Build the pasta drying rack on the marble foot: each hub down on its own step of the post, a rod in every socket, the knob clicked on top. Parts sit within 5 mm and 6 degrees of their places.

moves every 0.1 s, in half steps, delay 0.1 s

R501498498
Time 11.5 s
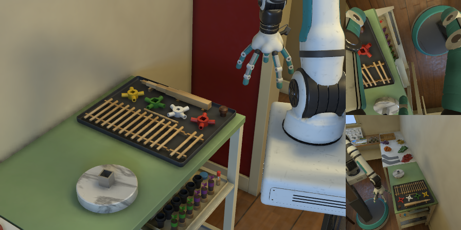C535 R574709610500600500480500402158t500410647i585472647m553573647r447573647l415472647e581578535

Ri502499499l498499499
Ri510497495l490497495
R498500499i519494489l481494489
Ri518494489l482494489
Ri516495489l484495489
Ri512496490l488496490
hold
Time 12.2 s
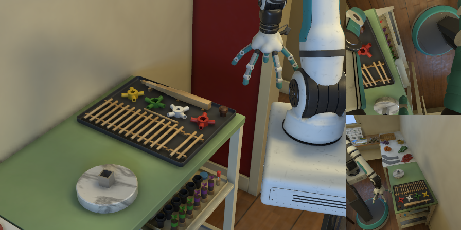C535 R574709610500600500479500402158t500410647i604466636m553573647r447573647l396466636e581578535

Ri505499496l495499496
Ri502500499l498500499
B501496496
B504487487
B508473474
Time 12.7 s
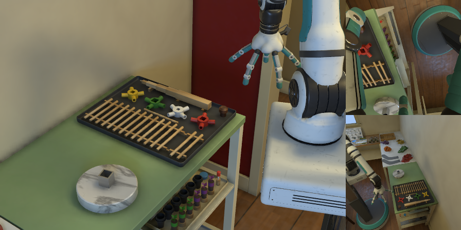C535 R574709610500600500479500402158t500410647i613464629m553573647r447573647l387464629e581578535

B511460462
Ri500499500l500499500 B513450452
B514444445
B515440441
B515439440
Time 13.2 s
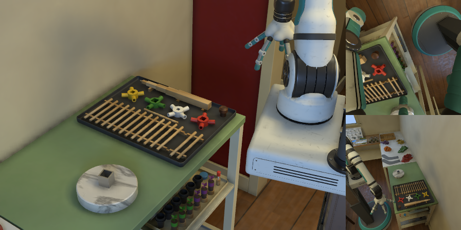C535 R591709635500600500465500406158t500410647i613463629m553573647r447573647l387463629e587578560

B514442443
B512448449
B510458458
B508470470
B505483483
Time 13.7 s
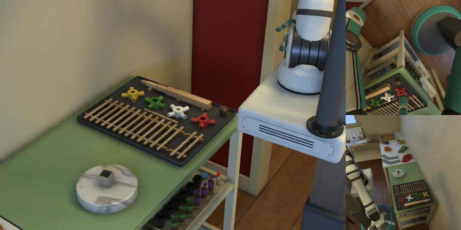C535 R619710665500600499447499415158t500410647i613463629m553573647r447573647l387463629e600578590

hold
hold
hold
hold
hold
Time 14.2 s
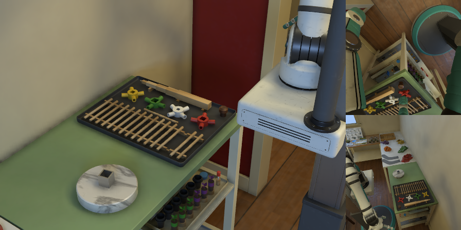C535 R623709667500600500445500417158t500410647i613463629m553573647r447573647l387463629e603578594

hold
R499498498
hold
hold
hold
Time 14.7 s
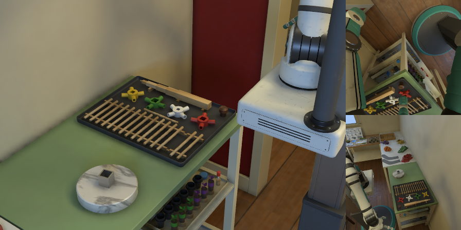C535 R623709667500600500445500417158t500410647i613463629m553573647r447573647l387463629e603578595

E501500
E515501
E543504
E578507
E609510
E628511
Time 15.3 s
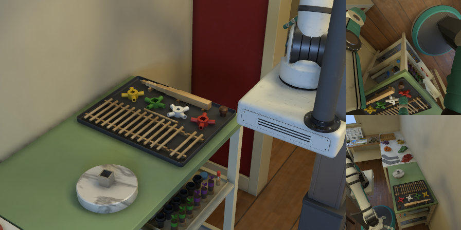C535 R624709667500600500445500417158t500410647i613463629m553573647r447573647l387463629e603578595

E631511
E617510
E588508
E552505
hold
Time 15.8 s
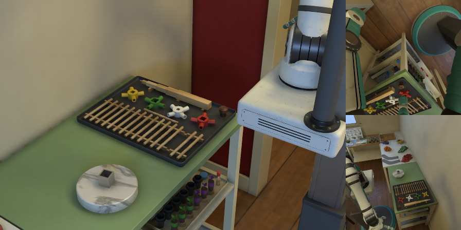C535 R623709667500600500445500417158t500410647i613463629m553573647r447573647l387463629e603578595

hold
hold
hold
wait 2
R497496499t500503500m499498500r501498500
R495494498t500506500m497495500r503495500
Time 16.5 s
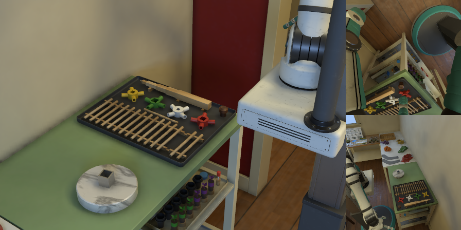C535 R623709667500600500445500417158t500410647i613463629m553573647r447573647l387463629e603578595

R486492498t500509500m495493500r505493500
R477492498t500510500m494492500r506492500
R466494498t500510500m494492500r506492500
R455500499t500507500m493491500r507491500
R445508500499500498500t500505500m494491500r506491500
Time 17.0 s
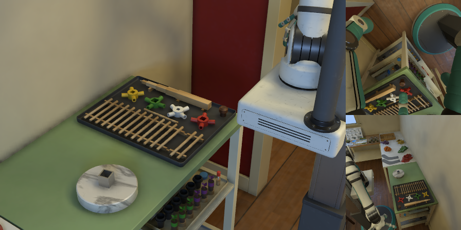C535 R618708667500600500445500417137t500424647i613463629m545562647r455562647l387463629e601577593

R437516499t500505500m494491500r506491500
R431522500499500498500t500506500m494491500r506491500
R427524500499500498500t500507500m493491500r507491500
R424526499497500499500t500508500m493491500r507491500
R424528499497500499500t500508500m493491500r507491500
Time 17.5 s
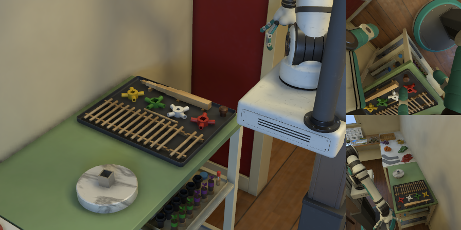C535 R598714667503600498445500417106t500434647i613463629m535547647r465547647l387463629e594579597

R425530500499500498500t500508500m493491500r507491500
R425530500498500496500t500508500m493491500r507491500
R427530500t500508500m493490500r507490500
R427530500499500498500t500509500m493490500r507490500
R426530498499500498500t500510500m493490500r507490500
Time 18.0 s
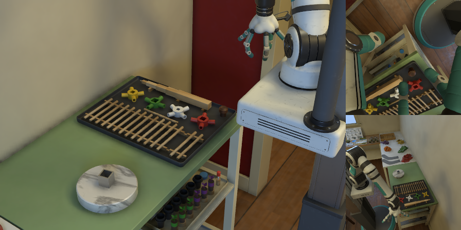C535 R580721668505600497445500417079t500445647i613463629m526536647r474536647l387463629e587582603

R424530499496500497500t500511500m493491500r507491500
R425528500496500497500t500511500m496495500r504495500
R427528500t500511499m497496499r503496499
R426528498499502498500t500511499
R424526499498502496500t500504499m497496499r503496499
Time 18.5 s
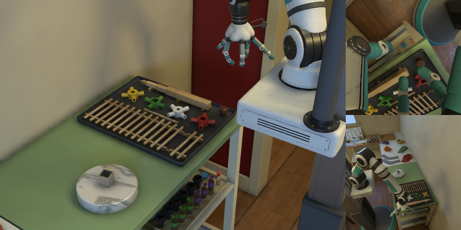C535 R557730668509599494444500417051t500463646i613463629m518525647r482525647l387463629e574589611

R424526499t500511495i498501502m493490495r507490495l502501502
R426526498497500499500t500501500i500501500m500500501r500500501l500501500
R426526498497500499500t500502501m502503501r498503501
R425524500499500498500t500499503i501500499l499500499
R425524500499500498500t500505498i499500500m498497498r502497498l501500500
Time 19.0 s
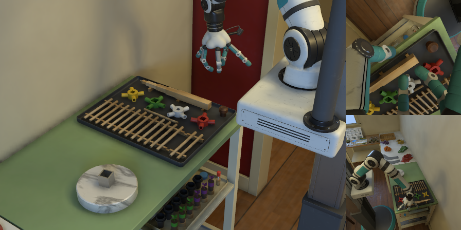C535 R539737668512599492444500417044t500468646i612464630m517523646r483523646l388464630e564596615

R427526500499500498500t500501500i501499499m501501500r499501500l499499499
R428528499499500498500
R430528498499500498500t500498502
R437528499
R442528499498500501500
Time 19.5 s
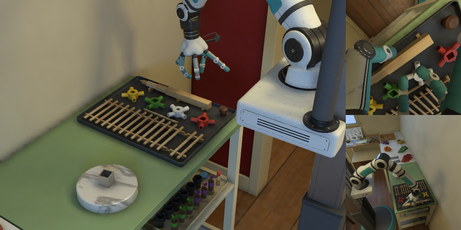C535 R519745668515599491444501417045t500469646i613463629m518525646r482525646l387463629e552606618

R451526499
R460526499500500500500
R469526499
R476524500
R485520501
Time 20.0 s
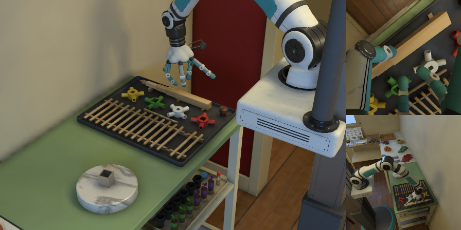C535 R507752668515598490444500417046t500469647i613463629m518525646r482525646l387463629e544616619

R490516498
R495512498
R499508498
hold
hold
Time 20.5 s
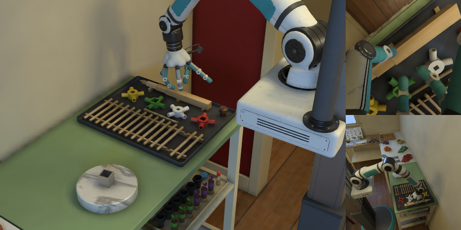C535 R505756668515598490444500417046t500469647i613463629m518525646r482525646l387463629e541620620

hold
hold
hold
R504496498
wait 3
R503506501
R503516501
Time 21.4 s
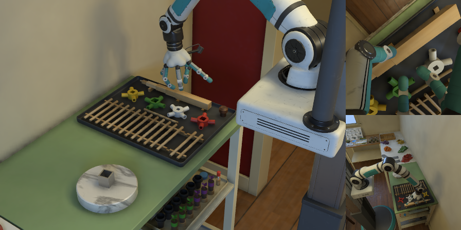C535 R505756668515598490444500417046t500469647i613463629m518525646r482525646l387463629e542620620

R503528501
R503536501
R503536501
R502532499t500502500m499499500r501499500
R502522499t500506500m497496500r503496500
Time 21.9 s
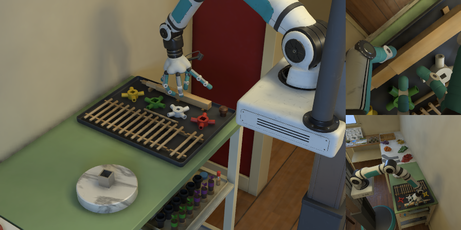C535 R506764668515598490444500417046t500469647i613463629m518525646r482525646l387463629e540626622

R502514499t500509500m495494500r505494500
Rt500511500m494492500r506492500
R502500499t500505500m494492500r506492500
Rt500500499m497496500r503496500
Rt500512493i498501502m495492495r505492495l502501502
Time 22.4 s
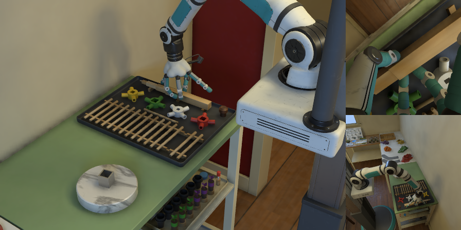C535 R506767668515598490444500417029t500478648i613463629m513519648r487519648l387463629e540628623

Rt500525485i495502504m490485488r510485488l505502504
Rt500532478i494502505m486479483r514479483l506502505
R502490499i494502505l506502505
R503480496t500530478i494502505m490478485r510478485l506502505
R501466497t500530479i494502505m493477487r506478487l506502505
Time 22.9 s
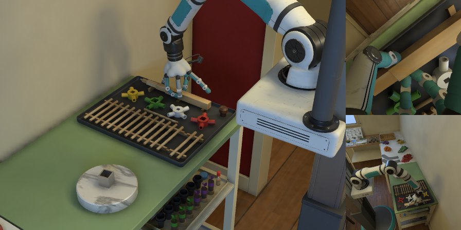C535 R506766668514598491444500417023t500480645i607465634m507518644r493518644l392465633e540628623

R498454496501502502500i494502504m494477487r506477487l506502505
R496446487503504505500i494502504r505477487l506502504
R491444471503506510500i494502504m494476486l506502504
R479444448504508513500i493502504m495476486r504476487l506502504
R469446426507510519500i493502504l507502504
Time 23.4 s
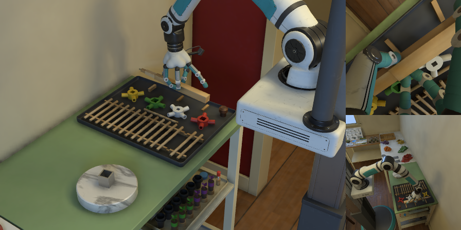C535 R504754664509599492441499419023t500480646i598468640m508517644r492517644l401468640e542617619

R461452404509510524500i494502503m496475486r503476487l507502504
R456456388510508526500i495502503
R452460381515504526500i496502502m497475487l504501502
R449464380519498526500m498475487r502476488l503501501
R449466378523490529500
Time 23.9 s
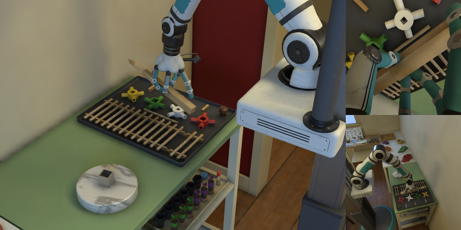C535 R491743637487599504437494422023t500480646i590471645m508517644r492517644l409470644e544598601

R451468379524484531500
R451468379524480533500m499475487r500476488l501501500
R449468380524480533500
R447464379522482536500
R446464377519484540500t500531478m500475487r499475488
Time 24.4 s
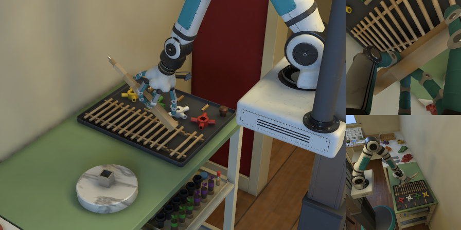C535 R476734605457588521451497413023t500480646i589471645m509517644r492517644l411471645e544588579

R448466376514488542500
R449466378511492541500m501475487r497475488
R449466380509496542500
R450468382506500541500m502475488
R450470386506500539500r496475489
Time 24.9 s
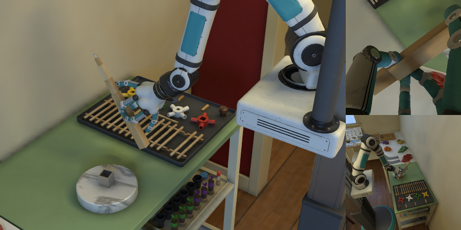C535 R461725573427563527459492409023t500480646i589471645m509517644r492517644l411472645e540588560

R454476394505500538500
R461484405504500531500m503475488r495475489
R467492418503500525500
R475500439503500521500m504475489r494475489
R485506459502502514500
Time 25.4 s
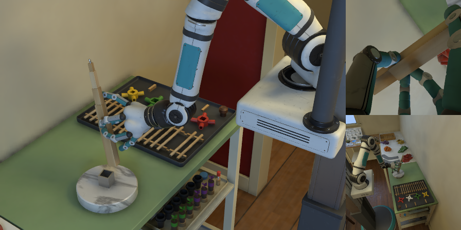C535 R449720547413539529462484409023t500479646i589471645m509517644r491517644l411472645e532597540

R491508477502502508500m505475488
R497506488500500504500
Rt500532477m506474488r493475489
hold
R503498501m507475489r492475489
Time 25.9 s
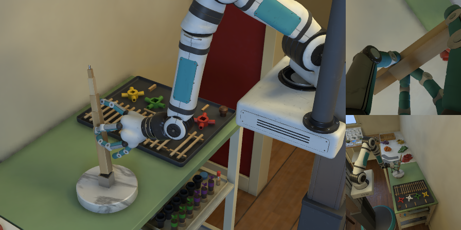C535 R447722543411534531462483409023t500479646i589471645m509516644r491516644l411472645e529603534

hold
Rm508474489r491475490
hold
Rr490474490
R504496503
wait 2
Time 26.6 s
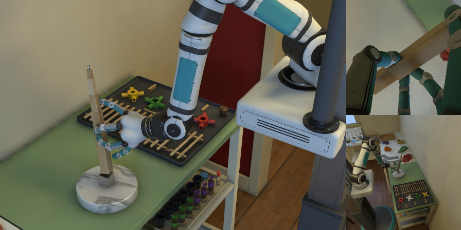C535 R447722543411534530462483409023t500479646i589471645m510516645r490516645l411472645e529603534

hold
R503500501
R504504500502500499500
R504506500
R504506500503500501500
R504508503
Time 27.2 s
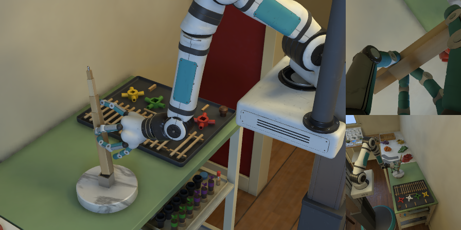C535 R447723543411534531462484409023t500479646i589471645m510516645r490516645l411472645e529604534

R501506506
R500504509
R500502509
R500500509502500499500m509475489r492475489
R502502504507500501500
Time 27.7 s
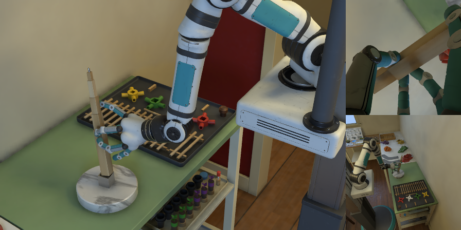C535 R447725544411534531462484409023t500479646i589471645m510516645r489516645l411472645e527606534

R505502497511500504500
R507502492512500506500
R509504491511500504500
R508504489508500503500
R509506491508500503500
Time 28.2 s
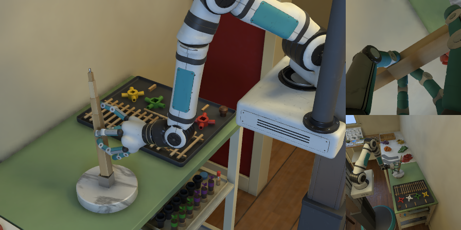C535 R447726543410529533463490408024t500479646i589471645m509516645r487515645l411472645e525609532

R509508491510500502500
R508510489510500502500
R508510489508500503500
R501498506497500499500t500533476m510475490r496476489
hold
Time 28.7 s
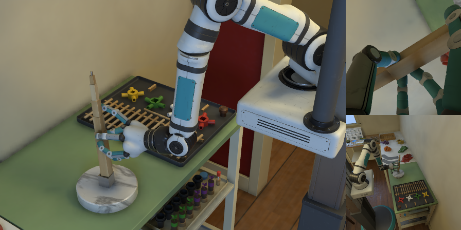C535 R448726540409522536463496407024t500479646i589471645m509516645r487515645l411472645e525612528

hold
hold
hold
hold
R504496500
R503492501
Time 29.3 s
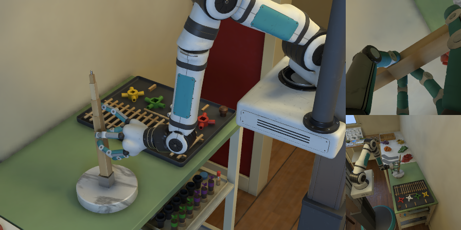C535 R447725542410525535463494407025t500479646i589471645m510517645r487515645l411472645e525611529

R503488501497500499500
R502484504494500496500
R503484505488500494500
R503486507484500494500
R503492505487500495500
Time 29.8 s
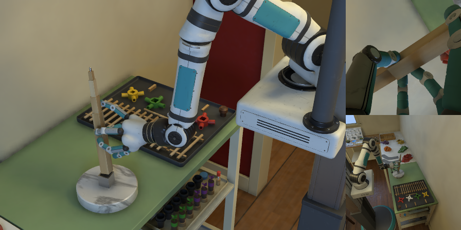C535 R447723542410530533462489408025t500479646i589471645m511516645r487515645l411472645e527606531

R502494504489500496500t499533476r497476489
hold
R503496501
hold
hold
R503500501502498499500
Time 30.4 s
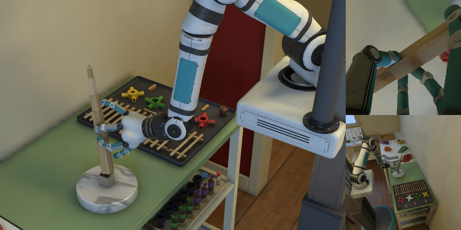C535 R447722543411534531462484409025t500479646i589471645m511516645r488515645l411472645e529603534

R503504501504496500500
R503506501505498502500
R503508501
R502508504
R501506506500498500500
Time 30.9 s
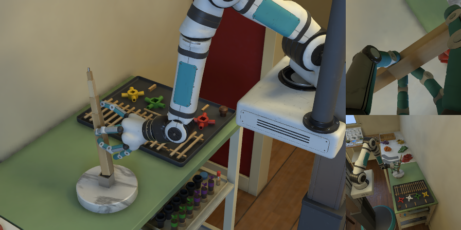C535 R447724543411533531463487408025t500479646i589471645m511516645r488515645l411472645e528605533

R500502509
R501500511503500501500
R500500509505500502500
R503502501508500503500
R506504495511500504500
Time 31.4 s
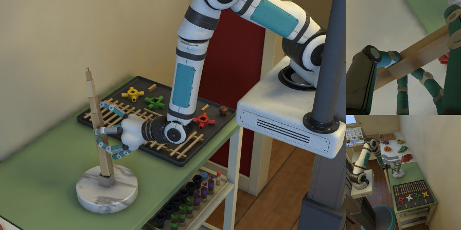C535 R447726544410531531464488407025t500479646i589471645m511517645r487515646l411472645e526607534

R509504491512500506500
R509504491511500504500
R509506491510500502500
R509508491510500502500t499533476m510474490r499476488
R509508491510500502500
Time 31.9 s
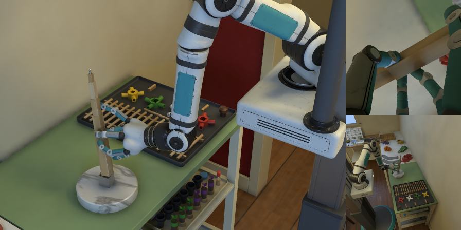C535 R448726542409525533464495407025t500479646i589471645m510517645r486515646l411471645e525610530

R501498502497500499500t499533475
R499498507495500498500t499533476
Rt499533476r500476488
Rt499533475
Rt499533475
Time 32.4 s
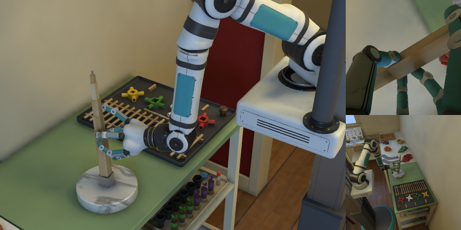C535 R447726542409525533464494407025t500479646i589471645m511517645r486515646l411471645e525611530

Rt499533475
Rt499533475
R503494501t499533475
R503490501t499533476
R504486503499500498500t499533476r500477488
R504486503496500497500t499533475
R504486503492500497500t499533475
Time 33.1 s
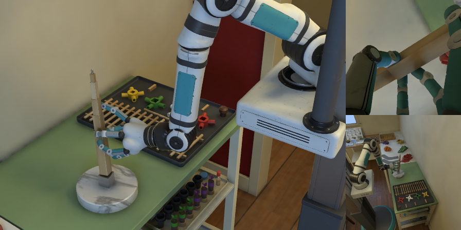C535 R448724542409525533464494407025t500479646i589471645m512517646r487515646l411471645e526609530

R503486505488500494500t499533475
R503490505488500494500t499533476m506476489r497475488
R502492504491500495500t499533476
R503496501t499533476
hold
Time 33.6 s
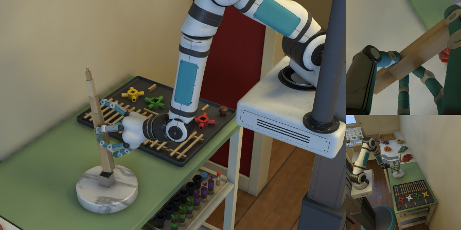C535 R448722543410532531464488408025t500479646i589471645m514516646r489516645l411471645e529604533

hold
hold
R504498503496500502500
R504502503492500502500
R504506505490500503500
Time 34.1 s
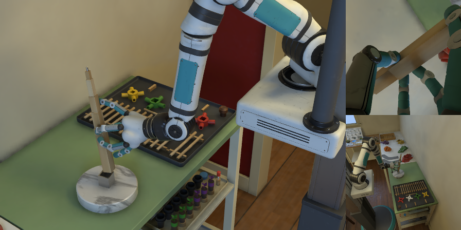C535 R448722543410533530464486408025t500479646i589471645m514516646r489516645l411471645e529603534

R504508503t499533476m505476489r496474488
R502506504496500502500
R501504506
R501502511
R499502512
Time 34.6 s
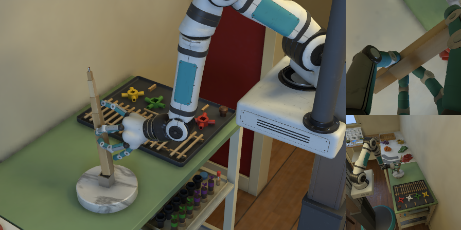C535 R447725544410533529464481409025t500479646i589471645m513516646r489516645l411471645e527605535

R500504509504500500500
R503504501508500503500
R505504493512500506500
R506502490512500506500
R509502491511500504500
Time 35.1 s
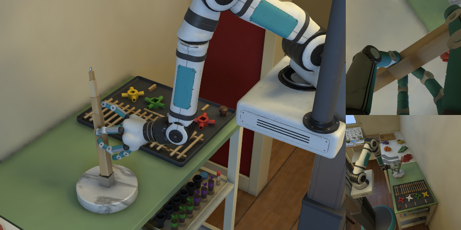C535 R447726544409529530465485408025t500479646i589471645m512517646r487516646l411471645e525607534

R510504493510500502500
R509506491510500502500
R508508489510500502500
R503498501500500500500
hold
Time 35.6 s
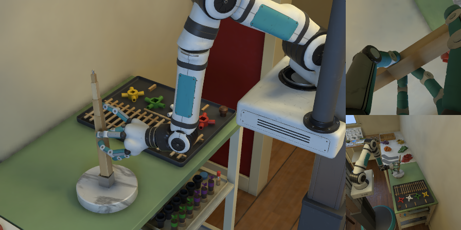C535 R448725541408523532465491407025t500479646i589471645m512517645r487515646l411471645e525611530

hold
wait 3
R503496501
R501492502
R502488504497500499500
R503484505495500498500
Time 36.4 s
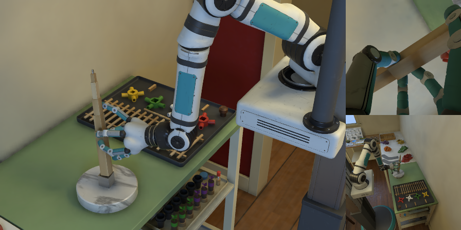C535 R448725542409525532465490407025t500479646i589471645m512516646r487515646l411471645e525609531

R503484505491500495500
R503486505488500493500
R502490504488500494500
R502494504491500495500
R504498503495500498500
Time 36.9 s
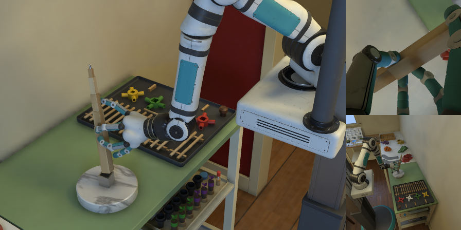C535 R448722543410532530464483408025t500479646i589471645m513516646r488516646l411471645e528604534

R503496501
hold
hold
R501498502500496500500
R501496502500488500500
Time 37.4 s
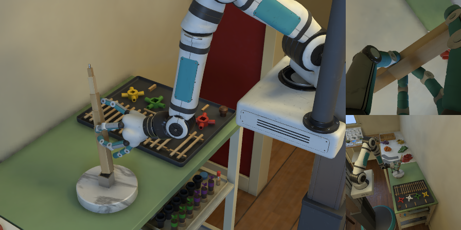C535 R448722543410533529464482408025t500479646i589471645m513516646r488516646l411471645e529603535

R500496504500478500500
R497496504500472500500
R497496504500468500500
R496494502500464500500
R497494504498462501500
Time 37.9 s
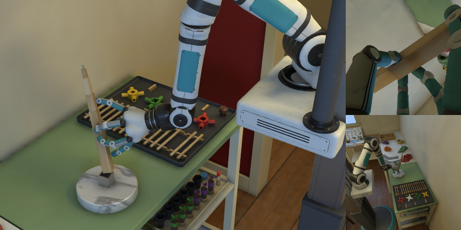C535 R446722543406534508486482403025t500479646i589472645m513516646r488516646l411472645e527602543

R497496504498462501500t499533476m506475489r498476488
R496496502500462500500
R496496500500462500500
R496496500498462501500
R498498501500464500500
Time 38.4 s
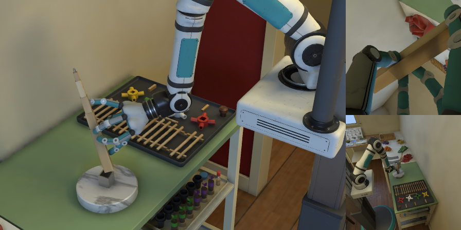C535 R445722542409534475519481404025t500479646i589472645m513516646r488516646l411472645e526601557

R496496502501464502500
R497496499501466502500
R498496501498474501500
R500498500500484500500
R503498501500492500500
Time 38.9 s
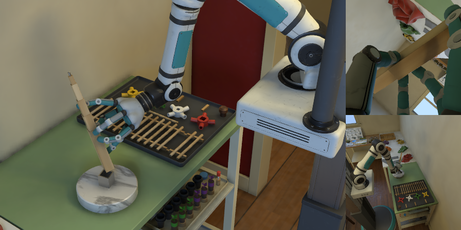C535 R444722542419533451545481413025t500479646i589472645m513516646r488516646l411472645e525603568

R503496501
hold
hold
R503496501500504500500
R502496499501510502500
R504498498502518504500
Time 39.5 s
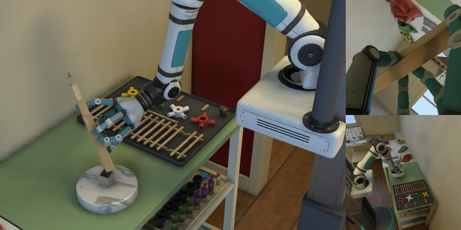C535 R444721542419533451545481413025t500479646i589472645m513516646r488516646l411472645e525603568

R505498497500526504500
R507496497500530504500
R507496497502532504500
R508498498501534502500
R508498498501534502500
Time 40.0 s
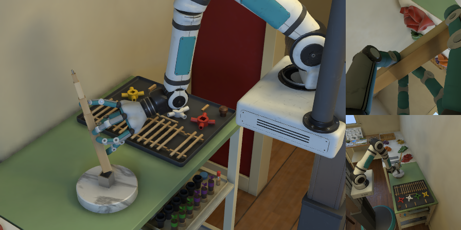C535 R444721542410531470526483405025t500479646i589472645m513516646r488516646l411472645e525602560

R508498498501534502500
R507498501500534500500
R509498500500534500500
R508498498500534500500
R508500498500534500500
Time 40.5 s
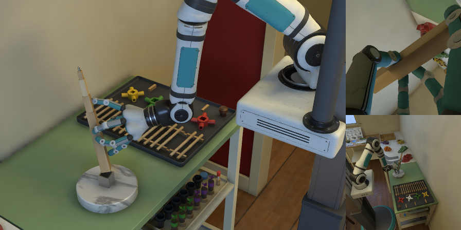C535 R445721542405531499496484401025t500479646i589472645m513516646r488516646l411472645e526602547

R506500499500534500500
R506500499501532502500
R508500498500530500500
R506498499500522500500
R506498499500514500500
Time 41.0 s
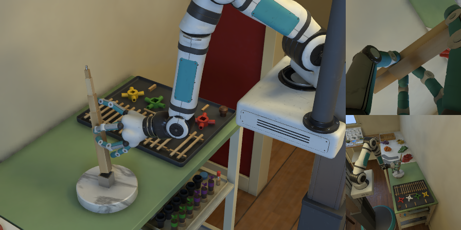C535 R446722543409531529465484408025t500479646i589472645m513516646r488516646l411472645e528604534

hold
R502498499500502500500
hold
Rm504476489r496475488
hold
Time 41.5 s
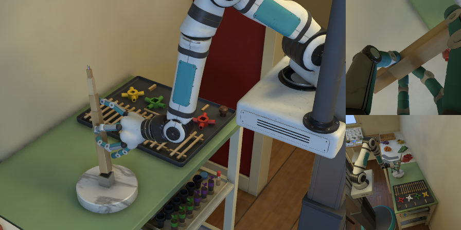C535 R447722543411531533461484409025t500479646i589472645m513516646r488516646l411472645e528604533

R503500501
R503504501
R503508501
R503508501
R502506504
R500504509
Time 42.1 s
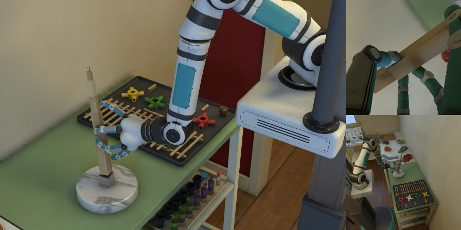C535 R447724543411531533461484409025t500479646i589472645m513516646r488516646l411472645e527606532

R499502512
R498500510501500502500
R502500504506500504500
R505502497511500504500
R507504492511500504500
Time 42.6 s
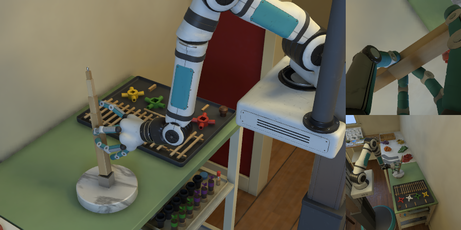C535 R446725544410530533461485409025t500479646i589472645m513516646r488516646l411472645e525608533

R507502492511500504500
R507502492511500504500
R507502492509500505500
R506502490509500505500
R506502490509500505500
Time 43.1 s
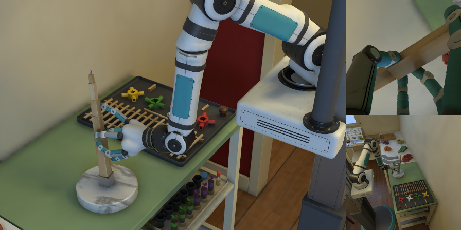C535 R447726542409523535462492408025t500479646i589472645m512517646r487515646l411472645e524613528

R506502490509500505500
R507502492509500505500
R507502492508500503500
R506502490508500503500
R506504490508500503500
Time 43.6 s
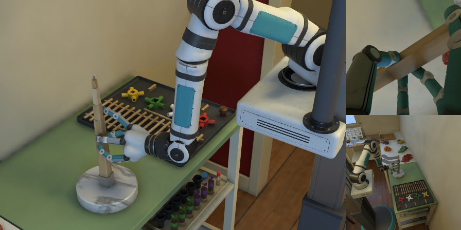C535 R448727539409518537462497408025t500479646i589472645m512516646r487515646l411472645e523616525

R505504491506500504500
R505504493506500504500
R506506495
R505508496
R503508496
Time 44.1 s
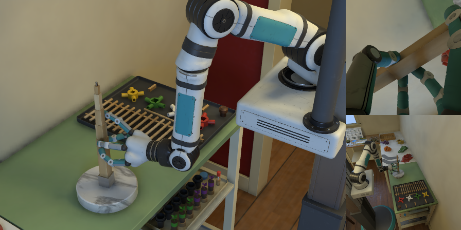C535 R449729537408514538462501407025t500479646i589472645m512516646r488516646l411472645e523620522

R502508499
R503510501
R503510501
R503508501
R503508501
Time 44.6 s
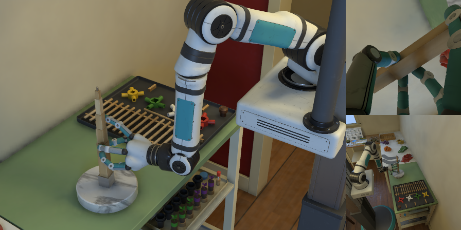C535 R449732536408514538462501407025t500479646i589472645m513516646r488516646l411472645e522623521

R503508501
R503508501
R503508501
R503506501
hold
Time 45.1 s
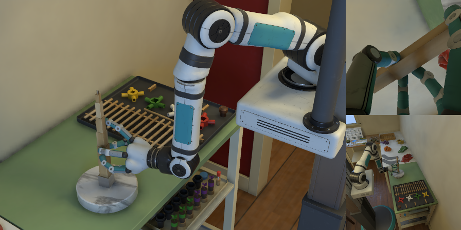C535 R449735536408514538462501407025t500479646i589472645m513516646r488516646l411472645e521625521

hold
Rt500527482i501499499m505478491r497480491l499499500
Rt500507497i507497496m515498502r487499502l493497497
Rt500461506i515495491m537539505r463540505l485495491
Rt500417490i520493486m551568492r449568492l480494486
Rt500410481i518494486m543572482r456572482l482494486
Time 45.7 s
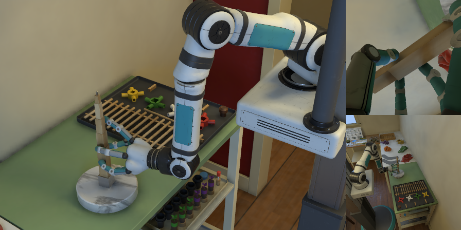C535 R449735536408514538462501407069t500463651i598468640m533531652r468531652l402468640e521626520

Rt500439477m523545482r476545482
Rm513524483r486525483
Rt500489492
Rr496506494
Rm502503497
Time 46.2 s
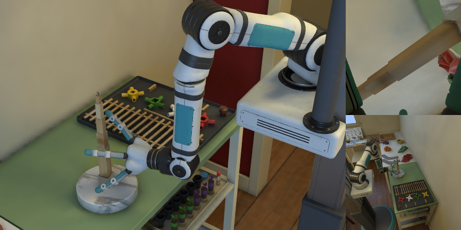C535 R449735536408514538462501407158t500386631i612464629m568594631r431595630l388463629e520626520

Rt500498497
Rt500500499
R504496500499500498500t500503502i496501503m498498502r502498502l504501503
R512494501500498496500t500507506i493503505m495494505r504494505l507503505
R525488506500496491500t500510508i490504507m493491506r506491506l511504507
R543482515497492484500t500511509i489504507m493490507r507490507l511504507
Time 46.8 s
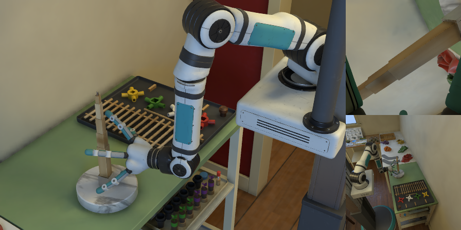C535 R450735536408515537463501407158t500386629i609464631m568593631r432593631l390464631e521624521

R558478534495490476500t500511509i489503507m494491507r507491507l511503508
R572480559493488466500t500511508i491503506m494491507r506492507l511503507
R580488584487490460500t500504503i495501504m498497503r503497503l505501504
R579496604483496455500t500504503i496501503m497497503r503497503l505502504
R570506613481500456500t500500499i499500501m499499501r501499501l501500501
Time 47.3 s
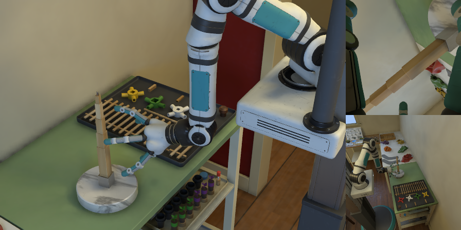C535 R466732548413540527472504404158t500401642i595469640m559580641r441581640l406469641e527605534

R558512616480502458500t500507503i489504505m493491505r507490505l511504505
R545516618481504460500t500501500i498501501m499499501r500499501l502501501
R534520623484504461500t500502501i495502502m498497502r502497502l506502503
R527522627486506462500t500510504i484505506m491487506r509487506l517506506
R521524632486512462500t500498499i502499499m501501500r500501500l499500500
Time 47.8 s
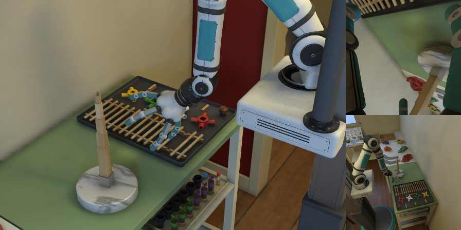C535 R481737582437576518470498404158t500405643i589471644m556577643r444577643l412471645e539589570

R515524634489518463500t500507503i492503504m494492504r506492504l508502503
R512524636488522466500t500495498i509497496m505507496r495507496l489496495
R507522636486526467500t500497499i507498497m504505497r496505497l492497496
R506520639487530468500
R506516639488528470500
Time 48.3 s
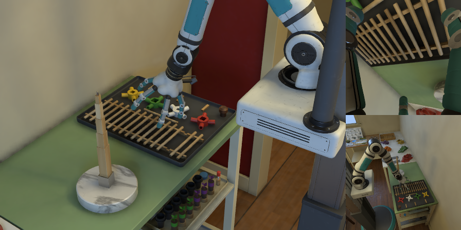C535 R484744614465592517455499411158t500407644i587472645m554574645r446574645l413472645e541592586

R507514641490524474500
R509514640492518475500
R512518632497512475500
R511518621501506475500
R511520606504500476500
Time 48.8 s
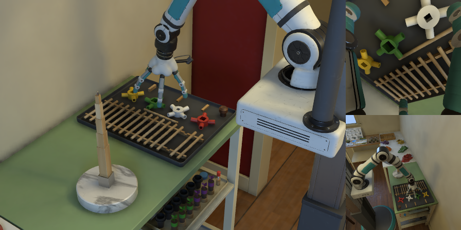C535 R487749651492599513439505421158t500404643i592470643m557578643r444578643l409470643e539605604

R510522586508496479500
R509524560507494481500
R506524539505494487500
R503518521503494492500
R502512508502496495500
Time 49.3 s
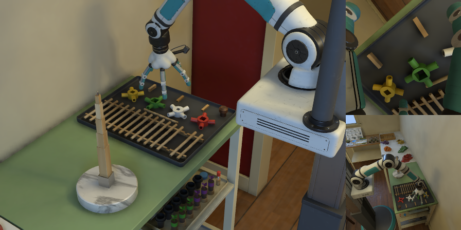C535 R490755672510598516443518420158t500404643i592470643m557578643r444578643l409470643e535619614

hold
R501502497502500499500
hold
hold
hold
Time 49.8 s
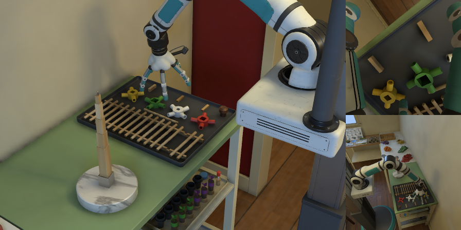C535 R490757674512598517445521419158t500404643i592470643m557578643r444578643l409470643e534622614

hold
hold
R501498497
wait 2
R502500499
R502506499
R502516499
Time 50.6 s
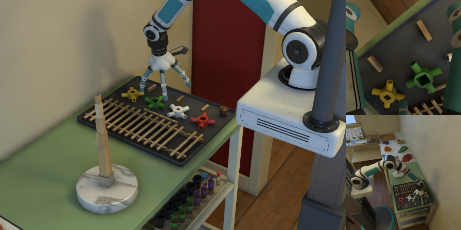C535 R490757673512598517445521419158t500404643i592470643m557578643r444578643l409470643e534622614

R503526501
R503534501
R503532501
R502526499t500502502i499500501m499499501r500499501l501500501
R502516499t500506504i495501503m497496503r502497503l504501503
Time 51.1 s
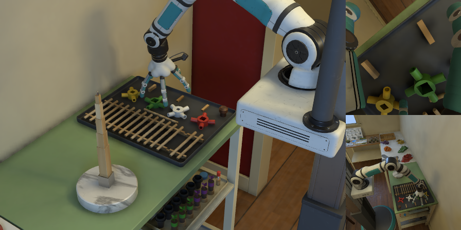C535 R490765673512598517445521419158t500404643i592470643m557578643r444578643l409470643e532628616

R502506499t500509504i492502504m495494504r505494504l507503504
Rt500511502i489503503m494492503r507491503l510504503
R502500499t500509500i489504501m493491501r507490501l511504501
Ri495502500m494491500r506491500l510503500
Rt500501500i496502500m501502500r499502500l504501500
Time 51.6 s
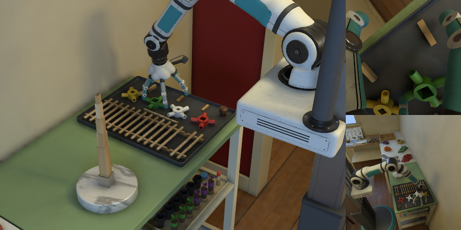C535 R490767673512598517445521419152t500417647i579474647m551568646r449567646l421474647e532629616

Rt500501500i497501500l503501500
hold
Rt500502500
R503496501t500499500i499500500m498498501r502498501l502500500
R503486501t500508502i486505502m490487504r510487504l514505502
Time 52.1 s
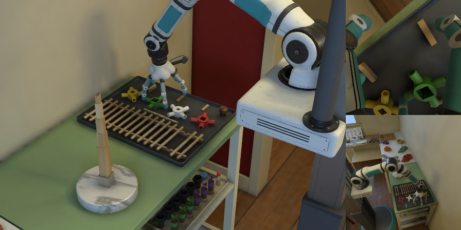C535 R490767673512598517445521419156t500419647i575476647m552571647r448571647l425476647e532629616

R502474499t500499500i499500500m499499500r501499500l499500500
R501460497t500502500i498501500m498499500r502499500l503501500
R501450493t500512502i483505501m486485504r514485504l518506501
R498440481t500527501i463512498m474467503r526467503l538512497
R493436466498498501500t500528501i460513496m471464502r529464502l540513496
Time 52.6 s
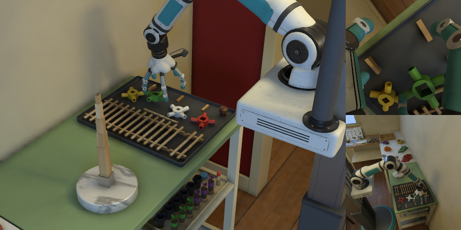C535 R490758673512598517445521419138t500427649i563479648m550562649r450561649l438480648e534623615

R483430442496496502500t500488497i519494498m499506496r500506496l480493498
R479426419495496503500m500519495r500520495
R473424402494496505500m500525494r500526494
R469426393493496503500m499515495r501516495
R467424389493494503500m496510497r503510497
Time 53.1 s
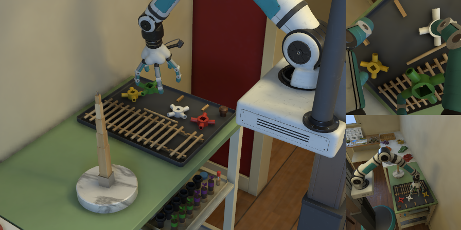C535 R484739653508599514447517417146t500422647i572477647m551564645r449565645l428476647e536606603

R467424389491494504500m495506499r505506499
R467422389491494504500m494503500r506503500
R468420391491494504500m494499502r507500501
R467418394489494505500m493497503r507497502
R466416397488492503500m492495503r508495503
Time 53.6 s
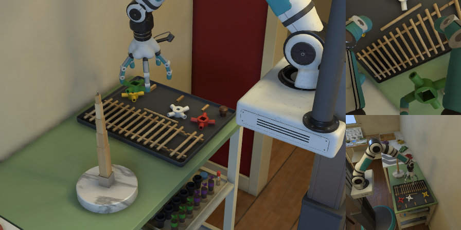C535 R473717621503600508452509413154t500421646i575476647m550572643r450572643l425476646e543589582

R468414396488492503500m491493503r508493503
R468412396489494505500m491493503r509492504
R469412397489494505500m490492503r510492504
R469412397491494504500m490493503r510493504
R469416393490494503500m489493503r511494503
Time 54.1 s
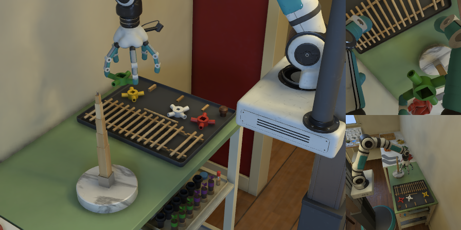C535 R464694593499600500458500409147t500421646i575476647m550566645r451565646l425476646e551581570

R470420390490494503500m488494503r511495503
R471430392493494503500r512495502
R472438396495496503500m487496503r513496502
R476454403494498501500
R482470416496498500500m486497502r514497502
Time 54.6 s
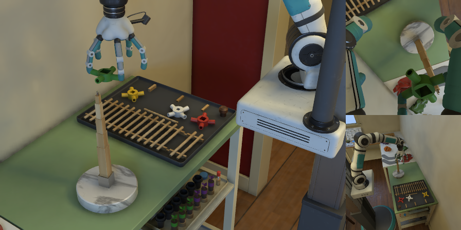C535 R456677564498600495462494408144t500421646i575476647m549563647r451563647l425476646e554579562

R487488435
R492500455m485497501r515497501
R497508475498500501500r516497501
R501508488m484498501
R503502496r517498501
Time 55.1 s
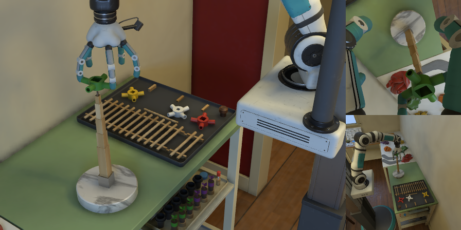C535 R453677553498600494462494408143t500421646i575476647m549563647r451563646l425476646e552580559

Rm483498501
Rr518498502
Rm482498501
Rm481498501r519498502
hold
R505498502m481498501
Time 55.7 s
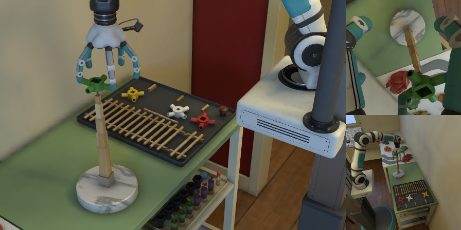C535 R453677553498600494462493408144t500421646i575476647m549563646r451564646l425476646e552581559

R506498504m480498501r520497501
Rr521497502
Rm479498502
Rr522497502
Rm478497502
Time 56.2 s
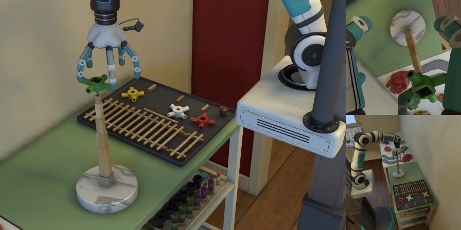C535 R454677553498600494462493408145t500421646i575476647m549565646r451565646l425476646e552580559

Rr523496501
R503496501m477496502r523496501
Rm476495502r524496501
hold
Rm475495502
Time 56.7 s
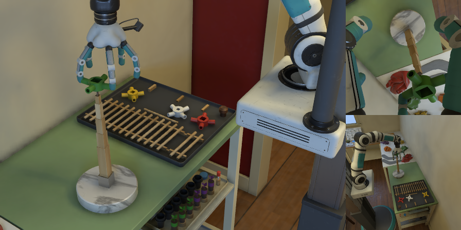C535 R454677553498600494462493408145t500421646i575476647m549566646r452564646l425476646e552580559

Rm474494502r524497501
Rr525497501
Rm473494501
hold
Rm472493501r526496501
hold
Rm472494501r527496501
Rm471494501
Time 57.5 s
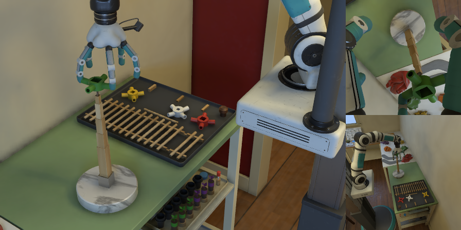C535 R454677553498600494462493408144t500421646i575476647m549564646r451564646l425476646e552580559

Rr528496501
hold
Rm470493501r529496501
hold
Rm469493501r530496500
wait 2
Rm468493500r531495500
hold
Rr532495500
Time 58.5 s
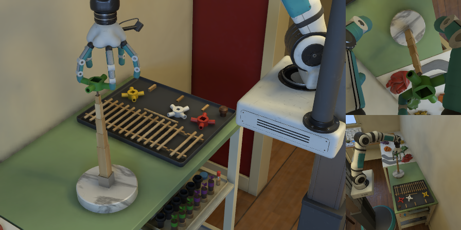C535 R454677553498600494462493408144t500421646i575476647m548564646r451565646l425476646e552580559

Rm467494500r533495500
hold
Rr534494500
R503500501
R503504501500498500500m466494500r535494500
R503516501502498499500r535493500
R503528501r536493500
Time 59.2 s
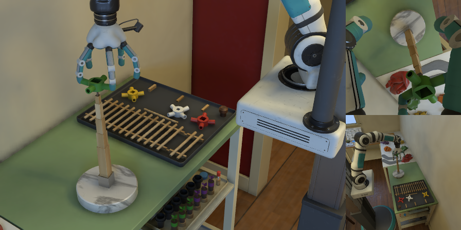C535 R453678553498600494463494407144t500421646i575476647m548564646r451565646l425476646e551581559

R504540500502498499500m465494500
R504546500r537493500
R503550501
R503552501r538492500
R505554502m464494500
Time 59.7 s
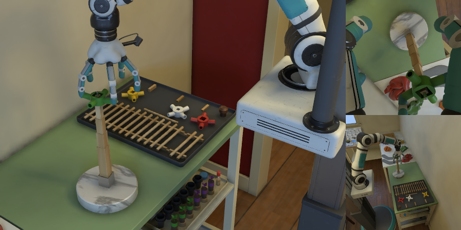C535 R453690553499600495464495407144t500421646i575476647m548564646r451565646l425476646e547583558

R504552500r539492500
R503552501m463494500
R503552501
R504548503m462493500r539493499
R504542503497500499500
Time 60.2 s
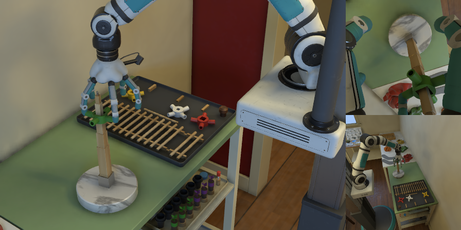C535 R453705553499600495464495407144t500421646i575476647m549565646r452563647l425476646e541587558

R502534504493500499500m461492499
R501524506488500499500m460492499r539494498
R501516506487500495500m460491499r540494498
R501512506487500495500
R501510506489500496500m459491499
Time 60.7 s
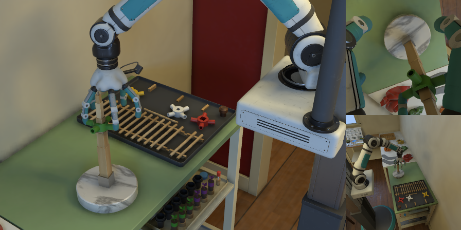C535 R453713554502599486463488408144t500421646i575476647m549565646r452563647l425476646e535592561

R502506504492500497500
R504502503495500498500m458491498r541494498
R504500503m458490498
Rm457490498
Rr542495497
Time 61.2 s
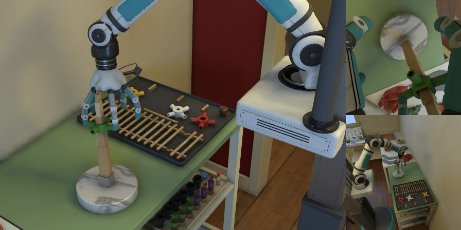C535 R453715555504598482463484408144t500421646i575476647m549565646r452563647l425476646e534593562

Rm457490498
R503500501m456490498
R504504503
R504506503501502502500m456490497r543495497
R504506503m455489497
R504504498509500505500
R505502496517500507500m454490497
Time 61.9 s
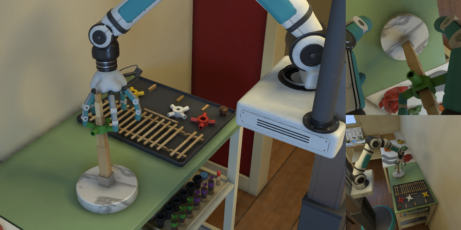C535 R453716555503598482463484408144t500421646i575476647m548564646r452563646l425476646e533593562

R505502493517500507500m454490497
R505506493512500506500
R505508496509500505500
R504510498
R504510500m454490496
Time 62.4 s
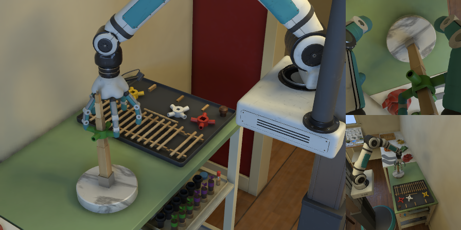C535 R453718554498600494464494407143t500421646i575476647m548563646r452563646l425476646e535592559

R504510503
R503508501r544494496
R503510501
R504510500
R504510500
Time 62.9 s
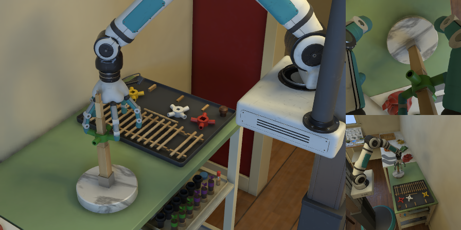C535 R453721554498600495464494407141t500421646i575476647m547562646r452563646l425476646e533593558

R503508501m455492497
R503508501
R503510501r544494497
R503510501
R503510501m455493497
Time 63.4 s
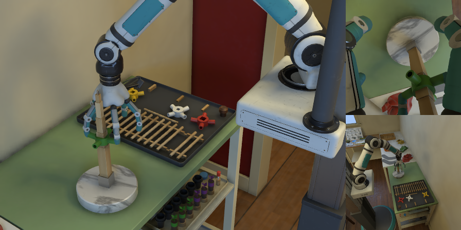C535 R453724554498600494464494407142t500421646i575476647m547562646r452563646l425476646e532594558

R503510501
R504508500
R503504501
hold
Rm456493497
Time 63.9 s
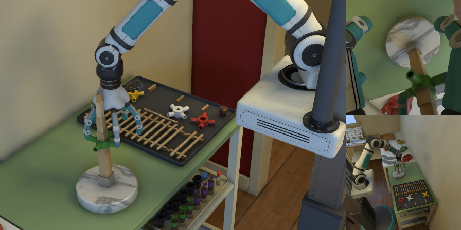C535 R453727553497600494464494407141t500421646i575476647m547562647r453563646l425476646e531596558

hold
R503498501500500500500m456493497r541495497
hold
hold
Rr541496497
Rt500499500i501500500m457495497r540497498l499500500
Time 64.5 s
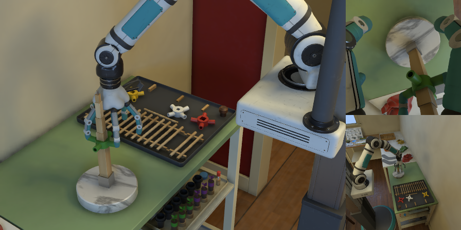C535 R453727554498600494464493407141t500421646i575476647m547563647r454563647l425476646e531596559

Rt500496500i505498500m459498499r538500499l495499500
R504500503503500501500t500492500i508497500m462502500r536504501l492498500
Rt500491501i510497500m464506502r533507502l490497500
Rt500491499i510497498m468509501r528510501l490497498
Rt500490496i509497496m472509499r525511498l491497496
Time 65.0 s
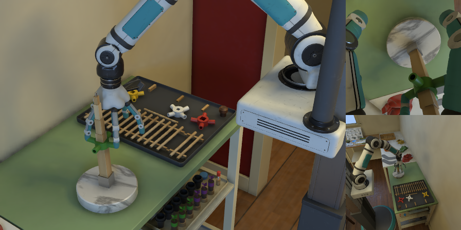C535 R453726554497600494464494407158t500411647i586472646m547572648r454572649l414472646e531595559

Rt500493496i506498497m473509498r524511497l494498497
Rm474508498r523511497
R501500493m475508498r522511496
Rm478505499r519508498
Rm479504499r518506498
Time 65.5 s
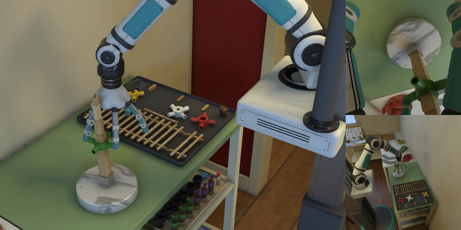C535 R454727554497600494464494407158t500404643i592470643m548581645r451581645l408470643e531596559

Rm480502500r517504499
Rm481501500r517503499
Rm483501501r516503500
Rm484500501r515502500
R499498498m485501501r513502500
Rm486501501r513502501
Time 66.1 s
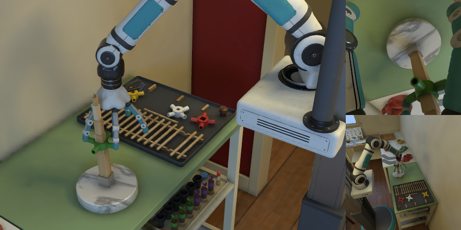C535 R454727554498600495464494407158t500404643i592470643m549580644r450581643l408470643e531596559

R502498499m488502501r512501501
R503496501m489502501r511501502
R502496504m490502501r510500502
R502498504m491501501r509499502
R504498503m492500501r508499502
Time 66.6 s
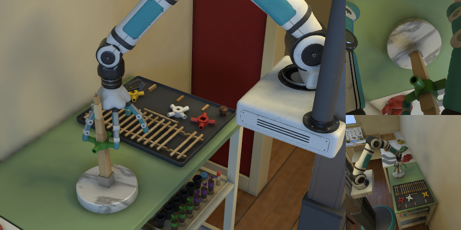C535 R454727555498600495464494407158t500404643i592470643m550580644r450582643l408470643e531595559

R504496505m493500501r507498502
R505496506m494499501r506498502
R505498506m495499501r506497502
R508496512m496498501r505496502
R510494522m497498501r504496502
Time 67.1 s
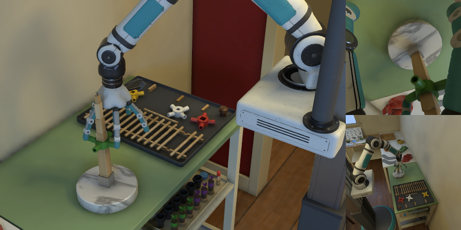C535 R454727556497600495464494407158t500404643i592470643m550581643r450582643l408470643e531595559

R516490534500502500500m498498501r503496502
R522488547m498497502r501496502
R526486554500502500500m499497502r499497502
R531484556502506499500m506498500r493500499
R545490558504514498500m507499499r493501498
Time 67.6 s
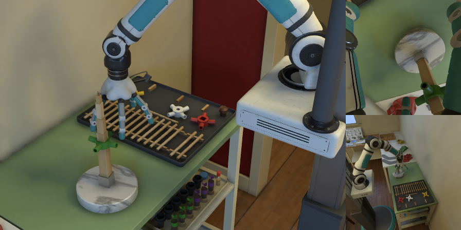C535 R458725566497600495463494407158t500404643i592470643m549579644r451577645l408470643e535592564

R560496560504522498500
R578508565505530497500m503500499
R593518569506538495500
R604528570508546494500r499500500
R608534568507550492500
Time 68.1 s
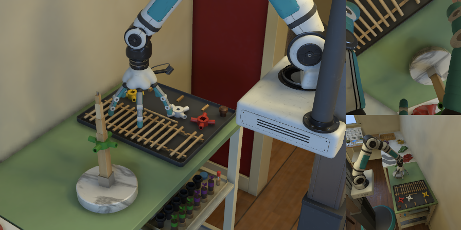C535 R478727585499600499439499421158t500404643i592470643m556578643r444578643l408470643e544586571

R609536565507554492500
R611538565506556490500
R612538566506558490500
R610536567506558488500
R610536567506556488500
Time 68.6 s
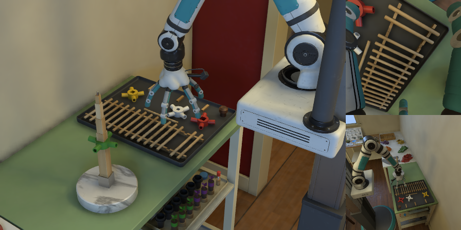C535 R504736601507600503410507456158t500404643i592470643m556578643r443578643l408470643e547585579

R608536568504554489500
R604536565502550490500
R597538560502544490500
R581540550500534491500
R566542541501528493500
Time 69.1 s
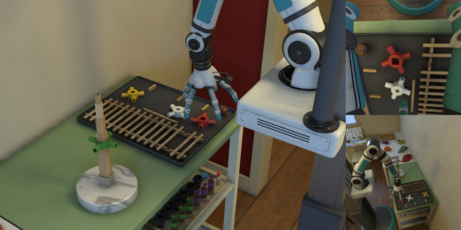C535 R531746618517599499401517503158t500404643i592470643m556578643r443578643l408470643e550589594

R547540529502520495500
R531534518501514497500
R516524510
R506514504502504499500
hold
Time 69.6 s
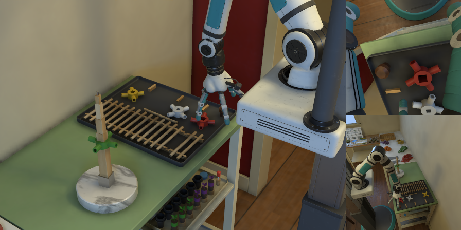C535 R543756625520598496404520519158t500404643i592470643m556578643r443578643l408470643e550597606

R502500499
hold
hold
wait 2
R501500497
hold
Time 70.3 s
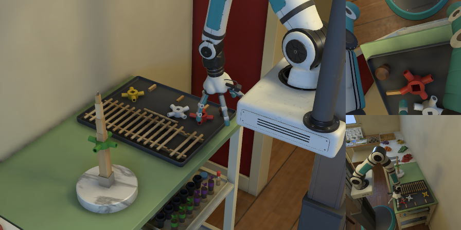C535 R543757625520598496404520520158t500404643i592470643m556578643r443578643l408470643e550597606

hold
hold
R502494504
R502490508
R501490517500500504500
R500492527502500508500
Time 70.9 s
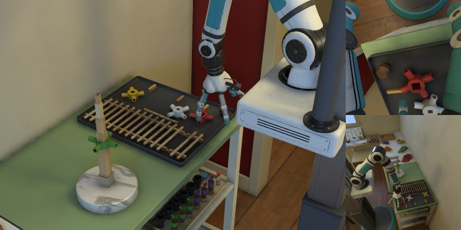C535 R543756626520598496404520520158t500404643i592470643m556578643r443578643l408470643e550597606

R499502531502498508500
R500510529502498508500
R501514517
R503510505
hold
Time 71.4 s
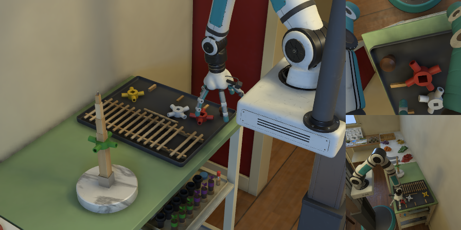C535 R542758632514599497403514519158t500404643i592470643m556578643r443578643l408470643e553598610

R502500499
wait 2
R502506499
R502516499
R501528502
R501534502
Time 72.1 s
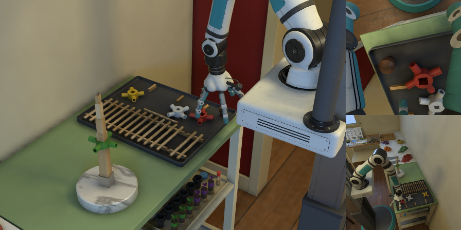C535 R542760632514599497403514520158t500404643i592470643m556578643r443578643l408470643e552600611

R502532499
R504526498t500502501i497501502m499499501r502497502l502500501
R502518499t500505503i494502503m497496503r504494503l505501503
R502510499t500508503i491503503m495493503r506492503l508503503
Rt500510503i489504502m494491503r507491502l510503503
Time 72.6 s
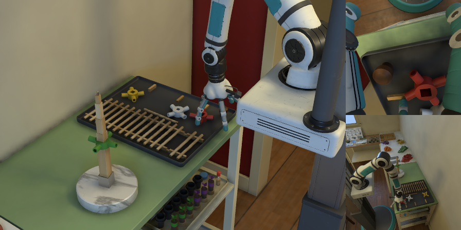C535 R542768632514599497403514520158t500407644i588471645m555576645r446575645l411471644e548607615

Rt500509501i490503501m494491501r505494501l511504501
Rt500505501i495502500m497495500r504494501l506502501
Rt500503500i496501500m500501500r501500501l505502500
Ri497501500l503501500
Rt500502500
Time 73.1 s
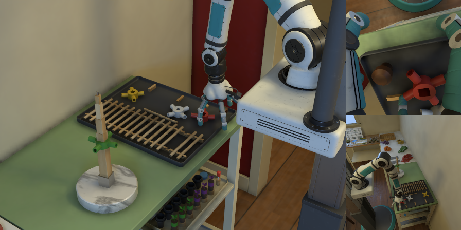C535 R542768632514599498403514520153t500417647i577475647m551567646r449569646l422475647e548607615

Rt500503500
R500498500t500502501i495501501m495495502r504496502l505501501
R502490499t500513502i479507502m485481504r515481504l521507502
R502480499t500525502i462512499m474466503r526466503l538512499
R502464499t500531501i456514496m469460500r532460500l544514496
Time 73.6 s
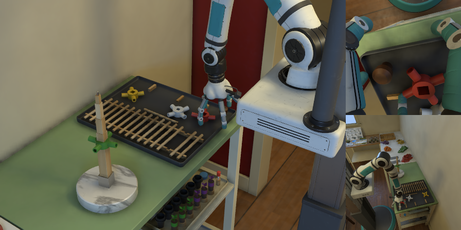C535 R542767632514599497403514520139t500425648i565479648m550561648r450561648l435479648e549606615

R499452498t500491498i517494498m500506498r503508497l483495498
R495442489m500519497r502522496
R485436478499500503500m500527496r502529495
R470428461499498503500m498517495r502518495
R455424444501498502500m496510497l495498499
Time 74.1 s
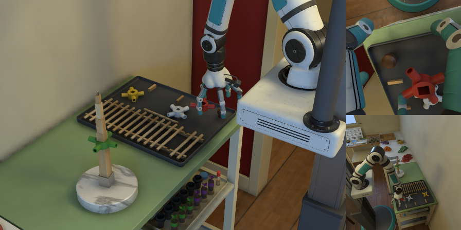C535 R538750628513599497403513519149t500422647i573476647m552567645r451569645l427477647e554592603

R441422428502496504500m493506498r503504499
R434420418501494506500i501500500m493502500r504500501
R433420415499494507500m492499501r505497502
R430420414499494507500m492497502r506495503
R430420414499494507500m492495503r507493503
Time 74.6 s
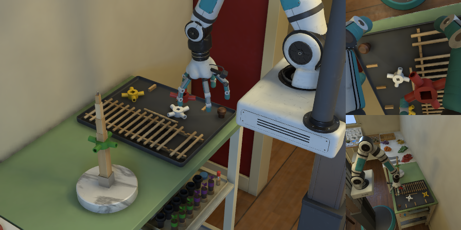C535 R521729607508600500401508515153t500421647i575475647m549572643r449572643l425476647e560579580

R429420412499494507500m492493504r508493503
R430420414497494508500m491492504r509493503
R431418416497494508500m491492504r510493503
R431418416497492508500m490493503r511494503
R431418416499492507500m490494503r512494503
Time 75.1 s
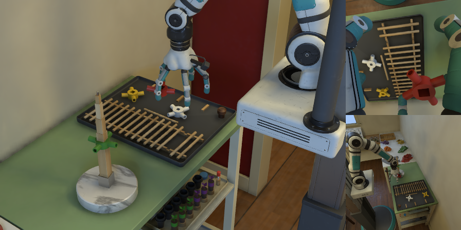C535 R503710586503600501400503509146t500421647i575475647m549566646r450566645l425476647e568574567

R429418416499494507500m489495502
R428418415499494507500r513496502
R427420413499494507500m488496502
R427426413499494507500m487496502r513497502
R428434415498494505500r514497502
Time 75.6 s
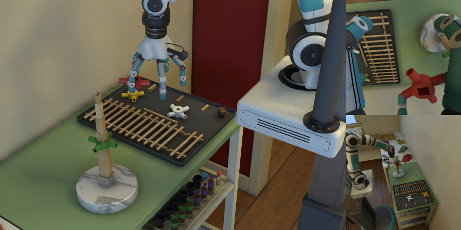C535 R482687560496600501400496503144t500421647i575475647m549563646r451563646l425476647e572573559

R433440419498496505500m486497502r515497502
R441452426498498505500m485497502
R448464434497498504500r516498502
R460482448499498503500m484497502
R470494465m484497501r517498502
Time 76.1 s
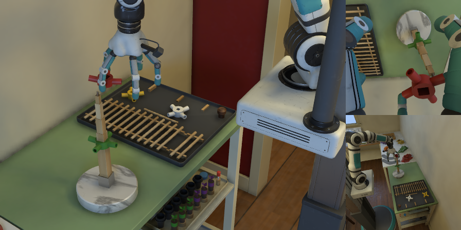C535 R467677542494600500400494500144t500421647i575475647m549563646r451563646l425476647e566575556

R484500481m483497501
R496502491r518497501
R501502497m482498501
Rr519497501
Rm481498501r519498501
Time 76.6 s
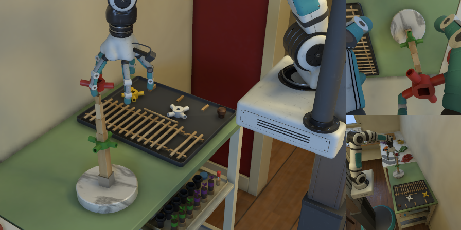C535 R464677538493600501400493500143t500421647i575475647m549563646r451563646l425476647e562576554

Rr520498501
Rm480498502
Rm479497502r521498501
hold
R505496502m478496502r521498501
Rm477496502r522498501
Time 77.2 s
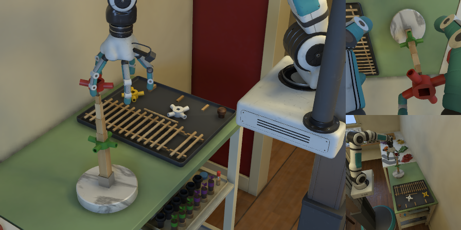C535 R464677538493600500400493500144t500421647i575475647m549565646r452564646l425476647e561576554

hold
Rm476496502
R503498501r523497502
Rm475495502
Rr524497502
Rm474495502
Rr525496501
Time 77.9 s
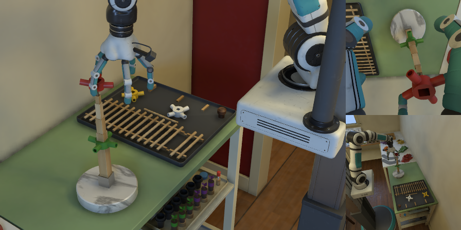C535 R464677538493600500400493500145t500421647i575475647m549564646r451565646l425476647e562576554

Rm474495501r526495501
Rr527495501
Rm473495501r527495501
Rr528495501
Rm472496501
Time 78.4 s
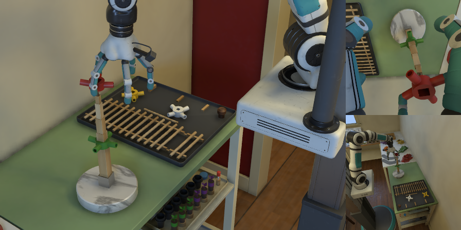C535 R464677538493600500400493500144t500421647i575475647m548564646r451565646l425476647e562576554

Rr529494501
hold
Rm471496500
Rr530494501
hold
Rm470495500r531493501
Rr531493500
Rr532493500
Rm469496500
Rr532494500
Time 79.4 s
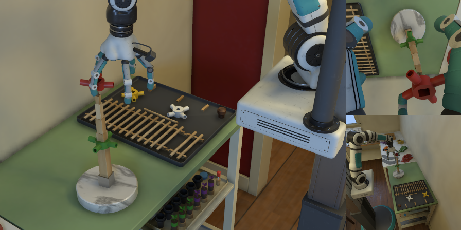C535 R464677538493600500400493500144t500421647i575475647m549564646r452564646l425476647e562576554

Rm468495500r533494500
hold
Rm467495500
R503500501r534494500
R503504501499500498500m466494500
R504514498499502498500
R504526498499502498500m465494500r535494500
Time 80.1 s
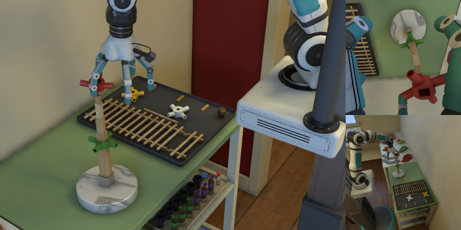C535 R464679538494600500400494500144t500421647i575475647m549564646r452564646l425476647e561577554

R504538498
R503546501m464494500
R503552501r536494500
R503554501
R504548500m463493500
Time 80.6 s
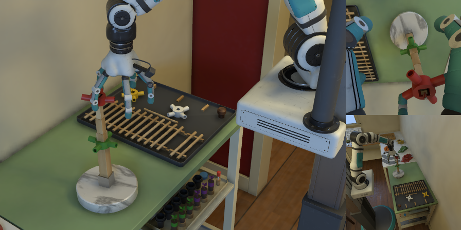C535 R464692538495600500400495501144t500421647i575475647m549565646r452564646l425476647e555579553

R505540502500502504500r537493500
R506532504497500508500m462493500
R509524505494500512500m462493499r538493499
R508516503495500513500
R510512502495500513500m461493499
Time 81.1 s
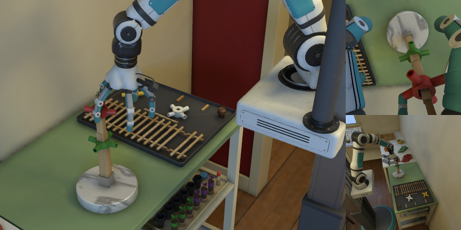C535 R464700538489599498401489502144t500421647i575475647m548564646r452564646l425476647e554580553

R510510502494500512500r539493499
R508506503495500509500m460493499
R505504502498500505500
Rm459492499r540493499
hold
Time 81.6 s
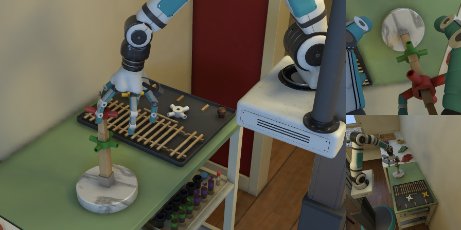C535 R465703538481598495402481502144t500421647i575475647m548564646r452564646l425476647e557578554

hold
Rm458492498r541493498
R506498504
R507498505499498503500
R509502505499496503500m457492498r542493498
R509504505r542492498
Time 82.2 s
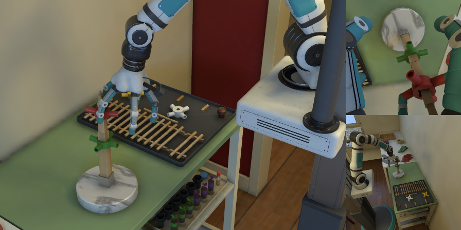C535 R465703539481598494402481501144t500421647i575475647m548564646r452564646l425476647e557578554

R506506504501498497500
R504506500502500495500m456492497r543492498
R502504499504502489500
R499502498506500484500m455492497
R496504497508500485500r543492497
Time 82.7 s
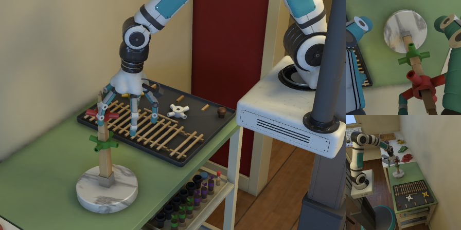C535 R465704539486599496401486499144t500421647i575475647m549564646r452564646l425476647e555579554

R497506499506500488500m455492497r544492497
R499508498504500494500
R502510499501500497500r544492497
R502510499m455492497r545492497
R503508501500500500500
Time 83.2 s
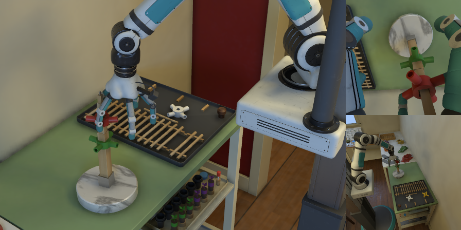C535 R465707539494600500400494499143t500421647i575475647m548564646r452564646l425476647e549582552

R503508501m454491497
R503510501r545491497
R503510501
R503510501
R503508501m454491496
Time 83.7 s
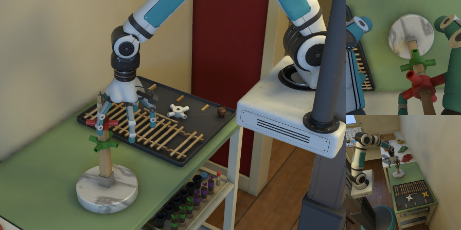C535 R464710539494600500400494499143t500421647i575475647m548563646r452564646l425476647e547583552

R503508501
R504508500
R504510500r546490497
R504510500
R504510500m455493496
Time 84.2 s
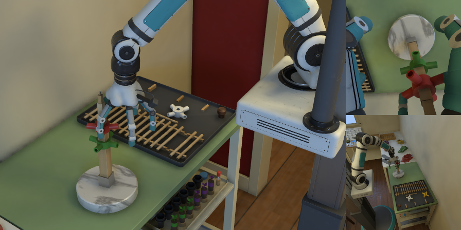C535 R464713539494600500400494499141t500421647i575475647m547562647r453563647l425476647e546584552

R504508500r544492496
hold
Rm456493497
Rr543493496
hold
R503498501500500500500m456494497r542493496
Rm457494497r542494496
hold
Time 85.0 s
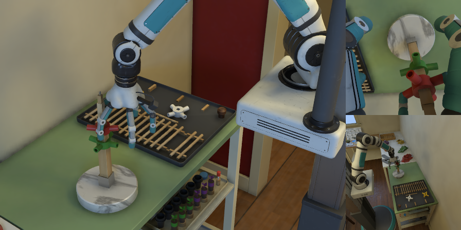C535 R464714539493600500400493499139t500421647i575475647m547562647r454562647l425476647e545585552

hold
Rt500497500i502499500m458497498r540497498l497499500
R504500500t500494500i506498500m460501499r538501499l494498500
R507500501499500498500t500491500i509497500m463505501r536505501l491497500
Rt500491499i510497499m467509501r532509501l490497499
R503500501t500490497i510497497m471510500r528510500l490497497
Rt500491497i508498497m472508499r527508499l493498497
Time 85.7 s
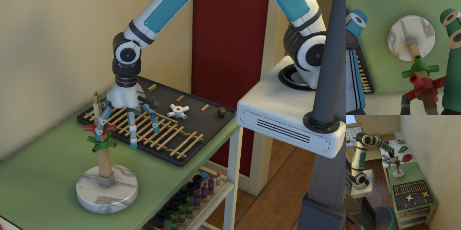C535 R465714539493600499400493499158t500411646i585472646m547574647r454574647l414472646e545585552

Rm473508498r523506498
R496500502m476505499r522506499
Rm477504499r521505499
Rm478502500r520504499
Rm479501501r519504500
Rm481501501r518503500
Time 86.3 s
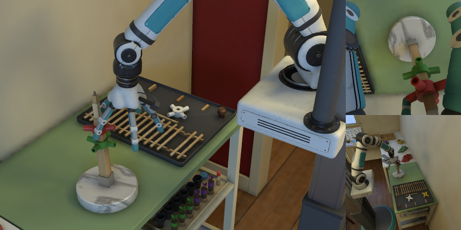C535 R466714538494600500400494499158t500403643i592470644m549581644r451580645l409471644e545585552

Rm482500501r516503500
Rm483500501r515502500
Rm484500501r514502500
Rm485499502r513501501
Rm486499502r512501501
R501496502m487498502r511501501
Rm488498502r510500501
R505498502m489498502r509500501
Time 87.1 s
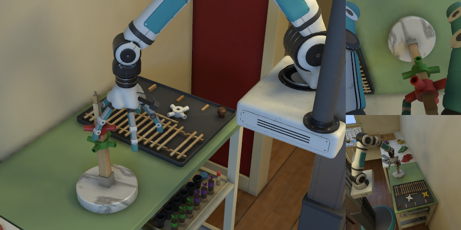C535 R465715538494600499400494499158t500403643i592470644m550581643r450581643l409471644e545585552

R505498502m490497502r508499501
R507496501m491497503r507499502
R507496501m492497503r506498502
R509498500m493497502r505498502
R509498500m495497502r504497502
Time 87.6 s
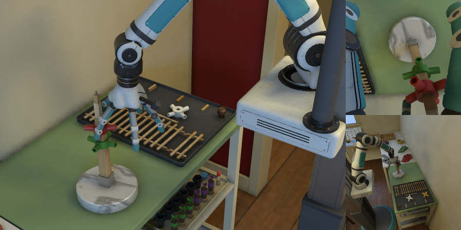C535 R466714539494600499400494499158t500403643i592470644m549580644r450582643l409471644e546584552

R510498502m496497501r503496502
R514496502m498498501
R525494501m499498501r502496502
R538492500m500498501r503498501
R549488501m498499501
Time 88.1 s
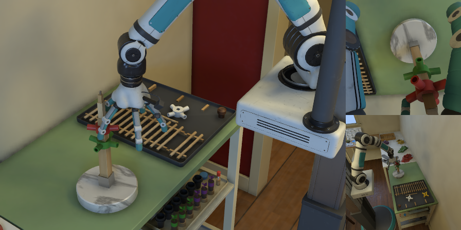C535 R469714539494600499400494499158t500403643i592470644m550579644r449579644l409471644e548583552

R552488502m502499501r498498501
R541490503m506500499r494500500
R525494501r493500499
Rm505500498
hold
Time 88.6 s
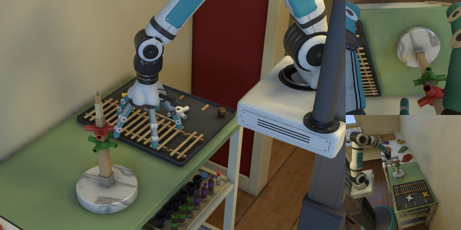C535 R479712539493600499400493499158t500404644i592470644m554577644r446578644l409471644e556579553

hold
hold
Rl499499499
Rt500502500i505498497m499499501r500499500l494498497
Rt500504502i512496493m498497503r502497502l487495492
Rt500505503i517494489m497496504r503496503l481494488
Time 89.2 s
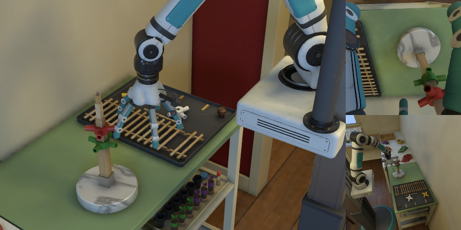C535 R479712539494600499400494499158t500405644i594470642m556577643r444577644l406469642e556579553

Rt500505503i514495490m497496503r503496503l486495490
Ri510497492
Ri506498495l495499496
Rl496499497
hold
R505498502t500502500m498498500r502498500
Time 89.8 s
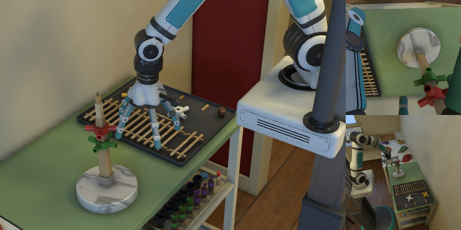C535 R479712539494600499400494499158t500410647i612463629m553573647r447573647l387463629e556579553

R507496505t500506500m496495500r504495500
R510496515t500509500m494492500r505492500
R511498532t500511500m494491500r506491500
R510504553500498500500t500509500m494491500r506491500
R503512576t500507499m494491499r506492499
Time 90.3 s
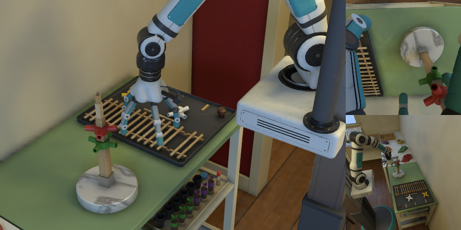C535 R481712543494600499400494499141t500421647i612463629m546564647r454564647l387463629e557578554

R496520595502498499500t500505499m493491499r506492499
R489526607502496499500t500505500m493491500r506491500
R485532613502496499500t500506500m493492500r506491500
R484536619501496497500t500508500m493491500r507491500
R484536619501496497500t500508500m493491500r507490500
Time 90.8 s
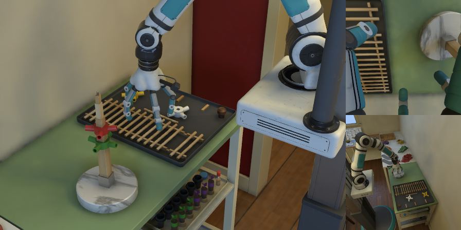C535 R478720573495600499400495495111t500432647i612463629m536549646r464550647l387463629e549582565

R483538617502496499500t500509500m493490500r507490500
R484538616502494499500t500508500m493490500r507490500
R485538618502494499500t500508500m497496500r503496500
R484538619502494499500t500508500m497496500r503496500
R484538619502494499500t500509500m498497500r502497500
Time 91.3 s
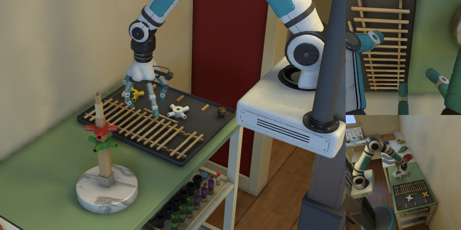C535 R473730602497600499400497491087t500443647i612463629m528539646r471539647l387463629e540590577

R485538618502494499500t500510500
R485538618502494499500t500506499i499500501m496495499r504495499l501500501
R485536618t500501500i501500500m500499500r501500500l501500500
R485534618502496499500t500502500r501500500
R483534617504494498500t500507499i499500500m498496499r503496499
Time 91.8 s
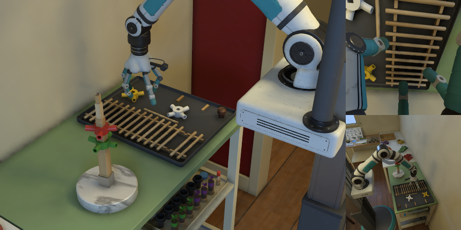C535 R469740633499600499401499486074t500453646i613463629m525535646r474535646l388464630e533604595

R482536615t500501500i500500499m501501500r499501500
R483538612503496501500t500501500l498499498
R484538605t500498501i502499498l498499498
R485538594502498499500i502499498
R486538578
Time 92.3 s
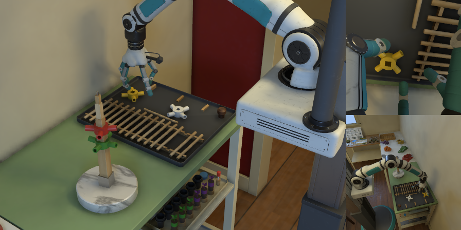C535 R464750663500600499402500482074t500455647i609464633m526536646r474536646l392464633e529625610

R488536559i504499496
R492530539
R496524524
R499516512501498502500i503499498l496499496
R500510504
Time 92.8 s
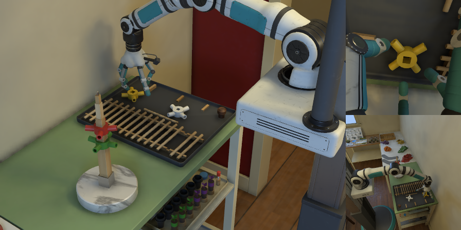C535 R461760675501600500402501481074t500455647i610464632m527536646r474537646l392464633e527645617

R501502502501500502500i503499497l497500498
Rl495499496
Rl497499497
Rl497499497
hold
Rl496499496
R501498497
hold
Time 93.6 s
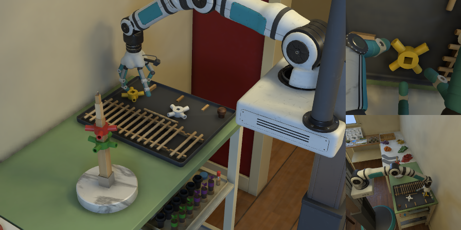C535 R461760676500600500402500481074t500455647i613463629m527536646r474537646l390464631e527645617

hold
hold
R504506498
R504516498
R504528498
R502534499
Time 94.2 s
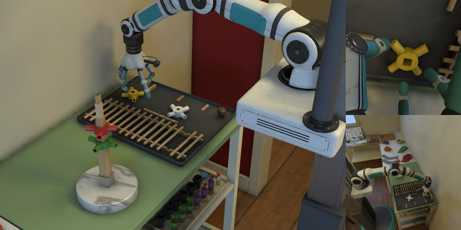C535 R461762675500600500402500481074t500455647i613463629m527536646r474537646l389464631e527647617

R502532499
R502526499t500502500m499499501r501499501l498499498
R502516499t500506500m497497501r503496501
R502508499t500509500m495494500r505493500
Rt500506500m494492500r506491500
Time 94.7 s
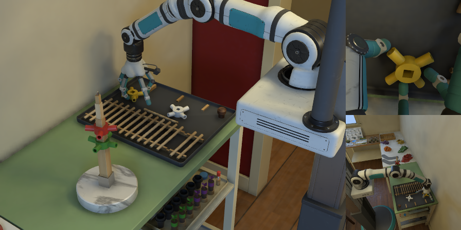C535 R461770675500600500402500481072t500457647i613463629m526535647r474536647l389464631e526653618

Rt500506500m497495500r504495500
Rt500504500m497496500r503496500
R503496501t500507498i499500501m497496498r503496498
R503490501t500518492i495502504m491488494r509487494l501500501
R504482498t500525488i494502505m486482490r513481490l505501504
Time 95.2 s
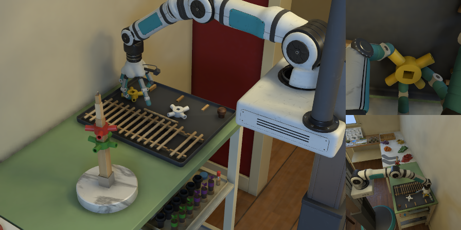C535 R461770675500600500402500481057t500464647i612463629m522529647r479529647l389464631e526654618

R504468498t500521490i494502505m488484492r512484492l507502506
R501454497t500521491i494502505m488484492r513483492l507502506
R502442490i494502505r513483491l506502505
R500436478t500521491i494502504m487483492r514483491l505502504
R497428457i494502504
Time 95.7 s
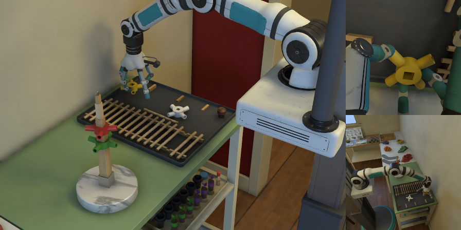C535 R461760674500600500402500481054t500466646i603466637m521529646r479529647l397466638e527645617

R495422434499498498500i494502504
R494416412499496498500i493502504
R493416397500494500500i493502504m486484492
R492416391
R492418386497496499500i495502503l501500500
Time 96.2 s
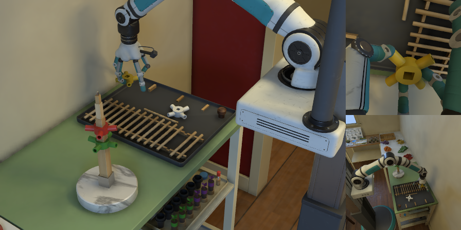C535 R459739653500600501402500478054t500466646i594469643m521529646r479529646l400467640e528621606

R490420385497494499500
R490422385499492498500
R490420387499492498500t500520491l504501502
R492420386498494501500r514484491l506502503
R492420386498494501500
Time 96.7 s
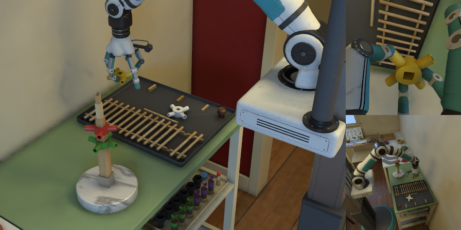C535 R455718622500600501404500473054t500466646i590471645m521529646r479529646l403468641e533600588

R492420386497494499500l505502503
R492420386497492499500l505502503
R491420384499492498500
R495422383499494498500
R495424383498494501500
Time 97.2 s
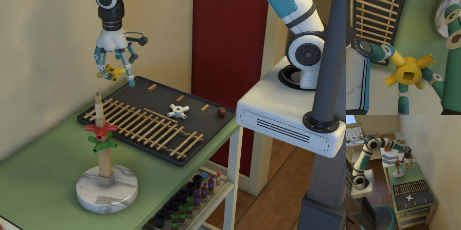C535 R453697591500600501406500467054t500466646i590471645m521529646r479529646l410471645e541588572

R497428382498494501500
R497432382498494501500
R497438382
R498446388499496498500
R500458398499496498500m485484491r515484491
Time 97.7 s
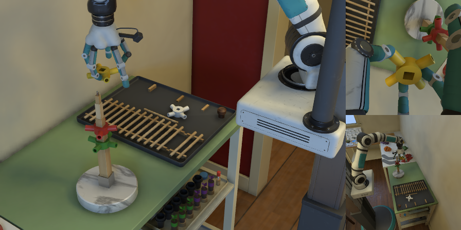C535 R451680559499600501407500463054t500466646i590471645m521529646r479529646l411471645e548583560

R500470411
R501484433
R502496453
R504504471
R504504485
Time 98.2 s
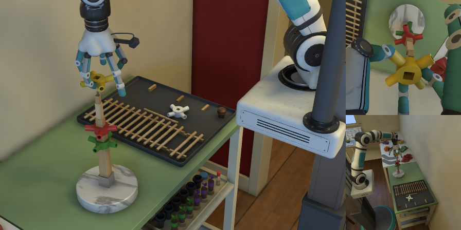C535 R451675540500600501408500461054t500466646i590471645m521529646r479529646l411471645e548583554

R503502496498498501500
R503500501
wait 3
Rm484485491r516484491
hold
R505496502
hold
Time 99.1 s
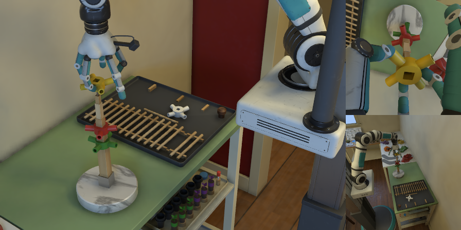C535 R451676539500600500408500461054t500467646i590471645m521529646r479529646l411471645e548583553

hold
hold
R503502501
R503506501
R503508501
R504508500
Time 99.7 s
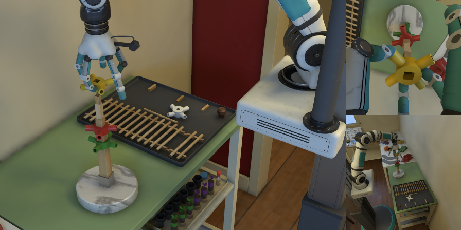C535 R451677539500600500408500461054t500467646i590471645m521529646r479529646l411471645e548583553

R504508500501500502500
R504510500
R503508501
R503508501
R503508501501500502500
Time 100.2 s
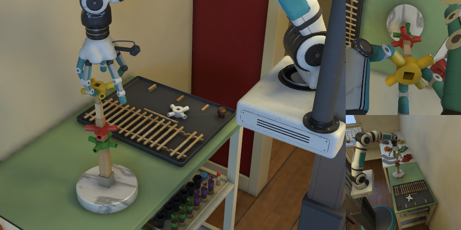C535 R451680539499600500408499461054t500467646i590471645m521529646r479529646l411471645e547583553

R504510500
R504510500501500502500
R504510500
R504508500503500501500m483485491r517484490
R504508500504500503500
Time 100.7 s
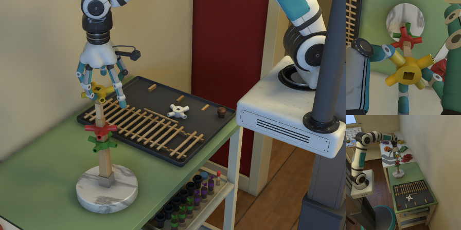C535 R451683539498600501408499461054t500467646i590471645m521529646r479529646l411471645e547584553

R504508498504500503500
R505508496507500505500
R506508495512500506500
R505508493514500507500
R505506496512500506500
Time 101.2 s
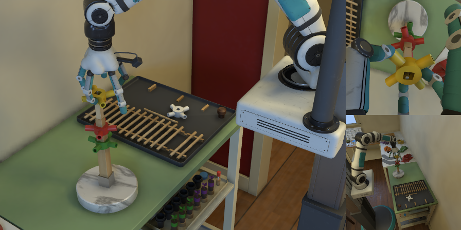C535 R451686539495600507408498460054t500467646i590471645m521529646r479529646l411471645e547584551

R505508497509500505500
R506508499
R504508500500500500500
R503508505491500495500
R500506509486500493500
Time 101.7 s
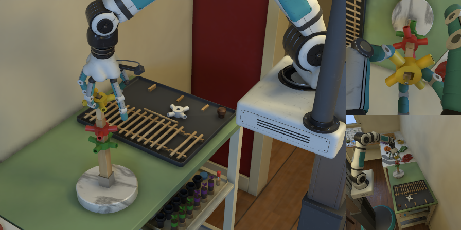C535 R451689538493599513408498460054t500467646i590471645m521529646r479529646l411471645e547584550

R500506509486500493500
R501506506488500497500
R500508504490500498500
R502508504495500498500t500520492r518485490
R504510503496500497500
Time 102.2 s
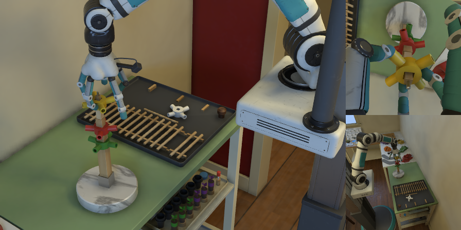C535 R451691539497600502408498461054t500467646i590471645m521529646r479529646l411471645e545585552

R504510503497500499500
R504510503
R503508501t500519492m483486491
R504508500t500518493m483487492r517486491
R504510500
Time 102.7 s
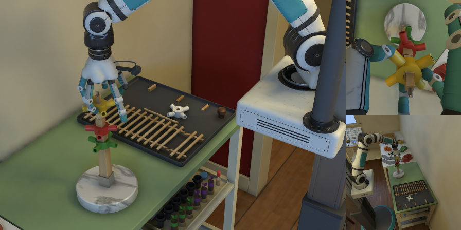C535 R451694540498600500408498461054t500467646i590471645m521529646r479529646l411471645e543586552

R503510501
R503508501t500517493m484488492r516487492
R503508501t500516493
R504510500t500516494m484488493r516488492
R504510500m484489493
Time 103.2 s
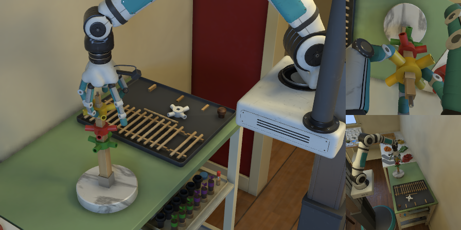C535 R451697539498600500408498461054t500466646i590471645m521529646r479529646l411471645e542587552

R504510500
R503510501
R503508501
R503504501t500514494m485489493
hold
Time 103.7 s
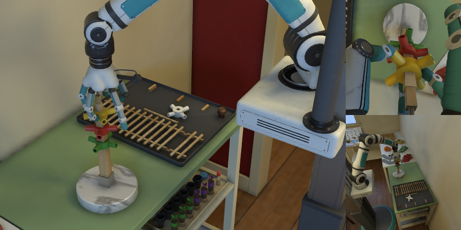C535 R451701539498600500408498461054t500467646i590471645m521530646r479529646l411471645e540588552

hold
Rt500509497m491492496r510492496
Rt500502499m498498499r503498499
Rt500499500m500501500r500501500
Rm500501500
Rt500499500r500501500
Rt500499500m500501500r500501500
Rt500496500m501503500r498503500
Rt500491500i510497495m504507500r495506500l490497495
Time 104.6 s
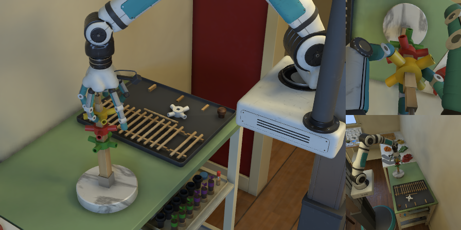C535 R451701539498600500408498461059t500464646i590471645m522531647r478531647l411471645e540588552

Rt500487500i516495490m505507500r494507500l484495490
Rt500492500i516495489m504504500r496504500l484495489
Rt500497500i509497493
Rt500501500i507498495l491497492
Ri506498495l493498494
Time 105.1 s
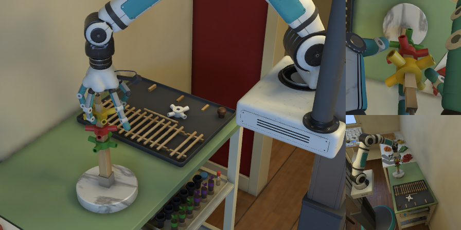C535 R451701539498600500408498461077t500453646i603467638m527537647r473537647l394466635e540588552

Rl494498495
Ri506498495
Ri505498495
hold
hold
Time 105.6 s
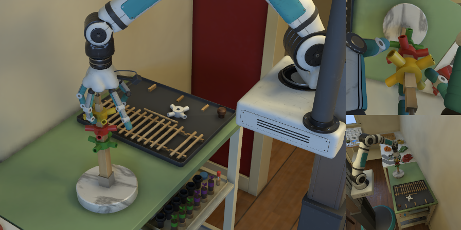C535 R451701539498600500408498461077t500454646i612464630m527537647r473537647l387463629e540588552

R503494501
R503486501
R504472500
R504452500
R504434500
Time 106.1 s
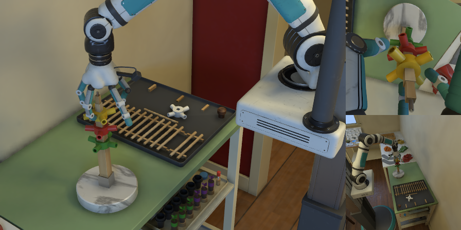C535 R451697539498600500408498461077t500454646i612463629m527537647r473537647l387463629e542587552

R504420503
R509420509r501499500
R517430523t500504499i499500501m498497499r503497499l501500501
R531450543t500501500i501500500m499499500r501499500l500499500
R551482569500498500500l500499500
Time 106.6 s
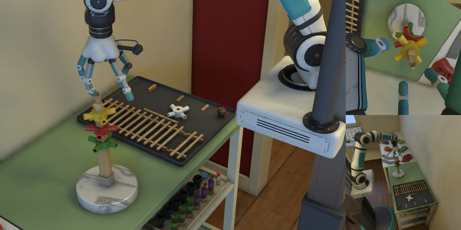C535 R453678543498600500408498461073t500455646i612463629m526536646r474536647l387463629e549582554

R563512590500496500500l500500499
R570536600499496498500
R569552602501494497500
R566564601502494499500l497499497
R563570599502494499500l496499496
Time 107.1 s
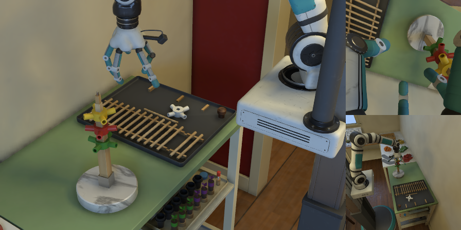C535 R469686567498600500410498457074t500455646i612464630m526536647r474536647l391464632e560577561

R560576598502494499500l496499496
R555580598502494499500
R553584597502494499500l496499496
R550584596502494499500l496499496
R547586595502496499500
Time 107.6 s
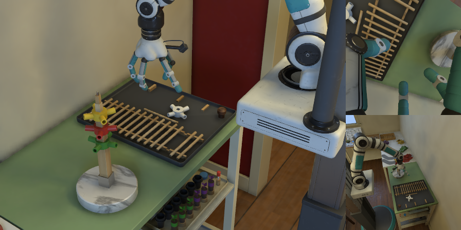C535 R483707593499600500412499452074t500455646i612464630m526536647r474536647l390464631e559578569

R546586596502496499500
R545586598502494499500
R545584598500494500500
R543584599501496502500
R543582599503496501500
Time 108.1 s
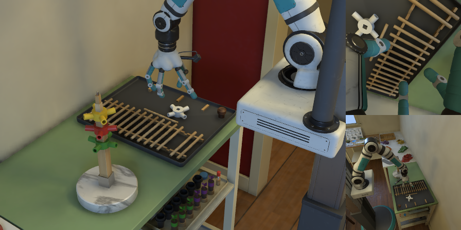C535 R495731619500600499415499448074t500455646i612464630m526536647r474536647l389464631e549586585

R540580594
R536578585502498499500
R532572571502498499500
R527564556
R518554538
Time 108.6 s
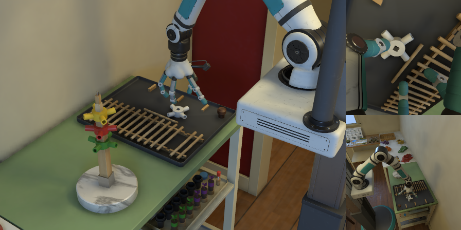C535 R504752641500600499416500445074t500455646i612464630m526536647r474536647l389464631e543601604

R510540522
R505526511
R504514503
hold
hold
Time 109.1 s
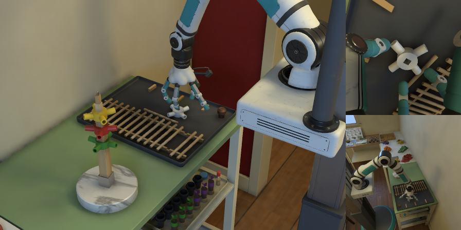C535 R506760645500600500416500445074t500455646i612464630m526536647r474536647l389464631e541608611

hold
hold
R500498500
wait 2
R502506499
R502516499
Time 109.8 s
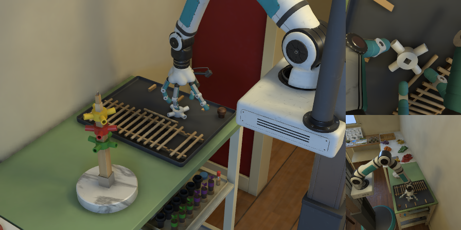C535 R506760645500600500416500446074t500455646i612464630m526536647r474536647l389464631e541608611

R500528500
R500534500
R502532499
R504526498t500501500m499498500r501498500l498499498
R502516499t500505500m497496500r503495500
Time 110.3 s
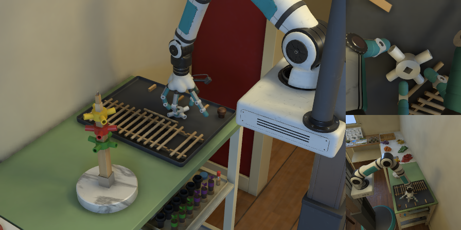C535 R506768645500600500416500446074t500455646i612464630m526536647r474536647l389464631e539614613

R502510499t500508500m495493500r505493500
Rt500511500m494492500r503496500
Rt500505500m497496500r503496500
Rt500505500m497496500r503496500
Rt500511496i499500500m494491496r507491496l500500499
R502492499t500522489i497501503m488483491r513483491l503501502
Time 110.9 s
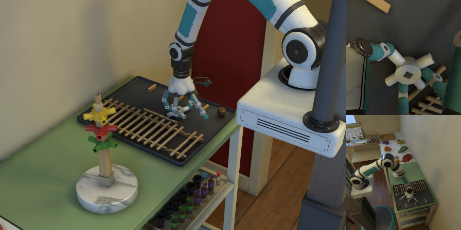C535 R506770645500600500416500446058t500464647i612464630m522530647r478530647l389464631e538616614

R502484499t500526486i494502505m485479488r515480488l506502505
R502470499t500523489i494502505m486482490r513483491l506502505
R502456499i494502505l504501503
R499446494501498502500t500522489i494502505m485481489r514482490l502501502
R494438483l501501501
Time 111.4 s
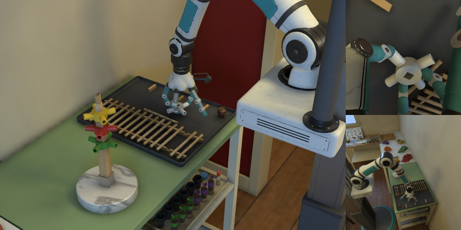C535 R506765645500600500416500446054t500467645i604466637m521528646r479528646l398467639e540611612

R484430466499498503500
R474424446497498504500
R465420426498496505500
R459418413497496508500
R454420404496494511500t500523489r515482490l501500501
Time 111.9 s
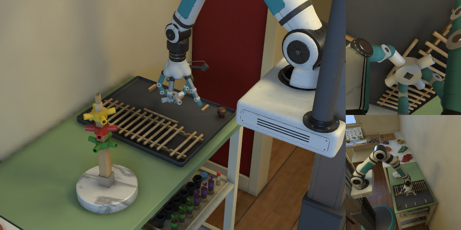C535 R500746634497600500417497444053t500467645i600468640m521528646r479528646l399468640e544597600

R453420401496494511500
R450420400496494511500
R451420402496494511500
R451420402495492513500
R451420402495492513500
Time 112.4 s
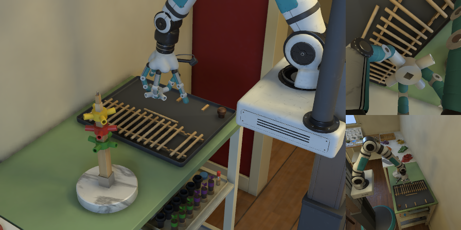C535 R486725608488599498421489439053t500467645i600468640m521528646r479528646l401468640e552583580

R452418403493492512500
R450416404493492512500
R450416404494492512500
R450416404495494513500m484481489r516483490
R452418403494494512500
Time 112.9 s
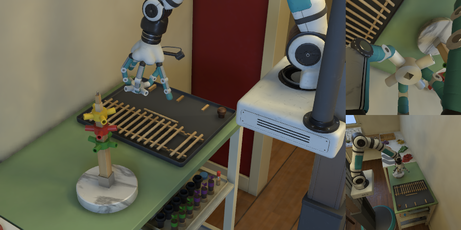C535 R472703581477597493427478435053t500467645i600468640m521528646r479528646l401468640e562576567

R452420403494494512500
R452424403495494509500
R454432409495494509500
R459444418
R466456428496496506500
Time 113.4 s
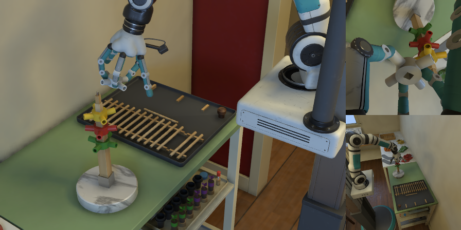C535 R459683555469594489433470432053t500467645i600468640m521528646r479529646l401468640e567574560

R473472444
R483486459
R491498476
R497500488
R501500497
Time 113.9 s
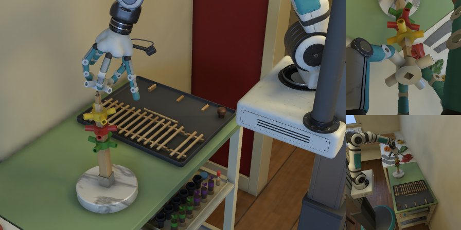C535 R452677541467594487435467431053t500467645i600468640m521528646r479529646l401468640e565575557

hold
R503498501498500501500
hold
Rt500522490m483482489r517483490
hold
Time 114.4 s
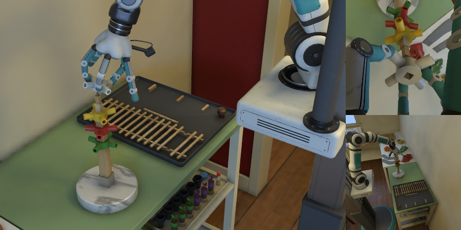C535 R451678541467593486435467432053t500467645i600468640m521529646r479529646l401468640e564575557

hold
R505498502
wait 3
R504498500
R504502500
R503506501499500503500
R503510501
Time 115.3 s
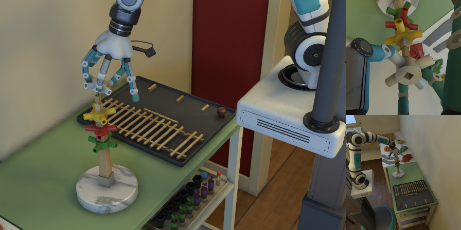C535 R452678541467593486435466432053t500467645i600468640m521528646r479529646l401468640e564575557

R503510501
R503508501498498501500
R504508503
R506508504498500501500r518484490
R508508503
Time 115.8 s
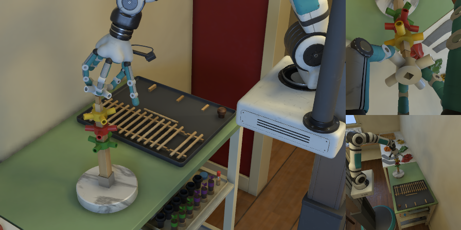C535 R452682541466593484436465432054t500467645i600468640m521529646r479529646l401468640e563575557

R507506501
R502504499
R496502497502500499500
R494500496504500494500
R494496496505500487500
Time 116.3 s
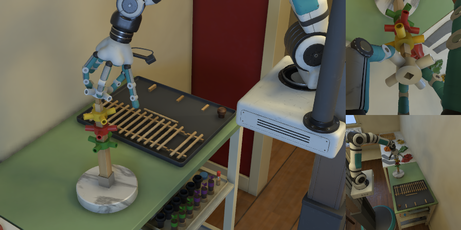C535 R451683541466593485436466432054t500467645i600468640m521529646r480529646l401468640e562576557

R495494498508500480500t500521490m482483489
R497496499509500478500
R497498499510500475500
R497498499510500475500
R497500499510500475500
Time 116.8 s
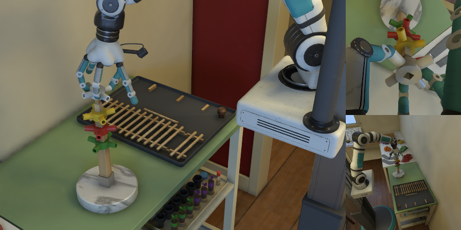C535 R450683540488599494430487429054t500467645i600468640m521529646r480529646l401468640e551581555

R502504499508500480500t500522490m481482488
R503508501505500487500
R504508500
R505508502501500497500
R505510502
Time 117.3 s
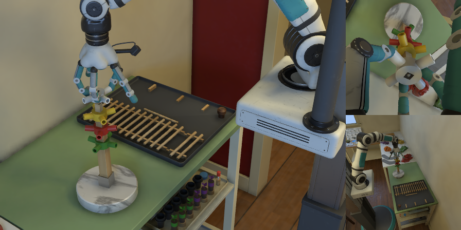C535 R450685540498600498430497429054t500467645i600468640m521529646r479529646l401468640e545584554

R503510501
R503510501
R504508500
R504504500
hold
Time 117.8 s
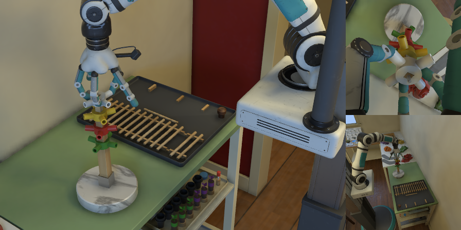C535 R450688540499600498430498429054t500467645i600468640m521529646r479529646l401468640e544585553

hold
R503500501t500513495m488489494r511490495
Rt500502499m498498499r502498499
Rt500499500m500501500r500501500
hold
Rt500499500m500501500r500501500
hold
Rt500496500m502503500r498503500
Rt500490501i506498496m505507500r495507500l494498495
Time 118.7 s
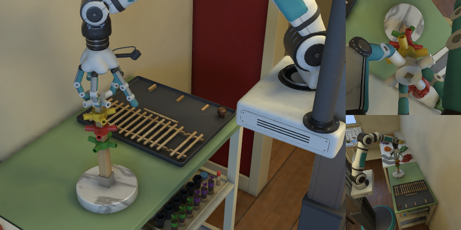C535 R450688540499600498430498429059t500464645i600468640m523531647r478531646l401468640e544585553

Rt500488501i509497493m505507500r495507500l491497492
Rt500492501i509497493m503505500r496504500l490497492
Rt500498500i507498494m501502500l491497493
Rl494498495
Rt500501500i504499497
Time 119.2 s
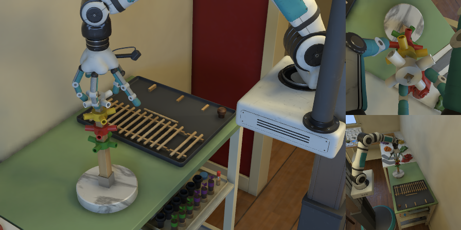C535 R450688540499600498430498429077t500453646i608465634m527537647r473537647l389464631e544585553

Ri504498496
Rl497499497
hold
hold
Ri501500499
R504492500
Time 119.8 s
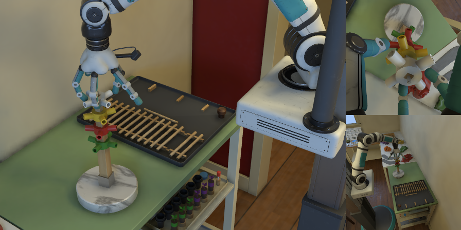C535 R450688540499600498430498429076t500454646i612463630m527537647r473537647l388464630e544585553

R504482500
R505470502
R509456505501502502500
R519452513501508502500t500502500m498498500r502498500l499499499
R541466529500516500500t500506500m496495500r504495500
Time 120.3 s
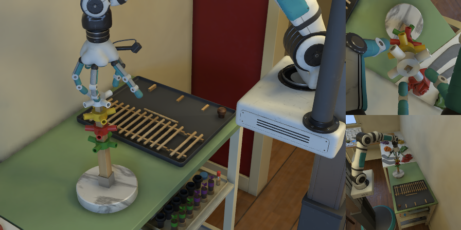C535 R451681541498600499429498430076t500454646i613463629m527537647r473537647l388464630e547584554

R560492547499522498500t500509500m495492500r506493500
R578526560499530498500t500511500m494491500r507491500l499500499
R588554569500538500500t500511500m493490500r507490500
R590570572502542499500t500511500m493490500r507490500
R588578569502544499500t500511500m493490500r507490500
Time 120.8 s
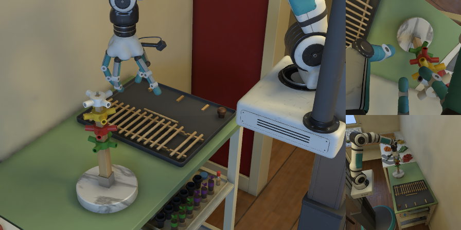C535 R469687555498600498413497451050t500468646i613463629m520527647r481527647l388464630e559577558

R585586566502548499500t500512500m493490500r507490500
R582592565501550497500
R579596564501550497500t500504498i499500501m497496498r503496498l499500499
R577598563500550500500t500501500i500500501m499499500r501499500l498499498
R573598560500550500500t500503500m498497500r502497500
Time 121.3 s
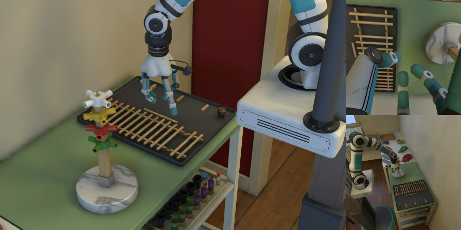C535 R490711573499600500400499494023t500481646i613463629m512516646r488516646l389464631e562576563

R572600559502548499500t500503499i499500501m498497499r502497499l499499499
R571602557502546499500t500499500i499500500m499500500r501500500l499500499
R569604556502544499500t500501501i501500499m499499500r501499500
R563602552500540500500t500504499i500500499m498497499r502497499l500501500
R555596545500534500500t500499500i503499498m500500501r500500501l499500499
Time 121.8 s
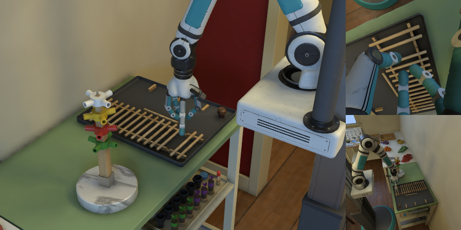C535 R508739588500600500407500537020t500482646i610464632m510515646r490514646l389464631e550583573

R546588536502526499500t500501500m500499500r500499500
R534576526502520499500i504499496l496498496
R523560516501514502500t500501501i502500498
R516544510501510502500i501500499l497499497
R507526505l499500499
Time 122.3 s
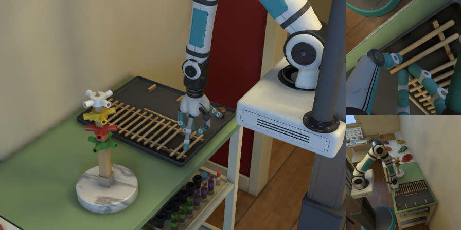C535 R517760595500600500416500555017t500484647i613464629m510513646r490513646l387463629e536597586

R504512503500502500500
hold
hold
hold
R503504501
R503512501
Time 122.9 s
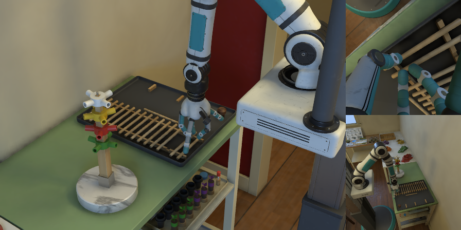C535 R517763596500600500417500556017t500484647i613464629m510513646r490513646l387463629e534600588

R503520501
R503524501
R503522501
R503520501
R503514501
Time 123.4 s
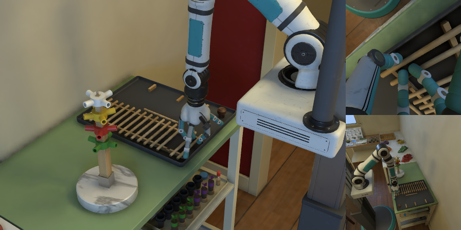C535 R517769596500600500417500556017t500484647i613464629m510513646r490513646l387463629e530605590

R502508499t500502500m499499500r501499500
R502502499t500505500m497496500r503497500
Rt500505500r503497500
Rt500505500m497497500r503496500
Rt500500499m499500500r502498500
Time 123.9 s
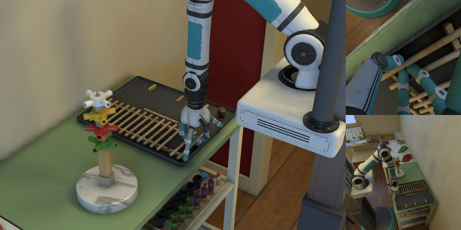C535 R517770596500600500417500556011t500487647i613464629m508511647r492511647l387463629e529607591

Rt500506496i498500502m497496497r502496497l502500502
Rt500511493i496501504m495492494r505493494l505502505
Rt500515491i494502505m493489492r507490492l506502505
R503498501i494502505l507502506
R503490501i494502505m494491494r506491494l506502505
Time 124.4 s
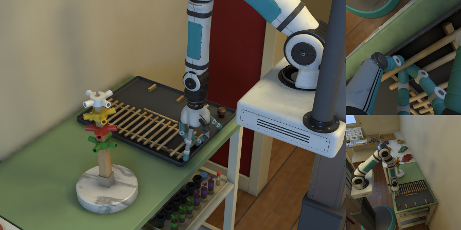C535 R517770596500600500417500556007t500489646i608465633m507509646r493510646l392465633e529607591

R503480501i494502505l506502505
R500466500500498500500i494502505l506502505
R495452498500494500500i494502504m494490494l505502504
R475444494500488500500i494502504l503501502
R454440491500480500500
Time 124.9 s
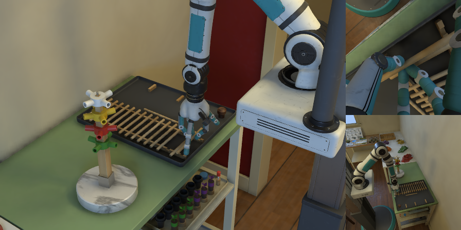C535 R516762596500600500416500554007t500489646i600467640m507510646r493510646l399467640e533601588

R427442486498472501500i494502503m495490494
R405444481498464501500
R388450478498458501500
R380454475498452501500i495501502r505491494
R376458473498450501500
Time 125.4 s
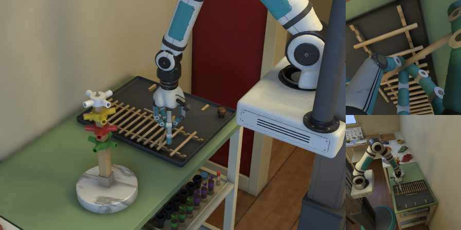C535 R492748591500600499403500525007t500489646i593470643m507509646r493510646l403469642e536594579

R376462473498448501500
R375464471496446502500
R376464468496444500500
R377464466498444501500
R378466463498446501500
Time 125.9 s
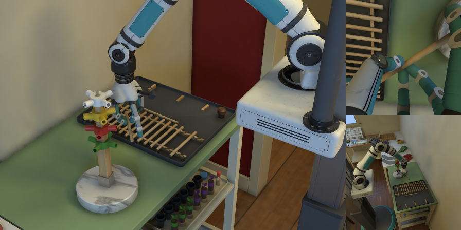C535 R458738583502600497403501476007t500489646i590470645m507509646r493510646l403469642e528600572

R378466458498446501500
R381464455498448501500
R391466452498454501500
R403468449498458501500
R416472449498464501500
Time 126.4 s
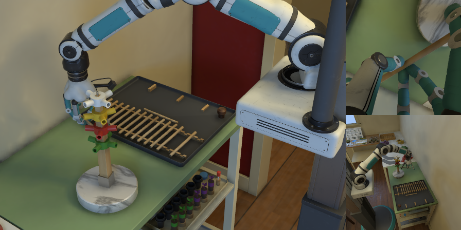C535 R426730571504600497425501434007t500489646i589470645m507509646r493510646l403469642e515617566

R432476450498470501500
R456484454498476501500
R477490462499482503500
R494494474499488503500i500501501m495489493r504490494
R503496488
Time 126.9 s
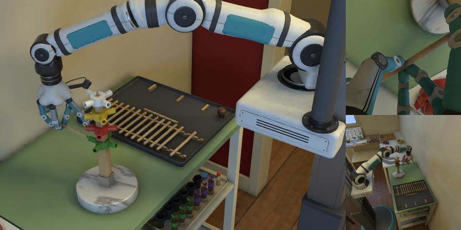C535 R413726559505600497442501418007t500489646i589470645m507509646r493510646l403469642e508633560

R505498496
hold
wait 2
R507498501
R509498500499498498500
R510498497
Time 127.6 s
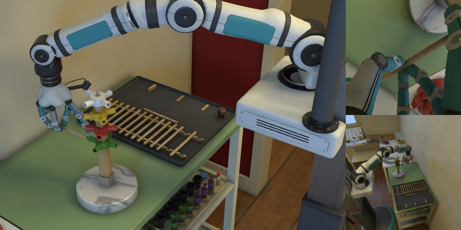C535 R413726557505600497443500418007t500489646i590471646m507509646r493509646l403469642e508633559

R513500498497500499500
R513500498497500499500
R511500504
R508500503501496502500
R504496498504492505500
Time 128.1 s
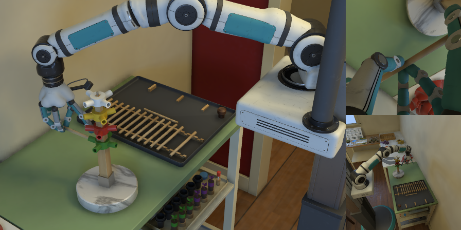C535 R415727557506600495444500417007t500489646i590471646m507509646r493509646l403469642e509632560

R503492492505490506500
R501490488503490507500
R502490490503490507500i501500499m497489494
R501490493503490505500
R501490493503490505500
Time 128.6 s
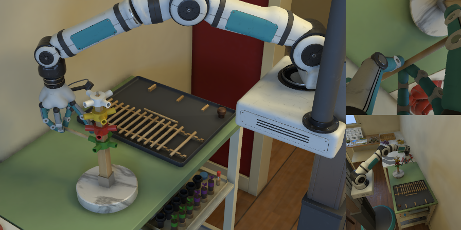C535 R415726555501600499451500413007t500489646i589471645m507509646r493509646l403469642e510627558

R502492490503490507500i499500500
R504490489503492507500
R504490489503492505500
R505492491503490505500
R505492491503492505500
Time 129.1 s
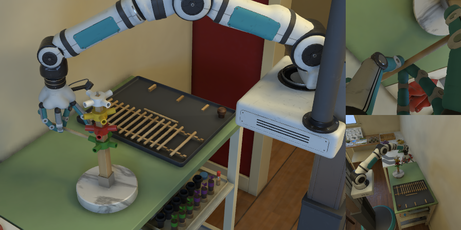C535 R414724553496600502459500409007t500489646i589471645m507509646r493509646l403469642e512622556

R509492491502496504500
R512496492501498502500
R513496494
R513498496
R514498498
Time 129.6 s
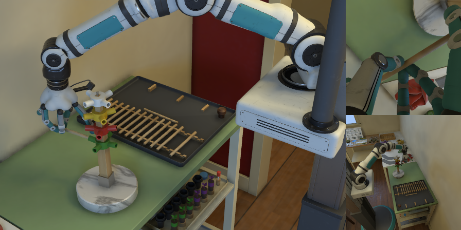C535 R416723551493600503462500407007t500489646i589471645m507509646r493509646l403469642e514619555

R514498498
R512498497
R510498497
R508498498
hold
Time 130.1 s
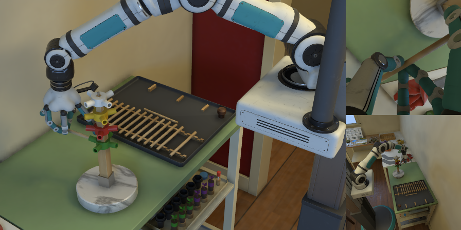C535 R418723550493600503462500407007t500489646i589471645m507509646r493509645l403469642e515617554

hold
Rt500510495m498492496r503493497l498499499
Rt500503499m499498499r501498499l499500500
Rt500499500m500501500r500501500
Rl501500501
Rt500500499m501501500r499501500
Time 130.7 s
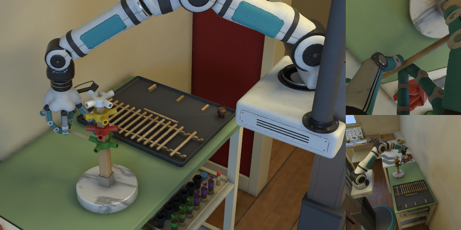C535 R418723550493600503462500407009t500487647i589471645m507510646r493510646l402468641e515617554

Rt500500499
Rt500497499i502499499m503503499r498503499l498500499
Rt500496499r498503499
Rm502502500
Rt500498501i511496494m501502501r499501501l493497495
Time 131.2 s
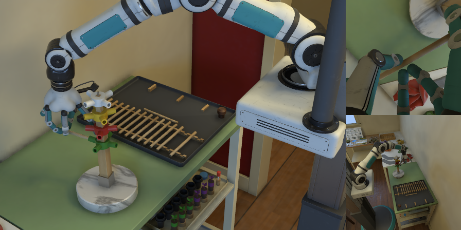C535 R418723550493600503462500407015t500484646i590471645m509512645r491512645l402468641e515617554

Rt500499501i516495490m501501501r499501501l491497493
Ri515495490l493497494
Ri513496490l490497492
R501496502l492497493
R497492504i506498496l492497493
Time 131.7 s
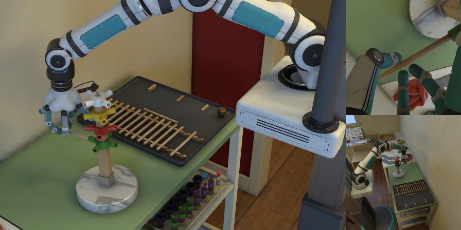C535 R418723550493600503462500407019t500482647i606466635m510514646r490514646l396466637e515617554

R493484508i504499497l494498495
R489478514500502500500t500501500m499500501r501499501
R495478527500506500500t500503498i501500500m499499499r501499499l499500499
R510488540500514500500t500507496i496501503m496495497r504495497l501501501
R536504556500526500500t500501500i500499500m500499500r501500500l498499498
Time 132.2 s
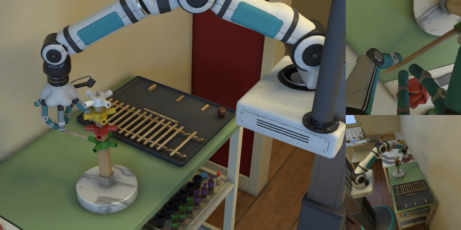C535 R416720553494600503461500408018t500483646i613464629m510514647r490514647l389464631e515618556

R562522566499536498500i501499499l497499497
R586538565499548498500i504499496
R601548558497556499500r499501501l498499498
R609552548497562499500i501500499
R610550536498566496500m500501500
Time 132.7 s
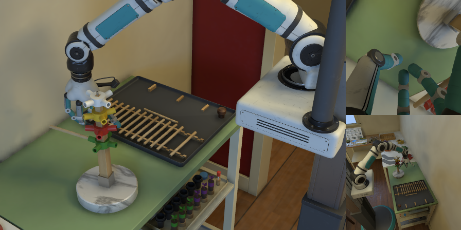C535 R436729570496600504426499433016t500484646i612464629m510513646r491513647l388464630e522605564

R611548523498568496500
R612544517499568498500
R614542516497568499500
R617540517497568499500
R619540521497566499500
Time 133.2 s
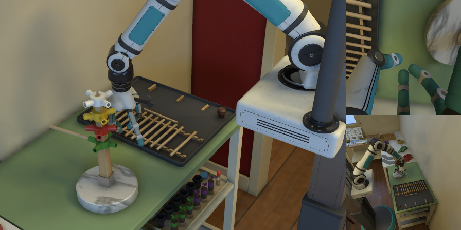C535 R462740575499600503402499483017t500484646i613463629m510513646r491513647l387463629e528599566

R619540525497564499500
R614542534497560499500
R607544538497552499500
R588544536498542501500
R570544531498532501500
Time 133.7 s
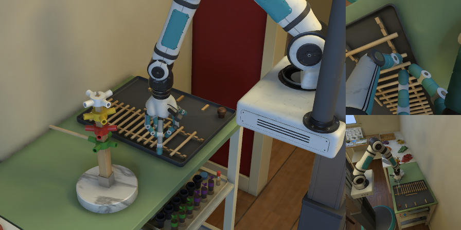C535 R494753583500600500409500542017t500484646i613463629m510513646r491513647l387463629e532597575

R549540523500522500500
R530534517500514500500
R516522510500508500500
R509512505
hold
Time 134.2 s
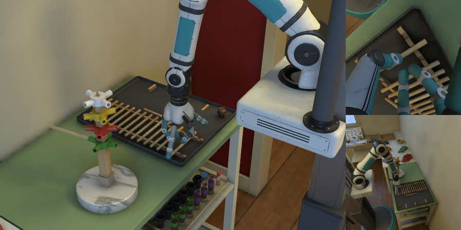C535 R503762588500600500417500556017t500484646i613463629m510513646r491513647l387463629e529601580

R503500501
hold
hold
R503504501
R503510501
R503518501
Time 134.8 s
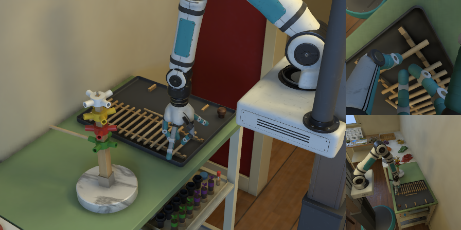C535 R504764588500600500417500556017t500484646i613463629m510513646r491513647l387463629e528603581

R502522499
R502522499
R503520501
R503514501
R503508501t500501500m499499500r501498500
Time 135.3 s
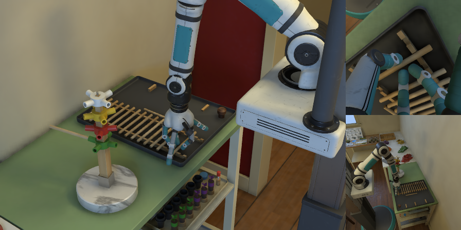C535 R503769588500600500417500556017t500484646i613463629m510513646r491513647l387463629e525607582

Rt500504500m497496500r503496500
hold
Rt500504500m497496500r503495500
Rt500501500m497496500r503495499
Rt500502499m499498499r502497498
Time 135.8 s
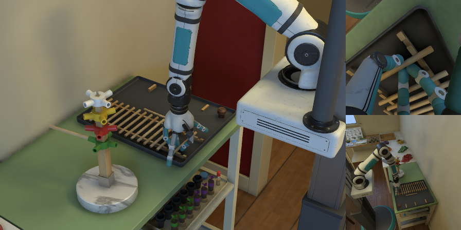C535 R503770588500600500417500556010t500487647i613463629m508511647r492511647l387463629e524608582

Rt500508495i496501503m496494495r505494495l503501502
Rt500514492i494502505m493491493r507491493l506502505
Rt500515491i494502505m493491492r508490492l506502505
R503490501i494502505l506502505
R502478499t500513492i494502505m493490493l506502505
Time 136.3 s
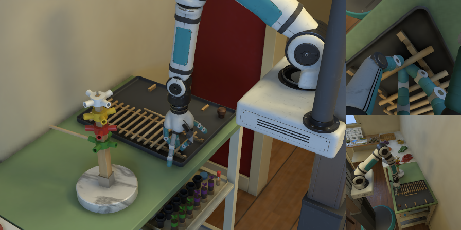C535 R503770588500600500417500556007t500489646i608465633m506509646r494509647l392464633e524608582

R502464495i494502505l506502505
R500452487i494502504l506502504
R492444470503500501500i494502504l506502504
R484442448503498501500i494502504l506502504
R476444418503496501500i493502504l506502504
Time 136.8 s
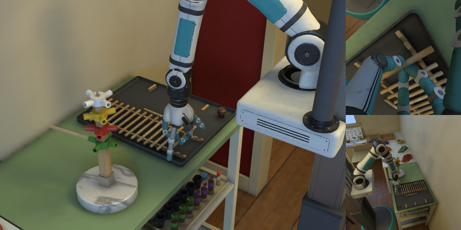C535 R502760585500600501417499556006t500489646i599468640m506509646r494509646l400467639e530600577

R469446397505496502500i494502504l506502504
R463452385507494501500
R457456378505492502500i497501502l502501501
R452460377506492504500i499500500
R449462378506492504500
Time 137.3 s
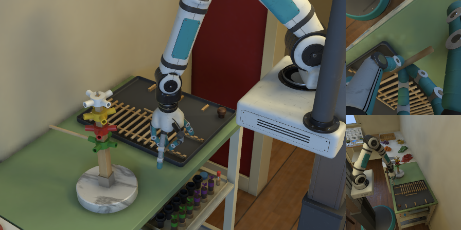C535 R493747558498600506414495552006t500489646i592470644m506509646r494509646l407470644e536591557

R440466380508492503500r506489493l501500500
R433468383508492503500i499501500l502501501
R425468390507492505500i498501501
R420468397507492505500
R410470404507492505500
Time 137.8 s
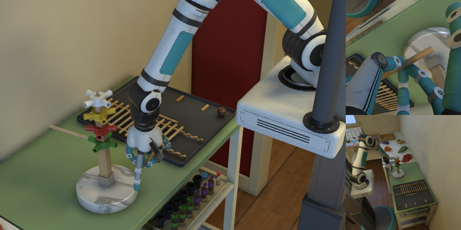C535 R476738527494599514411488545006t500489646i591471644m506509646r493509646l409470644e536594539

R402472411507492505500
R398474425506492504500
R397474438506492504500
R406478452506494504500i499500500m494491494r507490493l501500500
R417482466504496505500
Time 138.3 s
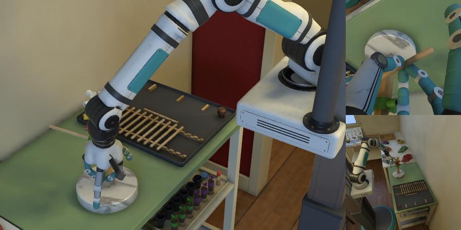C535 R446731503490597521409482536006t500489646i590471645m506509646r493509646l409471645e526611526

R436488486502496504500
R454492502
R477496507502498504500
R493496508
hold
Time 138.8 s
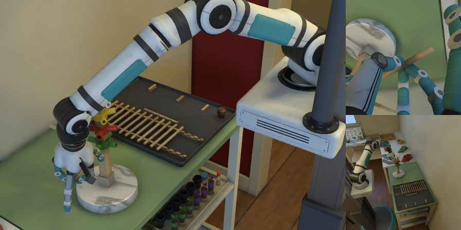C535 R433729501488596523408480534006t500489646i589471645m506509646r494509646l410471645e522618525

hold
R503498501
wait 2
R504498505
R506498508
R507498510
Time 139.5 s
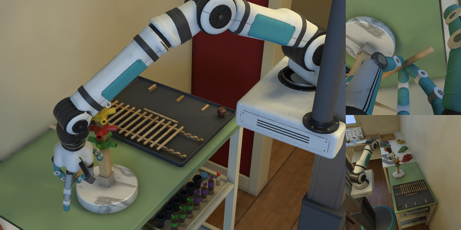C535 R433729502487596523408479534006t500489646i589471645m506509646r494509646l410471645e522618526

R507498510502498499500
R505500506
R504502505498500501500
R504498505495500503500
R504490505489500505500
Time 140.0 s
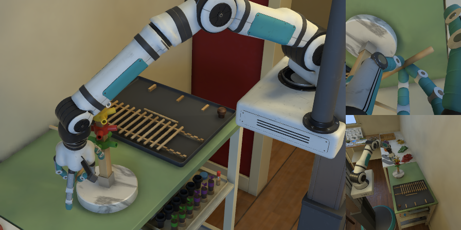C535 R433730503487596523408479533006t500489646i589471645m506509646r494509646l410471645e522616527

R506486504487500504500
R506484504487500504500
R504486503489500505500
R504486503489500505500
R504486505489500505500
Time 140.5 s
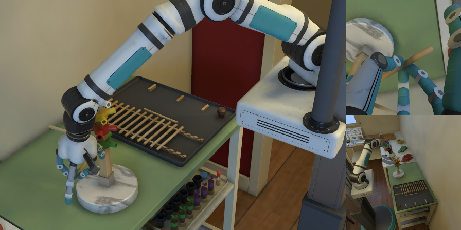C535 R434727504483598514409479535006t500489646i589471645m506509646r494509646l410471645e524611530

R505484506489500505500
R505486506488500503500
R504488505490500503500
R505488506491500504500
R506488508493500503500
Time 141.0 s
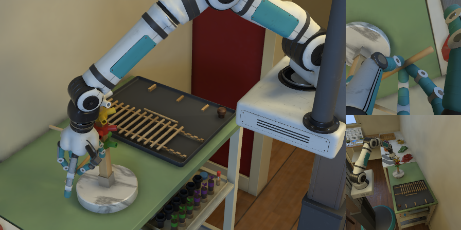C535 R434724505479598504409479537006t500489646i589471645m506509646r494509646l410471645e527606533

R507490510
R507496510498500501500
R507498510
R508498512
R508498512
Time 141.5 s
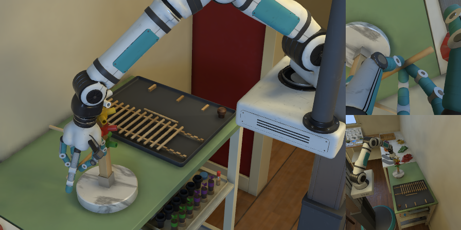C535 R435723507478597500410479538006t500489646i589471645m506509646r494509646l410471645e528603536

R507498510
R507498510
hold
R504498505
hold
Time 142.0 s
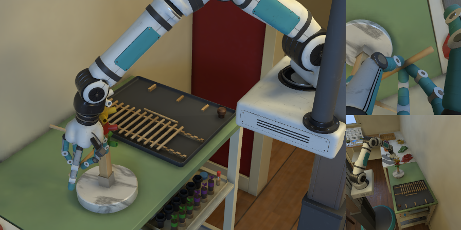C535 R436723509478597500410479538006t500489646i589471645m507509646r494509646l410471645e529602537

hold
Rt500512493m495492495r505490494l501500500
Rt500506497m498496498r502496497
Rt500499500m500501500r500501500l499500500
Rl499500500
Rm500501500r499500500
Rt500499499m500500499r499500499
Rt500498499m501501499r499501499
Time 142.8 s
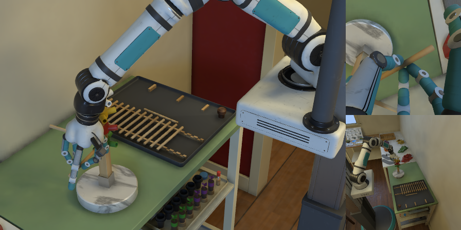C535 R436723509478597500410479538010t500487646i589471645m508511647r493511647l410471645e529602537

Rt500496500m502503500r498504500
Ri503499499m502503500r497504500l497499499
Ri512496493l488496493
Ri513496492m501502500l484495490
Rt500499500i513496492l484495489
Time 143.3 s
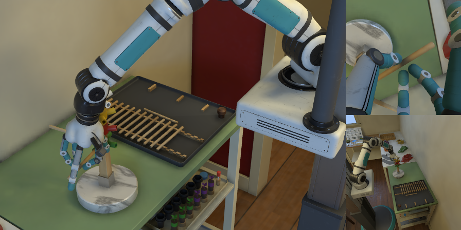C535 R436723509478597500410479538018t500483646i595469642m510513646r490514646l404469642e529602537

Ri511497492l488496491
R504496498i509497494l492497493
R503494496i508497494
R500486491i506498495
R499480483l497499497
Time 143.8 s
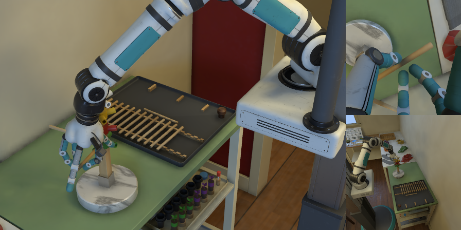C535 R436722509478597500410479538020t500482646i611464631m510514646r490514646l390464632e529602537

R513478481t500501500l497499497
R532482483t500505498i500500499m498497498r502497498l498500498
R559492494499502498500t500501500i502499498m500499500r501499500l497499497
R585508510500504496500t500503499i502500498m498497499r502497499l497499498
R604524528500506496500t500506496i500501500m496495497r504495497l499500499
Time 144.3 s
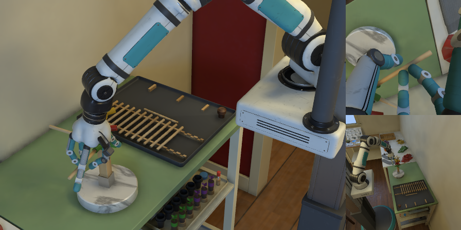C535 R444719505479598500410480539016t500485645i610464632m509513645r491513645l391465633e533598536

R614534543499506494500t500499501i503499497m500500501r500500501l497499497
R611538560498506492500t500501500i503499497m500499500r500499500l499500499
R602540575500506491500t500503499i501499499m498498499r502497499l504501503
R590542592500508491500t500497501i504499496m501502501r499502501l498499499
R580542602500508491500t500496502
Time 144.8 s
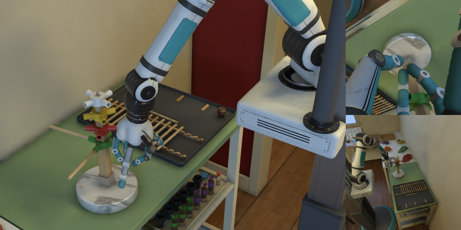C535 R474730523485599501412486545008t500489644i609465633m507510644r493510645l391464632e543588543

R564540611500508491500i504499496
R552540619499508489500i502499498
R542540624499508489500m501501501r499501501
R532540627500508491500
R525538627501506493500i504499496
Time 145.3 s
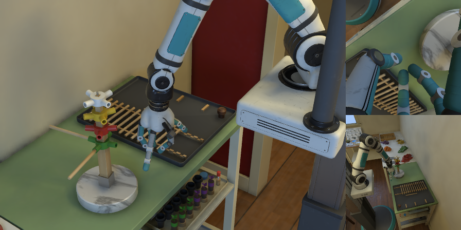C535 R486741551493600501414494550017t500483647i609465632m509513646r491513646l388463629e540588553

R522540629499506494500
R517542625499506494500
R514544617502506495500i502499497
R511544601503504496500
R509546584501504497500
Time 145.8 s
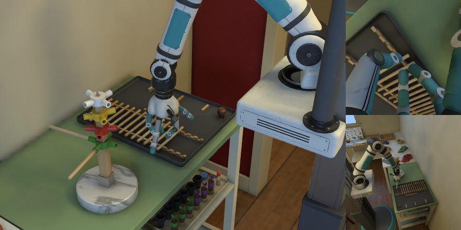C535 R491753586499600500417499555018t500483647i609465633m510513647r490514647l388463629e531597576

R507542561i502499498
R505536542i502499498
R504526522
R504518509
R502508504
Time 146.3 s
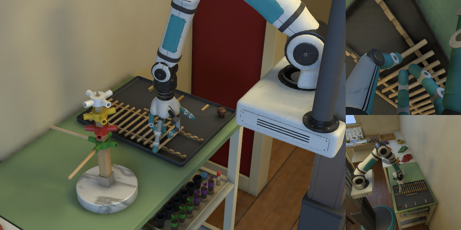C535 R492762596500600500417500556018t500483647i608465634m510513647r490514647l388463629e527604583

hold
R503498501500500500500
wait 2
R503502501
R503508501
R503514501
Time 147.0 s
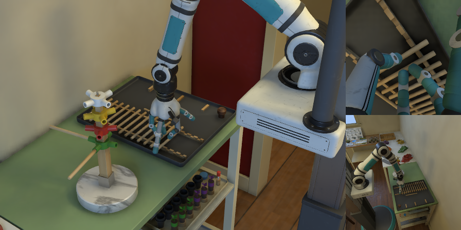C535 R492763596500600500417500556018t500483647i608465634m510513647r490514647l388463629e527605584

R500520500
R502524499
R504522500
R503514501
R503508501t500501500i505499495m499499500r501499500
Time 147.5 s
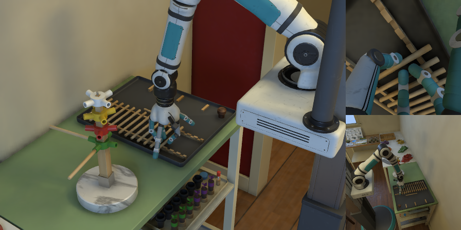C535 R492769596500600500417500556018t500483647i608465634m510513647r490514647l388463629e524610585

R503504501t500504500m497496500r503496500
Rt500505500m497496500r503496500
Rt500505500m497496500r503495500
Rt500505500m497495500r504495500
Rt500502498m498498498r502498498
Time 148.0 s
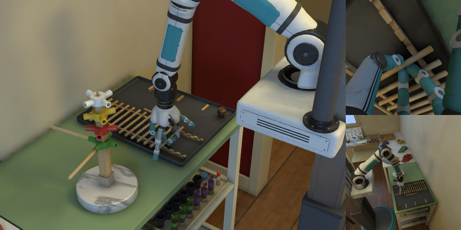C535 R492770596500600500417500556010t500487647i608465633m507510647r492510648l388463629e523611585

Rt500507495i503499497m496494495r504494495l503501503
Rt500513492i499500500m493490492r507490492l505502504
Rt500515491i496501503m492490492r508489492l506502505
R502492499t500514492i495501504r507490493l506502505
R502484499i497501502m493490493l506502505
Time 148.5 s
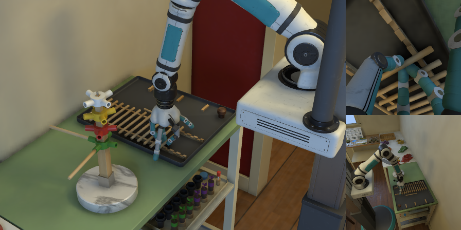C535 R492770596500600500417500556007t500488646i605466636m507509646r494509647l392465633e523611585

R502470499500498500500i498500501l506502505
R503456496500496500500l506502504
R503446483503486501500l506502504
R503440465503476501500i503499498l506502504
R504438443505462502500l507502504
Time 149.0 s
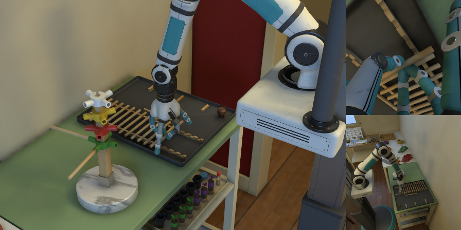C535 R492762595500600501415499552007t500489646i596468642m506509646r494509646l400467639e527604582

R503440423506450504500i503499498l507502504
R502448411507442505500l506502503
R503456408507436505500l505502503
R503462410505434506500
R502464412503434507500
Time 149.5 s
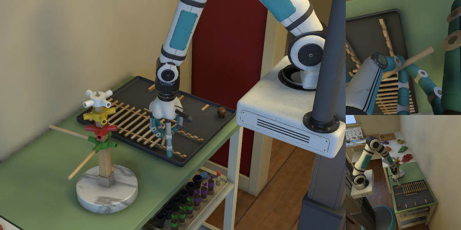C535 R492747574494600506401494508007t500489646i598468641m506509646r494509646l409470644e536591566

R503466414503434510500
R503466414503434510500
R505466413502434508500
R502466412500436509500
R500466411498438510500
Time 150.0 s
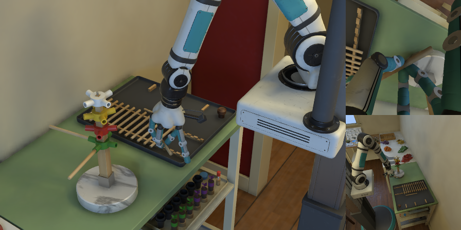C535 R491738551484599503415487449007t500489646i598468642m506509646r494509646l411471645e545584554

R496466413498440510500
R491470420497446508500
R484472430496454506500
R479478446497464504500
R478484464497474504500
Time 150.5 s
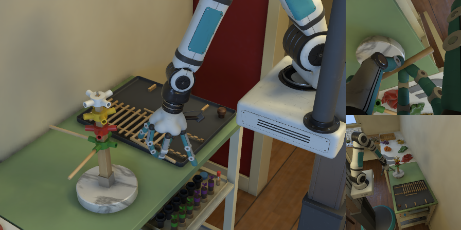C535 R488730527477597491456481412007t500489646i598468642m506509646r494509646l411471645e552581547

R480492481497482504500
R486496493498490501500
R494498501
hold
hold
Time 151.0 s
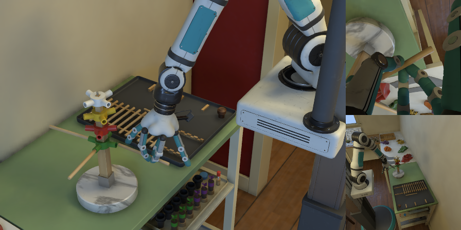C535 R484728523478597487466480408007t500489646i598468642m506509646r494509646l411471645e551582547

hold
R499498503
R497498504
R494500505
R494500505501498502500
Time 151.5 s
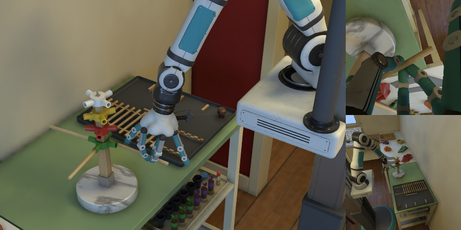C535 R484728524478597487466480408007t500489646i598468642m506509646r494509646l411471645e551582547

R495502504
R497504504500500500500
R499502503497502495500
R499494503496500491500
R499488503495500489500
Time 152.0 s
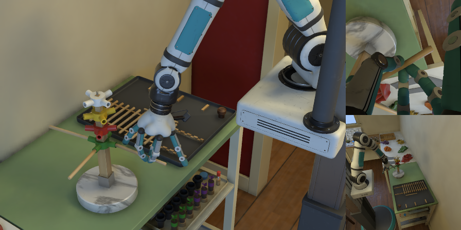C535 R482729524480597486466480408007t500489646i598468642m506509646r494509646l411471645e549583547

R501486502495500489500
R501486502495500489500m494490494r507489493
R501486502494500487500
R498486501494500487500
R496488502495500489500
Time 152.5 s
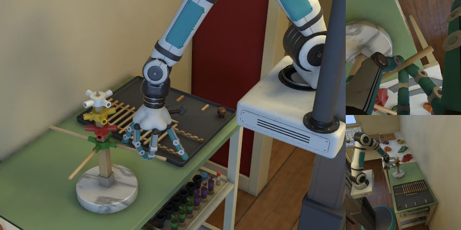C535 R482726524490598481464479409007t500488646i598468642m507509646r494509647l411471645e548583549

R497486504496500491500
R499486503496500491500
R497486504496500491500
R495490504498500492500
R493492503499500494500
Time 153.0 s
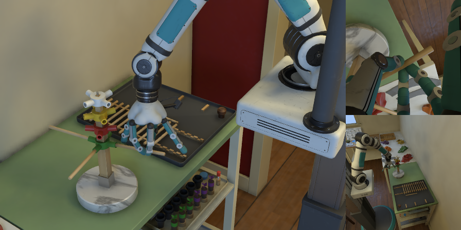C535 R481723525499597478462479410007t500488646i598468642m507509647r494509647l411471645e547584551

R494496505
R492498506
R494498505
R493500503
R491500504
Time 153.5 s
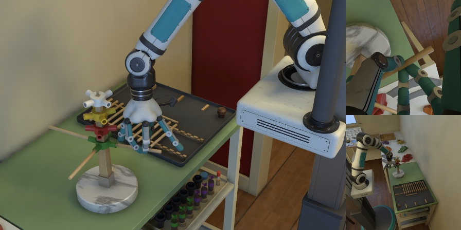C535 R478723526501597478461480410007t500488646i598468642m507509647r494509647l411471645e545585551

R493498503
R497498504
hold
hold
hold
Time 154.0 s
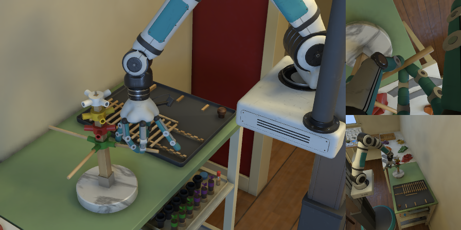C535 R476723527501597478462480410007t500488646i598468642m507509647r494509647l411471645e543586552

Rt500507496i501500499m497495497r503494496
Rt500501500i501500500m500499500r500499500
Rt500499500m500501500r500501500
Rm500501500r500501500
Rt500499499m501501499r499501499
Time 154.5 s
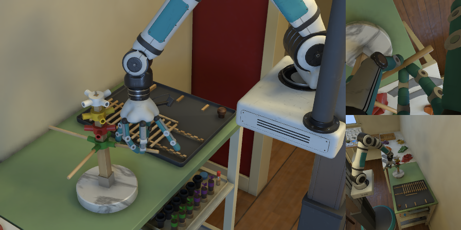C535 R476723527501597478461480410010t500487647i597468642m508510647r493510647l411471645e543586552

Ri499500500
Rt500495499i500500501m503504499r497504499l498499499
Rt500495500i508497494r497504500l488496493
R503498501t500497500i512496492l484495490
Ri512496491m501502501l483495489
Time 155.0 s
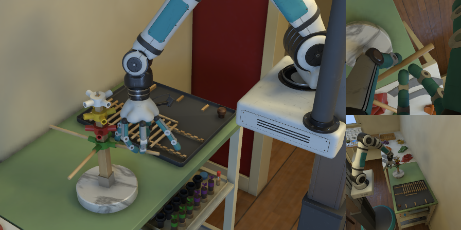C535 R476723527501597478461480410018t500482646i600467639m510513646r491514646l405469643e543586552

Ri509498493l488496491
Ri505499496l491497493
Ri504499497
R504496500
R510490497l496499496
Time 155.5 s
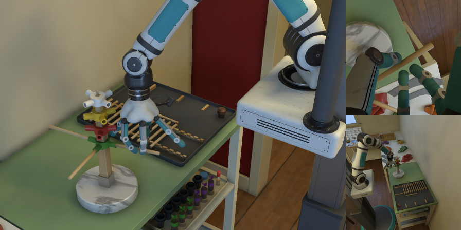C535 R476723527501597478461480410020t500482646i612464630m511515647r490515647l390464632e543586552

R518484496l497499497
R525480501500504500500m499499499r500499500
R529478510501510502500t500504498i500500499m497496498r502496498l499499499
R533488533503520501500t500501500i501499498m499499500r501499500l498499498
R532504558504532500500t500502499i501499499m499498499r502498499
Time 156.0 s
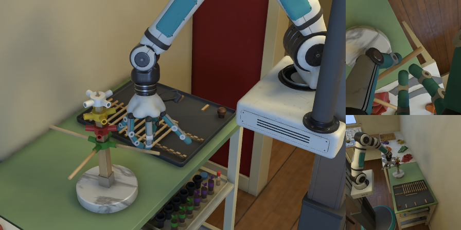C535 R481719528499598478457480412016t500484645i610464632m509513646r490513646l389464631e549582552

R529522584505544497500t500506497i500500499m497495497r504495497l501500501
R523534600505552497500t500499501i504499496m500501501r499500501l498500498
R520542608507558497500t500501500i502500498m499499500r500499500l499500499
R518546607509562496500t500503499i498501502m498497499r502497499l501501501
R515548606509566496500t500498501i502500499m501502501r499502501l497499497
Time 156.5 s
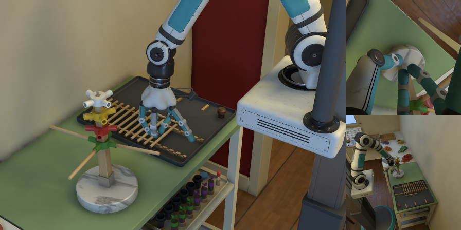C535 R487727552493599485422485439013t500485645i612464630m508512646r491511646l390464631e551581559

R514546604509566496500
R513544602508566494500l496499496
R512544600506566495500i501499499l497499497
R513546602505566493500
R515548606505564493500
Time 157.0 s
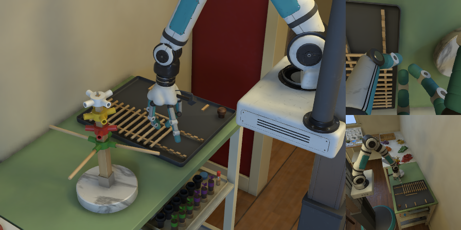C535 R490741582493600496400493500017t500483646i613463629m509513647r491513646l389464631e541588573

R514550604505560493500
R514552600503556492500
R511554588501550493500
R509554574502540495500
R508550554503530496500
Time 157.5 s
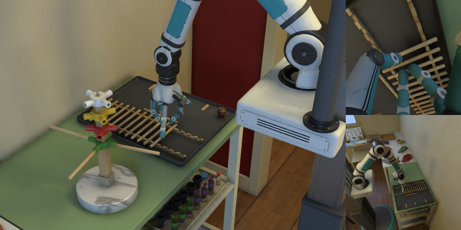C535 R493754605498600499410499544017t500483646i613463629m509513647r491513646l389464631e535597586

R507542534502520499500
R504530518502512499500
R502518508
R504508503500502500500
R503502501
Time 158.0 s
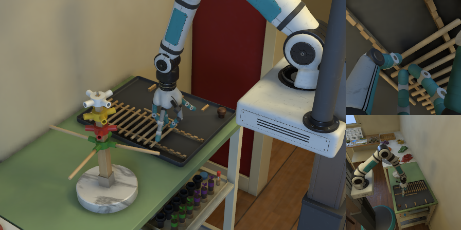C535 R494763612500600500417500556017t500483646i613463629m509513647r491513646l389464631e530606593

hold
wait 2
R503504501
R503510501
R503518501
R503522501
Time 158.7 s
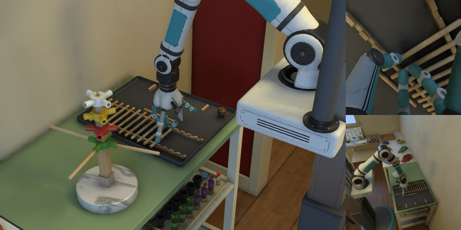C535 R494764612500600500417500556017t500483646i613463629m509513647r491513646l389464631e529608593

R503522501
R503520501
R503514501
R503508501t500501500m499498500r501499500l498499498
Rt500504500m497496500r503496500
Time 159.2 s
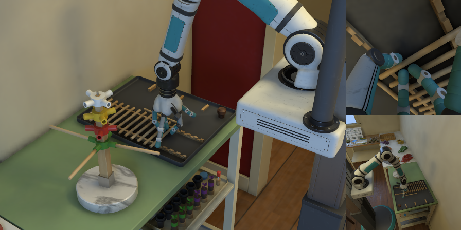C535 R494770612500600500417500556017t500483646i613463629m509513647r491513646l389464631e527612595

hold
R502500499t500504500m497496500r503496500
Rt500501500m497495500r503496500
Rt500502499m499498499r502498499
Rt500507496i498501502m496494496r504494496l502501502
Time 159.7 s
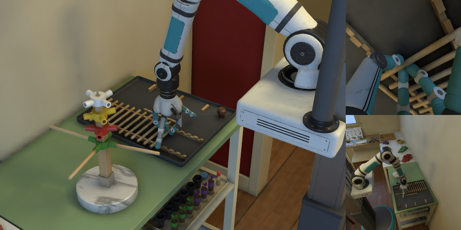C535 R494770612500600500417500556009t500487647i613463629m507510648r493510648l387463629e526612595

Rt500513492i495502505m493491492r507491492l505502505
R503498501t500514492i493502506m492490492r508490492l508503507
R503490501t500514492i493502506l508502507
R503480501i494502505l507502505
R502466499i494502505r507490493l506502504
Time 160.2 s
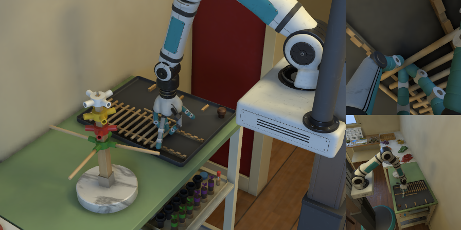C535 R494770612500600500417500556006t500488646i607465634m506508646r494509646l394466635e527612595

R498454496i494502505
R489440487498498501500
R478434477496494502500
R461428461495490503500
R446426444493488503500
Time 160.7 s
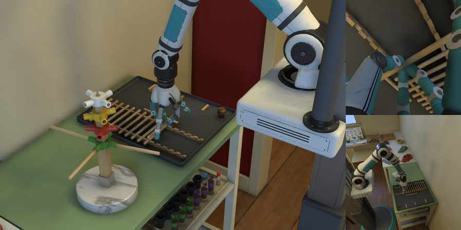C535 R491757609499600499416500554006t500488646i600467640m506509646r494509646l404469643e532603590

R439424432489486505500
R434424427487484506500
R435426429488484508500
R439432432489486505500
R446444437491490504500
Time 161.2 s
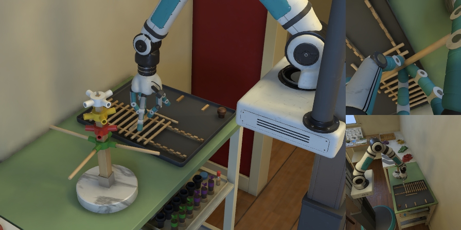C535 R473736589495599490409500542006t500488646i600467640m506509646r494509646l405469643e536593576

R454460445493492503500
R467476454
R478488464498498501500
R489494477
R496498487
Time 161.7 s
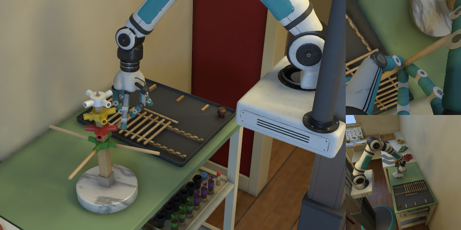C535 R463728577494599486407500537006t500488646i600467640m506509646r494509646l405469643e536592572

R502498495498500501500
R504498498
R503498501
hold
hold
hold
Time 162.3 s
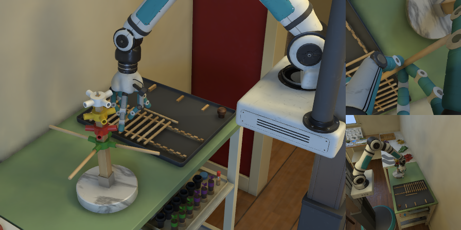C535 R462728575494599485407500537006t500488646i600467640m506509646r494509646l405469643e535593571

R504498498
R502498495
R499498494500498500500
R498500492
R499502494
R500504496503500501500
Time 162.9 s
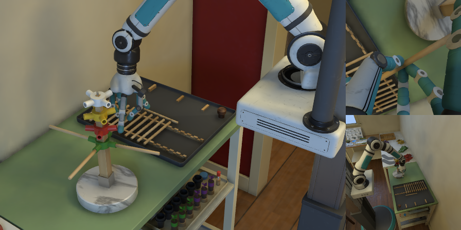C535 R461729573494599485407500536006t500488646i600467640m506509646r494508646l405469643e535593570

R501500497506500499500
R503492496509500496500
R502486499511500495500
R502486499512500497500
R501486497512500497500
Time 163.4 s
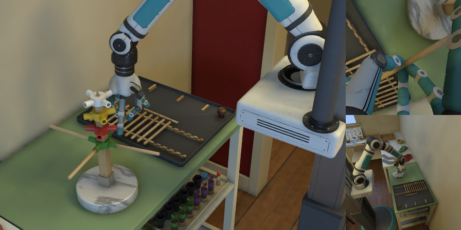C535 R461728573497600492407500536006t500488646i600467640m506509646r494508646l405469643e534593568

R503486496511500495500
R501486497511500495500
R501488497511500495500
R501488497512500497500
R503488496510500497500
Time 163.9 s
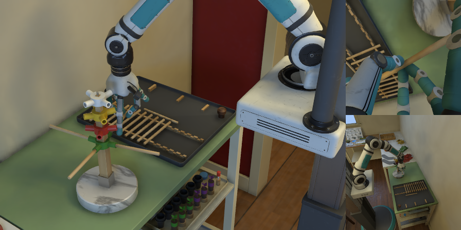C535 R461725572501600503407500536006t500488646i600467640m506509646r494508646l405469643e535592564

R502486495510500497500
R501488493509500496500
R500490491
R498494492502500499500
R498496492
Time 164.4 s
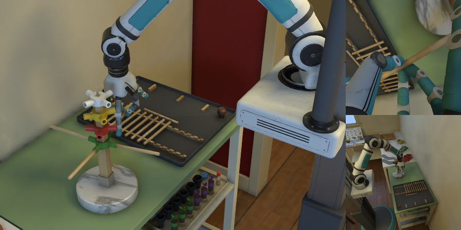C535 R460722571504599509407500536006t500488646i600467640m506509646r494508646l405469643e535592562

R499500489
R499500489
R499500489
R500498491
R499498494
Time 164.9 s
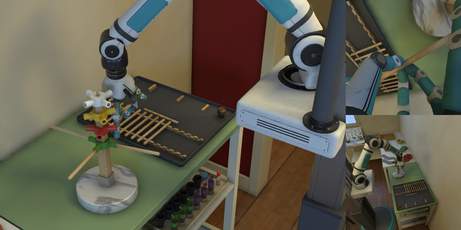C535 R459723568504599510407500536006t500488646i600467640m506509646r494508646l405469643e534593561

R501498497
hold
Rm493489492l496498497
hold
Rt500509495m495493495r505494496l497499498
Rt500502499m499498499r501499499l499500500
Rt500499500m500501500r500501500
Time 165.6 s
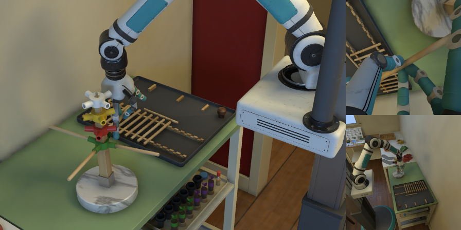C535 R459723567504599510407500536007t500488646i600467640m506509646r493509646l405469643e534593560

Rm500501500
Rm501501500r500500499
Rt500499499r500501499l501500500
Rt500496500i502499498m503503500r497504500l497499498
Rt500495500m503504500r497504500l498499499
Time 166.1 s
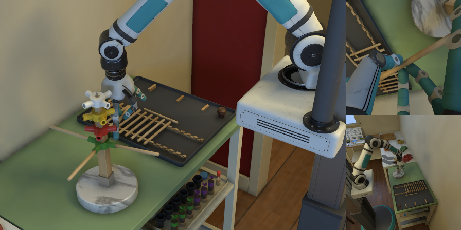C535 R459723567504599510407500536011t500486646i600467640m508511647r492510646l405469643e534593560

Rt500497500i505498496l494498496
Ri508498494l490497492
Ri509497493l492498494
Rt500500501i508498493l491497493
Rl492497493
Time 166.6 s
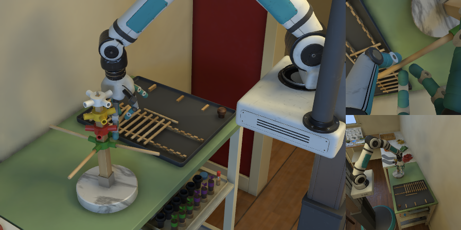C535 R459723567504599510407500536020t500482646i610464632m510514647r490514646l394466635e534593560

R504494503i503499497
R506490508i502499498
R510482515l496499496
R514476524t500501500i504499496l496499496
R521474539t500502500m499499500r501499500
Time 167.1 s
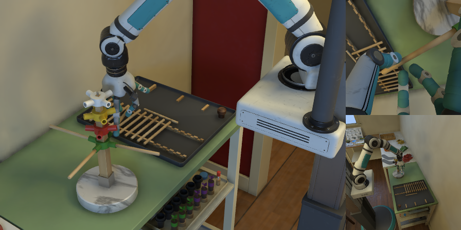C535 R460720570504599509407500536020t500482647i609464633m510514647r490514646l390464632e536591562

R530480554500504500500l497499498
R543498571498506501500
R553522583496510502500l497499497
R559548591495512503500
R560568593495514503500
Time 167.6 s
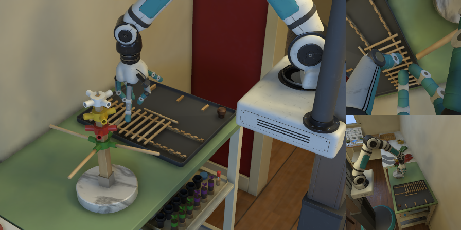C535 R471723589503600506410500543017t500484647i610465632m510513647r490513646l388463629e540588571

R561582591495514503500
R558590583495514504500
R551592573495514504500
R545592563497512504500
R535586550499510503500
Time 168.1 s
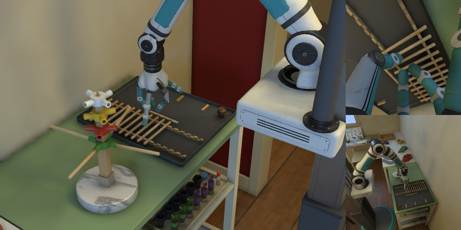C535 R483744609501600501415500553017t500484647i610465632m510513647r490513646l387463629e536596583

R525576534499506503500
R517560521
R510544511500502500500
R506526504
R504514500
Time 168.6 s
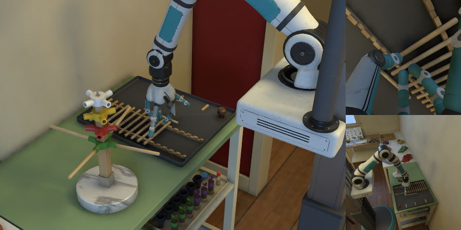C535 R488762616500600500417500556017t500484647i610465632m510513647r490513646l387463629e529607593

R503504501
hold
hold
R503504501
R503510501
R503518501
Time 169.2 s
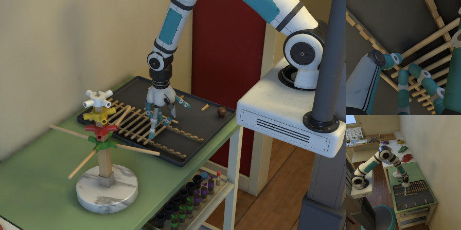C535 R488763616500600500417500556017t500484647i610465632m510513647r490513646l387463629e528609594

R503522501
R503522501
R503520501
R503514501
R502508499t500502500i503499497m499498500r501499500
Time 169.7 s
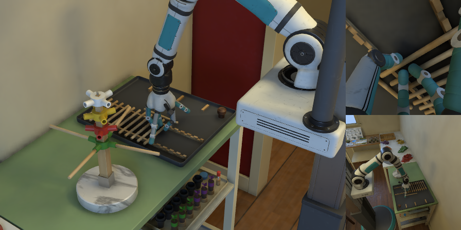C535 R488769616500600500417500556017t500484647i610465632m510513647r490513646l387463629e526614596

Rt500506500m497496500r503496500
Rm497496500
R503500501t500506500m497496500r503496500
Rt500502499m499498499r501499499
Rt500507495i502499498m496495496r503495496l502501502
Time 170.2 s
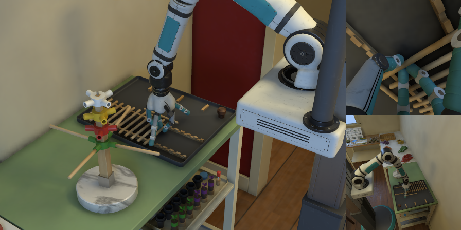C535 R488770616500600500417500556010t500488648i610465632m508511648r492511647l387463629e525615596

Rt500512492i499500501m494491493r506492494l506502505
Rt500516490i496501503m492489492r507489493
R503496501t500515491i494502505l506502505
R503488501i494502505m493489493l506502505
R502478499t500514492i494502505l506502505
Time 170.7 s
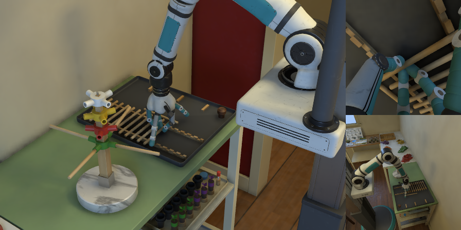C535 R488770616500600500417500556007t500489646i605466636m506510646r493510646l393465634e526614596

R500466496500496500500l506502504
R498452487500490500500l506502504
R492438473500482500500l506502504
R486426460500474500500l507502504
R477412447502462499500l507502504
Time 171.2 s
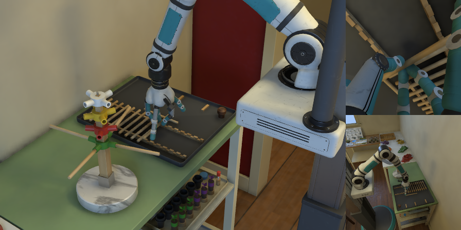C535 R487760613500600500414500550007t500489647i600467640m506510647r493510646l401468640e529607592

R468400442502454499500
R458392440502446499500l505502502
R451388444502440499500
R443388450502434499500
R436394455502432499500
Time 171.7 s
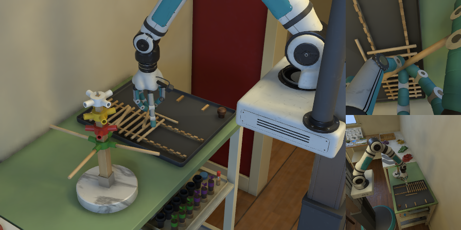C535 R477734598500600503400500508007t500489647i600467640m506510647r493510646l410471644e538592577

R429404458503432501500
R420412458503430501500
R410424456503430501500
R402438452503432501500
R395456444502434504500
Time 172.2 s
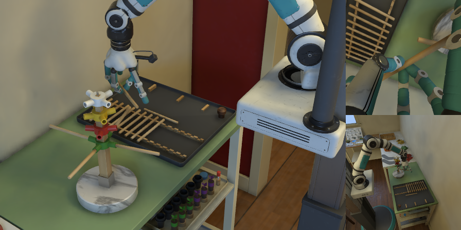C535 R456709586497600505415500447007t500489647i600467640m506510647r493510646l411471645e540588569

R392470436502436504500m494488492r506490493
R395484428502440504500
R398496420500448504500
R404508415499458503500
R415516414499466503500
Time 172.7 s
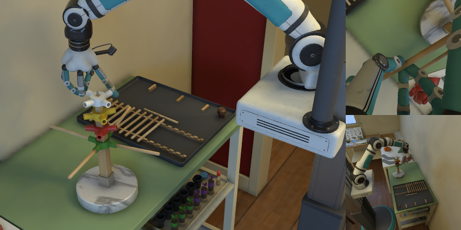C535 R424703566493600503461500408007t500489647i600467640m507509646r493510646l411471645e522605560

R433520421499478503500
R450520428500488504500
R469518444
R482516458
R494510474
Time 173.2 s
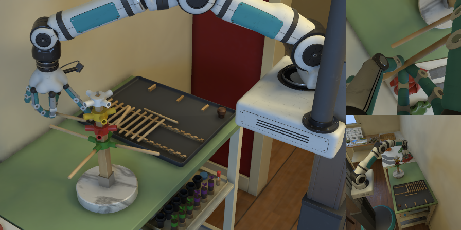C535 R410708548491600503475500403007t500489647i600467640m507509646r493510646l411471645e514619554

R502504486
hold
R504498500
hold
hold
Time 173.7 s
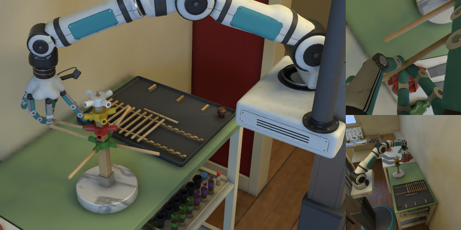C535 R408710544491600502474500403007t500489647i600467640m507509646r493510646l411471645e513621552

R506498499
R509498500
R512498501t500514491m495489493r505490494
R515498504
R513496505
R510498506
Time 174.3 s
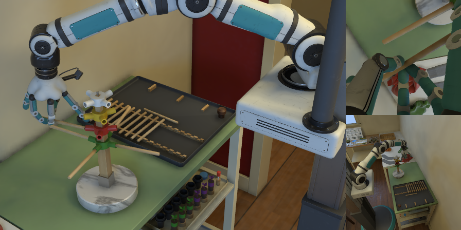C535 R410710544491600502474500403007t500489647i600467640m507509646r493510646l411471645e514619552

R506498504499496498500
R504498498500490500500
R503498492500486500500
R503496488500486500500
R503496488500488500500
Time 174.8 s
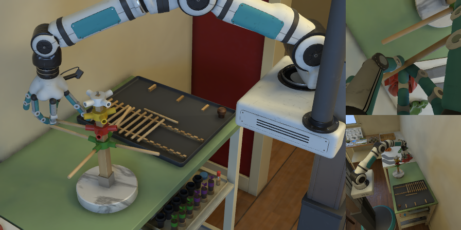C535 R411710544491600502480500402007t500489647i600467640m507509646r493509646l411471645e514618552

R504498489500488500500
R506498488500488500500
R506498488501488502500
R506496488501488502500
R506496490500488500500
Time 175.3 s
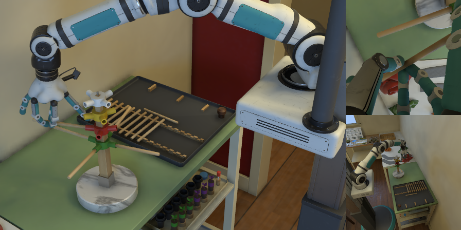C535 R411710540491600501492500400007t500489647i600467640m507509646r493510646l411471645e515618551

R506498490500490500500
R509498491500492500500
R513498494
R514498498498498501500
R513498500
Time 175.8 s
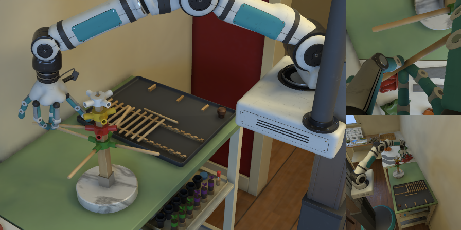C535 R412710538491600500500500400007t500489647i600467640m507509646r493510646l411471645e516616550

R516498501
R515498499
R515498499
R513498500
R512498501
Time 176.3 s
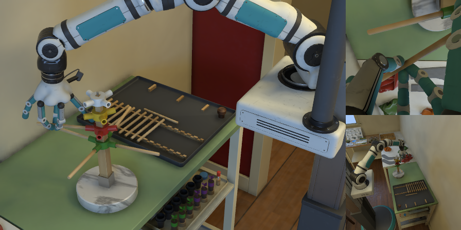C535 R416711538490600500500500400007t500489647i600467640m507509646r493510646l411471645e518613550

R507498501
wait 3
Rt500509495m497493496r503494497
Rt500502499m499499499r500499499
Rt500499500m500501500r500501500
Rm500501500r500501500
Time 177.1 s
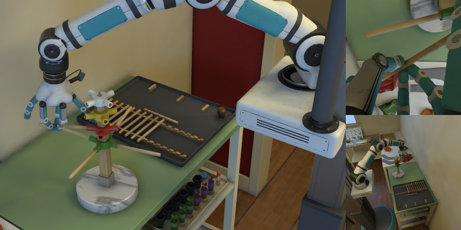C535 R416711538490600500500500400008t500488647i600467640m507510647r493510646l411471645e518613550

Rt500499500m501500500r500501500
Rt500499499m501500499r499501499
Rt500496499i501500499m503503499r497503499l498499499
Rt500494499i506498495m504504499r497503500l489496494
Rt500496500i507498494m503504500l484495491
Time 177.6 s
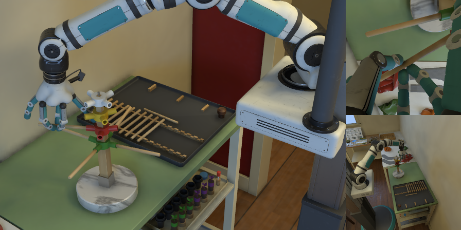C535 R416711538490600500500500400014t500485646i600468640m509512646r491512645l410471644e518613550

Ri509497493m501502501
Ri508497493l488496492
Ri506498495l491497493
Ri503499497l493498494
R501494502i503499497
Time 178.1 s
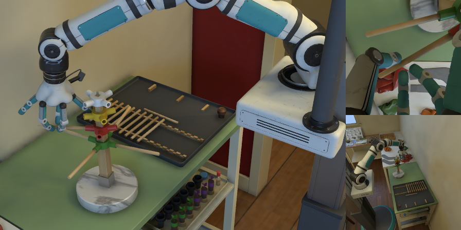C535 R416711538490600500500500400020t500482647i610464632m510515647r489514646l390465632e518613550

R496490502l498499498
R489484501i503499497
R484476503i502499498
R482466513t500504498i501500499m498497498r502498499l499500499
R492464530500506500500t500501500i502500498m500499500r500500501
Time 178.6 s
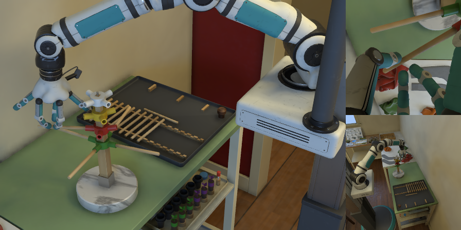C535 R413708538491600500500500400020t500482647i611464631m510515647r489514646l388463630e517615550

R512468554500516500500t500502499m499498499r501499499
R537478573500526500500t500506497i500500499m497495497r503496497l502500502
R562494588501540497500t500499500i502499497m500500501r500500501l500500499
R580510593501552497500t500501500m499499500r501499500l500499500
R587522594499560498500t500503499i502499498m498497499r502497499l502501502
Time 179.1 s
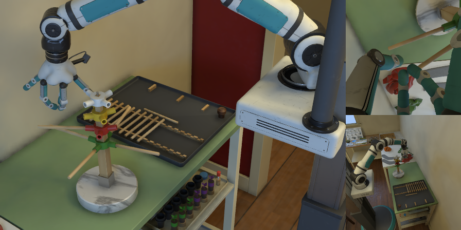C535 R419702553491600501481500402012t500487644i608465633m508511645r492512645l389464630e521607556

R591528588498564496500t500498502i504499496m501502501r499501501l499500499
R590534581498566496500t500498502m501502501
R587538576498566496500i504499496
R583540571498566496500
R579544569498566496500
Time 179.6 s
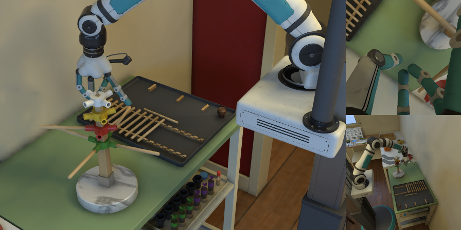C535 R441711576495600504430499429016t500484647i608465634m509513646r490513647l388464630e532595565

R578548565499566498500
R575552564499566498500
R571556561497566499500i504498496
R568564558497566499500
R560572556497566499500
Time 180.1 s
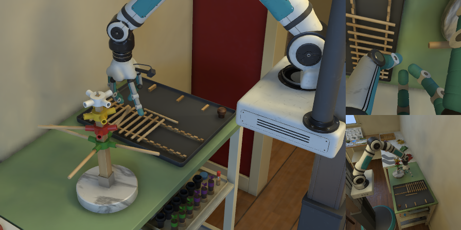C535 R461725593499600503401500483017t500484647i608465634m509513646r490513647l388464629e535593573

R551582551497564499500
R543590544498560501500
R532592535498554501500i504499496
R521586525498544501500
R510576517498532501500
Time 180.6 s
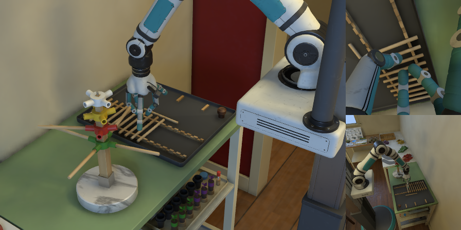C535 R473747606501600501408500539017t500484647i609464633m509513646r490513647l388464629e529602584

R506560508501522502500
R504544505501512502500
R503524501501506502500
R503512501
R503504501500502500500
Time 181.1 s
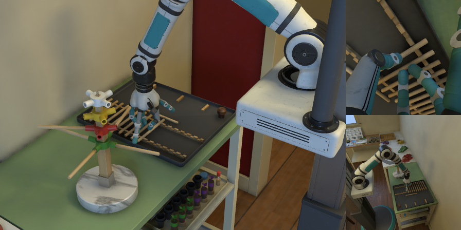C535 R474763608500600500417500556017t500484647i609465633m509513646r490513647l388464629e523612588

hold
hold
R503502501
R503510501
R502518499
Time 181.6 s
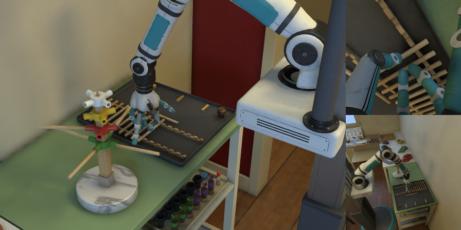C535 R474763608500600500417500557017t500484647i609465633m509513646r490513647l388464629e523613588

R502522499
R504522500
R503520501
R503514501
R503508501t500503500m499499500r502498500
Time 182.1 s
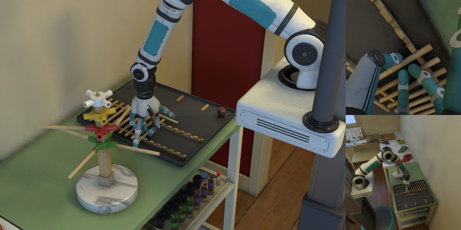C535 R474770608500600500417500556017t500484647i609465633m509513646r490513647l388464629e520618589

Rt500506500m498496500r503496500
Rr503496500
Rt500506500m497497501r504496500
Rt500504498m499499499r502498498
Rt500509495i502499498m496495496r504494496l503501503
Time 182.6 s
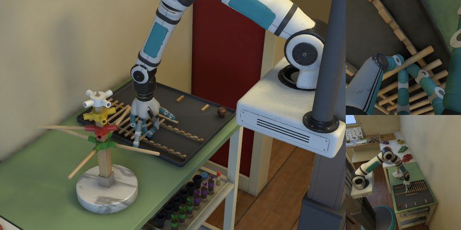C535 R474770608500600500417500556010t500488648i609465633m508511647r492511648l388464629e520618589

Rt500513491i499500501m494490492r507490492l505501504
Rt500514490i496502504m493489492r507488492l506502505
R502496499t500515491i494502505r507488492l506502505
R502490499i494502505l506502505
R503480501t500514492l506502505
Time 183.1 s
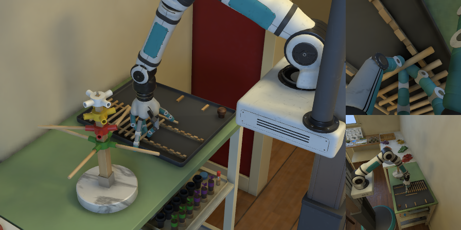C535 R474770608500600500417500556007t500489646i606466636m507510646r493510646l393465634e520618589

R505464497i497501502l506502504
R508448494500498500500i498501502l506502504
R516436479501496502500l507502504
R526430466503494501500i498501501l507502504
R538422444504490500500i499500501l507502504
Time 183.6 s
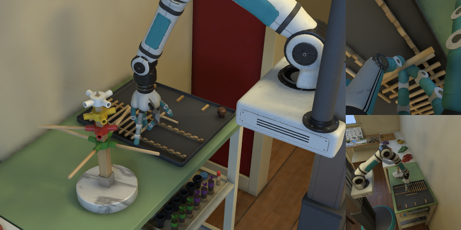C535 R476760606500600500417499555007t500489647i601467639m507510646r493510646l402468640e525609587

R546418425504488500500l507502503
R553418411505488502500
R553422402505486502500
R549426394505484502500
R545430390505484502500
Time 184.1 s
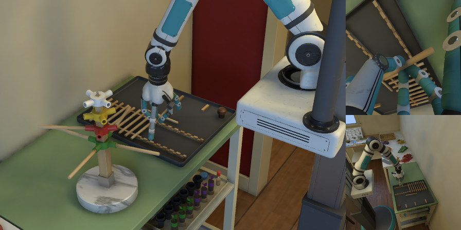C535 R487739586497600505411495546007t500489647i598468641m507510646r493510646l411471645e540589571

R537432387505482502500
R528436382504482503500
R515442378504480503500
R501448373506480504500
R484454373506480504500
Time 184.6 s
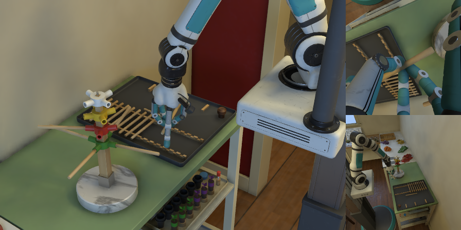C535 R495721552492599511405489528007t500489647i598468641m507510646r493510646l411471645e561576553

R466462374504480505500m495489494r506488493
R447470379504480505500
R432478386504482505500
R419488395503484505500
R410496404503484505500
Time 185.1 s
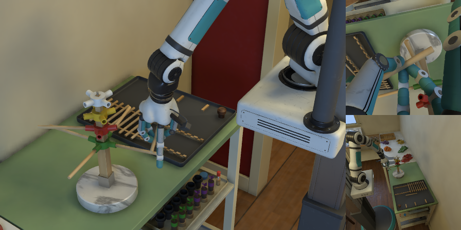C535 R482712520486598515402484511007t500489647i598468641m507510646r493510647l411471645e556581541

R404500415503484505500
R403504427502486504500
R412508445502490504500
R422510462502492504500
R439510478500494504500
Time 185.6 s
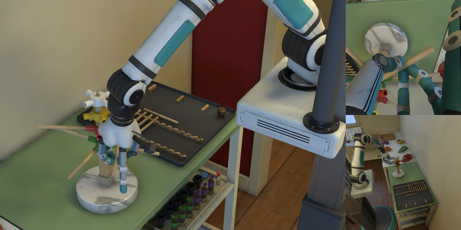C535 R457714500481597516402481499007t500489647i598468641m507510646r493510647l411471645e540594530

R456508492499496503500
R474504501499498503500
R489502505
R498500505
R502498504
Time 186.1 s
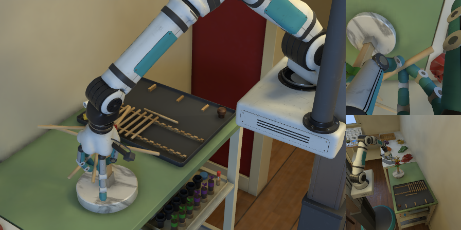C535 R448716498480597516402480497007t500489647i598468641m507510646r493510647l411471645e536598529

hold
Rm495489493r505487493
hold
R504498505
R504498509
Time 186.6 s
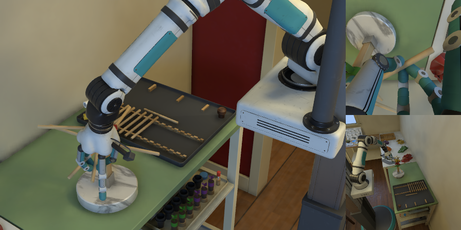C535 R448716498479597516402480497007t500489647i598468641m507510646r493509647l411471645e536598529

R503500512
R501500511
R502502508
R503504505498500501500
R504500505494500501500
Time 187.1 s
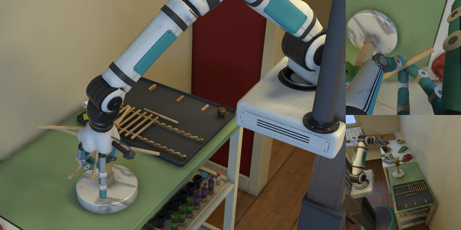C535 R448717501479597515402480497007t500489647i598468641m507509646r493509647l411471645e536598530

R504492503489500501500
R504486503487500500500
R503484505487500500500
R503486505487500500500
R504486503487500500500
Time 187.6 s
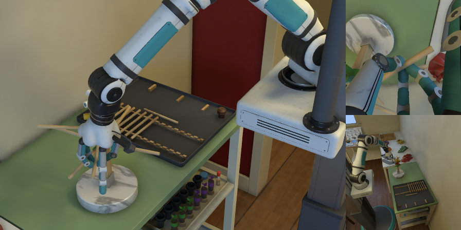C535 R448715501479598506402479499007t500489647i598468641m507509646r493509647l411471645e537595533

R502486504489500501500
R503488505489500501500
R503488507488500499500
R503486507488500499500
R503486507489500501500
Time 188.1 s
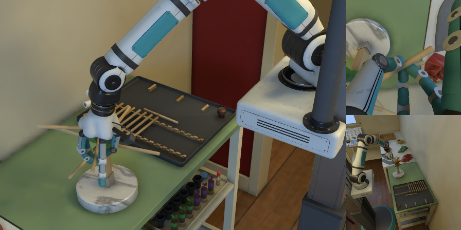C535 R448712502480598494402480501007t500489647i598468641m507509646r493509647l411471645e539592538

R503490507492500502500
R503492510
R502494513
R502496513
R503498512
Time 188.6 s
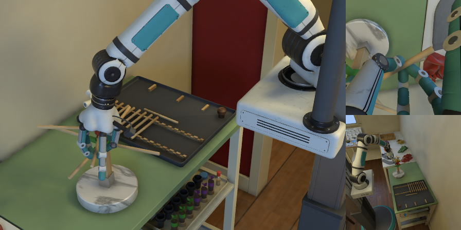C535 R448710504479597491402479502007t500489647i598468641m507509646r493509647l411471645e540591539

R503500512
R503500512
R503500512
R504498509
hold
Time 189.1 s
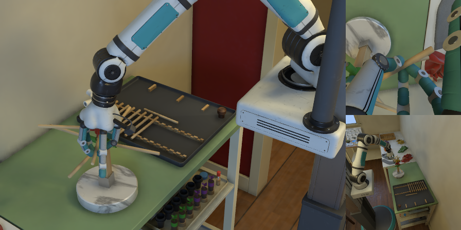C535 R448711507479597491402479502007t500489647i598468641m507509646r493509647l411471645e540590541

hold
hold
Rt500508496i501500499m498494497r502492496
Rt500501500i501500500m500499500r500499500
Rt500499500m500501500r500501500
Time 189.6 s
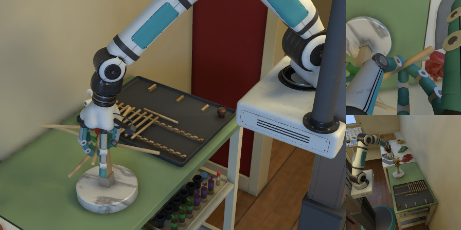C535 R448711507479597491402479502007t500488647i597468642m507509646r493509647l411471645e540590541

Rm500501500r499501500
Rt500500499m500501499
Rt500500499i499500501m501501499r499501499
Rt500495499i501499500m503504499r497504499l497499499
Rt500494499i508497494m504505500r496505499l489496494
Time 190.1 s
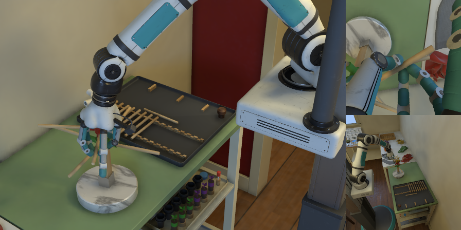C535 R448711507479597491402479502012t500486647i598468641m508511646r492511647l411471645e540590541

R503498501i511497492m503504501r497504500l483494490
Rt500498500i508498494m501501501r498501501l484495490
Rl489497492
Rt500501500i505498495r500499500l492498493
Rl494498495
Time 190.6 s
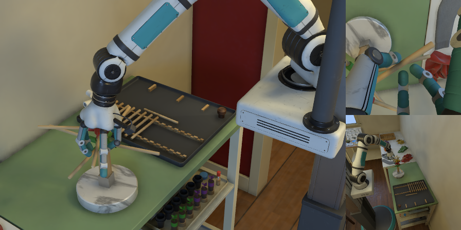C535 R448711507479597491402479502021t500481647i607465634m511515647r489515647l393465634e540590541

R504494498
R504490494i502499498l499500500
R505482487l499500499
R513478485i506498495
R526476490t500504498i505499495m498497498r502497498l501500500
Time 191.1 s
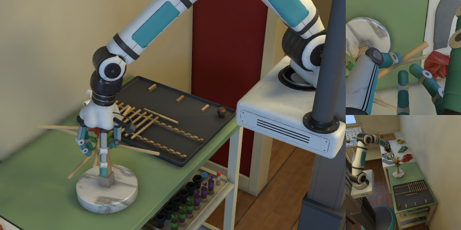C535 R448708505479597491402479502020t500482646i607465634m511515646r489514646l389464631e541589540

R547484506499502498500t500501500i505498495m499499500r501500500l498499498
R572494530499504498500t500502499m499498499r501499499l498499498
R589506553499506498500t500505497i501500499m497496497r503496497l499500499
R597514569501508497500t500511494i498501502m494492495r506491495l503501503
R599522581502512495500t500511494i495502504m494492495r506492495l506502505
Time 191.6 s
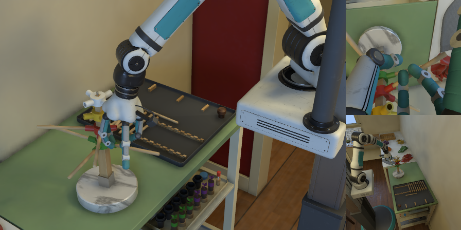C535 R467708514480598491402480506009t500488643i608465634m508510644r493510643l391465633e554581546

R594528590504514494500i495502504l506502505
R585532599504514494500t500490506i505498495m503506504r497506504l496499496
R574536604501516493500t500490507
R564538611501516493500i508497493l496499496
R552540617503518492500t500497502l496499497
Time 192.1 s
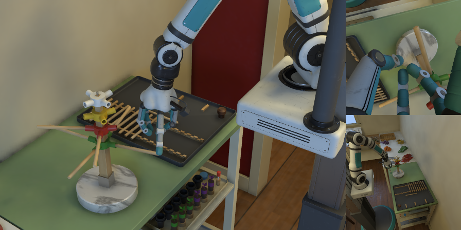C535 R487716538484599495403485518013t500485646i609464632m509511646r491511645l393466635e562576553

R535542621503518492500t500499500i503499498
R521546623503518492500
R507548625504518494500l496499497
R495550624504518494500l496499496
R486550624503518492500l496498496
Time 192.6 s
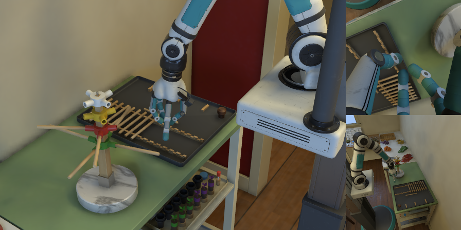C535 R493729573490600498407492535016t500483647i611464630m509513646r491513646l390465632e552580566

R476552622503518492500
R469554621502518495500
R463558617502516495500
R460558612502514495500
R461560603502512495500
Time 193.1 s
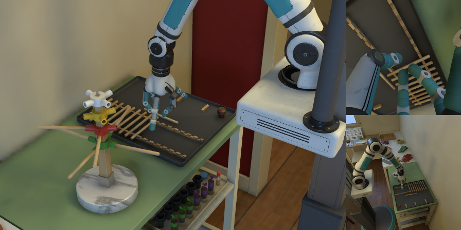C535 R486743602496600499412497548016t500483647i611464631m509513646r491513646l387463629e539591580

R463560591503512496500
R469560575501510497500
R476554556502506499500
R484544536502504499500
R492532520
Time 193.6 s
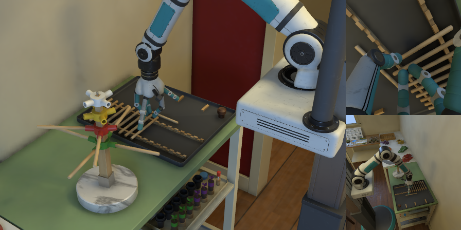C535 R478759622500600500417500555016t500483647i611464631m510513646r491513646l387463629e528609594

R496520511
R500510504501502502500
hold
hold
hold
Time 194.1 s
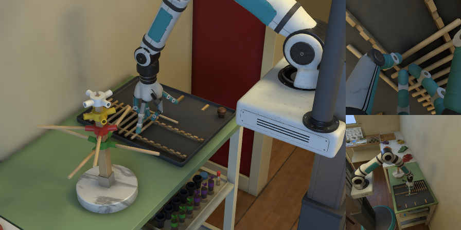C535 R477763623500600500417500556016t500483647i611464631m510513646r491513646l387463629e526615597

R501504502
R501510502
R503518501
R503522501
R503524501
R503520501
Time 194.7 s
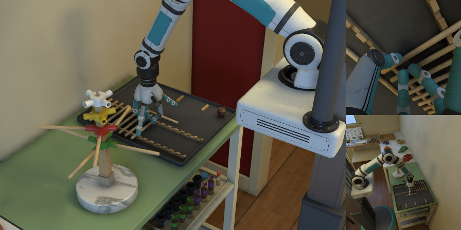C535 R476767624500600500417500556016t500483647i611464631m510513646r491513646l387463629e524617597

R503514501
R503508501t500502500m499499500r501499500
Rt500505500m497497500r502497500
Rt500505500r502497501
Rt500505500m497497501r503497501
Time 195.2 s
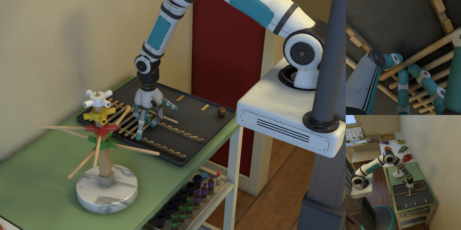C535 R476770624500600500417500556014t500485647i611464631m509512646r491512646l387463629e523620598

Rt500500499m497496500r501500500
Rt500504498m499497498r502497498
Rt500509495i499501501m496494495r505493495l503501503
Rt500515491i496502504m494491492r507490492l506502505
Ri493502506l506502505
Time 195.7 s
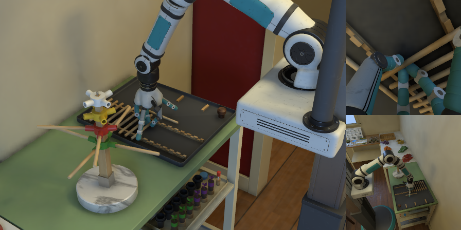C535 R476770624500600500417500556009t500488647i611464631m507510647r493510647l387463629e523620598

R503490501t500514492i493502506m493490493r507490493l506502505
R502482499i494502505l506502505
R504468498i495502504l506502505
R505456493500502500500l506502505
R508444480500508500500l506502504
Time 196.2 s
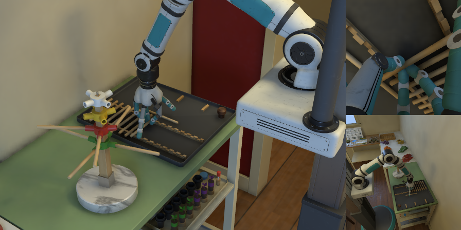C535 R476767624500600500417500556007t500489646i602467638m506510646r493510646l396466637e524618597

R512438465498512501500
R519436442496518502500l502501501
R524436420496524502500l503501502
R527436403495530503500i499500500l504501502
R529438393495534504500
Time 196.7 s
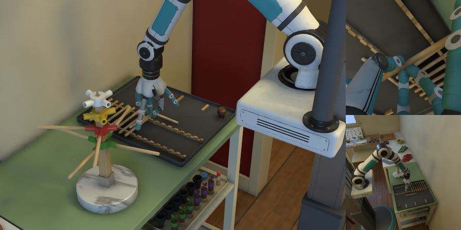C535 R480751611498600499426499567007t500489646i600468640m506510646r493510646l402468641e531603588

R529442389494538505500
R528444387494538505500i496501502r506490494l503501501
R526442388494540505500i494502503l503501501
R526442388496540506500
R524442387496540506500i495502503m494489493l503501501
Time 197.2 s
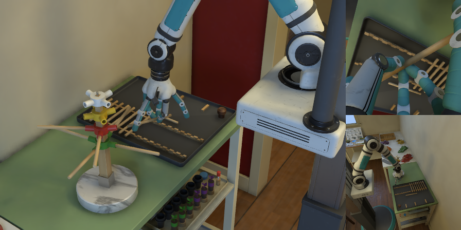C535 R486736582492600497453499588007t500489646i596469642m506510646r493510646l408470644e543586571

R522442388496538506500i495502503
R518446394496534506500
R513450401495530504500
R505458413497524504500
R497466428497520504500
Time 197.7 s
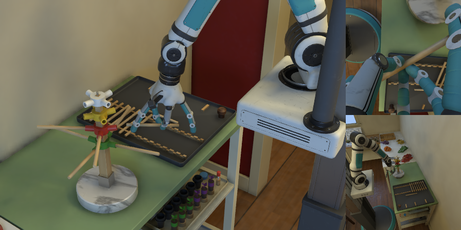C535 R491722553486599498484499599007t500489646i590471645m507510646r493510646l411471645e560577557

R488476448499514503500
R484484466498510501500
R486492480
R491496491498502501500
R497498499
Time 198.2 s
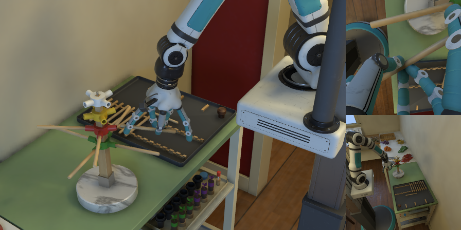C535 R488716540484599500496500600007t500489646i590471645m507510646r493510646l411471645e563576553

hold
hold
hold
R500500500
R496500500499500498500
R494500501501502497500
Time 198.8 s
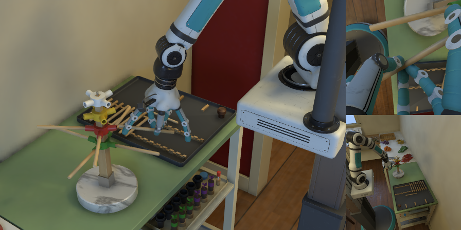C535 R487716539484599499497500600007t500489646i590471645m507510646r493510646l411471645e562576553

R492502502501502497500
R494504501
R496504502498500496500
R501500502499500494500
R501494502500500491500r505489494
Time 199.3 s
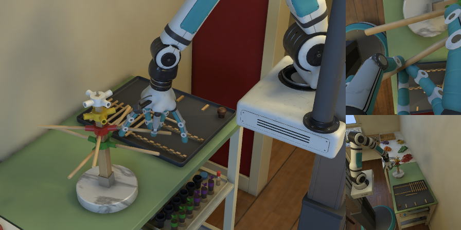C535 R485717539486599499497500600007t500489646i590471645m507510646r493510646l411471645e559577553

R500488500501500488500
R500486500501500488500
R500486500501500488500
R498486501501500488500
R498486501498500487500
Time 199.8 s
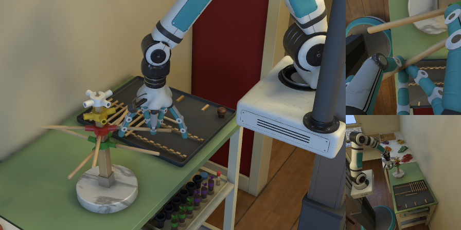C535 R485715539496600500497500600007t500489646i590471645m506510646r493510646l411471645e557578553

R499488503498500487500
R498488501499500489500
R498488501502500490500
R498488501502500490500
R496488500500500491500
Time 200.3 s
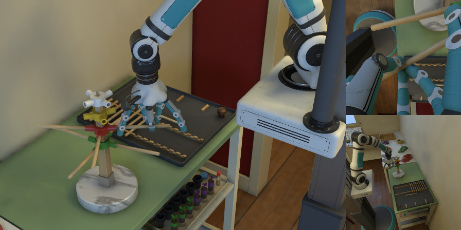C535 R484712539508600501497500600007t500489646i589471645m506509646r493510646l411471645e553580552

R496492500499502494500
R493494499
R494496496500504500500
R495498494500506500500
R495500494500506500500
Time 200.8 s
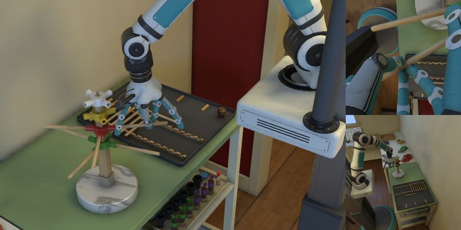C535 R482710539511599500499500600007t500489646i589471645m506509646r493510646l411471645e551581552

R494500496500504500500
R491500500
R492498502500498500500
R494498505500496500500
hold
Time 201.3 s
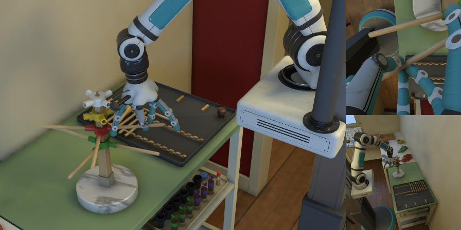C535 R479711538512599500502500600007t500489646i589471645m506510646r493509646l411471645e549582552

hold
hold
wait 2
Rt500508496m497494497r503494497
Rt500501500m500499500r500499500
Rt500499500m500501500r500501500
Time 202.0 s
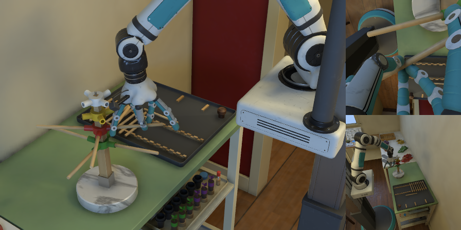C535 R479711538512599500500500600008t500488647i589471645m507510646r493510647l411471645e548583552

Rm500501499
Rt500500499m501501499r499501499
Rt500499499
Rt500495499i502499499m503503500r497504499l498500499
Rt500494500i512496493m503504501r497504500l489497494
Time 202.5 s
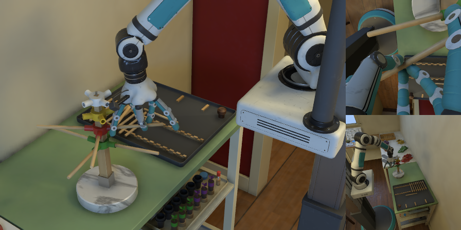C535 R479711538512599500500500600012t500486647i590471645m508512646r492511646l411471645e548583552

Rt500496500i513496492m503503501r498503500l487496492
Ri513496492l483495490
Ri512496491l488496492
Ri511496491l492497494
Rl494498495
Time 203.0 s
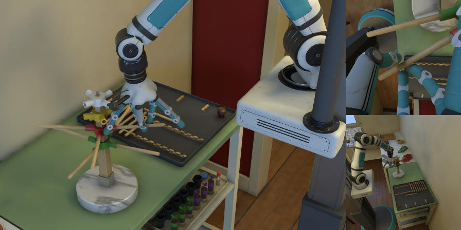C535 R479711538512599500500500600020t500482646i606466635m511515646r489515646l393465634e548583552

R507496501
R512490501l496499497
R521480501i501500499
R531474510501498502500i501500499
R538472524499494503500t500504498i499500501m498497498r502497498l501500500
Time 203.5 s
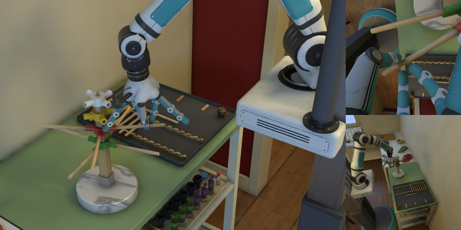C535 R481708539512599500500500600020t500482646i612464630m511515646r490515646l388464630e551581552

R544478546498488501500t500501500i501500499m499499500r500500501l499500499
R545492571500482500500t500502499i501500500m499498499r501499499l499500499
R542508597501476502500t500506497i496501503m497496497r503496497l500500499
R536524613500472504500t500499501i500500499m500500501r500500501l497499497
R527538622500468504500t500501500i499500500m499499500r500499500l497499497
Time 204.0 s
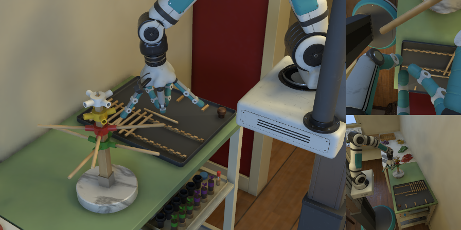C535 R492707556509600501485500599012t500486644i610464631m508511645r492512644l391465633e561576558

R515550624500466504500t500503498i501500499m498497498r502497498l499499499
R503560623500464504500t500499501i505499496m501501501r499501501l496499496
R492566619500462504500i505498495
R480570616500460504500
R468574610500462504500
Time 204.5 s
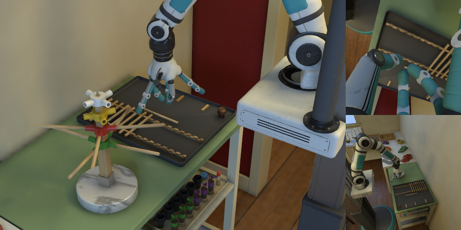C535 R492724591505600501450501587016t500484646i610464632m509513646r490513646l390465632e551582572

R460578606500464504500i503499498
R453580600500464504500
R449582593500466504500i504499497
R447582583500470504500
R450578572500476504500i501500499
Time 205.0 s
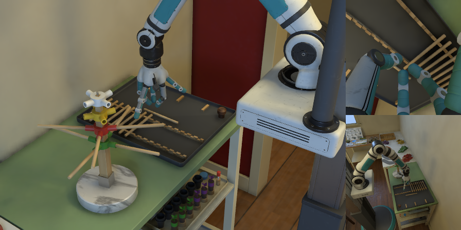C535 R479745617502600501426501567017t500484646i613463629m510513647r490513647l390465632e533601589

R457574558499480503500
R467566542499484503500
R479554526501490502500i503499497
R489538514501494502500
R495522507501496502500
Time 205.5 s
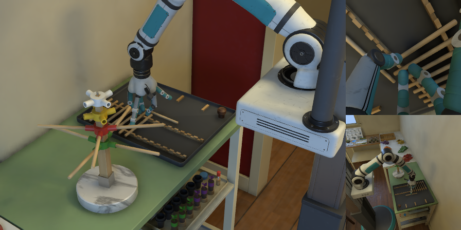C535 R471760627501600500418501557017t500484646i611464631m510513647r490513647l390465632e525615597

R499512503i502499498
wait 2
R503498501
hold
R503500501
R503506501
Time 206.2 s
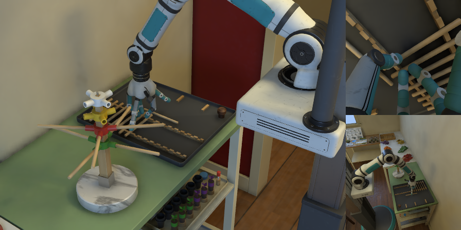C535 R471763627500600500417500556017t500484646i613463629m510513647r490513647l390465632e524618598

R503514501
R503520501
R503522501
R503522501
R503518501
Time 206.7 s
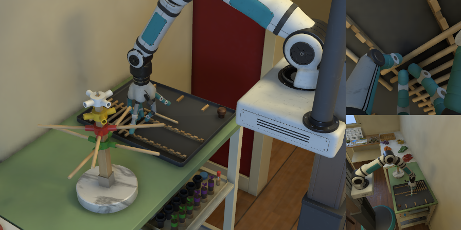C535 R471767628500600500417500556017t500484646i613463629m510513647r490513647l390465632e523622599

R503512501
Rt500503500m498498500r502497500l497499497
Rt500505500m497497500r503497500
Rm497497500r503497500
R502500499t500505500m497496500r503496500
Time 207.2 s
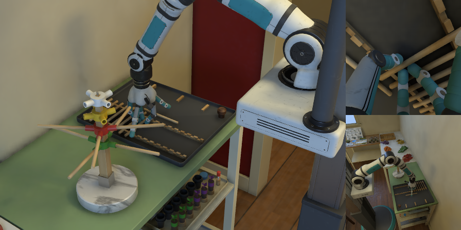C535 R471770628500600500417500556012t500486647i613463629m509511647r491511647l390465632e522624599

Rt500502499m499499499r501499499
Rt500507495i498501502m496495496r504495496l499499499
Rt500512492i495502505m494491493r506491493l502500502
Rt500514491i493503507m493489492r507489492l505501504
R503494501i493502506r507490493l507502506
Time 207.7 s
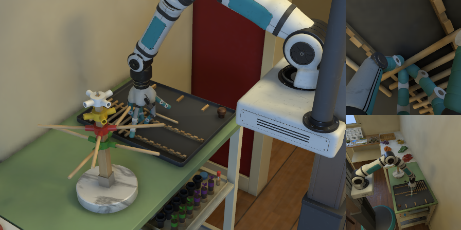C535 R471771627500600500417500556008t500489646i610464631m507510646r493510646l391464632e522624599

R503486501i492502506m494490494l506502505
R503474501i494502504r506491494l506502505
R502460499
R495444494499496503500
R484434485498492501500
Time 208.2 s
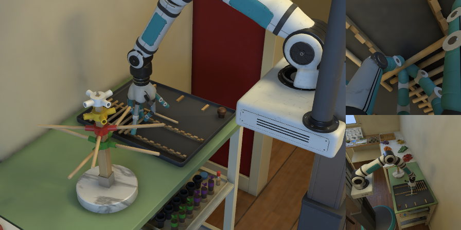C535 R471766628500600500417500556007t500489646i598468642m507509646r493510646l398467639e523620598

R473424475498488501500
R458416463496482502500
R446408448495476503500
R443406436493470503500
R448406427490466503500i504499497m494490493l501500501
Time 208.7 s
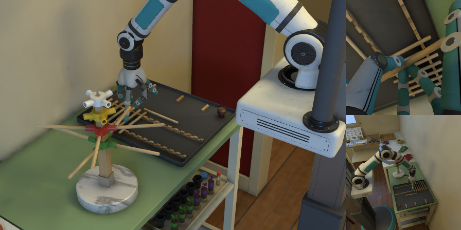C535 R461745619499600498410500544007t500489646i596469643m507509646r493510646l399467640e527609590

R456408421490464503500
R464412415490464503500
R475422410490466503500
R482438411492472502500
R487456417494478501500
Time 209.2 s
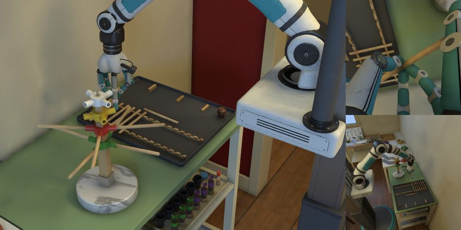C535 R450722597498599489401500514007t500489646i595469643m506509646r493510646l402468641e530600579

R492470428494484501500
R497484444496490500500
R500492462497494499500
R500496478
R501498488498498501500
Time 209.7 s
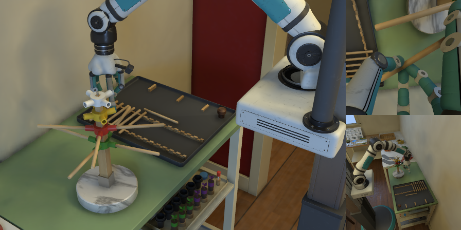C535 R447715579500599486400500500007t500489646i595470643m506509646r493510646l402468641e531597572

hold
Rm495490493r505490494
hold
hold
R504498498
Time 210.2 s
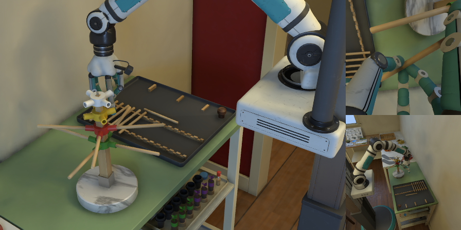C535 R447715578500599485400500499007t500489646i595470643m506509646r493509646l402468641e531597571

R505498496
R503500492
R503502492
R503504492
R505504496
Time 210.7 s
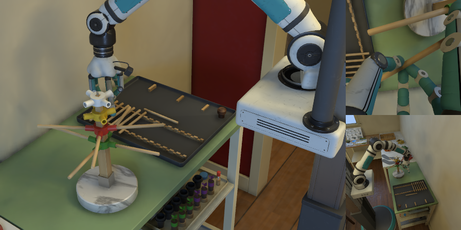C535 R447716576500599485400500499007t500489646i595470643m507509646r493509646l402468641e531597571

R504500498503500501500
R504494498509500500500
R503488496512500501500
R503486496513500500500
R504486498513500498500
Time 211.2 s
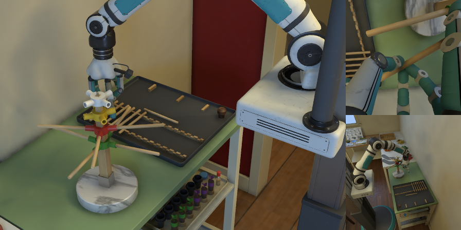C535 R447716576500599490400500499007t500489646i595470643m507509646r493509646l402468641e531596569

R504486498513500498500
R502486499512500501500
R503486496512500501500
R504486494512500501500
R504486494512500501500
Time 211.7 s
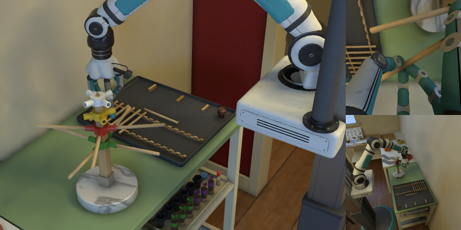C535 R447713575500600501400500499007t500489646i595470643m507509646r493509646l402468641e532594566

R503486496511500499500
R504488494509500500500
R503492492506500499500
R504494489
R504496489
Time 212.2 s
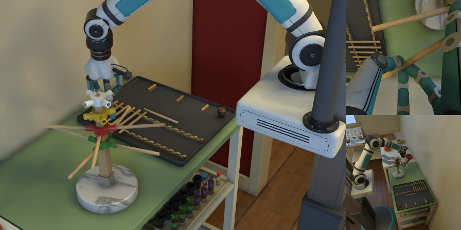C535 R447710573500599510400500499007t500489646i595470643m507509646r493509646l402468641e533593562

R504498489
R504498489m496490494
R504498489
R504498489
R503500492
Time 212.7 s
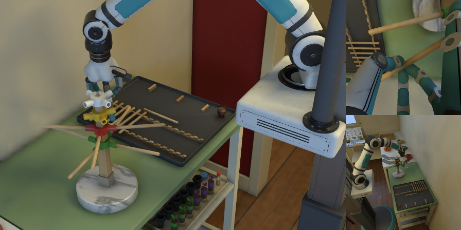C535 R447710570500599510400500499007t500489646i595470643m507509646r493509646l402468641e534593561

hold
R504498498
hold
hold
hold
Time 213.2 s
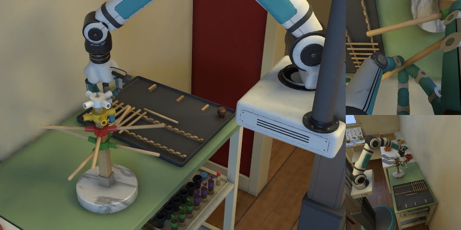C535 R447710569500599510400500499007t500489646i595470643m507509646r493509646l402468641e533593561

Rt500510495i504498498m497492496r503492496l499500499
Rt500503499i501499499m499497499r501497499
Rt500499500i499500500m500501500r500501500l499500500
R503498501501500502500i498501501
Rt500500499i497502502m501501499r500501499
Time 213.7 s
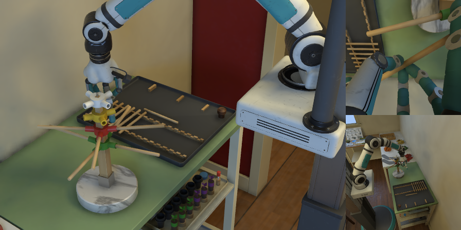C535 R447710569500599510400500499009t500487647i596469643m507510646r493510646l404469643e533593561

Rt500500499i498501502r499501499
Rt500497500i501500500m502503500r498503500l497499498
Rt500496499i502499499m503503500r497503500
Rt500497500i505498497l497499498
Rt500498500i511496492l493498494
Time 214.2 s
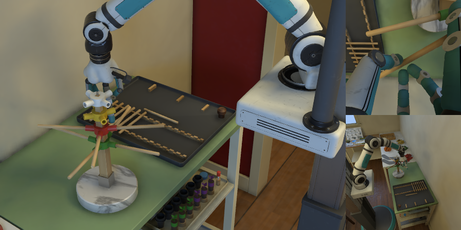C535 R447710569500599511400500499015t500484646i595470643m509512646r491513646l400467640e534593561

Ri509497494m501501501r500501501l492497494
Ri512496491r500501501l492497493
Rl492498493
R504496503i508497493
R503492507i504499497
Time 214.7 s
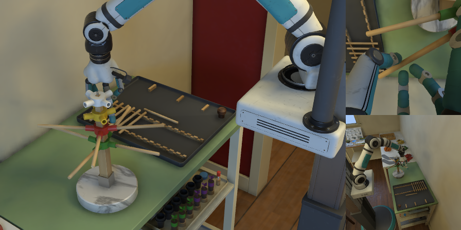C535 R447710569500599511400500499020t500482646i608465634m511514647r490515647l390464632e534593561

R503482516i504499496l498499498
R505476524500502500500t500501500i503499497m499499500r501499500
R508474540500504500500t500502499i502499498m498498499r501498499
R511476557498508501500t500506497i497500502m496495497r504495497l503501503
R517492578497514499500t500501500i500500499m499499500r501499500l499500500
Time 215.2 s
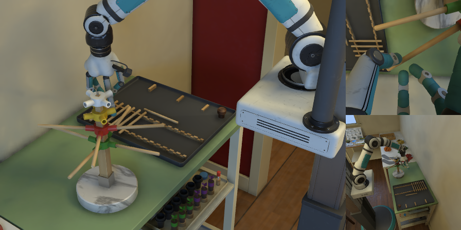C535 R447706575500599511400500501018t500483646i613464629m510514646r490514647l388463629e535592563

R525516594496518500500t500503498i498501502m498497498r502497498l502501502
R530544605496524500500t500505497i496502504m497496497r503495497l506502505
R534562608496530502500t500498502i502499499m501502501r499501501l499500499
R534578603496532502500t500496503i502499498r498503502
R533588597495532503500
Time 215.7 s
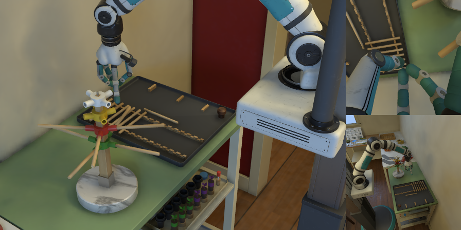C535 R454715602501600506403500523010t500487644i610464632m508510644r492510645l391465632e534596577

R532598591495532503500l498499498
R532602585496530502500
R531604574497528504500
R528602564497524504500
R523592549499518503500
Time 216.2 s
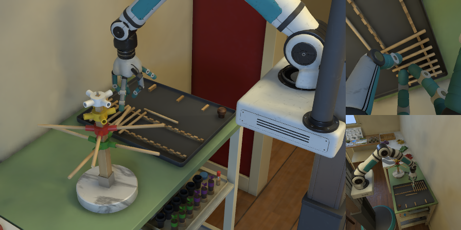C535 R462743624501600501413501549017t500484647i613463629m509513646r491513646l387463629e527610593

R519582535501512502500
R513566523501508502500
R508550512
R504530505501502502500
R505516502
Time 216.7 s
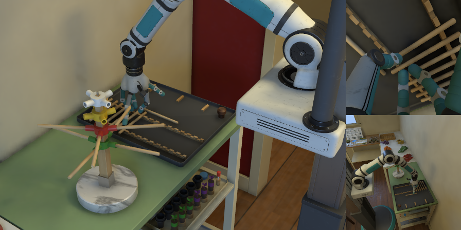C535 R465761631500600500417500556017t500484647i613463629m509513646r491513646l387463629e523621599

R503506501
hold
R503498501
hold
R503498501
R503502501
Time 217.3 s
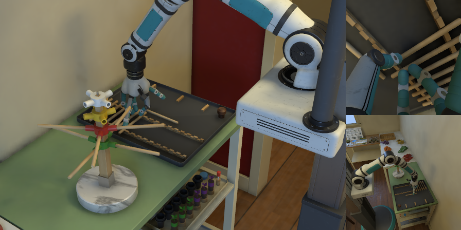C535 R465763631500600500417500556017t500484647i613463629m509513646r491513646l387463629e523622599

R503510501
R503518501
R503522501
R503522501
R503520501
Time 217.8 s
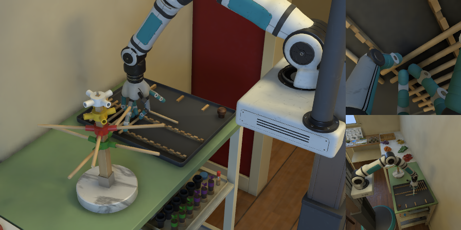C535 R465768632500600500417500556017t500484647i613463629m509513646r491513646l387463629e521626600

R503514501
R503508501t500502500m500499500r501499500
Rt500505500m498497500r502497500
hold
R502500499t500505500m498497501r502497501
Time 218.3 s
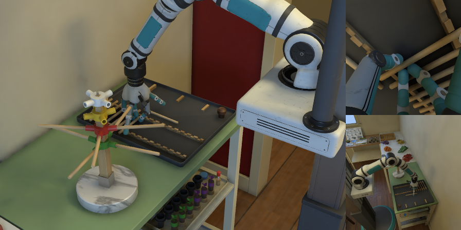C535 R465770632500600500417500556011t500487647i613463629m508511646r492511646l387463629e521628600

Rt500500499m497497500r503496500
Rt500504497m499498498r502498498l500500501
Rt500509494i495502504m496494495r504494495l504501504
R503498501t500515492i494502505m494491493r506491493l506502505
R503496501t500514492i494502505m494491493r506491493l507502506
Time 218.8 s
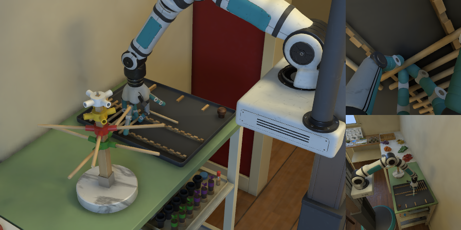C535 R465771631500600500417500556008t500488646i610464631m507510646r493510646l388464630e521628600

R503488501i494502505l506502505
R503478501t500512493i494502505l506502505
R502462499498498501500i494502504r505490494l506502505
R499448494498496501500i494502504l506502504
R491430486498490501500i494502504
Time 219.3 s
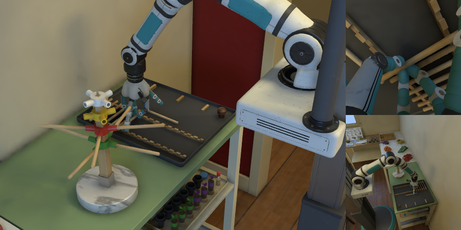C535 R465765631500600500417500555007t500489646i602467638m507510645r493510646l398467638e522625600

R482418476498482501500i493502504
R475404461496472502500i493502504l504501502
R473392449494462501500i493502504l505502503
R478382444492454502500i494502503l506502503
R481378441490450503500
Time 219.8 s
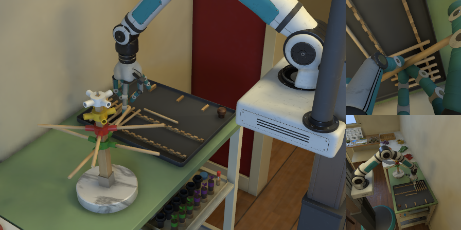C535 R459741622499600497406500534007t500489646i592470643m507510645r493510646l404469642e527610592

R480378439489450501500l504501502
R474382432489448501500l504501502
R460396426489450501500
R445412418490452498500m496490495
R434436412492458497500
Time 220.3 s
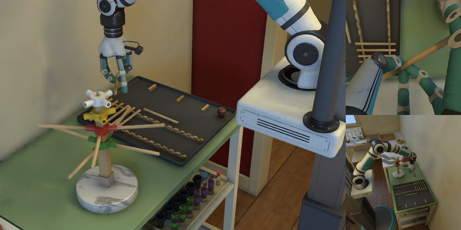C535 R450711603501599488401500488007t500489646i589471645m507510645r493510646l410471645e533597582

R428458410493464499500
R437480415495474498500
R449492425496482500500
R466498439496488502500
R481500451498494501500
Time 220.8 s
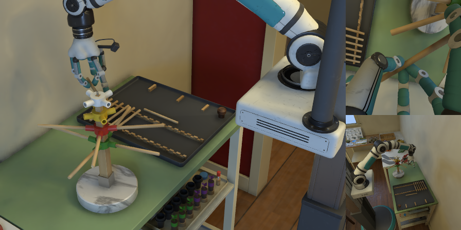C535 R433703581507599485407500462007t500489646i589471645m507509646r493510646l411471645e524605573

R494502469
R501502484
R504500494
hold
hold
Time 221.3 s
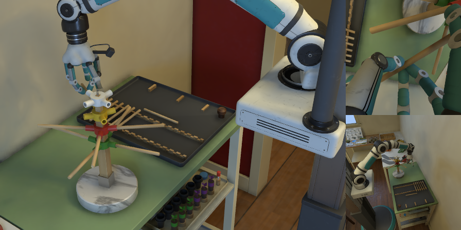C535 R432704575507599484408500461007t500489646i589471645m507509646r493510646l411471645e522606570

hold
R505498497
R508498494
R509498491500502500500
R507500492
R505502493501502502500
R505504496503500501500
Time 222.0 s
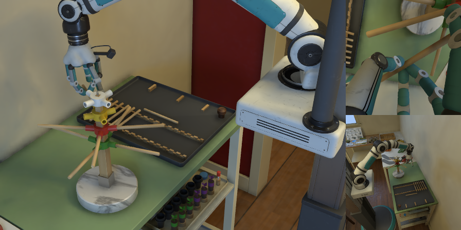C535 R432704573507599484408500462007t500489646i589471645m507509646r493510646l411471645e523606570

R505496497506500504500m495490494r504489494
R504490500511500504500
R504484500512500506500
R505486497512500506500
R504486498512500506500
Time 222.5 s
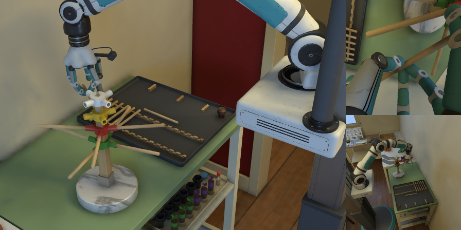C535 R433704572504599491407500462007t500489646i589471645m507509646r493509646l411471645e525603567

R505486497512500506500
R504486498512500506500
R505486496511500504500
R505488496511500504500
R505486496511500504500
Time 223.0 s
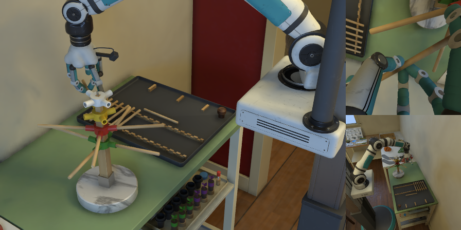C535 R433701572499600501407500462007t500489646i589471645m507509646r493509646l411471645e528599564

R507488497509500505500
R508488494506500504500
R507490492505500502500m496490494
R506496490
R508498489
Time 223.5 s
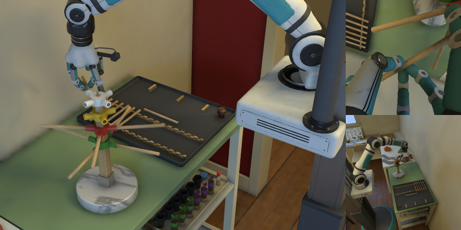C535 R434698570496600509408500462007t500489646i589471645m507509646r493509646l411471645e531596561

R508498489
R509498491
R508498489
R506498490
R505498493
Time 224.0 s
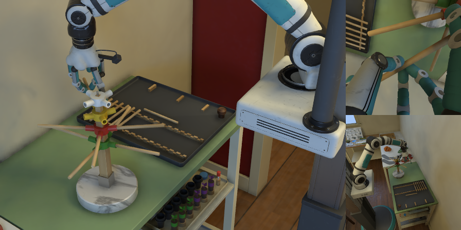C535 R435698568496600509408500462007t500489646i589471645m507509646r493509646l411471645e531595561

R505498497
hold
R504498500
hold
Rt500509495m498492495r503493495
Rt500503499m499498499r501498499
Rt500499500m500501500r500501500
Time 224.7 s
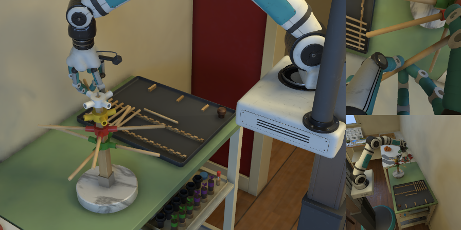C535 R435698567496600509408500462007t500489646i589471645m507509646r493509646l411471645e532595560

Rm500501500
Rt500499499m501501500r499501500
hold
Rt500497500m503502500r498502500
Rt500496500m503503500r498503500
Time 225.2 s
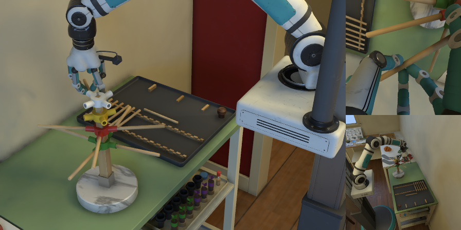C535 R435698567496600509408500462011t500486646i589471645m508511646r492511646l411471645e532595560

Rt500497500i502500499m502502500r498502500l498500499
Ri511496494r499502500l488496493
Rt500499500i516495491m500501500r499501500l487496492
Rl487496492
Ri512496491l488496491
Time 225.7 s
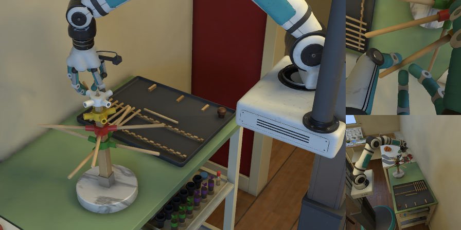C535 R435698567496600509408500462018t500483646i598468641m510513646r490514646l403468641e532595560

R504494503i509497492l490497493
R501492506i507498494l492497493
R498484514l495498496
R496478524500502500500t500501500i503499498m500499500r501499500l498499498
R492474539498506501500t500502499i501500500r501499499
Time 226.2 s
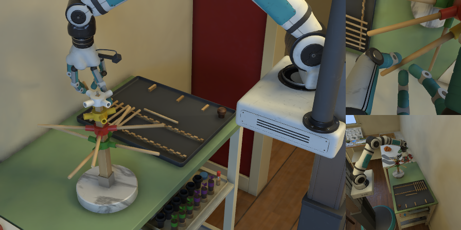C535 R435697568497600509407500462019t500482646i612464630m510514646r490514646l390464631e532595561

R491478555498510501500t500507497i496501503m497496498r504495498l501500500
R491490578497516499500t500501500i499500500m500501500r501500500l499500499
R492506595497524499500t500504498i498500501m498497498r502497498l501500500
R496532608497534499500t500497502i503499497m501502502r498502502l498500498
R502554610498540501500i502499499
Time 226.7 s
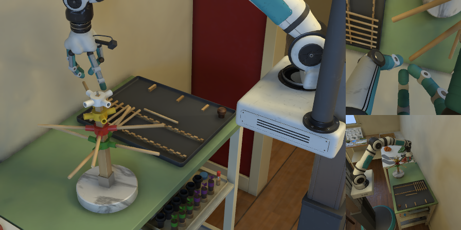C535 R431695588498600507403500477012t500486645i610464631m509512645r492511645l389464630e528600571

R510578599498544501500
R518594584496548502500
R528606569496550500500
R538612557496550500500
R547616546496546502500
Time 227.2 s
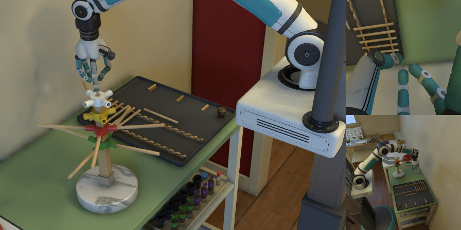C535 R435719611501600503402501520017t500484646i613463629m510514647r490513647l388464629e522611583

R550616540497542504500
R550610536499536503500
R549602534499530503500
R542592529498522501500
R533578522498514501500
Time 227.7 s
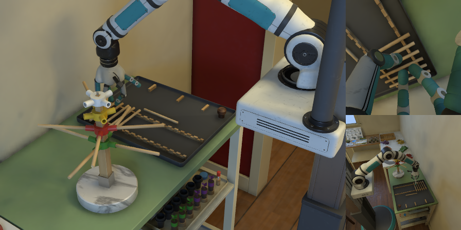C535 R447749621500600501414500552017t500484646i612463629m510514647r490513647l388464629e519621591

R520562515499508503500
R513546509
R509528505
R505514502
hold
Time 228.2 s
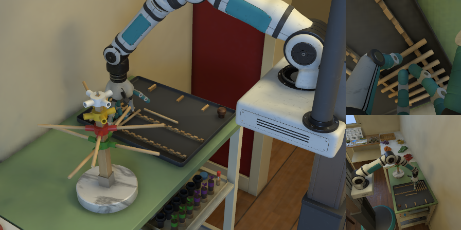C535 R451762624500600500417500556017t500484646i612463629m510514647r490513647l388464629e517627594

hold
hold
hold
R503504501
R503510501
R503518501
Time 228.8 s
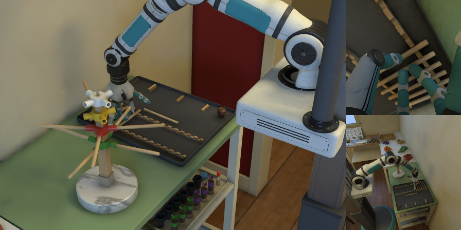C535 R451764624500600500417500556017t500484646i612463629m510514647r490513647l388464629e517628594

R503522501
R503522501
R503518501
R504514498
R502508499t500502500m499498500r502498500
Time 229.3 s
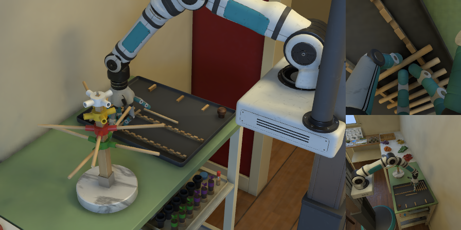C535 R451770624500600500417500556017t500484646i612463629m510514647r490513647l388464629e516632595

Rt500505500m497496500r503496500
R503500501m497496500r504496500
Rt500505500m497496500r504495500
Rt500501499m499498499r501499499
Rt500506496m497495496r503495496l501500501
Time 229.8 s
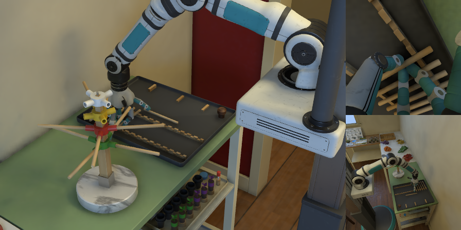C535 R451770624500600500417500556009t500487647i612463629m508510648r493510648l388464629e516633595

Rt500511493i496502503m494492493r506491493l503501503
Rt500515491i493503506m492490492r508489492l506502505
R503496501t500514492l506502505
R503488501i494502505l506502505
R503480501i494502505m494490494l506502505
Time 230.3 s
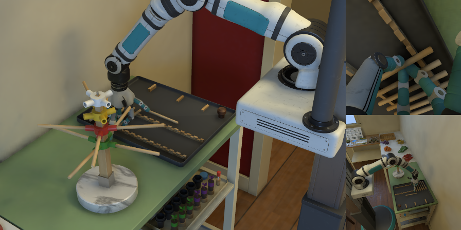C535 R451770624500600500417500556007t500489646i606466635m506509646r493509646l394466634e516633595

R504466498i494502504r507489493l506502504
R509454496502498499500i494502504l506502504
R521440488502496499500i493502504l507502504
R534432477500492500500i493502504l507502504
R552426464501488502500i493502504l507502504
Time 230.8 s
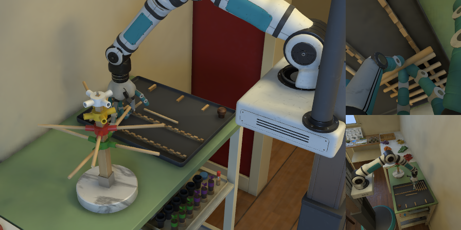C535 R455757621500600501415499553007t500489646i596469641m507509646r494509647l403469641e520620592

R565422451503486501500i494502503l506502503
R575422440504484500500i495502502l505502503
R580422431505482502500
R584426425504480503500
R582428421503478501500
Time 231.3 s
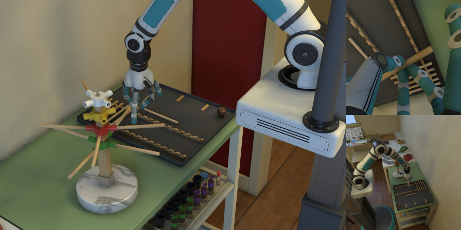C535 R474737605496600505408495539007t500489646i589471645m507509646r494509647l410471644e536594580

R578432416503478501500
R572434410504478503500
R567436404504476503500
R561436400504474503500
R552440395504474503500
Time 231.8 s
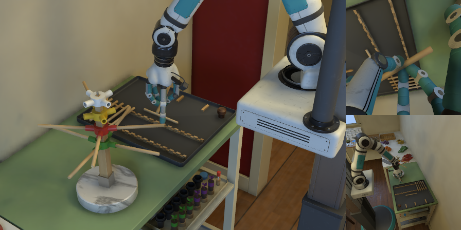C535 R491721583493599507403491521007t500489646i589471645m507509646r494509647l410471645e554580568

R542442389502474504500
R531446383502474504500
R517452379502472504500
R500458376502472504500
R485462376502474504500r506489493l501500500
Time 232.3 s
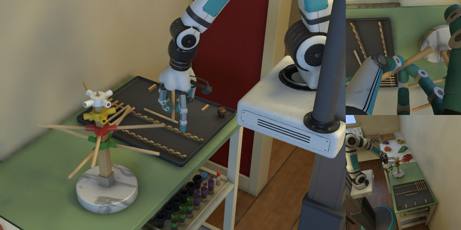C535 R499707553486599509401487496007t500489646i589471645m507509646r494509647l410471645e576572558

R468468378500474504500
R454474380501474506500
R440482384500476504500
R431488389500478504500
R426494400500480504500
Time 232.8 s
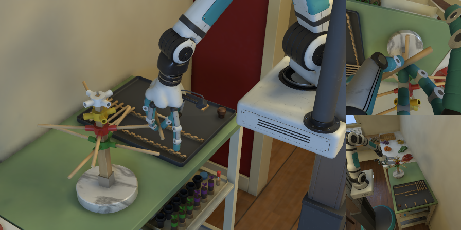C535 R486701518480598507406483472007t500489646i589471645m507509646r493509647l411471645e569574548

R424498415498482505500
R427502435498486505500
R433504452497490504500
R444504471499492503500
R458504487
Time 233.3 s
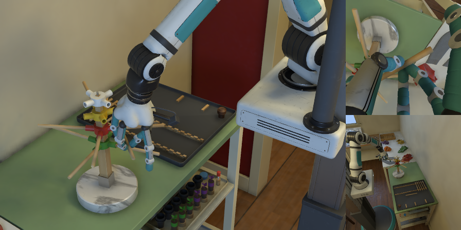C535 R468701502477597504410480461007t500489646i589471645m507509646r493509647l411471645e557580540

R475502499499498503500
R489500505
R498500505
hold
hold
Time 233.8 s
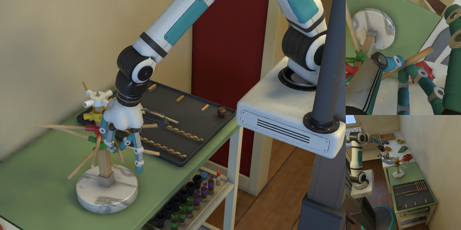C535 R463702501476597504411479460007t500489646i589471645m507509646r493509647l411471645e553583538

hold
R502498504m495490494r506488492
R501498506
R500498509500498500500
R498498510
R500502509
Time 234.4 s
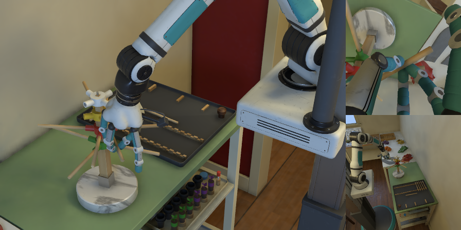C535 R462702503476597504411479459007t500489646i589471645m507509646r493509646l411471645e553583539

R501504506497500499500
R502502504495500498500
R502494504492500497500
R503488505489500496500
R503486505488500494500
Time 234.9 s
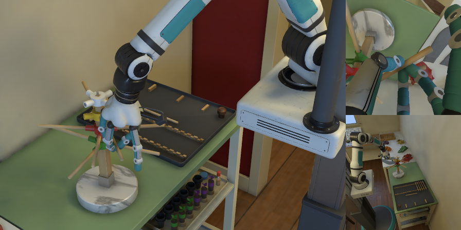C535 R462702503477597499411479460007t500489646i589471645m507509646r493509646l411471645e552583540

R502486504488500494500
R500486504488500494500
R500486504489500496500
R500486504489500496500
R501486506489500496500
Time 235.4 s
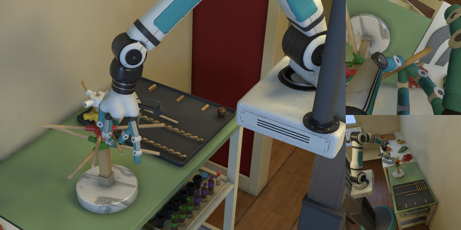C535 R462699504482598489410479462007t500489646i589471645m507509646r493509646l411471645e553582543

R501488506489500496500
R501488506489500496500
R499488507491500495500
R500490509495500498500
R499494512497500499500r505488493
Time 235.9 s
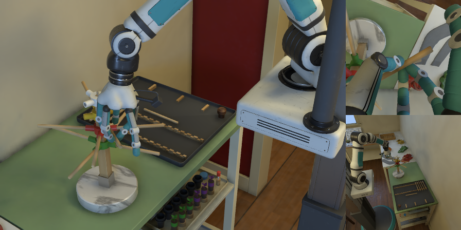C535 R461696506486597481409479464007t500488646i589471645m507509646r493509646l411471645e553581546

R499498512
R498498510
R499500512
R499500512
R499500512
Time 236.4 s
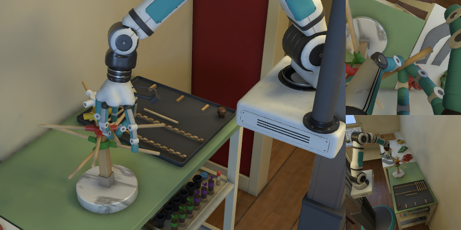C535 R460696508486597480409479464007t500488646i589471645m507509646r493509647l411471645e552581547

R498498510
R501498506
R502498504
Rt500514491m496491495
hold
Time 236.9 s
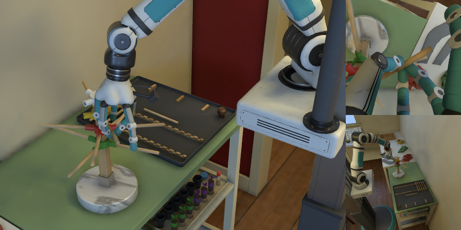C535 R459697510486597480409479464007t500488646i589471645m507509646r493509647l411471645e552582547

hold
Rt500513492m496492495r505489493
Rt500506497m498496498r502495497
Rt500499500m501500500r499500500
hold
Rm501501500r499501500
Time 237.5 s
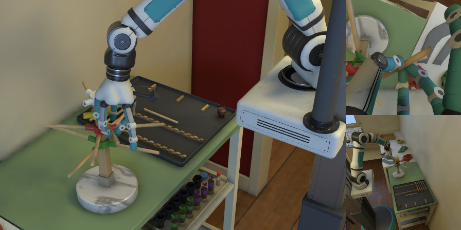C535 R460697510486597480409479464008t500488647i589471645m507510647r493510647l411471645e552582547

Rt500500499
Rt500499499i502499499m501502499r499502499l498499499
Rt500496499m503504499r497504499
Rt500495500
Rt500497501i510497495m502503501l490497495
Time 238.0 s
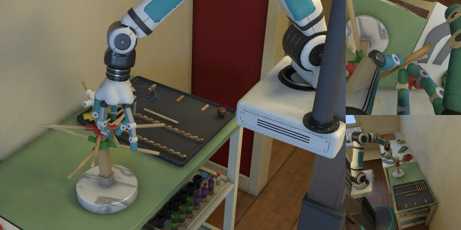C535 R459697510486597480409479464013t500485646i590471644m508511646r492511646l410471644e552581547

Ri512496493r499502501l488496493
Ri513496492l487496492
Ri512496491l488496491
R504496500i510497493l490497493
R505494497i508497494l493498494
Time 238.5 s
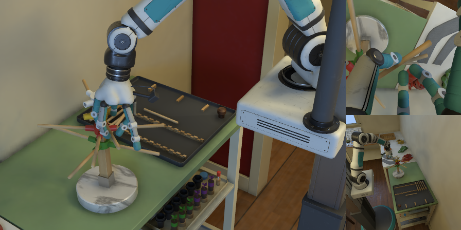C535 R459697510486597480409479464020t500482647i606466635m511514647r489515647l394466635e552581547

R509486491i505498496l495498496
R514478487500502500500t500501500m499499500r501499500
R521474499500504500500t500503499m498498499r501498499
R530476517502506499500t500501500m500499500r501499500
R539486550502510499500m500499500l499500499
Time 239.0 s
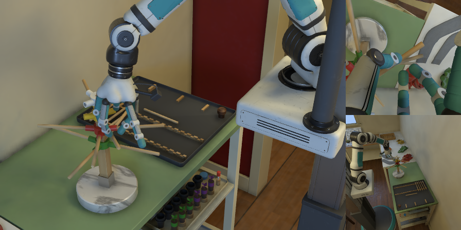C535 R462693508486597481409480465018t500483647i612463630m510514647r490514647l388463630e555580547

R546498582503514496500
R549510607503518496500
R548520619503522496500l498500498
R546528624505524496500
R541534627506524495500
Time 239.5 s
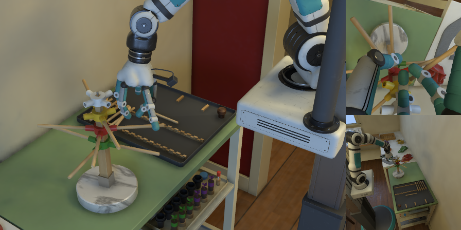C535 R473694530485598484404482478017t500484647i612463630m510513647r490514647l389464631e565575555

R533540629506524495500l497499497
R525546627506526495500
R518550626506528495500
R510554628505528493500
R500560626504528494500l498499498
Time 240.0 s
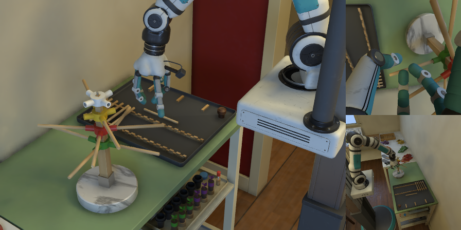C535 R481705564487599491401487500017t500484647i612463630m510513647r490514647l388464630e565575562

R492564623504528494500
R483566621505528493500
R475570619505528493500l500500499
R466572614504526494500
R460574610505526496500
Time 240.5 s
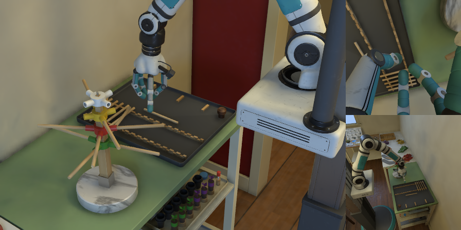C535 R478722596492600496403494525017t500484647i612463630m510513647r490514647l387463629e548585576

R452576607505524496500l497499497
R447578603503524496500l496499496
R444578596503522496500l496499496
R444578587503520496500
R449574573501516497500l498499498
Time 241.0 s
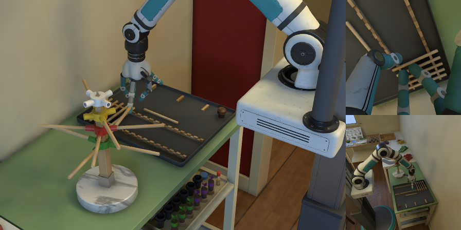C535 R465743624497600499411498546017t500484647i612463630m510513647r490514647l389464631e530606592

R455568559501512497500
R467558542502510499500
R478548528503508501500l497499497
R488534517
R496520506
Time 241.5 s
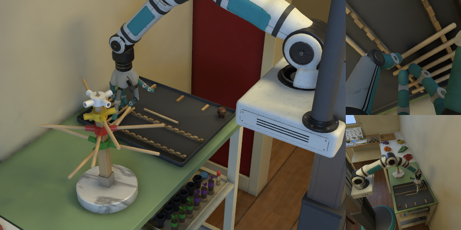C535 R454760638500600500417500556017t500484647i612463630m510513647r490514647l389464631e521629601

R499508503500500500500
hold
R502500499
hold
hold
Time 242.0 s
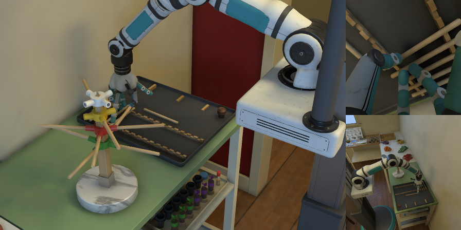C535 R453763639500600500417500556017t500484647i612463630m510513647r490514647l389464631e520632601

hold
R503502501
R503510501
R503518501
R503522501
R503522501
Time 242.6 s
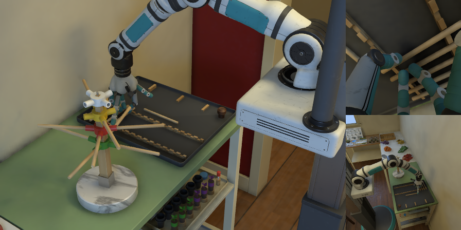C535 R453766639500600500417500556017t500484647i612463630m510513647r490514647l389464631e519634602

R503520501
R503512501
R504508500t500502500m498499500r501498500
Rt500505500m497496500r503496500
Rt500505500m497496500
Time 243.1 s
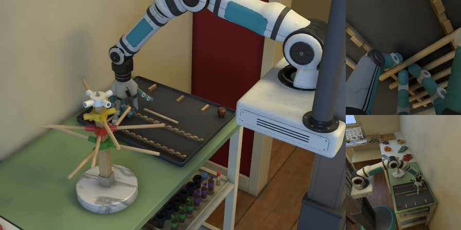C535 R453770639500600500417500556014t500485647i612463630m509512647r491512647l389464631e518638602

Rt500505500m497496500r503496500
Rt500500499m499499500r503495500
Rt500504498m497497498r502497498l498499498
Rt500510494i498501502m495493495r505493495l501500501
Rt500515491i494502505m492489492r507491492l504501504
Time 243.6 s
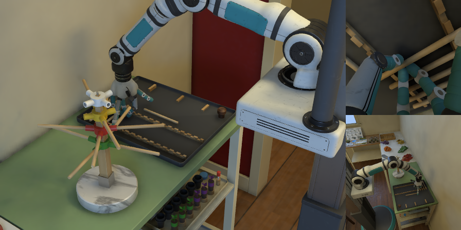C535 R453770639500600500417500556009t500487647i612463630m507510647r493510648l389464631e518638602

Rt500515491i493503507r507490492l507502506
R502490499i494502505l507503506
R502478499i494502505l506502505
R501462497500498500500i494502505m493489493l505502504
R497450493500494500500i494502504l504501503
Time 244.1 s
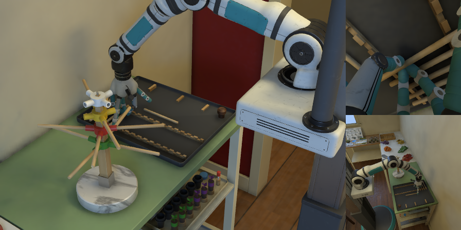C535 R453768639500600500417500556007t500489646i604466637m506509647r494509646l397466638e519636602

R488440479500486500500
R479434461500478500500
R463430442502468499500i496501502r507489493
R447428426502458499500i495502503
R434428416502448499500i494502503
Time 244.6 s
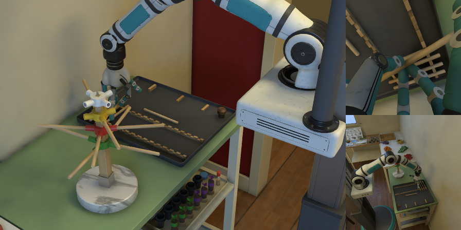C535 R447751629500600501408500538007t500489646i597468641m506509647r493509646l400467640e519626596

R426430415502442499500
R422436415502438499500i496501502
R419440419503436501500i496501502
R420444421501434502500
R423446422501432502500
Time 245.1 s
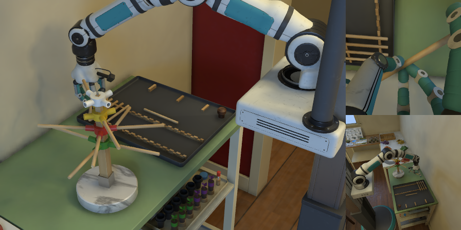C535 R425734607500600504401500483007t500489646i591471645m506509647r493509646l400467640e515624582

R429446421501432502500
R436446417503432501500t500513492m494488492
R444446411502432504500
R453444403502432504500
R465442395502432504500
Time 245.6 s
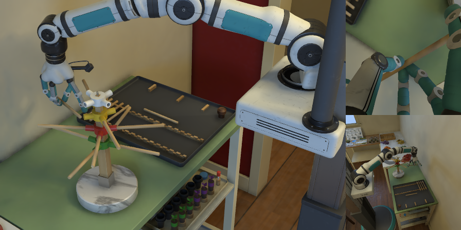C535 R407721584496600504431500428007t500489646i589471645m507509646r494509646l400467640e509633571

R477442387502434504500
R488442382499438503500
R498444379499442503500
R508446383499448503500
R518452389501456502500
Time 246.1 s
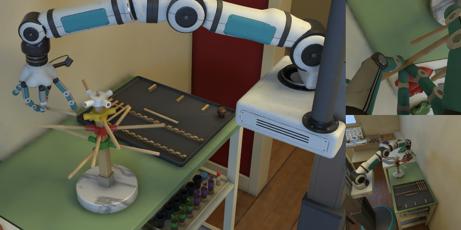C535 R402706553492600501482500402007t500489646i589471645m507509646r494509646l400467640e508632557

R523460405501464502500
R527468418498470501500
R526476439498478501500
R527486458498484501500
R522494476500490500500
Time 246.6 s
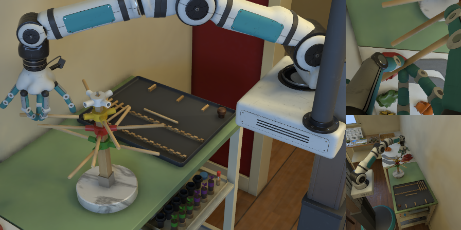C535 R407698531491600499510500401007t500489646i589471645m507509646r494509646l400467640e513622547

R515496490
R507496497500498500500
hold
R504498500
hold
hold
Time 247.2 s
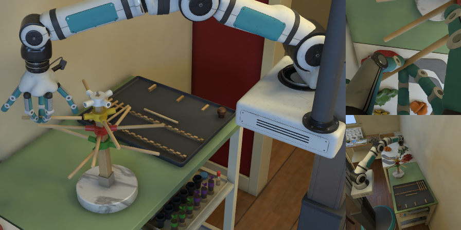C535 R409697528491600499514500401007t500489646i589471645m507509646r494509646l400467640e515619546

R508498503
R511496504
R513496505
R514496507
R509496509
R504498509500498500500
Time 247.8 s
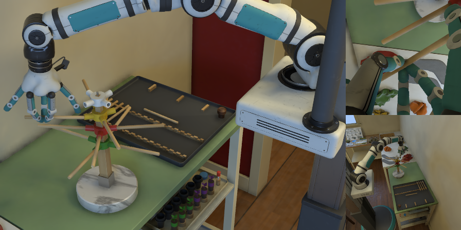C535 R411697529491600499514500401007t500489646i589471645m507509646r494509646l400467640e516616547

R504498500500494500500
R507498492500490500500
R508496489500486500500
R508496489500486500500
R509496491500488500500
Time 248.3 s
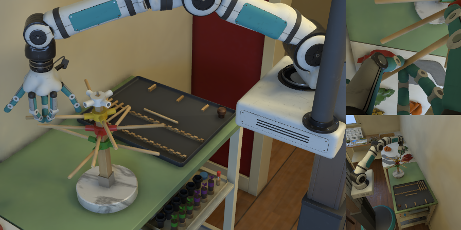C535 R412697528492600498522500402007t500489646i589471645m507509646r494509646l400467640e517616546

R509498491499488503500
R509498491499488503500
R509496491500488500500m495488492r506488492
R509496491500490500500
R509498491500490500500
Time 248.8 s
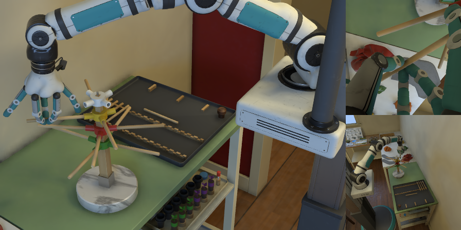C535 R413697526491600497532500405007t500489646i589471645m507509646r494509646l400467640e518614546

R512498492500490500500
R513500496500492500500
R515498499500496500500
R516496501
R515498504
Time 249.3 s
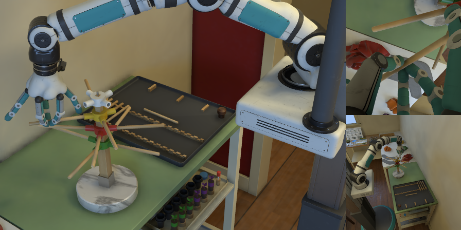C535 R415698524491600497539500408006t500488646i589471645m507508646r494509646l400467640e519612545

R515500504
R514500507
R513496505
R513498505
R511498504
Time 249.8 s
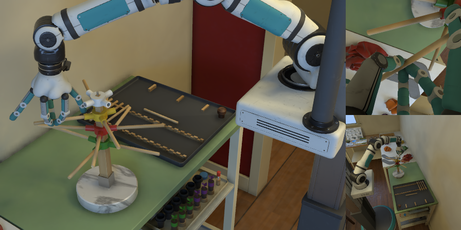C535 R418698525492600497539500408006t500488646i589471645m507508646r494509646l400467640e521609546

hold
hold
hold
Rt500507497m497494497r503494497
Rt500501500m500499500r500499500
Rt500499500m500501500r500501500
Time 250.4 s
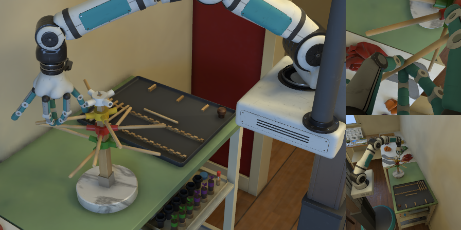C535 R419698525492600497539500408007t500488647i589471645m507509646r493509646l400467640e522608546

Rm501501499r500501499
Rt500500499m501501499r499501499
Rt500499499
Rt500496499m503503500r497504500
Rt500496499
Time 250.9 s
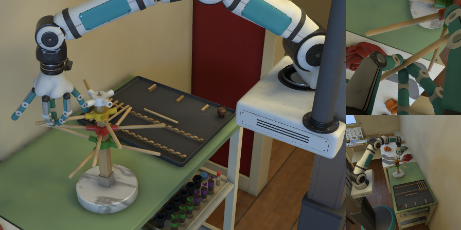C535 R419698525492600497539500408011t500486647i589471645m508510646r492511646l400467640e522608546

Rt500497500i510497495m502503500l495498496
Ri513496492m501502501l491497493
Ri513496492m500502501
Ri512496491l495499496
Ri511496491l496499496
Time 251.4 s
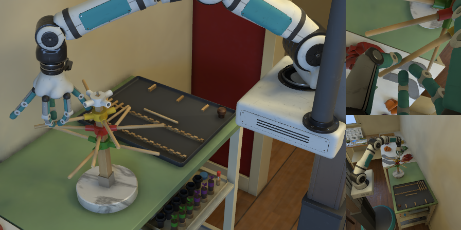C535 R419698525492600497539500408019t500482646i600468639m511514646r490514646l394465635e522608546

R502494499i509497493l495499496
R496488497i506498495l495498495
R488482494
R482476500500504500500i501500499m499499500
R473470508500510500500t500504498i499500501m498496498r502497499l501500501
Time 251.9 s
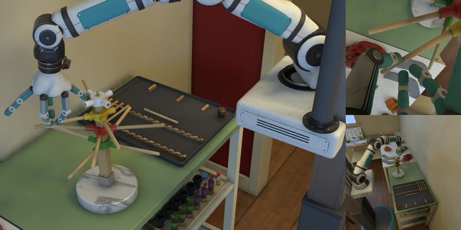C535 R417696525492600497539500408020t500482646i612464630m510514647r490514646l388464630e521609546

R468468531500520500500t500501500i501500499m500499500r500499500l499500500
R469472559500530500500t500502499i501500500m499498499r501498499
R478478588500540500500t500506497i496501503m496495497r503496497l504501503
R491486611499548498500t500500501i500500499m500501501r500501501l500501500
R506494624499554498500t500501500i499500500m499499500r501500500l499500499
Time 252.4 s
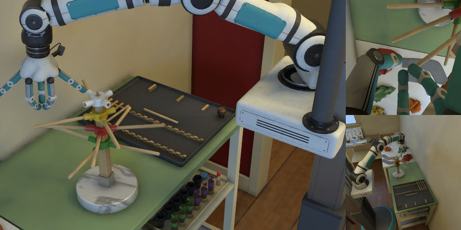C535 R409689539492600499513500401011t500487644i610464632m508510645r492511644l391464632e516616553

R519500628501560497500t500502499i501500499m498498499r502498499l499500499
R534504626501564497500t500498501i506498494m502502501r499501501l496498496
R544510621499566498500
R552518617499566498500l496499496
R556524613501566497500i504499496l496499496
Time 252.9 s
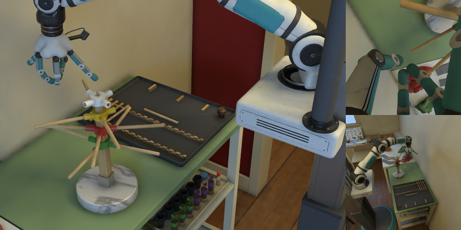C535 R414690569494600502462499407013t500485646i609465633m509512646r491512646l391465633e519610563

R558532608501566497500i504499496
R560538602499566498500
R563546599497566499500
R562554597497566499500
R558564594499566498500
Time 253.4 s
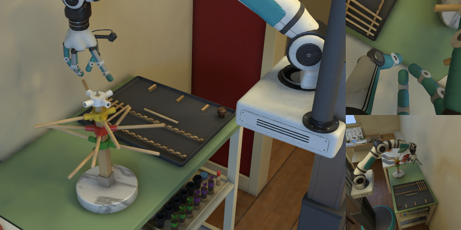C535 R429700598497600503416499446016t500484646i610465632m510513647r491513646l391465633e525604575

R553572592499564498500
R549580589497562499500
R545590585497560499500
R538596579500558500500
R529602575500554500500
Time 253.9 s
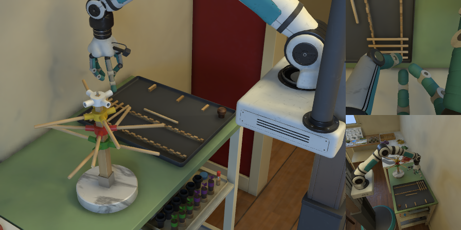C535 R442721622500600501400500503017t500484646i610465632m510513647r491513646l391465633e525609587

R522602569498548501500
R518602560499544503500
R512596548501536502500
R508586536501528502500
R505572524501522502500
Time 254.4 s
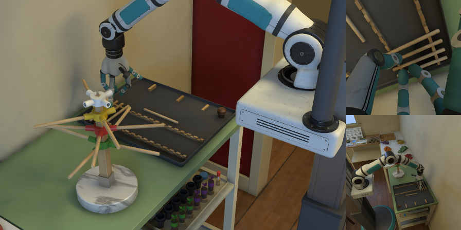C535 R447748639501600500410500545017t500484646i610465632m510513647r491513646l391465633e521626599

R503556516501516502500
R502538508501510502500
R502522504
R503508501500502500500
hold
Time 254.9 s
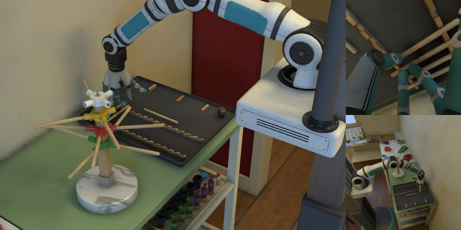C535 R447762643500600500417500556017t500484646i610465632m510513647r491513646l391465633e518638602

hold
hold
hold
R502498499
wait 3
R503502501
R503510501
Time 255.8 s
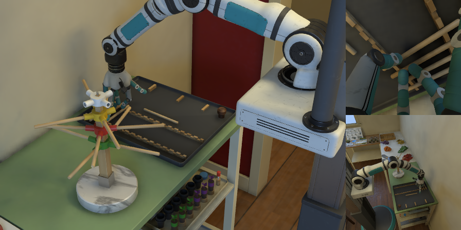C535 R447763643500600500417500556017t500484646i610465632m510513647r491513646l391465633e518638602

R503518501
R503522501
R503524501
R503520501
R503514501
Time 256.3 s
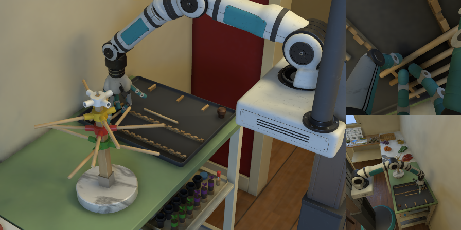C535 R447769643500600500417500556017t500484646i610465632m510513647r491513646l391465633e517642603

R503506501t500501500i503499497m499499500r501499500
R503502501t500505500m497496500r503496500
hold
Rt500505500m497497500r503496500
Rt500501499m499500499r501499499
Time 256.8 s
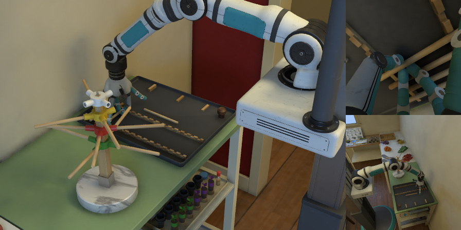C535 R447770643500600500417500556010t500487647i610465632m508510647r492510647l391465633e517644603

Rt500506497i502499498m497496497r503496497l497499497
Rt500511493i499500501m494492494r506492494l501500500
Rt500514491i496501503m493489492r507490492l504501503
R504496498i494502505m493490493r507490493l505502504
R504488498i493502505l504501503
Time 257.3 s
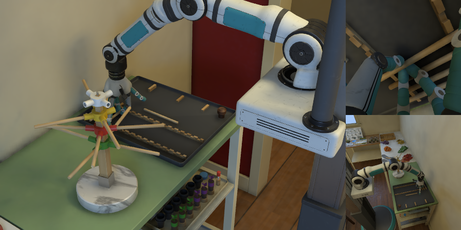C535 R447771643500600500417500556007t500489646i607465634m507509646r494509646l396466637e517644603

R503478501i494502505l502501501
R504464498i494502504
R506452495i495502504l499500499
R512438483499504503500
R519428471499508503500
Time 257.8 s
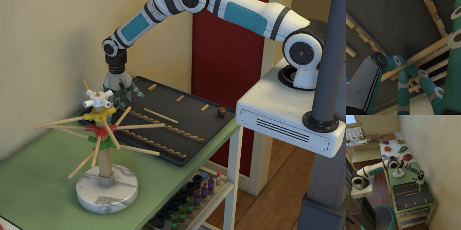C535 R448762642500600500418500557007t500489646i599468641m507509646r494509646l404469642e518638602

R530416452500510504500i501499499m494490494l496498498
R541412436500512504500
R550410423501514506500
R553412417501516506500r506490494l500500499
R558414412499518507500l503501502
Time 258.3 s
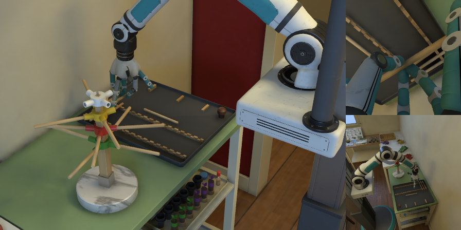C535 R457740626494600501425495565007t500489646i597468642m507509646r494509646l401468640e526611593

R558416408499520507500l505502503
R559420405502522508500l506502503
R561424404502522508500l503501502
R561430400502522508500l502501501
R557436397502522508500l503501501
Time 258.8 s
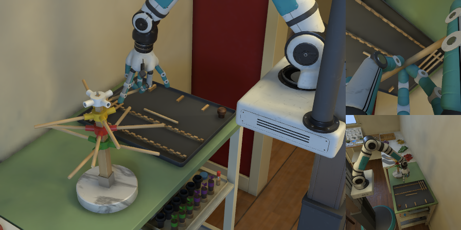C535 R472719601487599505439488578007t500489646i597468642m507509646r494509646l407470644e546586577

R555442392501522506500t500512493l501500500
R551448389501520506500r506489493l502500500
R544456388503518505500l502501501
R535464392503516505500
R521472404502514504500
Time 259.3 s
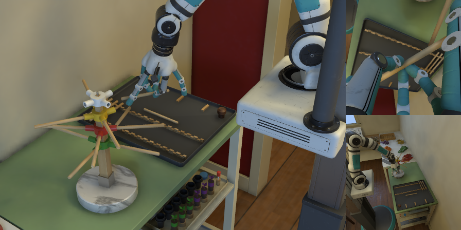C535 R486705569481597512457481588007t500488646i597468642m507509646r493509646l410471645e571573560

R509480416502512504500
R496488436501508502500
R489494454498504501500
R490498474498502501500
R492500488
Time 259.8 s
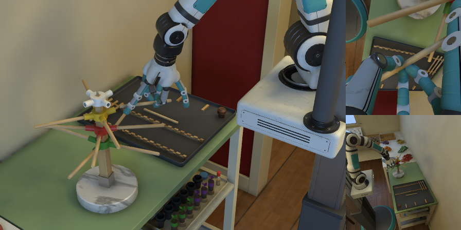C535 R485702554480597514464479591007t500488646i597468642m507509646r493509646l411471645e573573557

hold
R500498500
hold
Rt500513492m495490493
hold
hold
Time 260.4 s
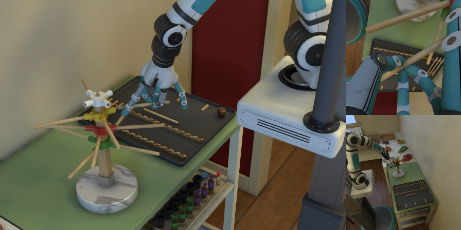C535 R484702553479597514464479591007t500488646i597468642m507509646r493509646l411471645e572573556

hold
R504500503
hold
hold
hold
R500498500500502500500
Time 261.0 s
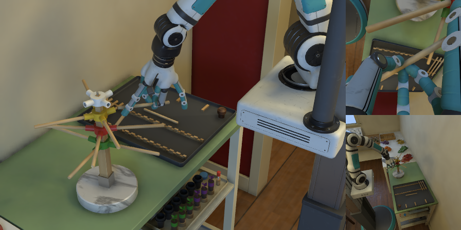C535 R484702553479597514464479591007t500488646i597468642m507509646r494509646l411471645e572573556

R496500500
R493500499501502497500
R493502499
R495502498501500497500
R499504498
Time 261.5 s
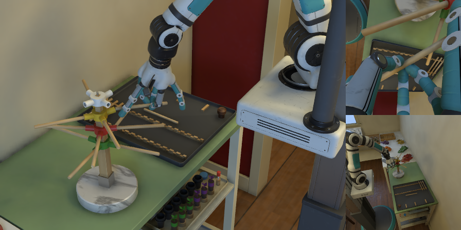C535 R482703553481597515465479591007t500488646i597468642m507509646r494509646l411471645e570574556

R500502500503500496500m496490494r505489493
R500496500503500492500
R500488500504500489500
R500486500506500488500
R500486500506500488500
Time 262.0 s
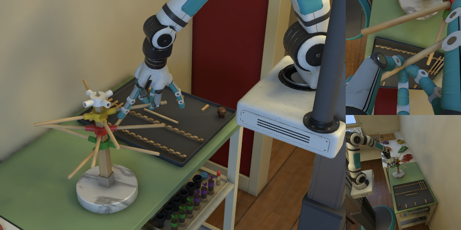C535 R482702553488598517463479591007t500488646i597468642m507509646r493509646l411471645e567574555

R499488498506500488500
R499486498504500489500
R497486499504500489500
R498488501504500489500
R497488499504500489500
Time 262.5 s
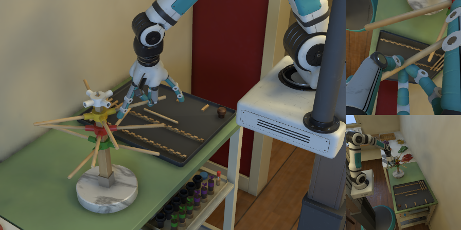C535 R481699552498598522461479590007t500488646i597468642m507509646r493509646l411471645e563576554

R497488499505500491500
R497490499505500491500
R495492498
R494494496
R494496496
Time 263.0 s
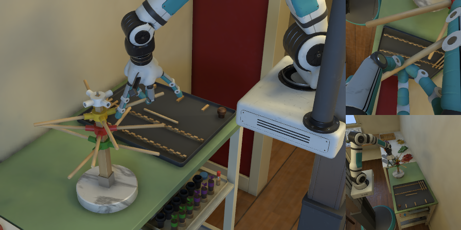C535 R479697552505597525459479589007t500488646i597468642m507509646r493509646l411471645e559577553

R494500496
R491500495
R491500495
R492500497
R495500498
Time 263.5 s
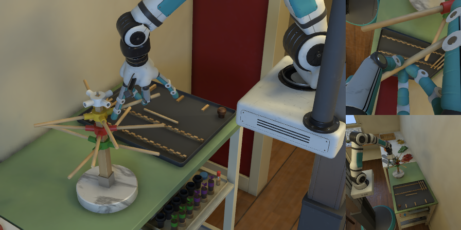C535 R477697550505597525460479589007t500488646i597468642m507509646r493509646l411471645e557578552

R497498499
hold
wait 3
Rt500512493m497491495r504490494
Rt500506497i501500499m499496498r502495497
Rt500499500i501500500m500501500r500501500
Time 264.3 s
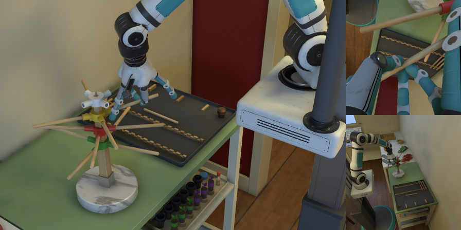C535 R476697550505597525460479589007t500488646i597468642m507509646r493509646l411471645e556579552

hold
Ri501499499m501501500r499501500
Rt500500499
Rt500498500i501500500m502501500r498502500l498499499
Rt500496500i501500499m503503500r497503500
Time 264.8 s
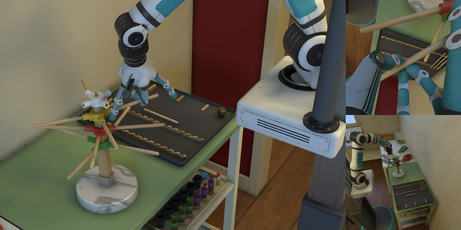C535 R476697550505597525460479589011t500486646i597468642m508511646r492511646l411471645e556579552

hold
Rt500498500i506498496m501502500l490497495
Ri509497494m500502500r499502500l485495491
Ri516495488l483494488
Ri511497491l487496490
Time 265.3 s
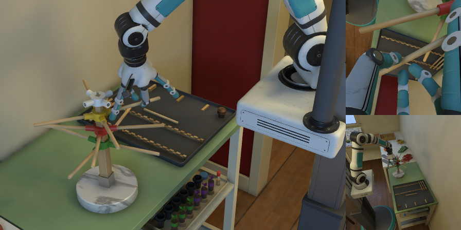C535 R476697550504597525460479589018t500482646i599468641m510513646r490513646l402468641e556579552

R504496500i505498495l491497492
R507494501i505499495
R514486507i504499496
R521478512l498499498
R528472522t500501500
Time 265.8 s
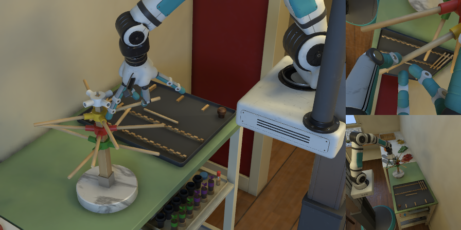C535 R477696550504597525459479589019t500482646i611464631m510514646r489514646l389464630e557578552

R532470535500498500500t500505497i499500502m498497498r503497498l501500502
R527478560497494499500t500501500i501500500m500499500r501499500l499500500
R517492587496490500500t500503499i500500501m499498499r501498499l500500501
R504516607494488501500t500506497i495501504m497496497r503496497l504502504
R492538617494486501500t500498501i497501502m501502501r499501501l503501503
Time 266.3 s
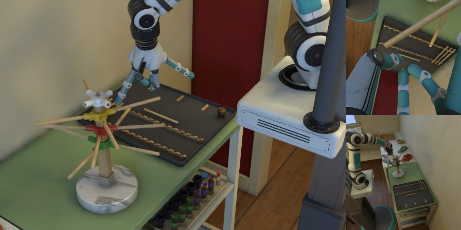C535 R483691563503597523456481588016t500485646i613464629m509513645r491513646l387463629e566575557

R479558619494484501500t500499501i501499499m501501501r500501501l499500499
R469570612494482501500t500501500i503499497m499499500r501499500l499500499
R463580604494480501500t500509495i501500499m496494496r505494496l503501503
R457584600492480502500t500498501i504499496m501501501r499501501l497499497
R453588596492480502500
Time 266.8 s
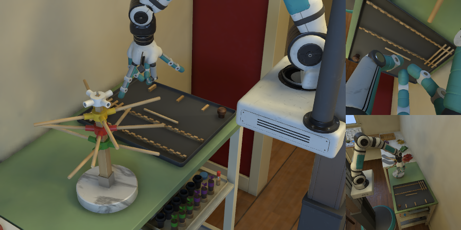C535 R476707593501599516443487581009t500489644i609464633m508511644r492511644l391465633e553580567

R449588593492480502500m502504503l496498496
R445588588494480501500l498499498
R442586588494480501500
R440586588494480501500
R439584591494482501500
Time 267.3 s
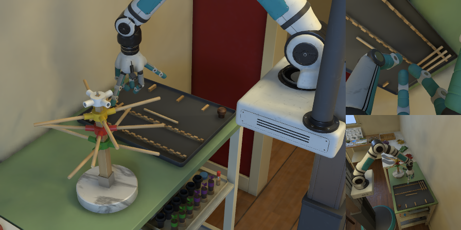C535 R462730617499600508429494570017t500484646i613463629m510513646r490513646l387463629e533599584

R440580588494484501500
R442576583494486501500
R449570575496488500500
R459566562498490501500
R472556544498492501500
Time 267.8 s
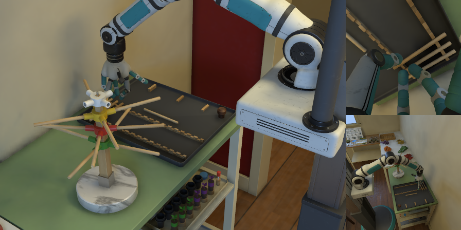C535 R446751640500600501420499560017t500484646i613463629m510513646r490513646l387463629e520629599

R484546527
R492532515499498503500
R496520506501498502500
R499508503
hold
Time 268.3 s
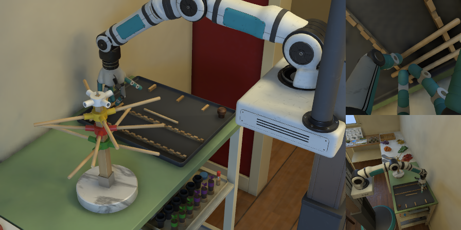C535 R442763647500600500417500556017t500484646i613463629m510513646r490513646l387463629e517646604

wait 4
R502496499
hold
hold
hold
R504504500
R504510500
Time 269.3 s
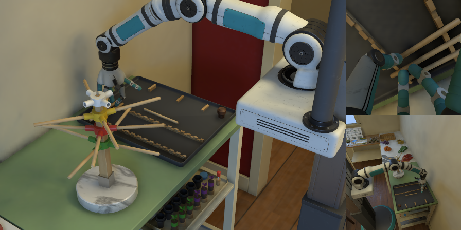C535 R441763647500600500417500556017t500484646i613463629m510513646r490513646l387463629e517646603

R504518500
R503522501
R503524501
R503520501
R504512500
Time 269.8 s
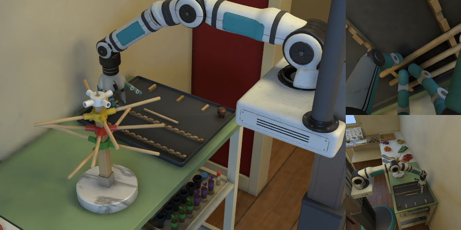C535 R441769647500600500417500556017t500484646i613463629m510513646r490513646l387463629e516651604

R504508498t500501500m499499500r501499500
Rt500505500m497497500r503497500
Rr503497500
Rt500505500m498497500r503497500
Rt500499500m500499500
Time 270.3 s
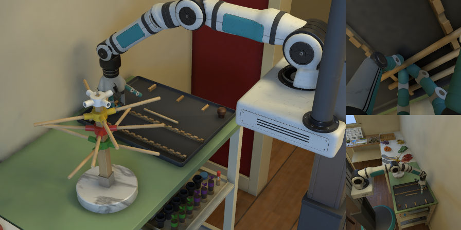C535 R441770647500600500417500556010t500487647i613463629m508511647r492511647l387463629e516652604

Rt500505497i498501502m498496498r502496498l501501501
Rt500511494i495502505m495493495r505493495l504502504
Rt500515491i494502505m492490493r507490493l506502505
R503496501i494502505l506502505
R503488501i494502505m493490493r506490493l506502505
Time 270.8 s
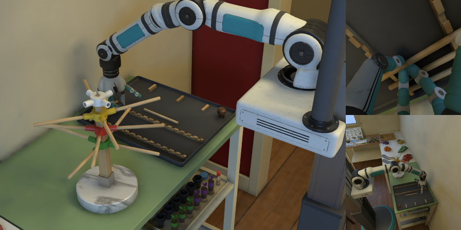C535 R442771647500600500417500556007t500489646i608465633m507510646r493510646l391465633e516653604

R503478501i494502505l506502505
R502464499i494502504l506502505
R501450497498496501500i494502504l506502504
R495434489498492501500i493502504l506502504
R488422484500488500500i493502504
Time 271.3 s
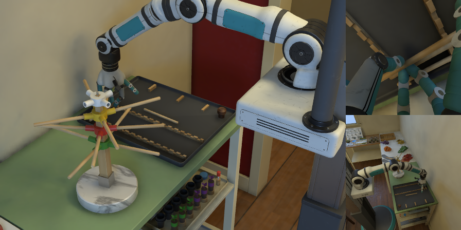C535 R441762647499600500416500555007t500489646i600468639m507510646r493510646l400468640e517647603

R477408471500482500500i493502504l505501503
R473394462497474499500i494502503
R473386453497468499500i495502503
R473380449498464501500
R480378443498460501500l502501501
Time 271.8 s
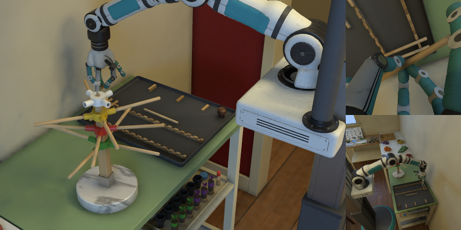C535 R434736637499600499406500535007t500489646i591471644m507510646r493510646l405469643e518631597

R487380440497456499500
R493384435497454499500
R496390427496452500500
R494398414496452500500r506490493l502501501
R492410404497454499500
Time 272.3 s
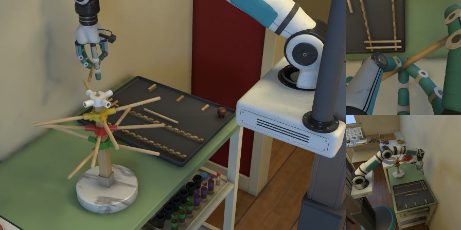C535 R430705619500600497400500494007t500489646i590471645m507510646r493510646l407470644e522614587

R485426394497458499500
R480440388497460499500
R477456387497466499500
R479470390497470499500
R484484401497476499500
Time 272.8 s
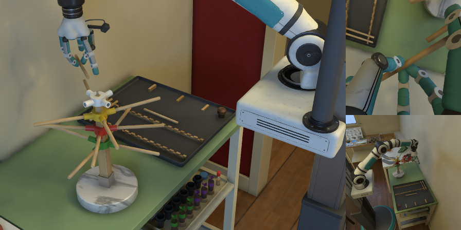C535 R425689590502600496409500458007t500489646i590471645m507510646r493510646l409471644e523607574

R491490416498484501500
R499496434498490501500
R505500451500494500500
R508502470500496500500
R506500484
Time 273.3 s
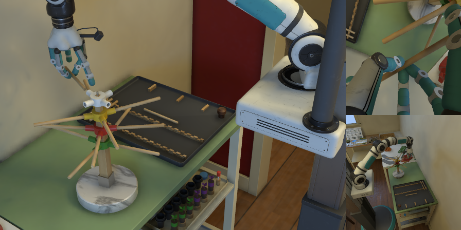C535 R423688571503600496415500448007t500489646i590471645m507510646r493510646l409471644e522607566

R506498495
hold
hold
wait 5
R506498499
R508498498t500512493m494489493r506489493l501500500
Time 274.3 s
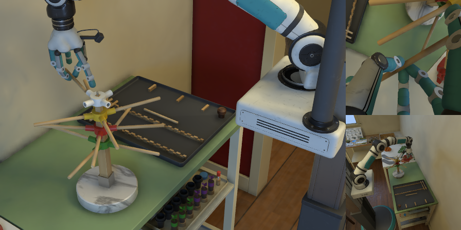C535 R424688569503600495415500447007t500489646i590471645m507510646r493510646l409471644e522606565

R511498495
R513500494498498501500
R512500497l501500500
R510502502500498500500
R505498502503496501500
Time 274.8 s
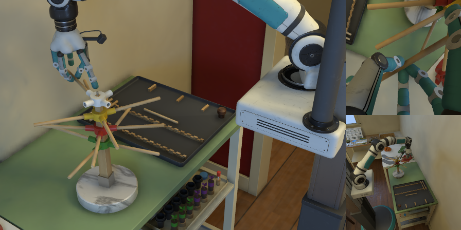C535 R425689568503600495416499446007t500489646i590471645m507509646r493509646l410471645e524604565

R501494497506492504500
R498490492506490504500
R498490492506490504500
R498492492506490504500
R498492492505490506500
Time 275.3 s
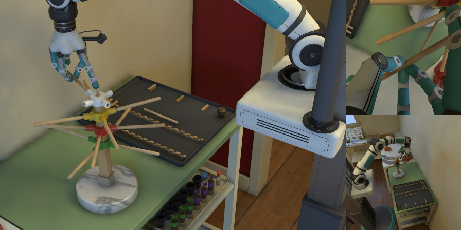C535 R424688567500600500420500440007t500489646i590471645m507509646r493509646l411471645e524603563

R498492492505490506500
R499490494504490505500
R498490492504490505500
R500490491504492505500
R502492490504492505500
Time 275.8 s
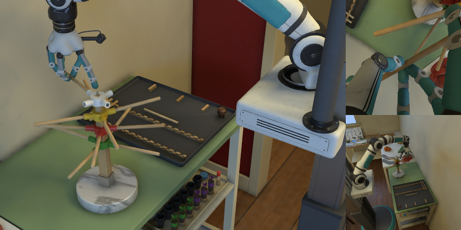C535 R423686565496600504426500433007t500489646i590471645m507509646r493509646l411471645e526601561

R502492490504492505500
R505494491504494503500
R506496490
R506498490500496500500
R506498488500494500500
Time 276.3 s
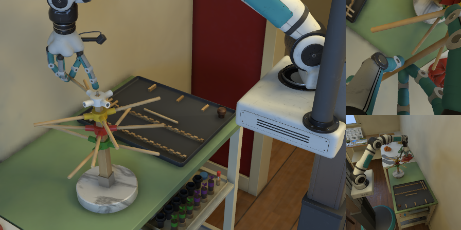C535 R423685562493600507429500429007t500489646i590471645m507509646r493509646l411471645e527600559

R506498488
R508498489500498500500
R512498492
R513498496
R513498498500504500500
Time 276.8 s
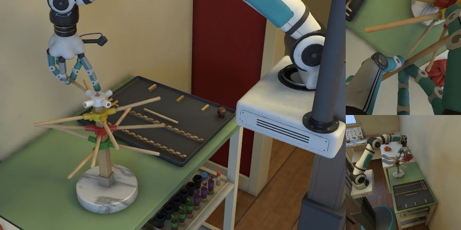C535 R425685560493600506431500427007t500489646i590471645m507509646r493509646l411471645e528598558

hold
hold
hold
R505498502t500508495m497493496r503494496
Rt500501499m499499499r501499499
Rt500499500m500501500r500501500
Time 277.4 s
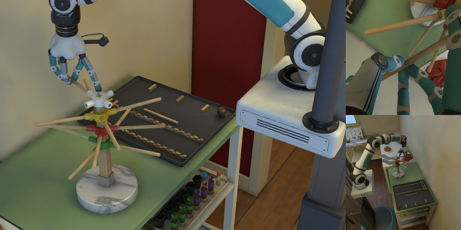C535 R425686559494600507430500428007t500489646i590471645m507509646r493509646l411471645e529598558

Rm500501500r500501500
Rt500500499m501501500r499501500
Rt500499500
Rt500496500m503503500r498503500
Rt500496500
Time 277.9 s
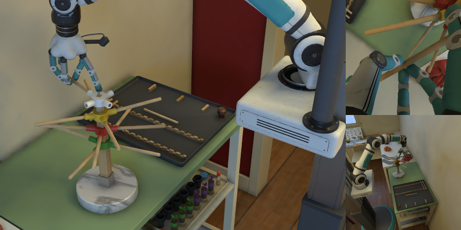C535 R425686560494600507430500428011t500486646i590471645m508511646r492511646l411471645e529598558

Ri504499498l496499498
Ri513496492r499501500l486496492
Ri513495492r499501500l484495491
Ri513495492l485495490
R503496501i512496491l489496491
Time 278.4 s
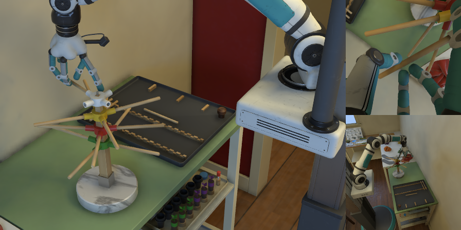C535 R425686560494600507430500428019t500483646i601467639m510514646r490514646l397467638e529598558

R501494502i510497492l492497493
R498490505i507498494
R493482514
R490476525498504501500i502499498
R490474540498508501500t500504498i500500499m498497498r502497498l501500501
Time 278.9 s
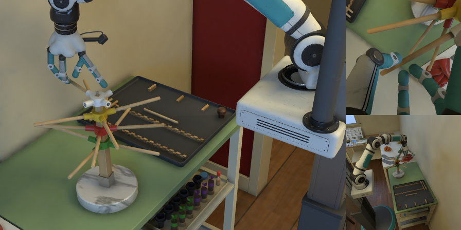C535 R424684561494600507430500428019t500483646i612464630m510514646r490514646l388463629e528598558

R496482557498514501500t500500501i501500499m500501500r499500500l500500499
R509500580498524501500t500504498i499500500m498497498r502497498l501501501
R522526596497534499500t500507496i495502504m496495497r504495497l504502504
R526550605497540499500t500511494i494502505m494492496r506492496l506502505
R524572606496546502500t500508496i494502505
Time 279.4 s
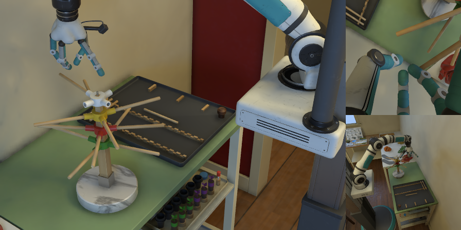C535 R424683578495600506418499442012t500487645i611464631m508512645r491512645l388464630e527599566

R516586603496550502500t500503498i494502505m497497498r503497498l506502505
R509594598496552502500t500490506i505498496m503506504r497506504l494498495
R503598594496554502500
R497600590497554504500i508497494
R495604587497552504500l497499497
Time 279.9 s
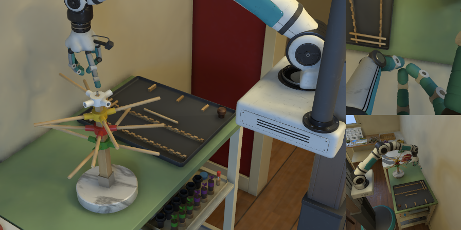C535 R427706605496600504401497485011t500486645i609464632m508511645r492511645l390464632e522609578

R496606584497552504500
R499608582498550505500
R504608578500548504500
R509606571500542504500
R511600559500536504500
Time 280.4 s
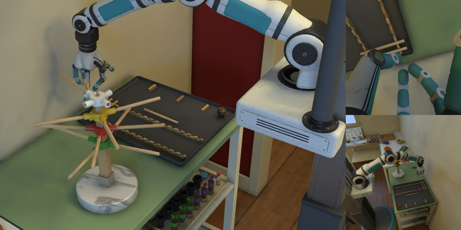C535 R426736627496600503405495532016t500483647i612463630m509513647r490513647l387463629e515630591

R512590548500528504500
R512578534499522503500
R510560522501514502500
R507544510501508502500
R506526504501506502500
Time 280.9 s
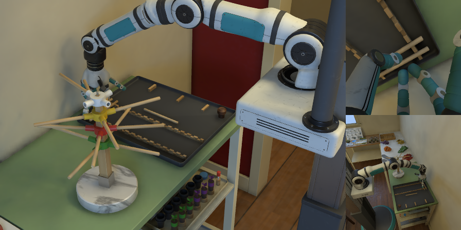C535 R428759639495600503416494554017t500483647i612464630m509513647r490513647l387463629e513649597

R505512502
R503502501
hold
hold
hold
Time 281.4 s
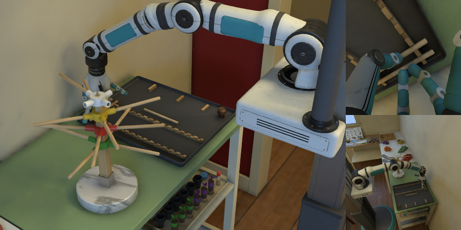C535 R428763639494600504418493556017t500483647i612464630m509513647r490513647l387463629e513652598

hold
R503502501
R503510501
R504518500
R504522500
R504522500
R503520501
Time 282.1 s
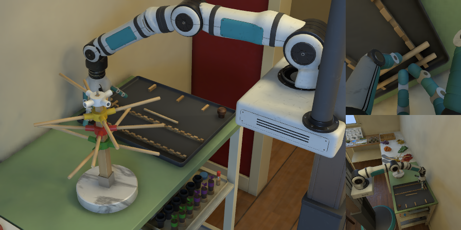C535 R428767639494600504418493556017t500483647i612464630m509513647r490513647l387463629e513655598

R504514500
R504506500t500503500m499498500r501498500
R503500501t500506500m497496500r503496500
hold
Rt500506500m497495500r504495500
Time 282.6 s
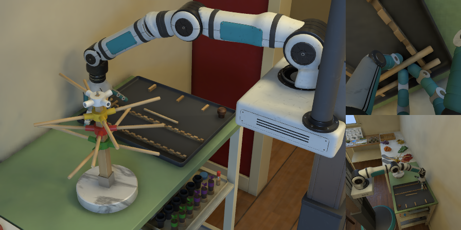C535 R428770640494600504418493556011t500487647i612464630m508511647r492511647l387463629e513659598

Rt500503499m499498499r501499499
Rt500508495i500501500m496495496r504495496l502501502
Rt500513492i497501503m493491493r506491493l506502505
Rt500516490i494502505m492489492r508489492
Rt500515491i493502505l506502505
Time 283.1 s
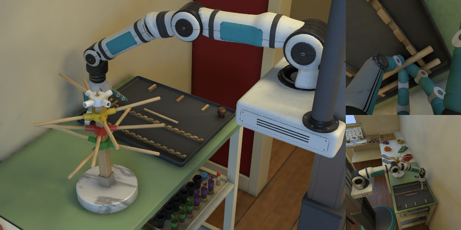C535 R428770639494600504418493556008t500489647i610465632m507510647r493510647l389464631e513659598

R504490498i493502505l506502505
R504478498i494502505m493489492l506502505
R503462501i494502504l506502504
R504448503i494502504r507489492l506502504
R505430502i496501502l507502504
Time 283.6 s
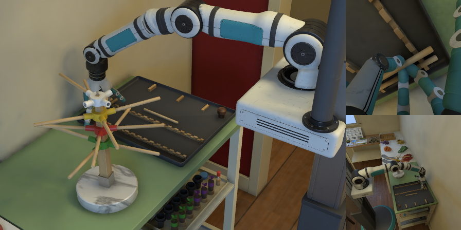C535 R428766639494600504418493556007t500489647i601467639m506509646r493510647l398467638e513655598

R506416499i496501502r507489493l507502504
R506396495i496501502m493489493l507502504
R506384490497498499500i495502502l507502504
R507372483
R508370474i496502502
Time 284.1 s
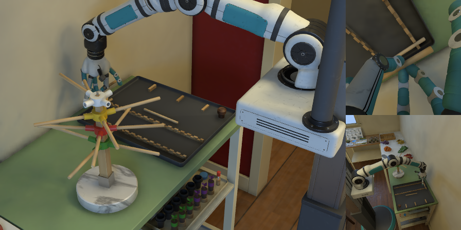C535 R429743639494600504417493556007t500489647i593469643m506509647r493510647l407470643e516635596

R506370462497500499500
R505374451
R504380438497498499500
R503386428
R503396414497498499500
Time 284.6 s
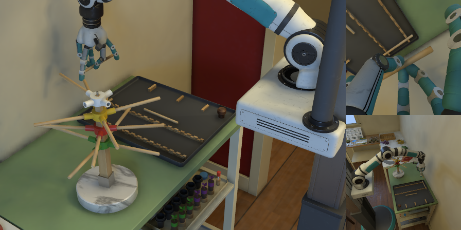C535 R430710627494600502417494555007t500489647i590471645m506509647r493510647l410471645e523613589

R502406406497498499500
R499416396496498497500
R498426390496498497500
R498438384496498500500
R498448379496498500500
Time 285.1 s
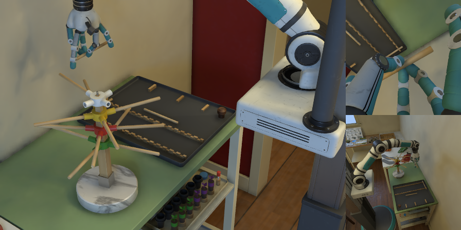C535 R429684598495600500416496554007t500489647i590471645m506509647r493510647l410471645e530598573

R497456373
R496464371497498499500
R495476369
R493482370496498500500
R494490368496498500500
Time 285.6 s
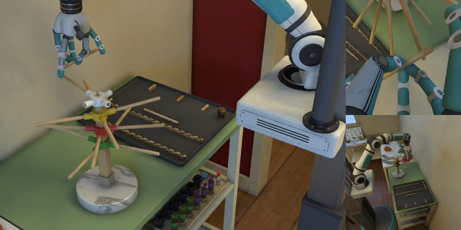C535 R427676567495600498415497553007t500489647i590471645m506509647r493510647l410471645e531595563

R494496368496498500500
R494504368
R494510372497498499500
R495516378
R497520386496498500500
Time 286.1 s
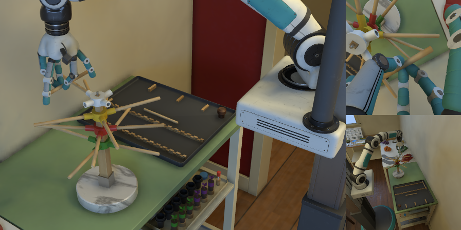C535 R425676532496600496414498551007t500489647i590471645m506509647r493510647l410471645e528599550

R499524401
R501526420496498502500
R504524447
R506520471498498501500m494488492r506488492
R509512491
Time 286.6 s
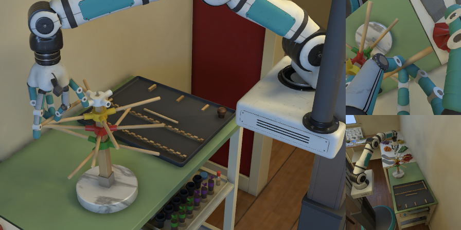C535 R424683507496600494413499550007t500489647i590471645m506509647r493510647l410471645e524607540

R509506500
R506500504498500501500
hold
hold
hold
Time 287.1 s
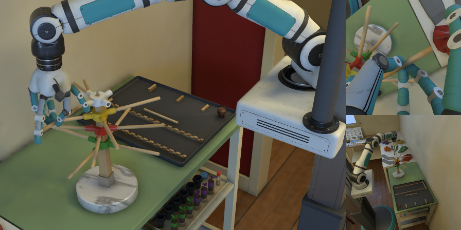C535 R424685506496600493413500550007t500489647i590471645m507509646r493509646l410471645e524606539

R505498502
R509496505
R510496506
R512496507
R513498505
R512498501
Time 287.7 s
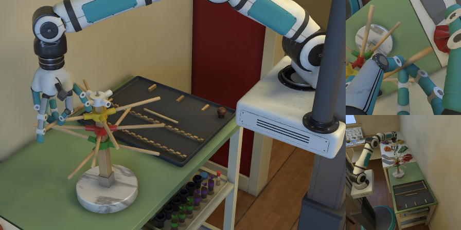C535 R426685507496600493413500550007t500489647i590471645m507509646r493509646l410471645e526604540

R509498500500504500500
R502496504500510500500
R496496506500512500500
R494498510500514500500
R494498510500514500500
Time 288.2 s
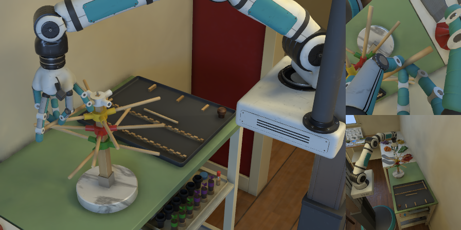C535 R426685508495600493417500555007t500489647i590471645m507509646r493509646l410471645e526604540

R495498509500512500500
R497498508498512501500
R498496510499512503500
R499496512501510502500
R498498510500510500500t500515491r505489493
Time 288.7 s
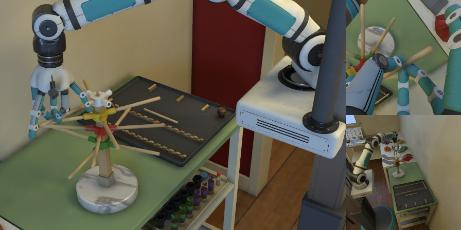C535 R424685510494600493424500565007t500489647i590471645m507509646r493509646l410471645e525605541

R498500510500510500500
R499498512500510500500
R503496512
R508496512
R510498511
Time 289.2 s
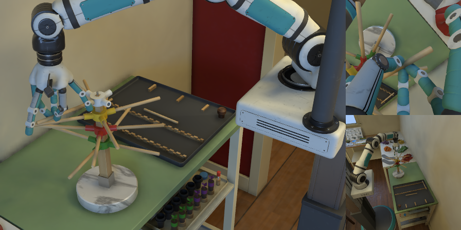C535 R423685513494600494429500570007t500489647i590471645m507509646r493509646l410471645e525605542

R511500510
R513500509
R512498507
R511498508
R511498508
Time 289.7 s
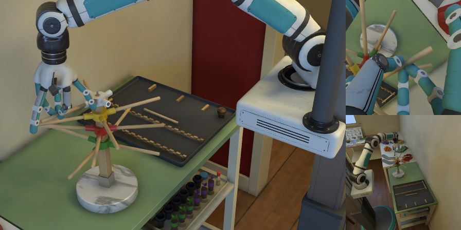C535 R425685516494600494428500570007t500489647i590471645m507509646r493509646l410471645e527602543

hold
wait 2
Rt500511493m496492495r504492495
Rt500503499m499498499r501498499
Rt500499500m500501500r500501500
hold
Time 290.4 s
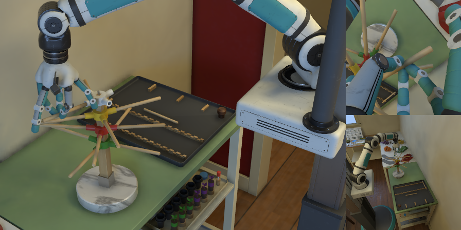C535 R425686516494600494428500570008t500488647i590471645m507510647r493510647l410471645e527602544

Rt500500499m500501499r499500499
Rt500500499m501500499r499500499
Rt500497500m502502500r497502500
Rt500494499i509497495m503504500r496505500l491497495
Ri515495491l487496492
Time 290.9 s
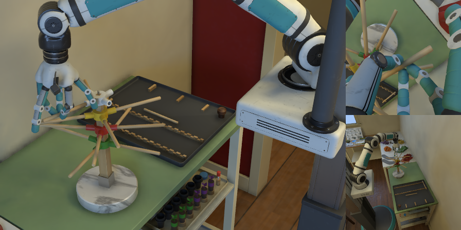C535 R426686516494600494428500570012t500486647i590471645m508511646r492511646l410471645e527602544

Rt500497499i516495490r499502500l487496492
Ri514495490l487496491
Rt500501500i510496492l489496491
Ri507497494l491497493
R503496501l494498495
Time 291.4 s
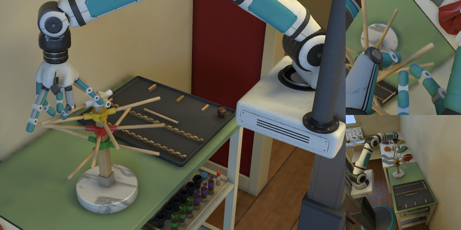C535 R426686516494600494428500570021t500481646i608465633m510515646r489515646l393465634e527602544

R499490498
R494482492i501500499
R489476492t500501500i501500499m499499500r501499500
R487470504t500502499i500501500m499498499r501498499
R486464527t500507497i496501503m496495497r504495497l503501502
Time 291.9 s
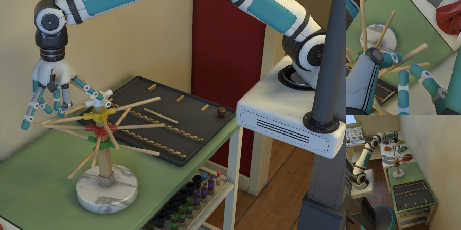C535 R424683515494600494428500570020t500482646i612463630m510515646r490514646l387463629e526603543

R491464560t500501500i501500500m500499500r500499500l500501500
R495470591t500504498i499500501m498497498r502497498l501500501
R497480614503498501500t500506497i496501504m496495497r504495497l506502505
R497488628t500498502i501499499m501501502r499502502l499499499
R497500632504498500500i502499498
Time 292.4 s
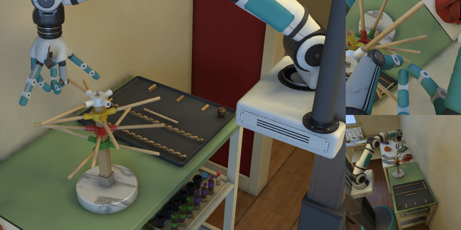C535 R420675533494600494428499569009t500488644i611464631m508511644r492510644l389464631e525602550

R495508633505496502500
R494518631505494502500t500497501m501502501r499502501
R494528631505496502500l499500499
R495540629505496502500
R496548626505496502500
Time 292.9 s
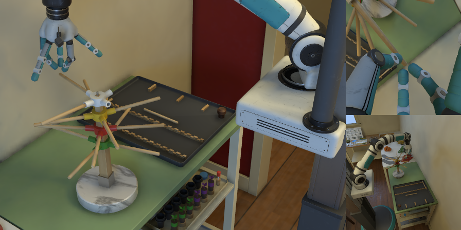C535 R418679568493600498426496567017t500484647i613463629m509513647r491513647l388463629e524603564

R498556621505496502500
R500564615505494502500
R502574610505494502500
R503582605505496502500
R505590599506496504500
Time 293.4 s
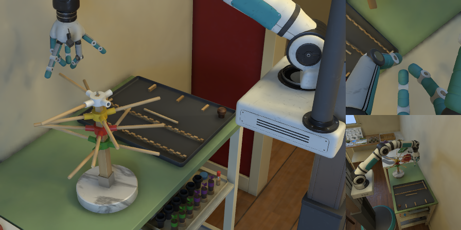C535 R417696600492600501422493563017t500483647i613463629m510513647r491513647l387463629e519613577

R509594593506496504500
R511598588504496503500
R513604583504496503500
R515610577505496502500
R516610570505496502500
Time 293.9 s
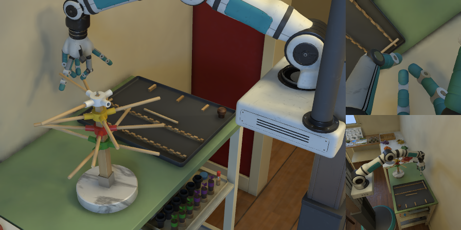C535 R418725627490599505420490559017t500483647i613463629m510513647r491513647l387463629e515631590

R518608560504496503500
R519604553504496503500
R515594541504498503500
R512582530
R509564518
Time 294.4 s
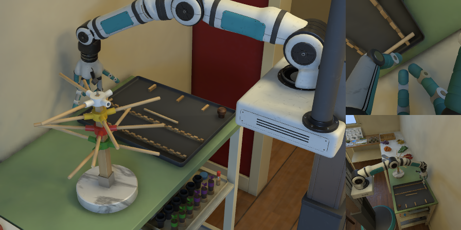C535 R421751640489599507418487556017t500483647i613463629m510513647r491513647l387463629e513647597

R508546512501498502500
R505528506
R504514503
R504504500
hold
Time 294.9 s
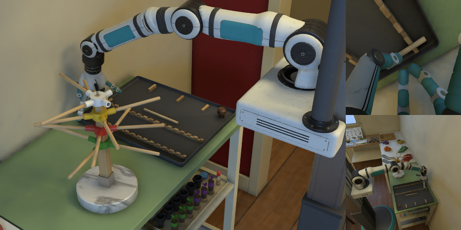C535 R422763643489599507418487556017t500483647i613463629m510513647r491513647l387463629e513658598

hold
hold
R504504500
R504510500
R504518500
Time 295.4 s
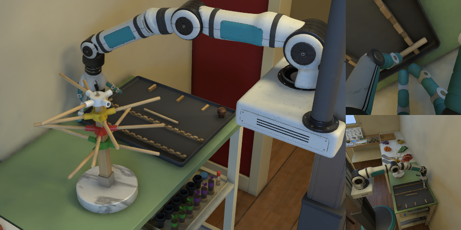C535 R422764643489599507418487556017t500483647i613463629m510513647r491513647l387463629e513658598

R503522501
R504524500
R504518498
R504512498
R503506501t500502500m499498500r501498500
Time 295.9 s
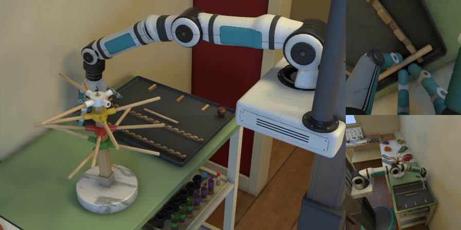C535 R422769643489599507418487556017t500483647i613463629m510513647r491513647l387463629e513664598

Rt500505500m497495500r503496500
Rt500505500
Rt500505500m496495500r503495500
Rt500500499m499499499r504495499
Rt500504497i499500501m497496497r503496497l501500501
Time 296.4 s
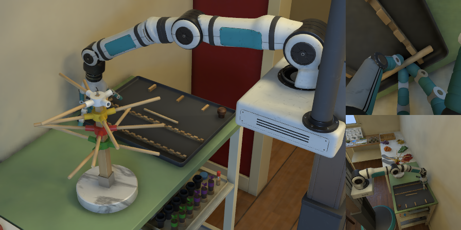C535 R422770643489599507418486556010t500487648i613463629m507510648r493510648l387463629e513665598

Rt500510494i495502504m494492494r505493494l505502504
Rt500516491i494502505m492489492r507491492l506502505
R504496498i494502505m492489492l506502505
R504488498i494502505r507490493l506502505
R504478500t500513492i494502505l506502505
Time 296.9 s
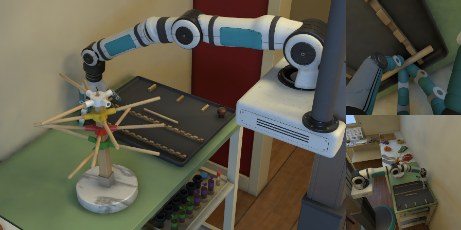C535 R422770643489599507418486556007t500488646i606465635m506509647r494509646l394466635e513664598

R504464498i494502504l506502504
R505448496502498499500i494502504l506502504
R505430487502494499500i494502504l506502504
R505416478500490500500i494502504l507502504
R507402463499486498500i493502504l507502504
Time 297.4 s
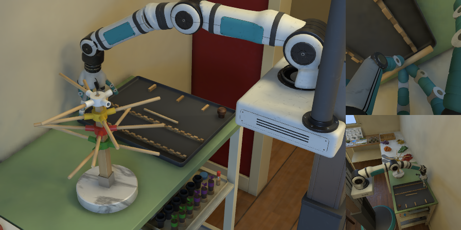C535 R422755641488599508416486552007t500488646i597468641m506509647r494509646l403468641e513648597

R512392450500482496500i494502503l507502504
R516386437500480496500i495502502m493488492l506502503
R522384430501478497500i496502502
R526386425501474497500
R534390422502472495500
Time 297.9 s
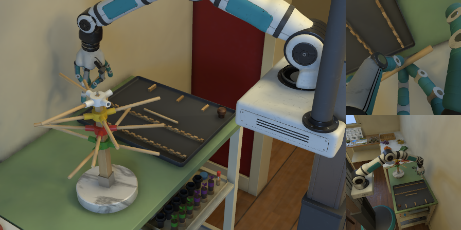C535 R426729626489599507408487537006t500488646i590471644m506509647r494509646l410471645e517624590

R542398416501470493500
R547404413502470495500
R556412409502468495500
R563420405502466495500
R569432403502464495500
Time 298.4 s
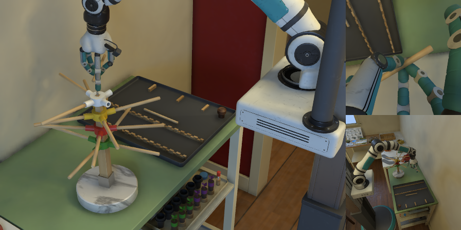C535 R438704603491599507401490510006t500488646i589471645m506509647r494509646l411471645e531598577

R572442399502464495500
R574452396504464494500
R577462392505464496500
R577472388503464496500
R574480385503464496500
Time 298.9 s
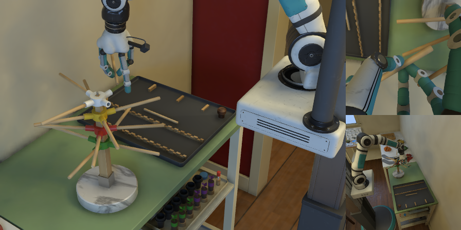C535 R457691576491599508403493477006t500488646i589471645m506509647r494509646l411471645e550581564

R567488381505466496500
R561494378505468496500m494487492
R555498374503468496500
R548500373501470497500
R538502375502472499500
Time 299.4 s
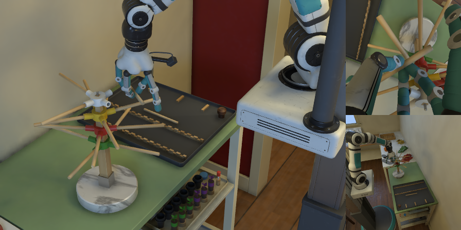C535 R473689543491599510414497448006t500488646i589471645m507508647r494509646l411471645e564575555

R527502381504474498500
R515502393502478499500
R506502411500484500500
R499500432500488500500
R495500453499490498500
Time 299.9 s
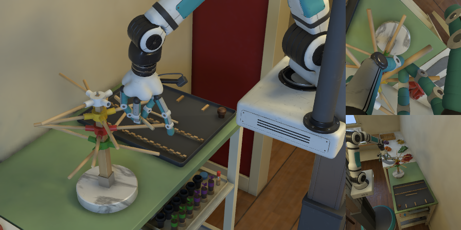C535 R477690515490599511426499433006t500488646i589471645m507508647r494509646l411471645e565576547

R492500475499492498500
R493500490
R496498497
hold
hold
hold
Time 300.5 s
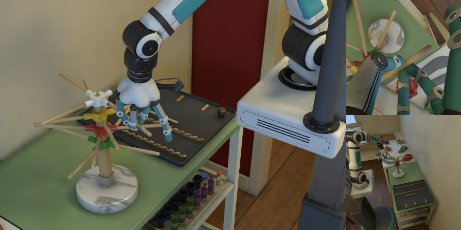C535 R476690510490599510429500429006t500488646i589471645m507508647r494509646l411471645e562578544

hold
R501500502
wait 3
R502498504
R498498505m494487491r505490493
R495498509497502499500
R494498510496504497500
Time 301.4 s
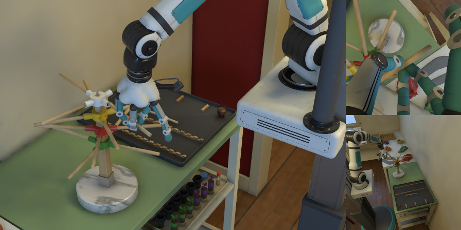C535 R475690510490599510429500429006t500488646i589471645m507508646r494509646l411471645e561578544

R495502507496504497500
R498506505
R502502504496500497500
R502494504493500495500
R500488504491502491500
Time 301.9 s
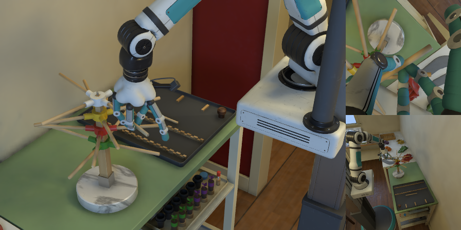C535 R474691512493599507428500431006t500488646i589471645m507508646r494509646l411471645e559578544

R500486504491500491500
R499486503491500491500
R502486504491500491500
R500488504491500491500
R500486504492500493500
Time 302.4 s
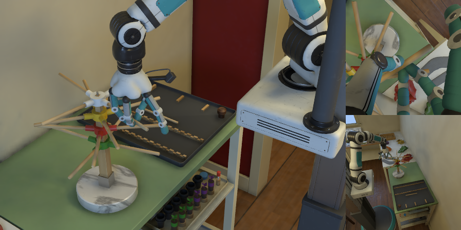C535 R473688512501600500427500431006t500488646i589471645m507508646r494509646l411471645e558579546

R497488504492500493500
R499488503492500493500
R498488505492500493500
R499488507493500495500
R497490508496500495500m494487492r505491494
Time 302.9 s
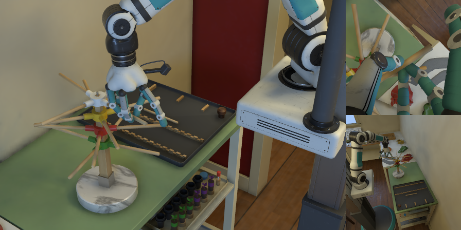C535 R472685513508599492427500431006t500488646i589471645m507508646r494509646l411471645e555580547

R495494509
R494498510
R495500509
R495498509
R495498509
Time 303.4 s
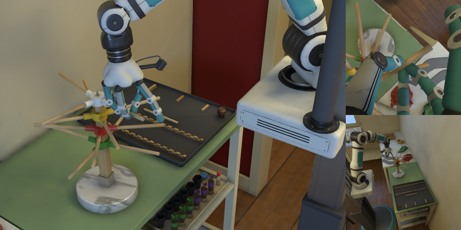C535 R471685515510599490427501431006t500488646i589471645m507508646r494509646l411471645e554580548

R495500509
R495500509
hold
R502498504r504491495
hold
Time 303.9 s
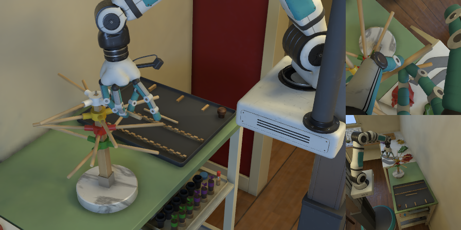C535 R469685516510599490428501431006t500488646i589471645m507508646r494509646l411471645e552581548

hold
hold
Rt500510494m496491494r503493496
Rt500503499m499497499r501498499
Rt500499500m500501500r500501500
Rm500501500r499501500
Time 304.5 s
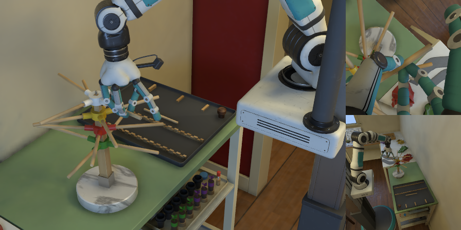C535 R469685516510599490428501431008t500487647i589471645m507508647r494509646l411471645e552581548

Rt500500499m500501499
Rt500500499m501501499r499501499
Rt500497499m502502499r498503499
Rt500495500m502503500r497504500
Rt500496500i502499499m502503500l498500499
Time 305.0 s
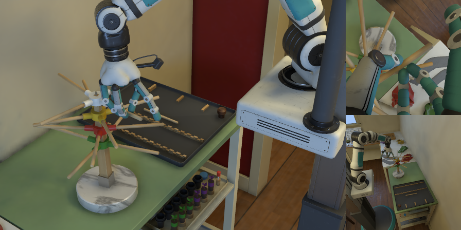C535 R469685517510599490427501431015t500484646i589471645m509511646r492512646l411471645e552581548

Rt500499501i512496493m502503501l488496494
Ri516495491l487496492
Ri516495490l487496492
Ri512496491m500501500l489496492
R504496500l490496492
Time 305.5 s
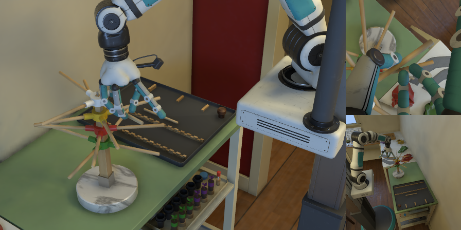C535 R469685517510599490427501431019t500482647i607466635m511514647r490514646l396466636e552581548

R507492497l492497493
R514484491
R516480488
R515482489
R512486492
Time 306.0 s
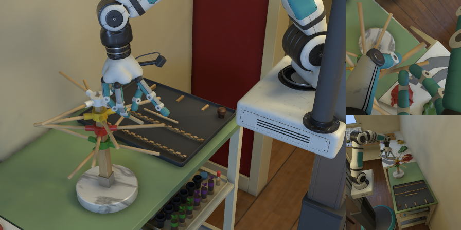C535 R471682515510599490427501431019t500482647i607465634m511514646r490514646l391464633e554580548

hold
hold
hold
Rt500495501m503504502r497504502
Rt500476506m514519506r486519506
Rt500454506m529540506r471540506
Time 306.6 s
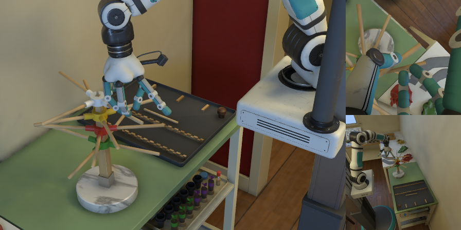C535 R471681514510599490427501431031t500476649i607465634m514519649r487519648l391464633e556579548

Rt500441501m533546502r466546502
Rt500450494m531543494r469543494
Rt500469493
hold
Rr496505498
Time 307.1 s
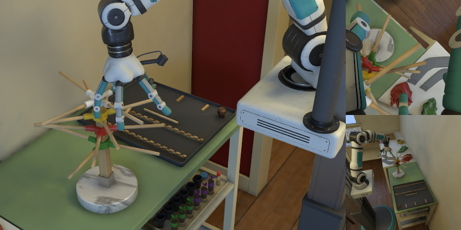C535 R471681514510599490427501431157t500412648i607465634m551569648r450570648l391464633e556579548

hold
hold
Rt500501500i506498495m499499500l496499496
R504496500t500505500m497496500r502497500
R510494502t500509500m495494500r504494500
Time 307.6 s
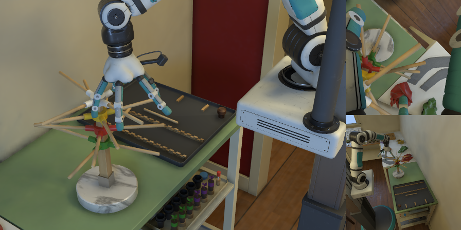C535 R471681514510599490427501431158t500410647i609465633m552572646r447573647l391464633e556579548

R516492506t500511500m494492500r506492500
R522494514t500510500m494492500r506491500
R525498526t500508500m494491500r506491500
R526502536t500506500m494491500r506491500
R525508548500498500500t500505500m493491500r506492500
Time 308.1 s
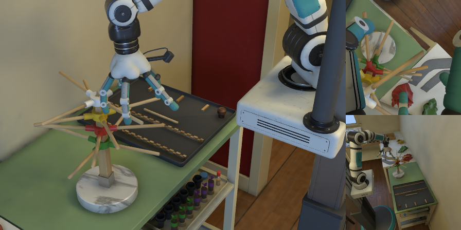C535 R476680517510599490427501431133t500425647i611464631m543560647r456560647l391465633e559578549

R524514559501498502500t500505500m493491500r506492500
R521518567501498502500t500506499m493490500r506491499
R517520572501498502500t500507499m493490500r506491499
R513522574503496501500t500508500m493490500r507491500
R509522575t500508500m493490500r507491500
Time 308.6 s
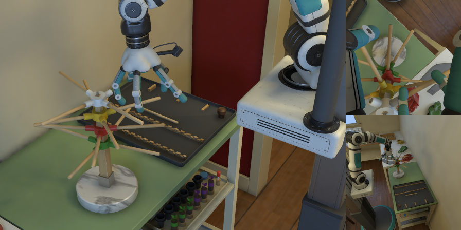C535 R481685534509599491429500430105t500435646i611464631m533546647r465548646l391465633e564575554

R508524576503498501500t500509500m493490499r507491500
R504524578504498503500t500508500m493490495r507490499
R501526577504496503500t500509500m493490491r507490495
R500526575t500509500m493491489r507491491
R500528573501496502500t500511499m494492490r506491489
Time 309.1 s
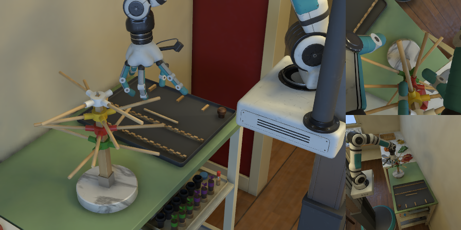C535 R481692554508599493431500428073t500447647i611464631m523531640r475534644l391465633e563575559

R498528574504496503500t500511495m494492494r506492490
R498530574504496503500t500512491m494492497r506492494
R500532573504498503500t500511489m494492499r507491497
R499534572504498503500t500510490m497496499r506492499
R499536572504496503500t500510494m497496500r503496500
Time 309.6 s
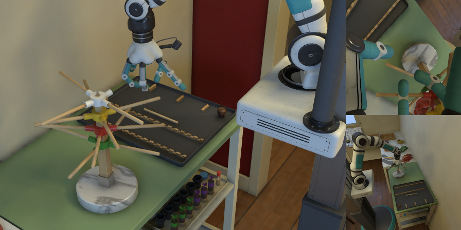C535 R480702576506600495433500425038t500467635i611464631m514519633r486520633l391465633e557578566

R500536569502496504500t500509497m497496500r503496500
R501538568502496504500t500507499r502497500
R503540567t500506500r502497500
R503544567504498503500t500505500
R507546565504496503500t500505500
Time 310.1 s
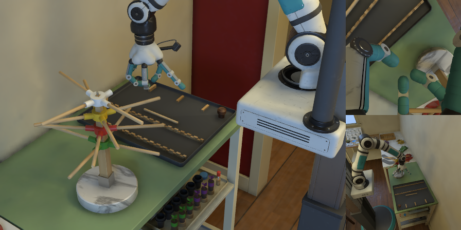C535 R479711592505600495436500423025t500477632i611464631m511515633r489516633l391465633e551582572

R510548562504496503500t500500499
R511548559t500502498i500500499m498497498r502497498l498499498
R511550559502498504500t500499500i502499498m500501500r501500500l496499496
R514552558502496504500t500503499i501499499m499498498r502498498l497499497
R518556556504496503500t500505498i499500501m498497498r502497498l500500499
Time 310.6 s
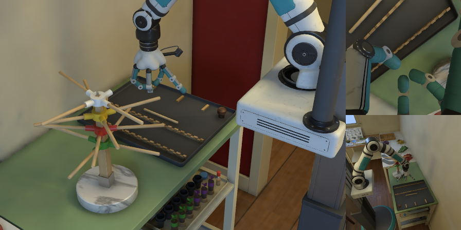C535 R481725609503600497438499421021t500480631i610464632m510514632r490514632l391465633e544588581

R519558553t500507496i495502504m497495496r503495496l503501503
R520558550503498501500t500505497i492503506m497496497r502496497l505502504
R522558547502498504500t500497503i503499497m502503502r498503502l493498493
R523560544502498504500m503505504l492498493
R525560539503498501500t500496504l492497493
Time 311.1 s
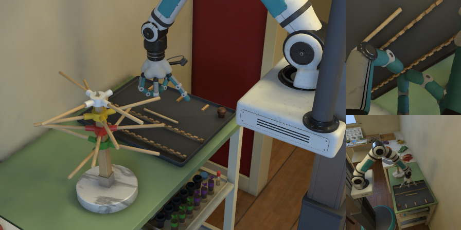C535 R485741622501600498440499420014t500484630i607465634m508511630r491512630l393465634e538596591

R524560537503498501500
R522558532501498502500r499501501
R522554527501498502500i501500499
R519548522
R517544516
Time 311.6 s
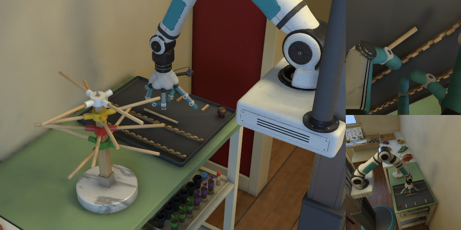C535 R491757631501600499442500419021t500482633i612464630m510515633r489515632l387463629e534606600

R512538512
R511532508501500502500
R508526507
R506520504
R505514502
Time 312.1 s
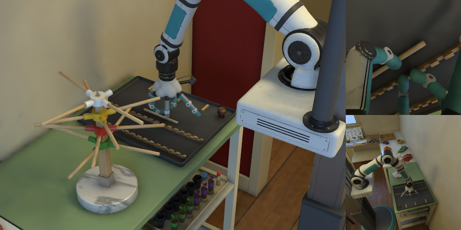C535 R493767634500600500442500419021t500482633i613464629m510515633r489515632l387463629e532614605

R504508500
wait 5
R502498499
hold
hold
hold
R502504499
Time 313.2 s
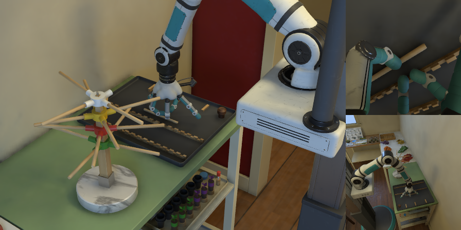C535 R493768634500600500442500419021t500482633i613464629m510515633r489515632l387463629e531615606

R502510499
R503516501
R503520501
R503520501
R503514501
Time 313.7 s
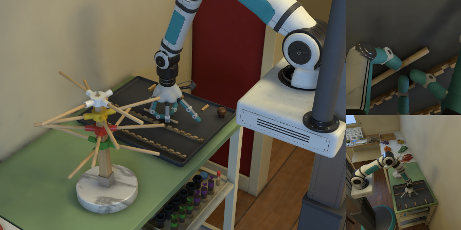C535 R493772634500600500442500419021t500482633i613464629m510515633r489515632l387463629e530618607

R503510501
R502506499
hold
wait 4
R503500501
R503502501
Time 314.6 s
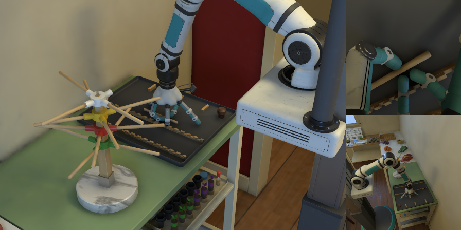C535 R493775634500600500442500419020t500482633i613464629m511514632r489515632l387463629e529620607

Rm500501500
R502500499
Rm500502500
hold
Rm501502501
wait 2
Rt500504500m498499501r502498500
Rt500505500m497497501r503496500
Rt500505500
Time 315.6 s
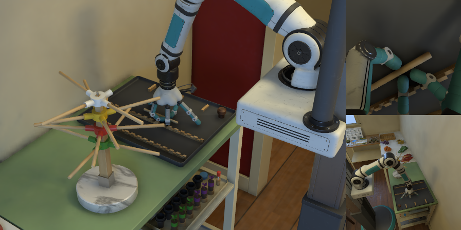C535 R493775634500600500442499419020t500482633i613464629m511514632r489514632l387463629e529620607

Rt500505500m497496500r503496500
Rt500505500m497496500r503496500
Rt500505500m497495500r503496500
Rt500501499m499499499r501499499
R503500501t500502497i498500502m498498497r501498497l501501501
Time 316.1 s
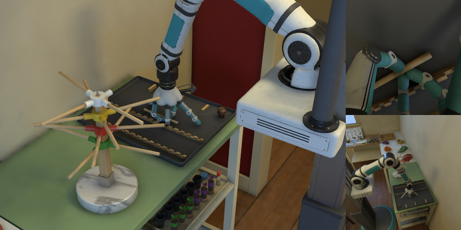C535 R493775634500600500442500419008t500489633i613464629m507510634r493510634l387463629e529620607

R503502501t500504496i494502505m498497496r502497496l504502504
Rt500504497m498497497l507502506
Ri494502505
Ri494502505l506502505
Ri494502505l506502505
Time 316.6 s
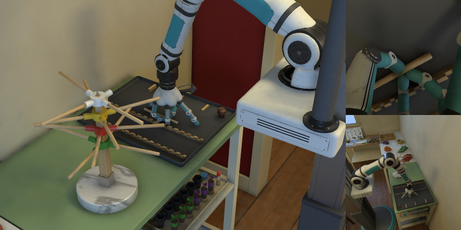C535 R493775634500600500442500419008t500489632i607465634m507510633r493510633l393465634e529621607

R502500499
Ri494502505
hold
hold
Ri496501503
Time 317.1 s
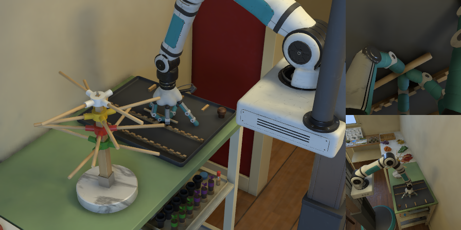C535 R493775634500600500442500419008t500489632i606466636m507510633r493510633l395466636e529621607

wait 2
R502498499t500505497i498501502m497495496r504495496l503501502
R502494499t500509494i497501502m495492493r506492493
R502490499i497501502m494492493r506491493l504501503
R502486499i497501502
R502478499500498500500i495501503r505491492l501500501
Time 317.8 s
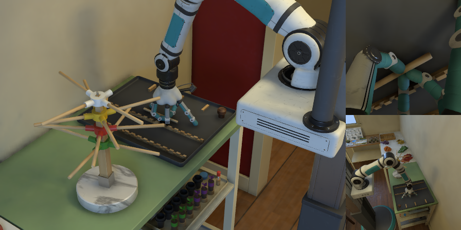C535 R493774634500600500442500419007t500490632i602467638m507510633r493510633l399467639e529620607

R504470498i495502503
R502456495500494500500i495502503
R500442487502490499500i495502503
R497426470504482500500i495501503
R494412454505472502500
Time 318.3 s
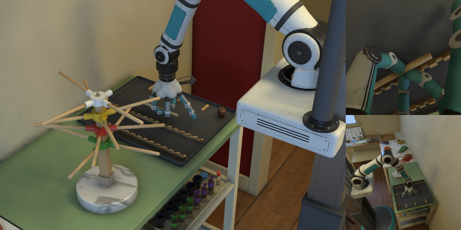C535 R493765632500600501446501416007t500490632i596469642m507510633r493510633l400467640e532612604

R490402434505460502500
R488398419507450501500
R486396411510444502500
R486398409509440505500
R486398409509438505500
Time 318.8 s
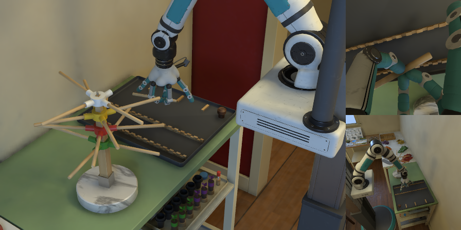C535 R490739615497600508481507402007t500490632i592470644m507510633r493510633l400467640e542591585

R487398409507436505500
R487398409508436507500
R488398410506440508500
R487402413503444507500
R483410417502450508500
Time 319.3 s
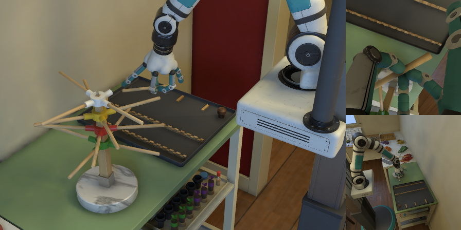C535 R485712590485598511537516408007t500490632i592470644m507510633r493510633l400467640e563576567

R480426425501460506500
R477442433500468504500
R476462445499478503500
R478478459499486503500r506490491
R484490476499492503500
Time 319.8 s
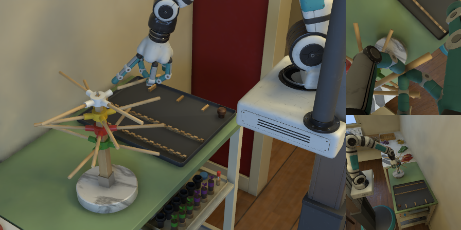C535 R479694571477597507565520427007t500490632i592470644m507510633r493510633l400467640e575572561

R492496488498494501500
R497498495
hold
hold
hold
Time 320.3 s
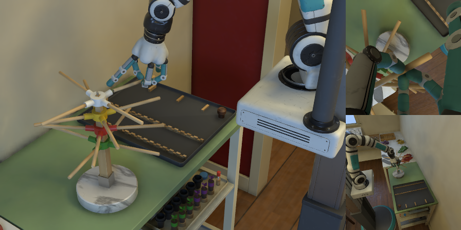C535 R476693567476597505568520430007t500490632i592470644m507510633r493510633l400467640e574572560

hold
R504500503
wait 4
R499498498
R494498496
R493500495499502503500
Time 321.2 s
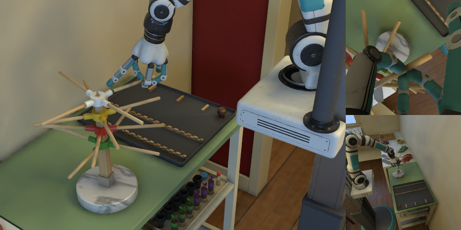C535 R476693567476597505568520430007t500490632i592470644m507510633r493510633l400467640e574572560

R494502496
R499504498500500500500
R502502499503500496500
R503494501506500495500t500507495m494492492r505490490
R502488499509500491500
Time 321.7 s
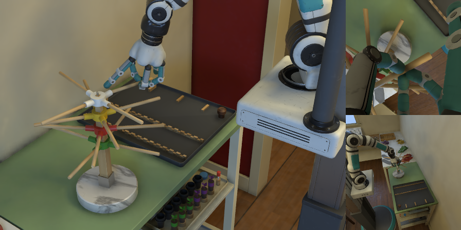C535 R475694566476597506568521429007t500490632i592470644m507510633r493510633l400467640e572573560

R502486499509500491500
R500486500509500491500
R502486499507500492500
R502486499507500492500
R502488499509500491500
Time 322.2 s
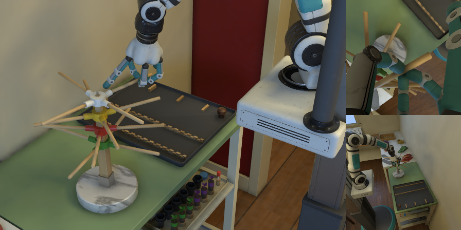C535 R475691565485598514569521431007t500490632i592470644m507510633r493510633l400467640e569574559

R500486500509500491500
R499486498507500492500
R499488498508500494500
R499488498508500494500
R497490495505500496500
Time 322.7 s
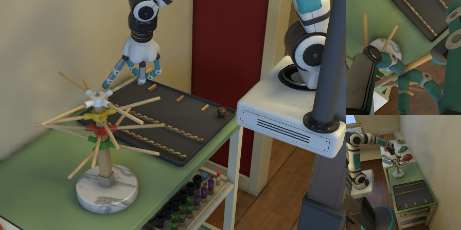C535 R474688565491597521571521432007t500490632i592470644m507510633r493510633l400467640e567574558

R497494493501500497500
R497496493
R495498494
R495500494
R494500492
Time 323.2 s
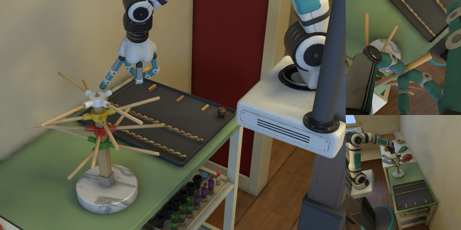C535 R472687563493597523571521433007t500490632i592470644m507510633r493510633l400467640e565575557

R494498492
R497498493
R498500496
R501500497
R502498499
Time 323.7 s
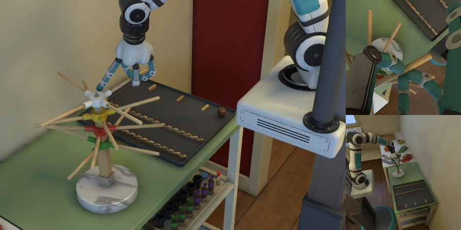C535 R470688561493597523571521433007t500490632i592470644m507510633r493510632l400467640e563576556

hold
hold
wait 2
Rt500504498m496495496r504493495
Rt500501499m499499499r501499499
Rt500499500m500501500r500501500
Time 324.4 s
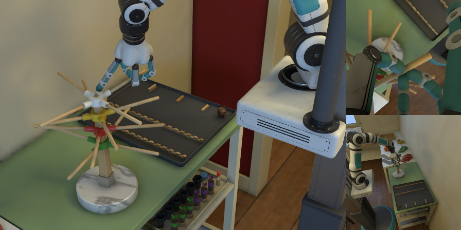C535 R470687561493597523571521433007t500490632i592470644m507510633r493510633l400467640e563576556

Rm501501500r499501500
Rt500499499
Rt500499499m501501499r499501499
Rt500495500m502503500r497503500
Rt500494501i509497494m503504500r497504500l494498496
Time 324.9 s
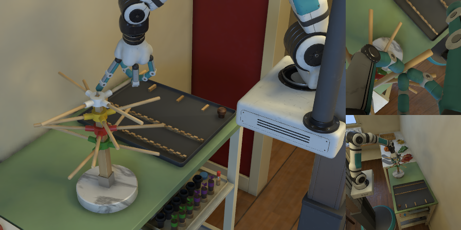C535 R470687561493597523571521433010t500488632i592470644m508511633r492511633l400467640e563576556

Ri515495490r498503500l494498495
Ri515495489
Ri511497492l496499497
Ri507498494l489497491
R505498502i505499495l490497491
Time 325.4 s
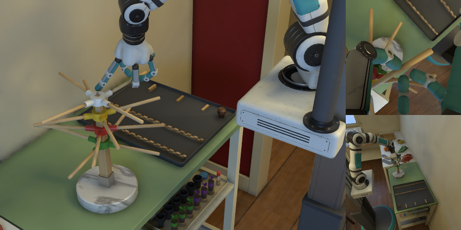C535 R470687561493597523571521433020t500482633i608465633m511515633r490514632l397466637e563576556

R506494504i503499497l493498494
R511488508i503499497l496499496
R516478515i502499498
R524468522i504499496l497499497
R530458526l496499496
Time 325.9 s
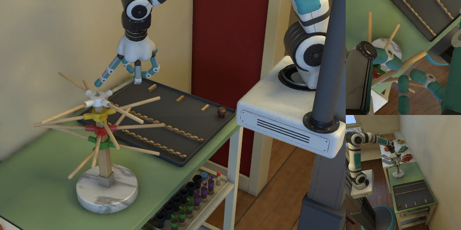C535 R473684564493597523571521433020t500482633i610464632m511515633r490514632l390464632e567574557

R531456527l496499496
R524464522
R516476515
R508488507
hold
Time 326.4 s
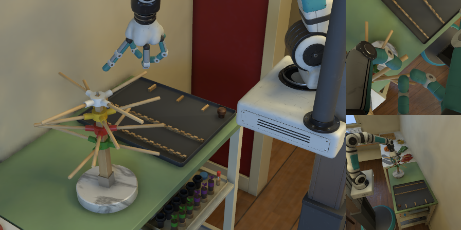C535 R478676569493597523571521433020t500482633i610464632m511515633r490514632l389464631e575572559

hold
hold
Rt500494505m503504504r496505505
Rt500475515m515520515r485520515
Rt500452517m528538517r472539517
Rt500440510m536550510r464550510
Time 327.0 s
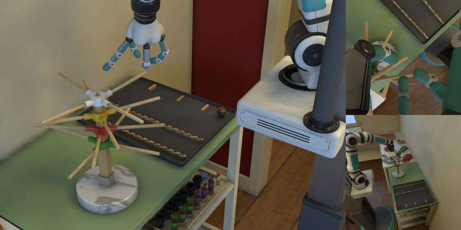C535 R478676569493597523571521433045t500469643i610464632m518525642r482525642l389464631e575572559

Rt500451500
Rt500471496m518525496r481525496
hold
Rr496505498
Rt500502500i503499497m501501499r500501499l498499498
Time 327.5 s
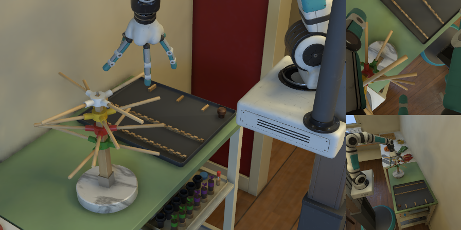C535 R478676569493597523571521433158t500410647i610464632m552572647r447572647l389464631e575572559

R504498505t500508500m498497500r503497500
R508498507500502500500t500511500m496494500r505494500
R513500518500504500500t500511499m494492499r506492499
R519502526500508500500t500509499m494492499r506491499
R528508535498512501500m494492499r506491499
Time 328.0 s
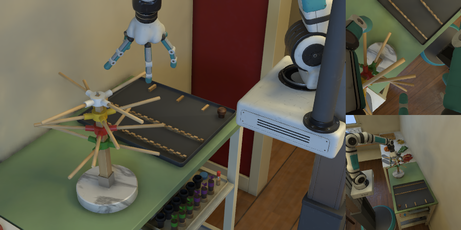C535 R480676572494597523569520431139t500424647i611464631m546563647r454563647l389464631e576572559

R534512544497516499500t500505500m494492500r506492500
R542520551497522499500t500504500i502499498m494492500r506491500
R548528555497528499500t500505500m494491500r507491500
R553536555497534499500t500507500m493491500r507490500
R555542556496538500500t500508500m493490500r507490500
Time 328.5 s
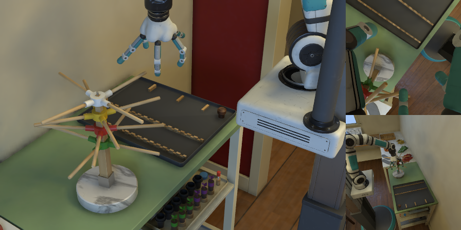C535 R489682584499598521555518418116t500431646i611464631m538553647r462552646l389464631e579571561

R554546554496542500500t500508500m493490500r507490500
R554548552496544502500t500508500m493490500r507490500
R553550550496544502500t500508500m493490500r507490500
R552550548496546502500t500508500m493490500r507491500
R548550546496546502500t500509500m493490500r507491500
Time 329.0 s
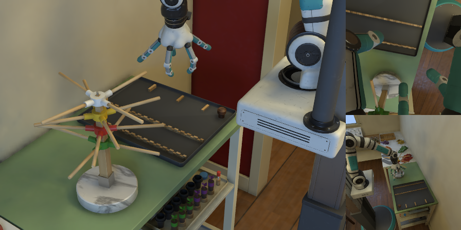C535 R503695597505599516519514403085t500443647i611464631m528539647r472538646l389464631e578572564

R545550543496544502500t500510500m493490500r507491500
R543548544496544502500t500511500m494492500r506492500
R543548544496546502500t500511500m497496500r503496500
R543548544497546504500t500511500m498497500r502497500
R542550542497546504500t500511500
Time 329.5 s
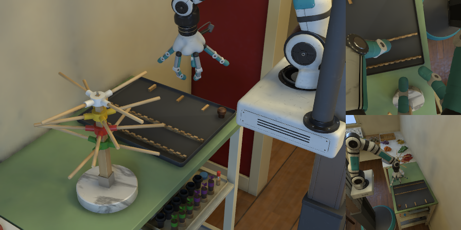C535 R514709609509599508476510403057t500458647i611464631m520527647r480527646l389464631e573573570

R542548542497544504500t500505498i501500499m496494498r504494498l499500499
R543550544498544505500t500501500i502499498m499499500r500499500
R544550546500546504500t500501500
R544550546500546504500t500506499i501500499m497497499r502497499
R545552547500546504500t500499500i501500499m501501500r499501500
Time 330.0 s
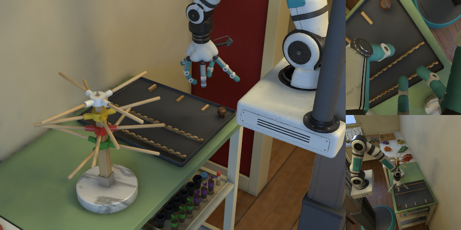C535 R525723620507600502438506422048t500466646i612463630m518525646r482525646l390464632e567577580

R547554548500544504500t500501500
R547556548500544504500t500499501r498503501l497499497
R547558546500542504500r499502501
R545558543502540504500
R541556540502536504500
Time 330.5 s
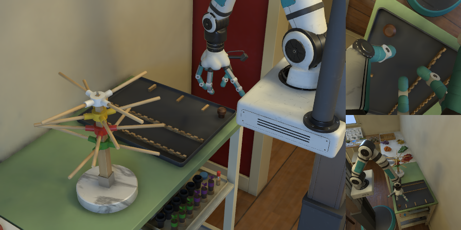C535 R537738633503600499412502453048t500468646i613463629m519525646r481526646l389464631e563584595

R536554534502530504500
R532550529502524504500l497499497
R524544522503520501500
R518540514503516501500
R511534508501512502500
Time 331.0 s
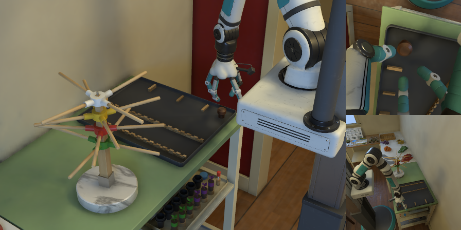C535 R545752641501600499403501476048t500468646i613463629m519525646r481526647l389464631e562593610

R507526505501508502500
R505518502
R504510498500502500500
R502504499
hold
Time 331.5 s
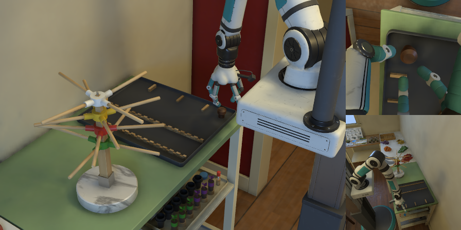C535 R546758642500600499402500481048t500468646i613463629m519525646r481526647l388464630e561598615

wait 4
R501498497
hold
R501498497
hold
hold
R501496497
R501492497
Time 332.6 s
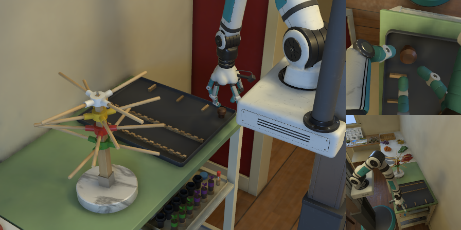C535 R545758642500600499402500481048t500468646i613463629m519525646r481526647l388464630e561598615

R497492495
R496494491
R496498491
R497502493
R497504495
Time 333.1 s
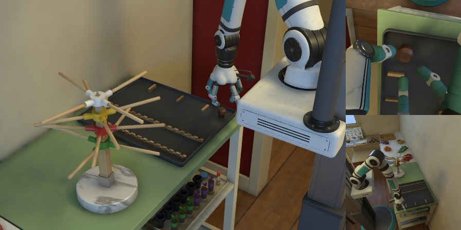C535 R544757640500600500402500481048t500468646i613463629m519525646r481526647l388464630e561597614

R498504496
hold
R502500499
hold
hold
R502506499
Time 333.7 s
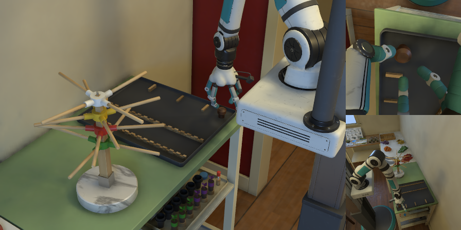C535 R544758639500600499402500481048t500468646i613463629m519525646r481526647l388464630e560598614

R502516499
R502528499
R502534499
R502532499
R501526502t500501500m499499500r501499500l499499499
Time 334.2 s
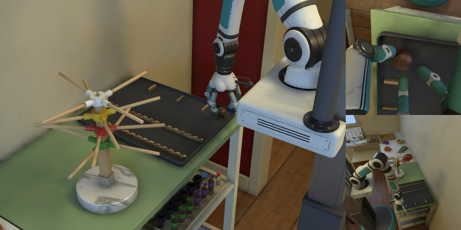C535 R544764640500600499402500481048t500468646i613463629m519525646r481526647l388464630e558602618

R502516499t500505500m497497500r503496500
R502508499t500508500m495494500r505493500
R502502499t500510500m494492500r506491500
R502500499t500504499i499500501m498497499r503497499
Rt500513494i496501503m493489495r508489494l502501502
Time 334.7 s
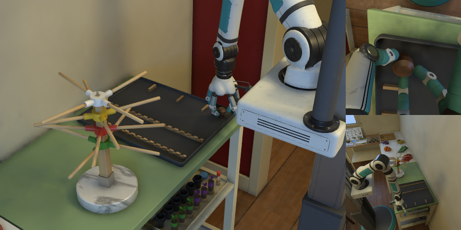C535 R544768640500600499402500481032t500476646i613463629m514520647r486520647l388463630e556606620

R502498499t500505498i499500500m497496498r503496498l500501500
R502490499t500514493i497501502m492489494r508489494l502501502
R502478499t500524486i495502504m486482488r513482488l504501503
R502464499t500529481m484478484r516477484l506502505
R500452496t500528482i494502505m484479485r516479485l506502505
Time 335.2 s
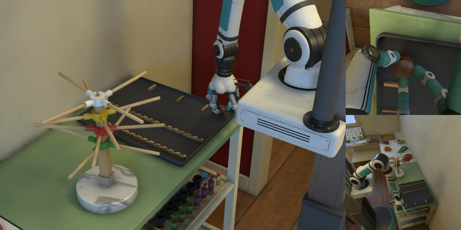C535 R544765640500600500402500481028t500479645i608465633m513518646r487518646l391465632e557604619

R496440491500498500500t500526483i494502504m485480485r515479485l506502505
R490430483500494500500t500525484i494502504m485481486r515480486l506502505
R482420467500490500500t500524484i494502504r514481486l506502504
R470412450500486500500t500524485i494502504m486482487r514481487l506502504
R459406438500482500500i494502504l503501502
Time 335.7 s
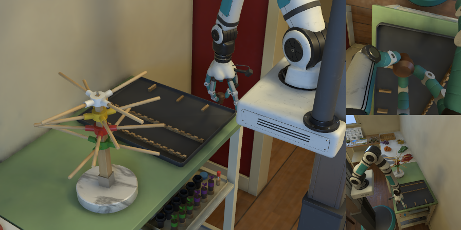C535 R539744633500600500403500474028t500479645i599468640m513518646r487518646l401468640e562587602

R451402430500480500500t500523485i494502504l505501503
R445400427498478501500i494502503
R442402426498476501500i494502503r514482487l503501502
R439404427498474501500
R435404429498472501500l501501501
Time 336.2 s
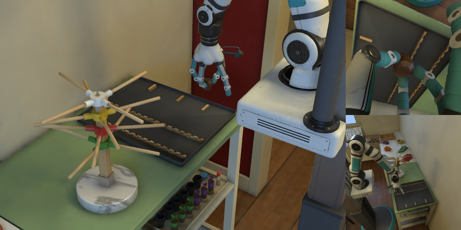C535 R526721616500600501410500457028t500479645i591471644m513518646r487518646l405469643e570576580

R432406433497470499500l501500500
R429408434497470499500
R424410434498470501500
R422410433498468501500r515481487l502501501
R419414432498468501500
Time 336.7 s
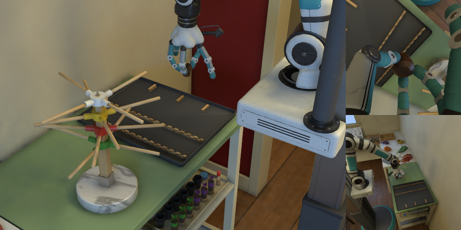C535 R505694596500600501426501432028t500479645i590471645m513518646r487518646l406469643e581571564

R415420430498468501500
R412430427497468499500
R408436424496468500500
R407446420496468502500
R409454415498470501500
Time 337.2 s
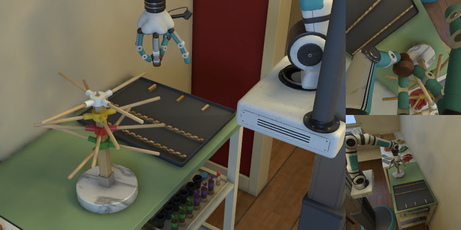C535 R484677578500600500447501415028t500479645i590471645m513518646r487518646l408470644e577572562

R410466410498472501500
R411476407498474501500
R417486409499478503500
R423494413499480503500
R435502420498482501500
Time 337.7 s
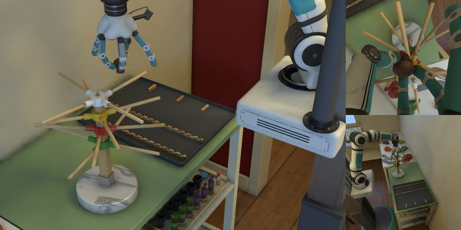C535 R460671553500600501468501405028t500479645i590471645m513518646r487518646l408470644e559577558

R448510432498486501500
R462514449499490503500
R476516465499494503500
R489512481498496501500
R496508491
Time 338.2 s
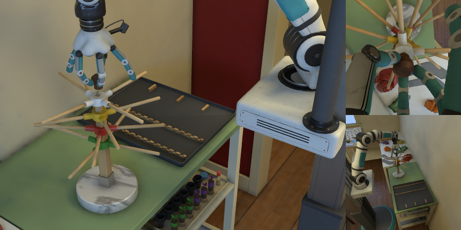C535 R448674539500600500478500402028t500479645i590471645m513518646r487518646l408470644e546584553

Rt500522486l501500500
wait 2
Rl502501501
hold
R504496503
hold
R505496502
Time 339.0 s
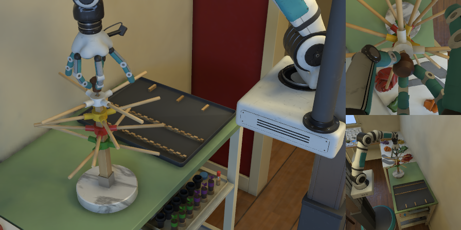C535 R447675538500600500479500402028t500479645i590471645m513518646r487518646l410471645e545585552

R505498502
hold
hold
R503502501499500503500
R503504501
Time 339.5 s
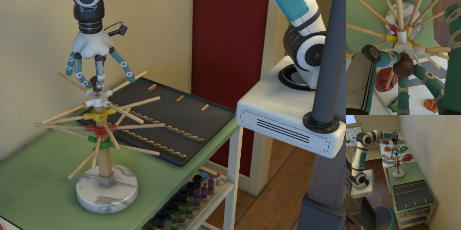C535 R447675538500600500479500402028t500479645i590471645m513518646r487518646l411471645e545585553

R505506502498500501500
R505508502
R504510500
R503510501
R503508501
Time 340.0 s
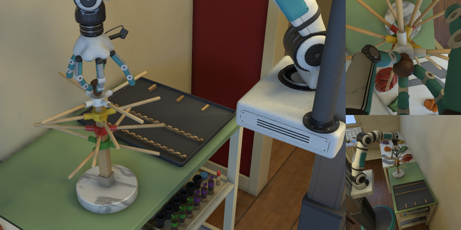C535 R447678538499600499479499402028t500479645i590471645m513518646r487518646l411471645e545585553

R503508501
R504508500
R505506502
R505506502
hold
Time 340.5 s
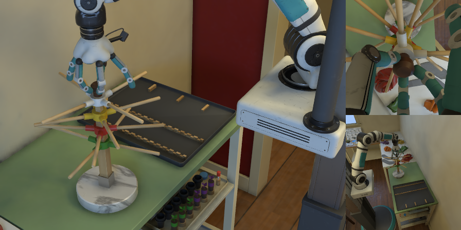C535 R447679538499600499479499402028t500479645i590471645m513518646r487518646l411471645e544585553

Rt500522487m485482487r516481486
hold
R503498501500500500500
hold
hold
hold
R504498500
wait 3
Rt500521487m486483487r515482486
Rt500511495m493491495r508491495
Rt500499500m500499500r500500501
Rm500501500r500501500
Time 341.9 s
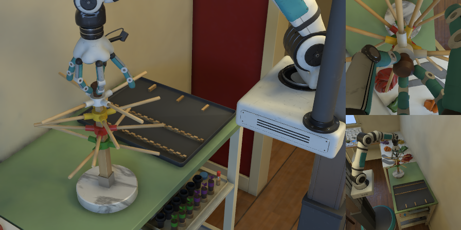C535 R447679538499600499479499402028t500478645i590471645m513518646r487518646l411471645e544585553

Rm500501500r500501500
Rt500500499r500501499
Rt500499499m501501499r499501499
Rt500495500i503499499m503504499r497504499l497499499
Rt500489501i512496493m506508500r493509500l487496493
Rt500487501i513496492m508510500r493510500l485495491
Rt500490501i513496492m506508501l488496492
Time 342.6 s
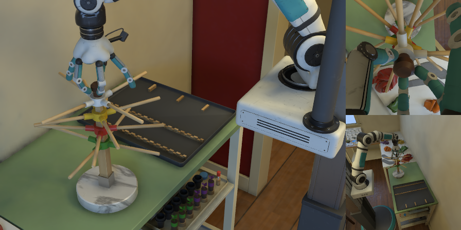C535 R447679538499600499479499402045t500470646i596469642m518525646r482525646l404469642e544585553

Ri511496492l491497493
Ri509497493l492497493
Ri507497494l492497493
Ri505498496
hold
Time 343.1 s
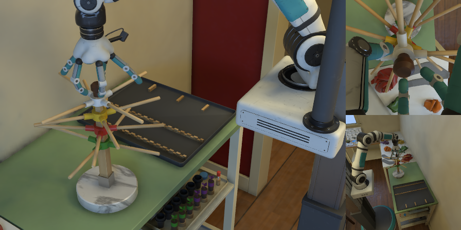C535 R447679538499600499479499402059t500462647i610464632m522530646r478530646l391465632e545585553

Ri501500499
hold
R504502503
R505494502i503499498
R504480500
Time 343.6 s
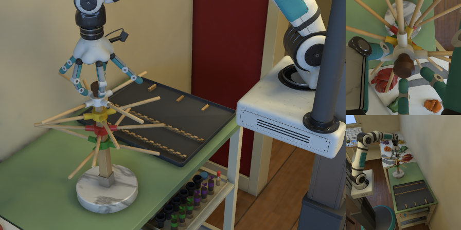C535 R447680538499600499479499402059t500462647i610464632m522531646r478530646l388463630e544585553

R505464502i503499497
R507454505i501500499
R513452518500504500500
R525460534500508500500
R542474560500514500500
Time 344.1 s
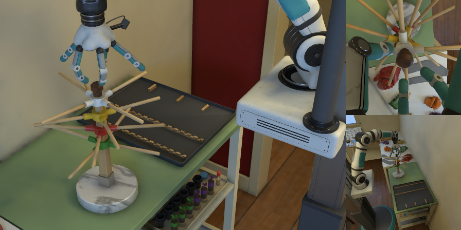C535 R449670541499600499477499403059t500462647i613463629m522531646r478530646l388463630e548583554

R558488583500520500500
R570500600500526500500
R574506609500530500500
R575506610500530500500
R573506607501530497500
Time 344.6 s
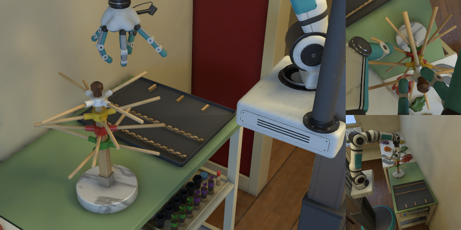C535 R465669565498600498456498410059t500462647i613464629m522531646r478530646l388463630e562576560

R567506599501526497500
R560508589502520499500
R551506573502512499500
R540504556502508499500
R527502538
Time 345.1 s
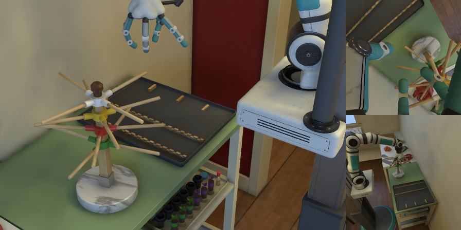C535 R480671588499600499441498420059t500462647i613464629m522531646r478530646l388463630e573573564

R517500523
R511500513
hold
hold
hold
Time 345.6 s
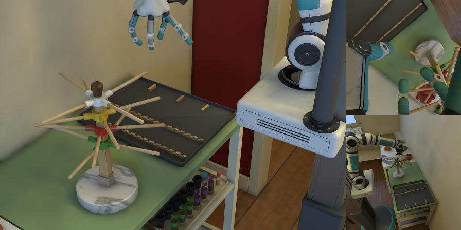C535 R483672593499600499440499420059t500462647i613464629m522531646r478530646l388463630e575572565

hold
hold
hold
hold
hold
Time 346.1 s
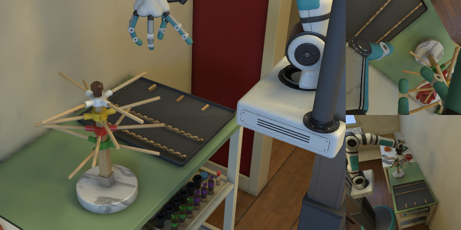C535 R483672593499600499440499420059t500462647i613464629m522531646r478530646l388463630e575572565

hold
hold
hold
hold
hold
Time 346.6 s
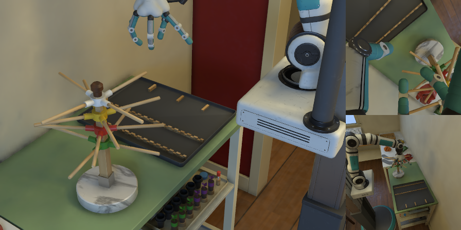C535 R483672593499600499440499420059t500462647i613464629m522531646r478530646l388463630e575572565

done
